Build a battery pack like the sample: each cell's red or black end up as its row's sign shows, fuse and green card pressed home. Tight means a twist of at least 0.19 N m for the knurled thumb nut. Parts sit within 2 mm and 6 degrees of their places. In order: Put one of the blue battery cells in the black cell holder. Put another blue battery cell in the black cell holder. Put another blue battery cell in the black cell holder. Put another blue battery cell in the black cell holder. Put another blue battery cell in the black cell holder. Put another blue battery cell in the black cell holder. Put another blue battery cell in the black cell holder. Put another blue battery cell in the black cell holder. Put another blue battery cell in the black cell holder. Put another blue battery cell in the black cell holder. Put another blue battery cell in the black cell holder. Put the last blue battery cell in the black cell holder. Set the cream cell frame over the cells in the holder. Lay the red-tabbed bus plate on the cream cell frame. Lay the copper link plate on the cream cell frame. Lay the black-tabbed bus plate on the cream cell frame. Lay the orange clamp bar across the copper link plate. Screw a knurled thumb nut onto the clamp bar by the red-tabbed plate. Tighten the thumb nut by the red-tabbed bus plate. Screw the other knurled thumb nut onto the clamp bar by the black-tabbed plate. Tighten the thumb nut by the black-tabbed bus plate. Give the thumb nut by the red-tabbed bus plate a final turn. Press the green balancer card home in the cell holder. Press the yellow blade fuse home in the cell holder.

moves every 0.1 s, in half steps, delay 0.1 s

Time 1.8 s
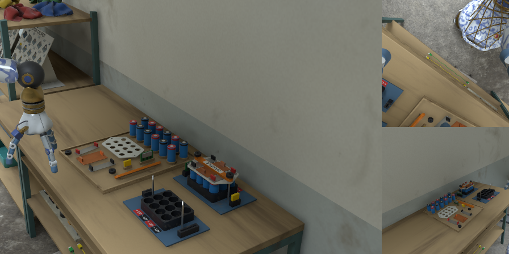C525 R396673562499600500430499571142t500418647i571541647m429541647e316603556

hold
R500496500
R500486500e500486500
R500472500e500470500
R500460500e500460500
R500450500e500458500
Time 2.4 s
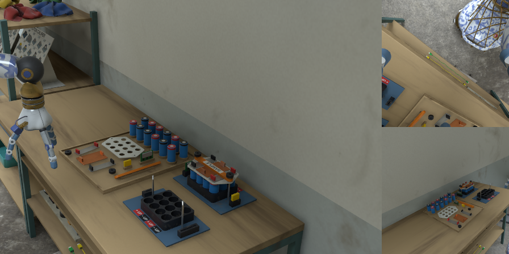C525 R396667562499600500430499571142t500418647i571541647m429541647e316598556

R500448500e500458500
R500454500e500458500
R500460500e500458500
R500458500e500458500
R500458500e500458500
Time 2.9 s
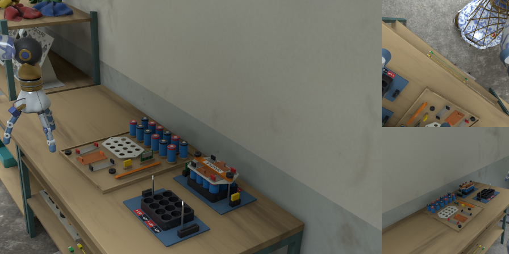C525 R396654562499600500430499571142t500418647i571541647m429541647e316586556

R500460500e500458500
R500460500e500458500
R500460500e500458500
R500458500e500458500
R500458500e500458500
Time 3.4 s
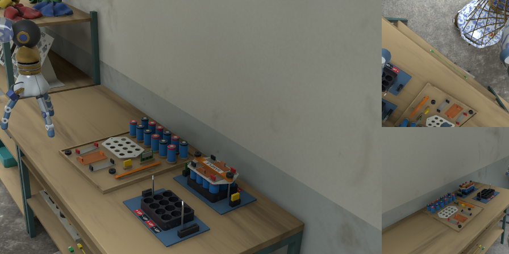C525 R396644562499600500430499571142t500418647i571541647m429541647e316577556

R500466500e500458500
R500480500e500468500
R500492500
hold
hold
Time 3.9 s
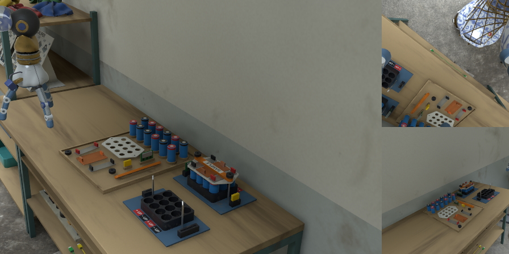C525 R396638562499600500430499571142t500418647i571541647m429541647e316568556

hold
hold
B503498498
B511494492
B522488485
B531482478
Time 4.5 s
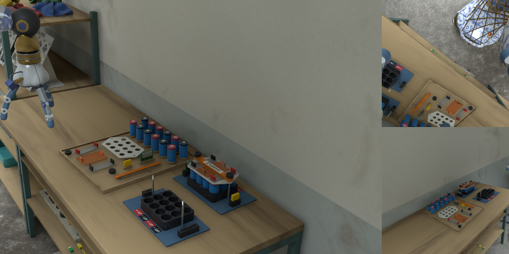C525 R398638561500600500431500572142t500418647i571541647m429541647e318568556

B537478474
B540476471
B541475470
B540476471
B536479474
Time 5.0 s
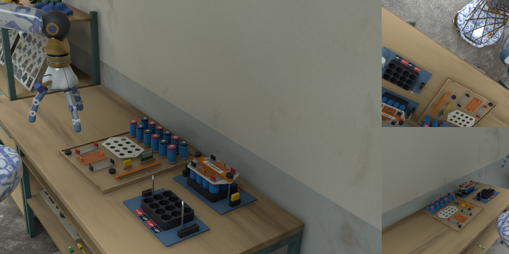C525 R420638557499600500438499578142t500418647i571541647m429541647e339568560

B529484480
B521488486
B511494492
hold
hold
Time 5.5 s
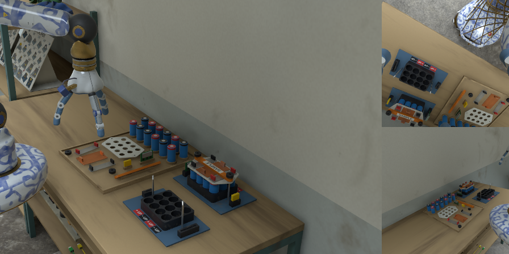C525 R435638552499600500443499582142t500418647i571541647m429541647e355568561

hold
hold
R511512522t500503500i497499500m503499500
R522524546500498500500t500509500i493496500m507496500
R532532568t500512500i490494500m510494500
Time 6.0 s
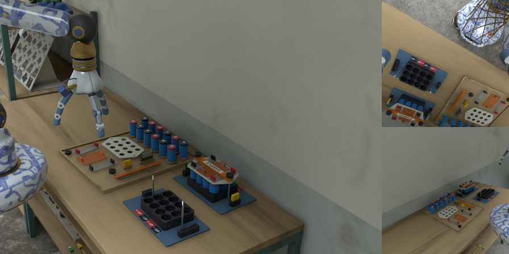C525 R435639554499600500444499583142t500419647i570541647m430541647e355568562

R538538579500498500500t500510500i491494500m509494500
R539540583t500508500i491495500m509495500
R542540584500498497500t500506500i491495500m509495500
R542544584502496499500t500505500i491495500m509495500
R541544586502496499500t500505500i491495500m509495500
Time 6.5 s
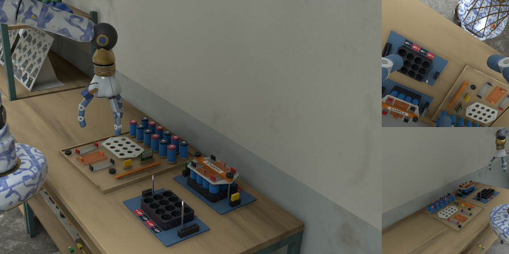C525 R446650577499600500442500581111t500435647i554531647m446531647e371569564

R545544591t500507500i491495500m509495500
R542544591500498497500t500508500i491494500m509494500
R542544588502496499500t500508500i490494500m510494500
R542544591502496499500t500508500i490494500m510494500e582534517
R542544588t500508500i490494500m510494500e577536530
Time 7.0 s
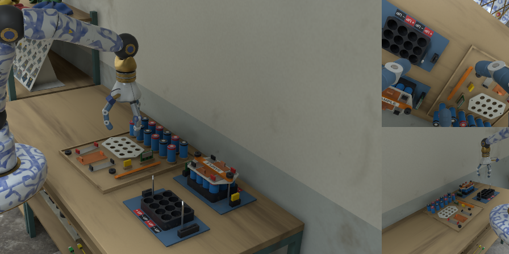C525 R458663600498600500440499580083t500446647i541523647m459523647e394578563

R541542589500498497500t500508500i489494500m511494500e574540533
R541542589500496497500t500510500i489494500m511494500e573544538
R542542588t500512499i495497499m505497499e569546546
R542542588502496499500t500512499i496498499m504498499e565550551
R541542586t500509500e564558550
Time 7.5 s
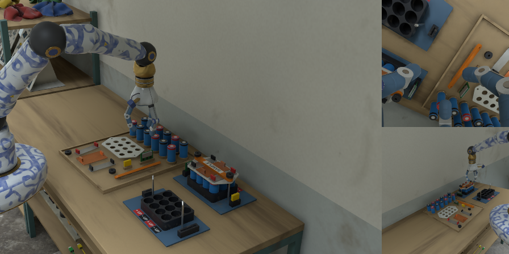C525 R469674622499600499438500578055t500458647i528516647m472516647e411588572

R542544588t500508498i486492495m514492495e561570549
R542544588502498496500t500501500i499500500m501500500e557576555
R541542586t500501500i500500501m500500501e549578561
R541540586502496499500t500516495i486492493m514492493e541582569
R540540582t500500501i503502501m497502501e533584575
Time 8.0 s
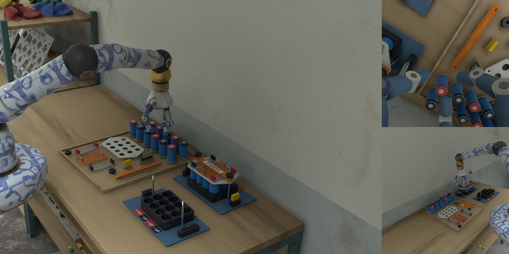C525 R480686646499600499436500577041t500468646i523513645m477513645e427608588

R538540576t500499501
R535532564
R527524550502498496500
R516512528
hold
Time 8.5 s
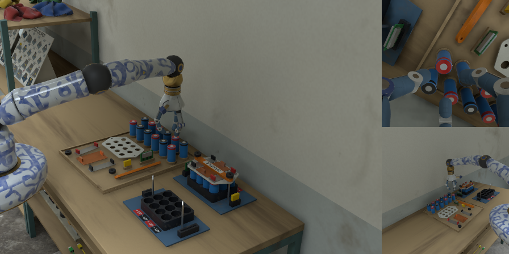C525 R490697666500600499434500575043t500470646i525515646m475515646e431629611

hold
hold
hold
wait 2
R502498499
hold
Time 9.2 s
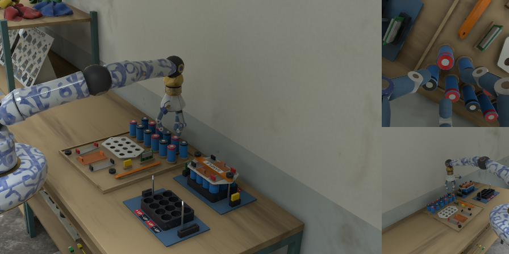C525 R490697666500600500434500575044t500470646i526515646m474515646e432629610

hold
R498520494t500497500i503501500m497501500
R499540488500500503500t500496500i504502500m496502500
R501544487
R500540490500502500500
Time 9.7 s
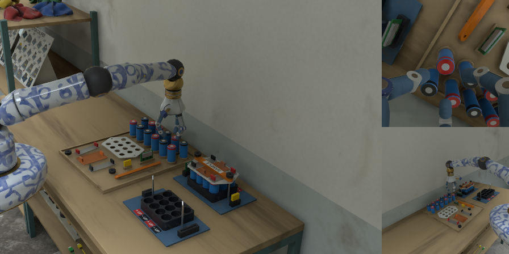C525 R490701665500600500434500575048t500468646i528516646m472516646e432630609

R500524493
R500506497
hold
hold
R498516501t500502500i498499500m502499500
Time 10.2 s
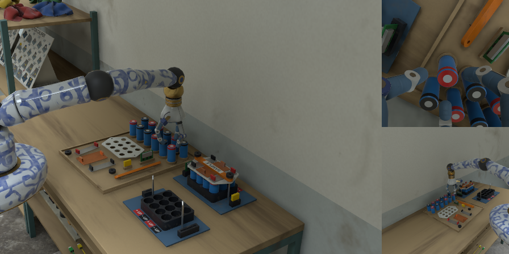C525 R490706663499600500435500576052t500466646i530517646m470517646e433632607

R496534501501498502500t500504500i496498500m504498500
R497536502t500504500
R498526501t500504500i496498500m504498500
R500516500t500504500i496498500m504498500
R500508500t500504500i496498500m504498500
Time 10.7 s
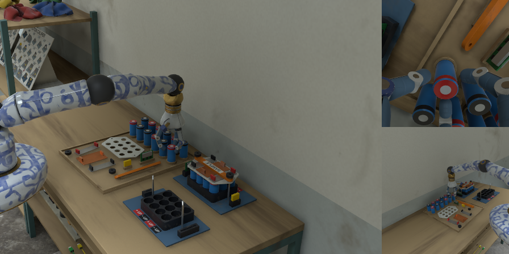C525 R490714664499600500434499575042t500471646i525515646m475515646e434636607

Rt500504500i496498500m504498500
Rt500504500i496498500m504497500
Rt500504500i496497500m504497500
Rt500504500i496497500m504497500
Rt500502500i499499500m504498500
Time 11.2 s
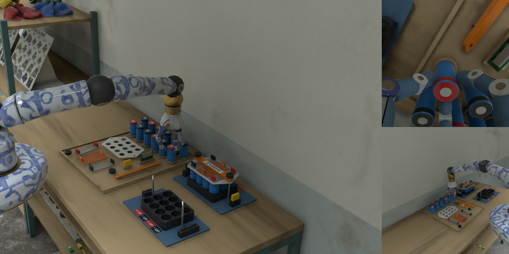C525 R490714664499600500434499575030t500477646i520512647m480511647e434636607

R499496498i499499499m501499499
R499478496500502500500t500509497i489493495m511494495
R500458490500504500500t500517492i479487488m520489488
R500440473500508500500t500522489i473484483m526485484
R500434453500514500500m524486484
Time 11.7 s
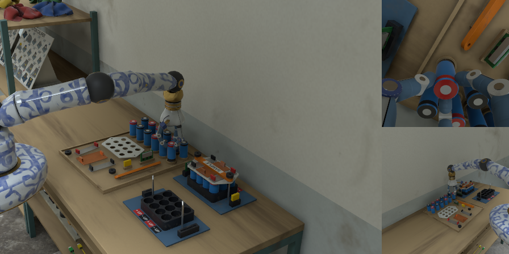C525 R490708662499600500436499577026t500479646i519511646m483510646e434633606

R503444426500524500500m524486485
R501462407500530500500
R501478397498532501500e490452418
R502488394500534503500e487460425
R502490394500534503500
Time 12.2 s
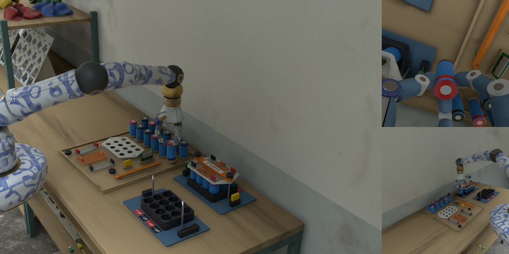C525 R490698639500600500457500590026t500479646i518511646m483510646e433619587

R502490392498534501500
R502492394500534500500
R501492397498532501500
R503490399498532501500
R503492406498530501500
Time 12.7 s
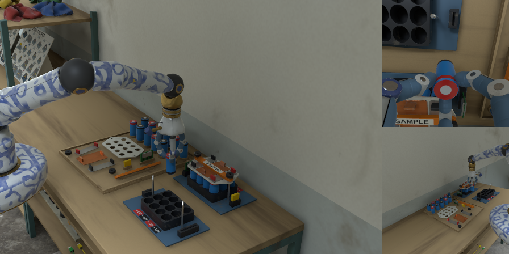C525 R490695611499600500488500599026t500479646i518511646m483510646e427611567

R502494424500524500500e480484465
R500496443500518500500
R499496468498510501500
hold
hold
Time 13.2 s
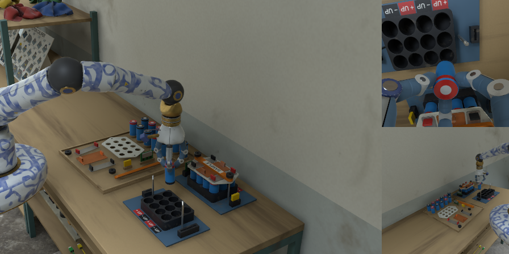C525 R490694595499600500505500600026t500479646i518511646m483510646e422607558

hold
R500498500
hold
R498512501
R494534502498500504500
R491548502498500507500i475484484m524487486
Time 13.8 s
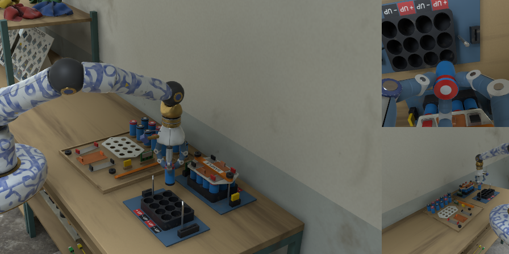C525 R489697595498600500505500600026t500479646i518511646m483510646e423608558

R496548501
R497542500
R500532500
R500530500
R500534500
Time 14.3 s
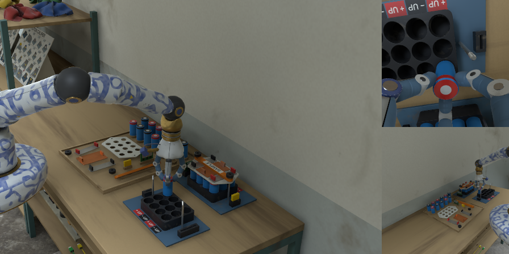C525 R489709595496600499505501600026t500479646i519511646m483510646e427615558

R500530500
hold
hold
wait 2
R500502500t500511495i487491493m512493494
Rt500499500i499500500m501500500
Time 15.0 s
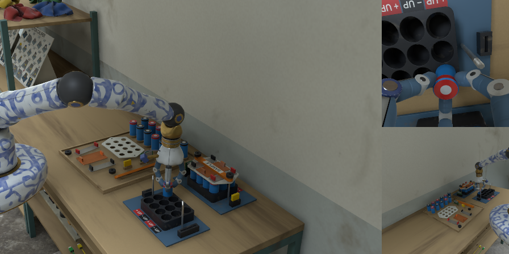C525 R488713595496600499505501600026t500479646i519511646m483510646e428617558

R500500500i501500500m499500500
R500498500t500499500i501501500m499501500
R500490500t500499500i501501500m498501500
R500480503t500498500i502501500m498501500
R496470515500494500500t500491500i507504500m492505500
R494466532500488500500t500489500i508505500m491505500
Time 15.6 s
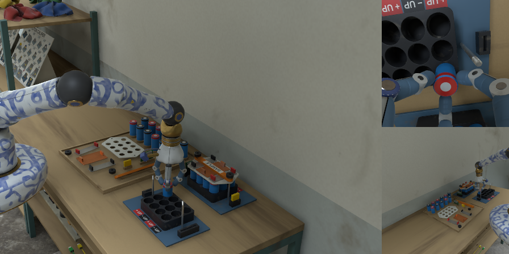C525 R489711596496600499505501600032t500476647i522512647m481511646e427616558

R489472560502478499500t500492500m492505500e502484530
R484484586503466500500i503502500e509492543
R482494600503462500500
R480498604502460499500
R479498607502458499500
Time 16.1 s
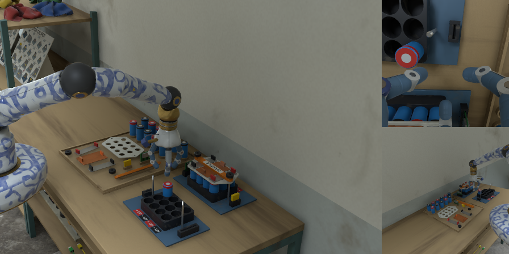C525 R486705613496600499481500598051t500466647i529517647m471517646e429613567

R479500607502460499500
R479500610502460499500
R479500607502460499500
R479500607502458499500
R479500607502458499500
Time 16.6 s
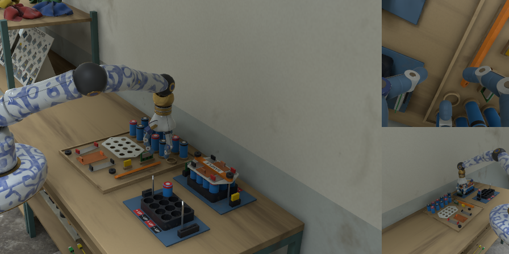C525 R480705643497600499445499584052t500466647i529517647m471517646e433619584

R479500607502458499500
R478500605503460498500
R480500601503462498500
R483500595502464499500
R486504579502470499500
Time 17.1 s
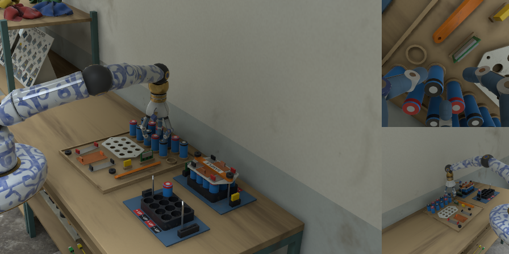C525 R475705675498600500415499553052t500466647i529517647m471517646e431629611

R488508558502478499500
R492506530502488499500
Re501508504
hold
hold
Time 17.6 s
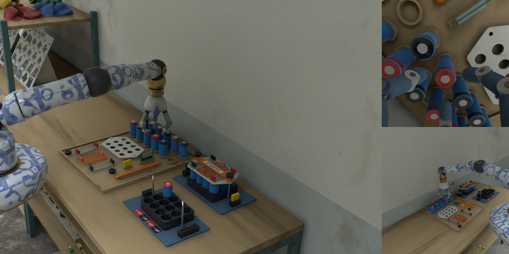C525 R473707685499600500409499541052t500466647i529517647m471517646e430634618

R502516499t500503500i497498500m502499500
R503532500500500497500t500505500i495497500m504498500
R501534502t500505500
R498526501t500505500i495497500m503498500
R499516498t500505500i495497500m503498500
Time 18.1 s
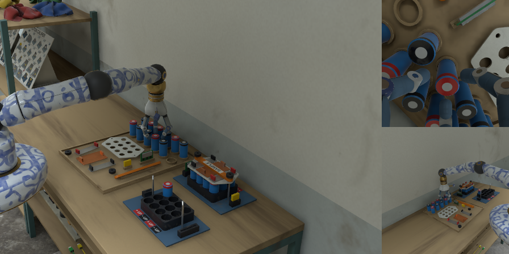C525 R473712685500600500409500541044t500470647i525515647m474516646e430636618

R500508500t500505500i495497500m503498500
R500502500t500505500i495497500m503498500
Rt500505500i495497500m503498500
Rt500505500i500500499m503498501
Rt500505500m503498501
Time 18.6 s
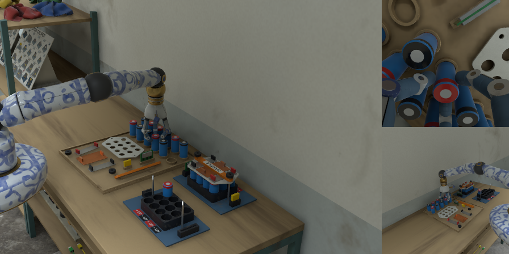C525 R473714685500600500409500541031t500478647i519511647m478513646e430637618

Rt500504498i494496497m504498498
R500496500t500510495i483490492m513492493
R500478500t500514493i477487489m519489489
R499456498t500514493i479488489
R499432498i481489490m519491490
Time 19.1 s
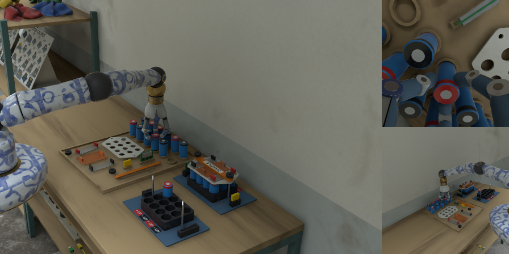C525 R473711685500600500409500541026t500481646i517510646m479511646e430635617

R501414494
R503408478500502500500t500516492i478488488m522490488
R502412456498504501500t500518491i476486486m524489487
R506432431498506501500t500519490i474485484m527488485
R509458411500508500500i474485483
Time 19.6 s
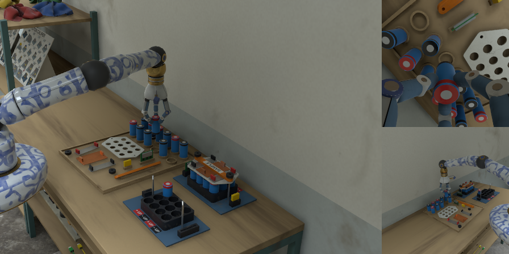C525 R474691680500600500409500542026t500481646i517510646m480511646e429625612

R510480398501508502500
R510492396500508503500m526487484
R510498396498508501500
R510500396498508501500
R511500393498510501500
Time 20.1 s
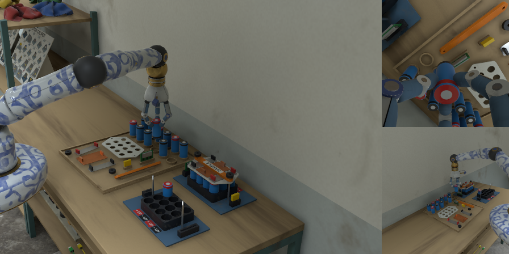C525 R476685651500600500413500550025t500481646i518510646m480511646e430613582

R511498393501510502500
R509498394501508502500
R509498394498508501500m527488484
R510498396498508501500
R511500397498508501500
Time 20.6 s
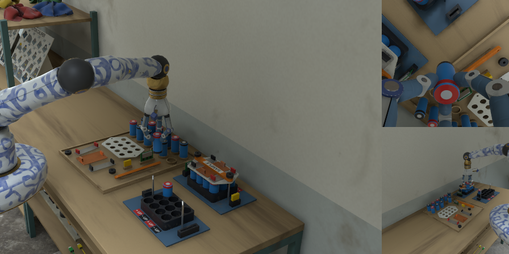C525 R478685625500600501417499556025t500481646i518510646m480511646e426610564

R510500396498508501500
R509502397498510501500
R509512404498508501500
R508526420500506500500
R505540449500504500500
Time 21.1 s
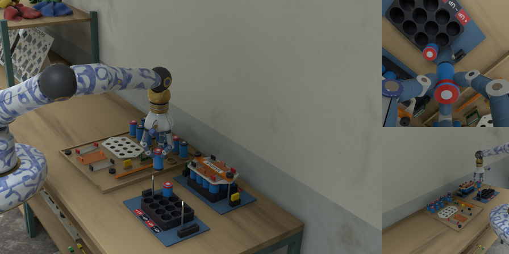C525 R481687595499600500422499563025t500481646i518510646m480511646e418610545

R504544475i473486483m527489484
R502528493
hold
hold
hold
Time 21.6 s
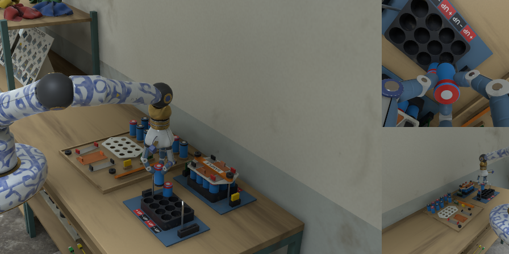C525 R481695590499600501423499564025t500481646i518510646m480512646e419613543

R497522500498502501500
R497548500497502502500
R498554501i473487484
R498548501
R499538498
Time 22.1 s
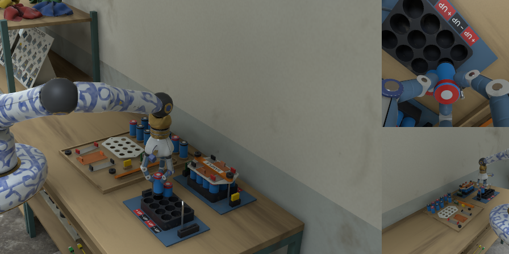C525 R481704590498600499424499564025t500482646i518510646m480512646e421616543

R500534500
R500532500
R500534500
R500522500
hold
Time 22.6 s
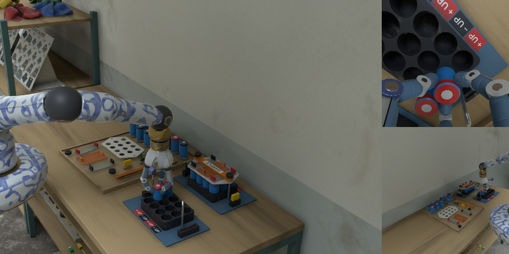C525 R481714590498600499424499564025t500482646i518510646m480512646e423622543

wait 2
R500500500t500509496i485493493m515494493
R500502500t500500499i499500500m501500500
R500500500t500499500i501500500m499500500
R498498501t500499500i501501500m499501500
R498490501t500499500i501501500m499501500
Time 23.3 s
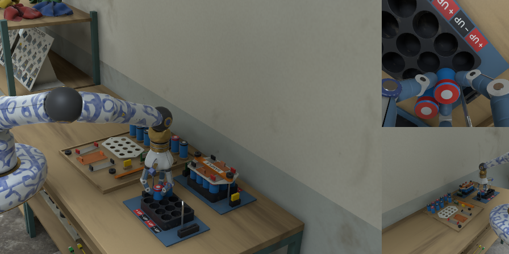C525 R481714590498600499424499564030t500479646i520511647m478513646e423622543

R500480500t500498500i502501500m498501500
R501462502t500489500i508505499m493504500
R502448509500502500500t500484500i512507499m489506500
R503440535500506500500t500487500i510506500m491505500
R506442562502512499500m495502500
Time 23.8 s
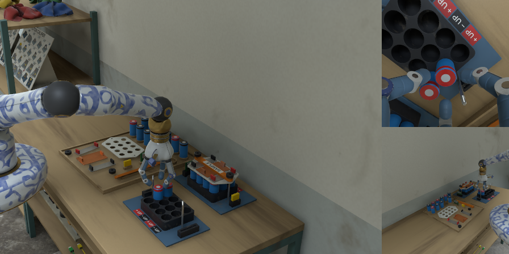C525 R481705592498600499424499565050t500467646i528516646m471517646e422618544

R509464587503518498500
R511486603504522495500
R512498611505522494500
R512500611505522494500
R512500608506524495500
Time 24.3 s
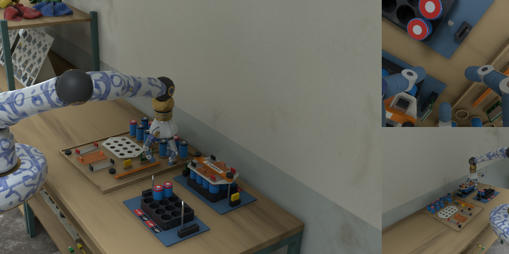C525 R484698617502600502437500578058t500463646i532518647m468518646e427615558

R512500608506524495500
R512498608506522495500
R510500609506522495500
R510500609506522495500
R512500611506522495500
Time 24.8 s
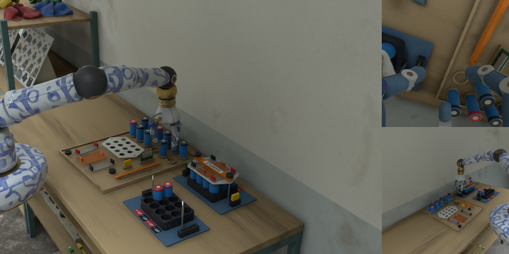C525 R488698647507600506456498590058t500463646i532518647m468518646e433620580

R513500609506522495500
R512502608506522495500
R511506603506522495500
R510516592506520495500
R507532564505514496500
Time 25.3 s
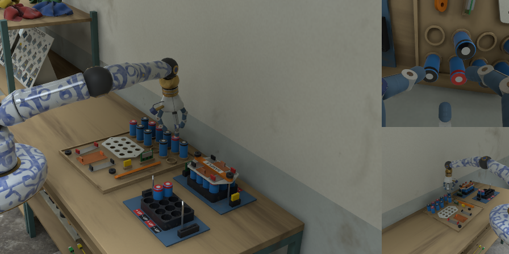C525 R492699676511599509475494597058t500463646i532518647m468518646e433629607

R505542534503508498500
R504528512
R501510502
hold
R502498499
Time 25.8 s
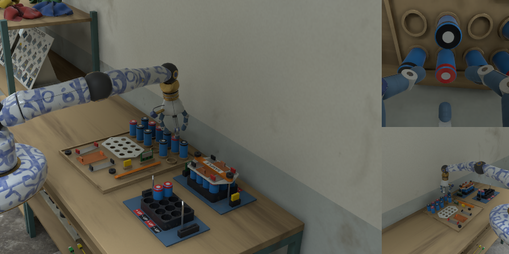C525 R493706683513599510481492598058t500463646i532518647m468518646e431636617

hold
hold
R500514500t500502500i498498500m502499500
R498528501500500497500t500504500i496497500m504498500
R498532501
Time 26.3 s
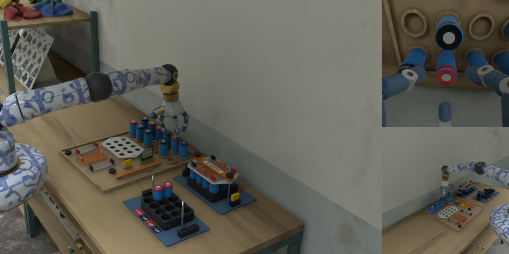C525 R493708683513599510480492598056t500464646i531518647m468518646e431637617

R499530498t500504500i496498500m504498500
R499526498t500504500i496498500m504498500
R500520500i496498500m504498500
R500510500t500504500i496498500m504498500
R500504500t500503501i496498500m504498500
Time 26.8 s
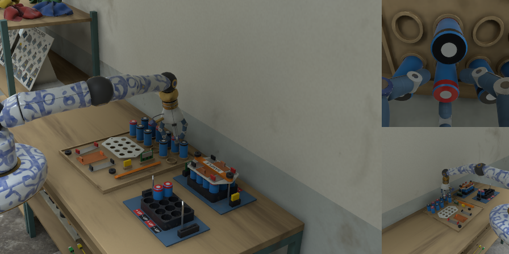C525 R493715683514598511480492598042t500471646i524514647m475514646e431640616

Rt500503501i496498500m504498500
Rt500504500i496498500m504498500
Rt500505500i496498500m504498500
Rt500505500i496497500m504498500
Rt500505500i495497500m504498500
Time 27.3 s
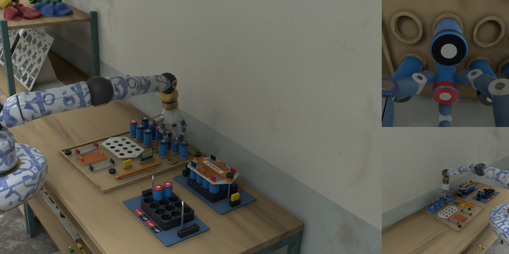C525 R493715683514598511480492598031t500476647i520512647m480512646e431640616

R500496500t500501500i498499500m501500500
R500478500t500508496i489494494m510494495
R500456500t500516492i479488487m520488488
R499432496t500519490i477487485m523486486
R497414490500502500500t500515493i482490490m518489490
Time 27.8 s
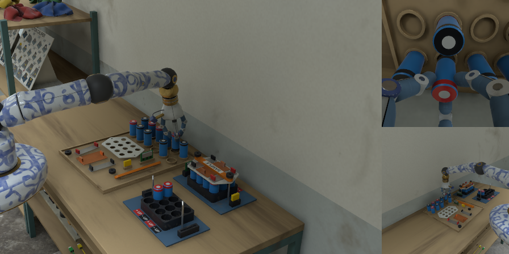C525 R493709683514598511480492598026t500478646i518510646m482511646e431638616

R493410470498508501500t500516493i480488489m520488489e496436471
R491418447498516501500t500518491i478487486m522486486
R489442424500522503500t500520490i476485485m525485485
R484466407500528503500
R481484400500530503500
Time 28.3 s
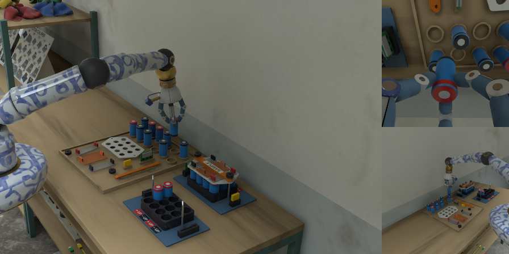C525 R490689670515599508494493600026t500479646i517510646m482511645e431621604

R480494395500530503500m524485485
R481500393500532503500
R481500393500532503500
R480500395498530504500e470456432
R480500395498530504500
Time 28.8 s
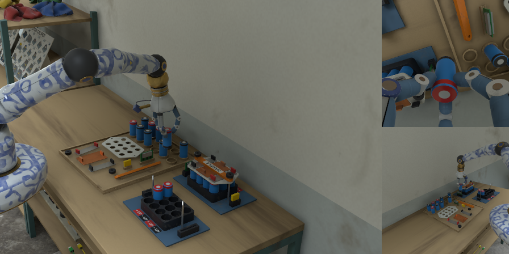C525 R485688642516599504523493597026t500479646i518510646m482511645e427607580

R482498394498532501500
R482498394498532501500
R481498397498530501500
R483500399500530500500
R480500395500532500500
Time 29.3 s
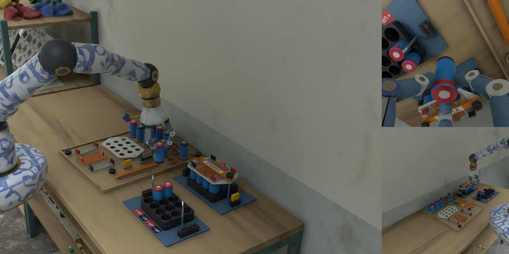C525 R479688610515599498553493585026t500479646i518510646m482511645e414595560

R480500398498530501500
R482506404497528500500
R485514412499526498500
R491530440500518500500
R495538469500510500500i475486485m523484485e504506495
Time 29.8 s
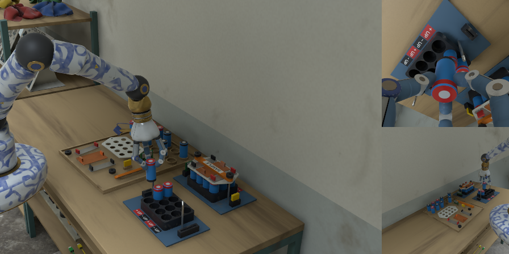C525 R474691587516599494571493570026t500479646i517510646m482511645e405590552

R499526488
R499508498
hold
hold
R500498500
hold
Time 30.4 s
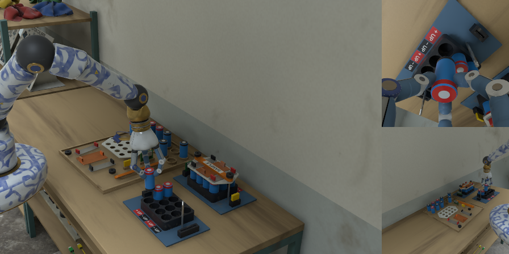C525 R473696585515599494573493568026t500478646i517510646m482510645e406591551

R498510501498500504500
R498534504498500507500
R500548503498500507500
R500548503
R498540501
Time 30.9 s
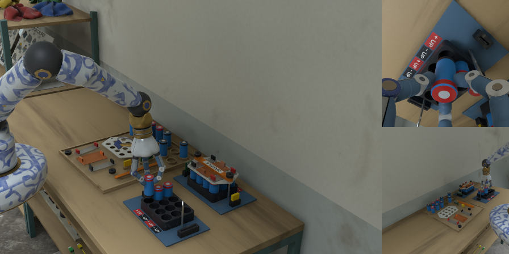C525 R473703585511599492573497568026t500478646i517510646m482510645e410595552

R498534501
R500532500500500500500e516526488
R500534500e518532484
R502528499e514522492
R500512500
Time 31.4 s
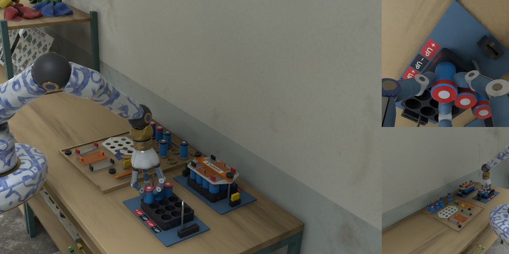C525 R473713585511599492573498568026t500478646i517510646m482510645e415602550

hold
hold
R500500500t500516493i482489490m518488490
R500502500t500506498i493496497m507496497
R500500500t500499500i501500500m499500500
R500496500t500499500i501501500m499501500
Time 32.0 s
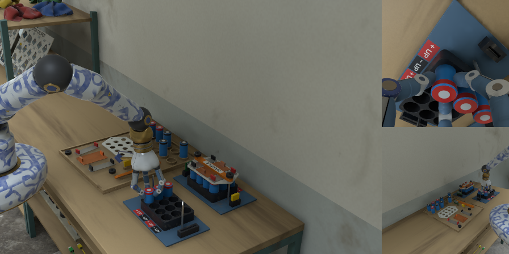C525 R473714585511599492573497568027t500478646i517510646m481510646e416603550

R500490500t500499500i501501500m499501500
R500480500t500498500i501501500m499501500
R500464503t500495500i506503500m495502500
R501452512t500489499i510505499m491505500
R503450535501500502500t500492500i509505500
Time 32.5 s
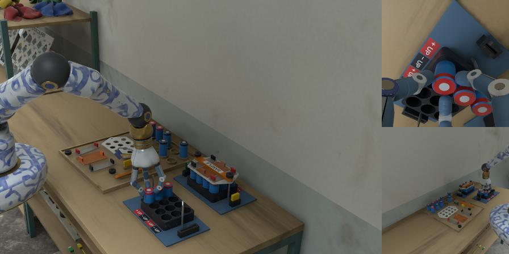C525 R473710586511599492573497568034t500474647i520512647m479512646e414601550

R506454562502500503500
R507470587502502503500
R508488598502502503500
R509498603504500505500
R509500603504500505500
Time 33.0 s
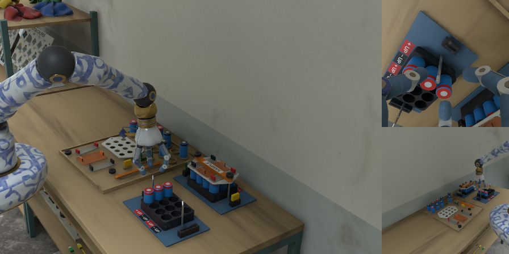C525 R475700604509599494574498568052t500466647i529517646m471517646e418600558

R507500601502502503500
R509500603502502503500
R510500605504502502500
R509500603504502502500
R507500601504500505500
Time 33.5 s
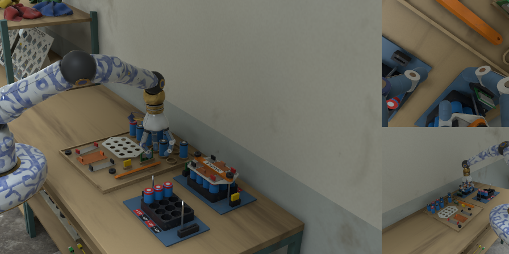C525 R478700632505600496575499567052t500466647i529517646m471517646e427608576

R507500601504500505500
R509500600504502502500
R509500600504502502500
R508506596
R507514584503500500500
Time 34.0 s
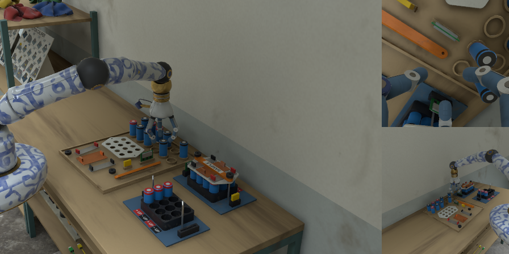C525 R480700660500600499575501566052t500466647i529517646m471517646e432620598

R505526561503500500500
R503534535
R502522516
R501506504
hold
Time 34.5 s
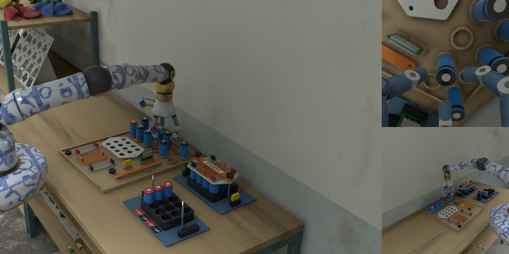C525 R482706675499600500575501566052t500466647i529517646m471517646e431631613

hold
R499516498500502500500t500503500i498499500m502499500
R496534498t500505500i496498500m504498500
R497536500502500499500t500505500
R498528501t500505500i496498500m503498500
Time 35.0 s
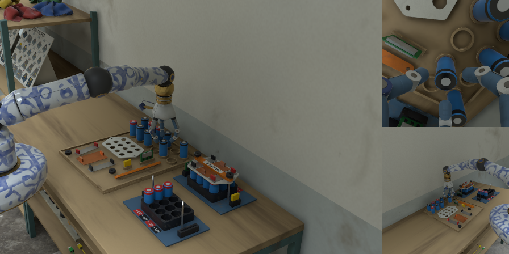C525 R481710674500600500576500565048t500469647i528516646m472516646e431632613

R500516500t500505500i496498500m503498500
R500506500t500505500i496498500m503498500
R499502498t500505500i496497500m503498500
Rt500505500i496497500m503498500
Rt500505500i496497500m503498500
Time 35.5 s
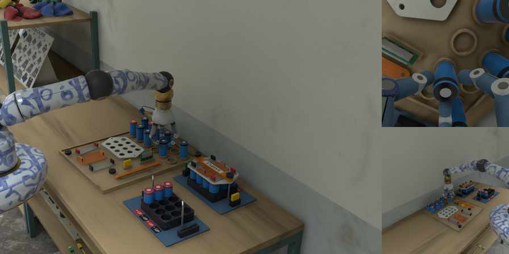C525 R481714674500600501576500565034t500477647i522513647m477513646e432633612

Rt500503500i496498500m503498501
Rt500499500i500500499m503498501
R500496500i500500499m504498500
R502478499t500509496i489494495m509495495
R500456497t500517493i481489491m517491491
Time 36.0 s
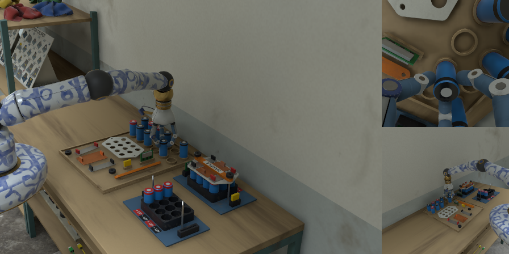C525 R481714674500600500576500565030t500478647i521512646m480511647e432633612

R502434486500502500500t500518492i479488489m517490490e493458490
R504420472500506500500i481487490
R507426445500510500500t500518492i479485488m519489489
R511442420501512502500t500520490i477484486m522488487
R516466404500514503500t500522488i474483483m524487485
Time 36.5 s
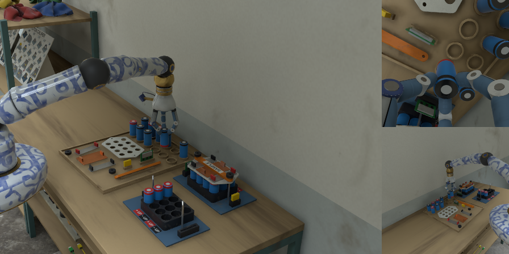C525 R483695663500600501580499560026t500480646i518512646m482510646e431619601

R517486398498516501500
R516496397498516501500i474482483
R516498394498516501500t500521489
R516498394498516501500
R516498397498516501500
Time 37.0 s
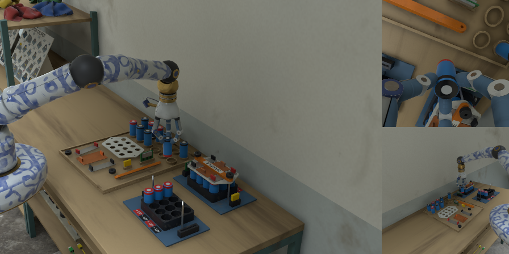C525 R486693637500600500587500549026t500481646i518512646m482510646e430613584

R516498397500516500500
R516500394500516500500e485486442
R516498394498516501500e484488447
R517498398498516501500e486494451
R517500401498516501500e486496453
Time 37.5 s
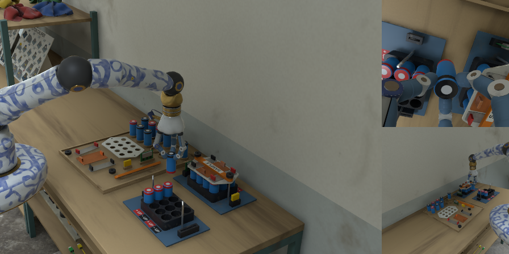C525 R490693609499600500594500535026t500481646i518512646m482510646e426609567

R514500408500514500500e488500459
R512504425500512500500e491502467
R507506442498510501500
R505504469
R501502492
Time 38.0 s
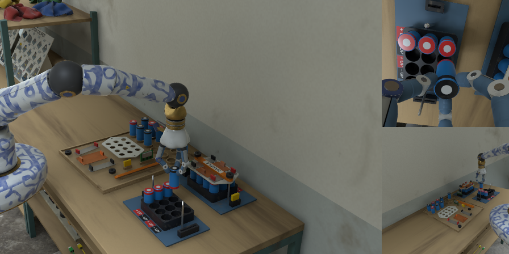C525 R493694588499600500597501524026t500481646i518512646m482510646e423609556

Ri474481482m523487486
hold
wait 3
R500498503
hold
hold
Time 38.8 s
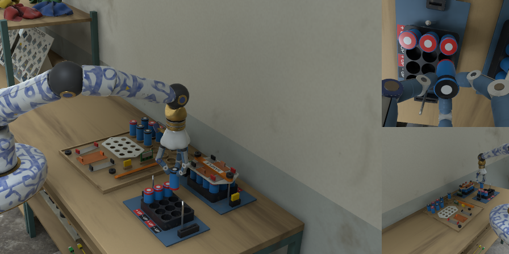C525 R493695588499600500597501524026t500481646i518512646m482510646e423609556

hold
R497522500500500497500
R496544498501500494500
R498550497
R499542498
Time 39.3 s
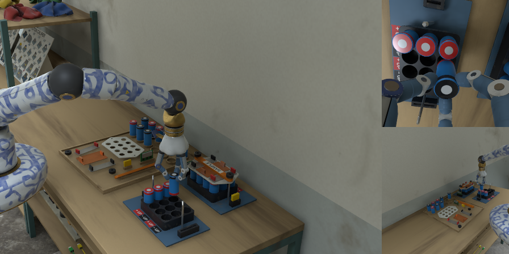C525 R493702588501600500597499524026t500481646i518512646m482510646e424611555

R500536500i474480482m523488487
R500530500
R500532500
R499534498
R499522498
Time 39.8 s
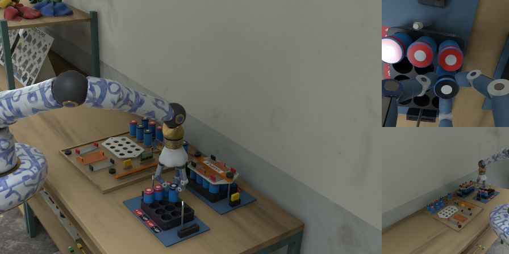C525 R493711588501600500597499524025t500481646i519512646m483511646e426615554

R500506500
hold
hold
R500500500t500511495i486489492m511493494
R500502500t500499500i499500500m501500500
Ri501500500m499500500
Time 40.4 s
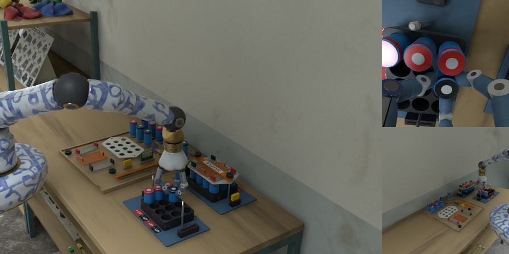C525 R493713588501600500597499524026t500480646i519512646m482511646e426617554

R500498500t500499500i501501500m499501500
R500490500t500499500i501500500m499501500
R498480501t500498500i502501500m498501500
R496464508t500490500i508504500m492504500
R494452519t500488500i509504500m491505500
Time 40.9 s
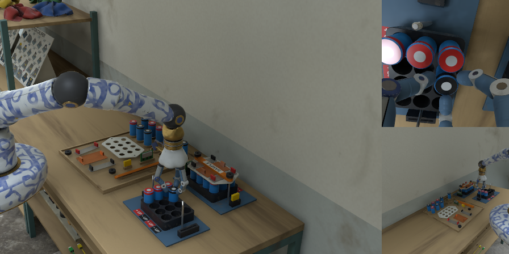C525 R493710588501600500597499524033t500477647i522513647m479512646e426616554

R487456547t500491500i506503500
R480464577i503501500
R473482599
R471494606501498502500e510488557
R470500608
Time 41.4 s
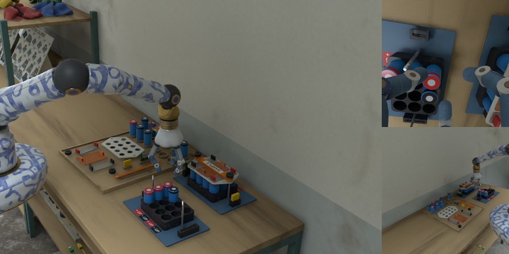C525 R487701609501600500597499524052t500466647i529517647m471517646e426609565

R471500606
R469498607e515512554
R469498607500498500500e517520550
R471500606
R470500608
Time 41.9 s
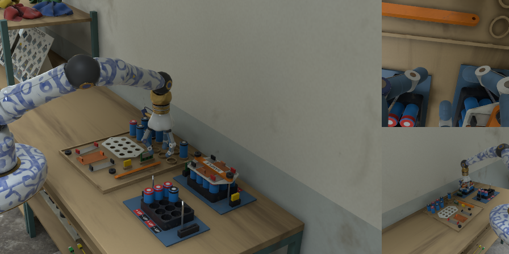C525 R480701639501600500597499525052t500466647i529517647m471517646e430612581

R469500607501498502500
R469500607e508532566
R469500607e506536570
R471500606
R471500606
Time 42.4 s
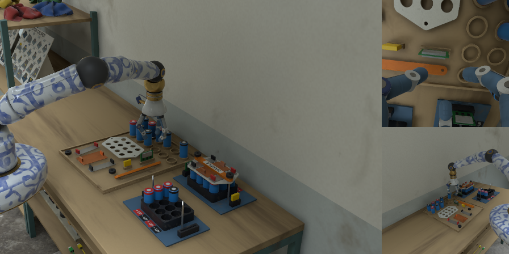C525 R472701668500600500596500526052t500466647i529517647m471517646e431619601

R472500600
R478502578
R485502553502498499500e492526543
R486502542e505548524
R484504542501498502500e513586518
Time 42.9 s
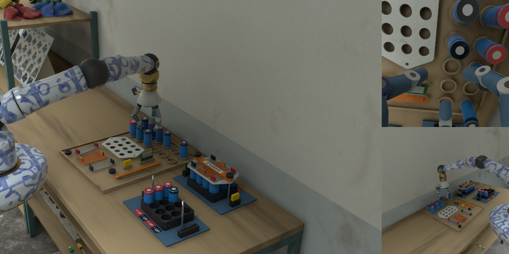C525 R467701687500600500596500527052t500466647i529517647m471517646e428626616

R491506529501500502500e513594511
Re507554502
hold
hold
hold
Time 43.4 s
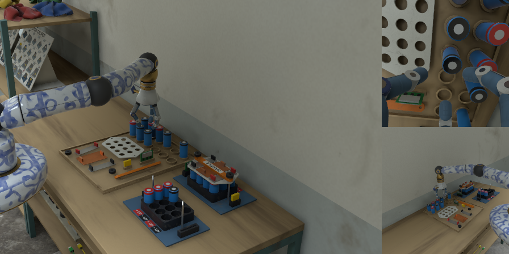C525 R465702692499600501596500527052t500466647i529517647m471517646e430641619

R487472485e507470475
R469444468e511440447
R454428454e505414436
R448424449500500500500e499410431
R441424444500498500500
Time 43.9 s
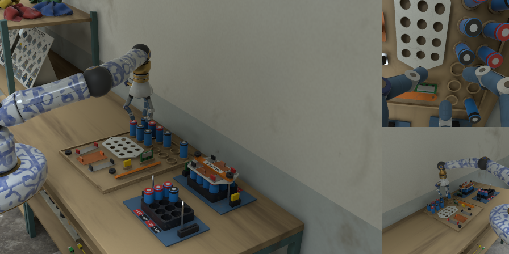C525 R458690685501600501596499528052t500466647i529517647m471517646e432630610

R436426440
R435428439498496504500
R434430437
R434432437498496501500
R432434438498496501500e477454438
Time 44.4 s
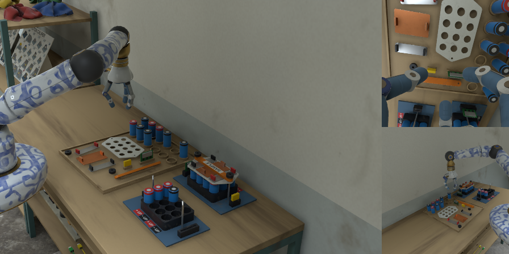C525 R441671669501600501595499530052t500466647i529517647m471517646e429611591

R432432438e473460440
R434432437498496504500e471460440
R434434437e467462442
R435436439498496501500e467466445
R441442447498496501500e470474452
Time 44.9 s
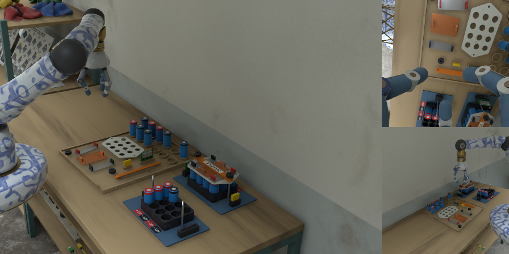C525 R423653653501600501594499533052t500466647i529517647m471517646e421599573

R450450455e476480463
R471472474497498502500
R490490490
hold
hold
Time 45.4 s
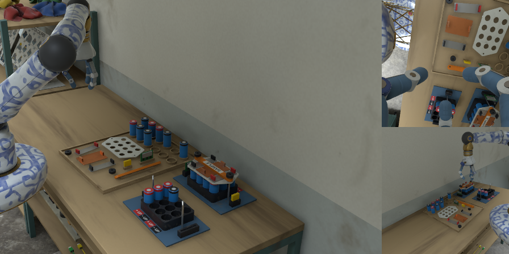C525 R414645645501600500594499535052t500466647i529517647m471517646e416595565

hold
R502496499502500499500
R503486498503502498500
R505472494505504496500e475480483
R506458491507504492500e458466476
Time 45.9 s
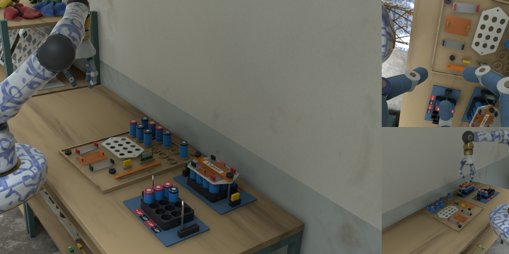C525 R415643645502600501594498534052t500466647i529517647m471517646e415594565

R506446491510504490500e447460472
R505436489511506487500e434454471
R501430492511506485500e421450476
R495426496510504480500e408446483
R491428504507504480500e399446497
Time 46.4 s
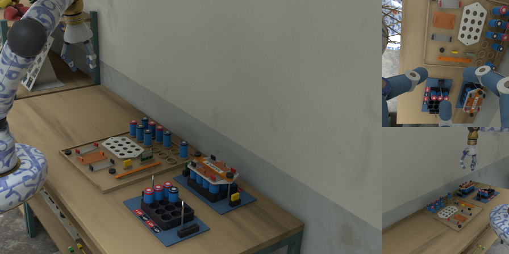C525 R416624643516598511594481528052t500466647i529517647m471517646e394580557

R488434514505502479500e392446515
R484448529502500479500e390450533
R484464542497498480500e394456555
R490484554493498483500e405464577
R501508566489496488500e425474594
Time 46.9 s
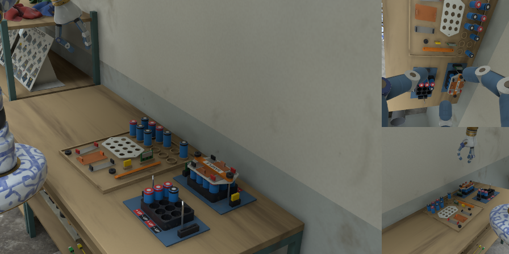C525 R413612651534594511589465528052t500466647i529517647m471517646e366567569

R514534574487494492500e445486607
R527558574486494498500e470498614
R540578572485494503500e495508618
R552596564487494509500e519516610
R558608552491496514500e541524599
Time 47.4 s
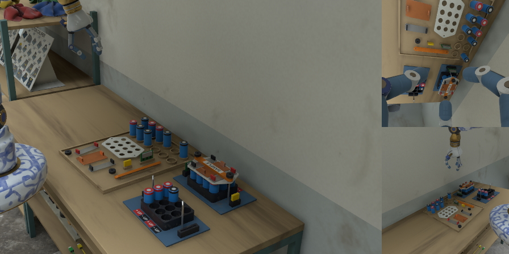C525 R422630671532595499588471538052t500466647i529517647m471517646e360568601

R563614538493498518500e555530586
R563616525495500521500e568536572
R560614518499500523500e573538556
R553604508504502522500e573538538
R547592500507504520500e568536525
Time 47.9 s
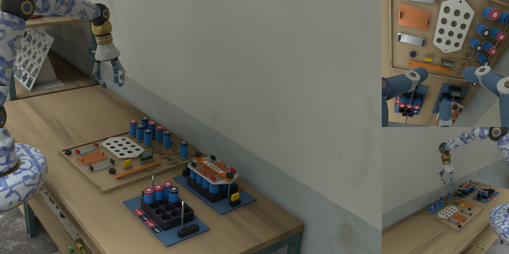C525 R436658677515599495591489539052t500466647i529517647m471517646e375576618

R540576498507504517500e559532513
R532560496505502514500e550526508
R521546495505502511500e537520503
R514530495505502506500e524514499
R506512498
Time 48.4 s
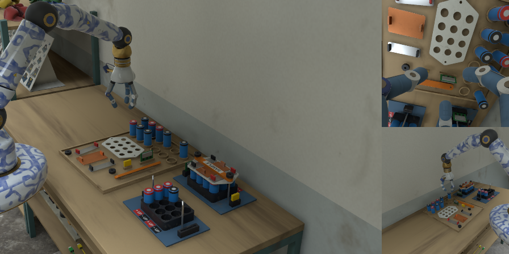C525 R445676676500600499593500536052t500466647i529517647m471517646e390584623

hold
R500500500
hold
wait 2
R511516512
R522536523
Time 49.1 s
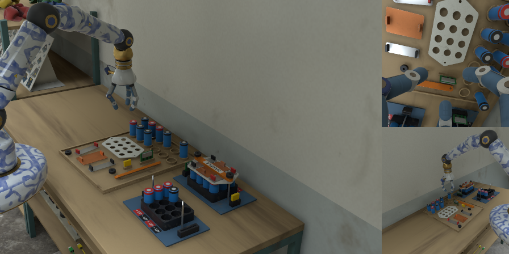C525 R445678677500600500593500536052t500466647i529517647m471517646e392586624

R533550535
R538558542
R540564545
R544568547503500500500
R542566544
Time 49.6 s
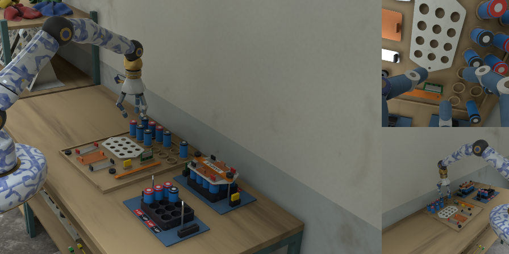C525 R454691686500600499593500536052t500466647i529517647m471517646e400599632

R538560539
R532548534
R525536527
R512520513
hold
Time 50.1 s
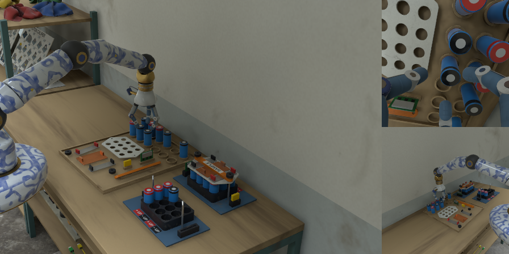C525 R464706696499600500593501536052t500466647i529517647m471517646e409621640

hold
hold
R503514500500502500500t500503500i497499500m502499500
R506528501499502498500t500505500i495498500m504498500
R506530501t500505500
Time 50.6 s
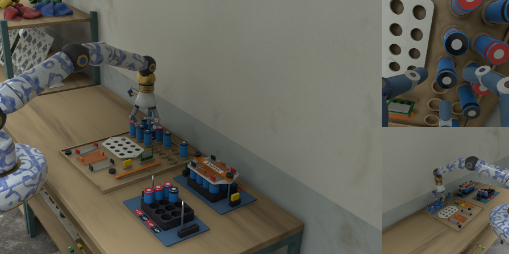C525 R464708696500600500594500535051t500467647i529517647m471517646e409621641

R500522500t500505500i496497500m504498500
R499512498t500505500i496497500m503498500
R500506500t500505500i496497500m503498500
Rt500505500i496497500m503498500
Rt500505500i495497500m503498500
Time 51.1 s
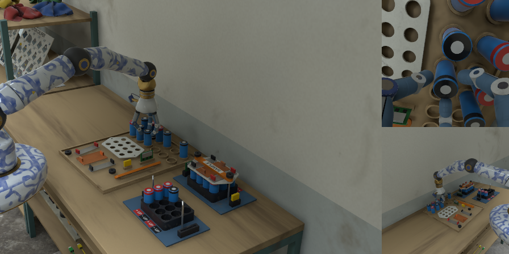C525 R465713696500600500594500535036t500475647i522513647m476514646e410624642

Rt500505500i495498500m503498500
Rt500501500i495498500m503498500
Rt500501499i498499499m500499500
R500496500t500509496i489493494m510494496
R500478500t500518492i480488488m520489490
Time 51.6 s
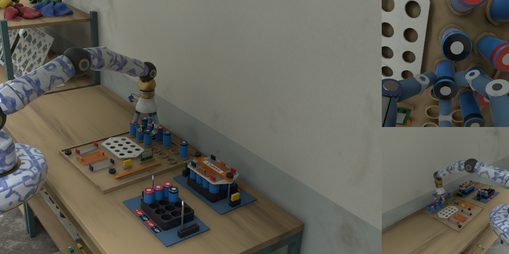C525 R465713696500600500594500535029t500478647i519511647m478512647e410624642

R500454497t500523489i474484483m527486484
R501430494t500519491i477486486m523488487
R502412489t500515493i481488489m520489490
R506410468t500517492i478486487m522487488
R512418442t500519490i476485484m524486485
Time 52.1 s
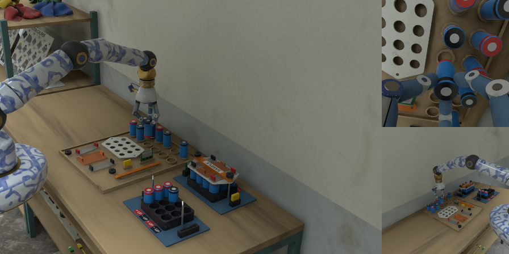C525 R465697694501600500594499535026t500481646i517510646m480512646e408613637

R517442418t500520489i474484483m526485484
R519468404
R520486396m525486484
R521494393
R521498393
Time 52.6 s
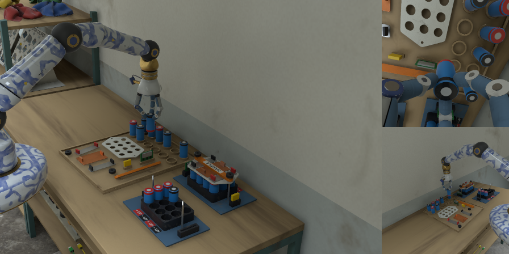C525 R469686673501600501594499535025t500481646i517510646m480512646e407599625

R521500393498498501500
R519500394
R520498396
R522498395
R522498395
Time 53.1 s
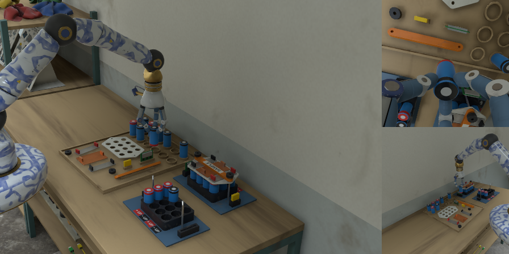C525 R475686641500600501593500536025t500481646i517510646m480512646e407589608

R521498393
R520500396
R520500396
R519498394
R521498393498498501500
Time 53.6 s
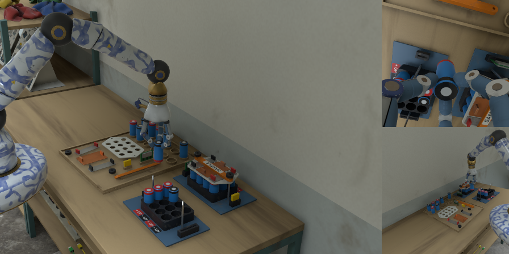C525 R479686615500600501593500536025t500481646i517510646m480512646e408587598

R520500396
R519506401
R517514411
R512528439
R508538467
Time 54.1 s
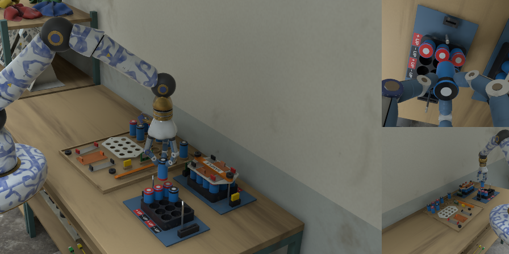C525 R484688587499600500593501537025t500481646i517510646m480512646e412588587

R503526488
hold
hold
hold
R500520500500500497500
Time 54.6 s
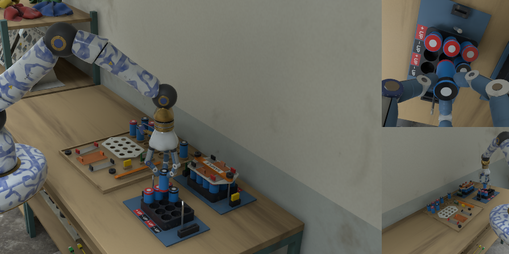C525 R485693583499600500593501536025t500481646i517510646m480512646e414591585

R498542501
R498548501500500497500
R501546502
R500536500
R498528501
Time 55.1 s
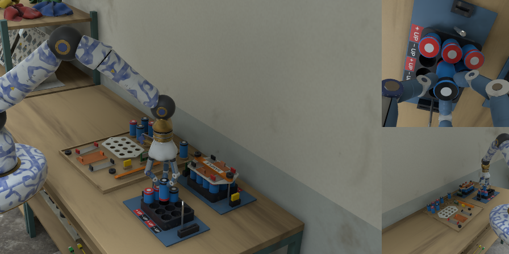C525 R485703583501600500593499536025t500481646i517510646m480512646e417594585

R500526500
R500526500t500519490m526487484
R500516500
hold
hold
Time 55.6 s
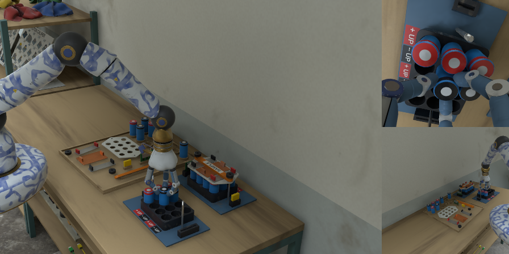C525 R485710583501600500593499536025t500481646i518510646m481512646e420597585

R500500500t500515493i480488489m520489489
R500502500t500505498i493496497m507496497
Rt500499500i501500500m499500500
R500496500t500499500i501500500m499501500
R500488500t500498500i501501500m499501500
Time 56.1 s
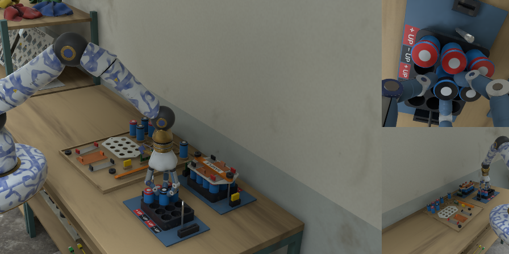C525 R485711583501600500593499536028t500480646i519511647m479512646e420597585

R498478501i501501500m499501500
R498466507t500493500i505503500m496503500
R496456518t500488500i510505500m491505500
R489456543i509505500m492504500
R482466570m496502500
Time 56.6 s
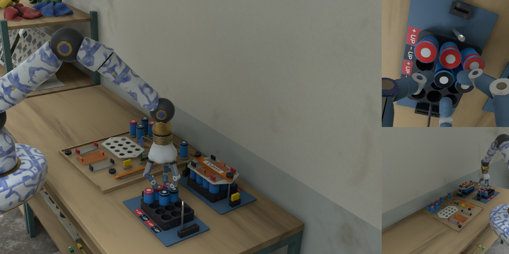C525 R485703585502600500593498536040t500473646i523513647m475515646e417594586

R477480591
R475492601t500499500
R473498602
R472500605501500502500
R474500603501502502500
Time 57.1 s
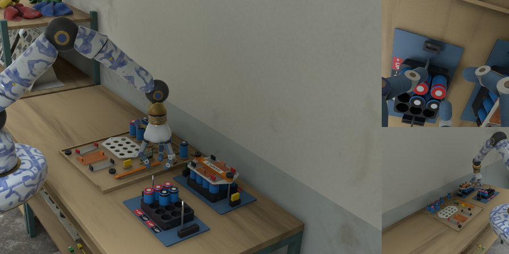C525 R478699611502600500593499536052t500466646i529517647m471517646e411590600

R474500603
R474500603
R474500603
R474500603
R475500601
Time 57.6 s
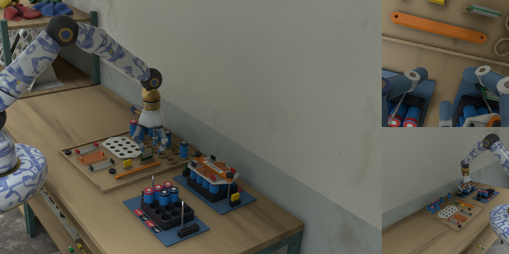C525 R472699640501600500593499536052t500466646i529517647m471517646e408592613

R475500601
R474498603501500502500
R473500602501502502500
R473500602
R474500603
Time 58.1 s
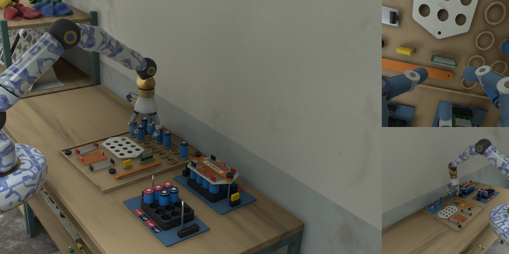C525 R466699665500600500594500535052t500466646i529517647m471517646e406598624

R474500603
R475500601
R475500601
R475508595
R479520583
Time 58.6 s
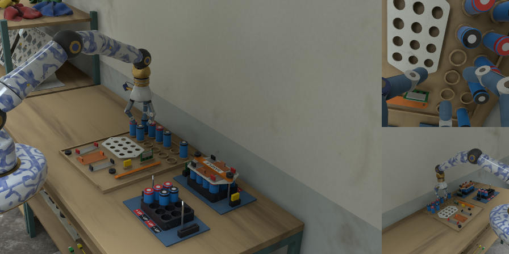C525 R459699696500600500594500535052t500466646i529517647m471517646e404614641

R487534557
R494542529
R498528511503502500500
R500510503
R500500500500500500500
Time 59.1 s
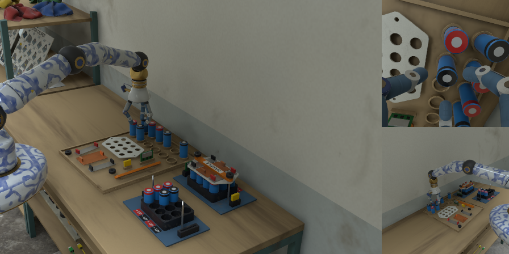C525 R456707707500600500594500534052t500466646i529517647m471517646e404625647

hold
hold
hold
hold
R502512499t500505500i495497499m503498500
R504526499
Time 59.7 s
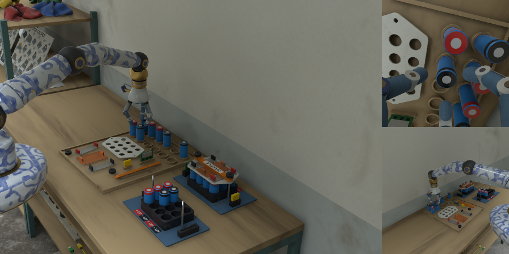C525 R456707707500600500594500534052t500466646i529517647m471517646e404625647

R503528500i495497500m503498500
R500524500t500505500i496498500m503498500
R500514500t500505500i496498500m503498500
Ri496498500m503498500
Rt500505500i496498500m503498500
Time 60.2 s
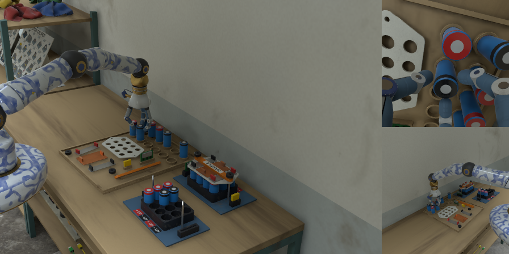C525 R457713707500600500594500534037t500475646i523513646m475514646e405629647

Rt500505500i496498500m503498500
Ri496498500m503498500
Rt500499500i501500500m503498500
Ri501500500m503498501
R500498500m503498501
R499480498m504498500
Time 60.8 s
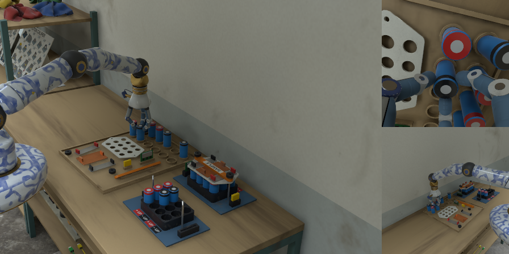C525 R457713707500600500594500534031t500477647i521512647m480512647e405629647

R499456498t500505499i495497498m505497498
R500430497t500510496i488493494m511494494
R502416493t500512495i485491493m513493493
R505408476t500511495i486492493m513493493
R507412455t500498503i504502504m497502504
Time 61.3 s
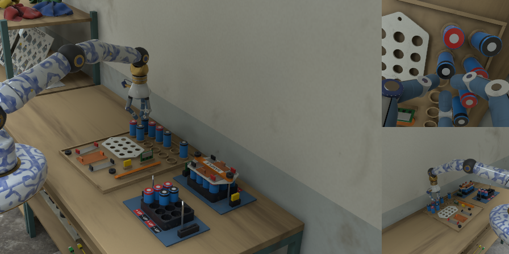C525 R457699706500600500594500534011t500485644i511507642m490506643e404622645

R511432430t500496505i505503506m495503506
R516460417t500496504m496503505
R512482442t500502501i499500502m501499502
Rt500505500i496498500m504498500
R500500500t500505500m504497500
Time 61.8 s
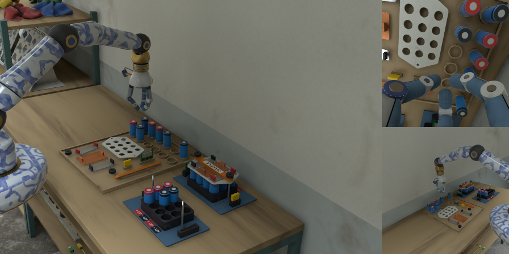C525 R459684690500600501594500534011t500486646i512507647m489506647e402603634

Rt500505500i496497500m505497500
Rt500505500i496498500m504497500
Rt500501500i501500500m499500500
R497512510t500492500i506504500m492505500
R495530524t500486500i511507500m487507500
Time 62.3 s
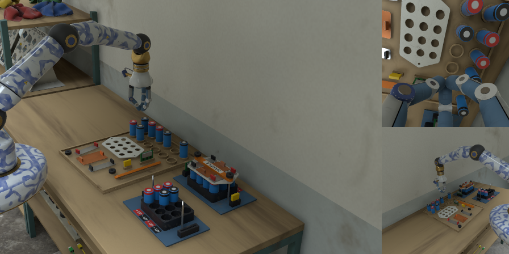C525 R459684690500600500594500534002t500491647i509505647m493504647e403604635

R493548538t500482500i515509500m484509500
R492560543t500482500i516509500m483510500
R492562546t500487500i512507500
R492560546i508504500
R492554540
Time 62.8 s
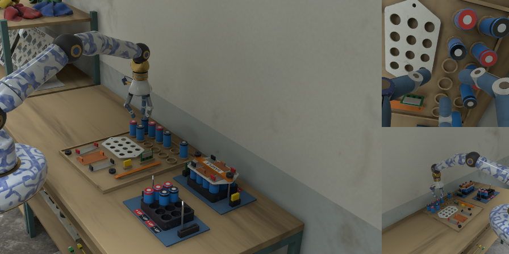C525 R457699701500600499594500534048t500467647i527516647m473516647e404618644

R492542533
R495526521
hold
hold
hold
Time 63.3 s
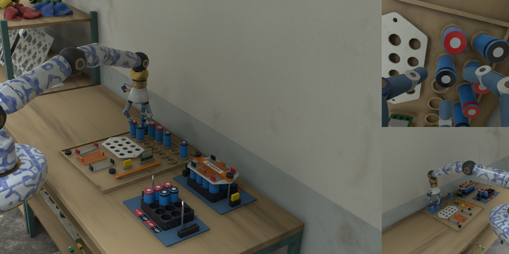C525 R456707707500600500594500534052t500466647i530517647m471517647e405626647

R502514499t500502500i499500500m502499500
R502526499t500506500i496498500m505497500
R500528500500498500500
R500522500t500506500i496498500m505497500
R500512500t500506500i496498500m505497500
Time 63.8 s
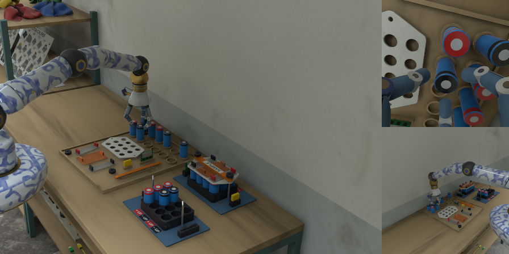C525 R456711707500600500594500535044t500471647i527516647m474515647e405628647

R500506500t500506500i496498500m505497500
Rt500506500i496497500m505497500
Rt500506500i496497500m505497500
Rt500503500i496497500m505497500
Rt500500499i496498500m501499499
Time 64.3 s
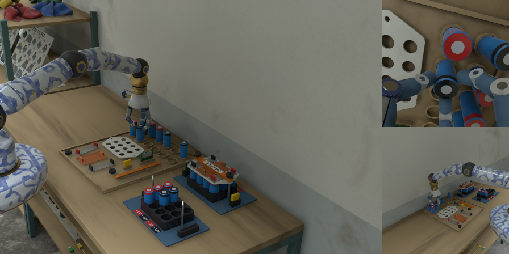C525 R456713707500600500594500535030t500479647i522512647m480512647e405629647

Rt500506497i494497497m507496496
R500496500t500515493i485492492m517490490
R500478500t500518492i481489489m521488488
R502456499
R500432497
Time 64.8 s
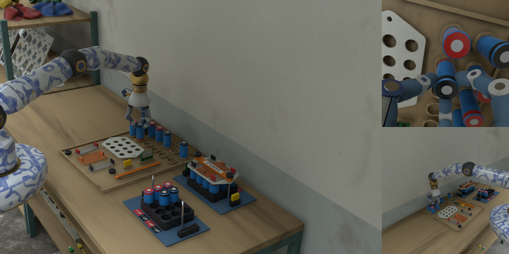C525 R456710707500600500594500535026t500481646i519511646m482511646e405628647

R500414493t500516492i481489489m521487488
R502408476t500519491i478487488m524486486
R507410455t500521490i476486486m526484484
R514432431t500521489i475485485m527484483
R518458413
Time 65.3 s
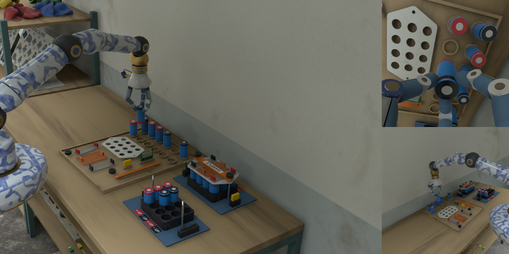C525 R458688700500600500594500535026t500481646i519511646m482511646e403614642

R519478401
R519490397
R518498395
R520500396499502498500
R520498396
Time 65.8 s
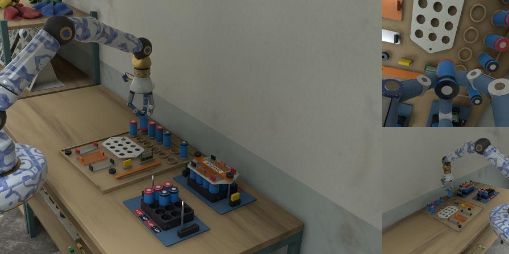C525 R463684670501600501594499535025t500481646i519511646m482511646e401593623

R519498397
R519498397498500501500
R520498399
R520498399
R520498396
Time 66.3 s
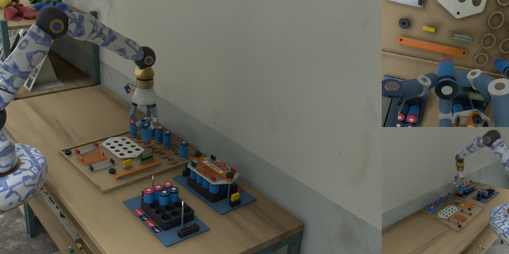C525 R467684644501600501594499534025t500481646i519511646m482511646e401586612

R520498396
R520498396
R519498397498502501500
R519500394
R519500397
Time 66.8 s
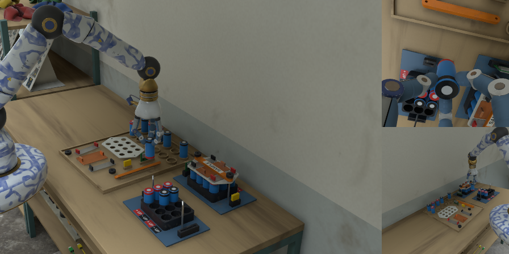C525 R472684612500600500594500534025t500481646i519511646m482511646e402582598

R520498399
R520498396
R519500397
R517512405
R515526419
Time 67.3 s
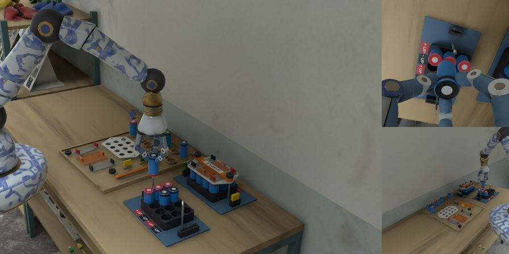C525 R477684587500600501594500533025t500481646i519511646m482511646e405583590

R509538448
R505542474
R501528492
R500510500
hold
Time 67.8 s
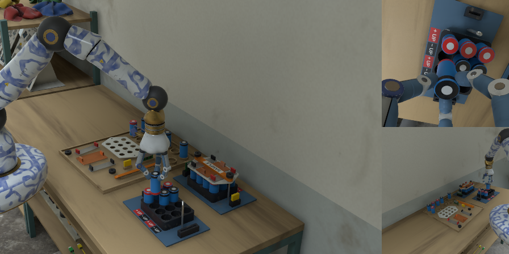C525 R478693577500600500594500534025t500481646i519511646m482511646e410587585

Ri474486484
R500502500
R497520500
R496540501
R497548500
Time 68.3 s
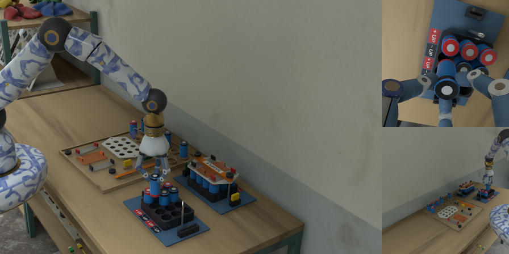C525 R478696577500600500594500533025t500481646i519511646m482511646e411587585

R499548498
R500538500502500499500
R498528501
R498528501
R500530500
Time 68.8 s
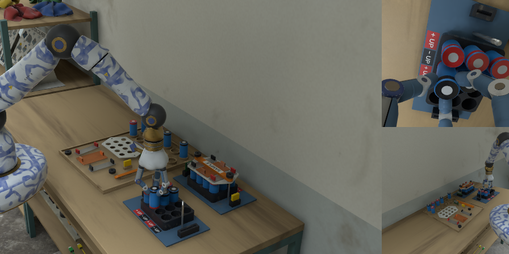C525 R478707577500600501594500533025t500481646i519511646m482511646e415592585

R500520500
hold
hold
hold
R500500500t500511495i486492493m514491493
R500502500t500501500i499500500m501500500
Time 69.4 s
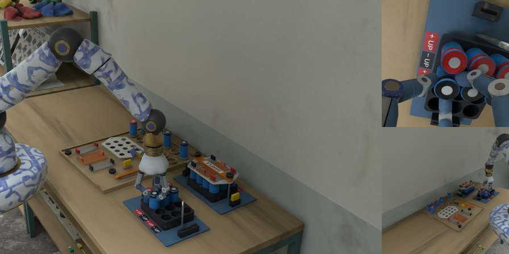C525 R478711577500600501594500533026t500481646i519512646m482511646e417594585

R500500500t500499500i501500500m499500500
R500496500t500499500i501501500m499501500
R500488500t500498499i501501499m499501499
R498478501t500498499i502501499m499501499
R499466508500502500500t500490500i507504500m493504500
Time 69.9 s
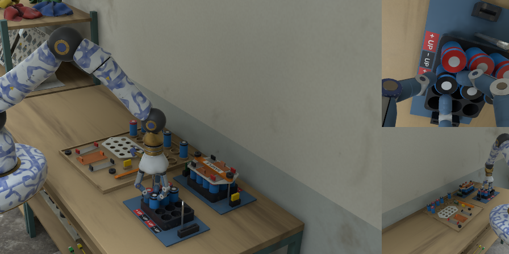C525 R478710577500600501594499533031t500479646i521513646m480512647e417593584

R499456518500504500500t500485500i512507501m489506500
R499458546502508499500i510505501
R499468573503512498500t500493500i505503500
R496482592503516498500m497502500
R496492602504518499500
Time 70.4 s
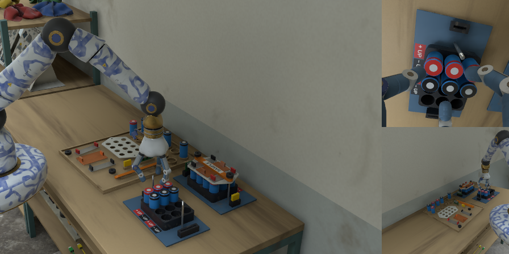C525 R478700589502600502596498526057t500464646i532519646m469518646e412589589

R496498607506518498500
R497500604505518496500i501500500
R495500605505518496500
R495500605506518498500
R497500604506518498500
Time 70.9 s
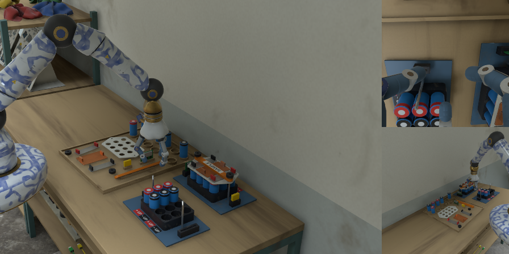C525 R477700621505600505600495507058t500463646i532519646m468519647e409589604

R497500604505518496500
R494500604505518496500
R495500605506518498500
R497500604506518498500
R496500602506518498500
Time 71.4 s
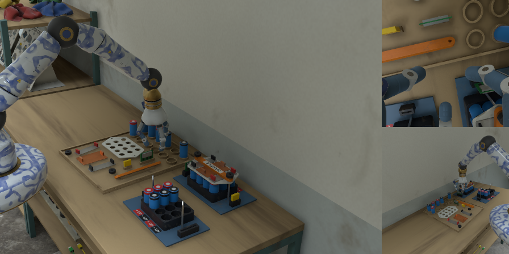C525 R477700647508599508599493491058t500463646i532519646m468519647e408593616

R494500604506518498500
R495500605506518498500
R497498604506516498500
R496498602506516498500
R496500602508518497500
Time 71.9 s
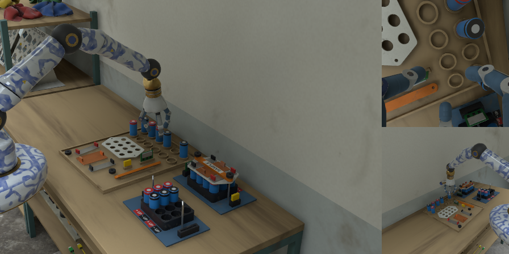C525 R476700676511599511596492474058t500463646i532519646m468519647e406602630

R496502602508518497500
R497504597506516498500
R498510588506516498500
R497524564506512498500
R498534538504506499500
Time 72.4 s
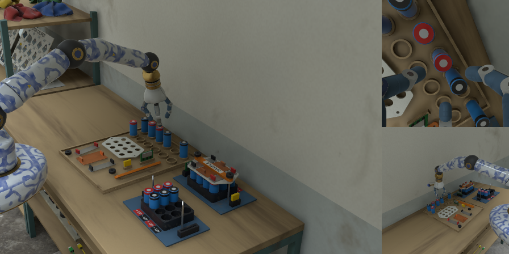C525 R476702702514598513591492459058t500463646i532519646m468519647e406618642

R502524516
hold
hold
hold
R500500500
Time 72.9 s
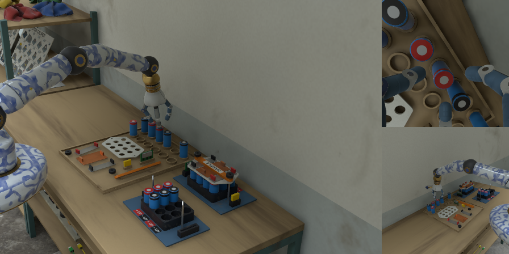C525 R476706705515598514590493457058t500463646i532519646m468519647e406624645

hold
R502508499t500504500i496498500m504497500
R503522498
R503532498500502500500t500504500
R502534499t500504500i497498500m504498500
R500530500t500504500i497498500m504498500
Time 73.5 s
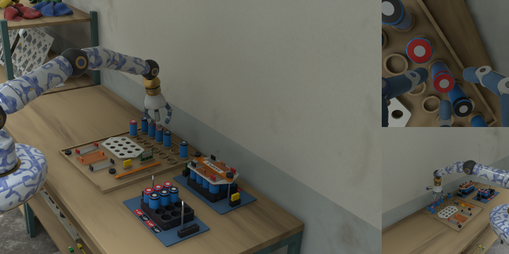C525 R476711705515598514590493457049t500468646i529517646m472516646e407628645

R500522500t500504500i497498500m504498500
R500514500t500504500i497498500m504498500
R500508500t500504500i497498500m504498500
Rt500504500i497498500m504498500
R500500500t500504500i497498500m504498500
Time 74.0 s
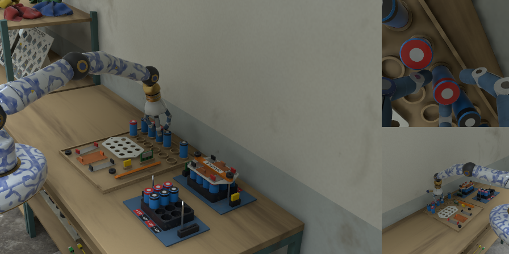C525 R476716705515598514590493457038t500474646i524514646m478513646e408630646

Rt500504500i497498500m504498500
Rt500504500i497498500m504497500
Rt500499500i497498500m500499500
Ri497498501m499500500
R500488500i496498500
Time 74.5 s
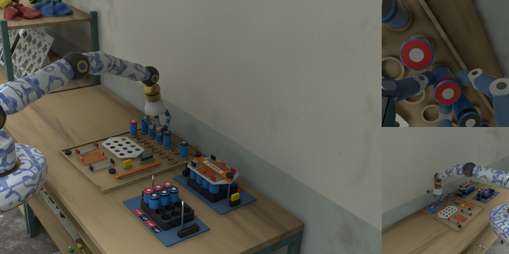C525 R476716705515598514590493457031t500477647i521512646m480512647e408630646

R500468500t500505498i495498498m507496497
R500444497t500514495i486492492m518490491
R500424490t500520491i479488486m525486485
R504416475500496500500t500517492i481489488m521488487
R509420451497490500500t500512494i486492491m514492491
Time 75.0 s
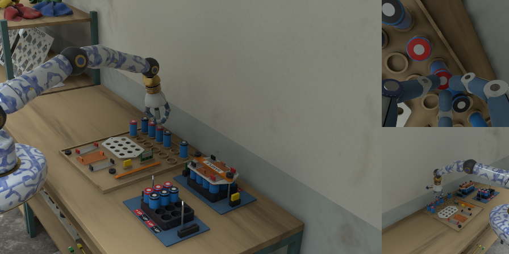C525 R477705704515598514590492457003t500488642i508505640m494504640e406623644

R516438427497488500500t500490506i509507508m490507508
R513466433498490501500t500493506i507505508m493505508
R507490465t500496505i505504506m494504506
Rt500503502i499500502m500500503
Rt500506500i496498500m503498500
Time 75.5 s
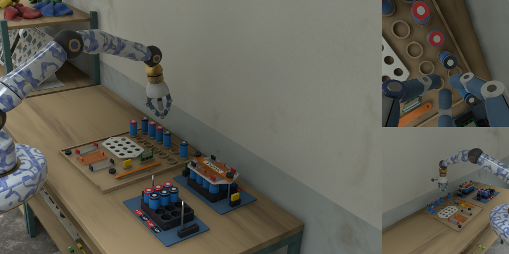C525 R479692690514598515593492464013t500485647i513507646m488506646e406609636

R499500498500500500500t500506500i496498500m504498500
Rt500505500i496497500m505497500
Rt500505500i496498500m504498500
Rt500499500i501501500m498501500
R498514514500502500500t500491500i507504500m493504500
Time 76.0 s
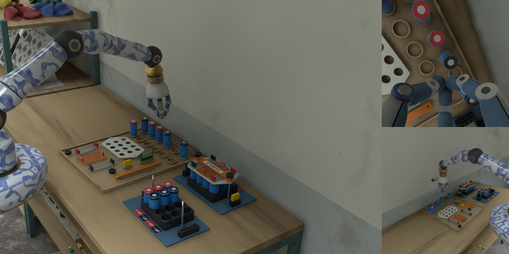C525 R479692690514598515593492464001t500492647i508505647m493504647e406609636

R494530532500506500500t500486499i511506499m488507499
R490544547500508500500t500482500i515508500m485509500
R488550551502508499500t500482500i516509500m483510500
R490546547502506499500t500484500i515509500m485509500
R492538540500506500500
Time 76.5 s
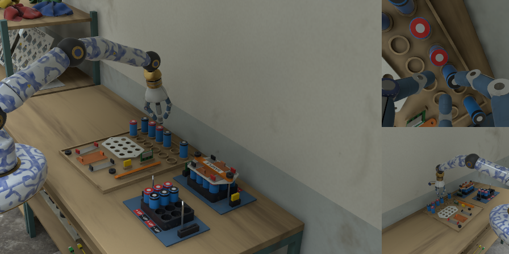C525 R477700699515598514591492459036t500473647i522512646m478513647e406618642

R495524524
R499508508502502499500
hold
hold
hold
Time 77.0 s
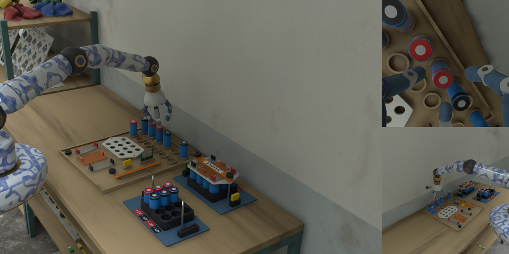C525 R476706705515598514590492456058t500463647i532518646m468519646e406625645

hold
hold
R502498499
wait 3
R500516500t500504500i497498500m503498500
R500532500t500505500i496498500m504497500
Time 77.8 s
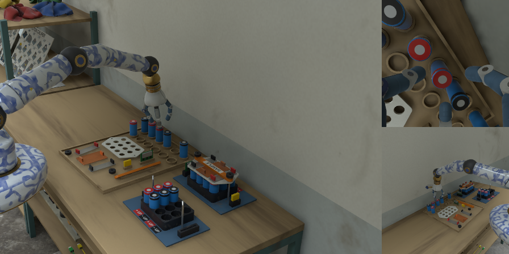C525 R476706705515598514590492457058t500463647i532519646m468519646e407625645

R500538500t500505500
R500536500t500505500i496498500m504498500
R500526500t500505500i496498500m504498500
R500520500t500505500i497498500m504498500
R500512500t500505500i497498500m504498500
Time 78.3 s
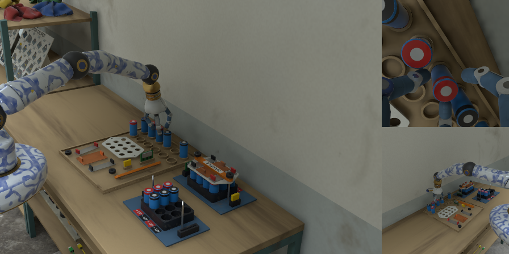C525 R476714705515598514590492457045t500471647i527516646m473515646e407629646

R502506499t500505500i497498500m504498500
Rt500505500i497498500m504498500
Rt500505500i497498500m504498500
Rt500499500i497498500m504498500
Ri497498500m504497500
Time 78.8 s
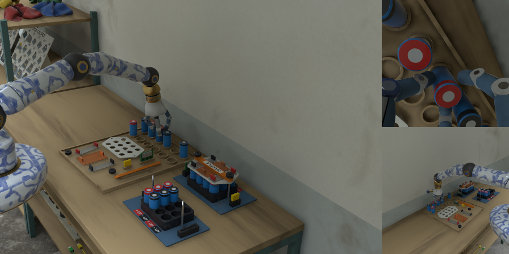C525 R477716705515598514590492457032t500478647i522513646m479513647e408630646

R500500500i496498501m499500500
hold
Ri496498500
Rt500504499i496497498m505497498
Rt500509497i489494494m512493495
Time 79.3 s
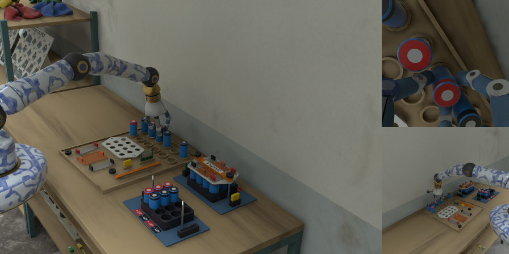C525 R477716705515598514590492457031t500475647i519511647m479512647e408630646

Rt500511496i488493493m514492494
R500498500t500513494i485491491m517490492
R500492500t500515493i483490490m519489490
R500484500
R500478500t500514494
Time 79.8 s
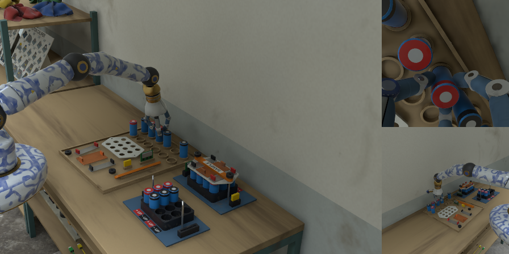C525 R477716705515598514590492457026t500478646i517510646m481511646e408630646

R500474500
R499460498t500516492i481489489m521487488
R499444496t500518491i479488487m523486486
R504426485500496500500t500520490i476487485m525485484
R506422468498494501500
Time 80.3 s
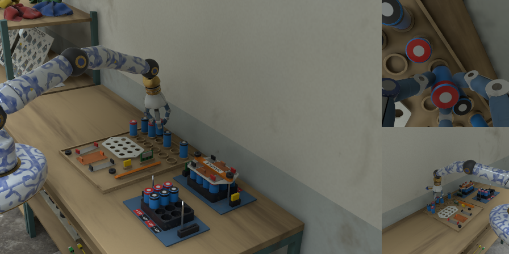C525 R477707704515598514590492457026t500478646i516509645m482511646e407625645

R513438436498490501500
R517462408498486501500
R520484396498482501500
R521494393498482501500
R521498393498482501500
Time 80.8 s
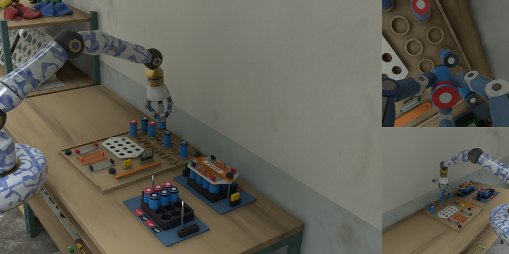C525 R480694683513598515595492469026t500478646i516510645m481511646e407604630

R521498393498482501500
R520500391498482501500
R521500393498484501500
R521498393498484501500
R521498393500482500500
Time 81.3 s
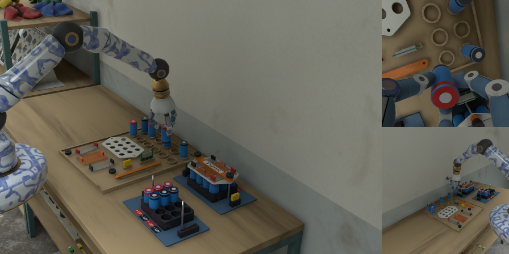C525 R485694656510598517598493483026t500478646i516510645m481511646e411597617

R522498392500482500500
R521498393498484501500
R521500393498484501500i477487486m525484484
R519500394501482502500
R521498390500482500500
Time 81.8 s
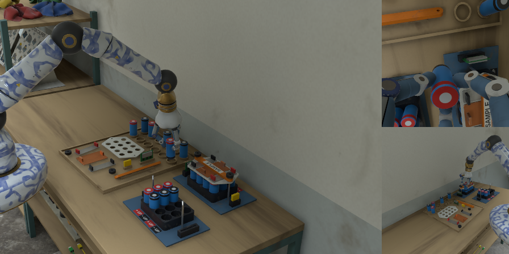C525 R490693624507598519600493501026t500478646i516510645m481511646e416594598

R522498392500482500500
R520500396500482500500
R521500393500484500500
R519500397500484500500
R519502404500484500500
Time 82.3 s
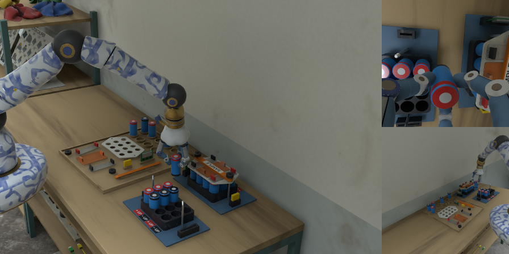C525 R495693598504598520598493516026t500478646i516509645m481511646e419596586

R516510427500488500500
R509520448500492500500
R504514475
hold
Rt500520490i478487487m526484483
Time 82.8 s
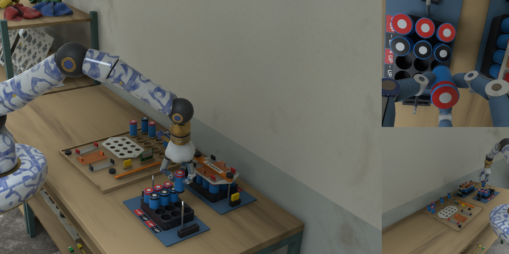C525 R498697580501598521596493526026t500478646i516510645m481511646e423602576

hold
R500502500497500500500
R500520503493500500500
R499542506488500501500
R501552504490500500500
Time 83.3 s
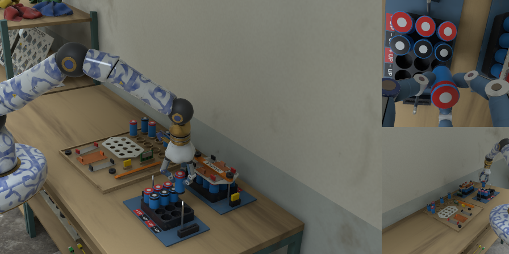C525 R498698580501598519596494526026t500478646i516509646m482511646e424603577

R502548503494500499500
R500538500
R500528500
R499528498
R500528500
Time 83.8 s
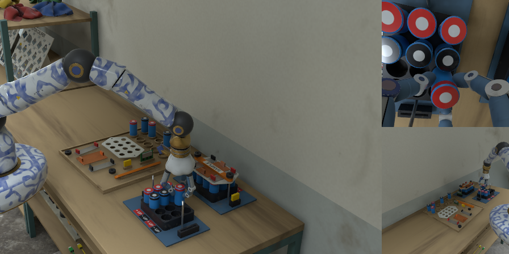C525 R498711581501599514596495527026t500478646i516509646m482511646e428609579

R500518500
hold
hold
hold
R500502500t500511496i488493495m514491493
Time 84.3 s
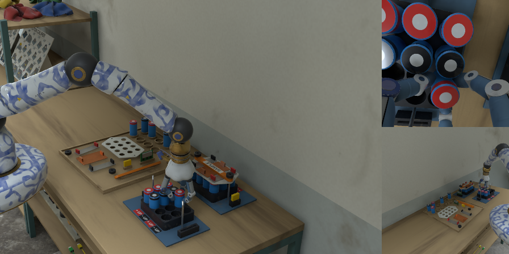C525 R498714581501599514596495527026t500478646i516509646m482511646e428610579

Rt500501500i499500500m501500500
Rt500499500i501500500m499500500
R500494500t500499500i501501500m499501500
R500486500t500498499i501501499m499500499
R498478501t500498499i502501499m498501499
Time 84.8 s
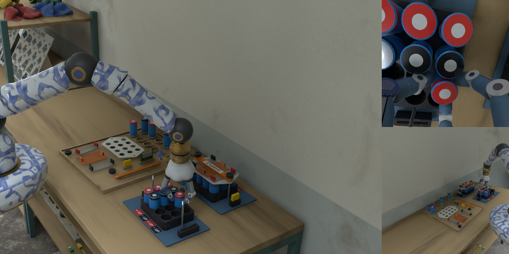C525 R498714581501599514596495527031t500475646i518511646m479512646e428609579

R495466506t500491500i509505500m492504500
R493456518t500490500i510506500
R483456545t500493501i509505501m493504501
R473464572497500500500m497502500
R465480590
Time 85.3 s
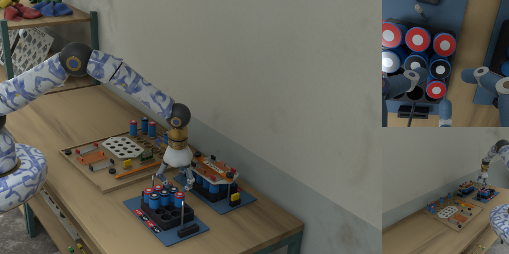C525 R496704588502599514596495526050t500466646i528516646m471517647e425603582

R461494598
R460500601
R461500603498500501500
R460498601497500500500
R460500601
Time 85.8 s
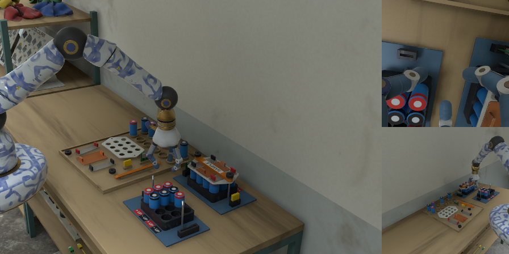C525 R486703615502599511596495526052t500466647i529517647m471517646e418596596

R460500601
R460500601500500500500
R459500602499500498500
R460500604
R460500601498500501500
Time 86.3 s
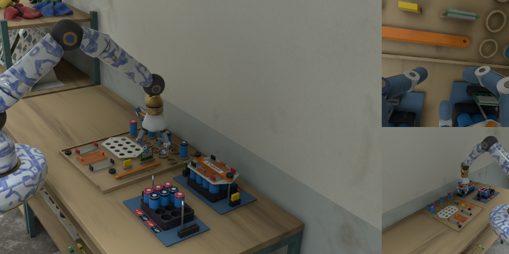C525 R475703643503599510596495526052t500466647i529517647m471517646e412594610

R460500601498500501500
R462498600499500498500
R460498601499500498500
R460500601
R462500600
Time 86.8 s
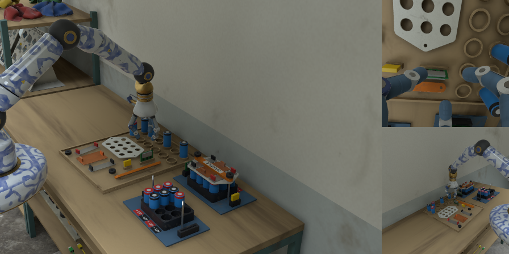C525 R465703671503600508596495526052t500466647i529517647m471517646e406598625

R462500600499500498500
R459500600
R459500600
R460500601500500500500
R464502596
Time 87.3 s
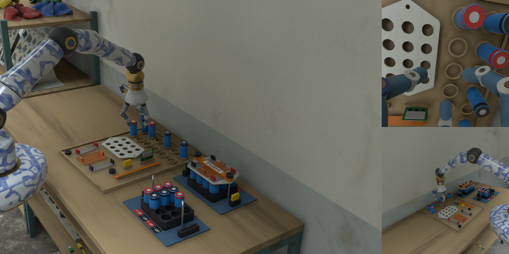C525 R455703698504600506596495526052t500466647i529517647m471517646e400607639

R466506589499500498500
R472514567
R480522547
R492516523
hold
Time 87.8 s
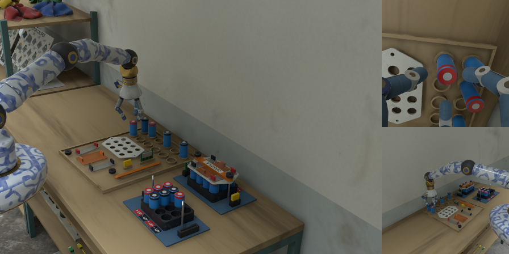C525 R448707717504600505596495526052t500466647i529517647m471517646e397623651

R500500500
hold
hold
hold
R503516500500502500500t500505500i496497500m504498500
R504530502
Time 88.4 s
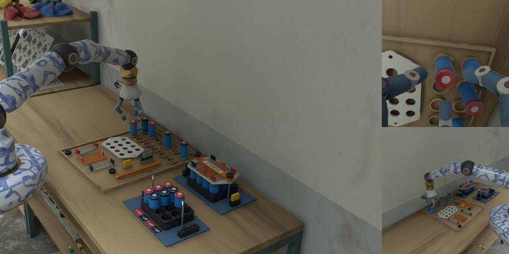C525 R448708718504600505596494526050t500467647i528516647m471517646e398625651

R503532500t500505500i496498500m504498500
R500524500t500505500i495498500m504497500
R500516500t500505500i495498500m504497500
Rt500505500i496497500
Rt500505500i496497500m504498500
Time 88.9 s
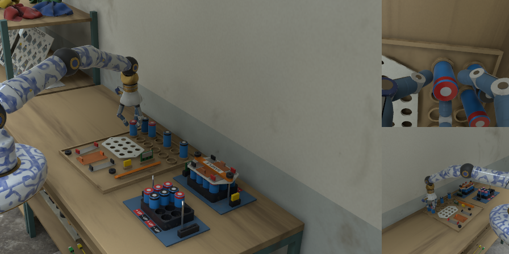C525 R448714718504600505597494525035t500475647i522513647m477513646e398628652

R499500498t500505500i496497500m504498500
Rt500505500i495498500m504498500
Rt500501500i499500500m500499500
Rt500508496i489494494m510494495
Rt500516492i480488488m520488489
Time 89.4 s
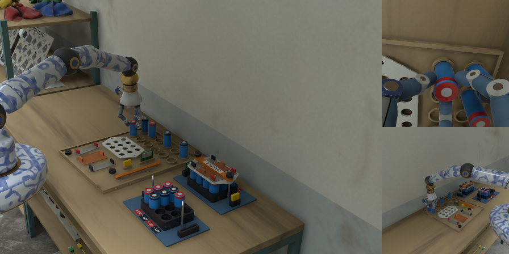C525 R448714718504600505597494525030t500478647i519512647m479512647e398628652

Rt500522488i473484482m527484483
R500496500i475485484m526485484
R500488500
R500480500t500520490
R500470500
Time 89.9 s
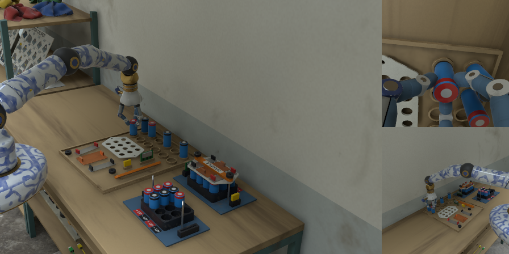C525 R448713718504600505597494525026t500480646i518510646m481512646e398628652

R502462499
R500444497
R503430490
R512432459
R523444426
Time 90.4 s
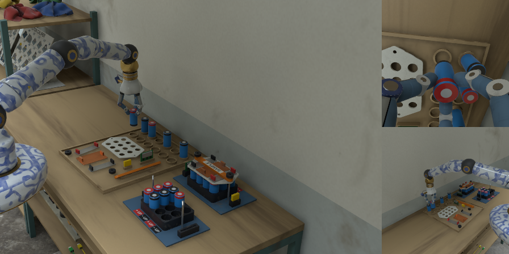C525 R449699716505600506597494525026t500480646i518510646m481512646e397621650

R529466407500498500500
R531486398
R534496394498498501500
R534498394
R534498394
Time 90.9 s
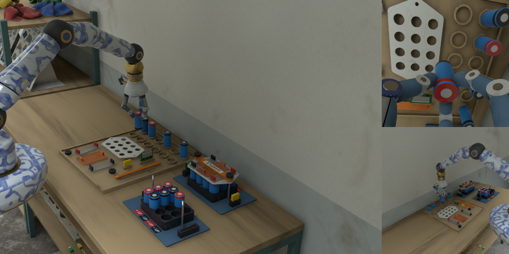C525 R457693689504600506596494527026t500480646i518510646m481512646e398601636

R533498396
R535498395498498501500
R534498394
R534498394e506478458
R534498394499500498500
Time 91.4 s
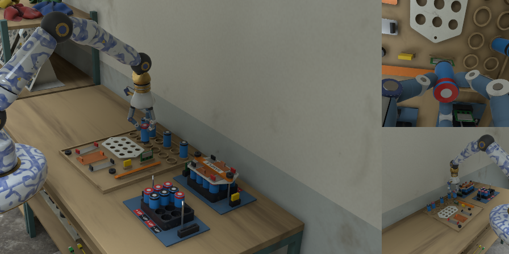C525 R465693660504600506596495528026t500480646i518510646m481512646e401591621

R533498396499498498500
R535498395
R534498394
R534498394498498501500
R534498394
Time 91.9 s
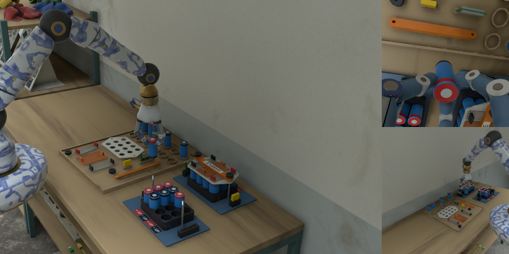C525 R474693631504600506596494529026t500480646i518510646m481512646e404587609

R534498394
R535498395m525484484
R535498395
R534500394499498498500
R532500395
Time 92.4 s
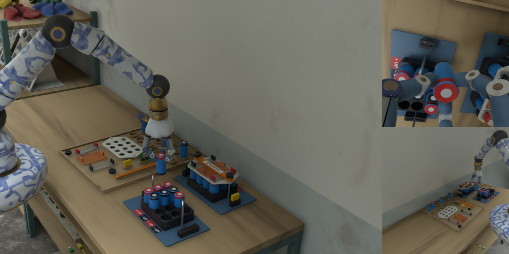C525 R483693602504600506595495530026t500480646i518510646m481511646e410588596

R530498399
R529498404
R523506423500498500500
R517510443
R510506470
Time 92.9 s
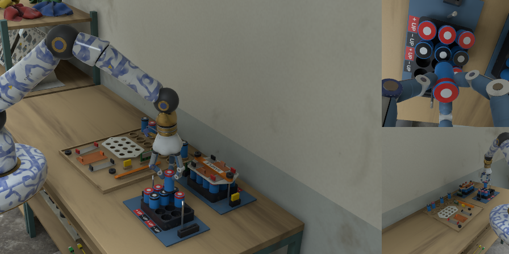C525 R490694576504600506595494532026t500480646i518510646m481511646e416593583

hold
hold
hold
hold
hold
R498520501498500501500
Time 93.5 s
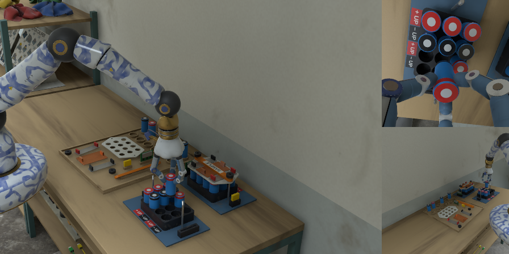C525 R491694575504600506595494531026t500480646i518510646m481511646e417593583

R498542501
R500552500498500501500
R500548500497500500500
R500538500
R500528500
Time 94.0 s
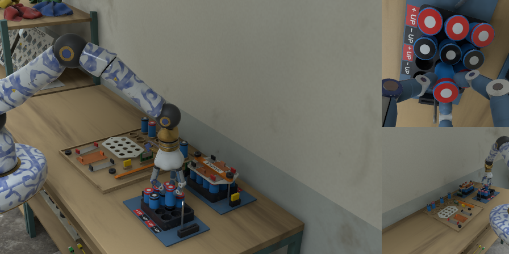C525 R490705575503600504595496532026t500480646i518510646m481511646e421598583

R500526500
R500526500
R500518500
hold
hold
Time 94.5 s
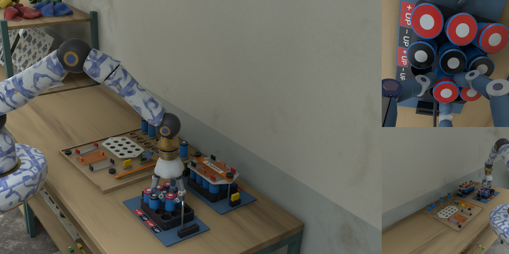C525 R490712575503600504595496532026t500480646i518510646m481511646e423601583

hold
R500500500t500515493i481489489m519487488
Rt500505498i493496497m507495497
Rt500499500i501500500m499500500
R500496500t500499500i501501500m499501500
R500488500t500499500i501501500m499501500
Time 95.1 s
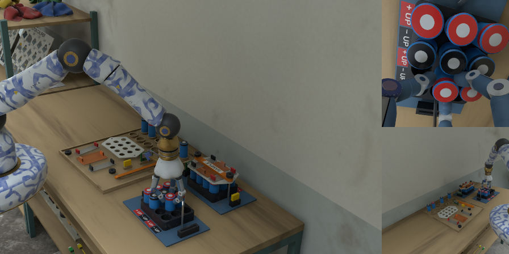C525 R490712575504600504595495532029t500478646i519511646m479512646e423601583

R498478501t500498500i502501500m499501500
R498464504t500494500i505503500m496503500
R497452512t500488500i510506500m490505500
R492448540502500499500t500488500i511506500m490505500
R486454569
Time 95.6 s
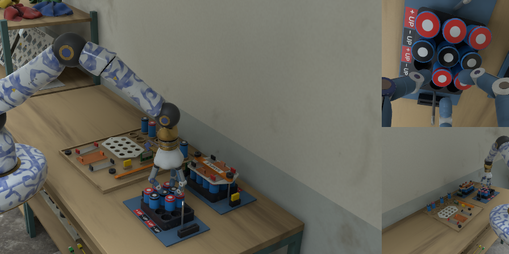C525 R490703577504600504595495532045t500469647i525515646m473516646e420597584

R483472592502500499500t500496500
R481490603503500498500
R481498606503500498500
R480500609504500499500
R479500610506500498500
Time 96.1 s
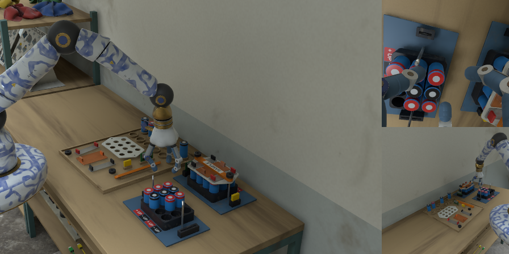C525 R486698604506600506595492531057t500463647i532518646m468518646e414591594

R479500607505500496500
R479500607503498498500
R479500607503498498500
R479500607505500496500
R481498606
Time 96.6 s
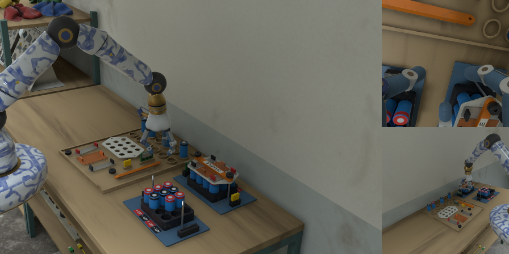C525 R481698633509599510594489532057t500463647i532518646m468518646e410591607

R479500607503500498500
R479502607505498496500
R481500606505498496500
R481498606503500498500
R479500607503500498500
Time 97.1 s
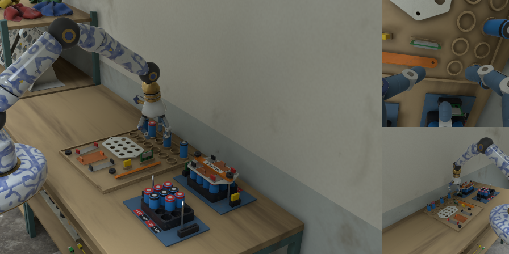C525 R476698666511599512594485532057t500463647i532518646m468518646e407597623

R479500607505500496500
R479500607505500496500
R480500604505498496500
R481500606505498496500
R480500604505500496500
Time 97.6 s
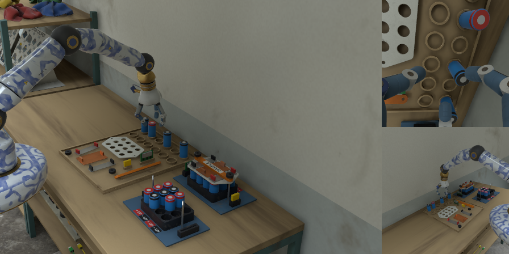C525 R471698695514598515593482532057t500463647i532518646m468518646e404607636

R480508601505500496500
R483518589
R489534560503500498500
R495542531
R498528511
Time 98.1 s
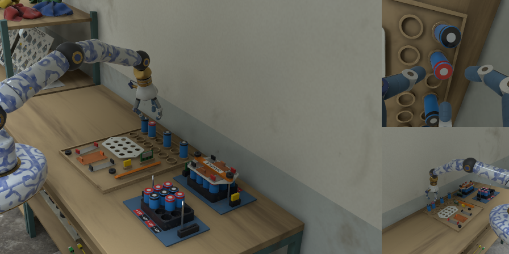C525 R467704715516597517593480531057t500463647i532518646m468518646e403621646

hold
hold
R502498499
hold
R500502500t500503500i498499500m502499500
R503514500t500505500i496498500m504498500
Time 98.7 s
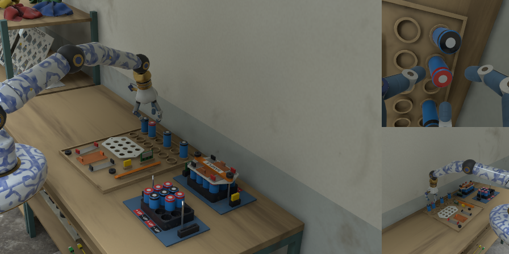C525 R467706715516597518593479531057t500464647i532518646m468518646e403624647

R504528499t500505500
R504534499t500505500i496498500m504498500
R502530499t500505500i496498500m504498500
R500524500t500505500i496498500m504498500
R500518500t500505500i496498500m504498500
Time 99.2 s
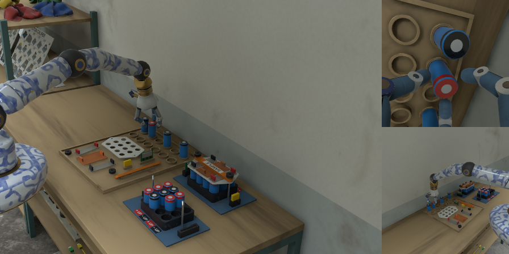C525 R468713715516597518593479531044t500471647i526515646m474515646e405628648

R500512500t500505500i496498500m504498500
Rt500505500i496498500m504498500
Rt500505500i496498500m504498500
R500500500t500499500i496498500m504498500
Rt500499500i496498500m504498500
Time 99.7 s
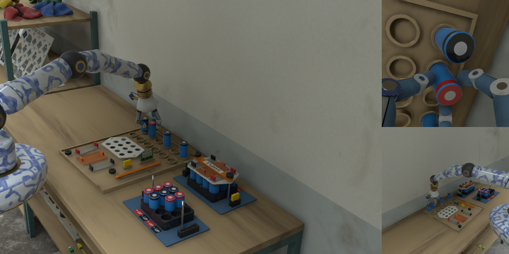C525 R468716715516597518593479531031t500478647i521512646m479512647e405629648

Rt500502500i500499500m500499500
Rt500511496i490494495m510494495
Rt500518492i481489489m519489489
Rt500523489i474485484m526485484
R500496500t500521489
R500488500m525486485
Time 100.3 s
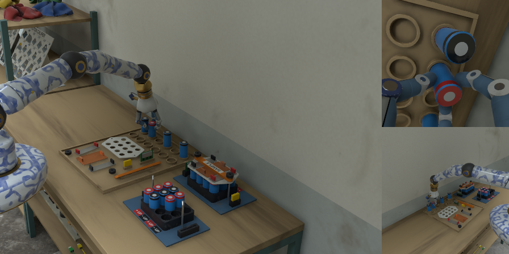C525 R468716715516597518593479531026t500480646i518511646m481511646e405630648

R500480500
R500472500i476486485
R500464500
R500446500
R499430496
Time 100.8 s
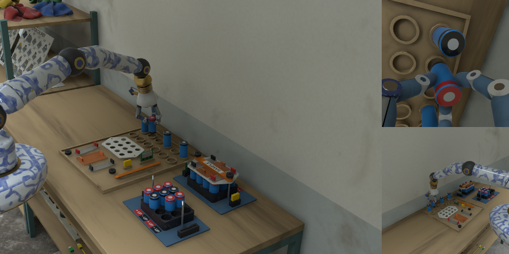C525 R468709716516597518593479531026t500480646i518511645m481511646e404626647

R501416482
R506414461
R509434434
R510462408t500520490m526487485
R513484396500502500500
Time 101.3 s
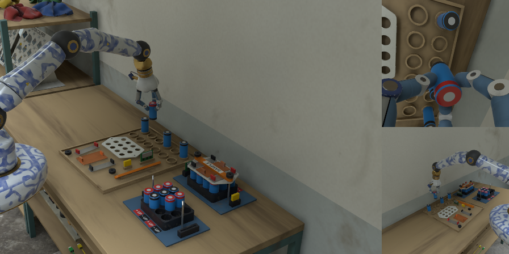C525 R469689702516597518593479531026t500480646i518511645m481511646e401606637

R512494392
R512498395
R512498392
R514498393498502501500
R514498393
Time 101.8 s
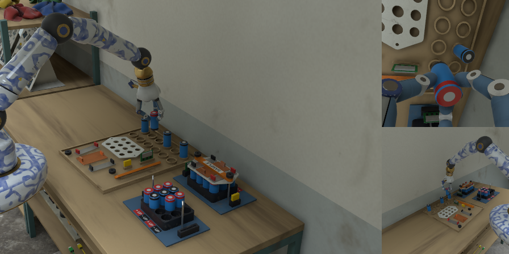C525 R472689675517597519593478530026t500480646i518511645m482511646e401593624

R512500392
R512498392498502501500
R514498393
R514500393
R514500391
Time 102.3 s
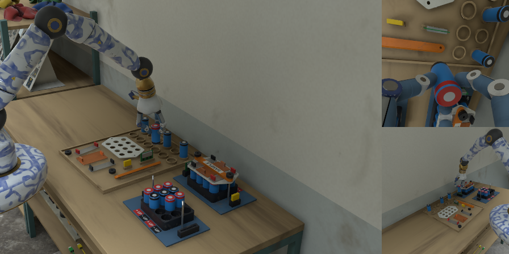C525 R475689646516597518593479529026t500480646i518511645m482511646e401585609

R514498393500502500500
R512498395e499490461
R512498392497502500500e500492463
R512498392
R514498393
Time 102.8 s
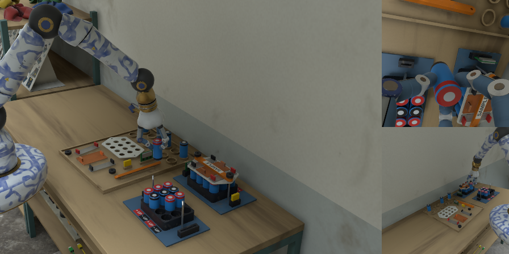C525 R478688616517597518594479528026t500480646i518511645m482511646e401581597

R514498393500502500500i475487485m526488485
R512500392
R512500392
R514500393498502501500
R513506399
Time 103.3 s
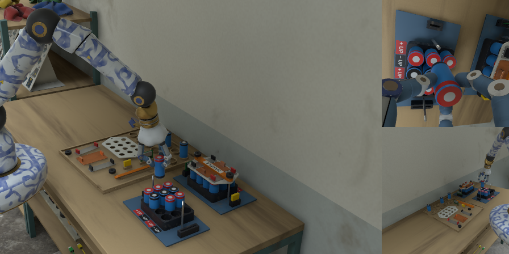C525 R481688584517597518594479526026t500480646i518512645m482512646e404582582

R510516408
R507532438
R505540469
R502528489
hold
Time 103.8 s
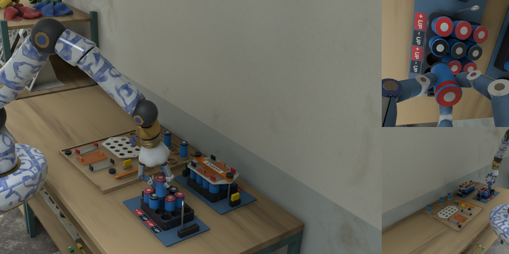C525 R483696570516597517594479526026t500480646i518512645m482512646e409586575

hold
hold
hold
hold
R500520503498502501500
R500540503497502502500
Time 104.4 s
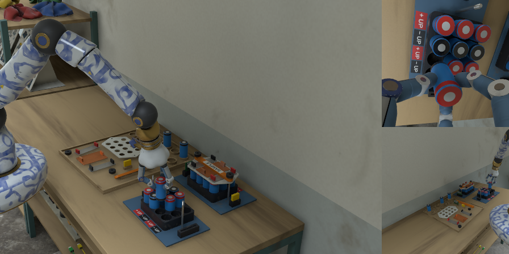C525 R483696569517597517594479526026t500480646i518512645m482512646e409586575

R500548503497500502500
R500544503
R500536500498500501500
R500528500
R500524500
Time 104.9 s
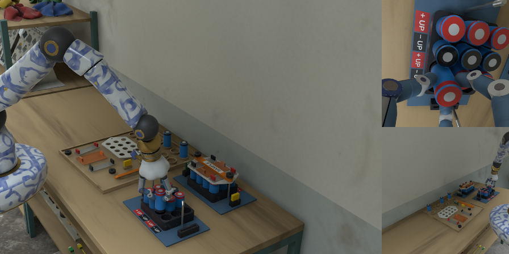C525 R483708570515598515595482526026t500480646i518512645m482512646e415592575

R500524500
R500516500
Rm526489485
hold
hold
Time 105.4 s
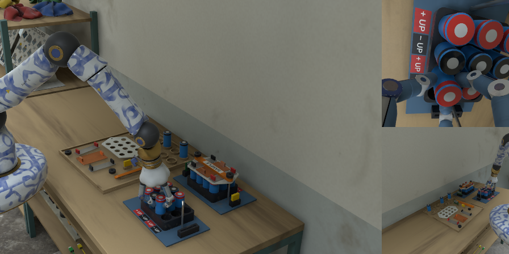C525 R483713570515598515595482526026t500480646i518512646m482512646e417594574

R500500500t500510496i487493494m514494494
R500502500t500499500i499500500m500499500
R500500500i501500500m499500500
R500496500t500499500i501501500m499501500
R500488500t500499499i501501499m499501499
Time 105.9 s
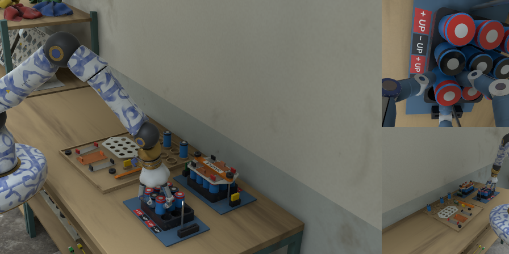C525 R483713570515598515595482526031t500478646i520513646m479512646e417594574

R498478501t500498499i502501499m499501499
R500462503t500490500i507504500m492504500
R502448509500502500500t500486501i511505501m489506501
R505442534501508502500
R509444560501514502500
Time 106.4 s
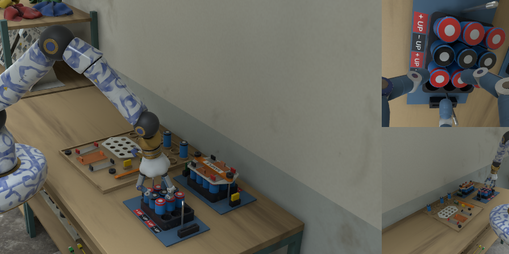C525 R483703572515598515595482524050t500467646i528517646m472517646e413590576

R514462587502520503500
R515486601502524503500m499500500
R518496609502526503500
R519498610504526502500
R518500609504526502500
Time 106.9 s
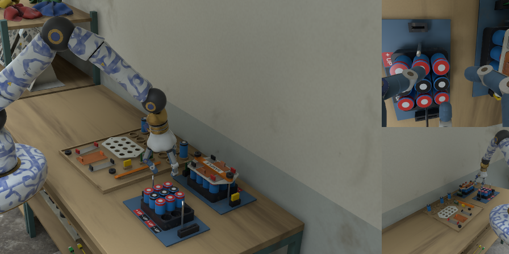C525 R488697597515598513599484504057t500463647i531518646m468519647e411588590

R518502609504526502500
R516500610504526502500
R516500610504526502500
R516500607504526502500
R518500609504526502500i501500500
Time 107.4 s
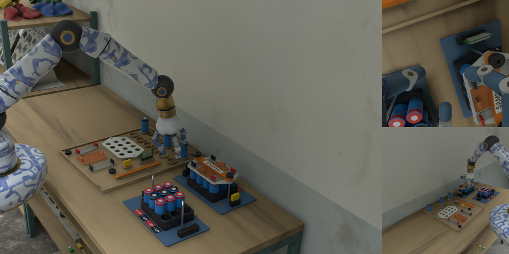C525 R493697626516598512597487479057t500463647i531518646m468518647e413594607

R516500607503526500500
R516500607503524500500
R518500609506526501500
R517502604506526501500
R515512598503524500500
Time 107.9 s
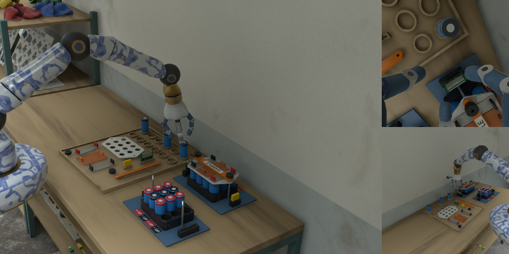C525 R498697656517598511589489455058t500463647i532518646m468518647e414606624

R514526587503520500500
R511540559504514499500
R506546528
R503528508502502499500
R501510502
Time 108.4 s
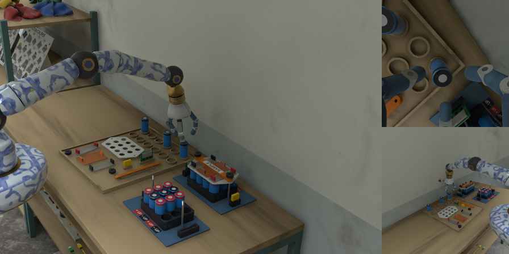C525 R501706672518598510582491444058t500463647i532518646m468518647e418624632

hold
hold
R500514497t500503500i498499500m502498500
R500528497t500505500i496498500m504497500
R502534499t500505500
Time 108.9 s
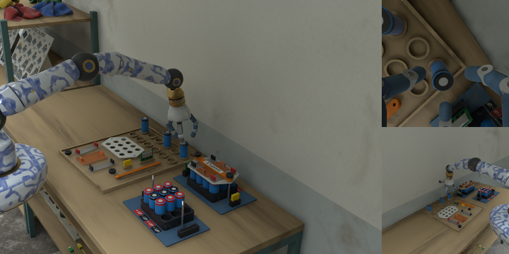C525 R501708672518598510582491444056t500464647i531518646m469518647e418625633

R500530500t500505500i496498500m504498500
R500524500t500505500i496498500m504498500
R499518498t500505500i496498500m504498500
R500512500t500505500i496498500m504498500
R500506500t500505500i496498500m504498500
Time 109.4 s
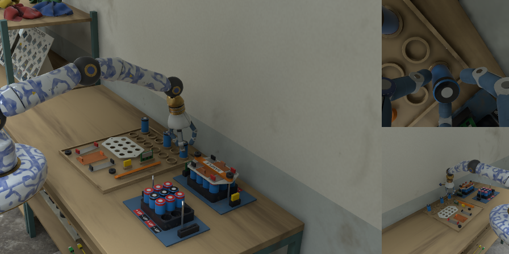C525 R501715672518598510582491444041t500473647i525515646m475514647e419629633

Rt500505500i496498500m504498500
Rt500505500i496498500m504498500
Rt500505500i496498500m504498500
Rt500500499i496498500m504498500
Rt500501500i500499500m501499500
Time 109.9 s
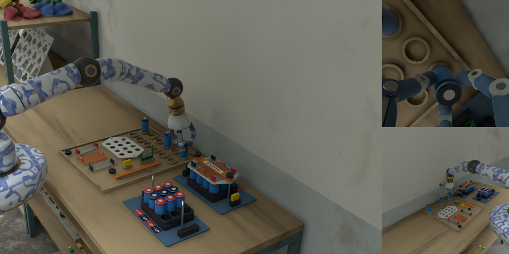C525 R501716672518598510582491444030t500478647i521512647m480512647e419630633

Rt500509496i490494495m510494495
Rt500518492i481489489m520489489
R500498500t500523488i474486484m526485483
R500488500
R500478500i476486485
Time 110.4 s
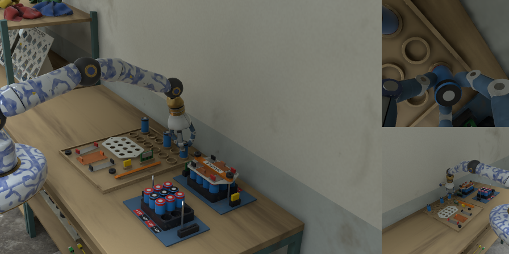C525 R501716672518598510582491444026t500480646i518511645m481511646e419630633

R500470500
R500462500m525484484
R500444500
R499426496
R500412483500496500500
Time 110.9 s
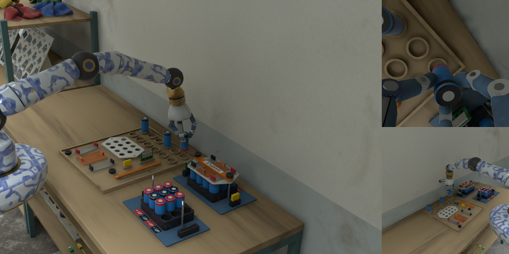C525 R501704672518598510582491444026t500480646i518511645m481511646e418625632

R500410466500492500500
R502430434498484501500
R504458408498476501500
R505480395498472501500e499448451
R504494390497472502500
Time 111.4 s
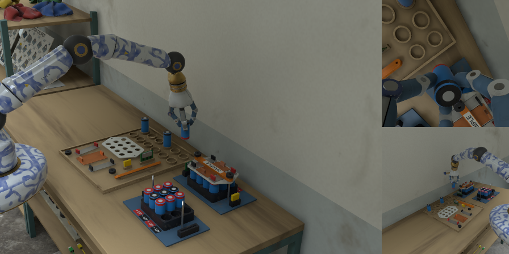C525 R502687655517598513590490456026t500480646i518511645m481511646e416609624

R504498390497472502500
R506498389498472501500
R504498388498472501500
R503500389498472501500
R504500390500472503500
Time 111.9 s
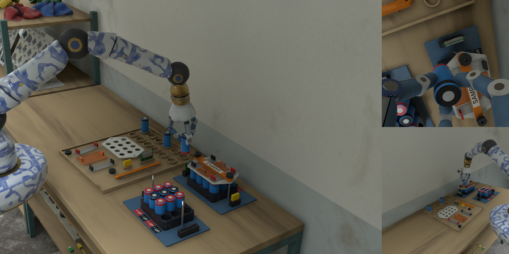C525 R502687625512598515598491482026t500480646i518511645m481511646e417600608

R506498389501470502500
R506498389500470500500
R504498390500472500500
R504498390500472500500
R504502390500472500500t500521490i477485486m525483484
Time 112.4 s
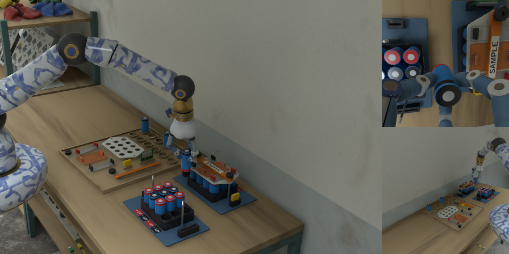C525 R503687595507598519599492509026t500480646i518511645m481511646e421599591

R503512396500474500500
R504526410500478500500
R502540442500486500500
R502546472500492500500
R500530493
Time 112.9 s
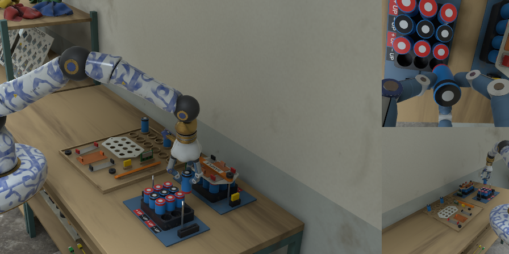C525 R503695573502598520595492529026t500480646i518510645m481511646e426606577

R499508498
hold
R500498500
R500504500
R500524500497500500500
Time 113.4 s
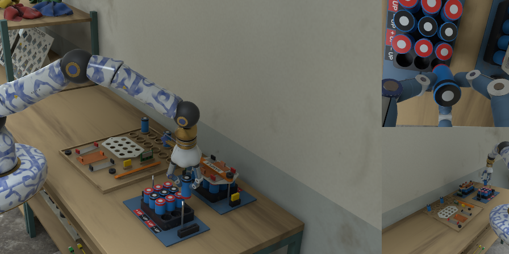C525 R503696572503598520595492529026t500480646i518510645m481511646e426607576

R501544502494500499500
R500552503
R500548503497500500500
R500540500
R500532500
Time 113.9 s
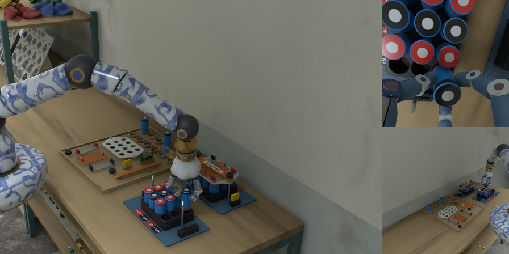C525 R503709573503599517595492530026t500480646i518510645m481511646e429612577

R500532500
R500532500
R500522500
hold
Rt500522489i478486487
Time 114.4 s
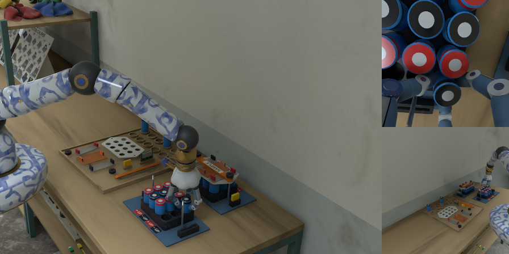C525 R503716573503599517595492530026t500480646i518510645m481511646e431615577

hold
R500500500t500517492i483489491m519487489
Rt500506498i494496498m507495497
R500500500t500499500i501500500m499500500
Rt500499500i501500500m499501500
R500498500t500498500i501501500m499501500
R499490498t500498500i501501500m499501500
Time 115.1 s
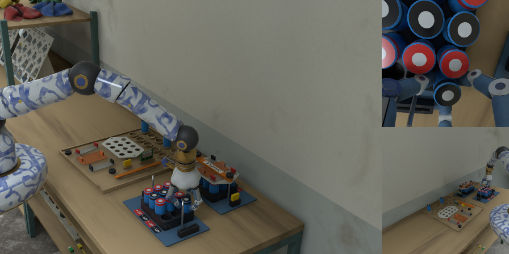C525 R503716573503599517595492530030t500478647i520512646m479512647e431615577

R500480500t500494500i505503500m495502500
R498464501t500489500i511506500m491505500
R497452510t500488500i511506500m490506500
R494442529
R489442553499500498500
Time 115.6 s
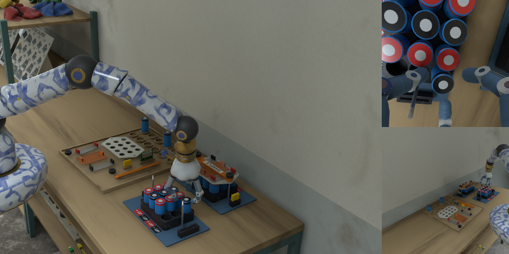C525 R503707574503598517595492529053t500466647i530517646m470517647e429611578

R487460577
R484482593499502498500
R484494603499502498500e482480560
R482498605
R481500603499500498500
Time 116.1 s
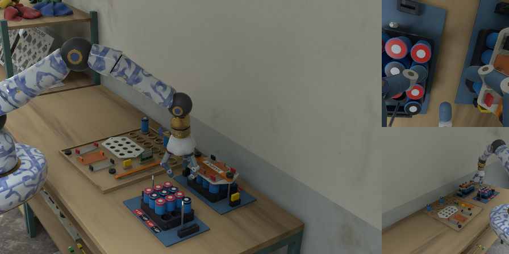C525 R499700598505599516595491529058t500463647i532519646m468519647e423602590

R480500601499502498500
R482500605499502496500
R482500605
R481500603499500498500
R482500600499502498500
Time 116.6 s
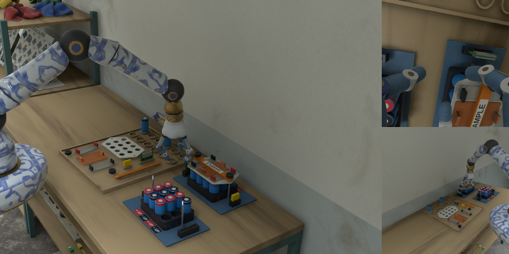C525 R495700626508599514595489528058t500463647i532519646m468519647e419600605

R481500603500502497500
R481500603500500497500
R483500602498500497500
R483500602
R480498601500502497500
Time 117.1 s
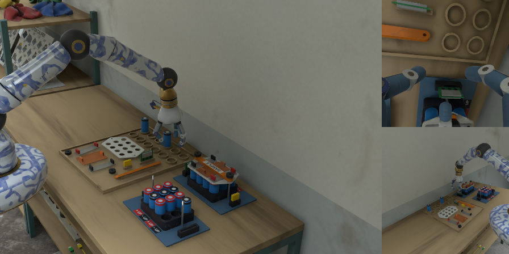C525 R491700654510599512595487527058t500463647i532519646m468519647e415604619

R480500601500502497500
R481500603
R483500602500500497500
R484504593499502496500
R485512585
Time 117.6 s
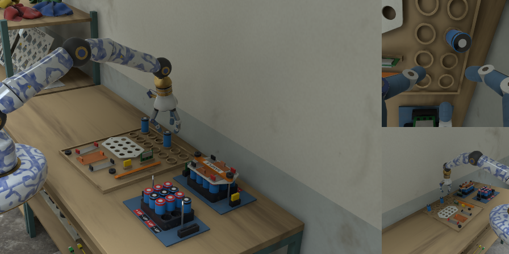C525 R486700682512599511595485526058t500463647i532519646m468519647e412614633

R489526563
R494536536
R498524514502500499500
R500508503
hold
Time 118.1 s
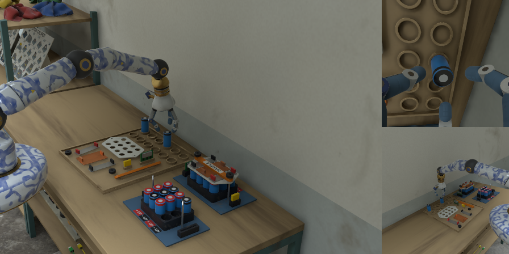C525 R484706694513599510595484525058t500463647i532519646m468519647e412626640

hold
R500512500t500506500i496498501m504497500
R500526500
R500532500t500506500i496498500m504497500
R502528499500500497500t500506500i495497500m505498500
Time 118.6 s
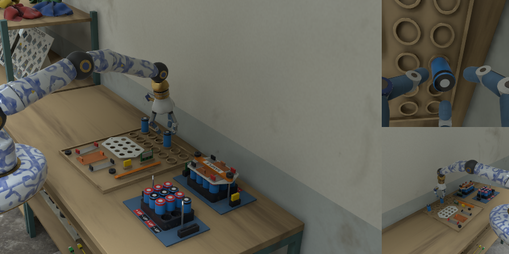C525 R484710694513599511595484525050t500469647i529517647m471516647e412627640

R500522500t500506500i495497500m505498500
R500516500t500506500m505498500
R500510500t500506500i495497500m504497500
Rt500506500i495497500m504497500
R500502500t500506500i495497500m504497500
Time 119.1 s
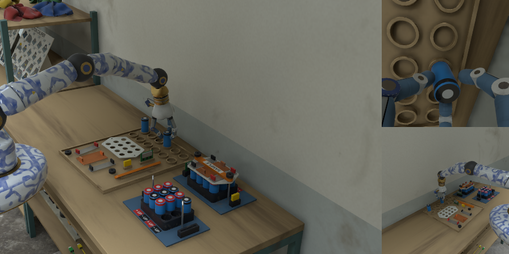C525 R484715694514598511595483525035t500477647i523513647m477513647e412629641

Rt500500499i495497500m505498500
Ri498498500m501500500
Rt500510496i490494495m510494495
Rt500519492i481489489m519489489
Rt500524488i474486483m526485483
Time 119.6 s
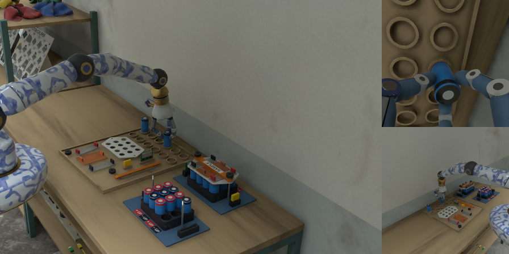C525 R484715694514598511595483525027t500480646i518511646m481512646e413629641

Rm525484484
R500496500t500522489i475485484
R500488500
R500480500
R500472500
R500466500
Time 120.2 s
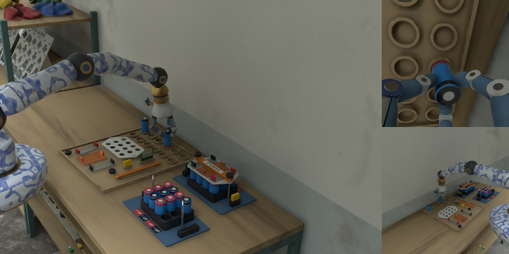C525 R484713694514598511595483525026t500481646i518511646m481512646e412628641

R500452500
R500436493
R504432468500498500500
R507438438500494500500
R509460414498492501500
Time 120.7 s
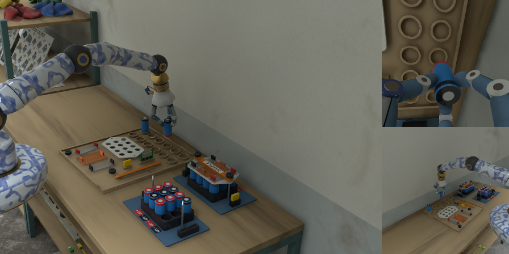C525 R485700691515598511595483526026t500481646i518511646m481512646e411619638

R509480404498492501500m524483484e495438456
R511492397498492501500e498446454
R510498396498492501500e503456450
R512498395498492501500e505462449
R512498395500492500500e507466448
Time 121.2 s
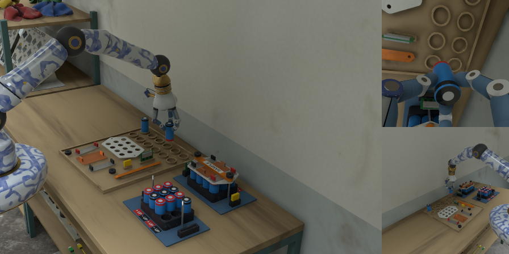C525 R487694665513598512593483533026t500481646i518511646m481512646e410602625

R512498395500492500500
R510498396498492501500
R511498397498492501500
R512500395498492501500
R510498396498492501500i476485485m524482484
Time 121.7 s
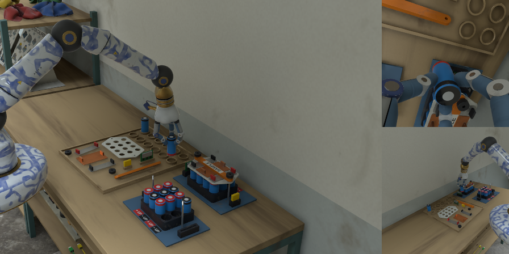C525 R489694636512598513590484540026t500481646i518511646m481511646e412595610

R510498396498492501500
R512498395500492500500
R512498395500492500500
R510498396498492501500
R509500394498492501500
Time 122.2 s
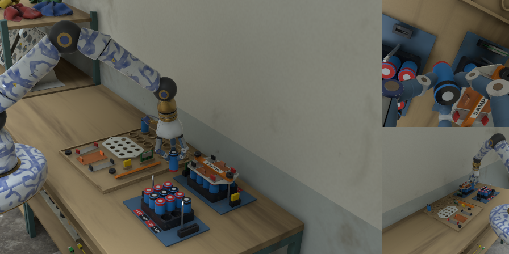C525 R492694605511598514586484548026t500481646i518511646m480511646e415592593

R511500393500492500500
R512498395500492500500
R511498403500492500500
R510500408499494498500
R507506425497496500500
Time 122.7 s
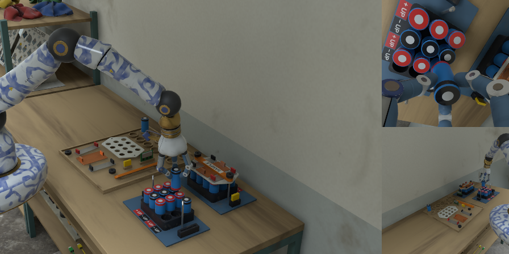C525 R495694577509598515582484554026t500481646i518511646m480511646e418595579

R505508446498496501500i477484485m524482484
R503506470
hold
hold
hold
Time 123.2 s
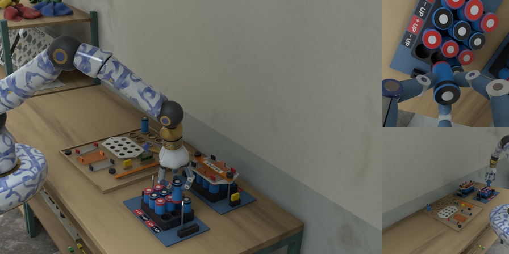C525 R495695567508599515581485557026t500481646i518510646m480511646e419597575

R500522503496500501500
R499546506494500502500
R501552504495500504500
R501548502
R498538501
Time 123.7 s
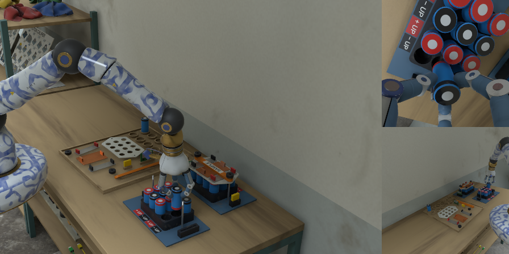C525 R495703568507599512581488557026t500480646i518510646m480511646e422600576

R498526501499500498500
R499514498
R500504500
hold
Rt499522489i478484486
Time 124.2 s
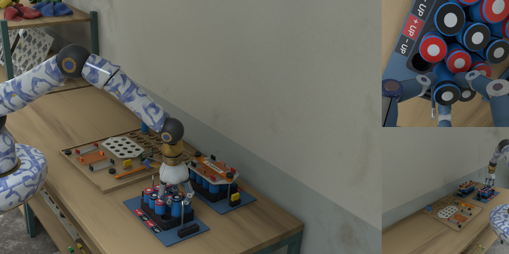C525 R495710568507599511581488557026t500480646i517510646m480510646e424603576

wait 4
R498500501
hold
hold
R500502500t500512495i489491494m513491493
Rt500501500i500499500m501500500
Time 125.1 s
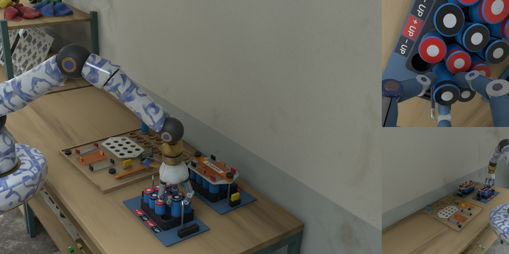C525 R495710568507599511581488557026t500480647i517510646m480510646e424603576

Rt500499500i501500500m499501500
R498498501t500499500i502500500m499501500
R498490501t500498499i503500500m499501499
R498480501t500498499i504501500m499501499
R498464507t500491500i508504501m494504500
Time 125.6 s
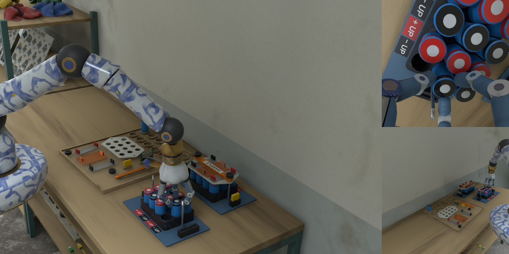C525 R495709568507599511581488557030t500478647i518511646m477512646e424603576

R496454515500502500500t500486500i512507500m489507500
R489454543503506500500m492506500
R482464570503510500500i507504500
R477478591503514500500m499501500
R475492601503514500500e479478555
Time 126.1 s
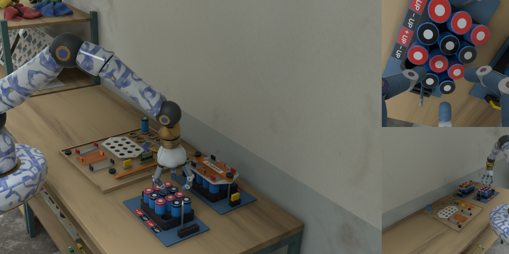C525 R493699577508599512584487553056t500464647i531518646m468518646e419596581

R476500602504514502500e481484556
R474500603504516502500
R474500603504516499500
R474500603504514499500
R474500603504514502500
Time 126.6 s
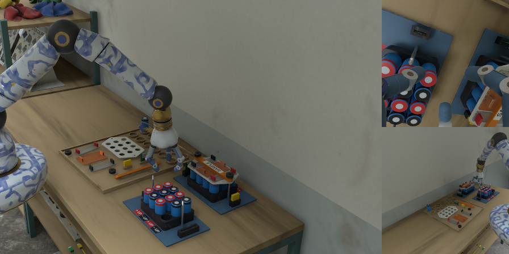C525 R487698605510599513591486540058t500463647i532518646m468518646e413591596

R474500603504514502500
R474500603506514501500
R474500603506516501500
R474500603504516499500
R474500603504514499500
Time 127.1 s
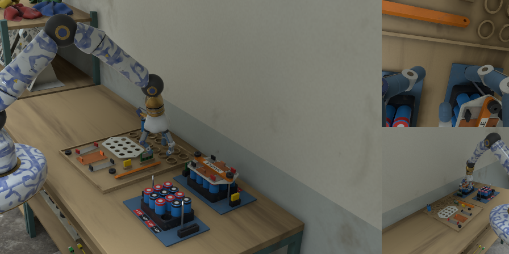C525 R480698636511598516596485525058t500463647i532518646m468518646e407590612

R473498602504514502500
R475498601504514502500
R475500601506514501500
R473500602506514501500
R473500602506514501500
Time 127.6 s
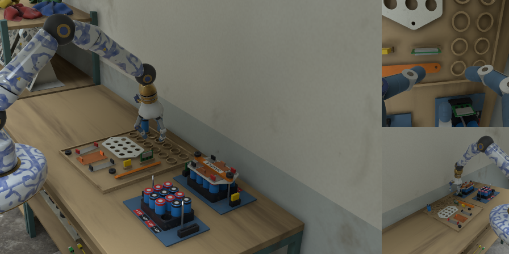C525 R474698662512598517598485512058t500463647i532518646m468518646e403593623

R474500603504514499500
R476500602504514499500
R475500601506516501500
R473500602506516501500
R474498603506514501500
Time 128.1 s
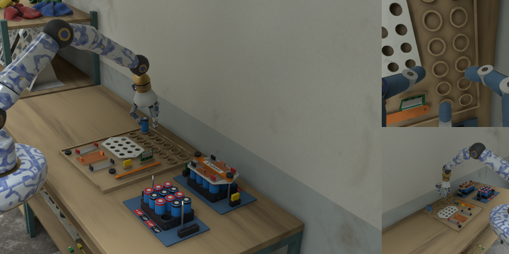C525 R467698690514597519599486497058t500463647i532518646m468518646e398601637

R474500603506514501500
R475502601506514501500
R475510595506514501500
R477520584506512501500
R485534558506508501500
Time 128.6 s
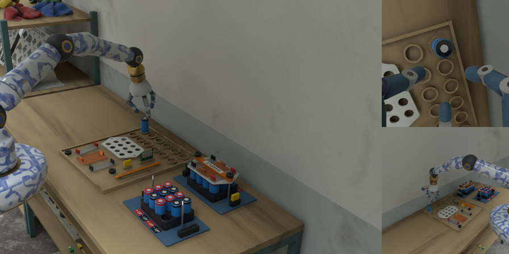C525 R461699718516597520598487483058t500463647i532518646m468518646e395617650

R494540529
R500526510
R501510502
hold
hold
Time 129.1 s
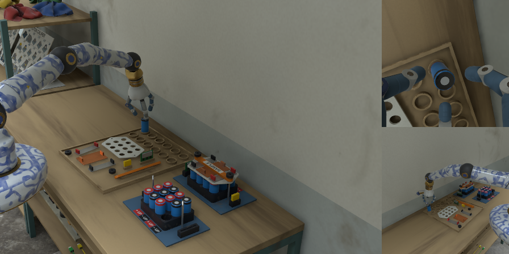C525 R459706726516596522597488479058t500463647i532518646m468518646e396627653

hold
hold
R503514500t500505500i496497500m504498500
R506530501499502498500
R506534501t500505500
R501530502t500505500i496498500m503498500
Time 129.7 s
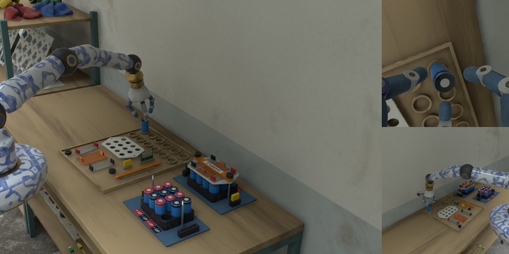C525 R460711726517596521597487479050t500467647i529516646m471517646e396631654

R500526500502500499500t500505500i496498500m503498500
R500520500t500505500i496498500m503498500
R500510500t500505500i496498500m503498500
R500506500t500505500i496498500m503498500
Rt500505500i496498500m503498500
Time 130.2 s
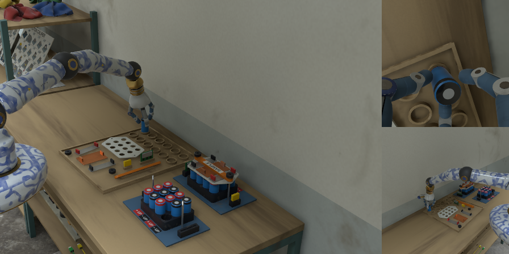C525 R460716726518596522597487479040t500474646i524514646m475514646e397633654

Rt500505500i496498500m503498500
Rt500505500i496498500m503498500
Rt500499500i496498500m503499501
Rt500501499i499499499m500501500
Rt500509496i490494495m510495496
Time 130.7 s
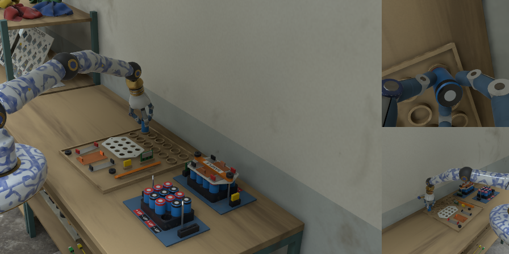C525 R460716727518596522597487479031t500479647i520512647m478512647e397633654

Rt500518492i481489489m519489490
R500498500t500523488i475485484m526485484
R502490499t500521489m525485485
R502480499i477486485
R500470500
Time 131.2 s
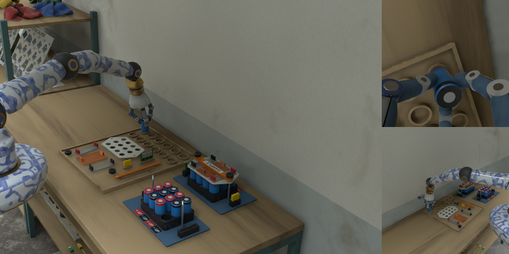C525 R460716726518596522597487479026t500481646i517511645m479512646e397633654

R500464500t500520490
R500450500
R500432497
R501416484500498500500
R505414466498496501500i478486486m524484485
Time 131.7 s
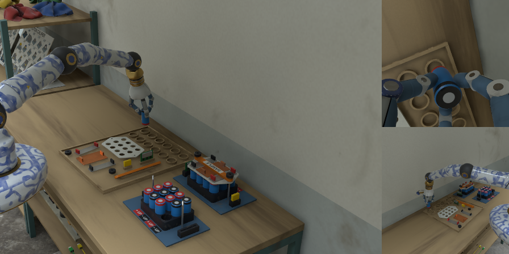C525 R460704726518596522597487479026t500481646i517511645m479512646e396626653

R514434438498494501500e488424469
R518460413498492501500
R518480400498490501500
R519494394498488501500
R521500393498488501500
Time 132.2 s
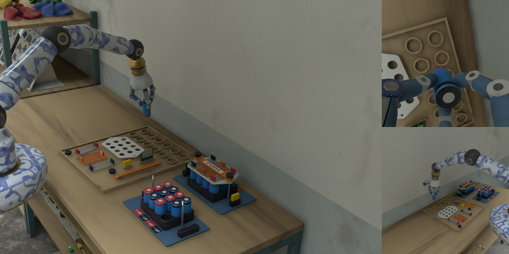C525 R463689708516596523598487485026t500481646i517511645m479512646e393605643

R521498393498490501500
R520498396498490501500
R520498396497488500500
R520498396497488500500
R520498396498490501500
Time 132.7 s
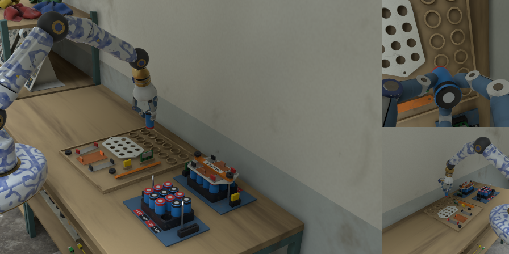C525 R468689679513596524599487496026t500481646i517511645m479512646e396592628

R522498395498490501500
R522498395498490501500
R520500396498488501500i479486487m524483484
R520500396498488501500
R520498396498490501500
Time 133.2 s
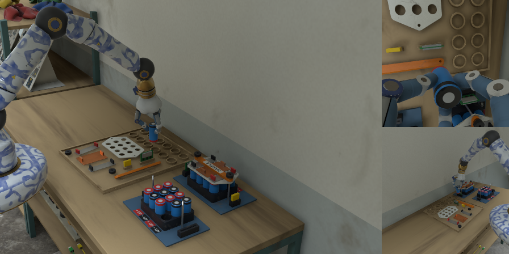C525 R473689651510596525599488507026t500481646i517510645m479512646e401586613

R521498393500490500500
R521500393500490500500
R521498393498490501500
R520498396498488501500
R520500396500488500500
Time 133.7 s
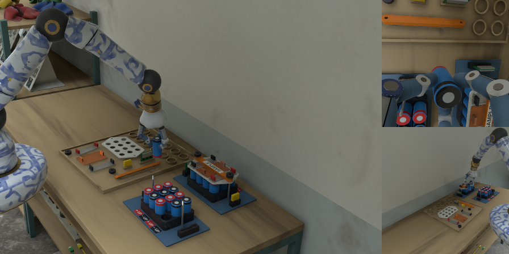C525 R478689622507596526598488516026t500481646i517510645m479511646e405584599

R520500396500490500500
R520498396500490500500
R520498396500488500500
R521500393500488500500e524520462
R520500396500490500500e524522462
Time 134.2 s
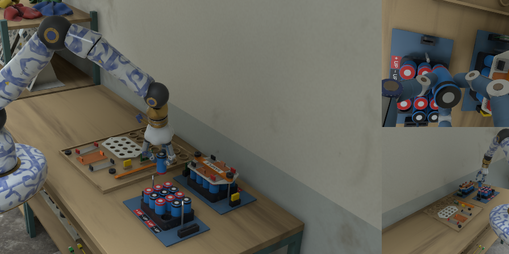C525 R483689590504596527595488528026t500481646i517510645m479511646e412588584

R519500397500490500500
R519508401500490500500
R518520413500492500500
R511534445499494498500
R504540472i480485488m524483484
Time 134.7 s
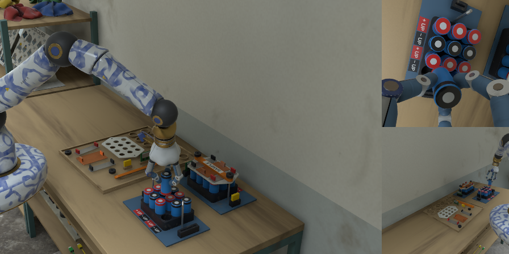C525 R488691566501596528593488536026t500481646i517510645m479511646e418595574

R502526489
R500508497
R498500501500500500500
R498498501
R500502500
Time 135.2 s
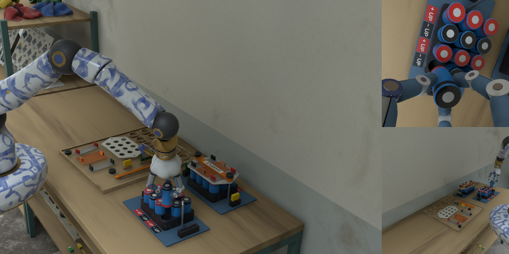C525 R488697562501596528592488537026t500480646i517510645m479511645e420599572

R500522503496500501500
R499544506491500502500
R499552506491500502500
R500548503
R498538501
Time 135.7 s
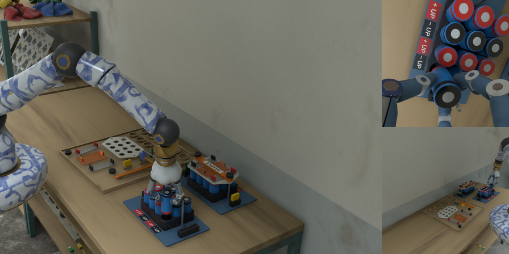C525 R488705563500597523592491538026t500480646i517510645m479511645e423602573

R500528500
R500514500
hold
hold
hold
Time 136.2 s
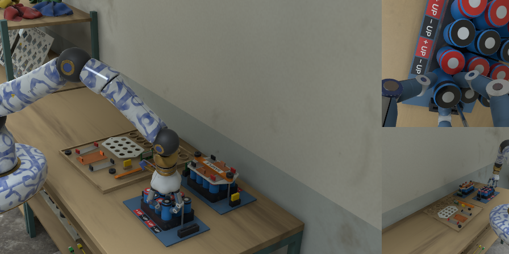C525 R488712563500597523592491538026t500480646i517510645m479511645e425605573

R500500500t500511495i490493495m513491493
R500502500t500499500i499500500m501500500
R500500500i501500500m499500500
R500496500t500499500i501501500m499501500
R500488500t500499500i502501500m499501500
R498478501t500498500i502501500m498501500
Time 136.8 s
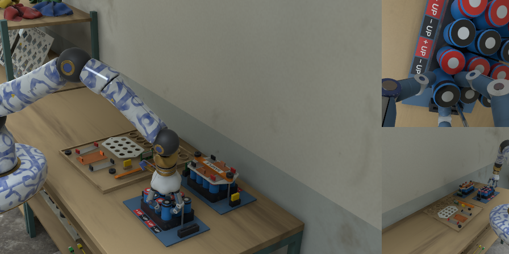C525 R488712563500597523592491538031t500478647i519511646m477512646e425605573

R498464504500498500500t500490500i508504500m493504500
R495450511499496498500t500485499i513507500m488507500
R485444533498486497500t500482500i517509501m485510501
R477446559496474495500t500482500i518510500m483511500
R470466584495462494500t500482500i517510500m483511500
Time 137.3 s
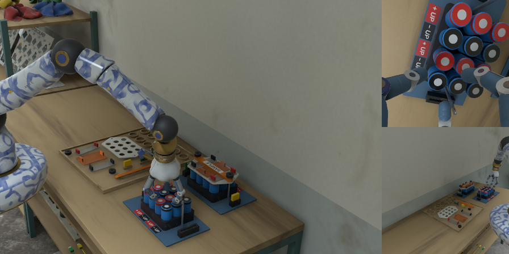C525 R487701566501598522590490542057t500463646i530517646m467518646e420598575

R464488596494458492500t500482500i517510500m483510500
R461498603494454492500t500482500i517510500m483510500
R460498601494454492500t500482500i517510500m484509500
R462498600494456492500t500483500i516510500m484509500
R461500603495456494500t500484500i514509500m488507500
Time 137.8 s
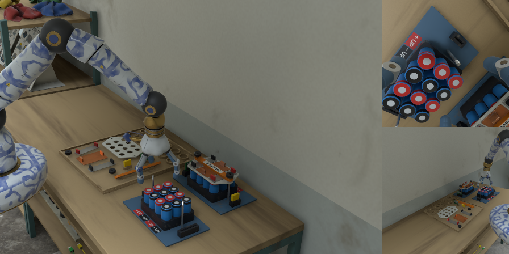C525 R476697595501599516562487577121t500432647i558533647m439535647e409586589

R461500603495454494500t500489500
R461500603494454495500i504502500
R460500604494454495500t500499500i501500500
R460500601495454496500m501499500
R462498600495454496500
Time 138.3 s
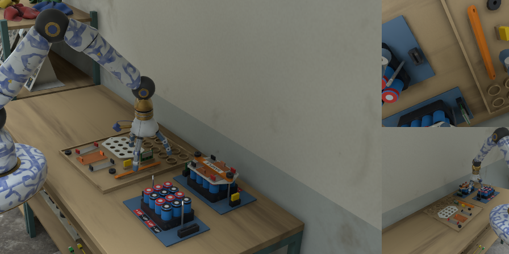C525 R467697620501599511527489596142t500419647i570541647m429541647e405584598

R462498600495456496500e484504549
R461500603495456496500
R461500603495454496500
R462500600495454496500
R460500601496454498500
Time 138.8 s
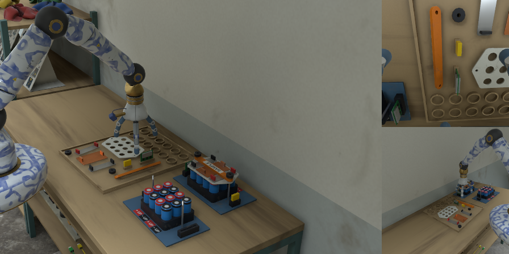C525 R457697648500600506484494598142t500419647i570540647m430540647e401585610

R460500601494454499500
R461504598494456499500
R466528589496462498500
R473554572497468500500
R485578541498480501500
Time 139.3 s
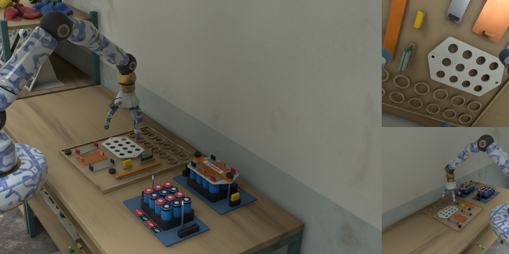C525 R447699674500600500445500584142t500419647i570540647m430540647e401592624

R495588514
R498578501502500499500
R499560498
R500534497
R502510499
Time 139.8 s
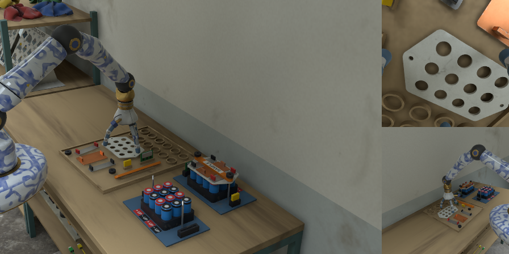C525 R445720680500600499438501578142t500419647i570540647m430540647e406604632

hold
hold
R502512499t500505500i496498500m504498500
R504524499501502502500
R503524500i496498500
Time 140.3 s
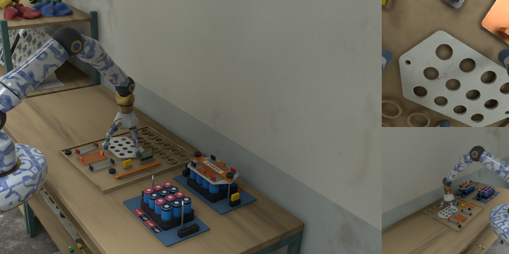C525 R446724680500600500438500579138t500423647i567539647m433538647e407607633

R500518500t500503499i497498499m503498499
R500512500t500503500i497498500
Rt500503500i499499500m501500500
R500502500t500501502i495498502m504498502
Rt500506502i488494503m510495503
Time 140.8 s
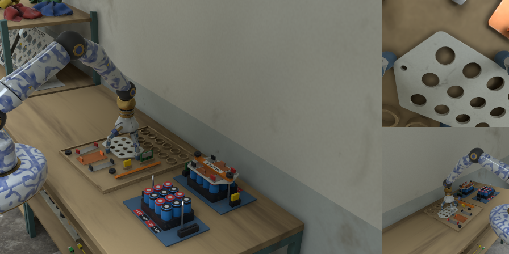C525 R446726680499600500438500579134t500426647i565537646m435537647e408609633

Rt500510503i482491504m517491504
Rt500511502
Ri484492503
R500498500
R500484500i484492503
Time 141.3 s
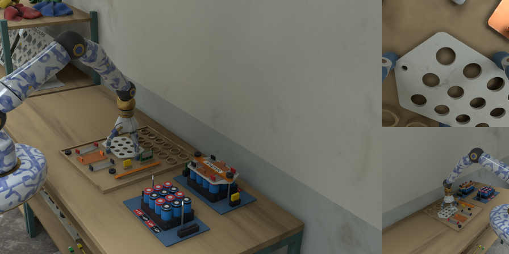C525 R446726680499600500438500579129t500428648i563536647m437535648e408608634

R499466498
R500442497
R502424493
R511414477i483492503m517494503
R521416455500500500500
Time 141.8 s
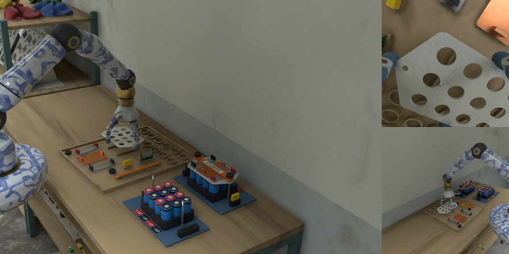C525 R446712679500600500438500579129t500428648i563536647m437535648e405601630

R532438429500502500500
R539464412
R543486404
R545496402e509484458
R547498401499502498500i482493503e510488460
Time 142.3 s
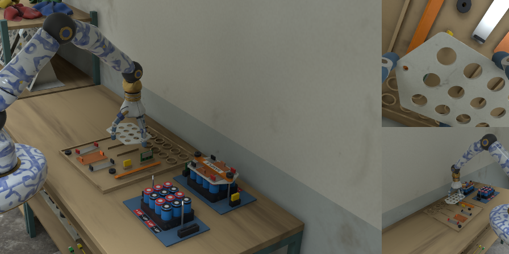C525 R455701657500600501439499579129t500428648i563536647m437536648e405591616

R545500402
R545498400498502501500
R547498401
R547500401
R545500402499502498500
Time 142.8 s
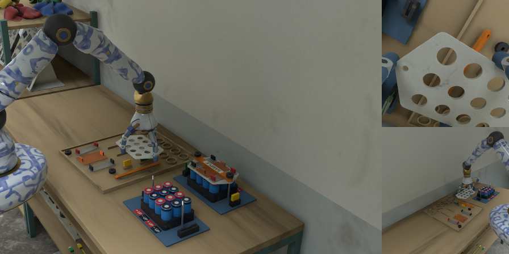C525 R467701630500600500440499580129t500428648i563536647m437536648e409589603

R544498401
R544498401500502500500
R544500401
R545500402499502498500t500507501i482494503m518494503
R545500402
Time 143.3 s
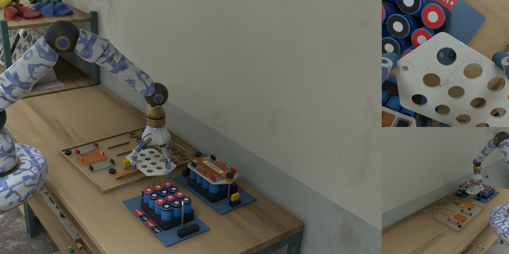C525 R479701603500600501441499581129t500428648i563536647m437536648e414590590

R543498404
R542498405500502500500
R539500412
R532506429
R523510451
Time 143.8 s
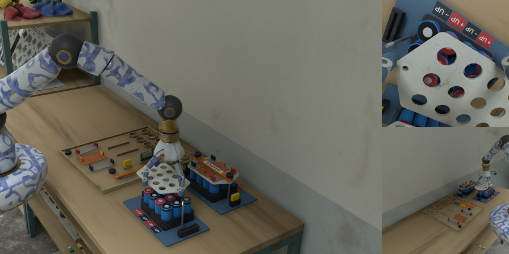C525 R490701577500600501442499582129t500428648i563536647m437536648e419596578

R511506475
R503500490
R502498499499502498500
hold
Ri481494503m519494503
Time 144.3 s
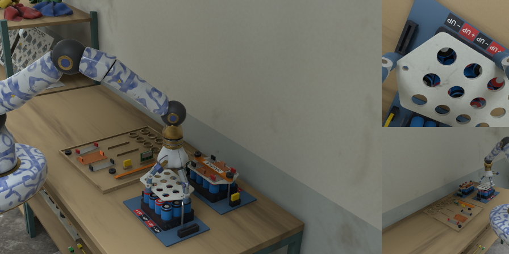C525 R492702573500600500443500582129t500429648i563536647m437536648e421599575

hold
R502504499500500503500
R505508496t500506501m518495503
R505510496
R502508499501500502500
R500506500
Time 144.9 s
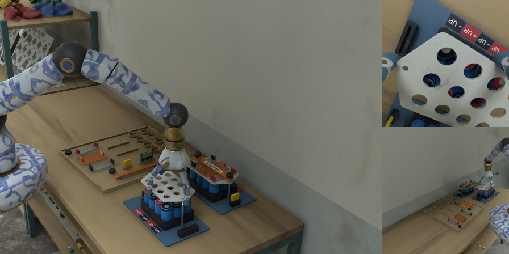C525 R493704572499600500443500582129t500429648i563537647m437536648e423601575

R500506500
R500508500
R500508500m519494503
R500506500
Ri481494503
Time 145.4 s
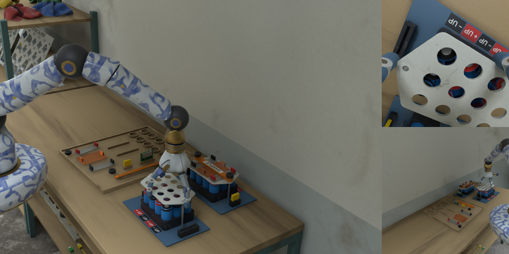C525 R493706572498600500443499582129t500429648i563537647m437537648e424603574

hold
hold
R500510500t500505501i481495503
R500520500
R500522500
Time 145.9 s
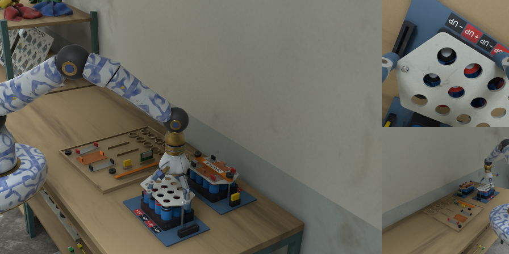C525 R493709572498600500443499582129t500429648i563537647m437537648e424604574

R500518500
R500512500i480495503
hold
Rm519493503
Rm519494503
Rt500504501i485496503m514495503
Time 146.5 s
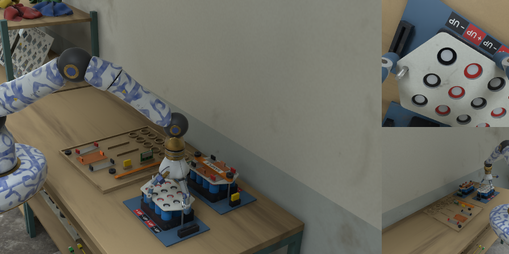C525 R493711572499600500443499582130t500428648i564537647m437537648e425605574

R500502500t500501500i495499501m505498501
Rt500499500i501500500m499500500
Rt500499500i501501500m499501500
R500498500t500498500i501501500m499501500
R500490500t500497500i501501500m498501500
R500482500t500493500i504503500m496502500
R500474500t500493499m496502500
R500470500i503502500m497502500
R498478501m498501500
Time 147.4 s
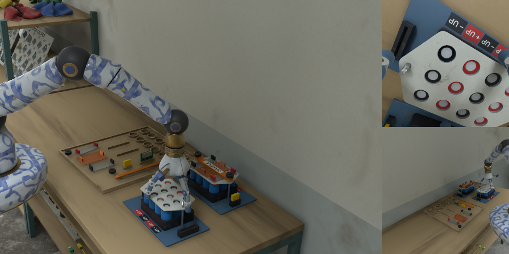C525 R493708572499600500443499582142t500421647i569540647m431540647e424604574

Rt500499500i501500500
R500500500t500499500
hold
R498496501t500503500i498499500m502499500
R492482509499500498500t500509500i493496500m507496500
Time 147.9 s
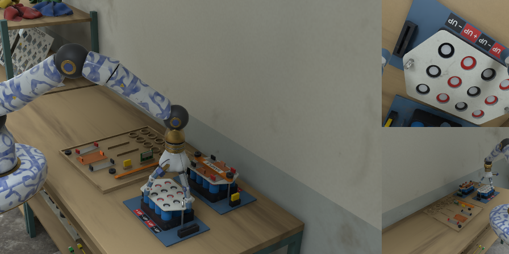C525 R493705572499600500443499582142t500419647i571541647m430541647e423602574

R482468523499498498500t500512500i490494500m510494500
R463468544498496497500t500510499i490495499m509495499e468456531
R447480563498496497500t500503500i499500500m499500500
R438490578496496498500t500501501i495497501m504498501
R433498581495496496500t500498500i498498500m503498500
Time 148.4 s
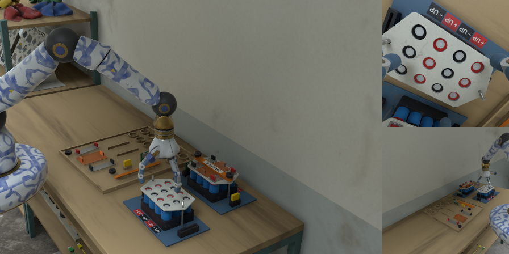C525 R482699586502600498441503580126t500430647i561536647m438536647e414591582

R432500582495494496500t500501499m502499499
R431500585498494497500t500503499m501499499
R433500584498496497500t500504500i496498500m502499500
R432500582495496496500t500508501i490494501m510494501
R432500582495496496500t500500501i499500500m501499500
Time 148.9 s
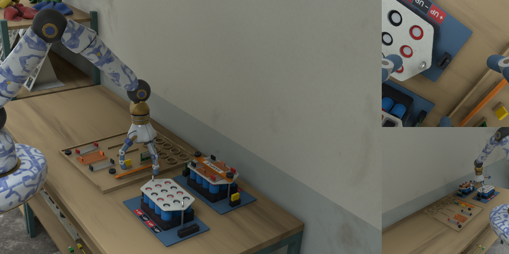C525 R466699606506600494438508578116t500433647i556532647m442533647e405583592

R431500585496496498500t500499500i503502500
R431500585496494498500m496503499
R432500582495494496500
R432500582496496495500
R430500584498496497500m499500500
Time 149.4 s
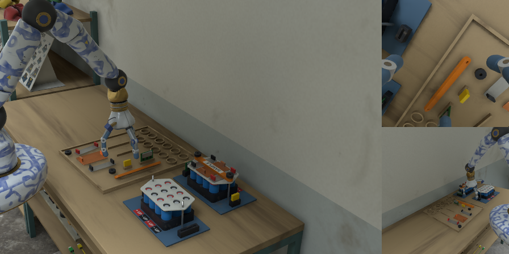C525 R446699631511599489435515574116t500434647i557533647m443533647e392578606

R431500585496496498500
R432500582495494496500
R432500582495494496500
R432500582496496498500
R432500582496496498500
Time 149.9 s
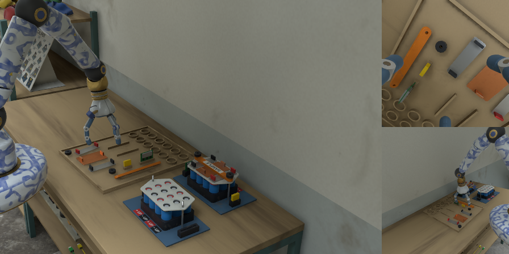C525 R430699652515598486432521570117t500434647i557533647m442533647e386579616

R432502582495496496500e468514551
R432510582496496495500
R437522576498496497500
R456548555499496498500
R475572531
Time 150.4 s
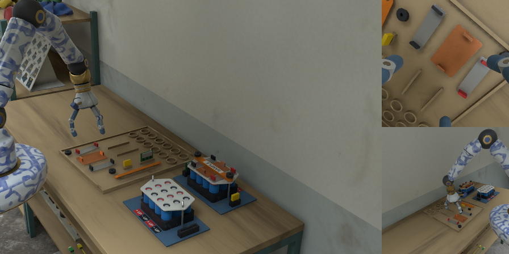C525 R412705674519596482430526567117t500434647i557533647m442533647e378586633

R491574512500498500500
R498558501
R499532498
hold
hold
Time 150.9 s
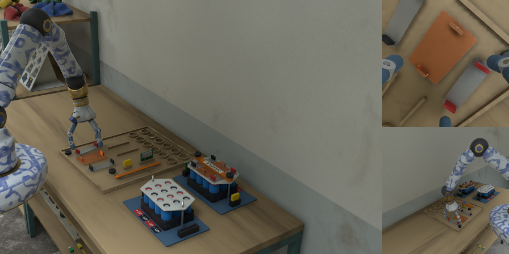C525 R410717676519596482430527566117t500434647i557533647m442533647e380593640

hold
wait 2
R504514502500500503500
R505526504
R505524504
R503516500
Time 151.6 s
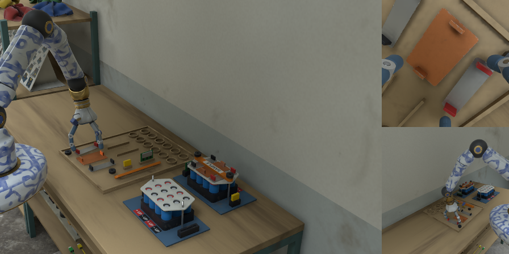C525 R411720676518597482429526566117t500434647i557533647m442533647e381595642

hold
R500502500
hold
hold
Ri493496500m508496500
Ri488493501m513493501
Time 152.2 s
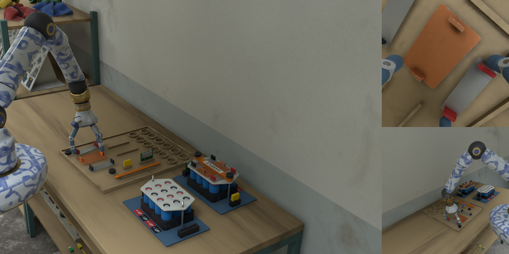C525 R411722676518597482429526566117t500434647i557533647m442533647e382596643

Ri490495502m509495502
Ri495498503m505498503
hold
Ri495500502
Ri495500501
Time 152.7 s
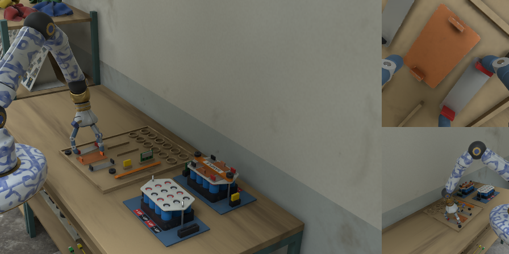C525 R411722677518597482429526566109t500433647i553529649m447529649e382596643

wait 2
R500488500
R500472500
R499452498
R500432497
R509416488
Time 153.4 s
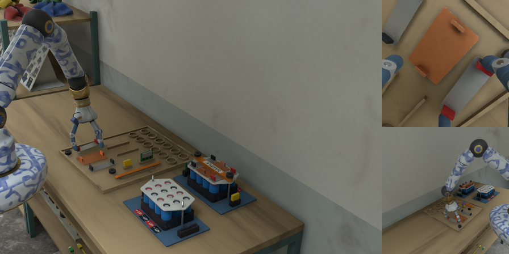C525 R411716676518597482429526566110t500433647i553530650m447529649e381593640

R519410479500502500500
R534424458498504501500
R551444438498504501500
R563468427500506500500
R566488422500506500500
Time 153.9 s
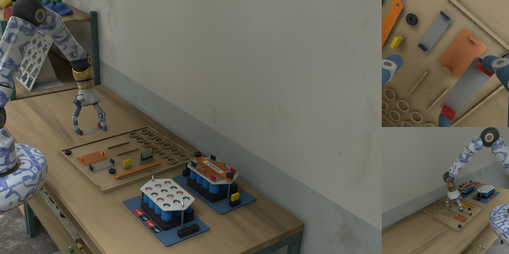C525 R420695665517597482431525568110t500433647i553530650m447529649e381580622

R567498419498506501500
R567498419
R567498419499504498500
R567498419499506498500
R568498420500506500500
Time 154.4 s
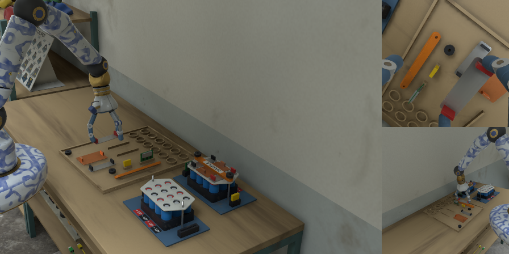C525 R436695645516597481434525571110t500433647i553530650m447529649e385578614

R568498418500506500500
R568500418499506498500
R565500420499506498500
R565498420499506498500
R566498417
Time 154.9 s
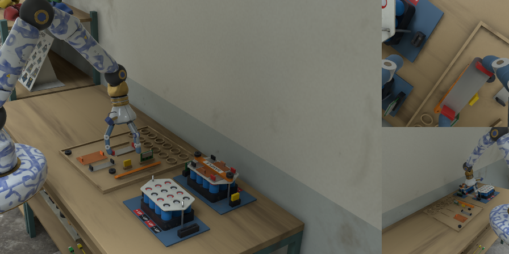C525 R456695621515597480438525575110t500433647i553530650m447529649e394579605

R567498419500504497500
R567498419502506499500
R565500420500506500500
R565500420499506498500
R562504425499506498500e535522480
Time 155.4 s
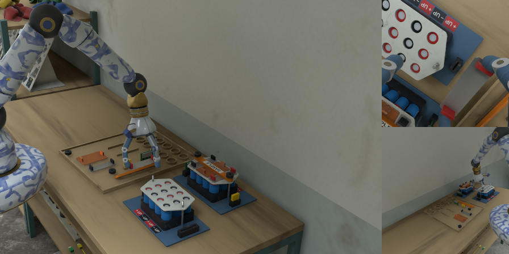C525 R472695600514597480442525577110t500433647i553530650m447529649e402582598

R555510430
R537526453499502498500
R519536476
R507526492
hold
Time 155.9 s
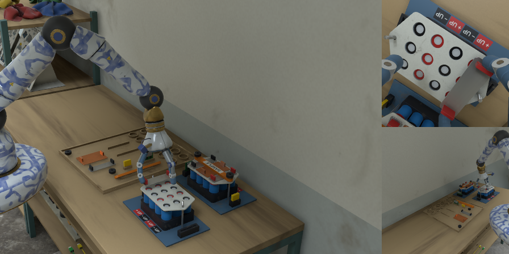C525 R484700585514597479444525579110t500433647i553530650m447529649e411589593

R498500501
hold
hold
R502502499501502502500
R503506498
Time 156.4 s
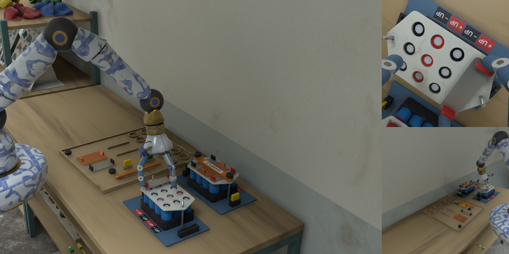C525 R484701585514597478444526579110t500433647i553530650m447529649e412589593

R503510498
R502510499
R499508498
R499506498
hold
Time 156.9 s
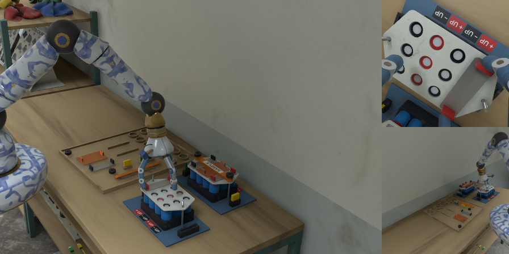C525 R484704584513597479445525579110t500433647i553530650m447529649e414591593

hold
hold
R500502500i505504497m495505497
Ri506505496m494506496
Ri506505496m494506496
Ri503502498m497502498
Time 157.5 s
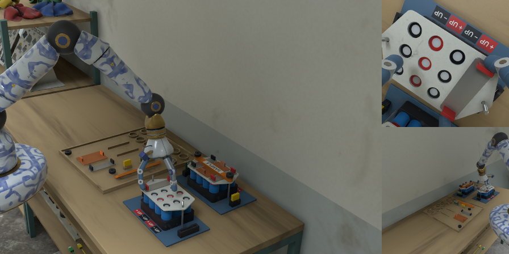C525 R484705584513597479445525580116t500433647i557533647m443533647e414591593

R500498500i501500500m500499500
R500496500i499499501
R500488500
R498482504
R486480515
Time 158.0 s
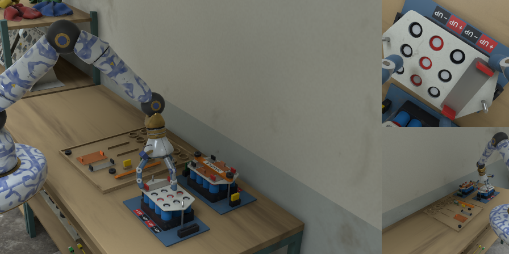C525 R484703584513597479445525579118t500433647i558534647m442533646e413591593

R472484530500498500500
R454494549
R440506564
R433514574500498500500
R431518575
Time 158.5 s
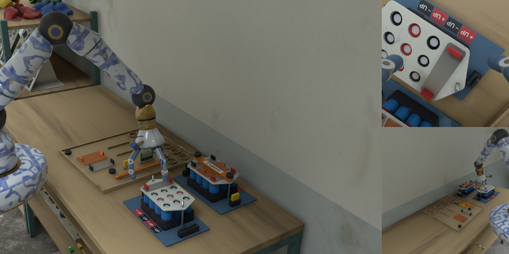C525 R475701595514597479444525579118t500433647i558533647m442533646e407586598

R430520576
R431520578501498502500
R429520579
R430518576500498500500
R430518576
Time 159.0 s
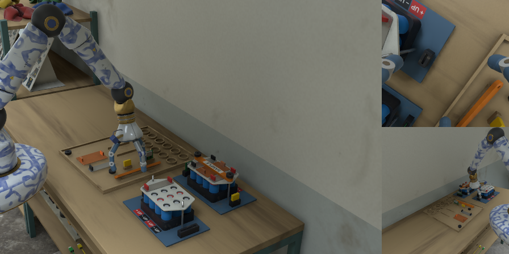C525 R455707618515597479443526578118t500433647i558533647m442533646e397583612

R428520578501498502500
R428520578e469506550
R428520578500498500500e468508551
R428518578e469512545
R428518575501498502500e469514542
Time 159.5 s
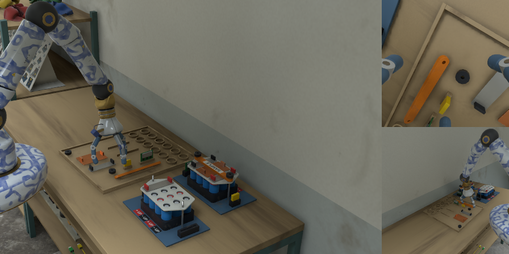C525 R436712639516596479442526577118t500433647i558533647m442533646e388585625

R432518572501498502500
R438516568500498500500
R447514556
R460510544
R478506524501498502500
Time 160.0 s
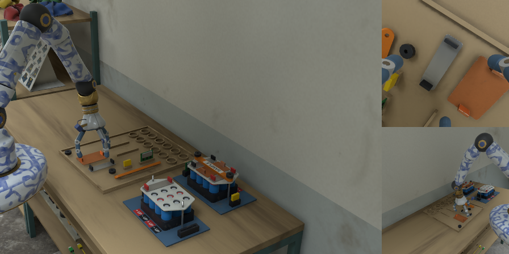C525 R419716657516596479441527576118t500433647i558533647m442533646e381589635

hold
hold
hold
hold
hold
R503514500500502500500
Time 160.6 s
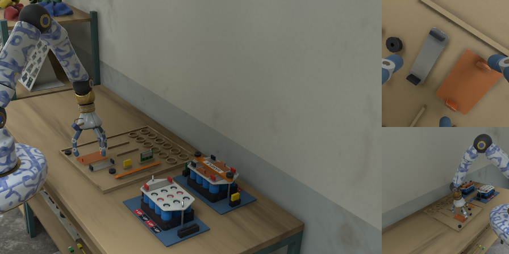C525 R418717659516597479440526576118t500433647i558533647m442533646e381589635

R501528502
R501526502
R499518498
hold
hold
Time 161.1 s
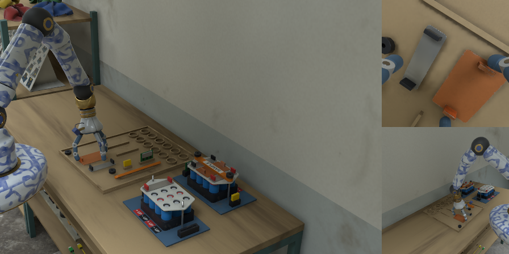C525 R418722659516597479441526576118t500433647i558533647m442533646e382592638

hold
Ri484491501m516491501
hold
Ri490495503m508496503
Rm507499504
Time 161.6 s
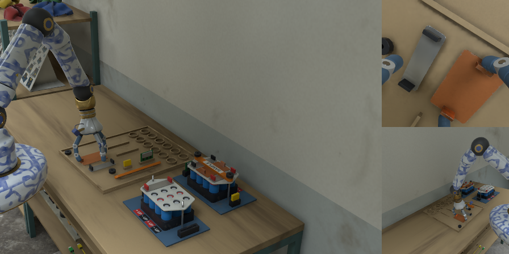C525 R418722659516597479441526576108t500433647i553528648m447528647e382592638

Ri493500503
Ri493499502
Ri493499502
Rm507499502
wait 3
R500488500
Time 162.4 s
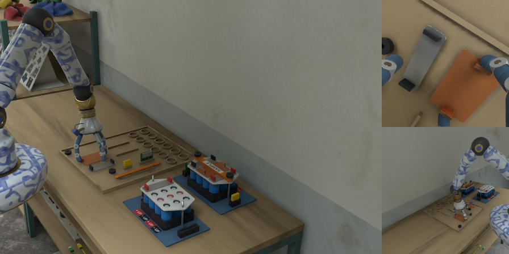C525 R418722659516597479441526576108t500433647i553528651m447528651e382592638

R500470500
R502446499
R503426498
R511412487
R524406472
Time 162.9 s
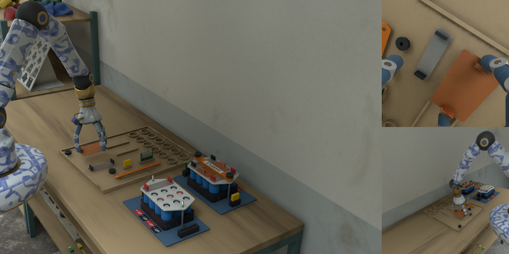C525 R418709659516597479440526576109t500433647i553528651m447528651e380586632

R543424451498502501500
R562450432
R572476422
R574492418
R573498417499502498500
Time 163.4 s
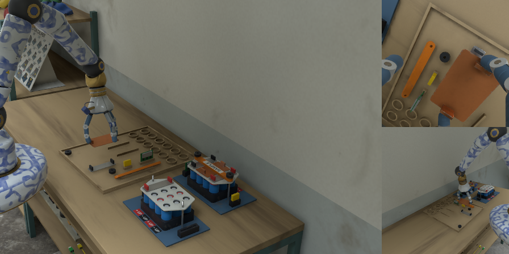C525 R432695643515597479441526577109t500433647i553528651m447528651e381577616

R573498417
R574498418500502500500
R575498416500502500500
R573498417
R574498418
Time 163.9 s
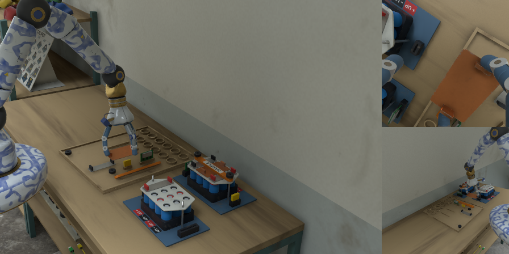C525 R452695619514597479442525578109t500433647i553528651m447528651e389577608

R574498418499502498500
R573500417
R571498418502502499500
R573498417502502499500e542520472
R573498417
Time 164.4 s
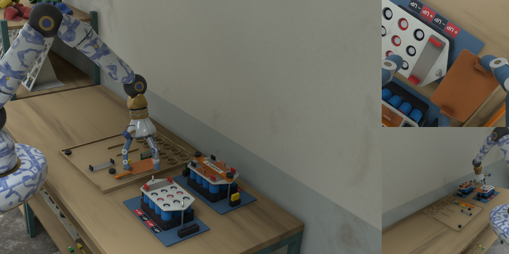C525 R472695597514597479443525579109t500433647i553528651m447528651e400581600

R574498418499502498500
R569502422
R562508429
R543526451
R522538476
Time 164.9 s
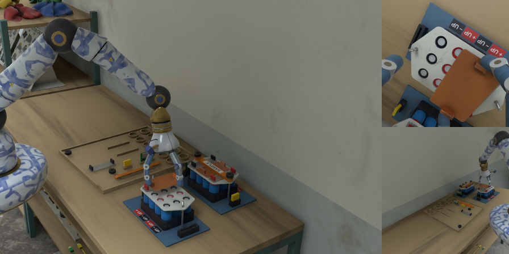C525 R491698575513597479444525579109t500433647i553528651m447528651e414591590

R507528492
hold
R498498501
hold
R501500502
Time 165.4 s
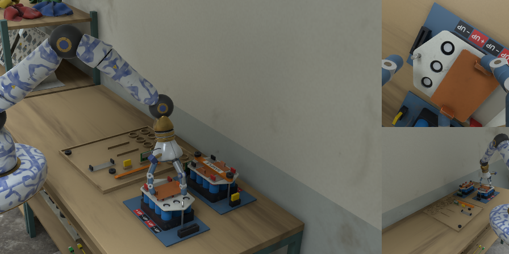C525 R492701574514597479444526579109t500433647i553528651m447528651e416593590

R498502501500502500500
R498506501499502498500
R498508501
R500508500
R499508498
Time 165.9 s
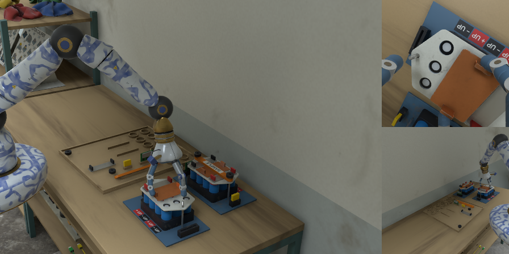C525 R492703574515596478445527579109t500433647i553528651m447528651e417594591

R499506498
hold
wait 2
R500500500t500510500i503504498m497505498
R500502500t500521500i489496499m511496499
Rt500530498i474487497m526487498
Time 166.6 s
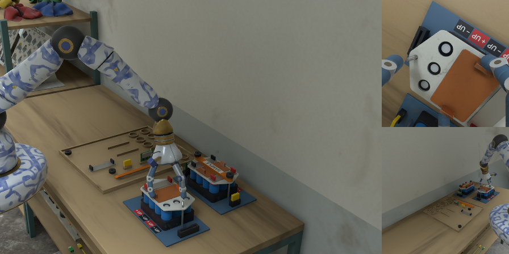C525 R492704574515596478445527579108t500435647i553529651m446529651e417594591

Rt500524497i472485497m528485498
R500498500t500481500i506508496m494507496
R502494499i509510496m492510495
R502488499i510512496m492511495
R497480502t500491499i506507498m495507497
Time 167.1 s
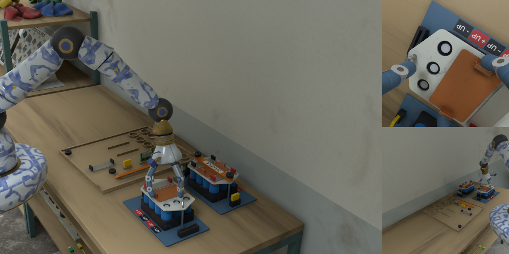C525 R492704574515596478445527579112t500438647i557532647m443532647e417594590

R486476515i500501500m500501500
R471476531i497499501m502499501
R452482553i497498501
R436490569500498500500
R430498576
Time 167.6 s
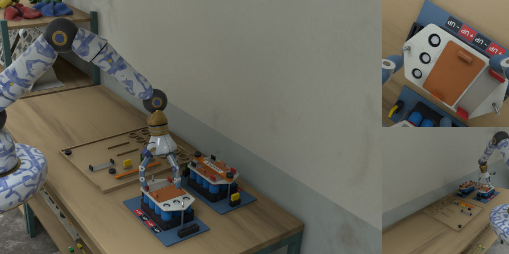C525 R484698582515596478445527579118t500434647i558534646m442534646e409587596

R426500582500498503500
R424500583500498503500
R424502583501498502500
R424502583501496502500e456484538
R424500583m500499500
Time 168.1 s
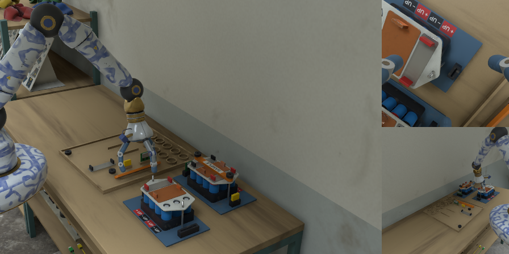C525 R466698603516596478444527578118t500434647i558534646m442534646e399581604

R425500584501498502500
R424500583501498502500
R424500583
R424502583501498502500
R426506582501496502500
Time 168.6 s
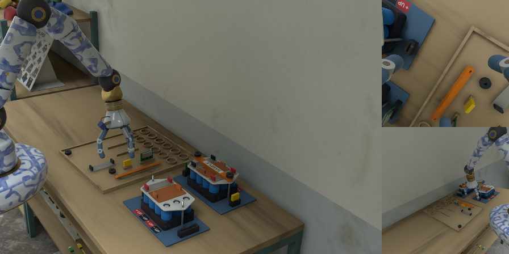C525 R446699626516596479442527577118t500434647i558534646m442533646e387578612

R430518576
R447548559
R469574535
R488576514
R497562502
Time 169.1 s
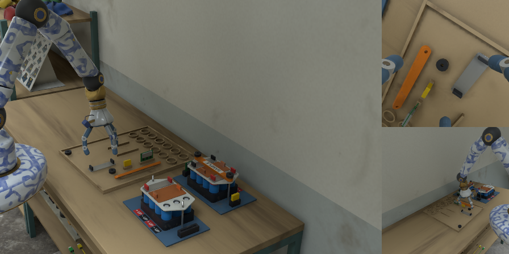C525 R430711643516596479440527576118t500434647i558534646m442533646e386585626

R500534500
hold
hold
hold
R500514497501500502500
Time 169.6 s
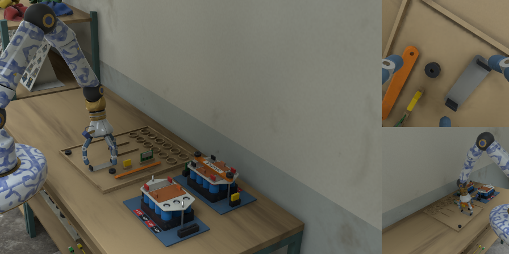C525 R430717644516597479440526576118t500434647i558534646m442533646e387587629

R499528496
R499526498501500502500
R499518498
R500508500
hold
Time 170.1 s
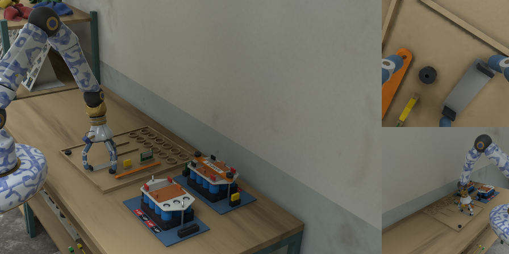C525 R430722643515597480440525576118t500434647i558534646m442533646e390590631

hold
hold
Ri488492501m512493501
hold
Ri494496503m506497503
Ri495499503m505499503
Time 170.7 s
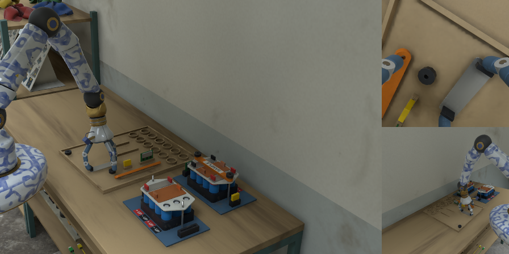C525 R430722643515597480440525576109t500434647i553528647m447529647e390590631

hold
hold
hold
Ri495499502m505499502
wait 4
R500488500
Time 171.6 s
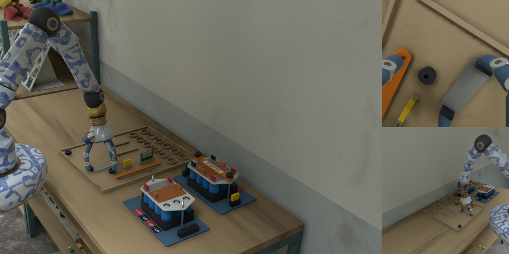C525 R430722643515597480440525576109t500434647i553529651m447529650e390590631

R500470500
R500450500
R503432498
R510416490e470456452
R519410479
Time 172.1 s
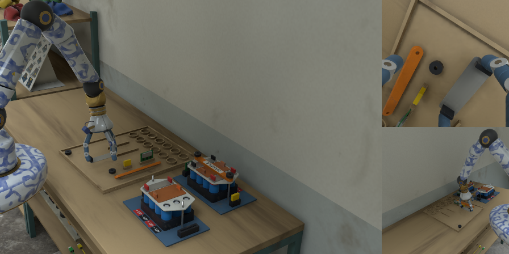C525 R431707642515597480440525576109t500434647i553529651m447529650e384581622

R536422458
R554446438500502500500
R566470427
R570488424
R572498420497502500500
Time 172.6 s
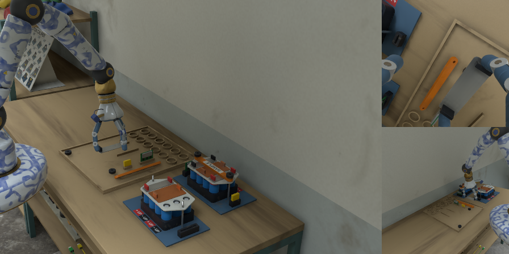C525 R443695628514597481440524577109t500434647i553529651m447529650e384576611

R572500420
R571498421499502498500
R571498421
R569500422
R569500422499502498500
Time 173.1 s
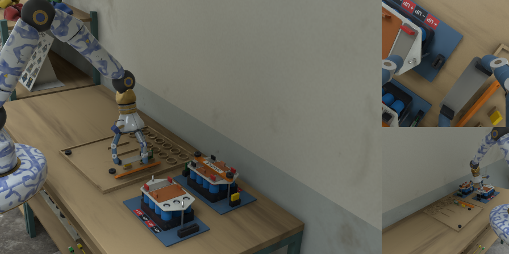C525 R462695606514597480441525577109t500434647i553529651m447529650e394578604

R571498421
R571498421499502498500
R571498421
R569498422500502497500
R569498422
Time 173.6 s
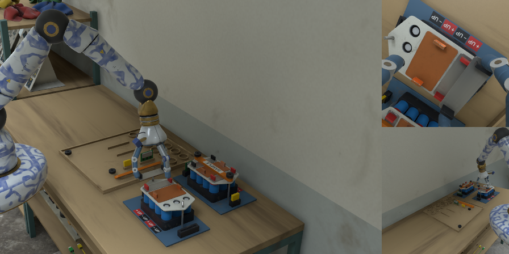C525 R481694584514597479443525578109t500434647i553529651m447529650e406584596

R568500420500502500500
R566504427500502500500
R560510433
R540526456e532536486
R521538477
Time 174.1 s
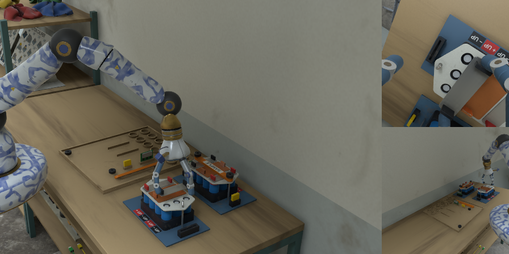C525 R498696564513597479444524579109t500434647i553529651m447529650e418595585

R508526494
R502508499
hold
R498498501499502498500
hold
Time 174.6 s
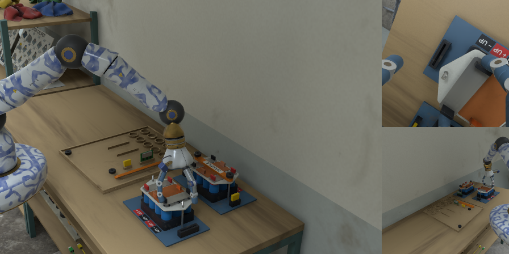C525 R499701563514597479444525579109t500434647i553529651m447529650e421599585

hold
R499504498
R500510497501500502500
R500510497
R500508500
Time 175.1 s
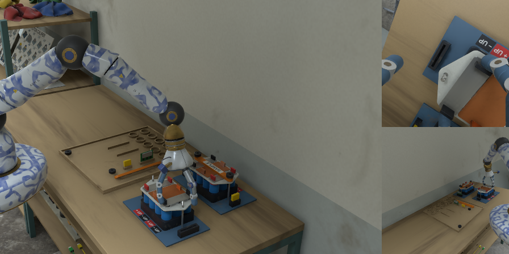C525 R499703562513597479445525579109t500434647i553529651m447529650e422599585

R500508503
R501508502
hold
R499500498
hold
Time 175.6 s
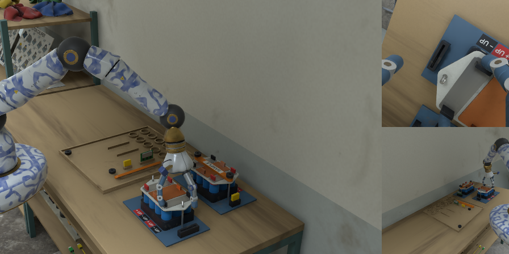C525 R499704562513597479445525579109t500434647i553529651m447529650e423600585

hold
R500502500t500505500i509507497m492507497
Rt500512501i500502499m501501499
Rt500520500i488495500m513494500
Rt500520499i476487499m525486499
R500498500t500517498i478488499
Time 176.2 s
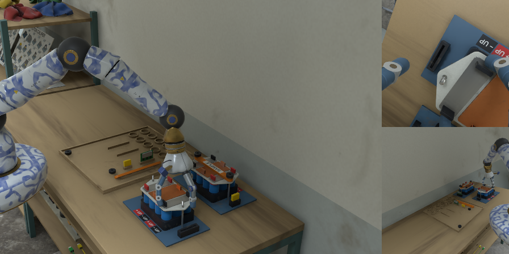C525 R499705562513597479444525579099t500449647i553529650m447529650e423601585

R500496500t500482500i504505497m495505497
R502490499i505508496m494508496
R500480500i506509496m493509496
R498472501m496506498
R500468500i501501500m499501500
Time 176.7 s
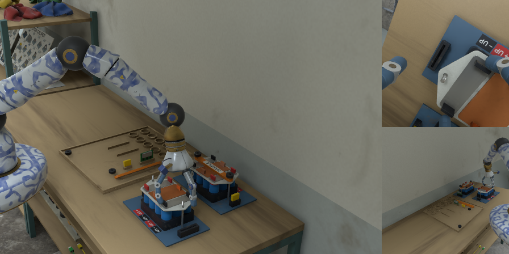C525 R499702562513597479445525579114t500436647i556533647m443532646e422599585

R500478500i499499501m501499501
R500492500
hold
hold
R493490510500512497500t500502500i498498500m503498500
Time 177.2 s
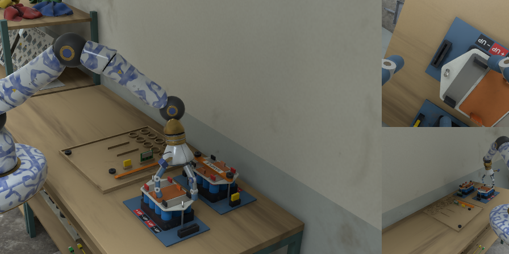C525 R499698562513597479445525579116t500434647i557533647m443533646e420598584

R486480525504524495500t500508500i493496500m508495500
R481480539506538491500t500511500i490494500m511494500
R475490548506548488500t500509500i490494500m511494500
R473496555505554486500t500506500i490494500m511494500
R471498558507558485500t500504500i490494500m511494500
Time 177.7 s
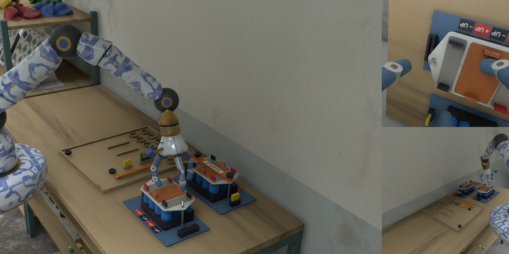C525 R495695572514596478475525593093t500445647i547527647m454527646e416593591

R471500558508560484500t500505500i490494500m510494500
R471500558509558486500t500506500i490494500m510494500
R471500558509558486500t500508500i490494500m510494500
R471500558508560484500t500511500i489494500m510494500
R471500558508558484500t500512500i489494500m510494500
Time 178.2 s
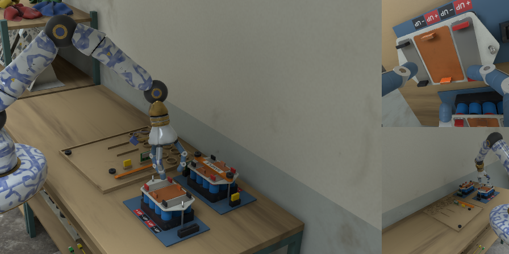C525 R487694588517596476532518593064t500454647i533519647m469518647e410590604

R469500560509558486500t500512500i489494500m510494500
R471500558509558486500t500513500i490494500m510494500e470502554
R471500558510558483500t500513500i495497500m504497500
R471502558510558483500t500513500i496497500m504498500
R471500558510558483500t500505498i492496497m507496497
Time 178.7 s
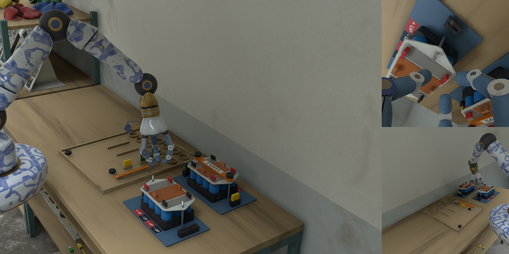C525 R480694604518595475578502563031t500474647i520511647m481511647e401589618

R470500557510558483500t500502500i498499500m502499500
R471500558511558482500t500504498i496498498m504498498
R471500558511558482500t500512496i490494495m510494495
R471502558511558485500t500500501i501500500m499500500
R471502558513558483500t500503499i495497498m505497498
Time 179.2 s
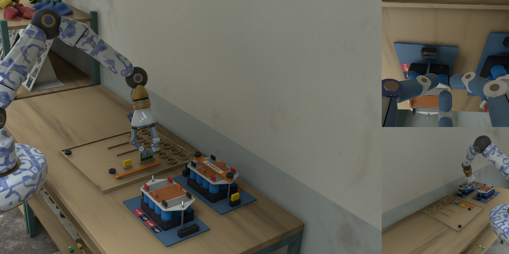C525 R472695620520594473598483512011t500485644i511506643m489506643e391591631

R471500558511558482500t500495503i507504504m493504504
R470500557511558482500
R471500558511558482500i506503502e455528548
R471502558511558482500t500499500
R470510557511556482500i501501500m499501500
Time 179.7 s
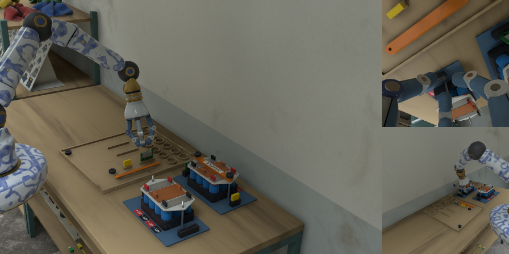C525 R464695636521593472585468458023t500480647i517509647m483509647e381597643

R473532552511552482500
R477556547510546483500
R486578528507528490500
R494586509
R500576500
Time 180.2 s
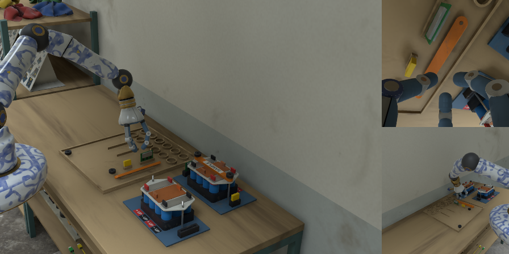C525 R459708647523593470557462427024t500480646i517510647m483510647e374609654

R502556499500500500500
R500530500
R500510500
hold
hold
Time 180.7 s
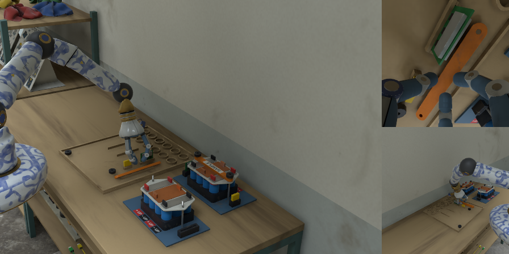C525 R459719647523593470557462427024t500480646i517510647m483510647e377616657

R502508499
R505518496
R505518496
R505512496
R505504494
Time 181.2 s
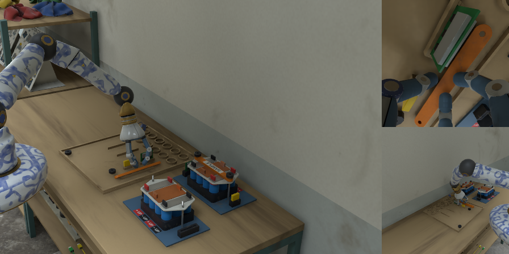C525 R460722647523593470557462427024t500480646i517510647m483510647e378617658

R507502490
R507500490
R507502490
R506502491
R506504491
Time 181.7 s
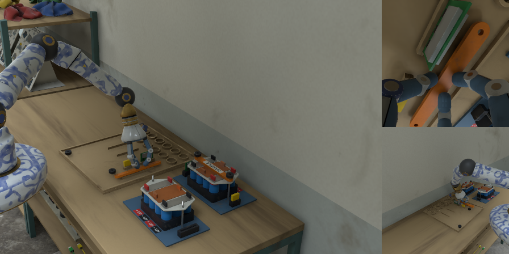C525 R462722645523593470557462427022t500480646i517509646m484509646e380617657

R505504494496500498500m499502501
R504504495494500495500
R504504495492500493500i502501501m498502501
R505502494492500493500m498502501
R504502495494500495500i502501501m498501501
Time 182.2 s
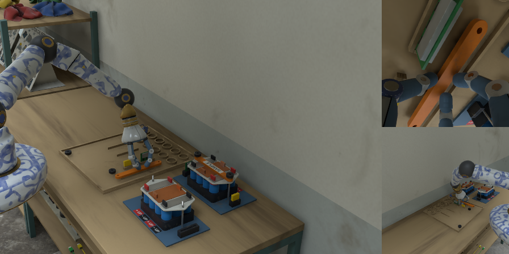C525 R463722643526590466556457429023t500480646i516510646m483511646e379619658

R503500498494500495500i502501501m499500501
Rm500499500
Ri500499500
hold
hold
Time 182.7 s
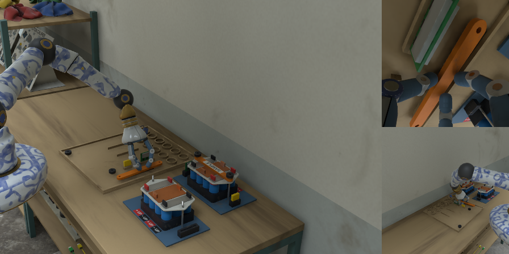C525 R463722642529588463554453430025t500480646i518510647m482511647e377622660

hold
hold
hold
R500498497t500494500i504503500m496502500
R502498496t500491500i507504500m493504500
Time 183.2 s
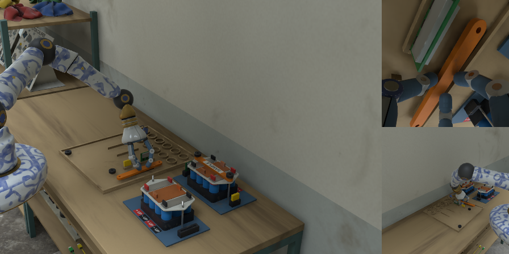C525 R463722642529588463554453431025t500480646i518510647m482511647e377622660

R502498496
R503496498
R503496498
R502498496501500502500
R504500495511500512500
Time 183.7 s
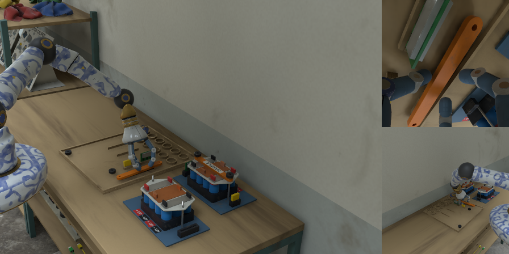C525 R464721642529588463555453431041t500471646i525514647m475514647e377622660

R505502494523498521500
R507502492529498526500
R507502492530498528500
R508504494532498526500e572470440
R506506495532498526500
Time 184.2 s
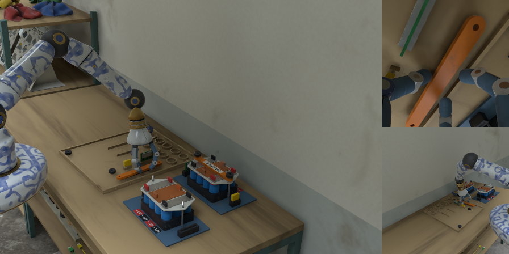C525 R465723641510598484562481424042t500471646i525514647m475515647e392612649

R506504495530498528500
R504504492528498524500
R496502491519498516500
R486500488
R488500491
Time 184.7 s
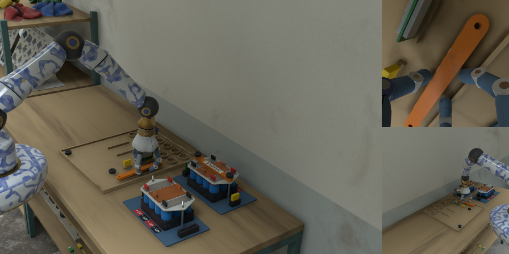C525 R464724640492599507565510424042t500471646i525514647m475515647e407609635

hold
hold
hold
Rt500506501i496498501m504498501
Ri494497499m506497499
Rt500508499i492495497m508495497
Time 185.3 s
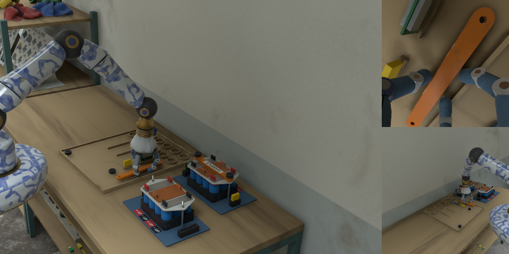C525 R463724639492599507564510424040t500472647i524514647m476514647e407608634

Rt500510498i492495497m508495497
Rt500510498i492495497m508495497
Rt500509498i493495496m507494496
Ri494494497m506493497
Ri496494497m504493497
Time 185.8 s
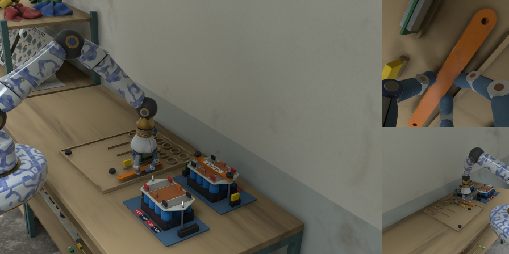C525 R463724639492599507564510424025t500478648i516512645m484512645e407608634

Ri498494498m502494498
Ri499495499
hold
hold
R500480500
R500460500
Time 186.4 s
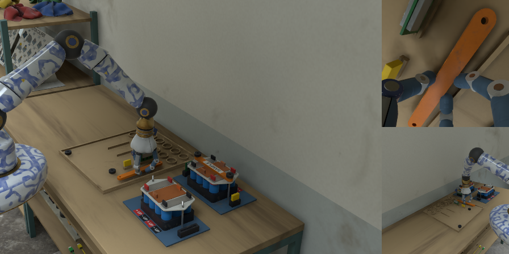C525 R463724639492599507564510424025t500478648i516511645m484511645e407608634

R500436497
R502420493500494500500
R511416477499482498500
R518424460499472498500
R523446451499466498500
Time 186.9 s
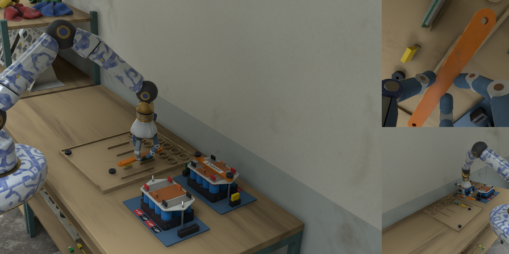C525 R464707637492600506569510428025t500478648i516511645m484511645e402598630

R522470449500464500500
R522486449500462500500
R525492449499462498500
R525496449499462498500
R524500448499464498500
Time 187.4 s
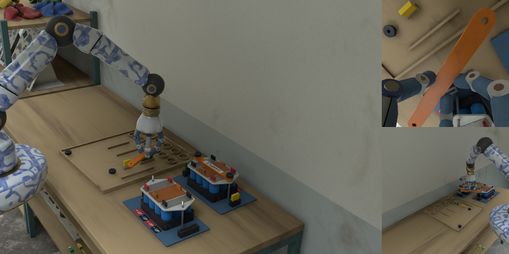C525 R470698623492600503589509456025t500478648i516511645m484511645e405594621

R524500448499464498500
R525500449500464500500e521508482
R524500448498462501500
R524500448498462501500
R522498449500464500500
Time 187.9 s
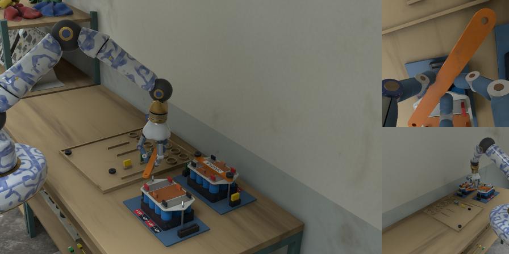C525 R477699608491600500599509490025t500478648i516511645m484511645e411596615

R522498449500464500500
R523498451500462500500
R523500451500462500500
R524500448498464501500
R523500451498464501500
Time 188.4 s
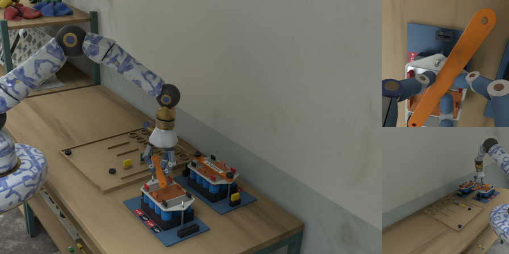C525 R483698593491600497595509528025t500478648i516511645m484511645e418599605

R523500453500464500500
R521502455500468500500
R517506463498474501500
R511508475498482501500
R505506486500490500500
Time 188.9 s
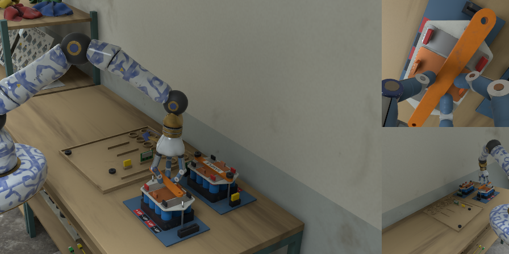C525 R489700581491599494583511555025t500478648i516511645m484511645e422602599

hold
hold
R500498500
hold
R502504499497500502500
R504510499495500504500
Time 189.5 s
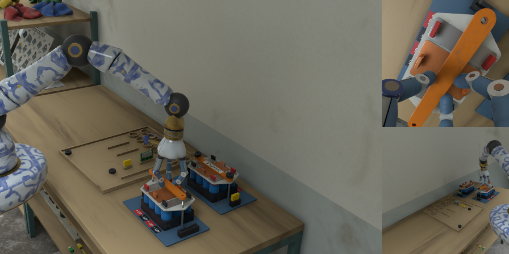C525 R489700580491599493582511557025t500478648i516511645m484511645e423603598

R504510502
R501508502
R500508500
R500508500
R500508500
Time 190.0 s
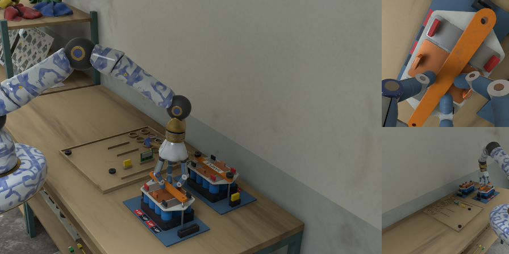C525 R490703580490599491581513557025t500478648i516511645m484511645e424605599

R499508498
hold
R500500500
hold
hold
R500510500
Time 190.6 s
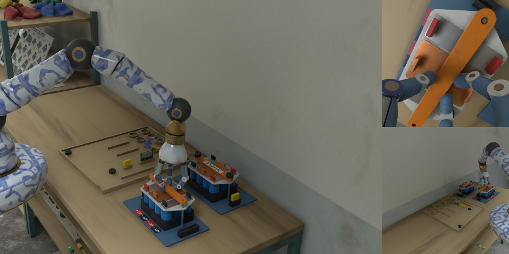C525 R490704580490599492581513557025t500478648i516511645m484511645e424605599

R500518500
R500512500
hold
hold
R500502500t500506498i499496499m502496499
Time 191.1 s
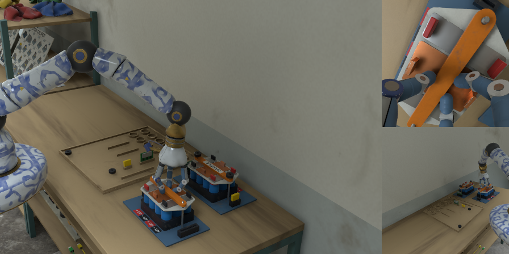C525 R490707580490599492581513557025t500478648i516511645m484511645e425606599

Rt500502500i500499500m501499500
Rt500499500i501500500m499500500
R500496500t500499500i502501500m499501500
R500490500t500499499m498501500
R498482501t500498499i503501500m497501500
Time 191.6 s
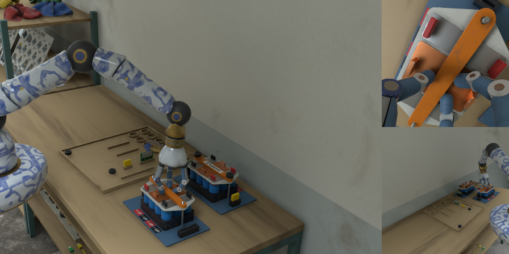C525 R490707580490599492581513557028t500476649i517512645m483512645e425607599

R492472509t500494499i506503500m494503500
R480464520t500494499i506503501m494503501
R462470540502496499500t500497499i505502501m495501501
R445482557503494498500m497500501
R433492571504494499500
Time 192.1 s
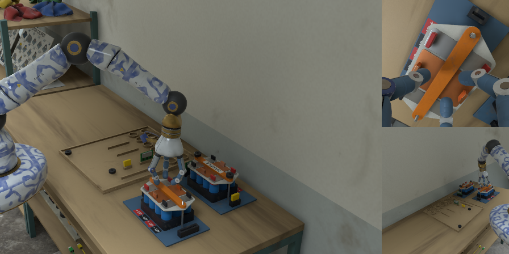C525 R485700585491599492581512557041t500470647i523515646m477515646e420600601

R430496574504494499500i501500501e448458533
R430498576503494498500
R428500578503492498500
R427500576503492498500
R428500575503494498500
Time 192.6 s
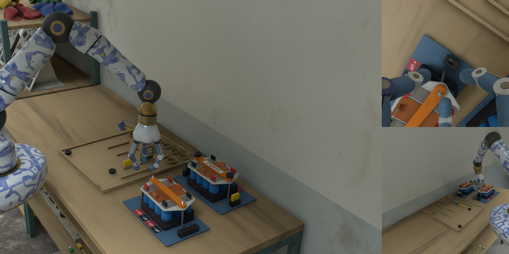C525 R467699605494600495577508563042t500470647i525515647m476514646e405588609

R428500575503494498500
R428500575505492496500
R430498576506492498500
R430502576504494499500
R436524569503494498500
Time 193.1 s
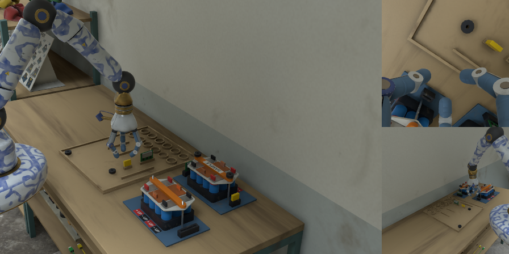C525 R448699626498600498573503568042t500470647i525515647m476514646e391580614

R445548557503494498500
R468568534
R488582514
R500576503
R500556500
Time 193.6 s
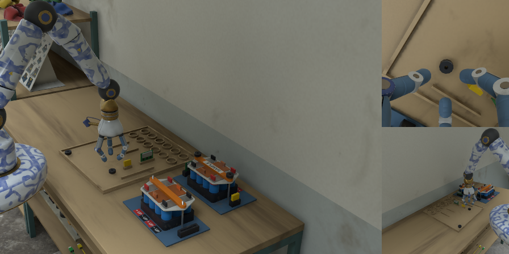C525 R436713639500600499571501571042t500470647i525515647m476514646e391585622

R499528498
R499508498
R500500500
hold
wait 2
R500510500t500506500i495497500m504498501
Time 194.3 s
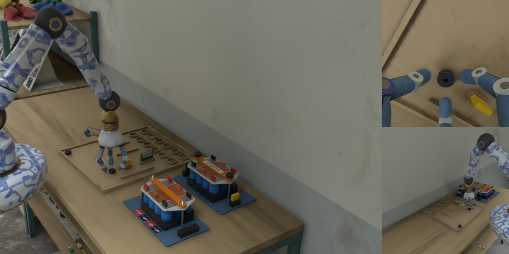C525 R436721639500600500571501571042t500470647i525515647m476514646e396589624

R500522500t500512500i490494500m509495501
R500524500t500513500i489493500m510494501
R500518500t500502499i497498499m502499499
R502510499502500499500t500506497i492495496m508495496
R500506500t500511495i486492492m514492492
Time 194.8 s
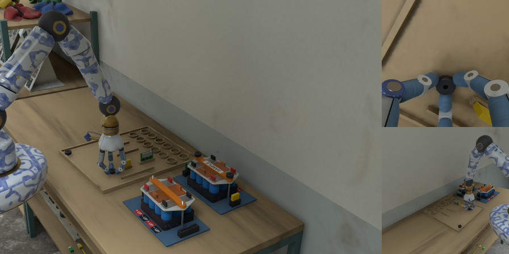C525 R436725639500600500571500571024t500480647i517510647m482510647e399592625

Rt500515494i482490490m518490490
Rt500513494
hold
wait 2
R502498499
R503484498500496500500e489492498
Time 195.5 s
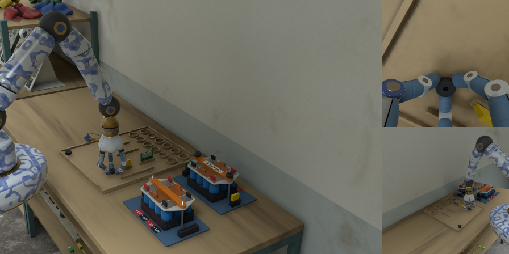C525 R436726639500600500571500571020t500483646i515509646m483509646e399592625

R507466492500488500500e483480490
R515456484500472500500
R524456472500456500500
R532464466500446500500
R536470464497440500500
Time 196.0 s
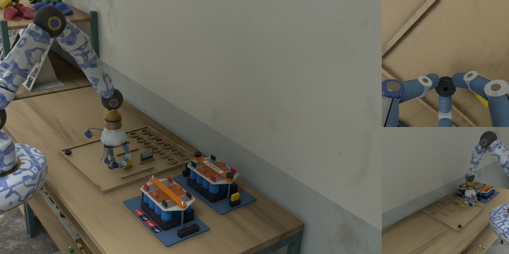C525 R440717634500600500550500586020t500483646i515509646m483509646e397587620

R536478464497438500500
R536480464500436500500
R536482464500438500500
R536486464500438500500m518492491
R534486465500438500500
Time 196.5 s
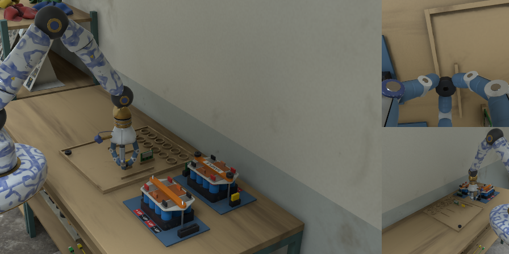C525 R450711624500600500494500600020t500483646i515509646m483509646e402584608

R534486462500436500500
R534486462500436500500
R534486462499438498500
R536486464499438498500
R536484464500436500500
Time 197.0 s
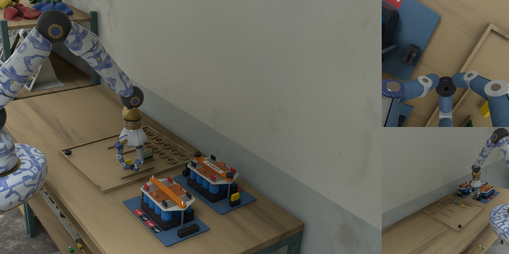C525 R459707614500600500438500579020t500483646i516509646m484510646e406585597

R536484464500438500500
R534486462500438500500
R534486462500438500500e512508469
R536486464500438500500
R532486466499440498500
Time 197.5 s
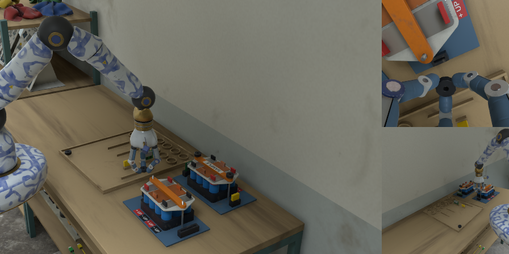C525 R470703603499600500403499524020t500483646i516509646m484510646e411587585

R529486469499446498500
R524490475500456500500
R519494481500468500500e511512467
R509496488500482500500i483492491
R502498496
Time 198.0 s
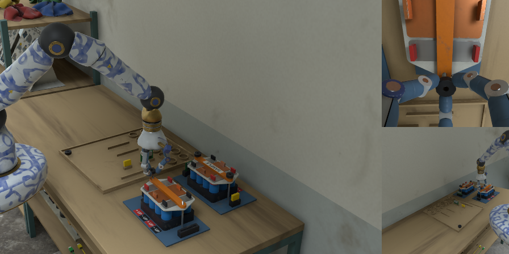C525 R475701597499600500401499489020t500483646i516509646m484510646e413589578

hold
hold
R503502500501500502500
R507504502500500503500e511512492
R507506502500500503500e512514489
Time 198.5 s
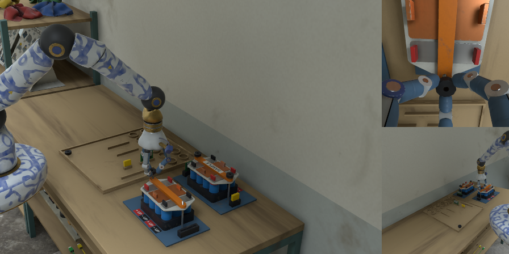C525 R476701597499600500401499488020t500483646i515509646m484510646e413590577

R503508500e507510490
R499508498
R499508498
R500510500
R500508500
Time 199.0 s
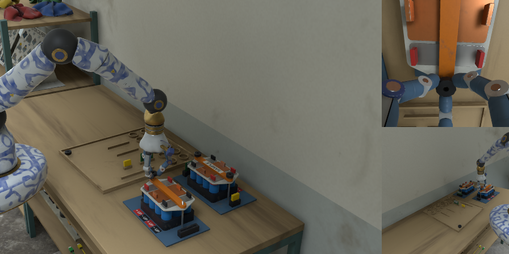C525 R476704597498600500401498487020t500483645i515509646m484510646e416593575

R500504500
hold
R501502502
hold
R501502502500502500500
R500502500500516500500
R500502500500534500500
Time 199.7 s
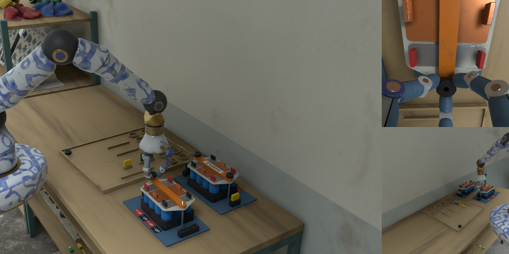C525 R476704597498600500400498493020t500483645i516509646m484510646e416593576

R500502500502564499500
R500502500502590499500
R500502500501604502500
R501502502501604502500
R501502502500604500500
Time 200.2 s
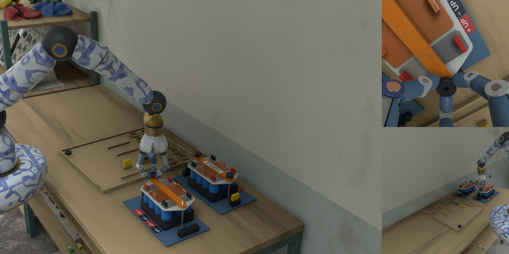C525 R476704597498600502419497559020t500483645i516509646m484511646e415591580

R498502501500604500500t500511495i481493491m517490491
R498502501502606499500
R501502502502606499500
R501502502500606500500
R500502503501604502500
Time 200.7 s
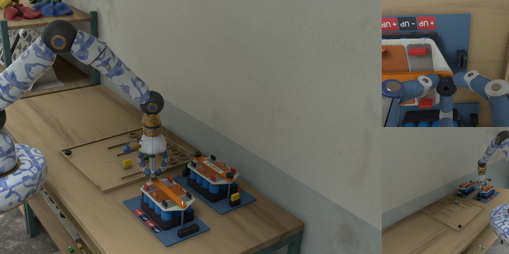C525 R476704597501600502504498600020t500483646i516509646m485510646e413590587

R500502503502604499500
R500502503500604500500
R501502502500604500500
R502504503500606500500
R501502502502604499500
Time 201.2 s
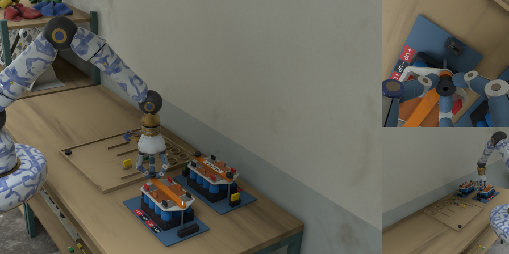C525 R476704597503600500590498543020t500483646i516509646m484510646e411589598

R501502502502606499500e496508542
R501504502501606502500
R502504503500604500500
R501502502500604500500
R501504502500604500500
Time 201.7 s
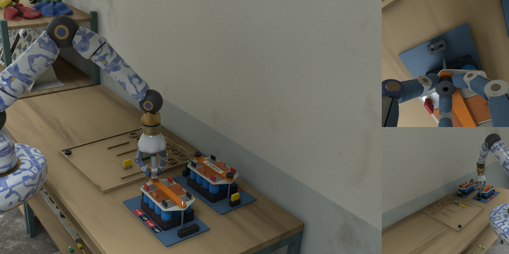C525 R476704597502600498586497449020t500483646i516509646m484510646e410592609

R501504502500606500500
R501504502500604500500
R501504502500604500500
R501504502500604500500
R500504500500604500500
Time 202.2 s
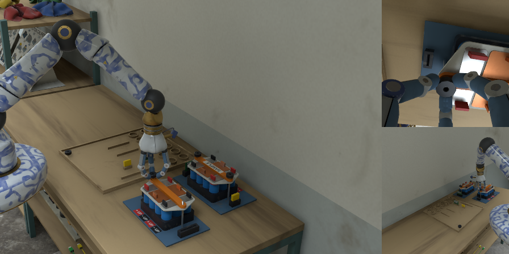C525 R476704597500600497505497400020t500483645i516510646m484510646e410597617

R500504500500606500500
R498504501500606500500e500526534
R498504501500604500500
R498504501500604500500
R498504501500604500500
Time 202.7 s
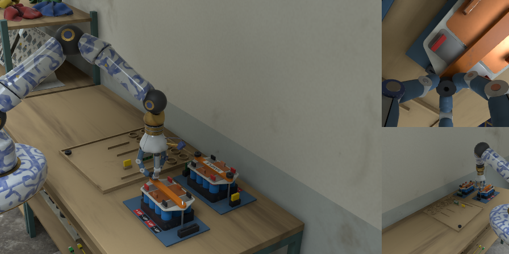C525 R476704597498600498426497433020t500483646i516510646m484510646e410602624

R498504501501604502500
R498504501501598502500
R498504501500562500500
R497504502500522500500
hold
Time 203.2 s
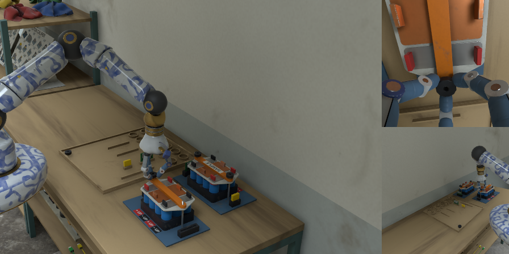C525 R476704597498600500400498503020t500483646i516510646m485510646e411607629

hold
Rt500506498i490497496m509495496
R497502502500500500500t500501500i499500500m501500500
Rt500499500i501500500m499501500
R497506502t500499500i501501500m499501500
R498506501500498500500t500498500i501501500m498501500
R498502501500496500500t500498500i502502500m497501500
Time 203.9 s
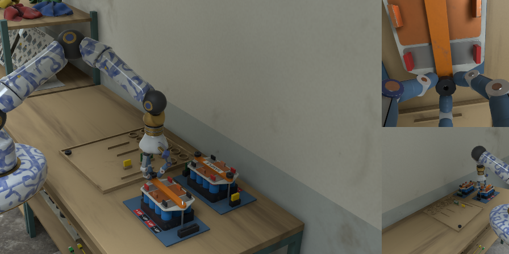C525 R476704597498600500400498504024t500480646i518510647m483510646e410607629

R498500501502484499500t500493500i505503500m494503500
R500500500502466499500t500493500
R499500498500436500500t500495500e500490490
R500500500500410500500
R502498499502398499500
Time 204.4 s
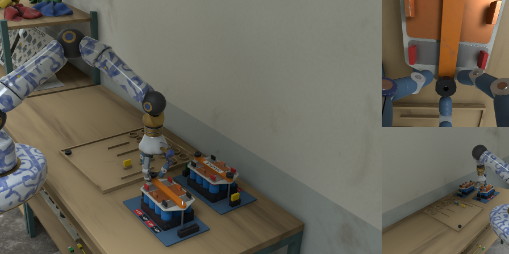C525 R476704597498600500403499476037t500473647i523513647m478513646e410605628

R502498499502396499500
R500498500502396499500
R498500501502396499500
R499500498502396499500
R502498499502396499500
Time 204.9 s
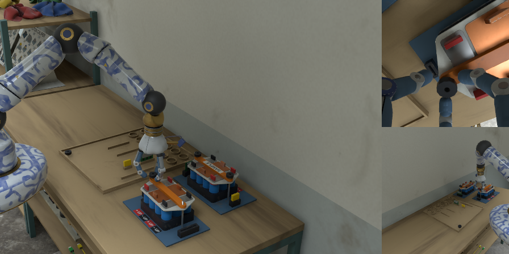C525 R476704597499600500475500403038t500473647i523514647m477514646e411598618

R500498500500396500500
R500498500500398500500e502490476
R500498500503396500500
R500500500503396500500
R502500499500398500500
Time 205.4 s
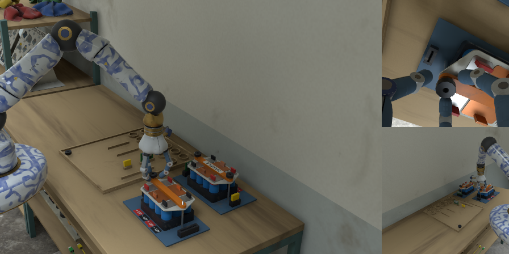C525 R476704597499600501567501426038t500473647i523514647m477514646e412594610

R502498499500398500500
R500500500502396499500
R499500498502396499500
R499498498500396500500
R500500500501398502500
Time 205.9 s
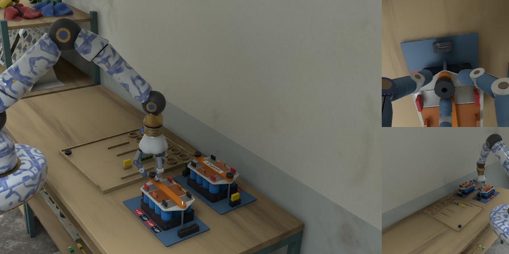C525 R476704597499600500600501505038t500473647i523514647m477514646e412592603

R500500500503396500500
R500498500502396499500
R500498500502396499500
R500500500500396500500
R502500499500396500500
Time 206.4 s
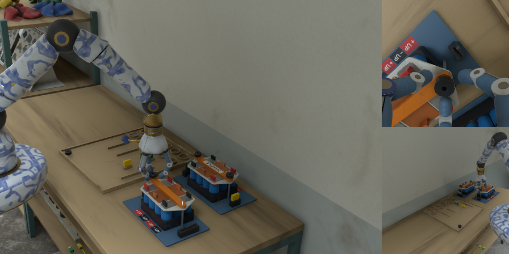C525 R476704597499600501551500586038t500473647i523514647m477514646e413591594

R500500500502396499500
R499500498502398499500e502500476
R500500500500396500500
R500500500500398500500
R500500500502396499500
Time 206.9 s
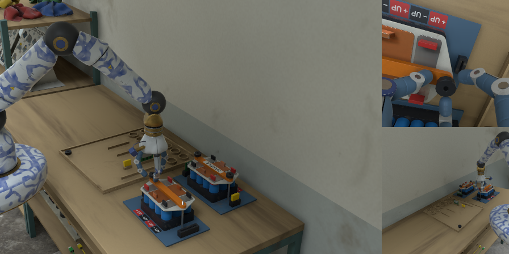C525 R476704597499600500448499585038t500473647i523514647m477514646e414591585

R499498498502398499500
R500498500500398500500
R500500500500396500500
R500500500502404499500
R500500500502440499500
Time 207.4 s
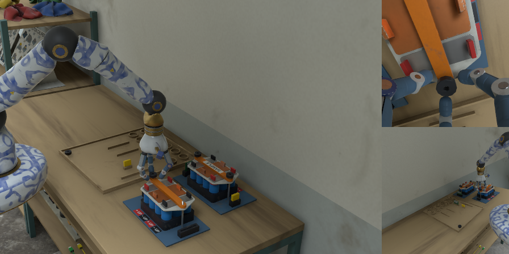C525 R476704597499600500401499514038t500473647i523514647m477514646e415592578

R500500500
hold
hold
R500500500500500500500t500506500i495497500m504497500
R500502500t500511500i490494500m509494500
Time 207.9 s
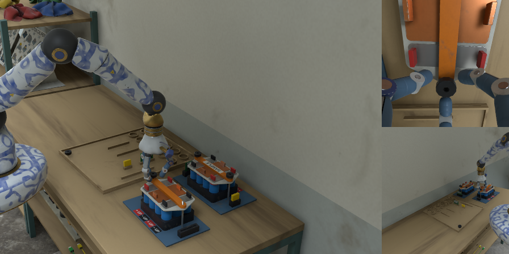C525 R476704597499600500401499488038t500473647i523513647m477514646e415593576

R500500500t500509500i492495500m507495500
Rt500504499i495497498m505497498
R500498500t500505497i491495495m509495495
R500498500500502500500t500509495i487493492m513493493
R500498500500516500500
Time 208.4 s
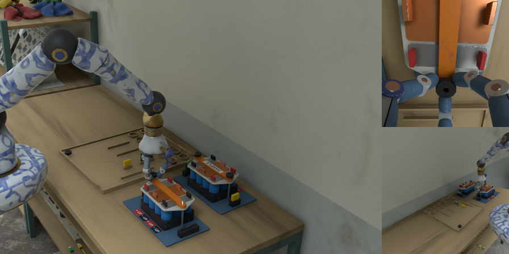C525 R476705597499600500401499488022t500482646i517509646m483509646e415593576

R500496500500534500500i488493494
R500496500500564500500i488494494
R500496500498592501500t500504498i491497496m507495496
R500496500498602501500t500505498i490497496m508495496
R500496500500602500500t500506497i489496495m509494495
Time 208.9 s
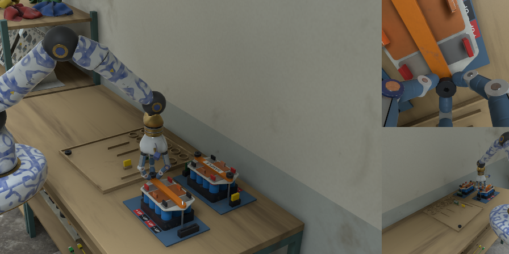C525 R476705597499600500414499550021t500482646i517509646m484510646e415592581

R500496500500604500500t500507497i487495494m510493495
R500498503498604501500m511493494
R500498503498604501500
R500496500500604500500t500508497i486495494
R500496500500604500500i486496494m510493495
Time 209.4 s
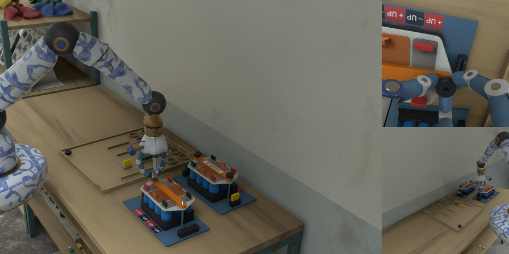C525 R476705597499600501495499600021t500482646i517508646m484509646e414591589

R501498502498604501500t500508496
R500498503498604501500
R501498502498604501500
R501498502500604500500
R500498500500604500500
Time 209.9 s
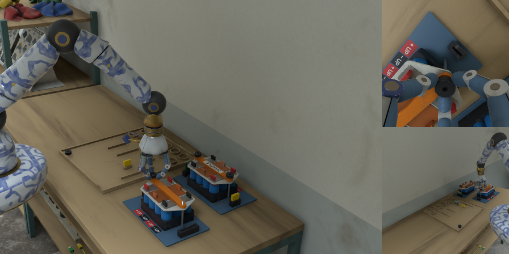C525 R476705597498600500574501567021t500481646i516508646m484508646e413591595

R500498500498604501500
R501498502498604501500
R500498503500604500500
R498498501500604500500
R498498501498602501500
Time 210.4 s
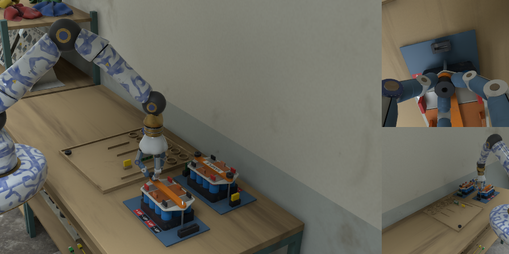C525 R476705597499600501594501466021t500481646i516508646m483508646e412593605

R498498501498604501500
R500498500498604501500
R500498500498604501500
R498498501498604501500i489495494m513494493
R498498501498602501500e496514538
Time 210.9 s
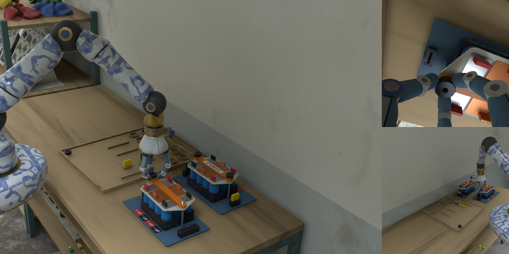C525 R476704597498600500533501406021t500482645i515509646m483509646e412595612

R498498501499602498500
R498498501497604500500
R500498500498606501500
R500498500498604501500t500507497i486495493m511492494
R498498501498604501500
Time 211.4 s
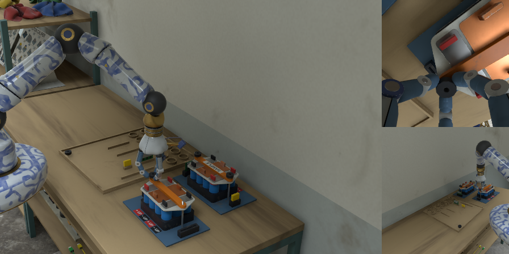C525 R476704597498600500440499420021t500483645i517509646m484510646e411600621

R498498501498604501500
R498498501498604501500
R498498501499596498500
R498498501500560500500e495516521
R498498501500522500500
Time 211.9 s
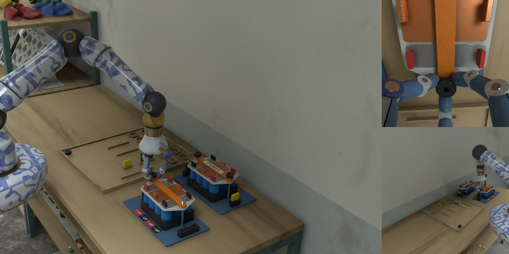C525 R476704597499600500400499499021t500482646i517508646m484509646e410605628

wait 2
Rt500504498i493498497m505497497
Rt500501500i499500500m501500500
R498496501t500499500i501500500m499500500
Rt500498500i501501500m498501500
Rt500498500i501501500m498501500
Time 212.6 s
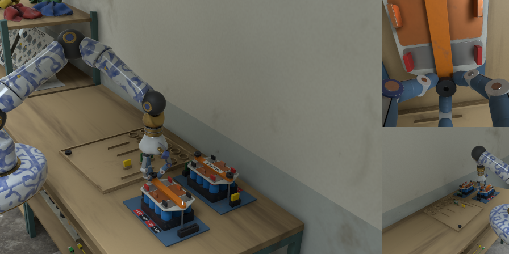C525 R476704597499600500400499504023t500481646i519509647m483510646e410606629

Rt500498500i501502500m497502500
Rt500498500i502502499
hold
Rt500498500i501501500m498501500
Rt500498500
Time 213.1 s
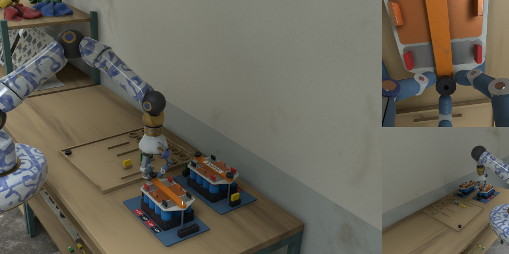C525 R476704597499600500400499503030t500478646i521511646m480511646e410606629

Ri500501500
R500502500i500501500
R500502500500492500500
R500502500500478500500t500499500
R500500500500452500500
R500500500500420500500
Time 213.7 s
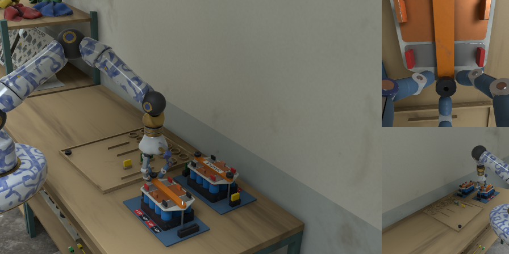C525 R476704597499600500400499490033t500475646i521512646m479512646e410606629

R500498500502402499500
R500498500503396500500
R499498498502396499500
R500500500502396499500
R500498500500398500500
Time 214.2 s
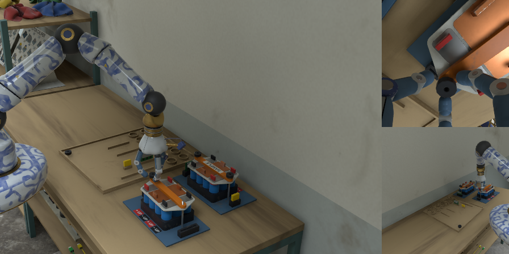C525 R476705597499600500457500410033t500475646i521512646m479512646e411599620

R502498499502398499500
R500500500502396499500
R500498500502396499500
R500498500500398500500
R500500500500396500500
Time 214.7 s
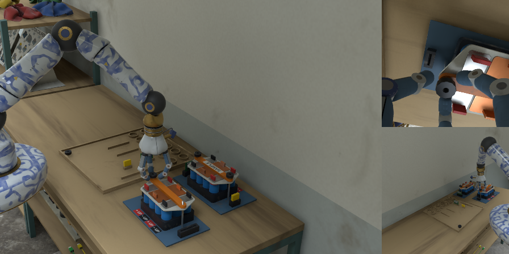C525 R476704597499600500542501409033t500475646i521512646m479512646e411595613

R500500500503396500500
R500498500503398500500e503492473
R499498498500398500500
R500500500500396500500
R502500499502396499500
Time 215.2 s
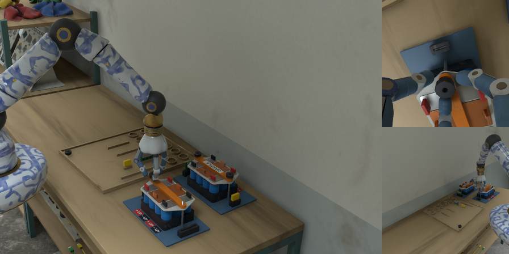C525 R476704597499600500599501485033t500475646i521512646m479512646e412592605

R502500499502396499500
R499498498500396500500
R500498500500396500500
R500500500503396500500
R500500500503398500500
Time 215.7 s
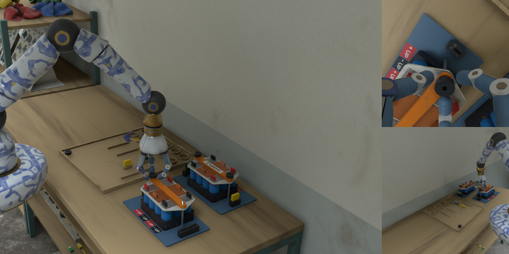C525 R476705597499600500559500581033t500475646i521512646m479512646e413591594

R500498500500398500500
R500498500500396500500
R500500500502396499500
R500500497502396499500
R500500500502398499500
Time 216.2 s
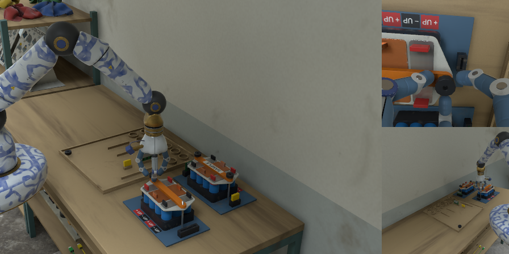C525 R476704597499600500475499597033t500475646i521512646m479512646e414591587

R500500500500398500500
R500500500500396500500
R500500500502396499500
R499500498502396499500
R499500498500398500500
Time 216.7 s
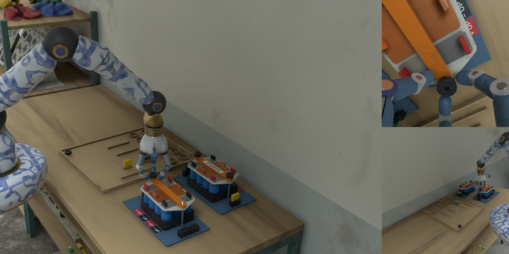C525 R476704597499600500406499533033t500475646i521512646m479512646e415592579

R500498500500420500500e503504483
R500498500502462499500
hold
R500500500500500500500
hold
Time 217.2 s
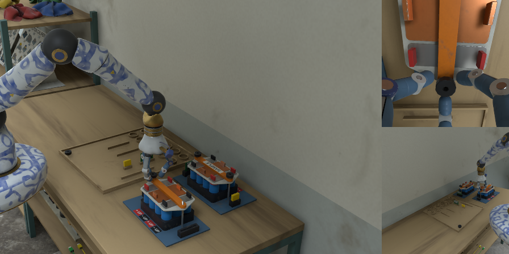C525 R476704597499600500401499487033t500475646i521512646m479512646e416593575

hold
R500502500t500504500i496498500m504498500
Rt500510500i492495500m508495500
R500500500t500502499i497498499m503499499
R500498500500502500500t500505498i493496497m507496497
R500498500500516500500t500506497i489494494m511494494
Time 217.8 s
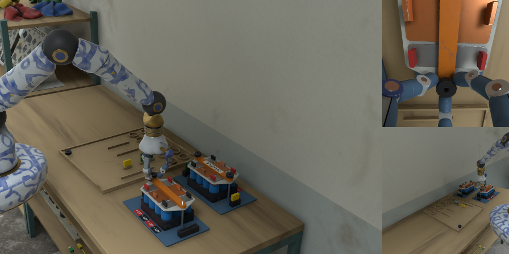C525 R476705597499600500401499488024t500481646i517510647m482510647e416593575

R500498500500534500500t500508497i488493494m512493494
R500498500500564500500
R500498500500590500500i488495494
R500498500498602501500
R500498500498604501500
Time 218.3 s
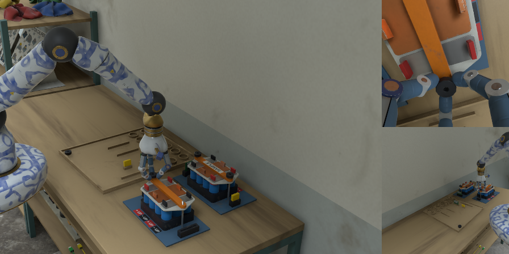C525 R476705597499600501409499542021t500482645i517508646m484510646e415591580

R501498502498604501500
R501498502500602500500
R500498500500604500500
R498498501498604501500
R500498503498604501500i487497494m509493495
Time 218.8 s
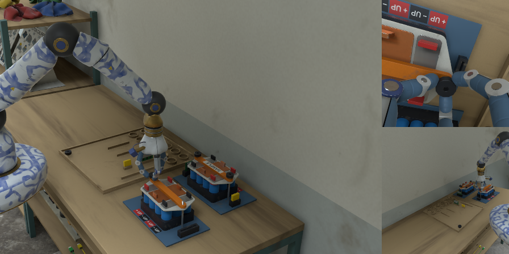C525 R476705597499600501475499597021t500482645i517508646m484510645e414591587

R501498502500604500500
R500498500500604500500
R501498502498604501500
R501498502498604501500
R501498502500604500500
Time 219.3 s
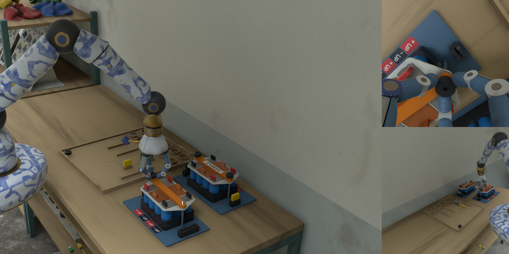C525 R476705597498600500567501574021t500481645i516508645m484509645e413591595

R500498500500602500500e494506536
R500498500498604501500
R500498503498604501500
R500498500500602500500i489497496
R500498500500604500500
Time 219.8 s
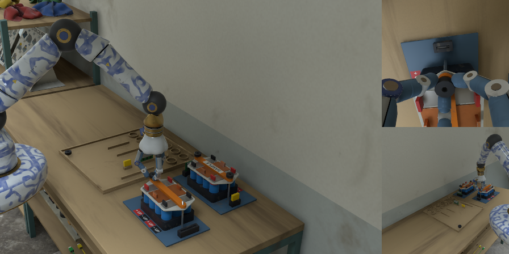C525 R476705597498600500599502485021t500481645i515509645m483508646e412593604

R498498501498604501500
R498500501498602501500
R498500501498604501500
R498498501498604501500
R498500501497604500500
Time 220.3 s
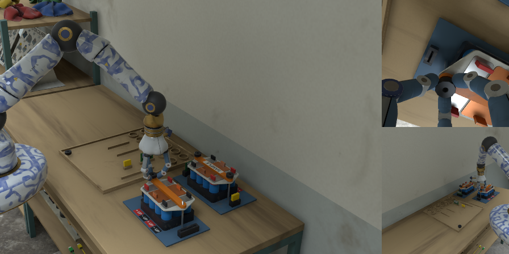C525 R476705597498600501534501406021t500482645i516510646m483509646e412596614

R498500501497604500500i490495494m512494494
R498500501498604501500
R498500501498604501500i489495494
R498498501498604501500
R498498501500604500500m510493494e498522534
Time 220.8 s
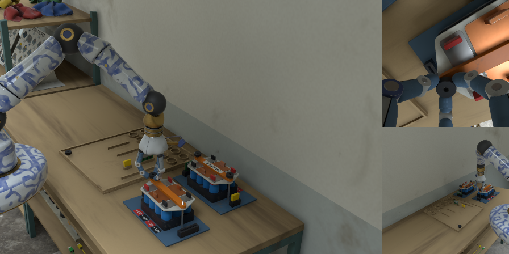C525 R476705597499600500448499415021t500482645i517509646m484510645e411600620

R498500501500602500500i487496494
R498500501498604501500m509492495
R498500501498596501500
R498498501498560501500
R498498501498520501500
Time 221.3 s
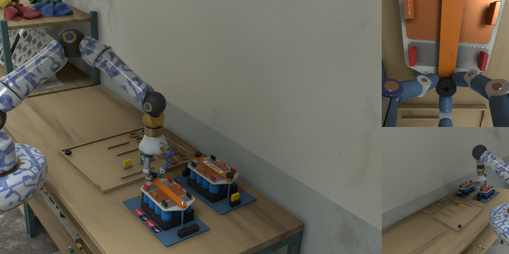C525 R476705597499600500400499494021t500482645i517509646m484509645e410606628

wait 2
Rt500505498i490498496m507495497
Rt500502499i496499499m502498499
Rt500499500i501500500m499500500
Rt500499500i501501500m499501500
Rt500498500i501501500m498501500
Rt500498500i501501500m498501500
hold
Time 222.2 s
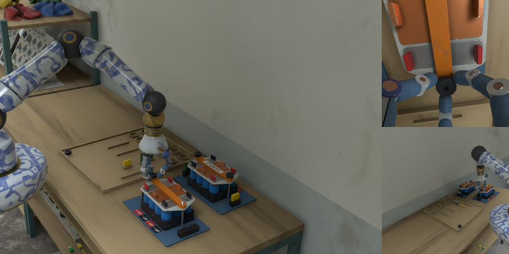C525 R476704597499600500400499503026t500479645i520510646m482510646e410606629

Ri500501499
hold
Rt500498500i501502500m498501500
R500502500500498500500t500498501
R500502500502486499500t500498501m498501501
R500500500502466499500t500498501i501501501m498501501
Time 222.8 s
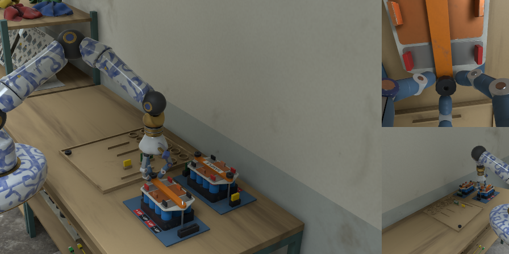C525 R476705597499600500400499501031t500477646i521511646m480512646e410606629

R499500498500436500500
R500500500500410500500
R500498500503400500500
R500498500502398499500
R503498500502396499500e501484474
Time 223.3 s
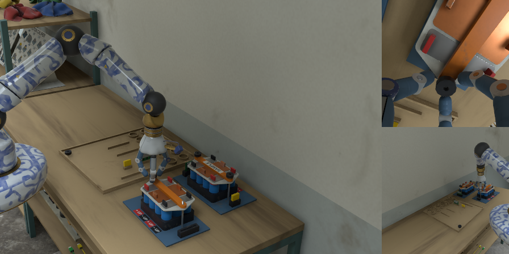C525 R476705597498600500432499427034t500475647i519518647m479512647e411600622

R503498500502396499500i502496499
R504500502502396499500i505490500
R507498502502394499500i509487500
R503500500502396499500i504496500
R500500500502396499500i502499500
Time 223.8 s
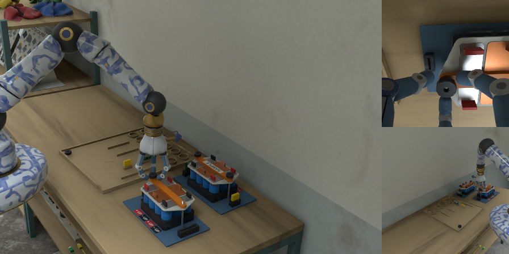C525 R476705597499600500523500403034t500475647i522511646m479512647e411596614

R500498500502396499500i500502501
R500498500503396500500
R500500500503396500500i499501500
R502500499502396499500
R500500500500396500500
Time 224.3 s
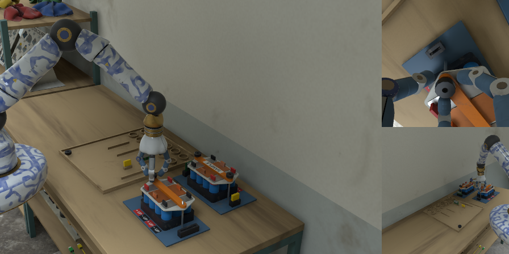C525 R476705597499600501590502456035t500475647i522512647m477510647e412593607

R503498500500396500500
R506498501502396499500m505507500
R506498501503396498500m506511500
R503500500502396499500
R500500500500396500500m500502500e503496478
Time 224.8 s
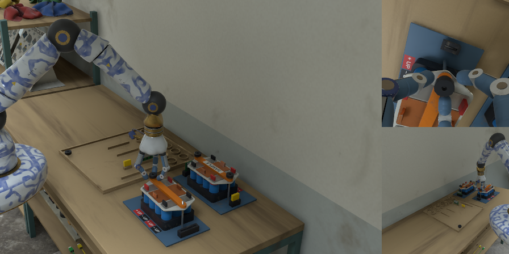C525 R476705597499600500586501551034t500475647i522512646m479513646e413591598

R500500500500396500500m499499500
R500500500502396499500
R499498498502396499500
R499498498500396500500
R500500500500398500500
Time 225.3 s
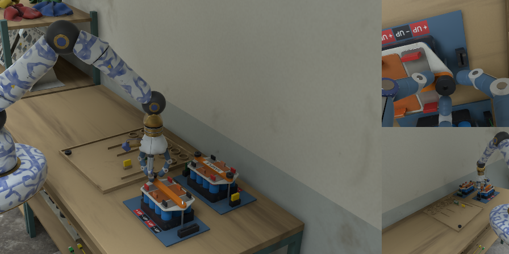C525 R476704597499600500505500600034t500475647i522512646m479512646e414590590

R500500500500396500500
R500500500502396499500
R500500500503398500500
R500500500500398500500
R500500500500396500500
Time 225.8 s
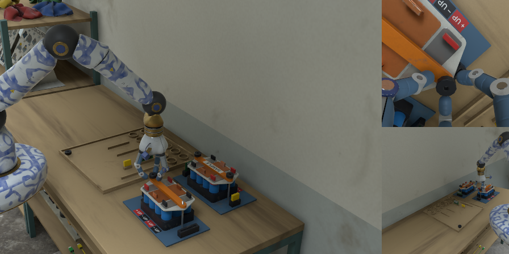C525 R476705597499600500420499560034t500475647i522512646m479512646e415591582

R498500501500396500500
R499500498502404499500
R499498498502440499500
R500498500500478500500
hold
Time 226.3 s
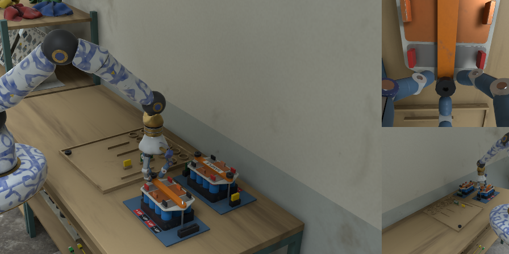C525 R476704597499600500401499487034t500475647i522512646m479512646e416593574

hold
R499502498t500503500i498499500m502499500
Rt500508500i493496500m507496500
Rt500501500i499499500m501499500
R500498500500504500500t500505498i494497498m506497498
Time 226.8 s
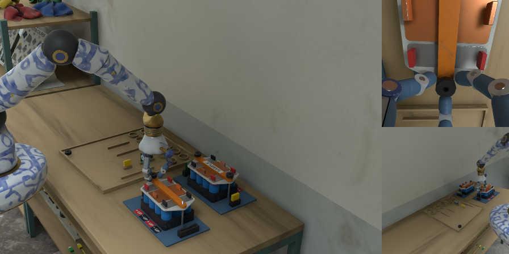C525 R476705597499600500401499487025t500480647i518510647m482510647e416593574

R500498500500516500500t500504500i497499500m503498500
R500498500500534500500t500504500i497498500
R500500500500564500500t500500499i499499500m502499500
R500500500500590500500t500504497i493497496m507495496
R500500500500602500500t500508496i488495494m511492493e496494538
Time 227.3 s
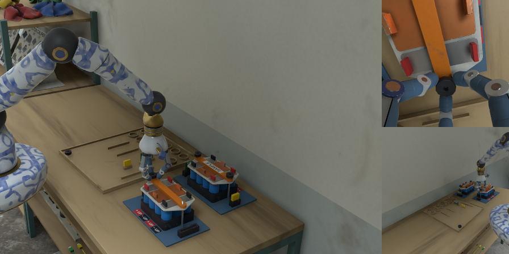C525 R476705597499600500403499524023t500481646i518509647m483511647e416592577

R501500502498604501500i487495493
R501498502498602501500t500508497m510492494
R500498500500602500500i488496494
R501498502500604500500
R501498502498604501500
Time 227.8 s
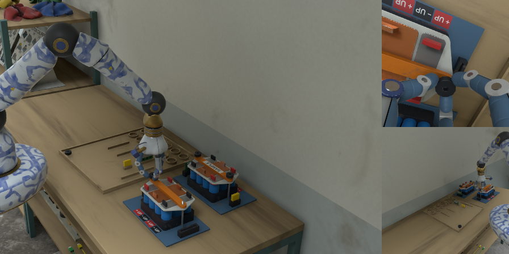C525 R476705597499600501466499594021t500482646i517508645m484510646e414591585

R501498502498604501500
R501500502498604501500
R501500502500604500500
R501498502500604500500
R501498502498602501500t500508496i488497495m509492494
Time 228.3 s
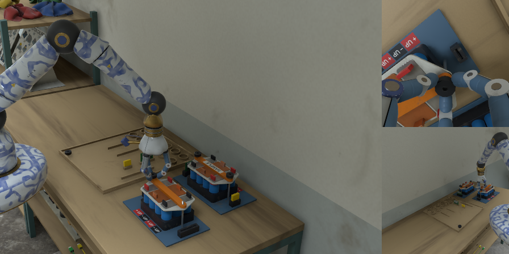C525 R476705597499600501560500580021t500481646i516508645m484510646e414591594

R501500502498604501500
R500500500500604500500
R500498500500602500500
R500498500498604501500
R498500501498602501500
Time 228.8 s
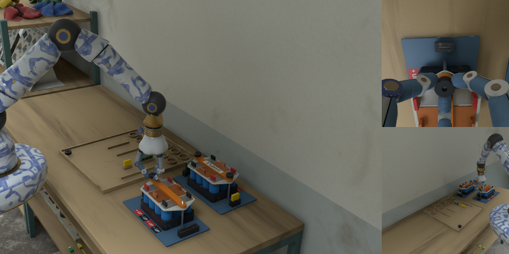C525 R476705597499600501600501495021t500481646i515509645m483509646e413592602

R498500501498604501500e496510538
R498498501498604501500i491496495m511492494
R498498501498602501500
R500498500497604500500
R498500501497604500500
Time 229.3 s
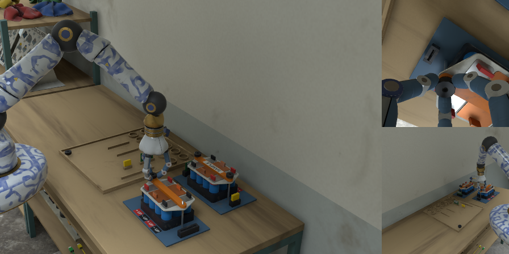C525 R476705597498600500543501410021t500482645i515509645m483509646e412595612

R498500501500604500500
R498498501500604500500
R498500501498604501500
R498500501498602501500
R498500501498604501500
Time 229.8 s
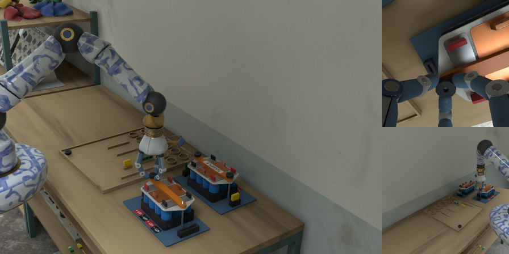C525 R476705597499600501448500414021t500482645i516509645m483510646e411600620

R498500501498604501500e496524535
R497500502498604501500
R497500502498604501500
R498500501498598501500
R498500501498560501500
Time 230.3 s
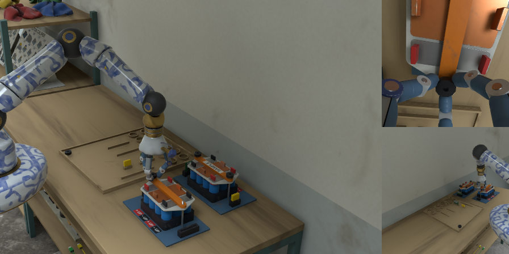C525 R476705597499600500401499486021t500482645i517509645m484509645e411605627

R498500501500520500500
Ri488497495m510492495
hold
Rt500506498i491497497m507494496
Rt500502499i497499499m502498499
R498502501t500499500i501500500m499500500
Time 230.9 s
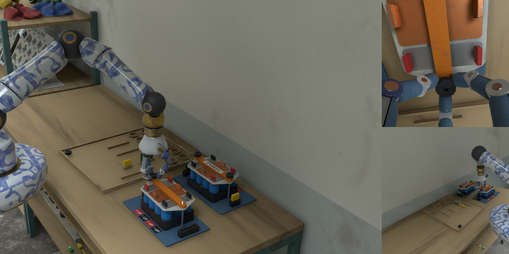C525 R476705597499600500400499504022t500481646i517509646m484510646e410606629

Rt500499500i501501500m499501500
R498500501t500498500i501501500m498501500
Rt500498500i502501500m498501500
R498498501t500494500i505503500m494503500
R500490500t500493500i506505500m494503500
R498482501500498500500t500494501m494503501
R490480507500484500500
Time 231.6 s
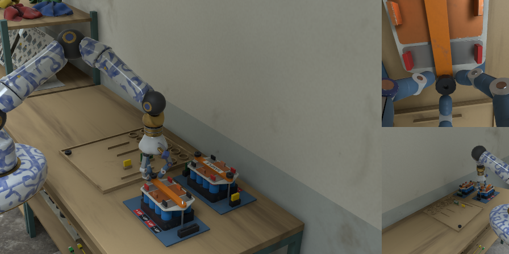C525 R476703597499600501400499503037t500474646i523513646m478513646e410605629

R479482515500468500500i501501501
R469490525500452500500t500499500
R460500534500438500500
R456506538500430500500
R454510539500426500500e465472503
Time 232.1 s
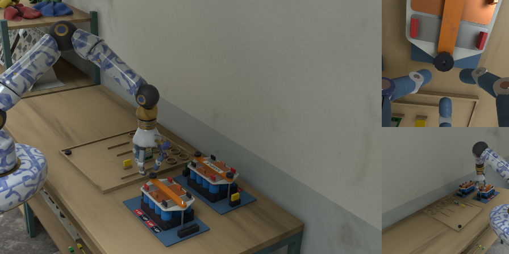C525 R470701603499600500405499468042t500471646i525514647m475514647e403599629

R452512540501424502500e467474502
R452510540501424502500
R452510540500422500500
R452510540500424500500
R452512540501426502500
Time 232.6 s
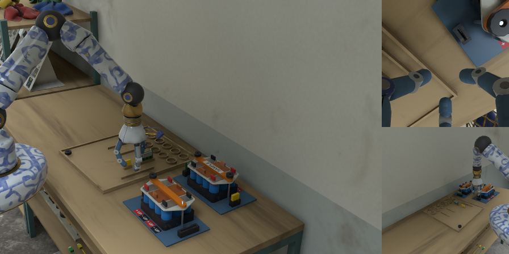C525 R457704614499600500450499413042t500471646i525514647m475514647e394591629

R452512540503424500500
R452510540502424499500
R452510540500424500500
R454512542500424500500
R454512542501424502500
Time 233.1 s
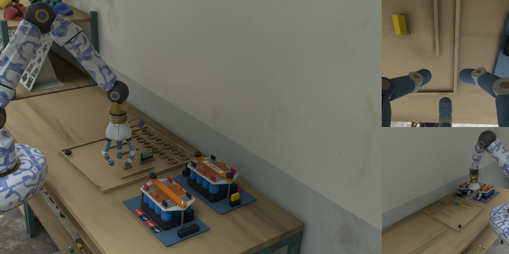C525 R443707626499600500527500404042t500471646i525514647m475514647e387584625

R452510540501424502500
R452510540500424500500
R452512540500426500500
R452512540501424502500
R452510540501426502500
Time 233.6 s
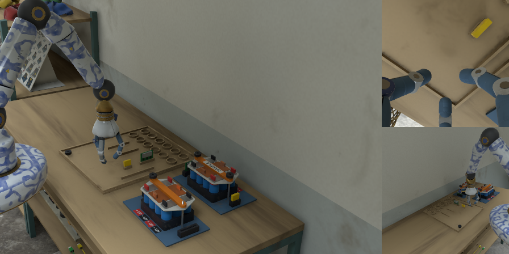C525 R431710636500600499580500440042t500471646i525514647m475514647e384582624

R452510540503426500500
R452512540503424500500
R452512540500424500500
R454512542500426500500
R454510542501426502500
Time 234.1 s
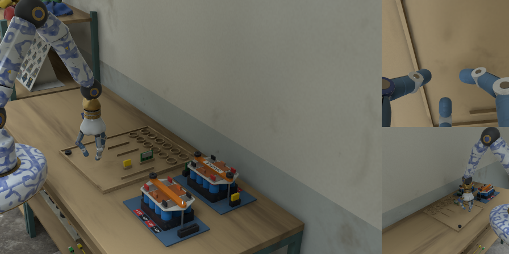C525 R419714647500600499600500508042t500471646i525514647m475514647e382582625

R452510540501424502500
R452510540500424500500
R452512540500424500500
R452512540501426502500
R452512540501426502500
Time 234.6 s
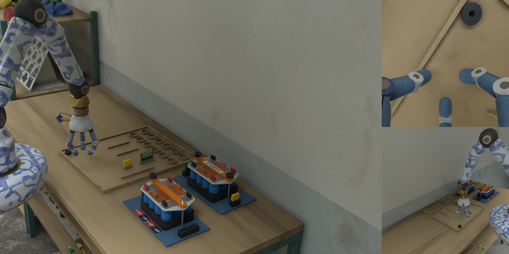C525 R406717659500600499569501572042t500471646i525514647m475514647e380583628

R452510540500426500500
R454510539502428499500
R459510535501434502500
R466508528501444502500
R474506522500458500500
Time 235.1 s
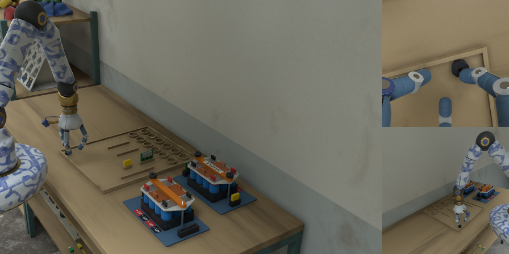C525 R393720670499600499503501600042t500471646i525514647m475514647e379587633

R484504512500476500500
hold
hold
hold
R504508502503502500500
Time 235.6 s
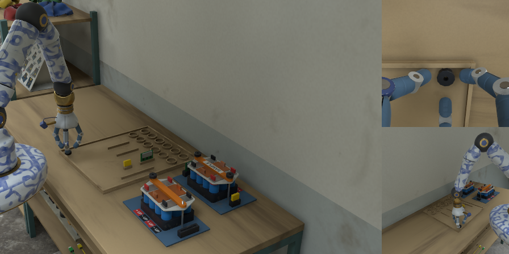C525 R390721672499600499487501599042t500471646i525514647m475514647e379587634

R507518502
R506520501
R503514500500502500500
R501508502
R500506500
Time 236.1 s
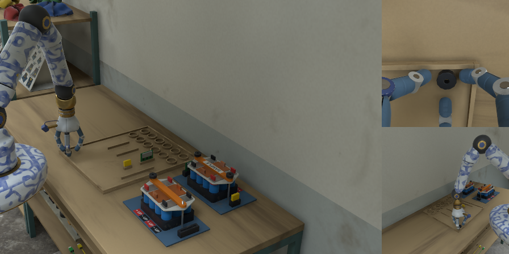C525 R391725673499600500488500599042t500471646i525514647m475514647e381590636

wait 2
Rt500499501
hold
Rt500498501
Rt500501501i497498500m503499500
Rt500507500i492496500m507496500
Rt500512500i489494500m511494500
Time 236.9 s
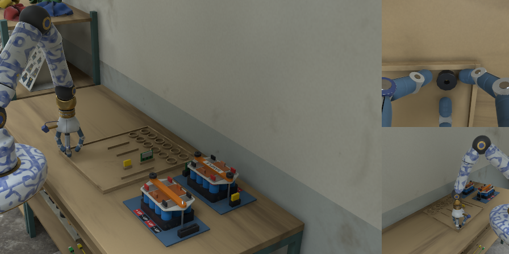C525 R391725673499600500488500599039t500473647i524514647m476514647e381590637

Rt500505499i496498499m503498499
Rt500505498i494496497m506496497
Rt500508496i488492493m510494494
Rt500513493i483488490m515491491
Rt500513494i485489491m512493493
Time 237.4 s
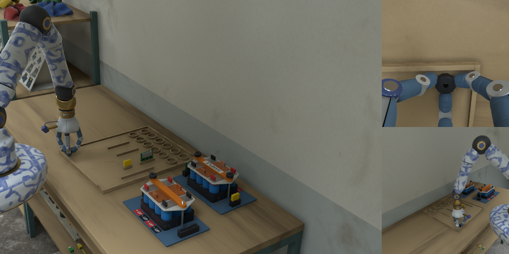C525 R391725673499600500488500599021t500480646i516511646m487508644e381590637

Rt500508496i491492495m506497497
Rt500508497m505498498
Ri492491495
hold
hold
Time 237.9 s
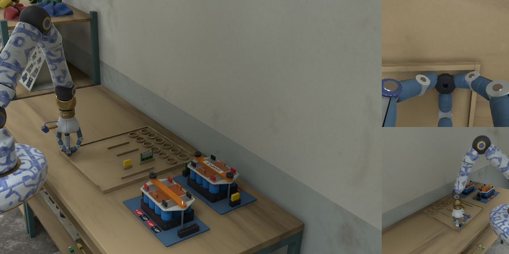C525 R391725673499600500489500599021t500480646i516511646m487508644e381590637

hold
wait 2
R500496500
R500480500
R500460500i492490495m506497497
R502436499
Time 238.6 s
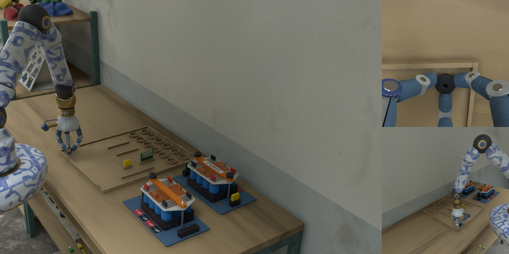C525 R391722673499600500488500599021t500480646i516511646m487508644e380589636

R505416494500498500500
R517408480500494500500t500510496m506496497
R537412463500488500500t500511495i489489494m507495496e487454428
R557438443498480501500t500513494i488488492m509494495
R571466431498476501500i487488492m510494495
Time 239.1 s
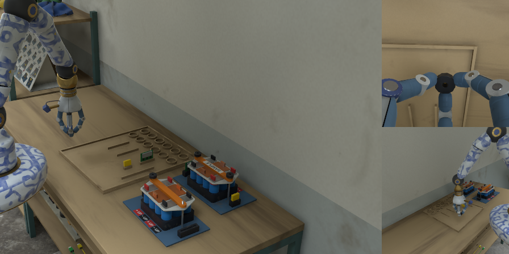C525 R398700665499600501480499598020t500480646i517510646m488507643e377575616

R580486424497474500500
R581496421499474498500m509495495
R581500421499474498500
R579500422499474498500
R581500421499472498500
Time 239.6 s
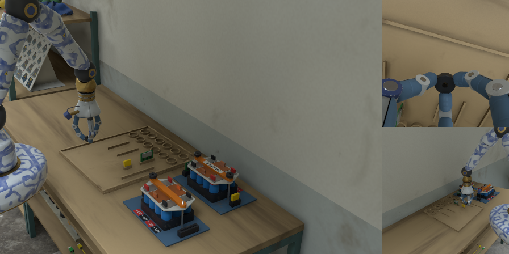C525 R419698644499600501456499590020t500480646i517509646m488507643e384573605

R581498421499472498500
R581498421499472498500
R579500422499474498500
R580500419497474500500i487488492m508494495
R579500422499474498500
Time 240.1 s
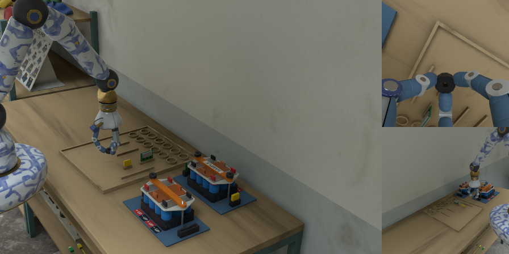C525 R439698624499600500437499577020t500480646i517509646m488507643e391575597

R579500422499474498500
R580498419499472498500
R578498420499472498500
R579500422499474498500
R579500422500474500500
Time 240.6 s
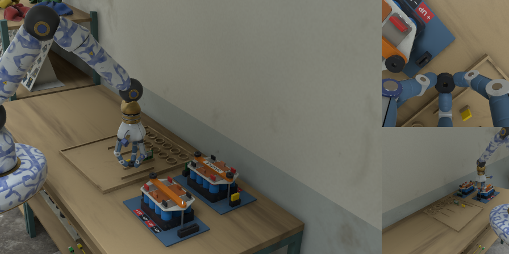C525 R462698600499600500418499557020t500480646i517509646m488507643e404581584

R579500422500474500500
R578498420499474498500t501514494i487487492
R578498423499474498500
R579500422499472498500
R579500422500474497500
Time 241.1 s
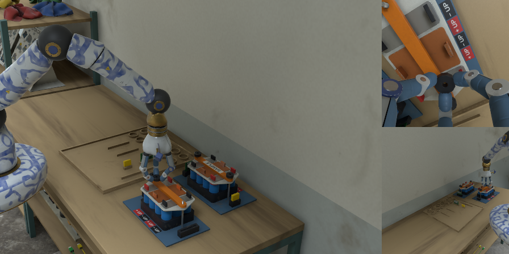C525 R482697580498600500407498536020t500480646i518509646m488507643e413590575

R574500426500476497500t501514493i487488492m507494496
R568502430499476498500
R553510447499482498500
R537516463499488498500
R519512481499494498500
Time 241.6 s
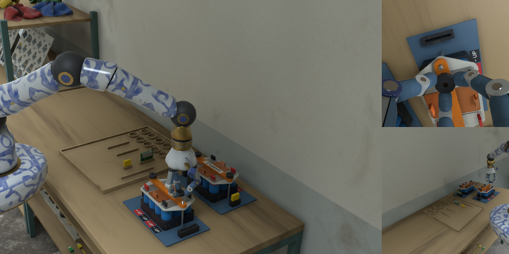C525 R499699562498600500401498516020t500480646i518509646m488507643e424605565

Rt501509496i491491495m501497499
Rt501509496
Rt501511495
R501500502499500498500t501511495
R499504506492500496500
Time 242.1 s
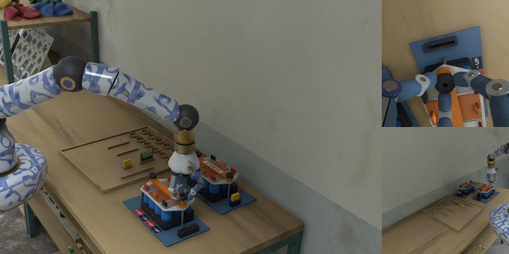C525 R500700561499600500401499515021t500480646i517509646m487507644e425608564

R497506510488500494500
R497506510491500494500
R498508504
R499508498
R502508499
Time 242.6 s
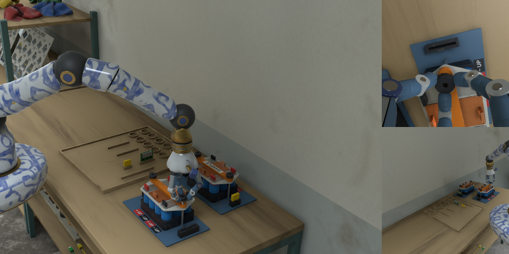C525 R500702562503600493401504515021t500480646i517509646m487507644e424606567

R500510500
R500510500
hold
Rt501511495i491489494m503497498
Rt501513494i489488493m505496497
Rt501514493i487487492m507495496
R501502502500502500500t501514493m508495496
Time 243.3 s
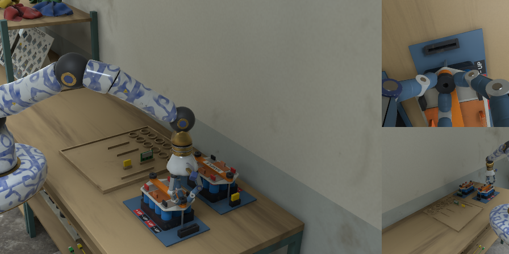C525 R500704562503600493401504515020t500480646i517510646m487507644e425607567

R501502502500516500500t501514493
R501500502501534502500t501514493
R504500502503564500500t501513494i486487491m507494496
R504500502502590499500t501511495i489489493m503496498
R504502502500600500500t501513494i487489492m505495497
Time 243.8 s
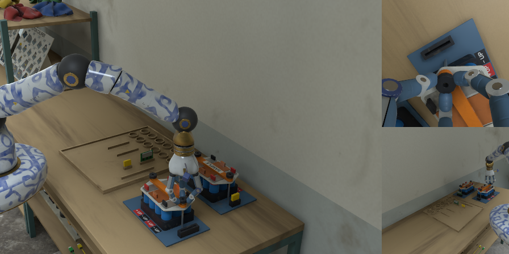C525 R501704562500600494418503557020t500480645i518509646m488507643e427608570

R506502501500604500500t501513494i485488491m506494496
R504500499500606500500t501513494
R503500498502604499500t501513494
R503502498502604499500
R503500498500604500500
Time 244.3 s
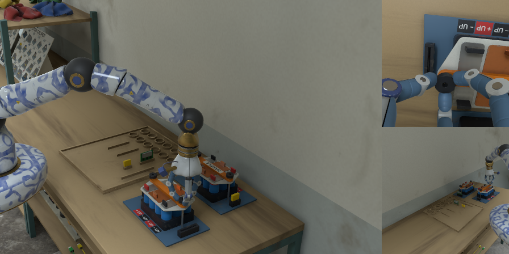C525 R502704562495600496492503600020t500480646i518508646m488506643e429612574

R500500497501604502500
R500502497503604500500
R500500497502604499500
R499500498500604500500
R498502497500604500500
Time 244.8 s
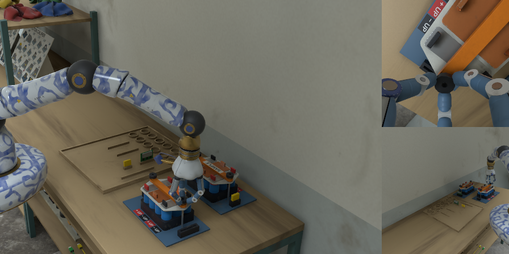C525 R502704560495600503584503554020t500480646i517508646m487506643e430614576

R496502498502604499500
R496500498502604499500
R496500501500602500500t501514494i486489492m506495497
R496502501500602500500t501515493
R496502501502604499500t501514494
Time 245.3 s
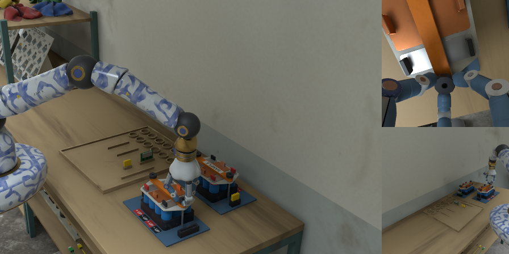C525 R501704560499600506595503469020t500480646i517509646m486506644e429612579

R496502501502604499500t501514494i487487492m508495496
R495502504500604500500e496494535
R496502505501604502500t501513494
R496502505500604500500t501514493m507495496
R496502505500604500500t501513494
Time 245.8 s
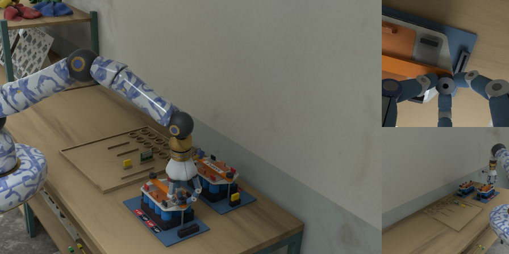C525 R500704560505600504527503404020t500481645i517510646m487507644e428609586

R498502507500606500500
R498502507500604500500t501514493i487487492
R499502508500602500500t501514493
R499502508500602500500t501513494
R500502507500604500500t501513494
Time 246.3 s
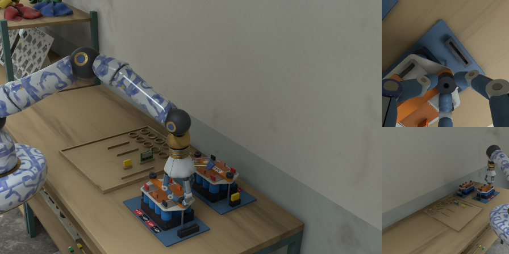C525 R500704561507600497427503432020t500481645i518510646m488508643e428611598

R500502507501604502500
R502502506501604502500t501513494
R502502506500604500500t501513494e509534526
R502502506500596500500t501513494i485489492
R501502504500560500500t501513494i483488490
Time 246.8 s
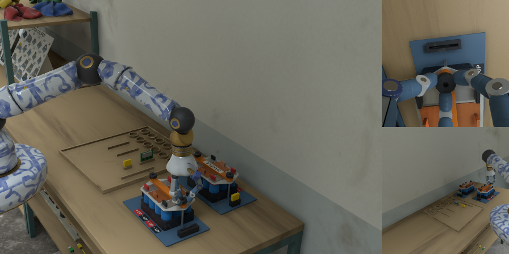C525 R500704562502600493402504521020t500480646i519508646m489507643e430619604

Rt501513494i484490491
Rt501513494i483489491
Rt501513494i484490491
R500502503501500502500t501510496i488492494m504496498
R502502499508500504500t500503498i496497498m501499499
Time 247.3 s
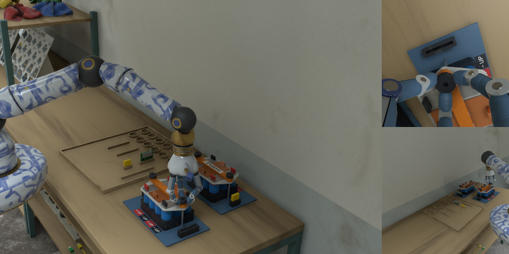C525 R501704562502600493405504530020t500480646i519508646m488507643e430620604

R501502494514498505500t500499500i501500500m499500500
R501504494510498503500t500499500i501500500m499500500
Rt500498500i502500500m499500500
R500504497t500497500i502501500m498501500
R500502497501496502500t500496500i503502500m497502500
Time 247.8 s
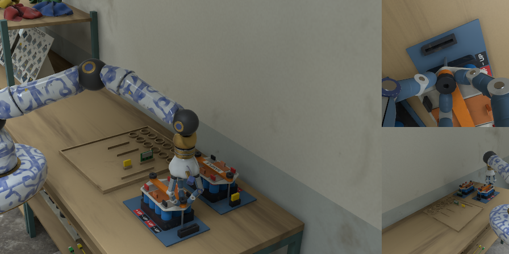C525 R501704561500600499405500530025t500478646i521509646m486508644e432621600

R499502498501484502500m497502500
R499500498500466500500t500499500
R500498500500436500500t500499500i501501500m496502501
R500498500502410499500i500502500m495502502
R500498500502398499500t500498501m495502502
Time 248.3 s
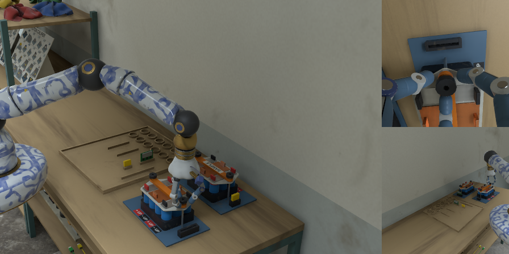C525 R501704561499600500400499494032t500475646i524511647m482511644e432620598

R500498500500396500500m496502502
R500500500500396500500i500501500
R500500500500396500500m498501501
R499498498500398500500e499490488
R500498500502396499500
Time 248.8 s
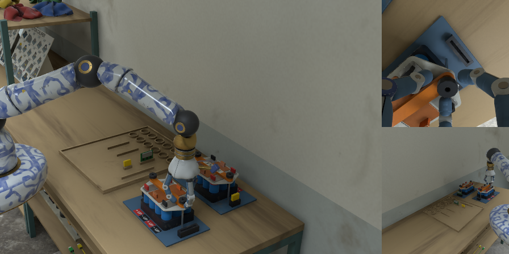C525 R501704561499600499459499409038t500473647i524513647m477513647e431615593

R500500500502396499500
R500500497500396500500
R500498500500396500500
R500498500501396502500
R499500498500396500500
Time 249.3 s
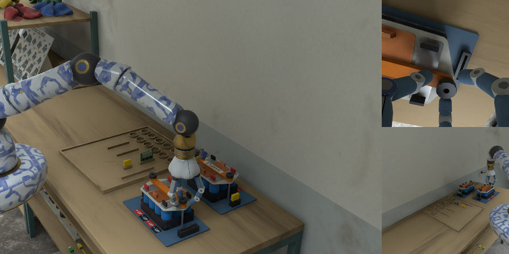C525 R501704561499600500553500415038t500473647i524513647m477513647e430612588

R500500500500396500500
R500498500500396500500
R500500500500398500500
R500500500501398502500
R500498500501396502500
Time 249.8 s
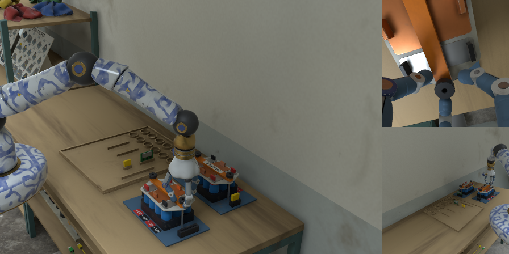C525 R501704561499600500600501496038t500473647i524513647m477513647e429610582

R500498500500394500500
R500498500500396500500
R500500500500398500500
R500500500500398500500e498498484
R500500500500396500500
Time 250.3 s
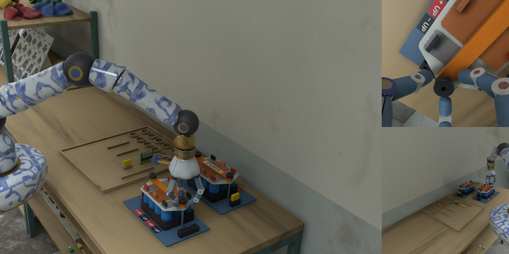C525 R501704561499600500565501576038t500473647i524513647m477513647e428609577

R499500498500396500500
R499500498501398502500
R500500500500398500500
R500500500500396500500
R500498500500396500500
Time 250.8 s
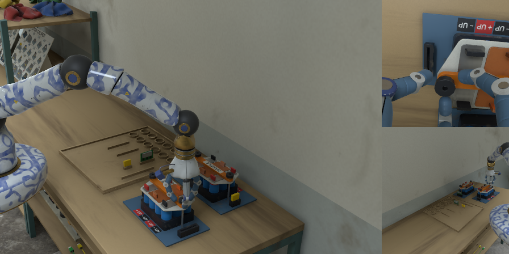C525 R501704561499600500473500596038t500473647i524513647m477513647e427609571

R500498500500396500500
R500500500500396500500
R499500498500396500500
R500500500500404500500
R500498500500440500500
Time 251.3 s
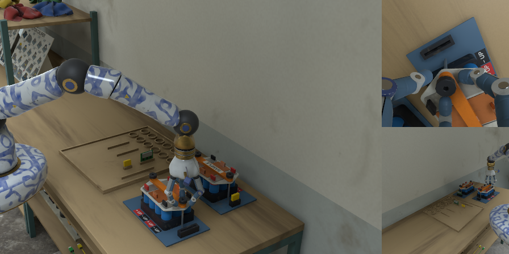C525 R501704561499600500405499532038t500473647i524513647m477513647e426610565

R500498500500480500500
R500500500
hold
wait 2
Rt500506500i495497500m505497500
R500502500t500512500i490495500m510494500
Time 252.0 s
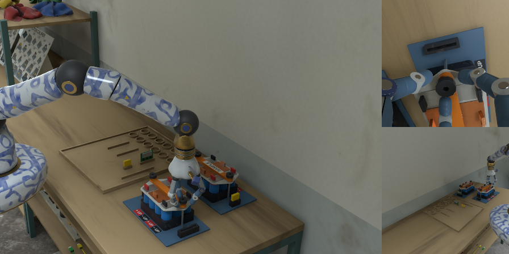C525 R501704561499600500401499515038t500473647i524513647m477513647e426610563

R500500500t500505500i496498500m503498500
Rt500505498i493496497m507496497
Rt500507496i490494495m511494494
R500498500500502500500t500511495i486492493m514492493
R500498500500516500500
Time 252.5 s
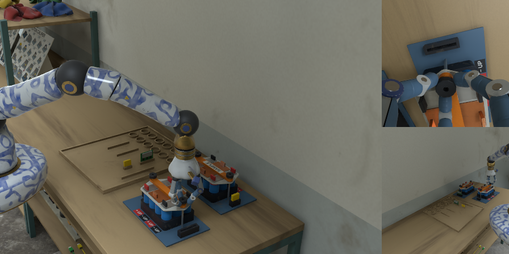C525 R501705561499600500401499515022t500481646i517510646m484509646e426611563

R500498500500534500500t500509496
R500496500500564500500
R500496500500590500500
R500498500500600500500
R500498500500602500500
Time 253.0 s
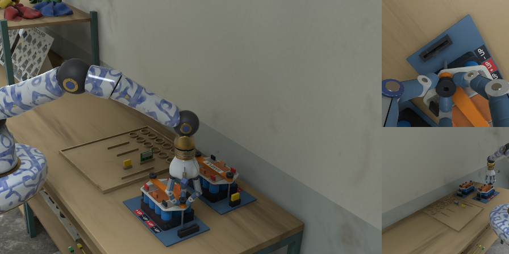C525 R501705561499600500418499557021t500482646i517509646m485509646e427610566

R500498503500604500500
R500498503500606500500
R498498501500606500500
R498498501500604500500
R498498501500604500500e504500532
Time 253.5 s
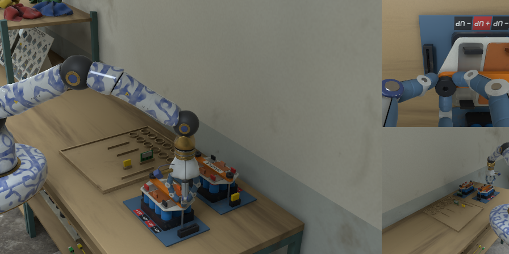C525 R501705561499600500502500600021t500481646i517509646m485509646e427609572

R500498503498604501500
R500498503498604501500
R500498503500604500500i487495494m511493494
R500498503500602500500
R500498503500604500500
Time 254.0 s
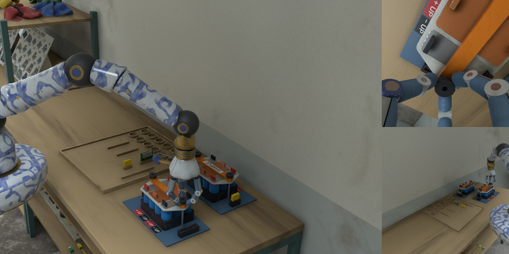C525 R501705561499600500584501554021t500481646i516508646m484508646e428610579

R500498503500604500500
R500498503500604500500
R500498503500604500500
R500498503500604500500
R500498503500604500500
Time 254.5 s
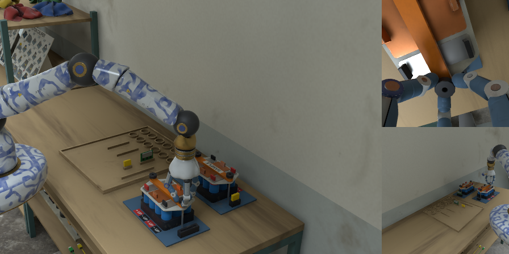C525 R501705561499600500592501460021t500482646i515509646m483508646e429612584

R500498503499604498500i490493494m514494493
R500498503499604498500
R500498503500602500500
R500498503500604500500
R500498503500606500500
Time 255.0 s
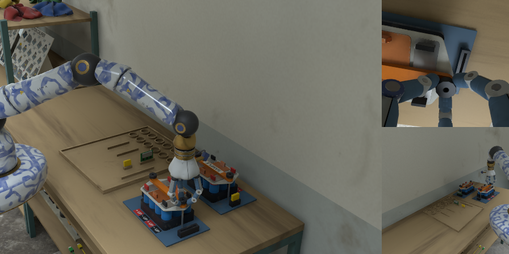C525 R501705561499600500507500400021t500483646i516510646m484510646e430614591

R500498503500604500500
R500500503500604500500t500507497i487492493m512491493
R500500503500602500500
R498498501500602500500e504516522
R500498503498604501500
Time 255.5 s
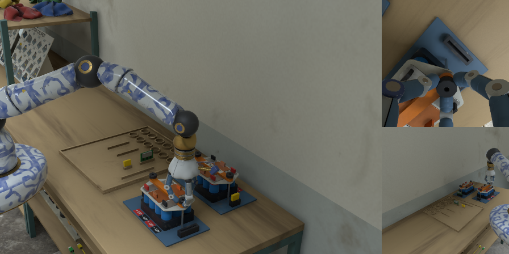C525 R501705561500600500427500431021t500483646i517510646m485510646e431616594

R500500503498604501500
R498500501500606500500i486494493m510491494
R498498501500598500500
R498500501500560500500
hold
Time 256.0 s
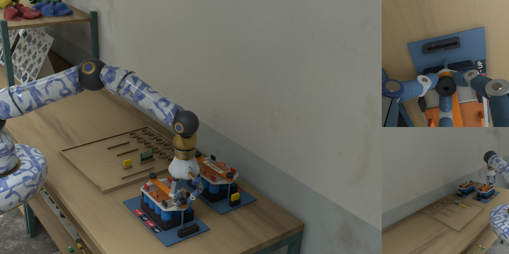C525 R501704561500600500402500521021t500482646i518509646m485509646e432621599

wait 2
R500498503t500505498i492497497m505496498
Rt500499500i499500500m501500500
R498498501i501500500m499500500
Rt500498500i501501500m498500500
Rt500498499i501501499m498501499
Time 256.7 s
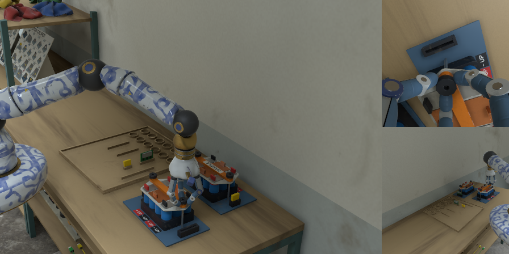C525 R501704561500600500405500530024t500480646i520509647m485509646e432621599

Rt500497500i501501499m497502500
Ri502502499m497502500
hold
Rt500498500i500501500m497501500
R500502500m498501500
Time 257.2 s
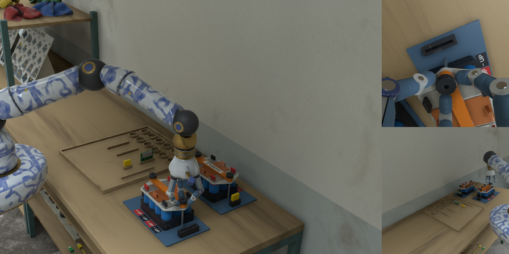C525 R501704561500600500404500530030t500477646i522511646m481511646e432621599

R500502500500492500500i500501501m498501501
R500502500500478500500
R499500498500452500500
R500500500500420500500m499501500
R500500500500402500500
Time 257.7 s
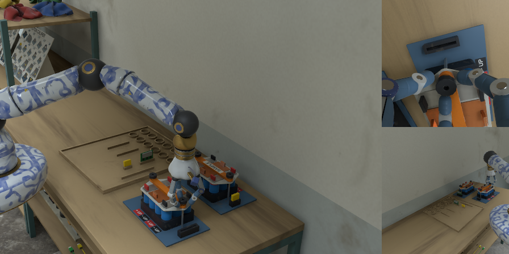C525 R501705561500600500401500511033t500475646i522512647m479512646e432620599

R500500500500396500500
R500498500500396500500e499490488
R500498500501396502500
R500500500501396502500
R500500500502396499500
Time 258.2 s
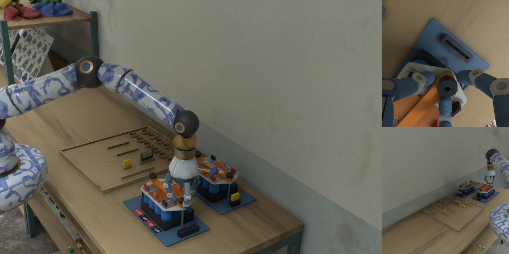C525 R501705561499600500434499425034t500475646i522513647m479512646e431617595

R500498500502396499500
R500498500500396500500
R500500500500396500500
R500498500500396500500
R494498495501396502500t500501500
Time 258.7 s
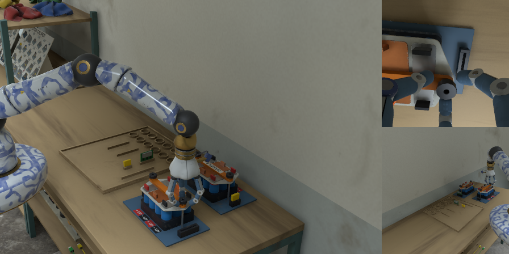C525 R502705562500600500526500403035t500474646i522513647m478513646e430613590

R486500491500394503500m505499499
R483498487500394503500m510497498
R486498488500394503500m511495498
R499500498500394500500m503498499e500494483
R501502502500396500500
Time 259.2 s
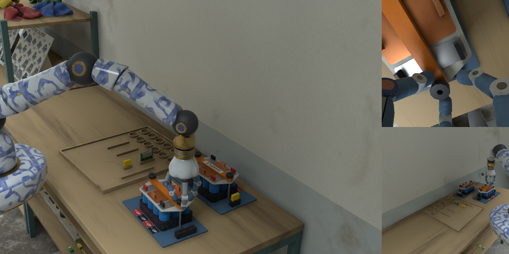C525 R500704561499600500595500468034t500476646i522513647m479512646e429611583

R501500502500396500500m498501500
R502498499500396500500
R502498499500396500500
R500500497500394500500
R502500499500396500500t500504499
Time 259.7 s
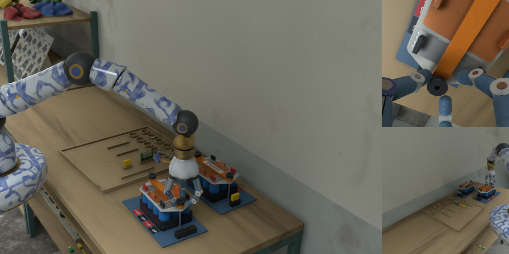C525 R500705561499600500579501561037t500472647i522513647m478513646e428609578

R503500500500396500500t500505499
R503500500500394500500
R500500500500396500500t500505498
R500500500500398500500
R500498500500396500500
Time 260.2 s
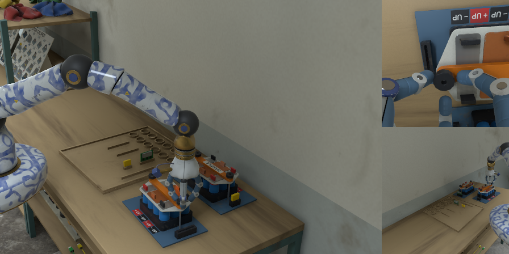C525 R501705561499600500483500599034t500476646i522513647m478513646e427609570

R500500500500396500500t500499500
R499500498500396500500t500498501
R499500498500396500500
R502498499500396500500t500498501i499496499
R502498499500420500500
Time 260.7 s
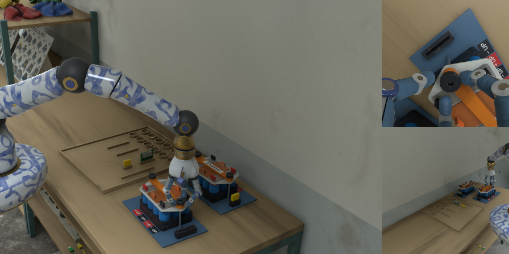C525 R500705561499600500413499549036t500476646i523516647m478513646e426610565

R503500500500462500500i498494498
R501500502i497494498
hold
Ri496495499
R498500497t500506500i499499499m504497500
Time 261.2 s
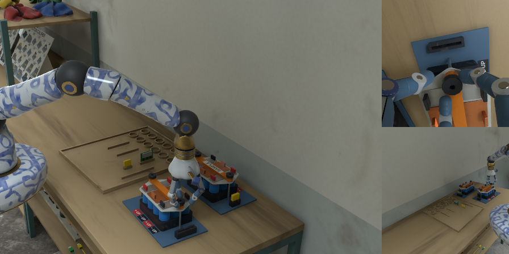C525 R501705561499600500401499514036t500475647i524513647m478513646e426611563

R491502492t500510500i499500500m509495501
R490502493t500502499i495498498m503498499
R494498495t500506497i488494496m508495496
R498498497500508500500t500508496i484491495m511494494e497500492
R499498498500522500500t500506498i491495498m506497497e499500496
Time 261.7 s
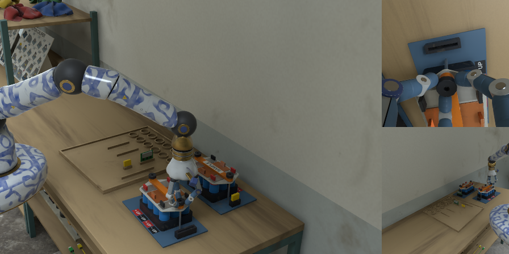C525 R499705560499600500401499515023t500482645i518510645m484509646e425609562

R500498500500548500500m508496497
R501500502500580500500t500506498i492496497
R498500501500598500500i491495496m509495496
R498500501500602500500t500508497i489495495m510494495
R500500500500604500500t500509496i488494494m511494494
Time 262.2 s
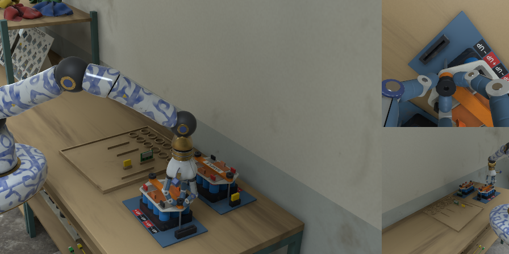C525 R499705560499600500438500578021t500482646i517509646m484508646e426608566

R500500500500604500500t500510496i488494494
R500500503500606500500m511494494
R500500503500604500500
R500500503500602500500
R500500503500604500500
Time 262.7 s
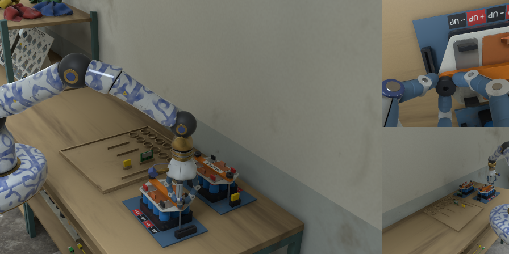C525 R499705559499600500522500598021t500482646i517509646m484508645e426608571

R500500503500604500500
R500500503500604500500
R500500503500604500500
R501500504500604500500
R501500504500604500500
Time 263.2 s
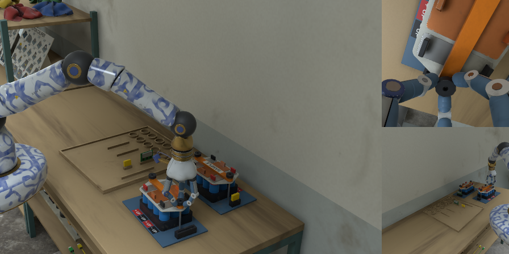C525 R499705559499600500596501526021t500482646i517509645m484508646e428608578

R501500504500602500500
R501500504500604500500
R501500504500606500500
R502500503500604500500
R502500503499604498500
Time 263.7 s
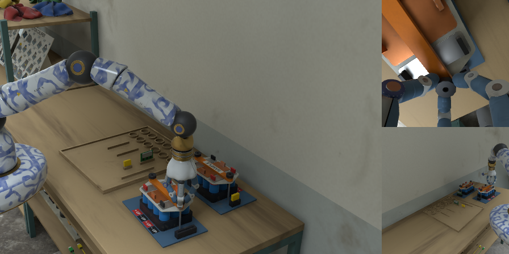C525 R499705559499600500582501442021t500483646i516510645m483508646e428610583

R501500502499604498500
R501500502500604500500
R501500502500604500500
R501500502500604500500
R500500503500604500500e505514526
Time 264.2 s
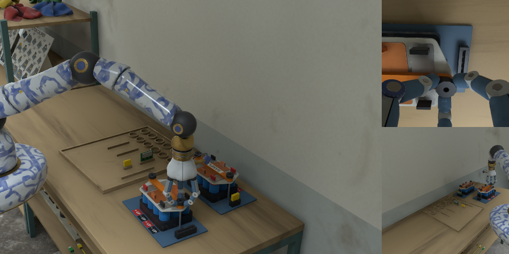C525 R499705560499600500497500400021t500483646i516510645m483509646e429612589

R500500503498604501500
R500500503498604501500
R500500500500604500500
R498500501500602500500
R498500501498604501500
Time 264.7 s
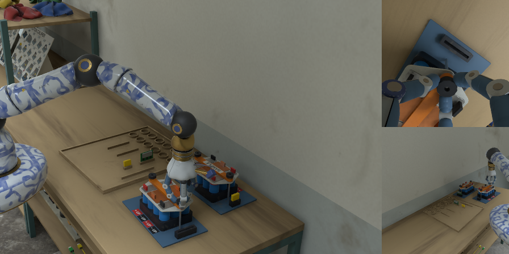C525 R499704559499600500415500447021t500483646i517510646m484509646e430615594

R498502501498604501500t499508496i486494494e505522526
R498502501500602500500
R498500501500580500500
R497500502500538500500
hold
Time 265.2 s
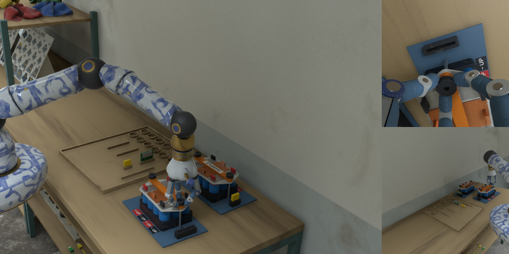C525 R499704559500600500404500528021t500482646i518510646m485509645e431619599

hold
R498500501501500502500t500507497i490496496m507495497
Rt500503499i496499499m503498499
Rt500499500i501500500m500501500
Rt500499500i501501500m499501500
Rt500498500i501501500m498501500
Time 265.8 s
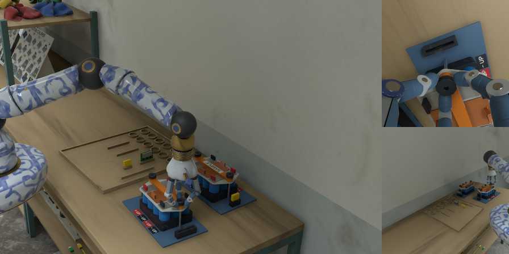C525 R499704559500600500405500530023t500481646i519509646m484509646e431620599

R498500501t500498500i501502500m498501500
Rt500497500i502502500m497502500
hold
Rt500498500i501500500m498501500
Rt500498500m498501500
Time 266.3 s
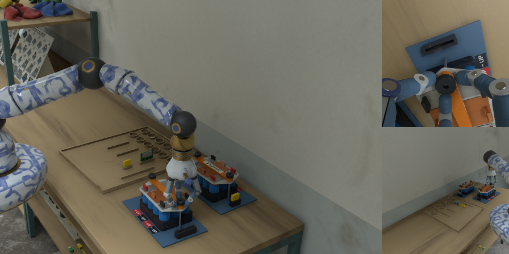C525 R499704560499600500405499530030t500477647i521512646m481511646e431620600

Ri500501500
R500502500i500501500m498501501
R500502500500496500500
R500502500500484500500
R500500500500466500500
R500500500500436500500m499502501
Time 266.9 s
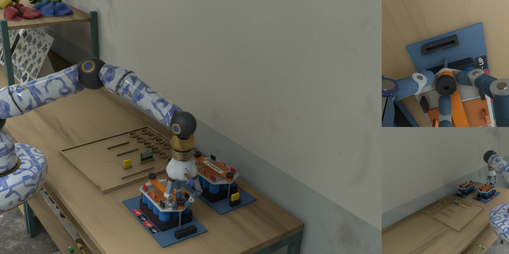C525 R499705560499600500402499522033t500475647i521512646m479511646e431620599

R500500500500406500500
R499500498500396500500
R500500497500394500500m498502500
R500500500500392500500e496490488
R500500500500390500500
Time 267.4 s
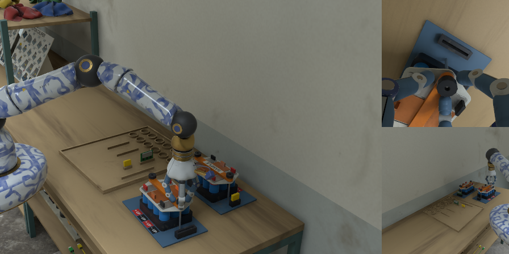C525 R499705560499600500429499430034t500475647i521512646m478512646e431616595

R500500500502392499500
R500498500502392499500m500500501
R499498498500392500500m501499500
R500498500500392500500
R502500499500394500500
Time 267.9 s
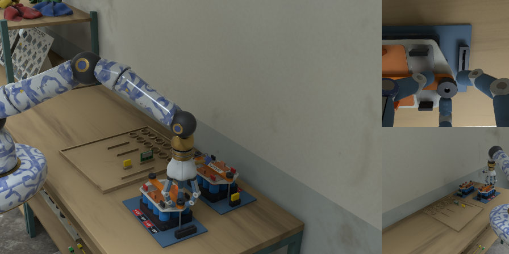C525 R499705560500600500513500401035t500474647i521512646m478513647e430613591

R494500495501394502500
R486500491500390503500
R481500484498390504500m510498498
R486498488500390503500m510497498
R500502500501390502500m503499499
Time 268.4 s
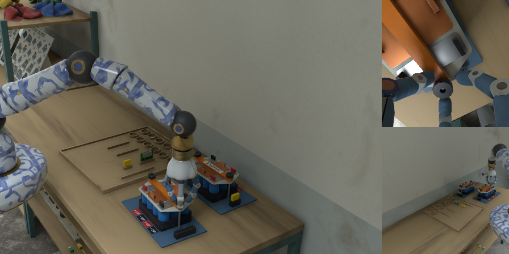C525 R499704559499600500591500458034t500476647i521512646m478513647e429610584

R501502502500392500500m500499500
R500498500500392500500m498500500e498496484
R500498500500390500500
R500500500500392500500
R500500500500392500500
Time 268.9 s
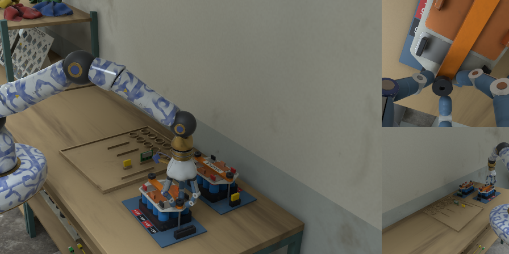C525 R499705560500600500577501564034t500475647i521514646m478513646e427608577

R500498500501392502500
R499498498501392502500i502497501
R496500498500392500500i505492501
R497498500500392500500i503497501
R500500500500394500500
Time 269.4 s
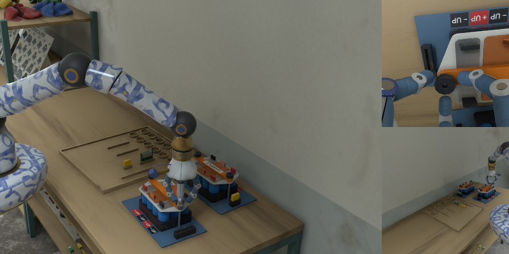C525 R499705560499600500495500600034t500475647i522513647m478513646e426608571

R502500499500394500500i500500499
R499500498500394500500i499500500
R500500500500392500500
R500500500500398500500
R500500500500438500500
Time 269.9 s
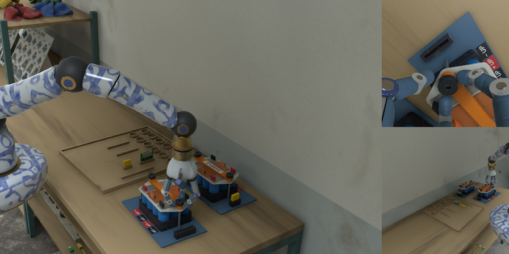C525 R499705560499600500409499542034t500475647i522512647m478513646e425609564

R500500500500478500500
hold
hold
R496500498t500505500i495497500m504498501
R493502498m509495501
R496500498t500505500i495497499m509495500
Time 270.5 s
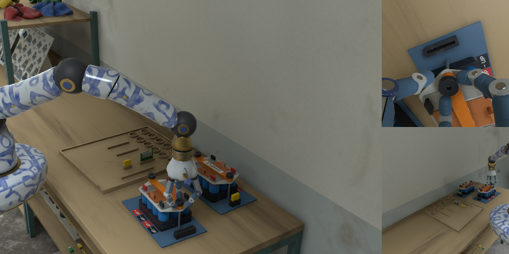C525 R499705560499600500405499533033t500476647i521512647m479512646e425609563

R499500498500502500500t500505500m505497500
R502500499500516500500t500503500i499500499m501499499
R502500499500534500500t500504498i493497497m506496497
R500500500500566500500t500507496i488494495m512492494
R500500500500594500500t500510495i485492493m515490492
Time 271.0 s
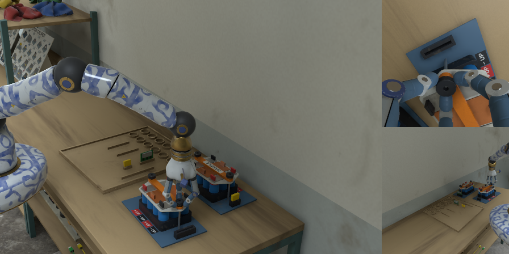C525 R498705559499600500410499544023t500481647i518510647m484510647e425608563

R500500500500606500500
R500498500500606500500i486494493
R500498500498608501500
R501498502498608501500i485496493m513490492
R498498501500608500500t500508496i486496494m512491493
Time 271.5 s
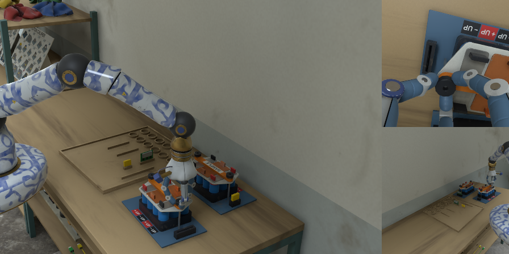C525 R498705559499600500484500599021t500481646i517508646m485509647e426608569

R498498501499606498500t500510495i485496493m513490492
R500500503500608500500e505502534
R500500503500608500500i486495494
R500498503500608500500
R498498501500606500500
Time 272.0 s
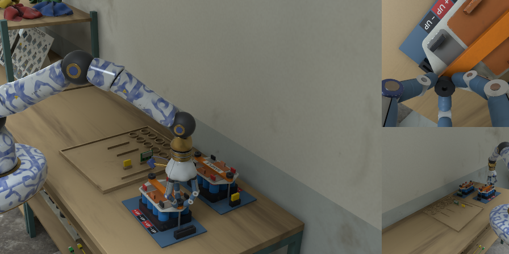C525 R498705559499600500577501564021t500481646i516508646m484508647e427608577

R498500501500606500500
R500500503500606500500
R500498503500608500500
R500500503500608500500
R500500503500606500500
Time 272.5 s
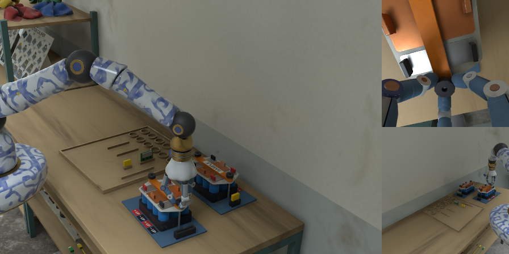C525 R498705559499600500595500469021t500481646i515509646m484508647e428609583

R500498503500606500500t500510496i489494494m516492492
R500500503500608500500
R500500503500608500500
R500500503500606500500
R500500503500608500500
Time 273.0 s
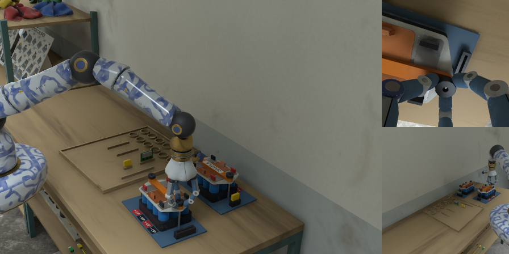C525 R498705559499600500524500403021t500482646i516510646m484509647e429612589

R500500503500610500500
R500500503500608500500
R500500503500608500500e505518526
R500500503500606500500t500508496i486493493m514489492
R500500503498608501500
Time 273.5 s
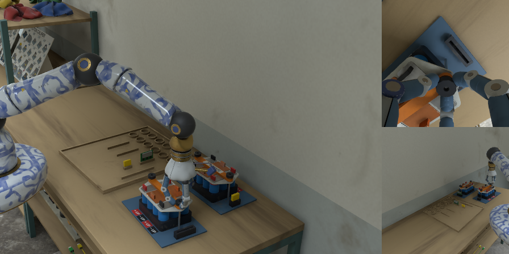C525 R498705559499600500423500437021t500482646i518508647m487513647e431616596

R501500502498608501500i485496494m509482492
R501500504500608500500t500510495i486497494m507479492
R502500506499600498500i488498495m504476492
R502500506500562500500m504479493
R502500503500522500500
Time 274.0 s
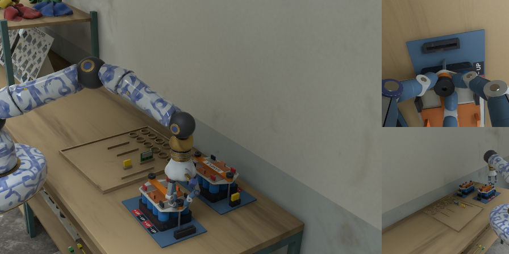C525 R498705559499600499402499521020t500480646i515509646m491514646e431619600

hold
Ri491495495m505481493
Rt500509497i493496497m507489495
Rt500503499i498499499m502495499
Rt500499500i500501500m499500500
R502500503t500499500i501501500m498500500
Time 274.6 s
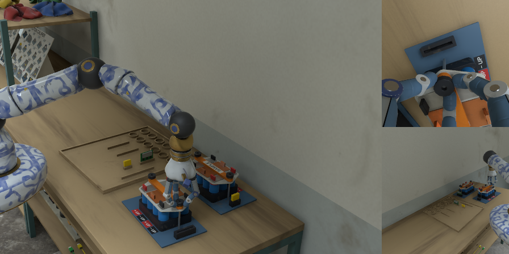C525 R498705559499600499405499531021t500480647i515510646m490513646e431620600

Rt500498500m497500500
Rt500497500i501501499m497500500
R500500500t500496500i502502499m496502500
Rt500498500
Rm498501500
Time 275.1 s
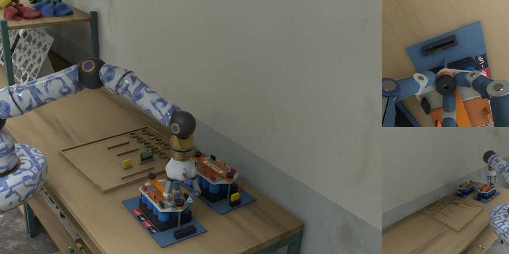C525 R498705559499600499405499530028t500476647i518512647m486514646e431620600

Ri502500500m496500500
Rm495499500
R500502500
R500502500500498500500m497499501
R500502500500484500500i501500500m497499501
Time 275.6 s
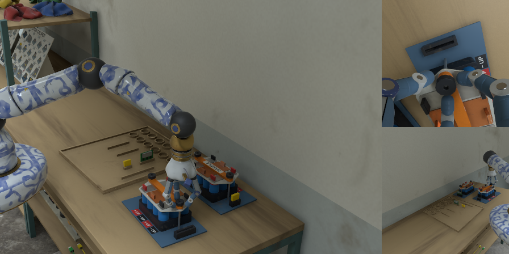C525 R498705559499600500404499529033t500475647i521513646m481514646e431620600

R500502500500466500500m497499501
R500502500500436500500m497499501
R499500498500410500500m497500501
R499500498500398500500m497502501
R500500500500398500500e499490488
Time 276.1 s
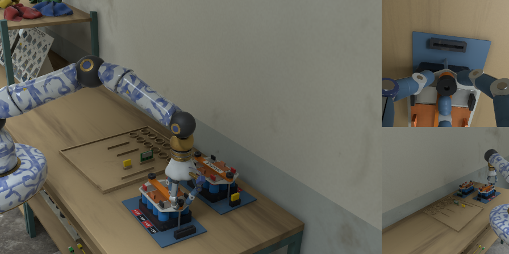C525 R498705559499600500403499475033t500475647i521513646m479511646e431618598

R500500500501396502500m498503501
R500502500501396502500m499503501
R500500497502396499500
R500498500502396499500m501500500
R500498500500398500500
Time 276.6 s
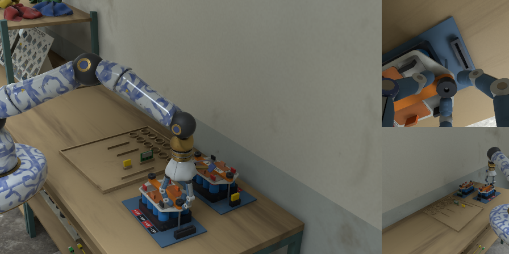C525 R498705559499600500467500406035t500475647i521513646m477514647e430614593

R500498500500398500500
R500500500502398499500
R496500498501396502500m500499500
R488500494500396503500
R483500490500394503500t500499500m507498498
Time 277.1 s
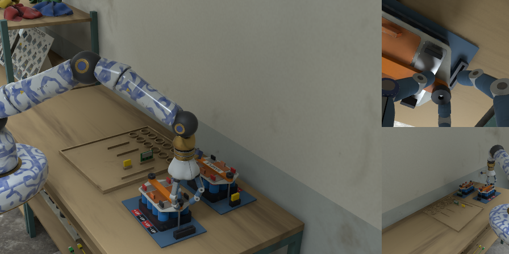C525 R501705561501600500558500419038t500476647i521513646m471515648e429611588

R478500484498394504500t500498500m510496497
R488498491501394502500t500496501
R501500502500394500500t500499500m501499500e498496484
R503500500500396500500
R499500498500396500500
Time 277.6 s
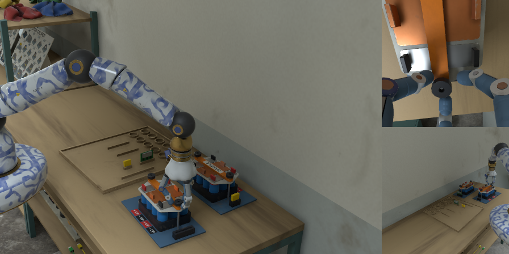C525 R498705559500600500600500504034t500475646i522513646m480512646e428608582

R499500498500396500500
R500498500500396500500
R501498502500396500500
R500500500498398501500
R499500498500396500500i500499500
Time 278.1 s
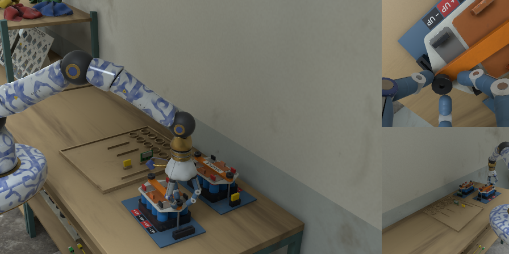C525 R498705559499600500544501590034t500475646i522513646m479512646e427607575

R500500500500396500500
R500500500500398500500
R500500500500398500500
R499500498500398500500
R499500498500396500500
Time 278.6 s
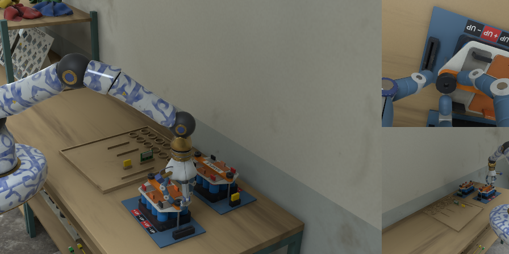C525 R498705559499600500450500587034t500475646i521513646m479512646e425608568

R500498500500404500500
R500498500500442500500
R500500500500480500500
hold
hold
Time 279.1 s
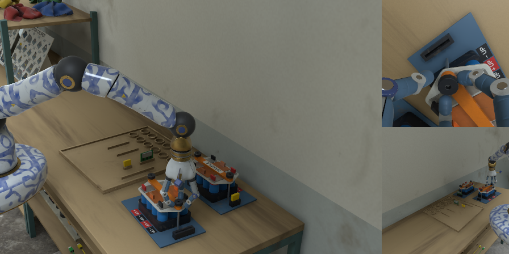C525 R498705559499600500417499555034t500475646i521513646m479512646e425608564

R500500500t500502500i498499500m502499500
R500502500t500508500i494496500m507496500
R500500500t500510500i491495500m504498500
Rt500505500i501500500m504498500
Rt500504500m502499500
R501500502500502500500t500504498i491494496m507496497
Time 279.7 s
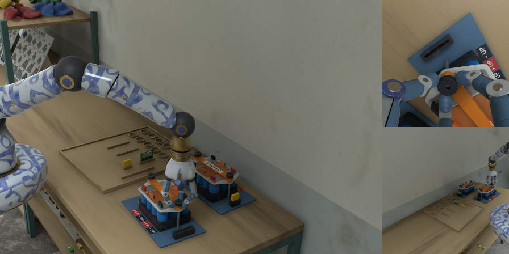C525 R498705559499600500417500556025t500482647i520512648m483510647e425608564

R500498500500514500500t500508496i484491493m512493494
R500498500500532500500i485491494m510495495
R501498502500552500500t500508496i485492493m511496495
R501498502500568500500m510496495
R501498502500574500500t500510495i482491492m511495494
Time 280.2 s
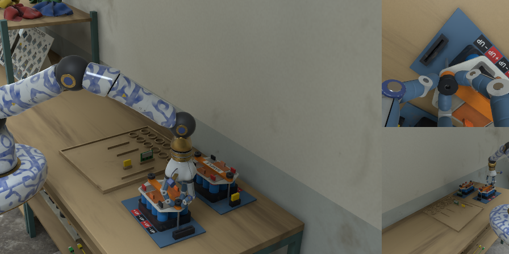C525 R498705559499600500443500582020t500483646i520511647m487507645e426608567

R500498503500576500500t500509496i483492493m510496495
R500498503500576500500t500511495i481492491m511496494
R500498503500576500500t500512494i478493490m513494493
R499500506500576500500t500513493i475496489m513493492
R500500507500576500500i474499489
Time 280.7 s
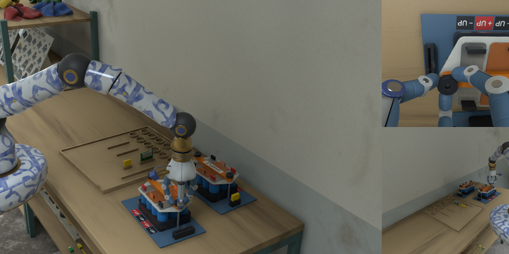C525 R498705558499600500503500600021t500483646i523504647m487507645e426608570

R500498507500576497500i473503489m514493492
R502498509500576497500t500511494i472506489m515492491
R503498510502578499500t501510495i472509490m515491491
R505498514502576499500t501509496i474512492m516489490
R507498510500576500500t501510495m516494491
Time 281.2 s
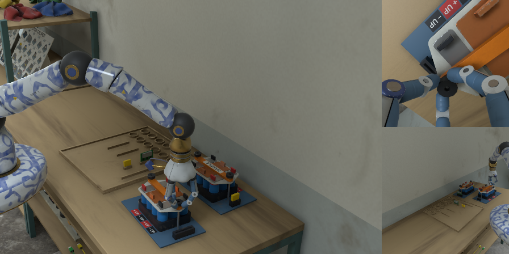C525 R497705558499600500568501573019t500484645i519501645m483503645e427608575

R509498508500570500500
R510498507500546497500i478505491m520500492e504502519
R509498506500516497500
Rt500511495i480502491m522502491
hold
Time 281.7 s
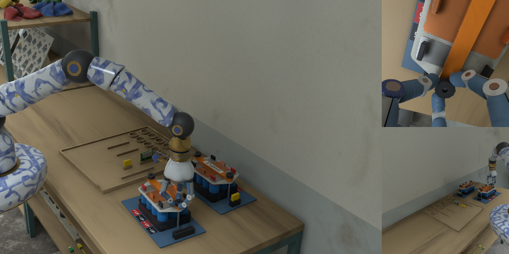C525 R497705559499600500592501539020t500483646i516506645m480500645e427608579

Rt500508496i487497494m516498493
R511500505t500503499i495501498m506500498
Rt500499500i500501500m499500500
Ri501502500m499502500
R505498504t500500499i501502500m499503500
Rt500501499i502502500m498503500
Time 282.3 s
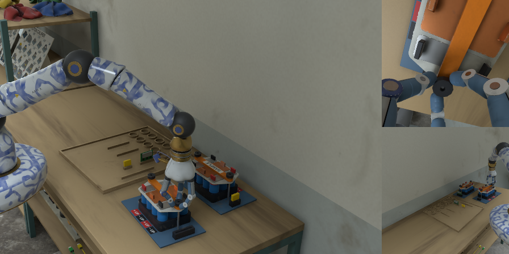C525 R498705559499600500592501539025t500478647i517506645m479500645e427608579

Rt500498499i505504501m496505501
Rt500494499i507506501m495509501
Rt500493499i506506501m497510501
Rm499508501
Rt500499500i502503500m500505500
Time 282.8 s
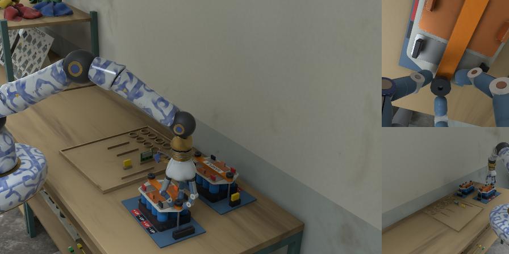C525 R498705560499600500592501539038t500472646i523511646m474509646e427608579

R499492498m500503500
R499482498i501501500m500502500
R496476498
R490478497500502497500
R492486499
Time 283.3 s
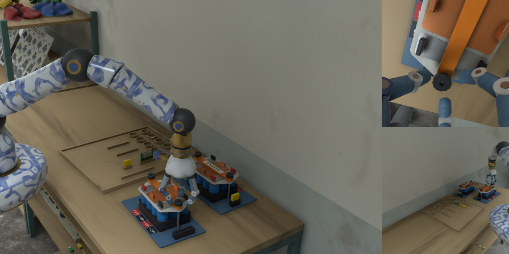C525 R498701559500600500592500539042t500471646i525514646m475514647e425605579

R497494500
hold
hold
R500512497t500502500i498499500m502499500
R502522496500500503500t500507500i493496500m507496500
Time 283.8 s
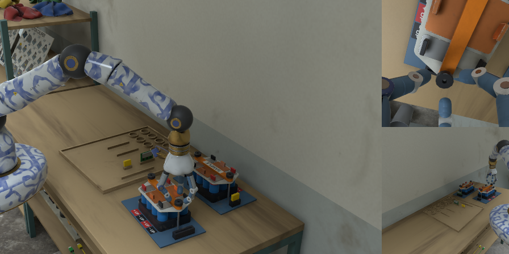C525 R497700559501600500592499539042t500471646i525514646m475514647e425605579

R500522497t500511500i490494500m510494500
R500514500t500511500i490494500m511494500
R498508501t500502500i497498499m504498499
R500504500t500509496i487493493m514492493
Rt500518490i476486484m525486483
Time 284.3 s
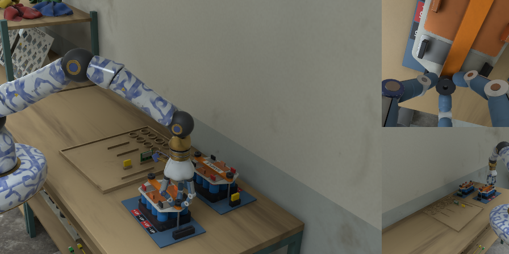C525 R497704558499600500592501539023t500481647i517510647m483509647e427607579

Rt500524486i470483478m531483477
Rm530483478
R499500498500502500500m529483478
R499500498500516500500t500522487
R500500500500530500500
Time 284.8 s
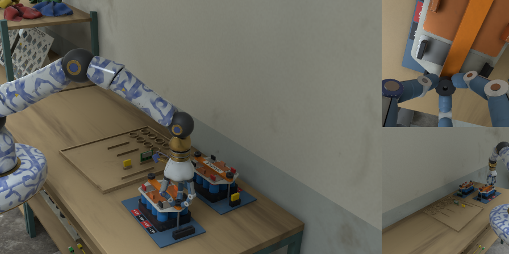C525 R497705558499600500593500537019t500483645i515509645m485509646e427607579

R500500500500538500500
R500500500500540500500
R500500500500540500500
R500500500500538500500
R500500500500524500500
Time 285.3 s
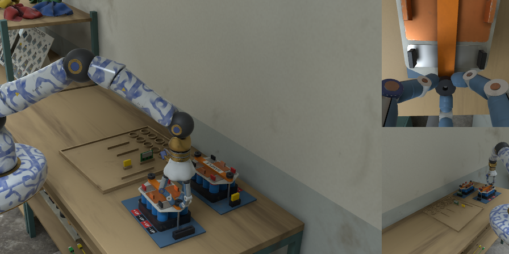C525 R497705558500600500600500498019t500483645i516507645m485510645e427608581

Ri470486479m527481479
hold
hold
R500500500500546500500
R500500500500584500500
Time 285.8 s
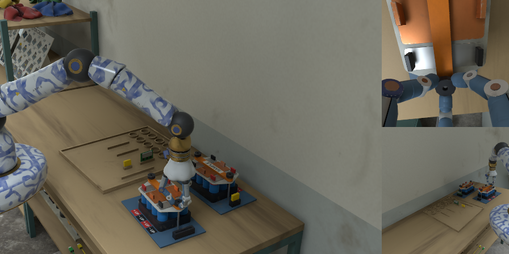C525 R497705558500600500600500490019t500482645i516508645m485509645e427608582

R500500500500560500500
R500500500500522500500
hold
hold
R500500500500544500500
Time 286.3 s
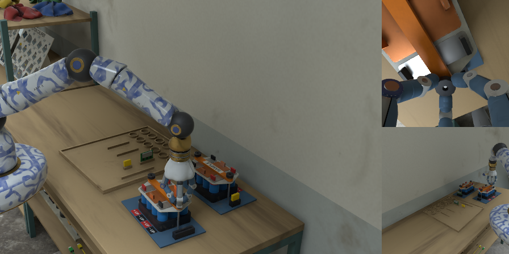C525 R497705558500600500589500455019t500482645i516508645m485509645e428608584

R500500500500584500500
R500500500500562500500
Ri470487479m527480479
hold
hold
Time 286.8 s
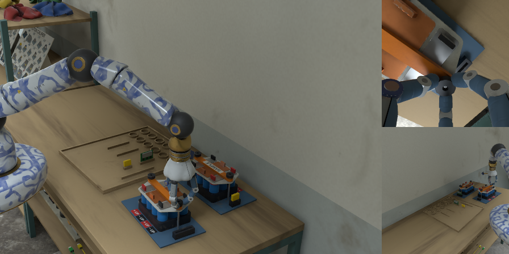C525 R497705558500600500564500423019t500482645i516508645m485509645e428609587

R500500500500546500500
R500500500500584500500
R500500500500562500500
R500500500500524500500
hold
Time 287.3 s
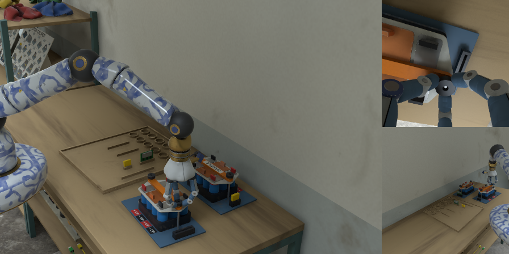C525 R497705558500600500528500404019t500483645i516508645m485508645e429610589

hold
R500500500500544500500
R500500500500584500500
R500500500500562500500
R500500500500522500500i469488479
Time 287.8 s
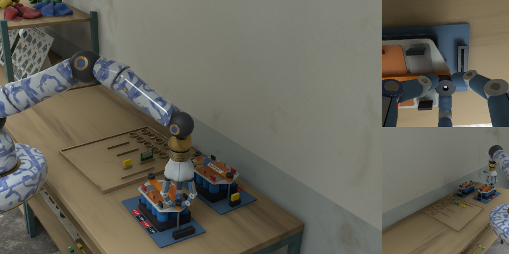C525 R497705558500600500492500400019t500483645i516507645m485509645e429611591

hold
hold
R500500500500546500500
R500502500501586502500i468489479m527480479
R500502500500562500500e505514516
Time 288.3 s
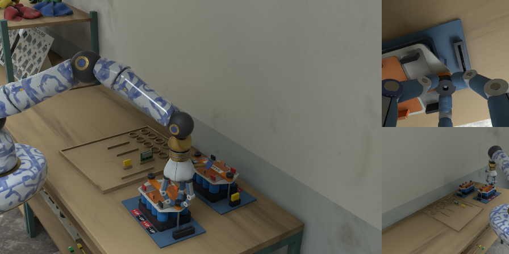C525 R497705558500600500466500406019t500483645i516507645m485509645e429612592

R500500500500522500500
hold
hold
R500500500500532500500
R500502500500558500500i467490479m526479479
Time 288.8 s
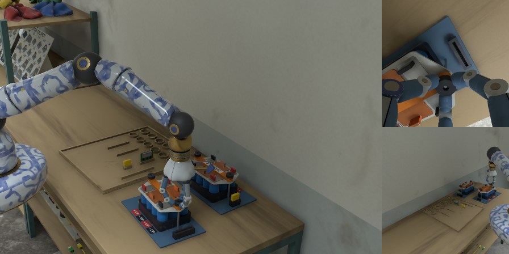C525 R497705558500600500442500418019t500483645i516507645m485509645e430614594

R500502500500544500500
hold
hold
hold
R500500500500532500500
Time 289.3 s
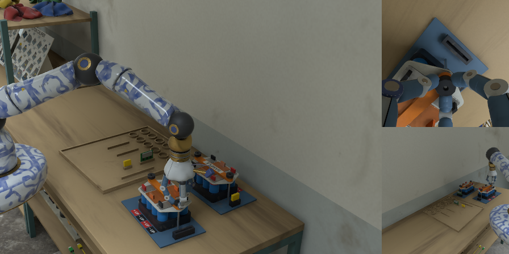C525 R498705558500600500428500431019t500483645i516507645m485509645e430615595

R500502500500558500500i467491479
R500502500500544500500
hold
hold
Ri466492479m525478479
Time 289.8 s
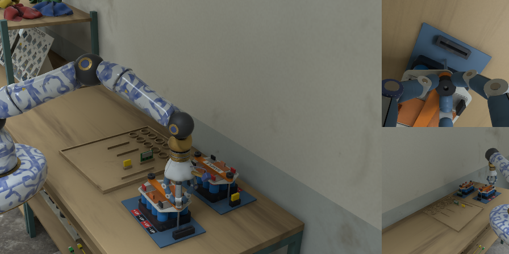C525 R498705558500600500411500454019t500483645i516507645m485509645e430616597

R500500500500506500500
R500500500500532500500
R500502500500554500500
R500502500500542500500
Rt501521488i466493479m525477479
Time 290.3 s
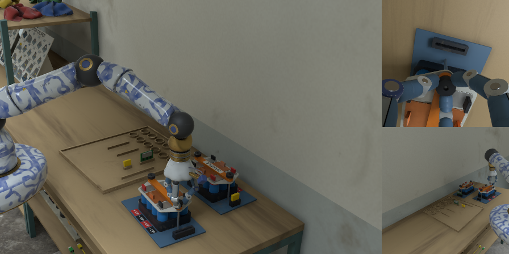C525 R498705558500600500402500478019t500483645i516507645m485509645e431617598

hold
hold
R500502500501532502500t501521488i465494479
R500502500501558502500
R500502500500544500500
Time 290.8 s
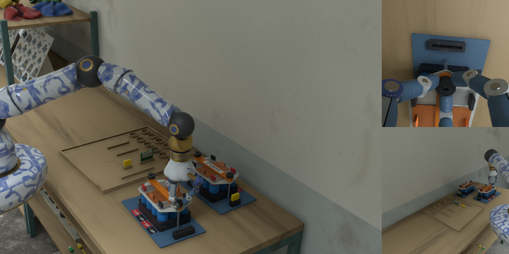C525 R498705558499600500400499501019t500483645i516507645m485510645e431618598

Rt501521488i465495478m524476478
hold
hold
Rt500511495i480496491m515488491
R500504500t500499500i499500500m501500500
R500502500i500501500m499500500
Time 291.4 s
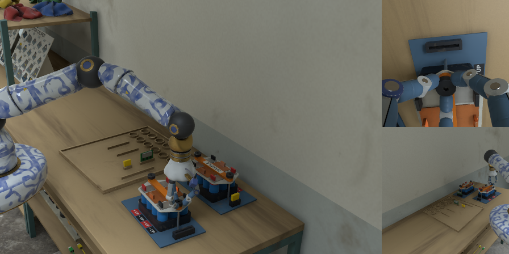C525 R498705558500600500400500507020t500483645i517506645m485510646e431618599

Rt500498500i500501500m498500500
Rt500499500i501502500m498500500
R500500500t500498500i501502500m498500500
R498490501t500492500i506506500m492503500
R498482501500498500500t500491501i506506500
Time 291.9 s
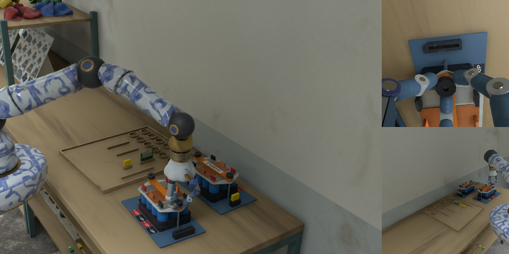C525 R498705558499600500400499508026t500479645i520508646m482512646e431618599

R496476505500484500500t500494501
R492474513500466500500i502503501
R487480519500448500500t500499501
R485486523500434500500m499500501e483474515
R482492526500428500500e483476517
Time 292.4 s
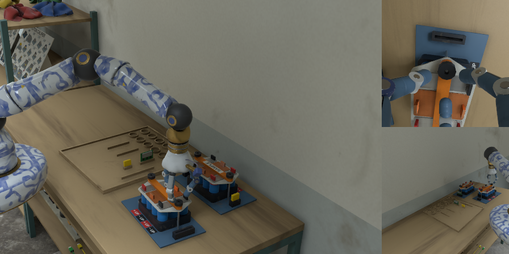C525 R495699562500600500404500471042t500471647i525514647m475515646e427612601

R481494529500424500500
R481496529500420500500
R481496529500420500500
R481498529500422500500
R481498529500422500500
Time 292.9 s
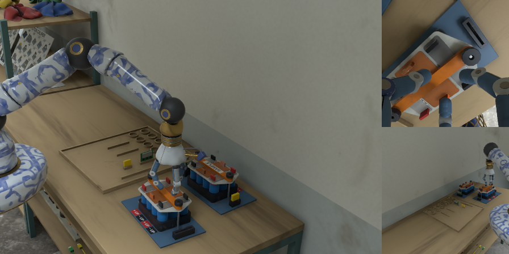C525 R491698569500600500442500418042t500471647i525514647m475515647e423605603

R481500529500422500500
R481500529500422500500
R481500529500422500500
R480498530500422500500
R481498529501422502500
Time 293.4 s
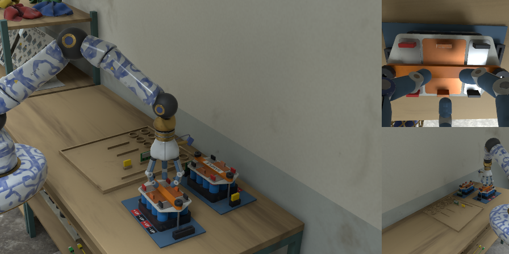C525 R486698577500600500513500401042t500471647i525514647m475515647e418598603

R481500529501422502500
R481500529500422500500
R481500529500422500500
R480500527500422500500
R483500527500422500500
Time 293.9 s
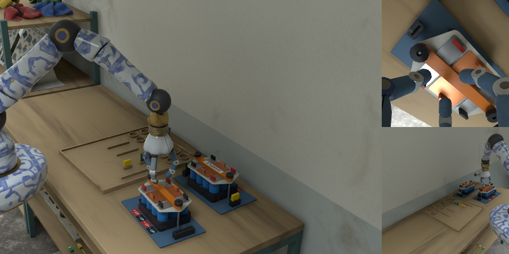C525 R481698585500600500577500436042t500471647i525514647m475515647e413592601

R481500529500422500500
R481500529500424500500
R480502527498424501500
R483504525500430500500
R487508522500442500500
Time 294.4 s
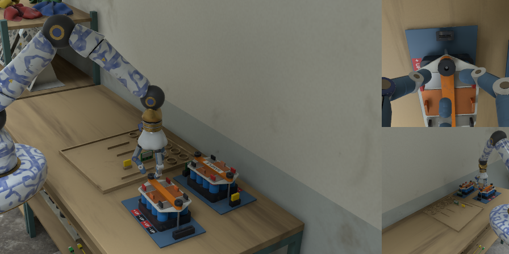C525 R475698593500600500600500504042t500471647i525514647m475515647e410588598

R490508517500458500500
R494506509500476500500
hold
R500500500
hold
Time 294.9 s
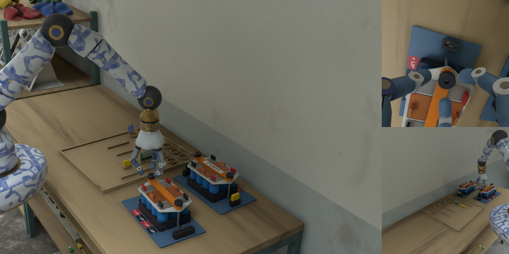C525 R474700596500600500595500530042t500471647i525514647m475515647e409587597

R500502500t500503500i497499500m503498500
R502512499t500509500i493496500m508495500
R504520499t500512500i489494500m511494500
R504520499501502502500t500507500i494496500m506497500
R502516499t500508497i490494496m511494495
R500508500500500500500t500516492i480488488m521488487
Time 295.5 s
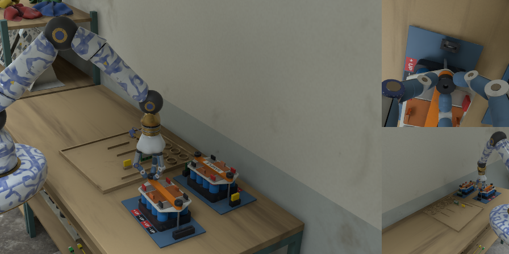C525 R474704596500600500596500529023t500481647i517510647m483510647e411589597

R500506500t500524486i470483478m530483478
Rt500525485i469483477m531483477
Rt500524486i470483478
R500502500
R500502500500502500500
R500502500500516500500
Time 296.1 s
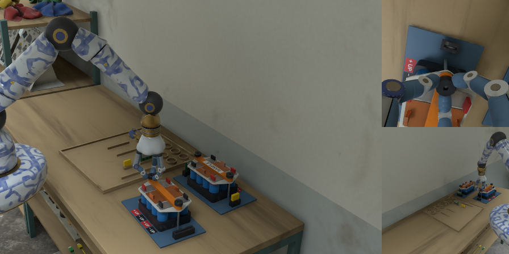C525 R474704596500600500596500529019t500483645i515509645m484508646e412590597

R500502500500530500500
R500502500500538500500
R500502500500540500500
R500502503500542500500i468487478m527481479
R500502503498538501500i466489478m525479480
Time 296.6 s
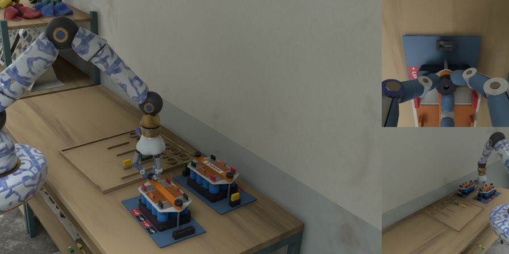C525 R474704595500600500600500500019t500483645i519505646m488511645e411590599

R500502503500524500500
R500502503500510500500
Ri465490477m525478479
hold
R500502503500506500500
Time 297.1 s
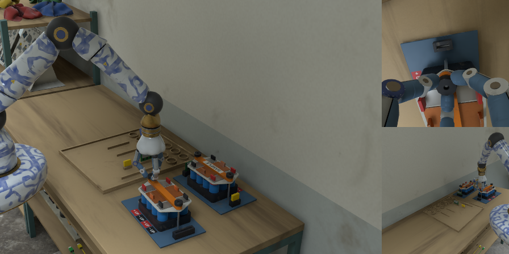C525 R474704596500600500599500485019t500483645i518506646m487510645e411590601

R501502502500532500500i465490477m525478479
R500502500500556500500
R500502500500542500500
R500502500500518500500t501523486i465491477m524478479
hold
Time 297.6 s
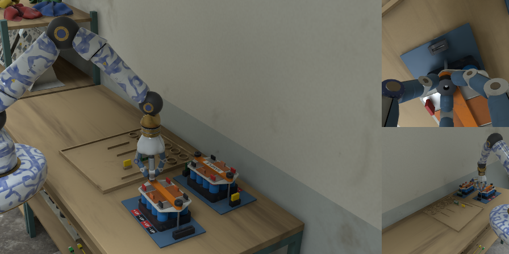C525 R474704596500600500591500459019t500483645i518507646m487510645e411591603

hold
R500502500500532500500
R500502500500558500500e499508526
R500502500500544500500t501523487i464491477m525477479
hold
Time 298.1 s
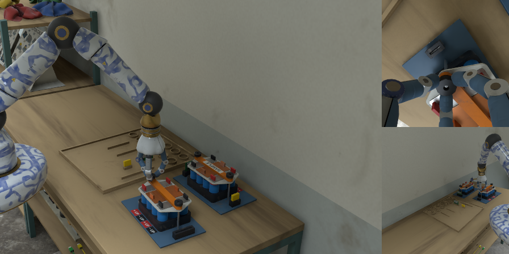C525 R474704596500600500578500438019t500484645i517507646m486510645e411592606

hold
Rt501518490i472489483m520482485
R500504500t500506497i490498496m507493496
Rt500499500i500500501m500501500
R500502500t500499500i501501500m499501500
Rt500499500i501501500m498500500
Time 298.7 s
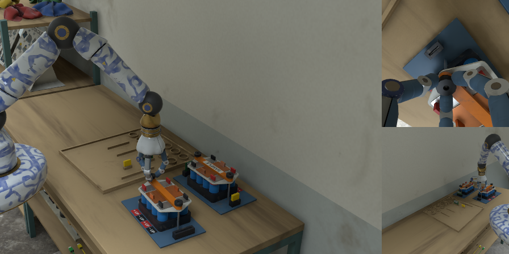C525 R474704596500600500576500435021t500482645i518507646m485510646e411592607

R500500500498502501500t500498500i501502500m498500500
R499492498t500494500i504504500m494502500
R499482498t500490500i506506500m492503500
R500472500t500492501
R500468500i503503500
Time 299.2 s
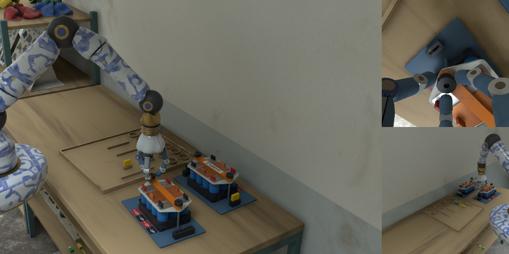C525 R474703596500600500576500435033t500476646i522511646m480513646e410591607

R500478500m498501501
hold
hold
hold
R498498511500486500500t500503500i498499500m503498500
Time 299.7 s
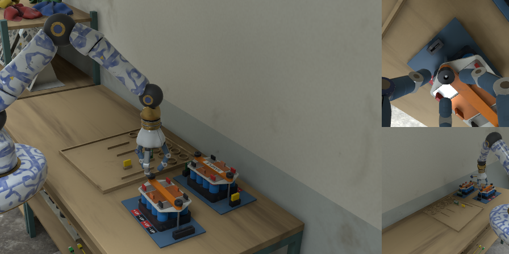C525 R474698596500600500576500435042t500471647i525514646m475515647e408589606

R496494525500470500500t500503499i497499499m504498498
R494498536500456500500t500511496i486492495m514492494
R492504543500446500500t500502500i497499500m502499500
R493508548500438500500t500507498i491495497m509494497
R492510550501436502500t500497502i504503503m495503503
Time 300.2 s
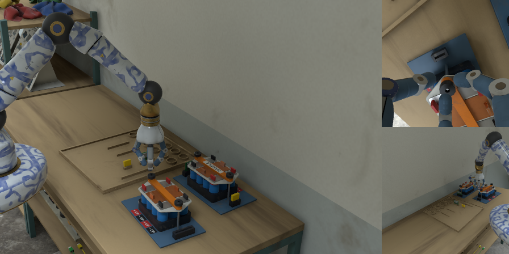C525 R473699604500600499594500467026t500478645i517510644m483510644e407588607

R491512552501434502500i504502502
R492512550502436499500
R492510550502436499500
R491510552500436500500
R492512553500434500500
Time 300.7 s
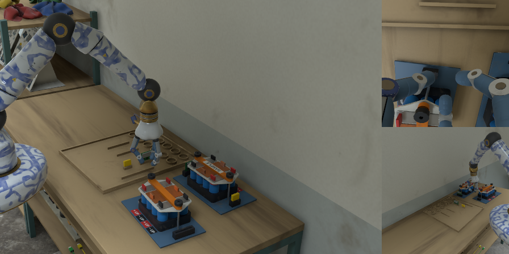C525 R471702618500600500596500528032t500476646i521512646m479512646e407590609

R492512553500434500500
R492512550500436500500
R492512550500436500500
R492512550500436500500
R492512550500436500500
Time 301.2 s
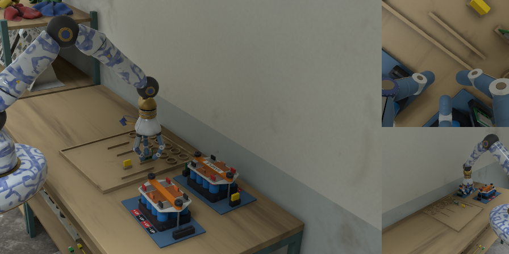C525 R469705631500600499566501575033t500476646i521512646m479512647e409592610

R491512552502436499500
R491510552502434499500
R492512550500436500500
R492512550500436500500
R491512552500434500500
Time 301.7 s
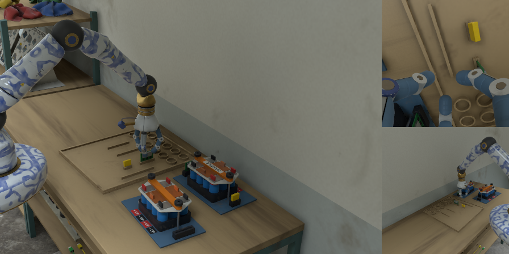C525 R467709647500600499504501600033t500476646i521512646m479512647e412597614

R492512550500436500500
R492512550500438500500
R492514546500442500500
R493516538501452502500
R496516528503464500500
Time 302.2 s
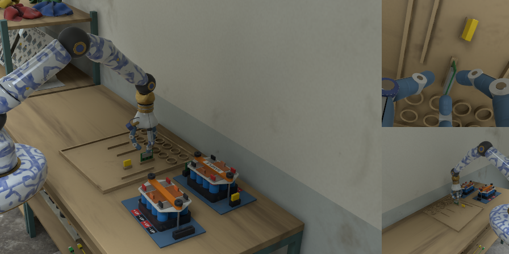C525 R465712660500600499448501585033t500476646i521512646m479512647e416603617

R498512514502482499500
hold
hold
R502500499500500500500
hold
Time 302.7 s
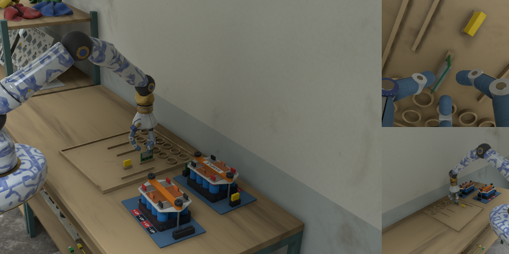C525 R465714663500600500438500578033t500476646i521512646m479512647e416604618

R500502500
R502514499
R503526498
R503526498501500502500
R502520499
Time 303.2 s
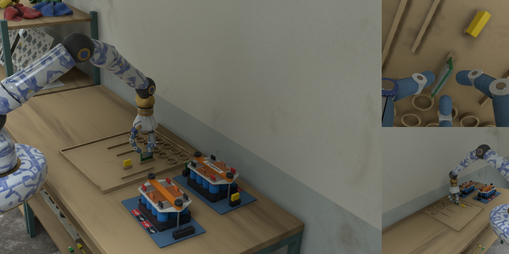C525 R465718663499600500438500578033t500476646i521512646m479512647e418607619

R500510500
hold
hold
hold
Rt500504500i496498500m504497500
hold
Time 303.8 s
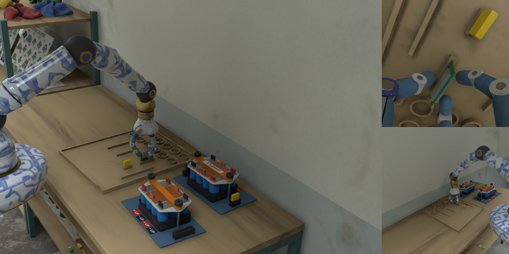C525 R465720663499600500438499578033t500476646i521512646m479512647e418608619

R502500499t500504500i496498500m504497500
Rt500504500i496498500m505498500
Rt500504500i496498500m504498500
Rt500504500i496497500m505498500
Rt500504500i496497500m505497500
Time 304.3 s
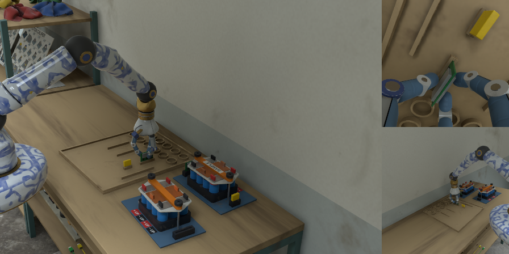C525 R466720663499600500438499578020t500482646i516509647m485509647e419608619

Rt500504500i496497500
Rt500499500i495497500
Ri494497499m500499499
Ri494496499
Ri494496499
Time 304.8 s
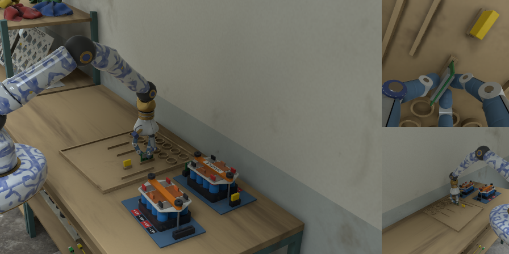C525 R466720663499600500438499578013t500482647i510506647m489507647e419608619

Ri495496499
Rt500504498i495496497m504498498
Rt500513494i486491490m514492492
Rt500520490i478486482m522487485
Rt500522488i476485479m522487483
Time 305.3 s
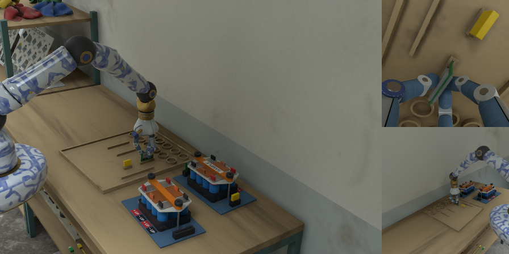C525 R465720663499600500438499578007t500483646i506505646m491505645e419608619

Ri477485481
hold
R502498499t500520489
hold
hold
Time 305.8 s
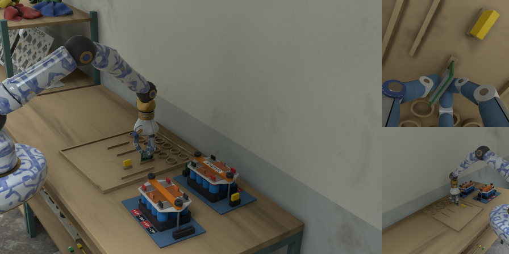C525 R466720662499600500438499578004t500485646i504505645m494505644e419608619

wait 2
R500496500
R500490500
R499484498
R499482498
R500478500
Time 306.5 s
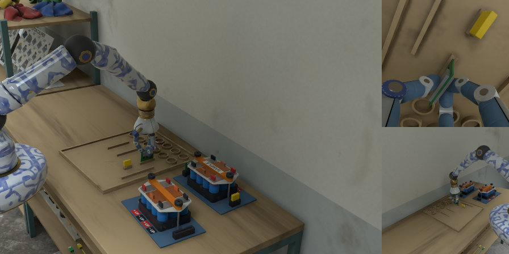C525 R466718662499600500438499578004t500485646i504505645m494505644e418607618

R500472500
R500456500
R500436500i478484481
R501420492
R506408481500502500500
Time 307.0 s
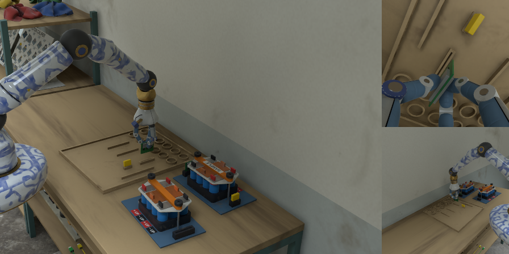C525 R466708662499600500438499578004t500485646i504505645m494505644e415602616

R514416458
R522438429503502500500
R531464408
R535484400503502500500
R535498400502504499500
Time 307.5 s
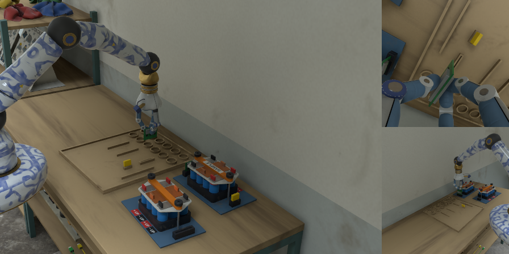C525 R470689648500600502439498579004t500484646i504505645m494505644e411591604

R534500398502504499500
R535500395503502500500
R535500395503502500500i479484482
R536500397502504499500
R536498397503504498500
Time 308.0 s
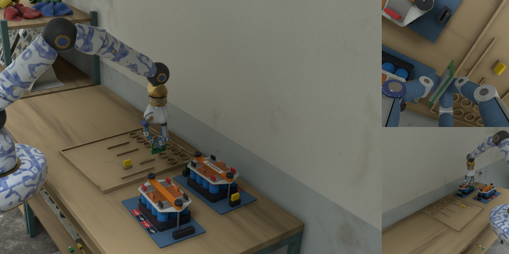C525 R480689617500600505442496581004t500484646i504505645m494505644e413589587

R533498396
R533500396502502499500
R536500397502504499500
R536500397504504499500e514520458
R534498398504504499500
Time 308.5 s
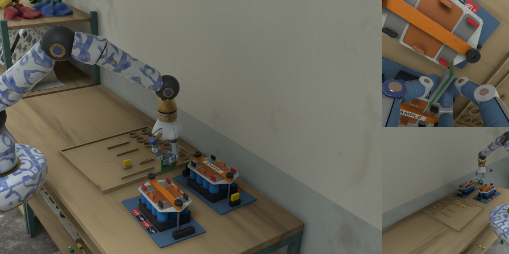C525 R490689588501600508444494583004t500484646i504505645m494505644e416593574

R536498397502504499500
R535500395502504499500
R533500396
R530516406502502499500
R526546427503502498500
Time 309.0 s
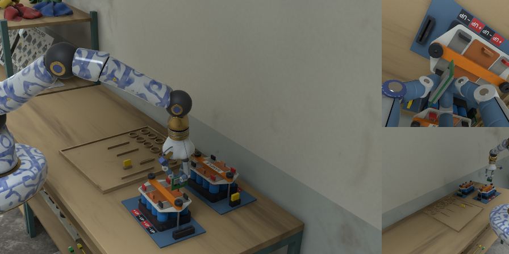C525 R498688563502599511446492584004t500484646i504505645m494505644e420601564

R517572453502502499500
R509586478
R502584496
R498568501
R498542501
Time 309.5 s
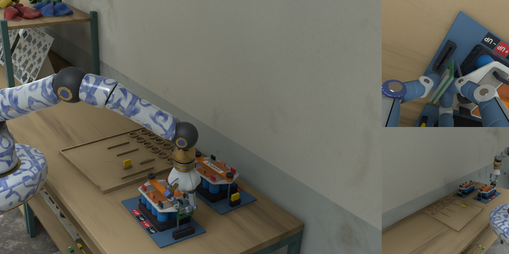C525 R502707551502599513447490584004t500484646i504505645m494505644e426614557

R500516500
hold
hold
R500508503499500496500
R498516504498500491500t500521488i480483482
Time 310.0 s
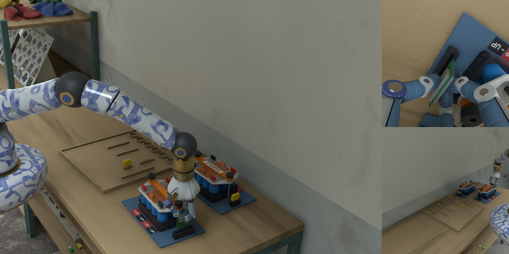C525 R502713551503599512447491584004t500484646i504505645m494505644e427616557

R498518501498500491500
R500514500
R499508498
R495502496
R492500496
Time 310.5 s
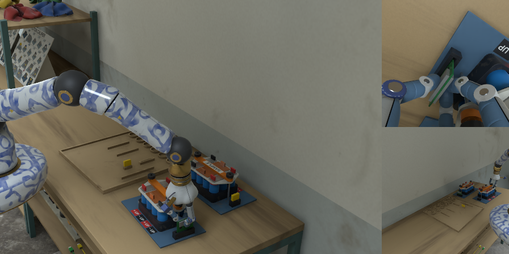C525 R501717551508599512447494584004t500484646i505505645m494505644e426615556

R495500496498500501500
R498502501492498503500
R502502506486498505500
R504502509485500506500
R504504509486500505500
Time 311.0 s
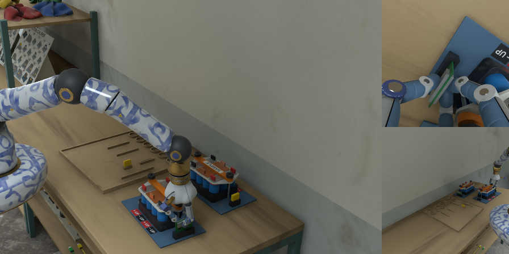C525 R500717551505600506446498584004t500485646i505505645m494505643e427615559

R504504505
R504504505
R502504503498500501500
hold
hold
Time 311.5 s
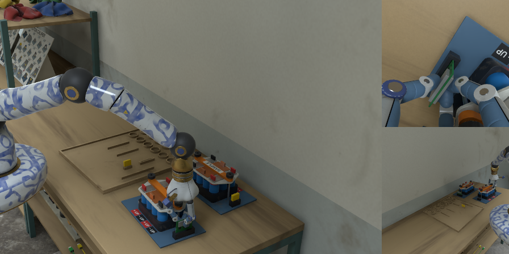C525 R501717552503600500446502584004t500485646i505505645m494505643e429616563

R501510502t500529480i470478469m529482472
R501516502t500535474i465475459m534479463
R501520502i464475458m534479462
R501522502
R501526502t500534474i465475459
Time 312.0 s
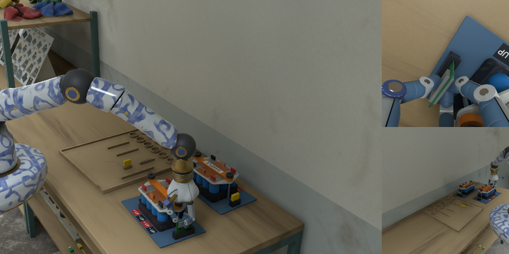C525 R501719552503600499446502584003t500486645i504505645m495505643e429617563

R501524502t500533476i463476456
hold
R501524502
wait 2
R501514502
R501504502
R501498502
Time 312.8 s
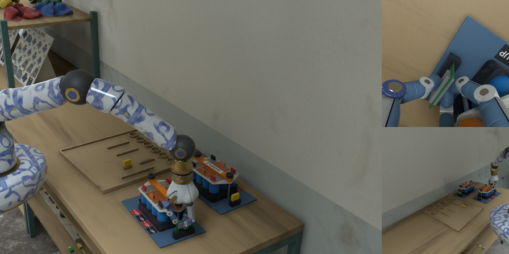C525 R501720552503600499446502584002t500486645i504505645m495505643e429617563

R501494502
R501492502
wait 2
R501496502t500519490i478486482m520487484
R501498502t500500499i499500500m501500500
R501500502t500499500i501500500m499500500
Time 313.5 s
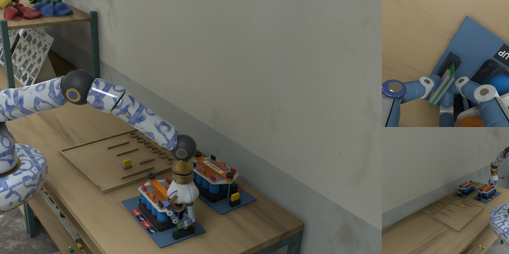C525 R501719552502600499446502584004t500485645i505505645m495505643e429617563

Rt500499500i501500500m499501500
Rt500499499i501500499m499500499
Rt500498499i501500499m498501499
Rt500494500i510504500m492503501
Rt500492501i514506500m491504502
Rt500495502i513505501m491503503
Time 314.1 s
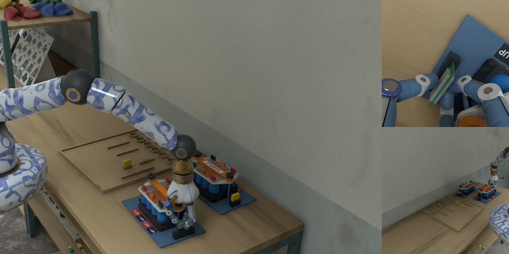C525 R501719552503600500446502584016t500479645i511508645m489508644e429617563

Rt500499501i506502501
R500498500t500500501i503501501m494502502
R498490501
R498478501m497502500
R500462500
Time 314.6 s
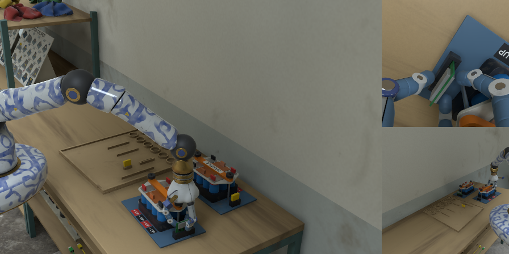C525 R501718552503600500446502584031t500475647i520512646m480511647e429616563

R498446501
R496426508500506500500
R489416518501516502500
R478430538503536500500
R468454558503554500500
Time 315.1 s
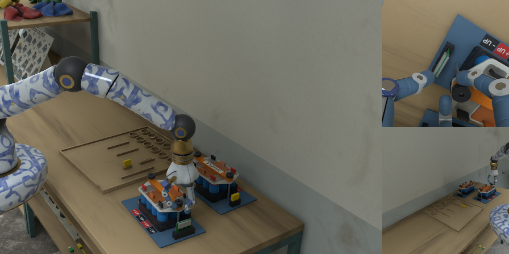C525 R500700555503600500454502589033t500475647i521512647m479512646e423604567

R461476568501562502500
R462492570501562502500
R462500570503564500500
R462500570504564502500
R459500570502564503500
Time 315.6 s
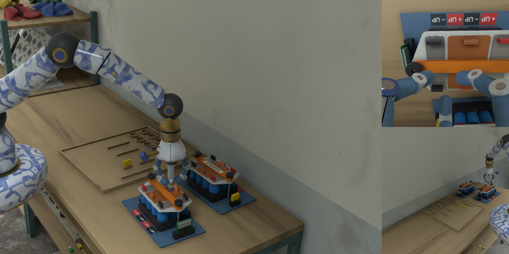C525 R491696572503600500505500600033t500475647i521512647m479512646e417594577

R462500570501564502500
R462500570501564502500
R461500568501564502500
R462500570501564502500
R460500571503566500500
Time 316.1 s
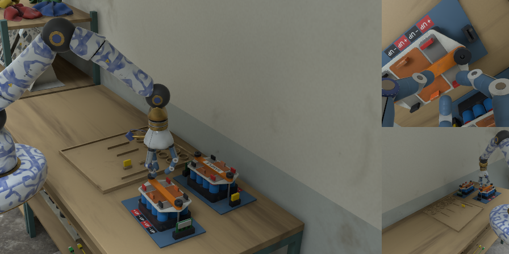C525 R480696591502600499561499579033t500475647i521512647m479512646e411588590

R459500570503564500500
R461500568501564502500
R462500570501564502500
R462500570501564502500e472494550
R461500568501564502500e472496550
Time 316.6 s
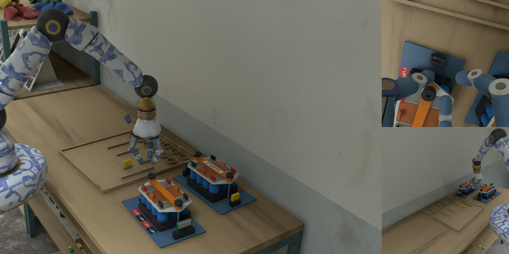C525 R470696610501600499596499529033t500475647i521512647m479512646e404585603

R459500570501566502500
R459500570501566502500
R461500568500564500500
R461500568500564500500
R462502570501564502500
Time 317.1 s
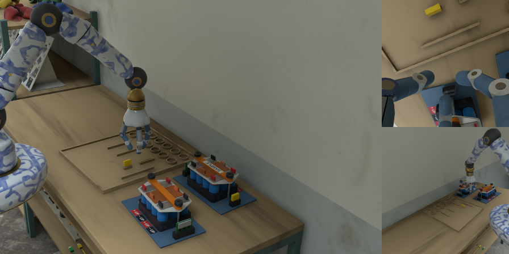C525 R459696629501600499595499469033t500475647i521512647m479512646e396584616

R462514570503564500500
R463530564500560500500
R473556545500542500500
R488580524500522500500
R498578507
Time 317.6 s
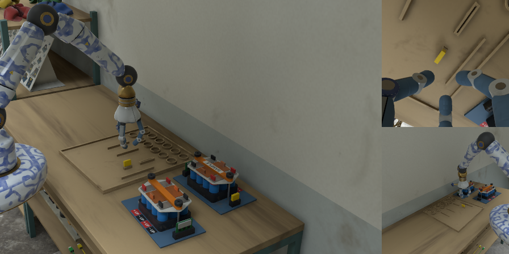C525 R450703647500600499566499425033t500475647i521512647m479512646e391588628

R498560501502502499500
R499532498
hold
R500500500
hold
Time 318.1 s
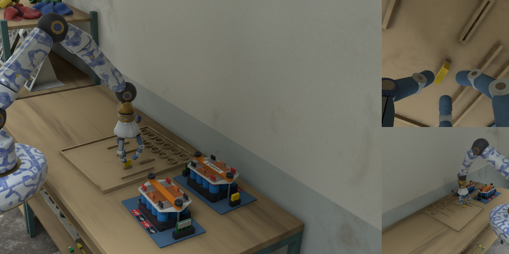C525 R450716648500600499563499422033t500475647i521512647m479512646e395595632

R500502500
R501512502501502502500
R502524503
R502526503
R500520503
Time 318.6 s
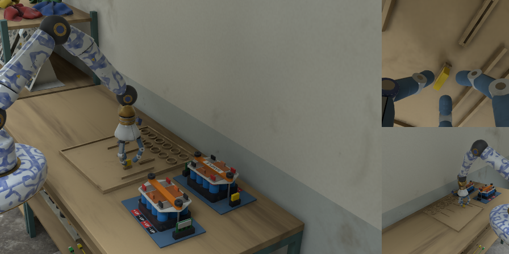C525 R450720648500600499562500421033t500475647i521512647m479512646e397597633

hold
hold
hold
R500500500t500506500i496497500m504498500
hold
Rt500506500i496497500m504498500
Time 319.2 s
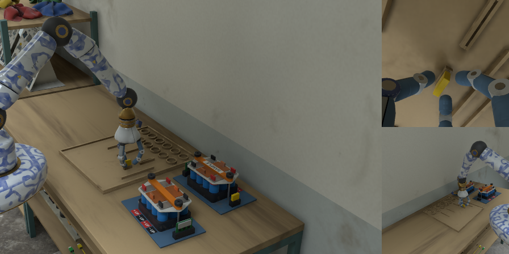C525 R450722648500600500562500422026t500479647i518510647m481511646e398598634

Rt500506500i495498500m504497500
Rt500506500i495498500m504497500
Rt500506500i495498500m504497500
Rt500506500i495497500m504498500
Rt500500499i500499500m505497500
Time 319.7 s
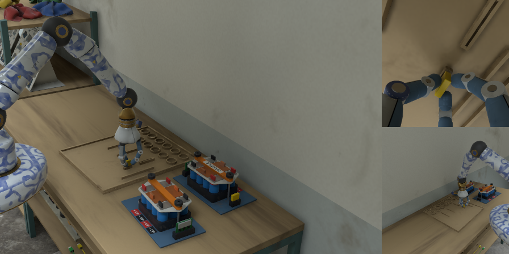C525 R450722648500600500562500422015t500486647i513508647m486509647e398598634

hold
Rm505496499
Rt500506498i494496497m505497497
Rt500515494i484490491m513492492
Rt500522488i476486483m521487484
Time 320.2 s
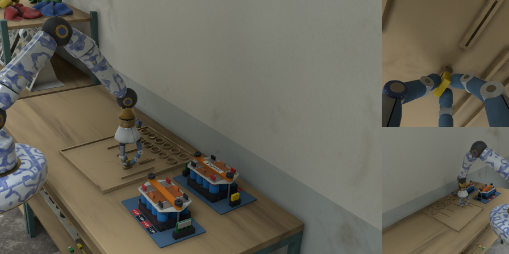C525 R450722648500600500562500422008t500486647i509507646m492507646e398598634

Rt500523487i477485482m523484482
Ri480485484m520485483
R502500499
Ri481485485
Rm519485484
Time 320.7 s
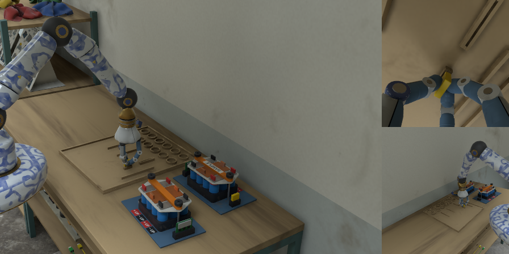C525 R450722648500600500562500422004t500488646i505507644m494507644e398598634

hold
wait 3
R500496497
R500488497i482484485
R502484499
R500482500
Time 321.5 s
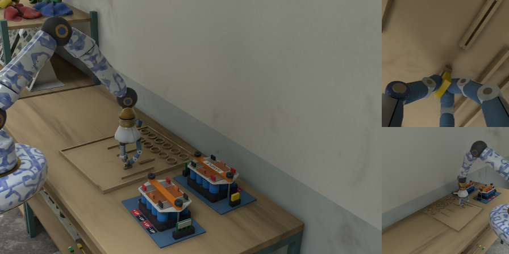C525 R450721648500600500562500422004t500487646i505506644m494506644e398597633

R502478499
R500470497
R507470482500502497500
R518478454498504491500
R531488428499504488500
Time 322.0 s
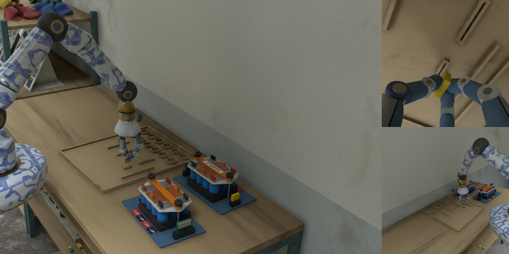C525 R451714647501600500561500421004t500487646i505507644m494506644e395593631

R539498412499504486500
R542504402498506484500
R543504399498506484500t500522487i483483485m518484484
R541504403498506484500
R540506406497506485500
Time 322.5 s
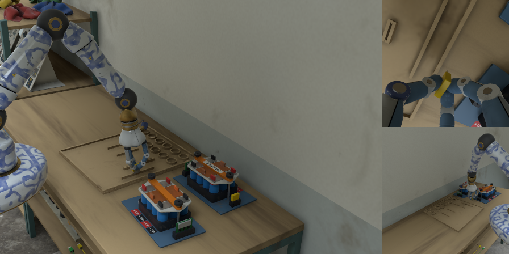C525 R462714620515599498557490418004t500487646i505506644m494506644e401589618

R534506421498504487500
R525504437499502488500
R516502458500502493500
R507500482
hold
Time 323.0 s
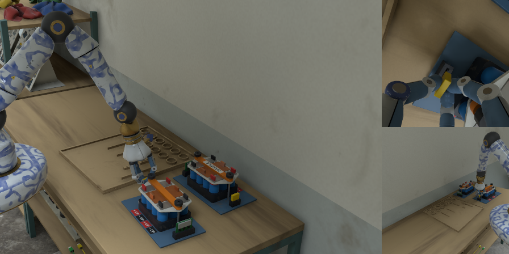C525 R469715603524597497553484417004t500487646i505506644m494506644e406588610

hold
R502504503497502502500
R505508504496504505500
R505512504i484482485m518483484
R502514499
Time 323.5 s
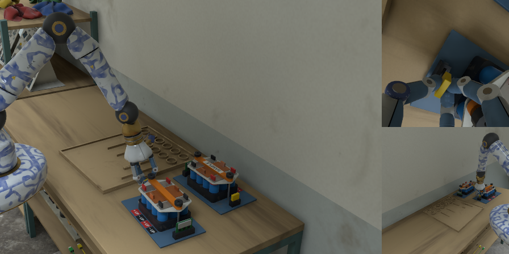C525 R469716603522597495552484416004t500487646i505506644m494506644e406590613

R498510497i480485483m520485483
R494504499
R495500496
R496500495501500504500
R503500498501502514500
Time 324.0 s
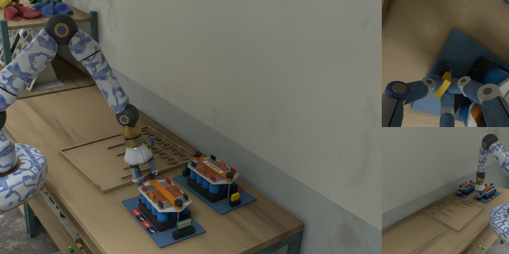C525 R469718603522597495552484416004t500487646i505507644m495506644e407591612

R509502498501504524500
R512502499502504530500i480485484
R513504498502502530500
R509504498501500519500
R504504499
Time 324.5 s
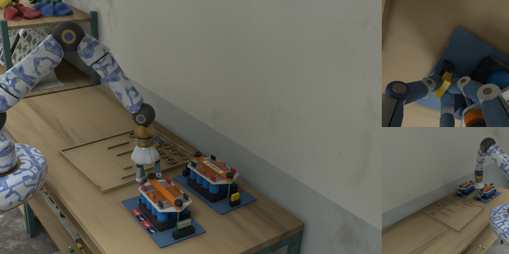C525 R470718603501600496552497415004t500487646i505506644m495506644e413597613

R502504499
hold
hold
R502510499t500530479i471480471m529480471
R502516499t500536472i466477461m534477461
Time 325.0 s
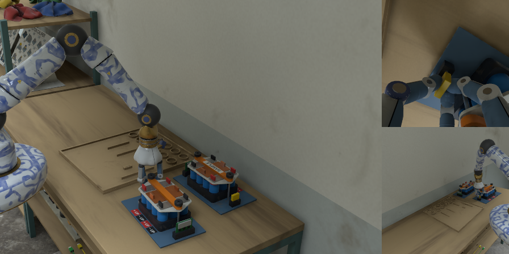C525 R471718603498600497552498415004t500487646i505506644m495506644e415599613

R499520498m535477460
R499522498i466476460
R499526498
R499530498i466476461
hold
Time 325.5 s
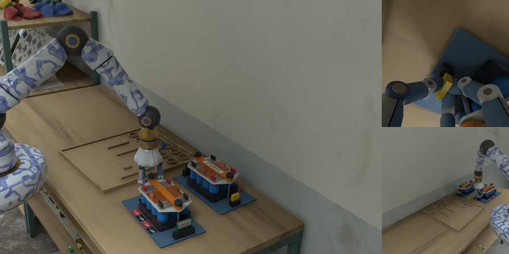C525 R471720603498600497552498415003t500489645i505507644m495507644e416600613

hold
hold
R499532498t500535472i465474457m536474456
R499536498t500536471i464474456m536474455
hold
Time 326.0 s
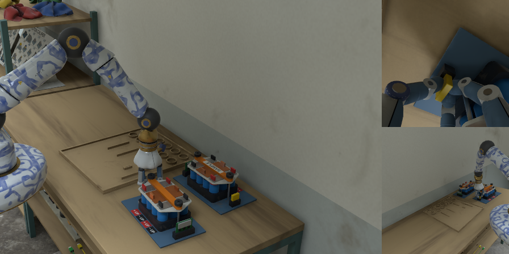C525 R471722603498600497552498415003t500490644i504508643m495508644e416601613

hold
R502516499
R500504497
R502498499
R502494499
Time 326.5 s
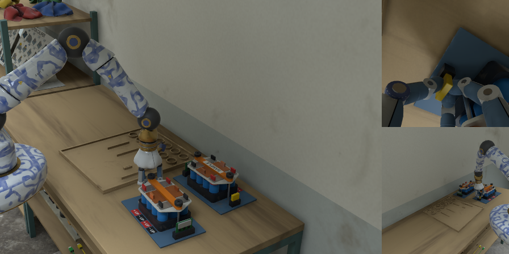C525 R471721603498600497552499415003t500490645i504508643m495507644e416600613

hold
Rt500537470
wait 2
R502498499t500521487i478484481m523484481
R502500499t500499500i499500500m501500500
R502502499i501500500m499500500
Rt500499500i501501500m499501500
Rt500500499i501500499m499500499
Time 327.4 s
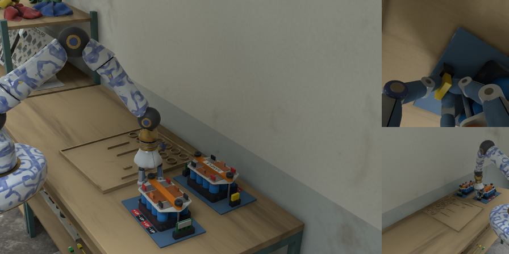C525 R471721603498600497552498415008t500486646i506509645m493508645e416600613

Rt500499499i501501499m499501499
Rt500493500i508503501m492503501
Rt500491501i510502502m491502502
Ri509501502m491502502
Rt500498501i506500502
R498498501t500498500i505501501m495501500
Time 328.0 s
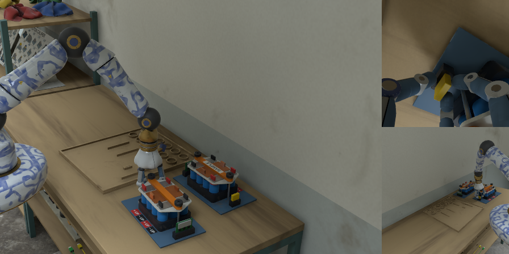C525 R471721603498600497552498415024t500478646i515511646m485511646e416600613

R498490501t500493500i509504500m491504500
R500478500i508504500
R499462498
R499448498
R500432500
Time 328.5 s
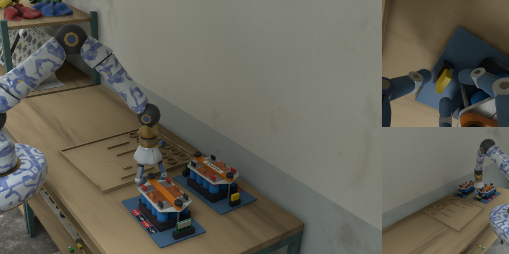C525 R471717603498600497552498415042t500471646i525514646m475515646e413597613

R497418500
R485410496
R467412492
R443430490
R426450487
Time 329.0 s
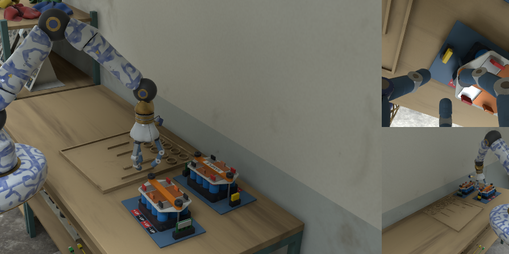C525 R467695602499600497552498415044t500470646i525515646m474515646e401585610

R418466483
R421480484498500501500
R435488488
R451492491
R474496495
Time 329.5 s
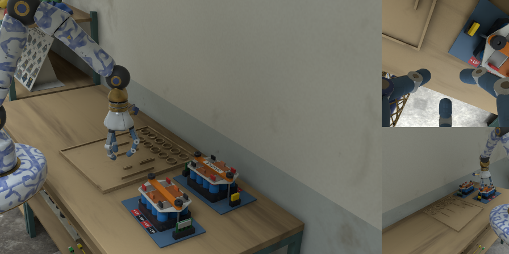C525 R447686599499600497552498415044t500470646i525515646m474515646e384573602

hold
hold
hold
hold
hold
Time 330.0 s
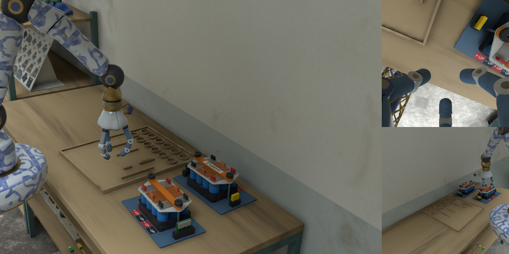C525 R444685598498600497552498415044t500470646i526515646m474515646e381572601

hold
hold
hold
hold
hold
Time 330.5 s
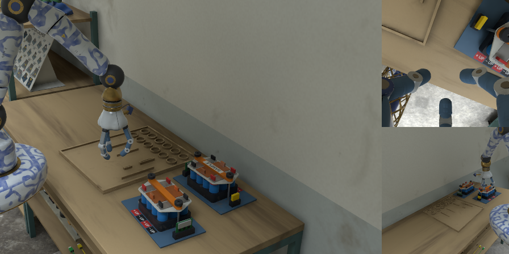C525 R444685598498600497552498415044t500470646i526515646m474515646e381572601

hold
hold
hold
hold
hold
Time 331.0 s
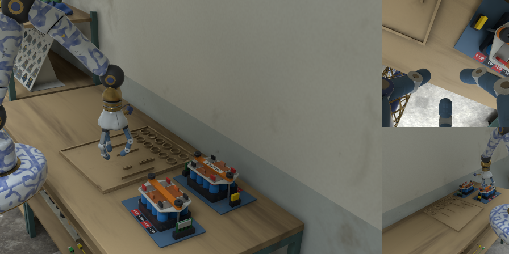C525 R444685598498600497552498415044t500470646i526515646m474515646e381572601

done
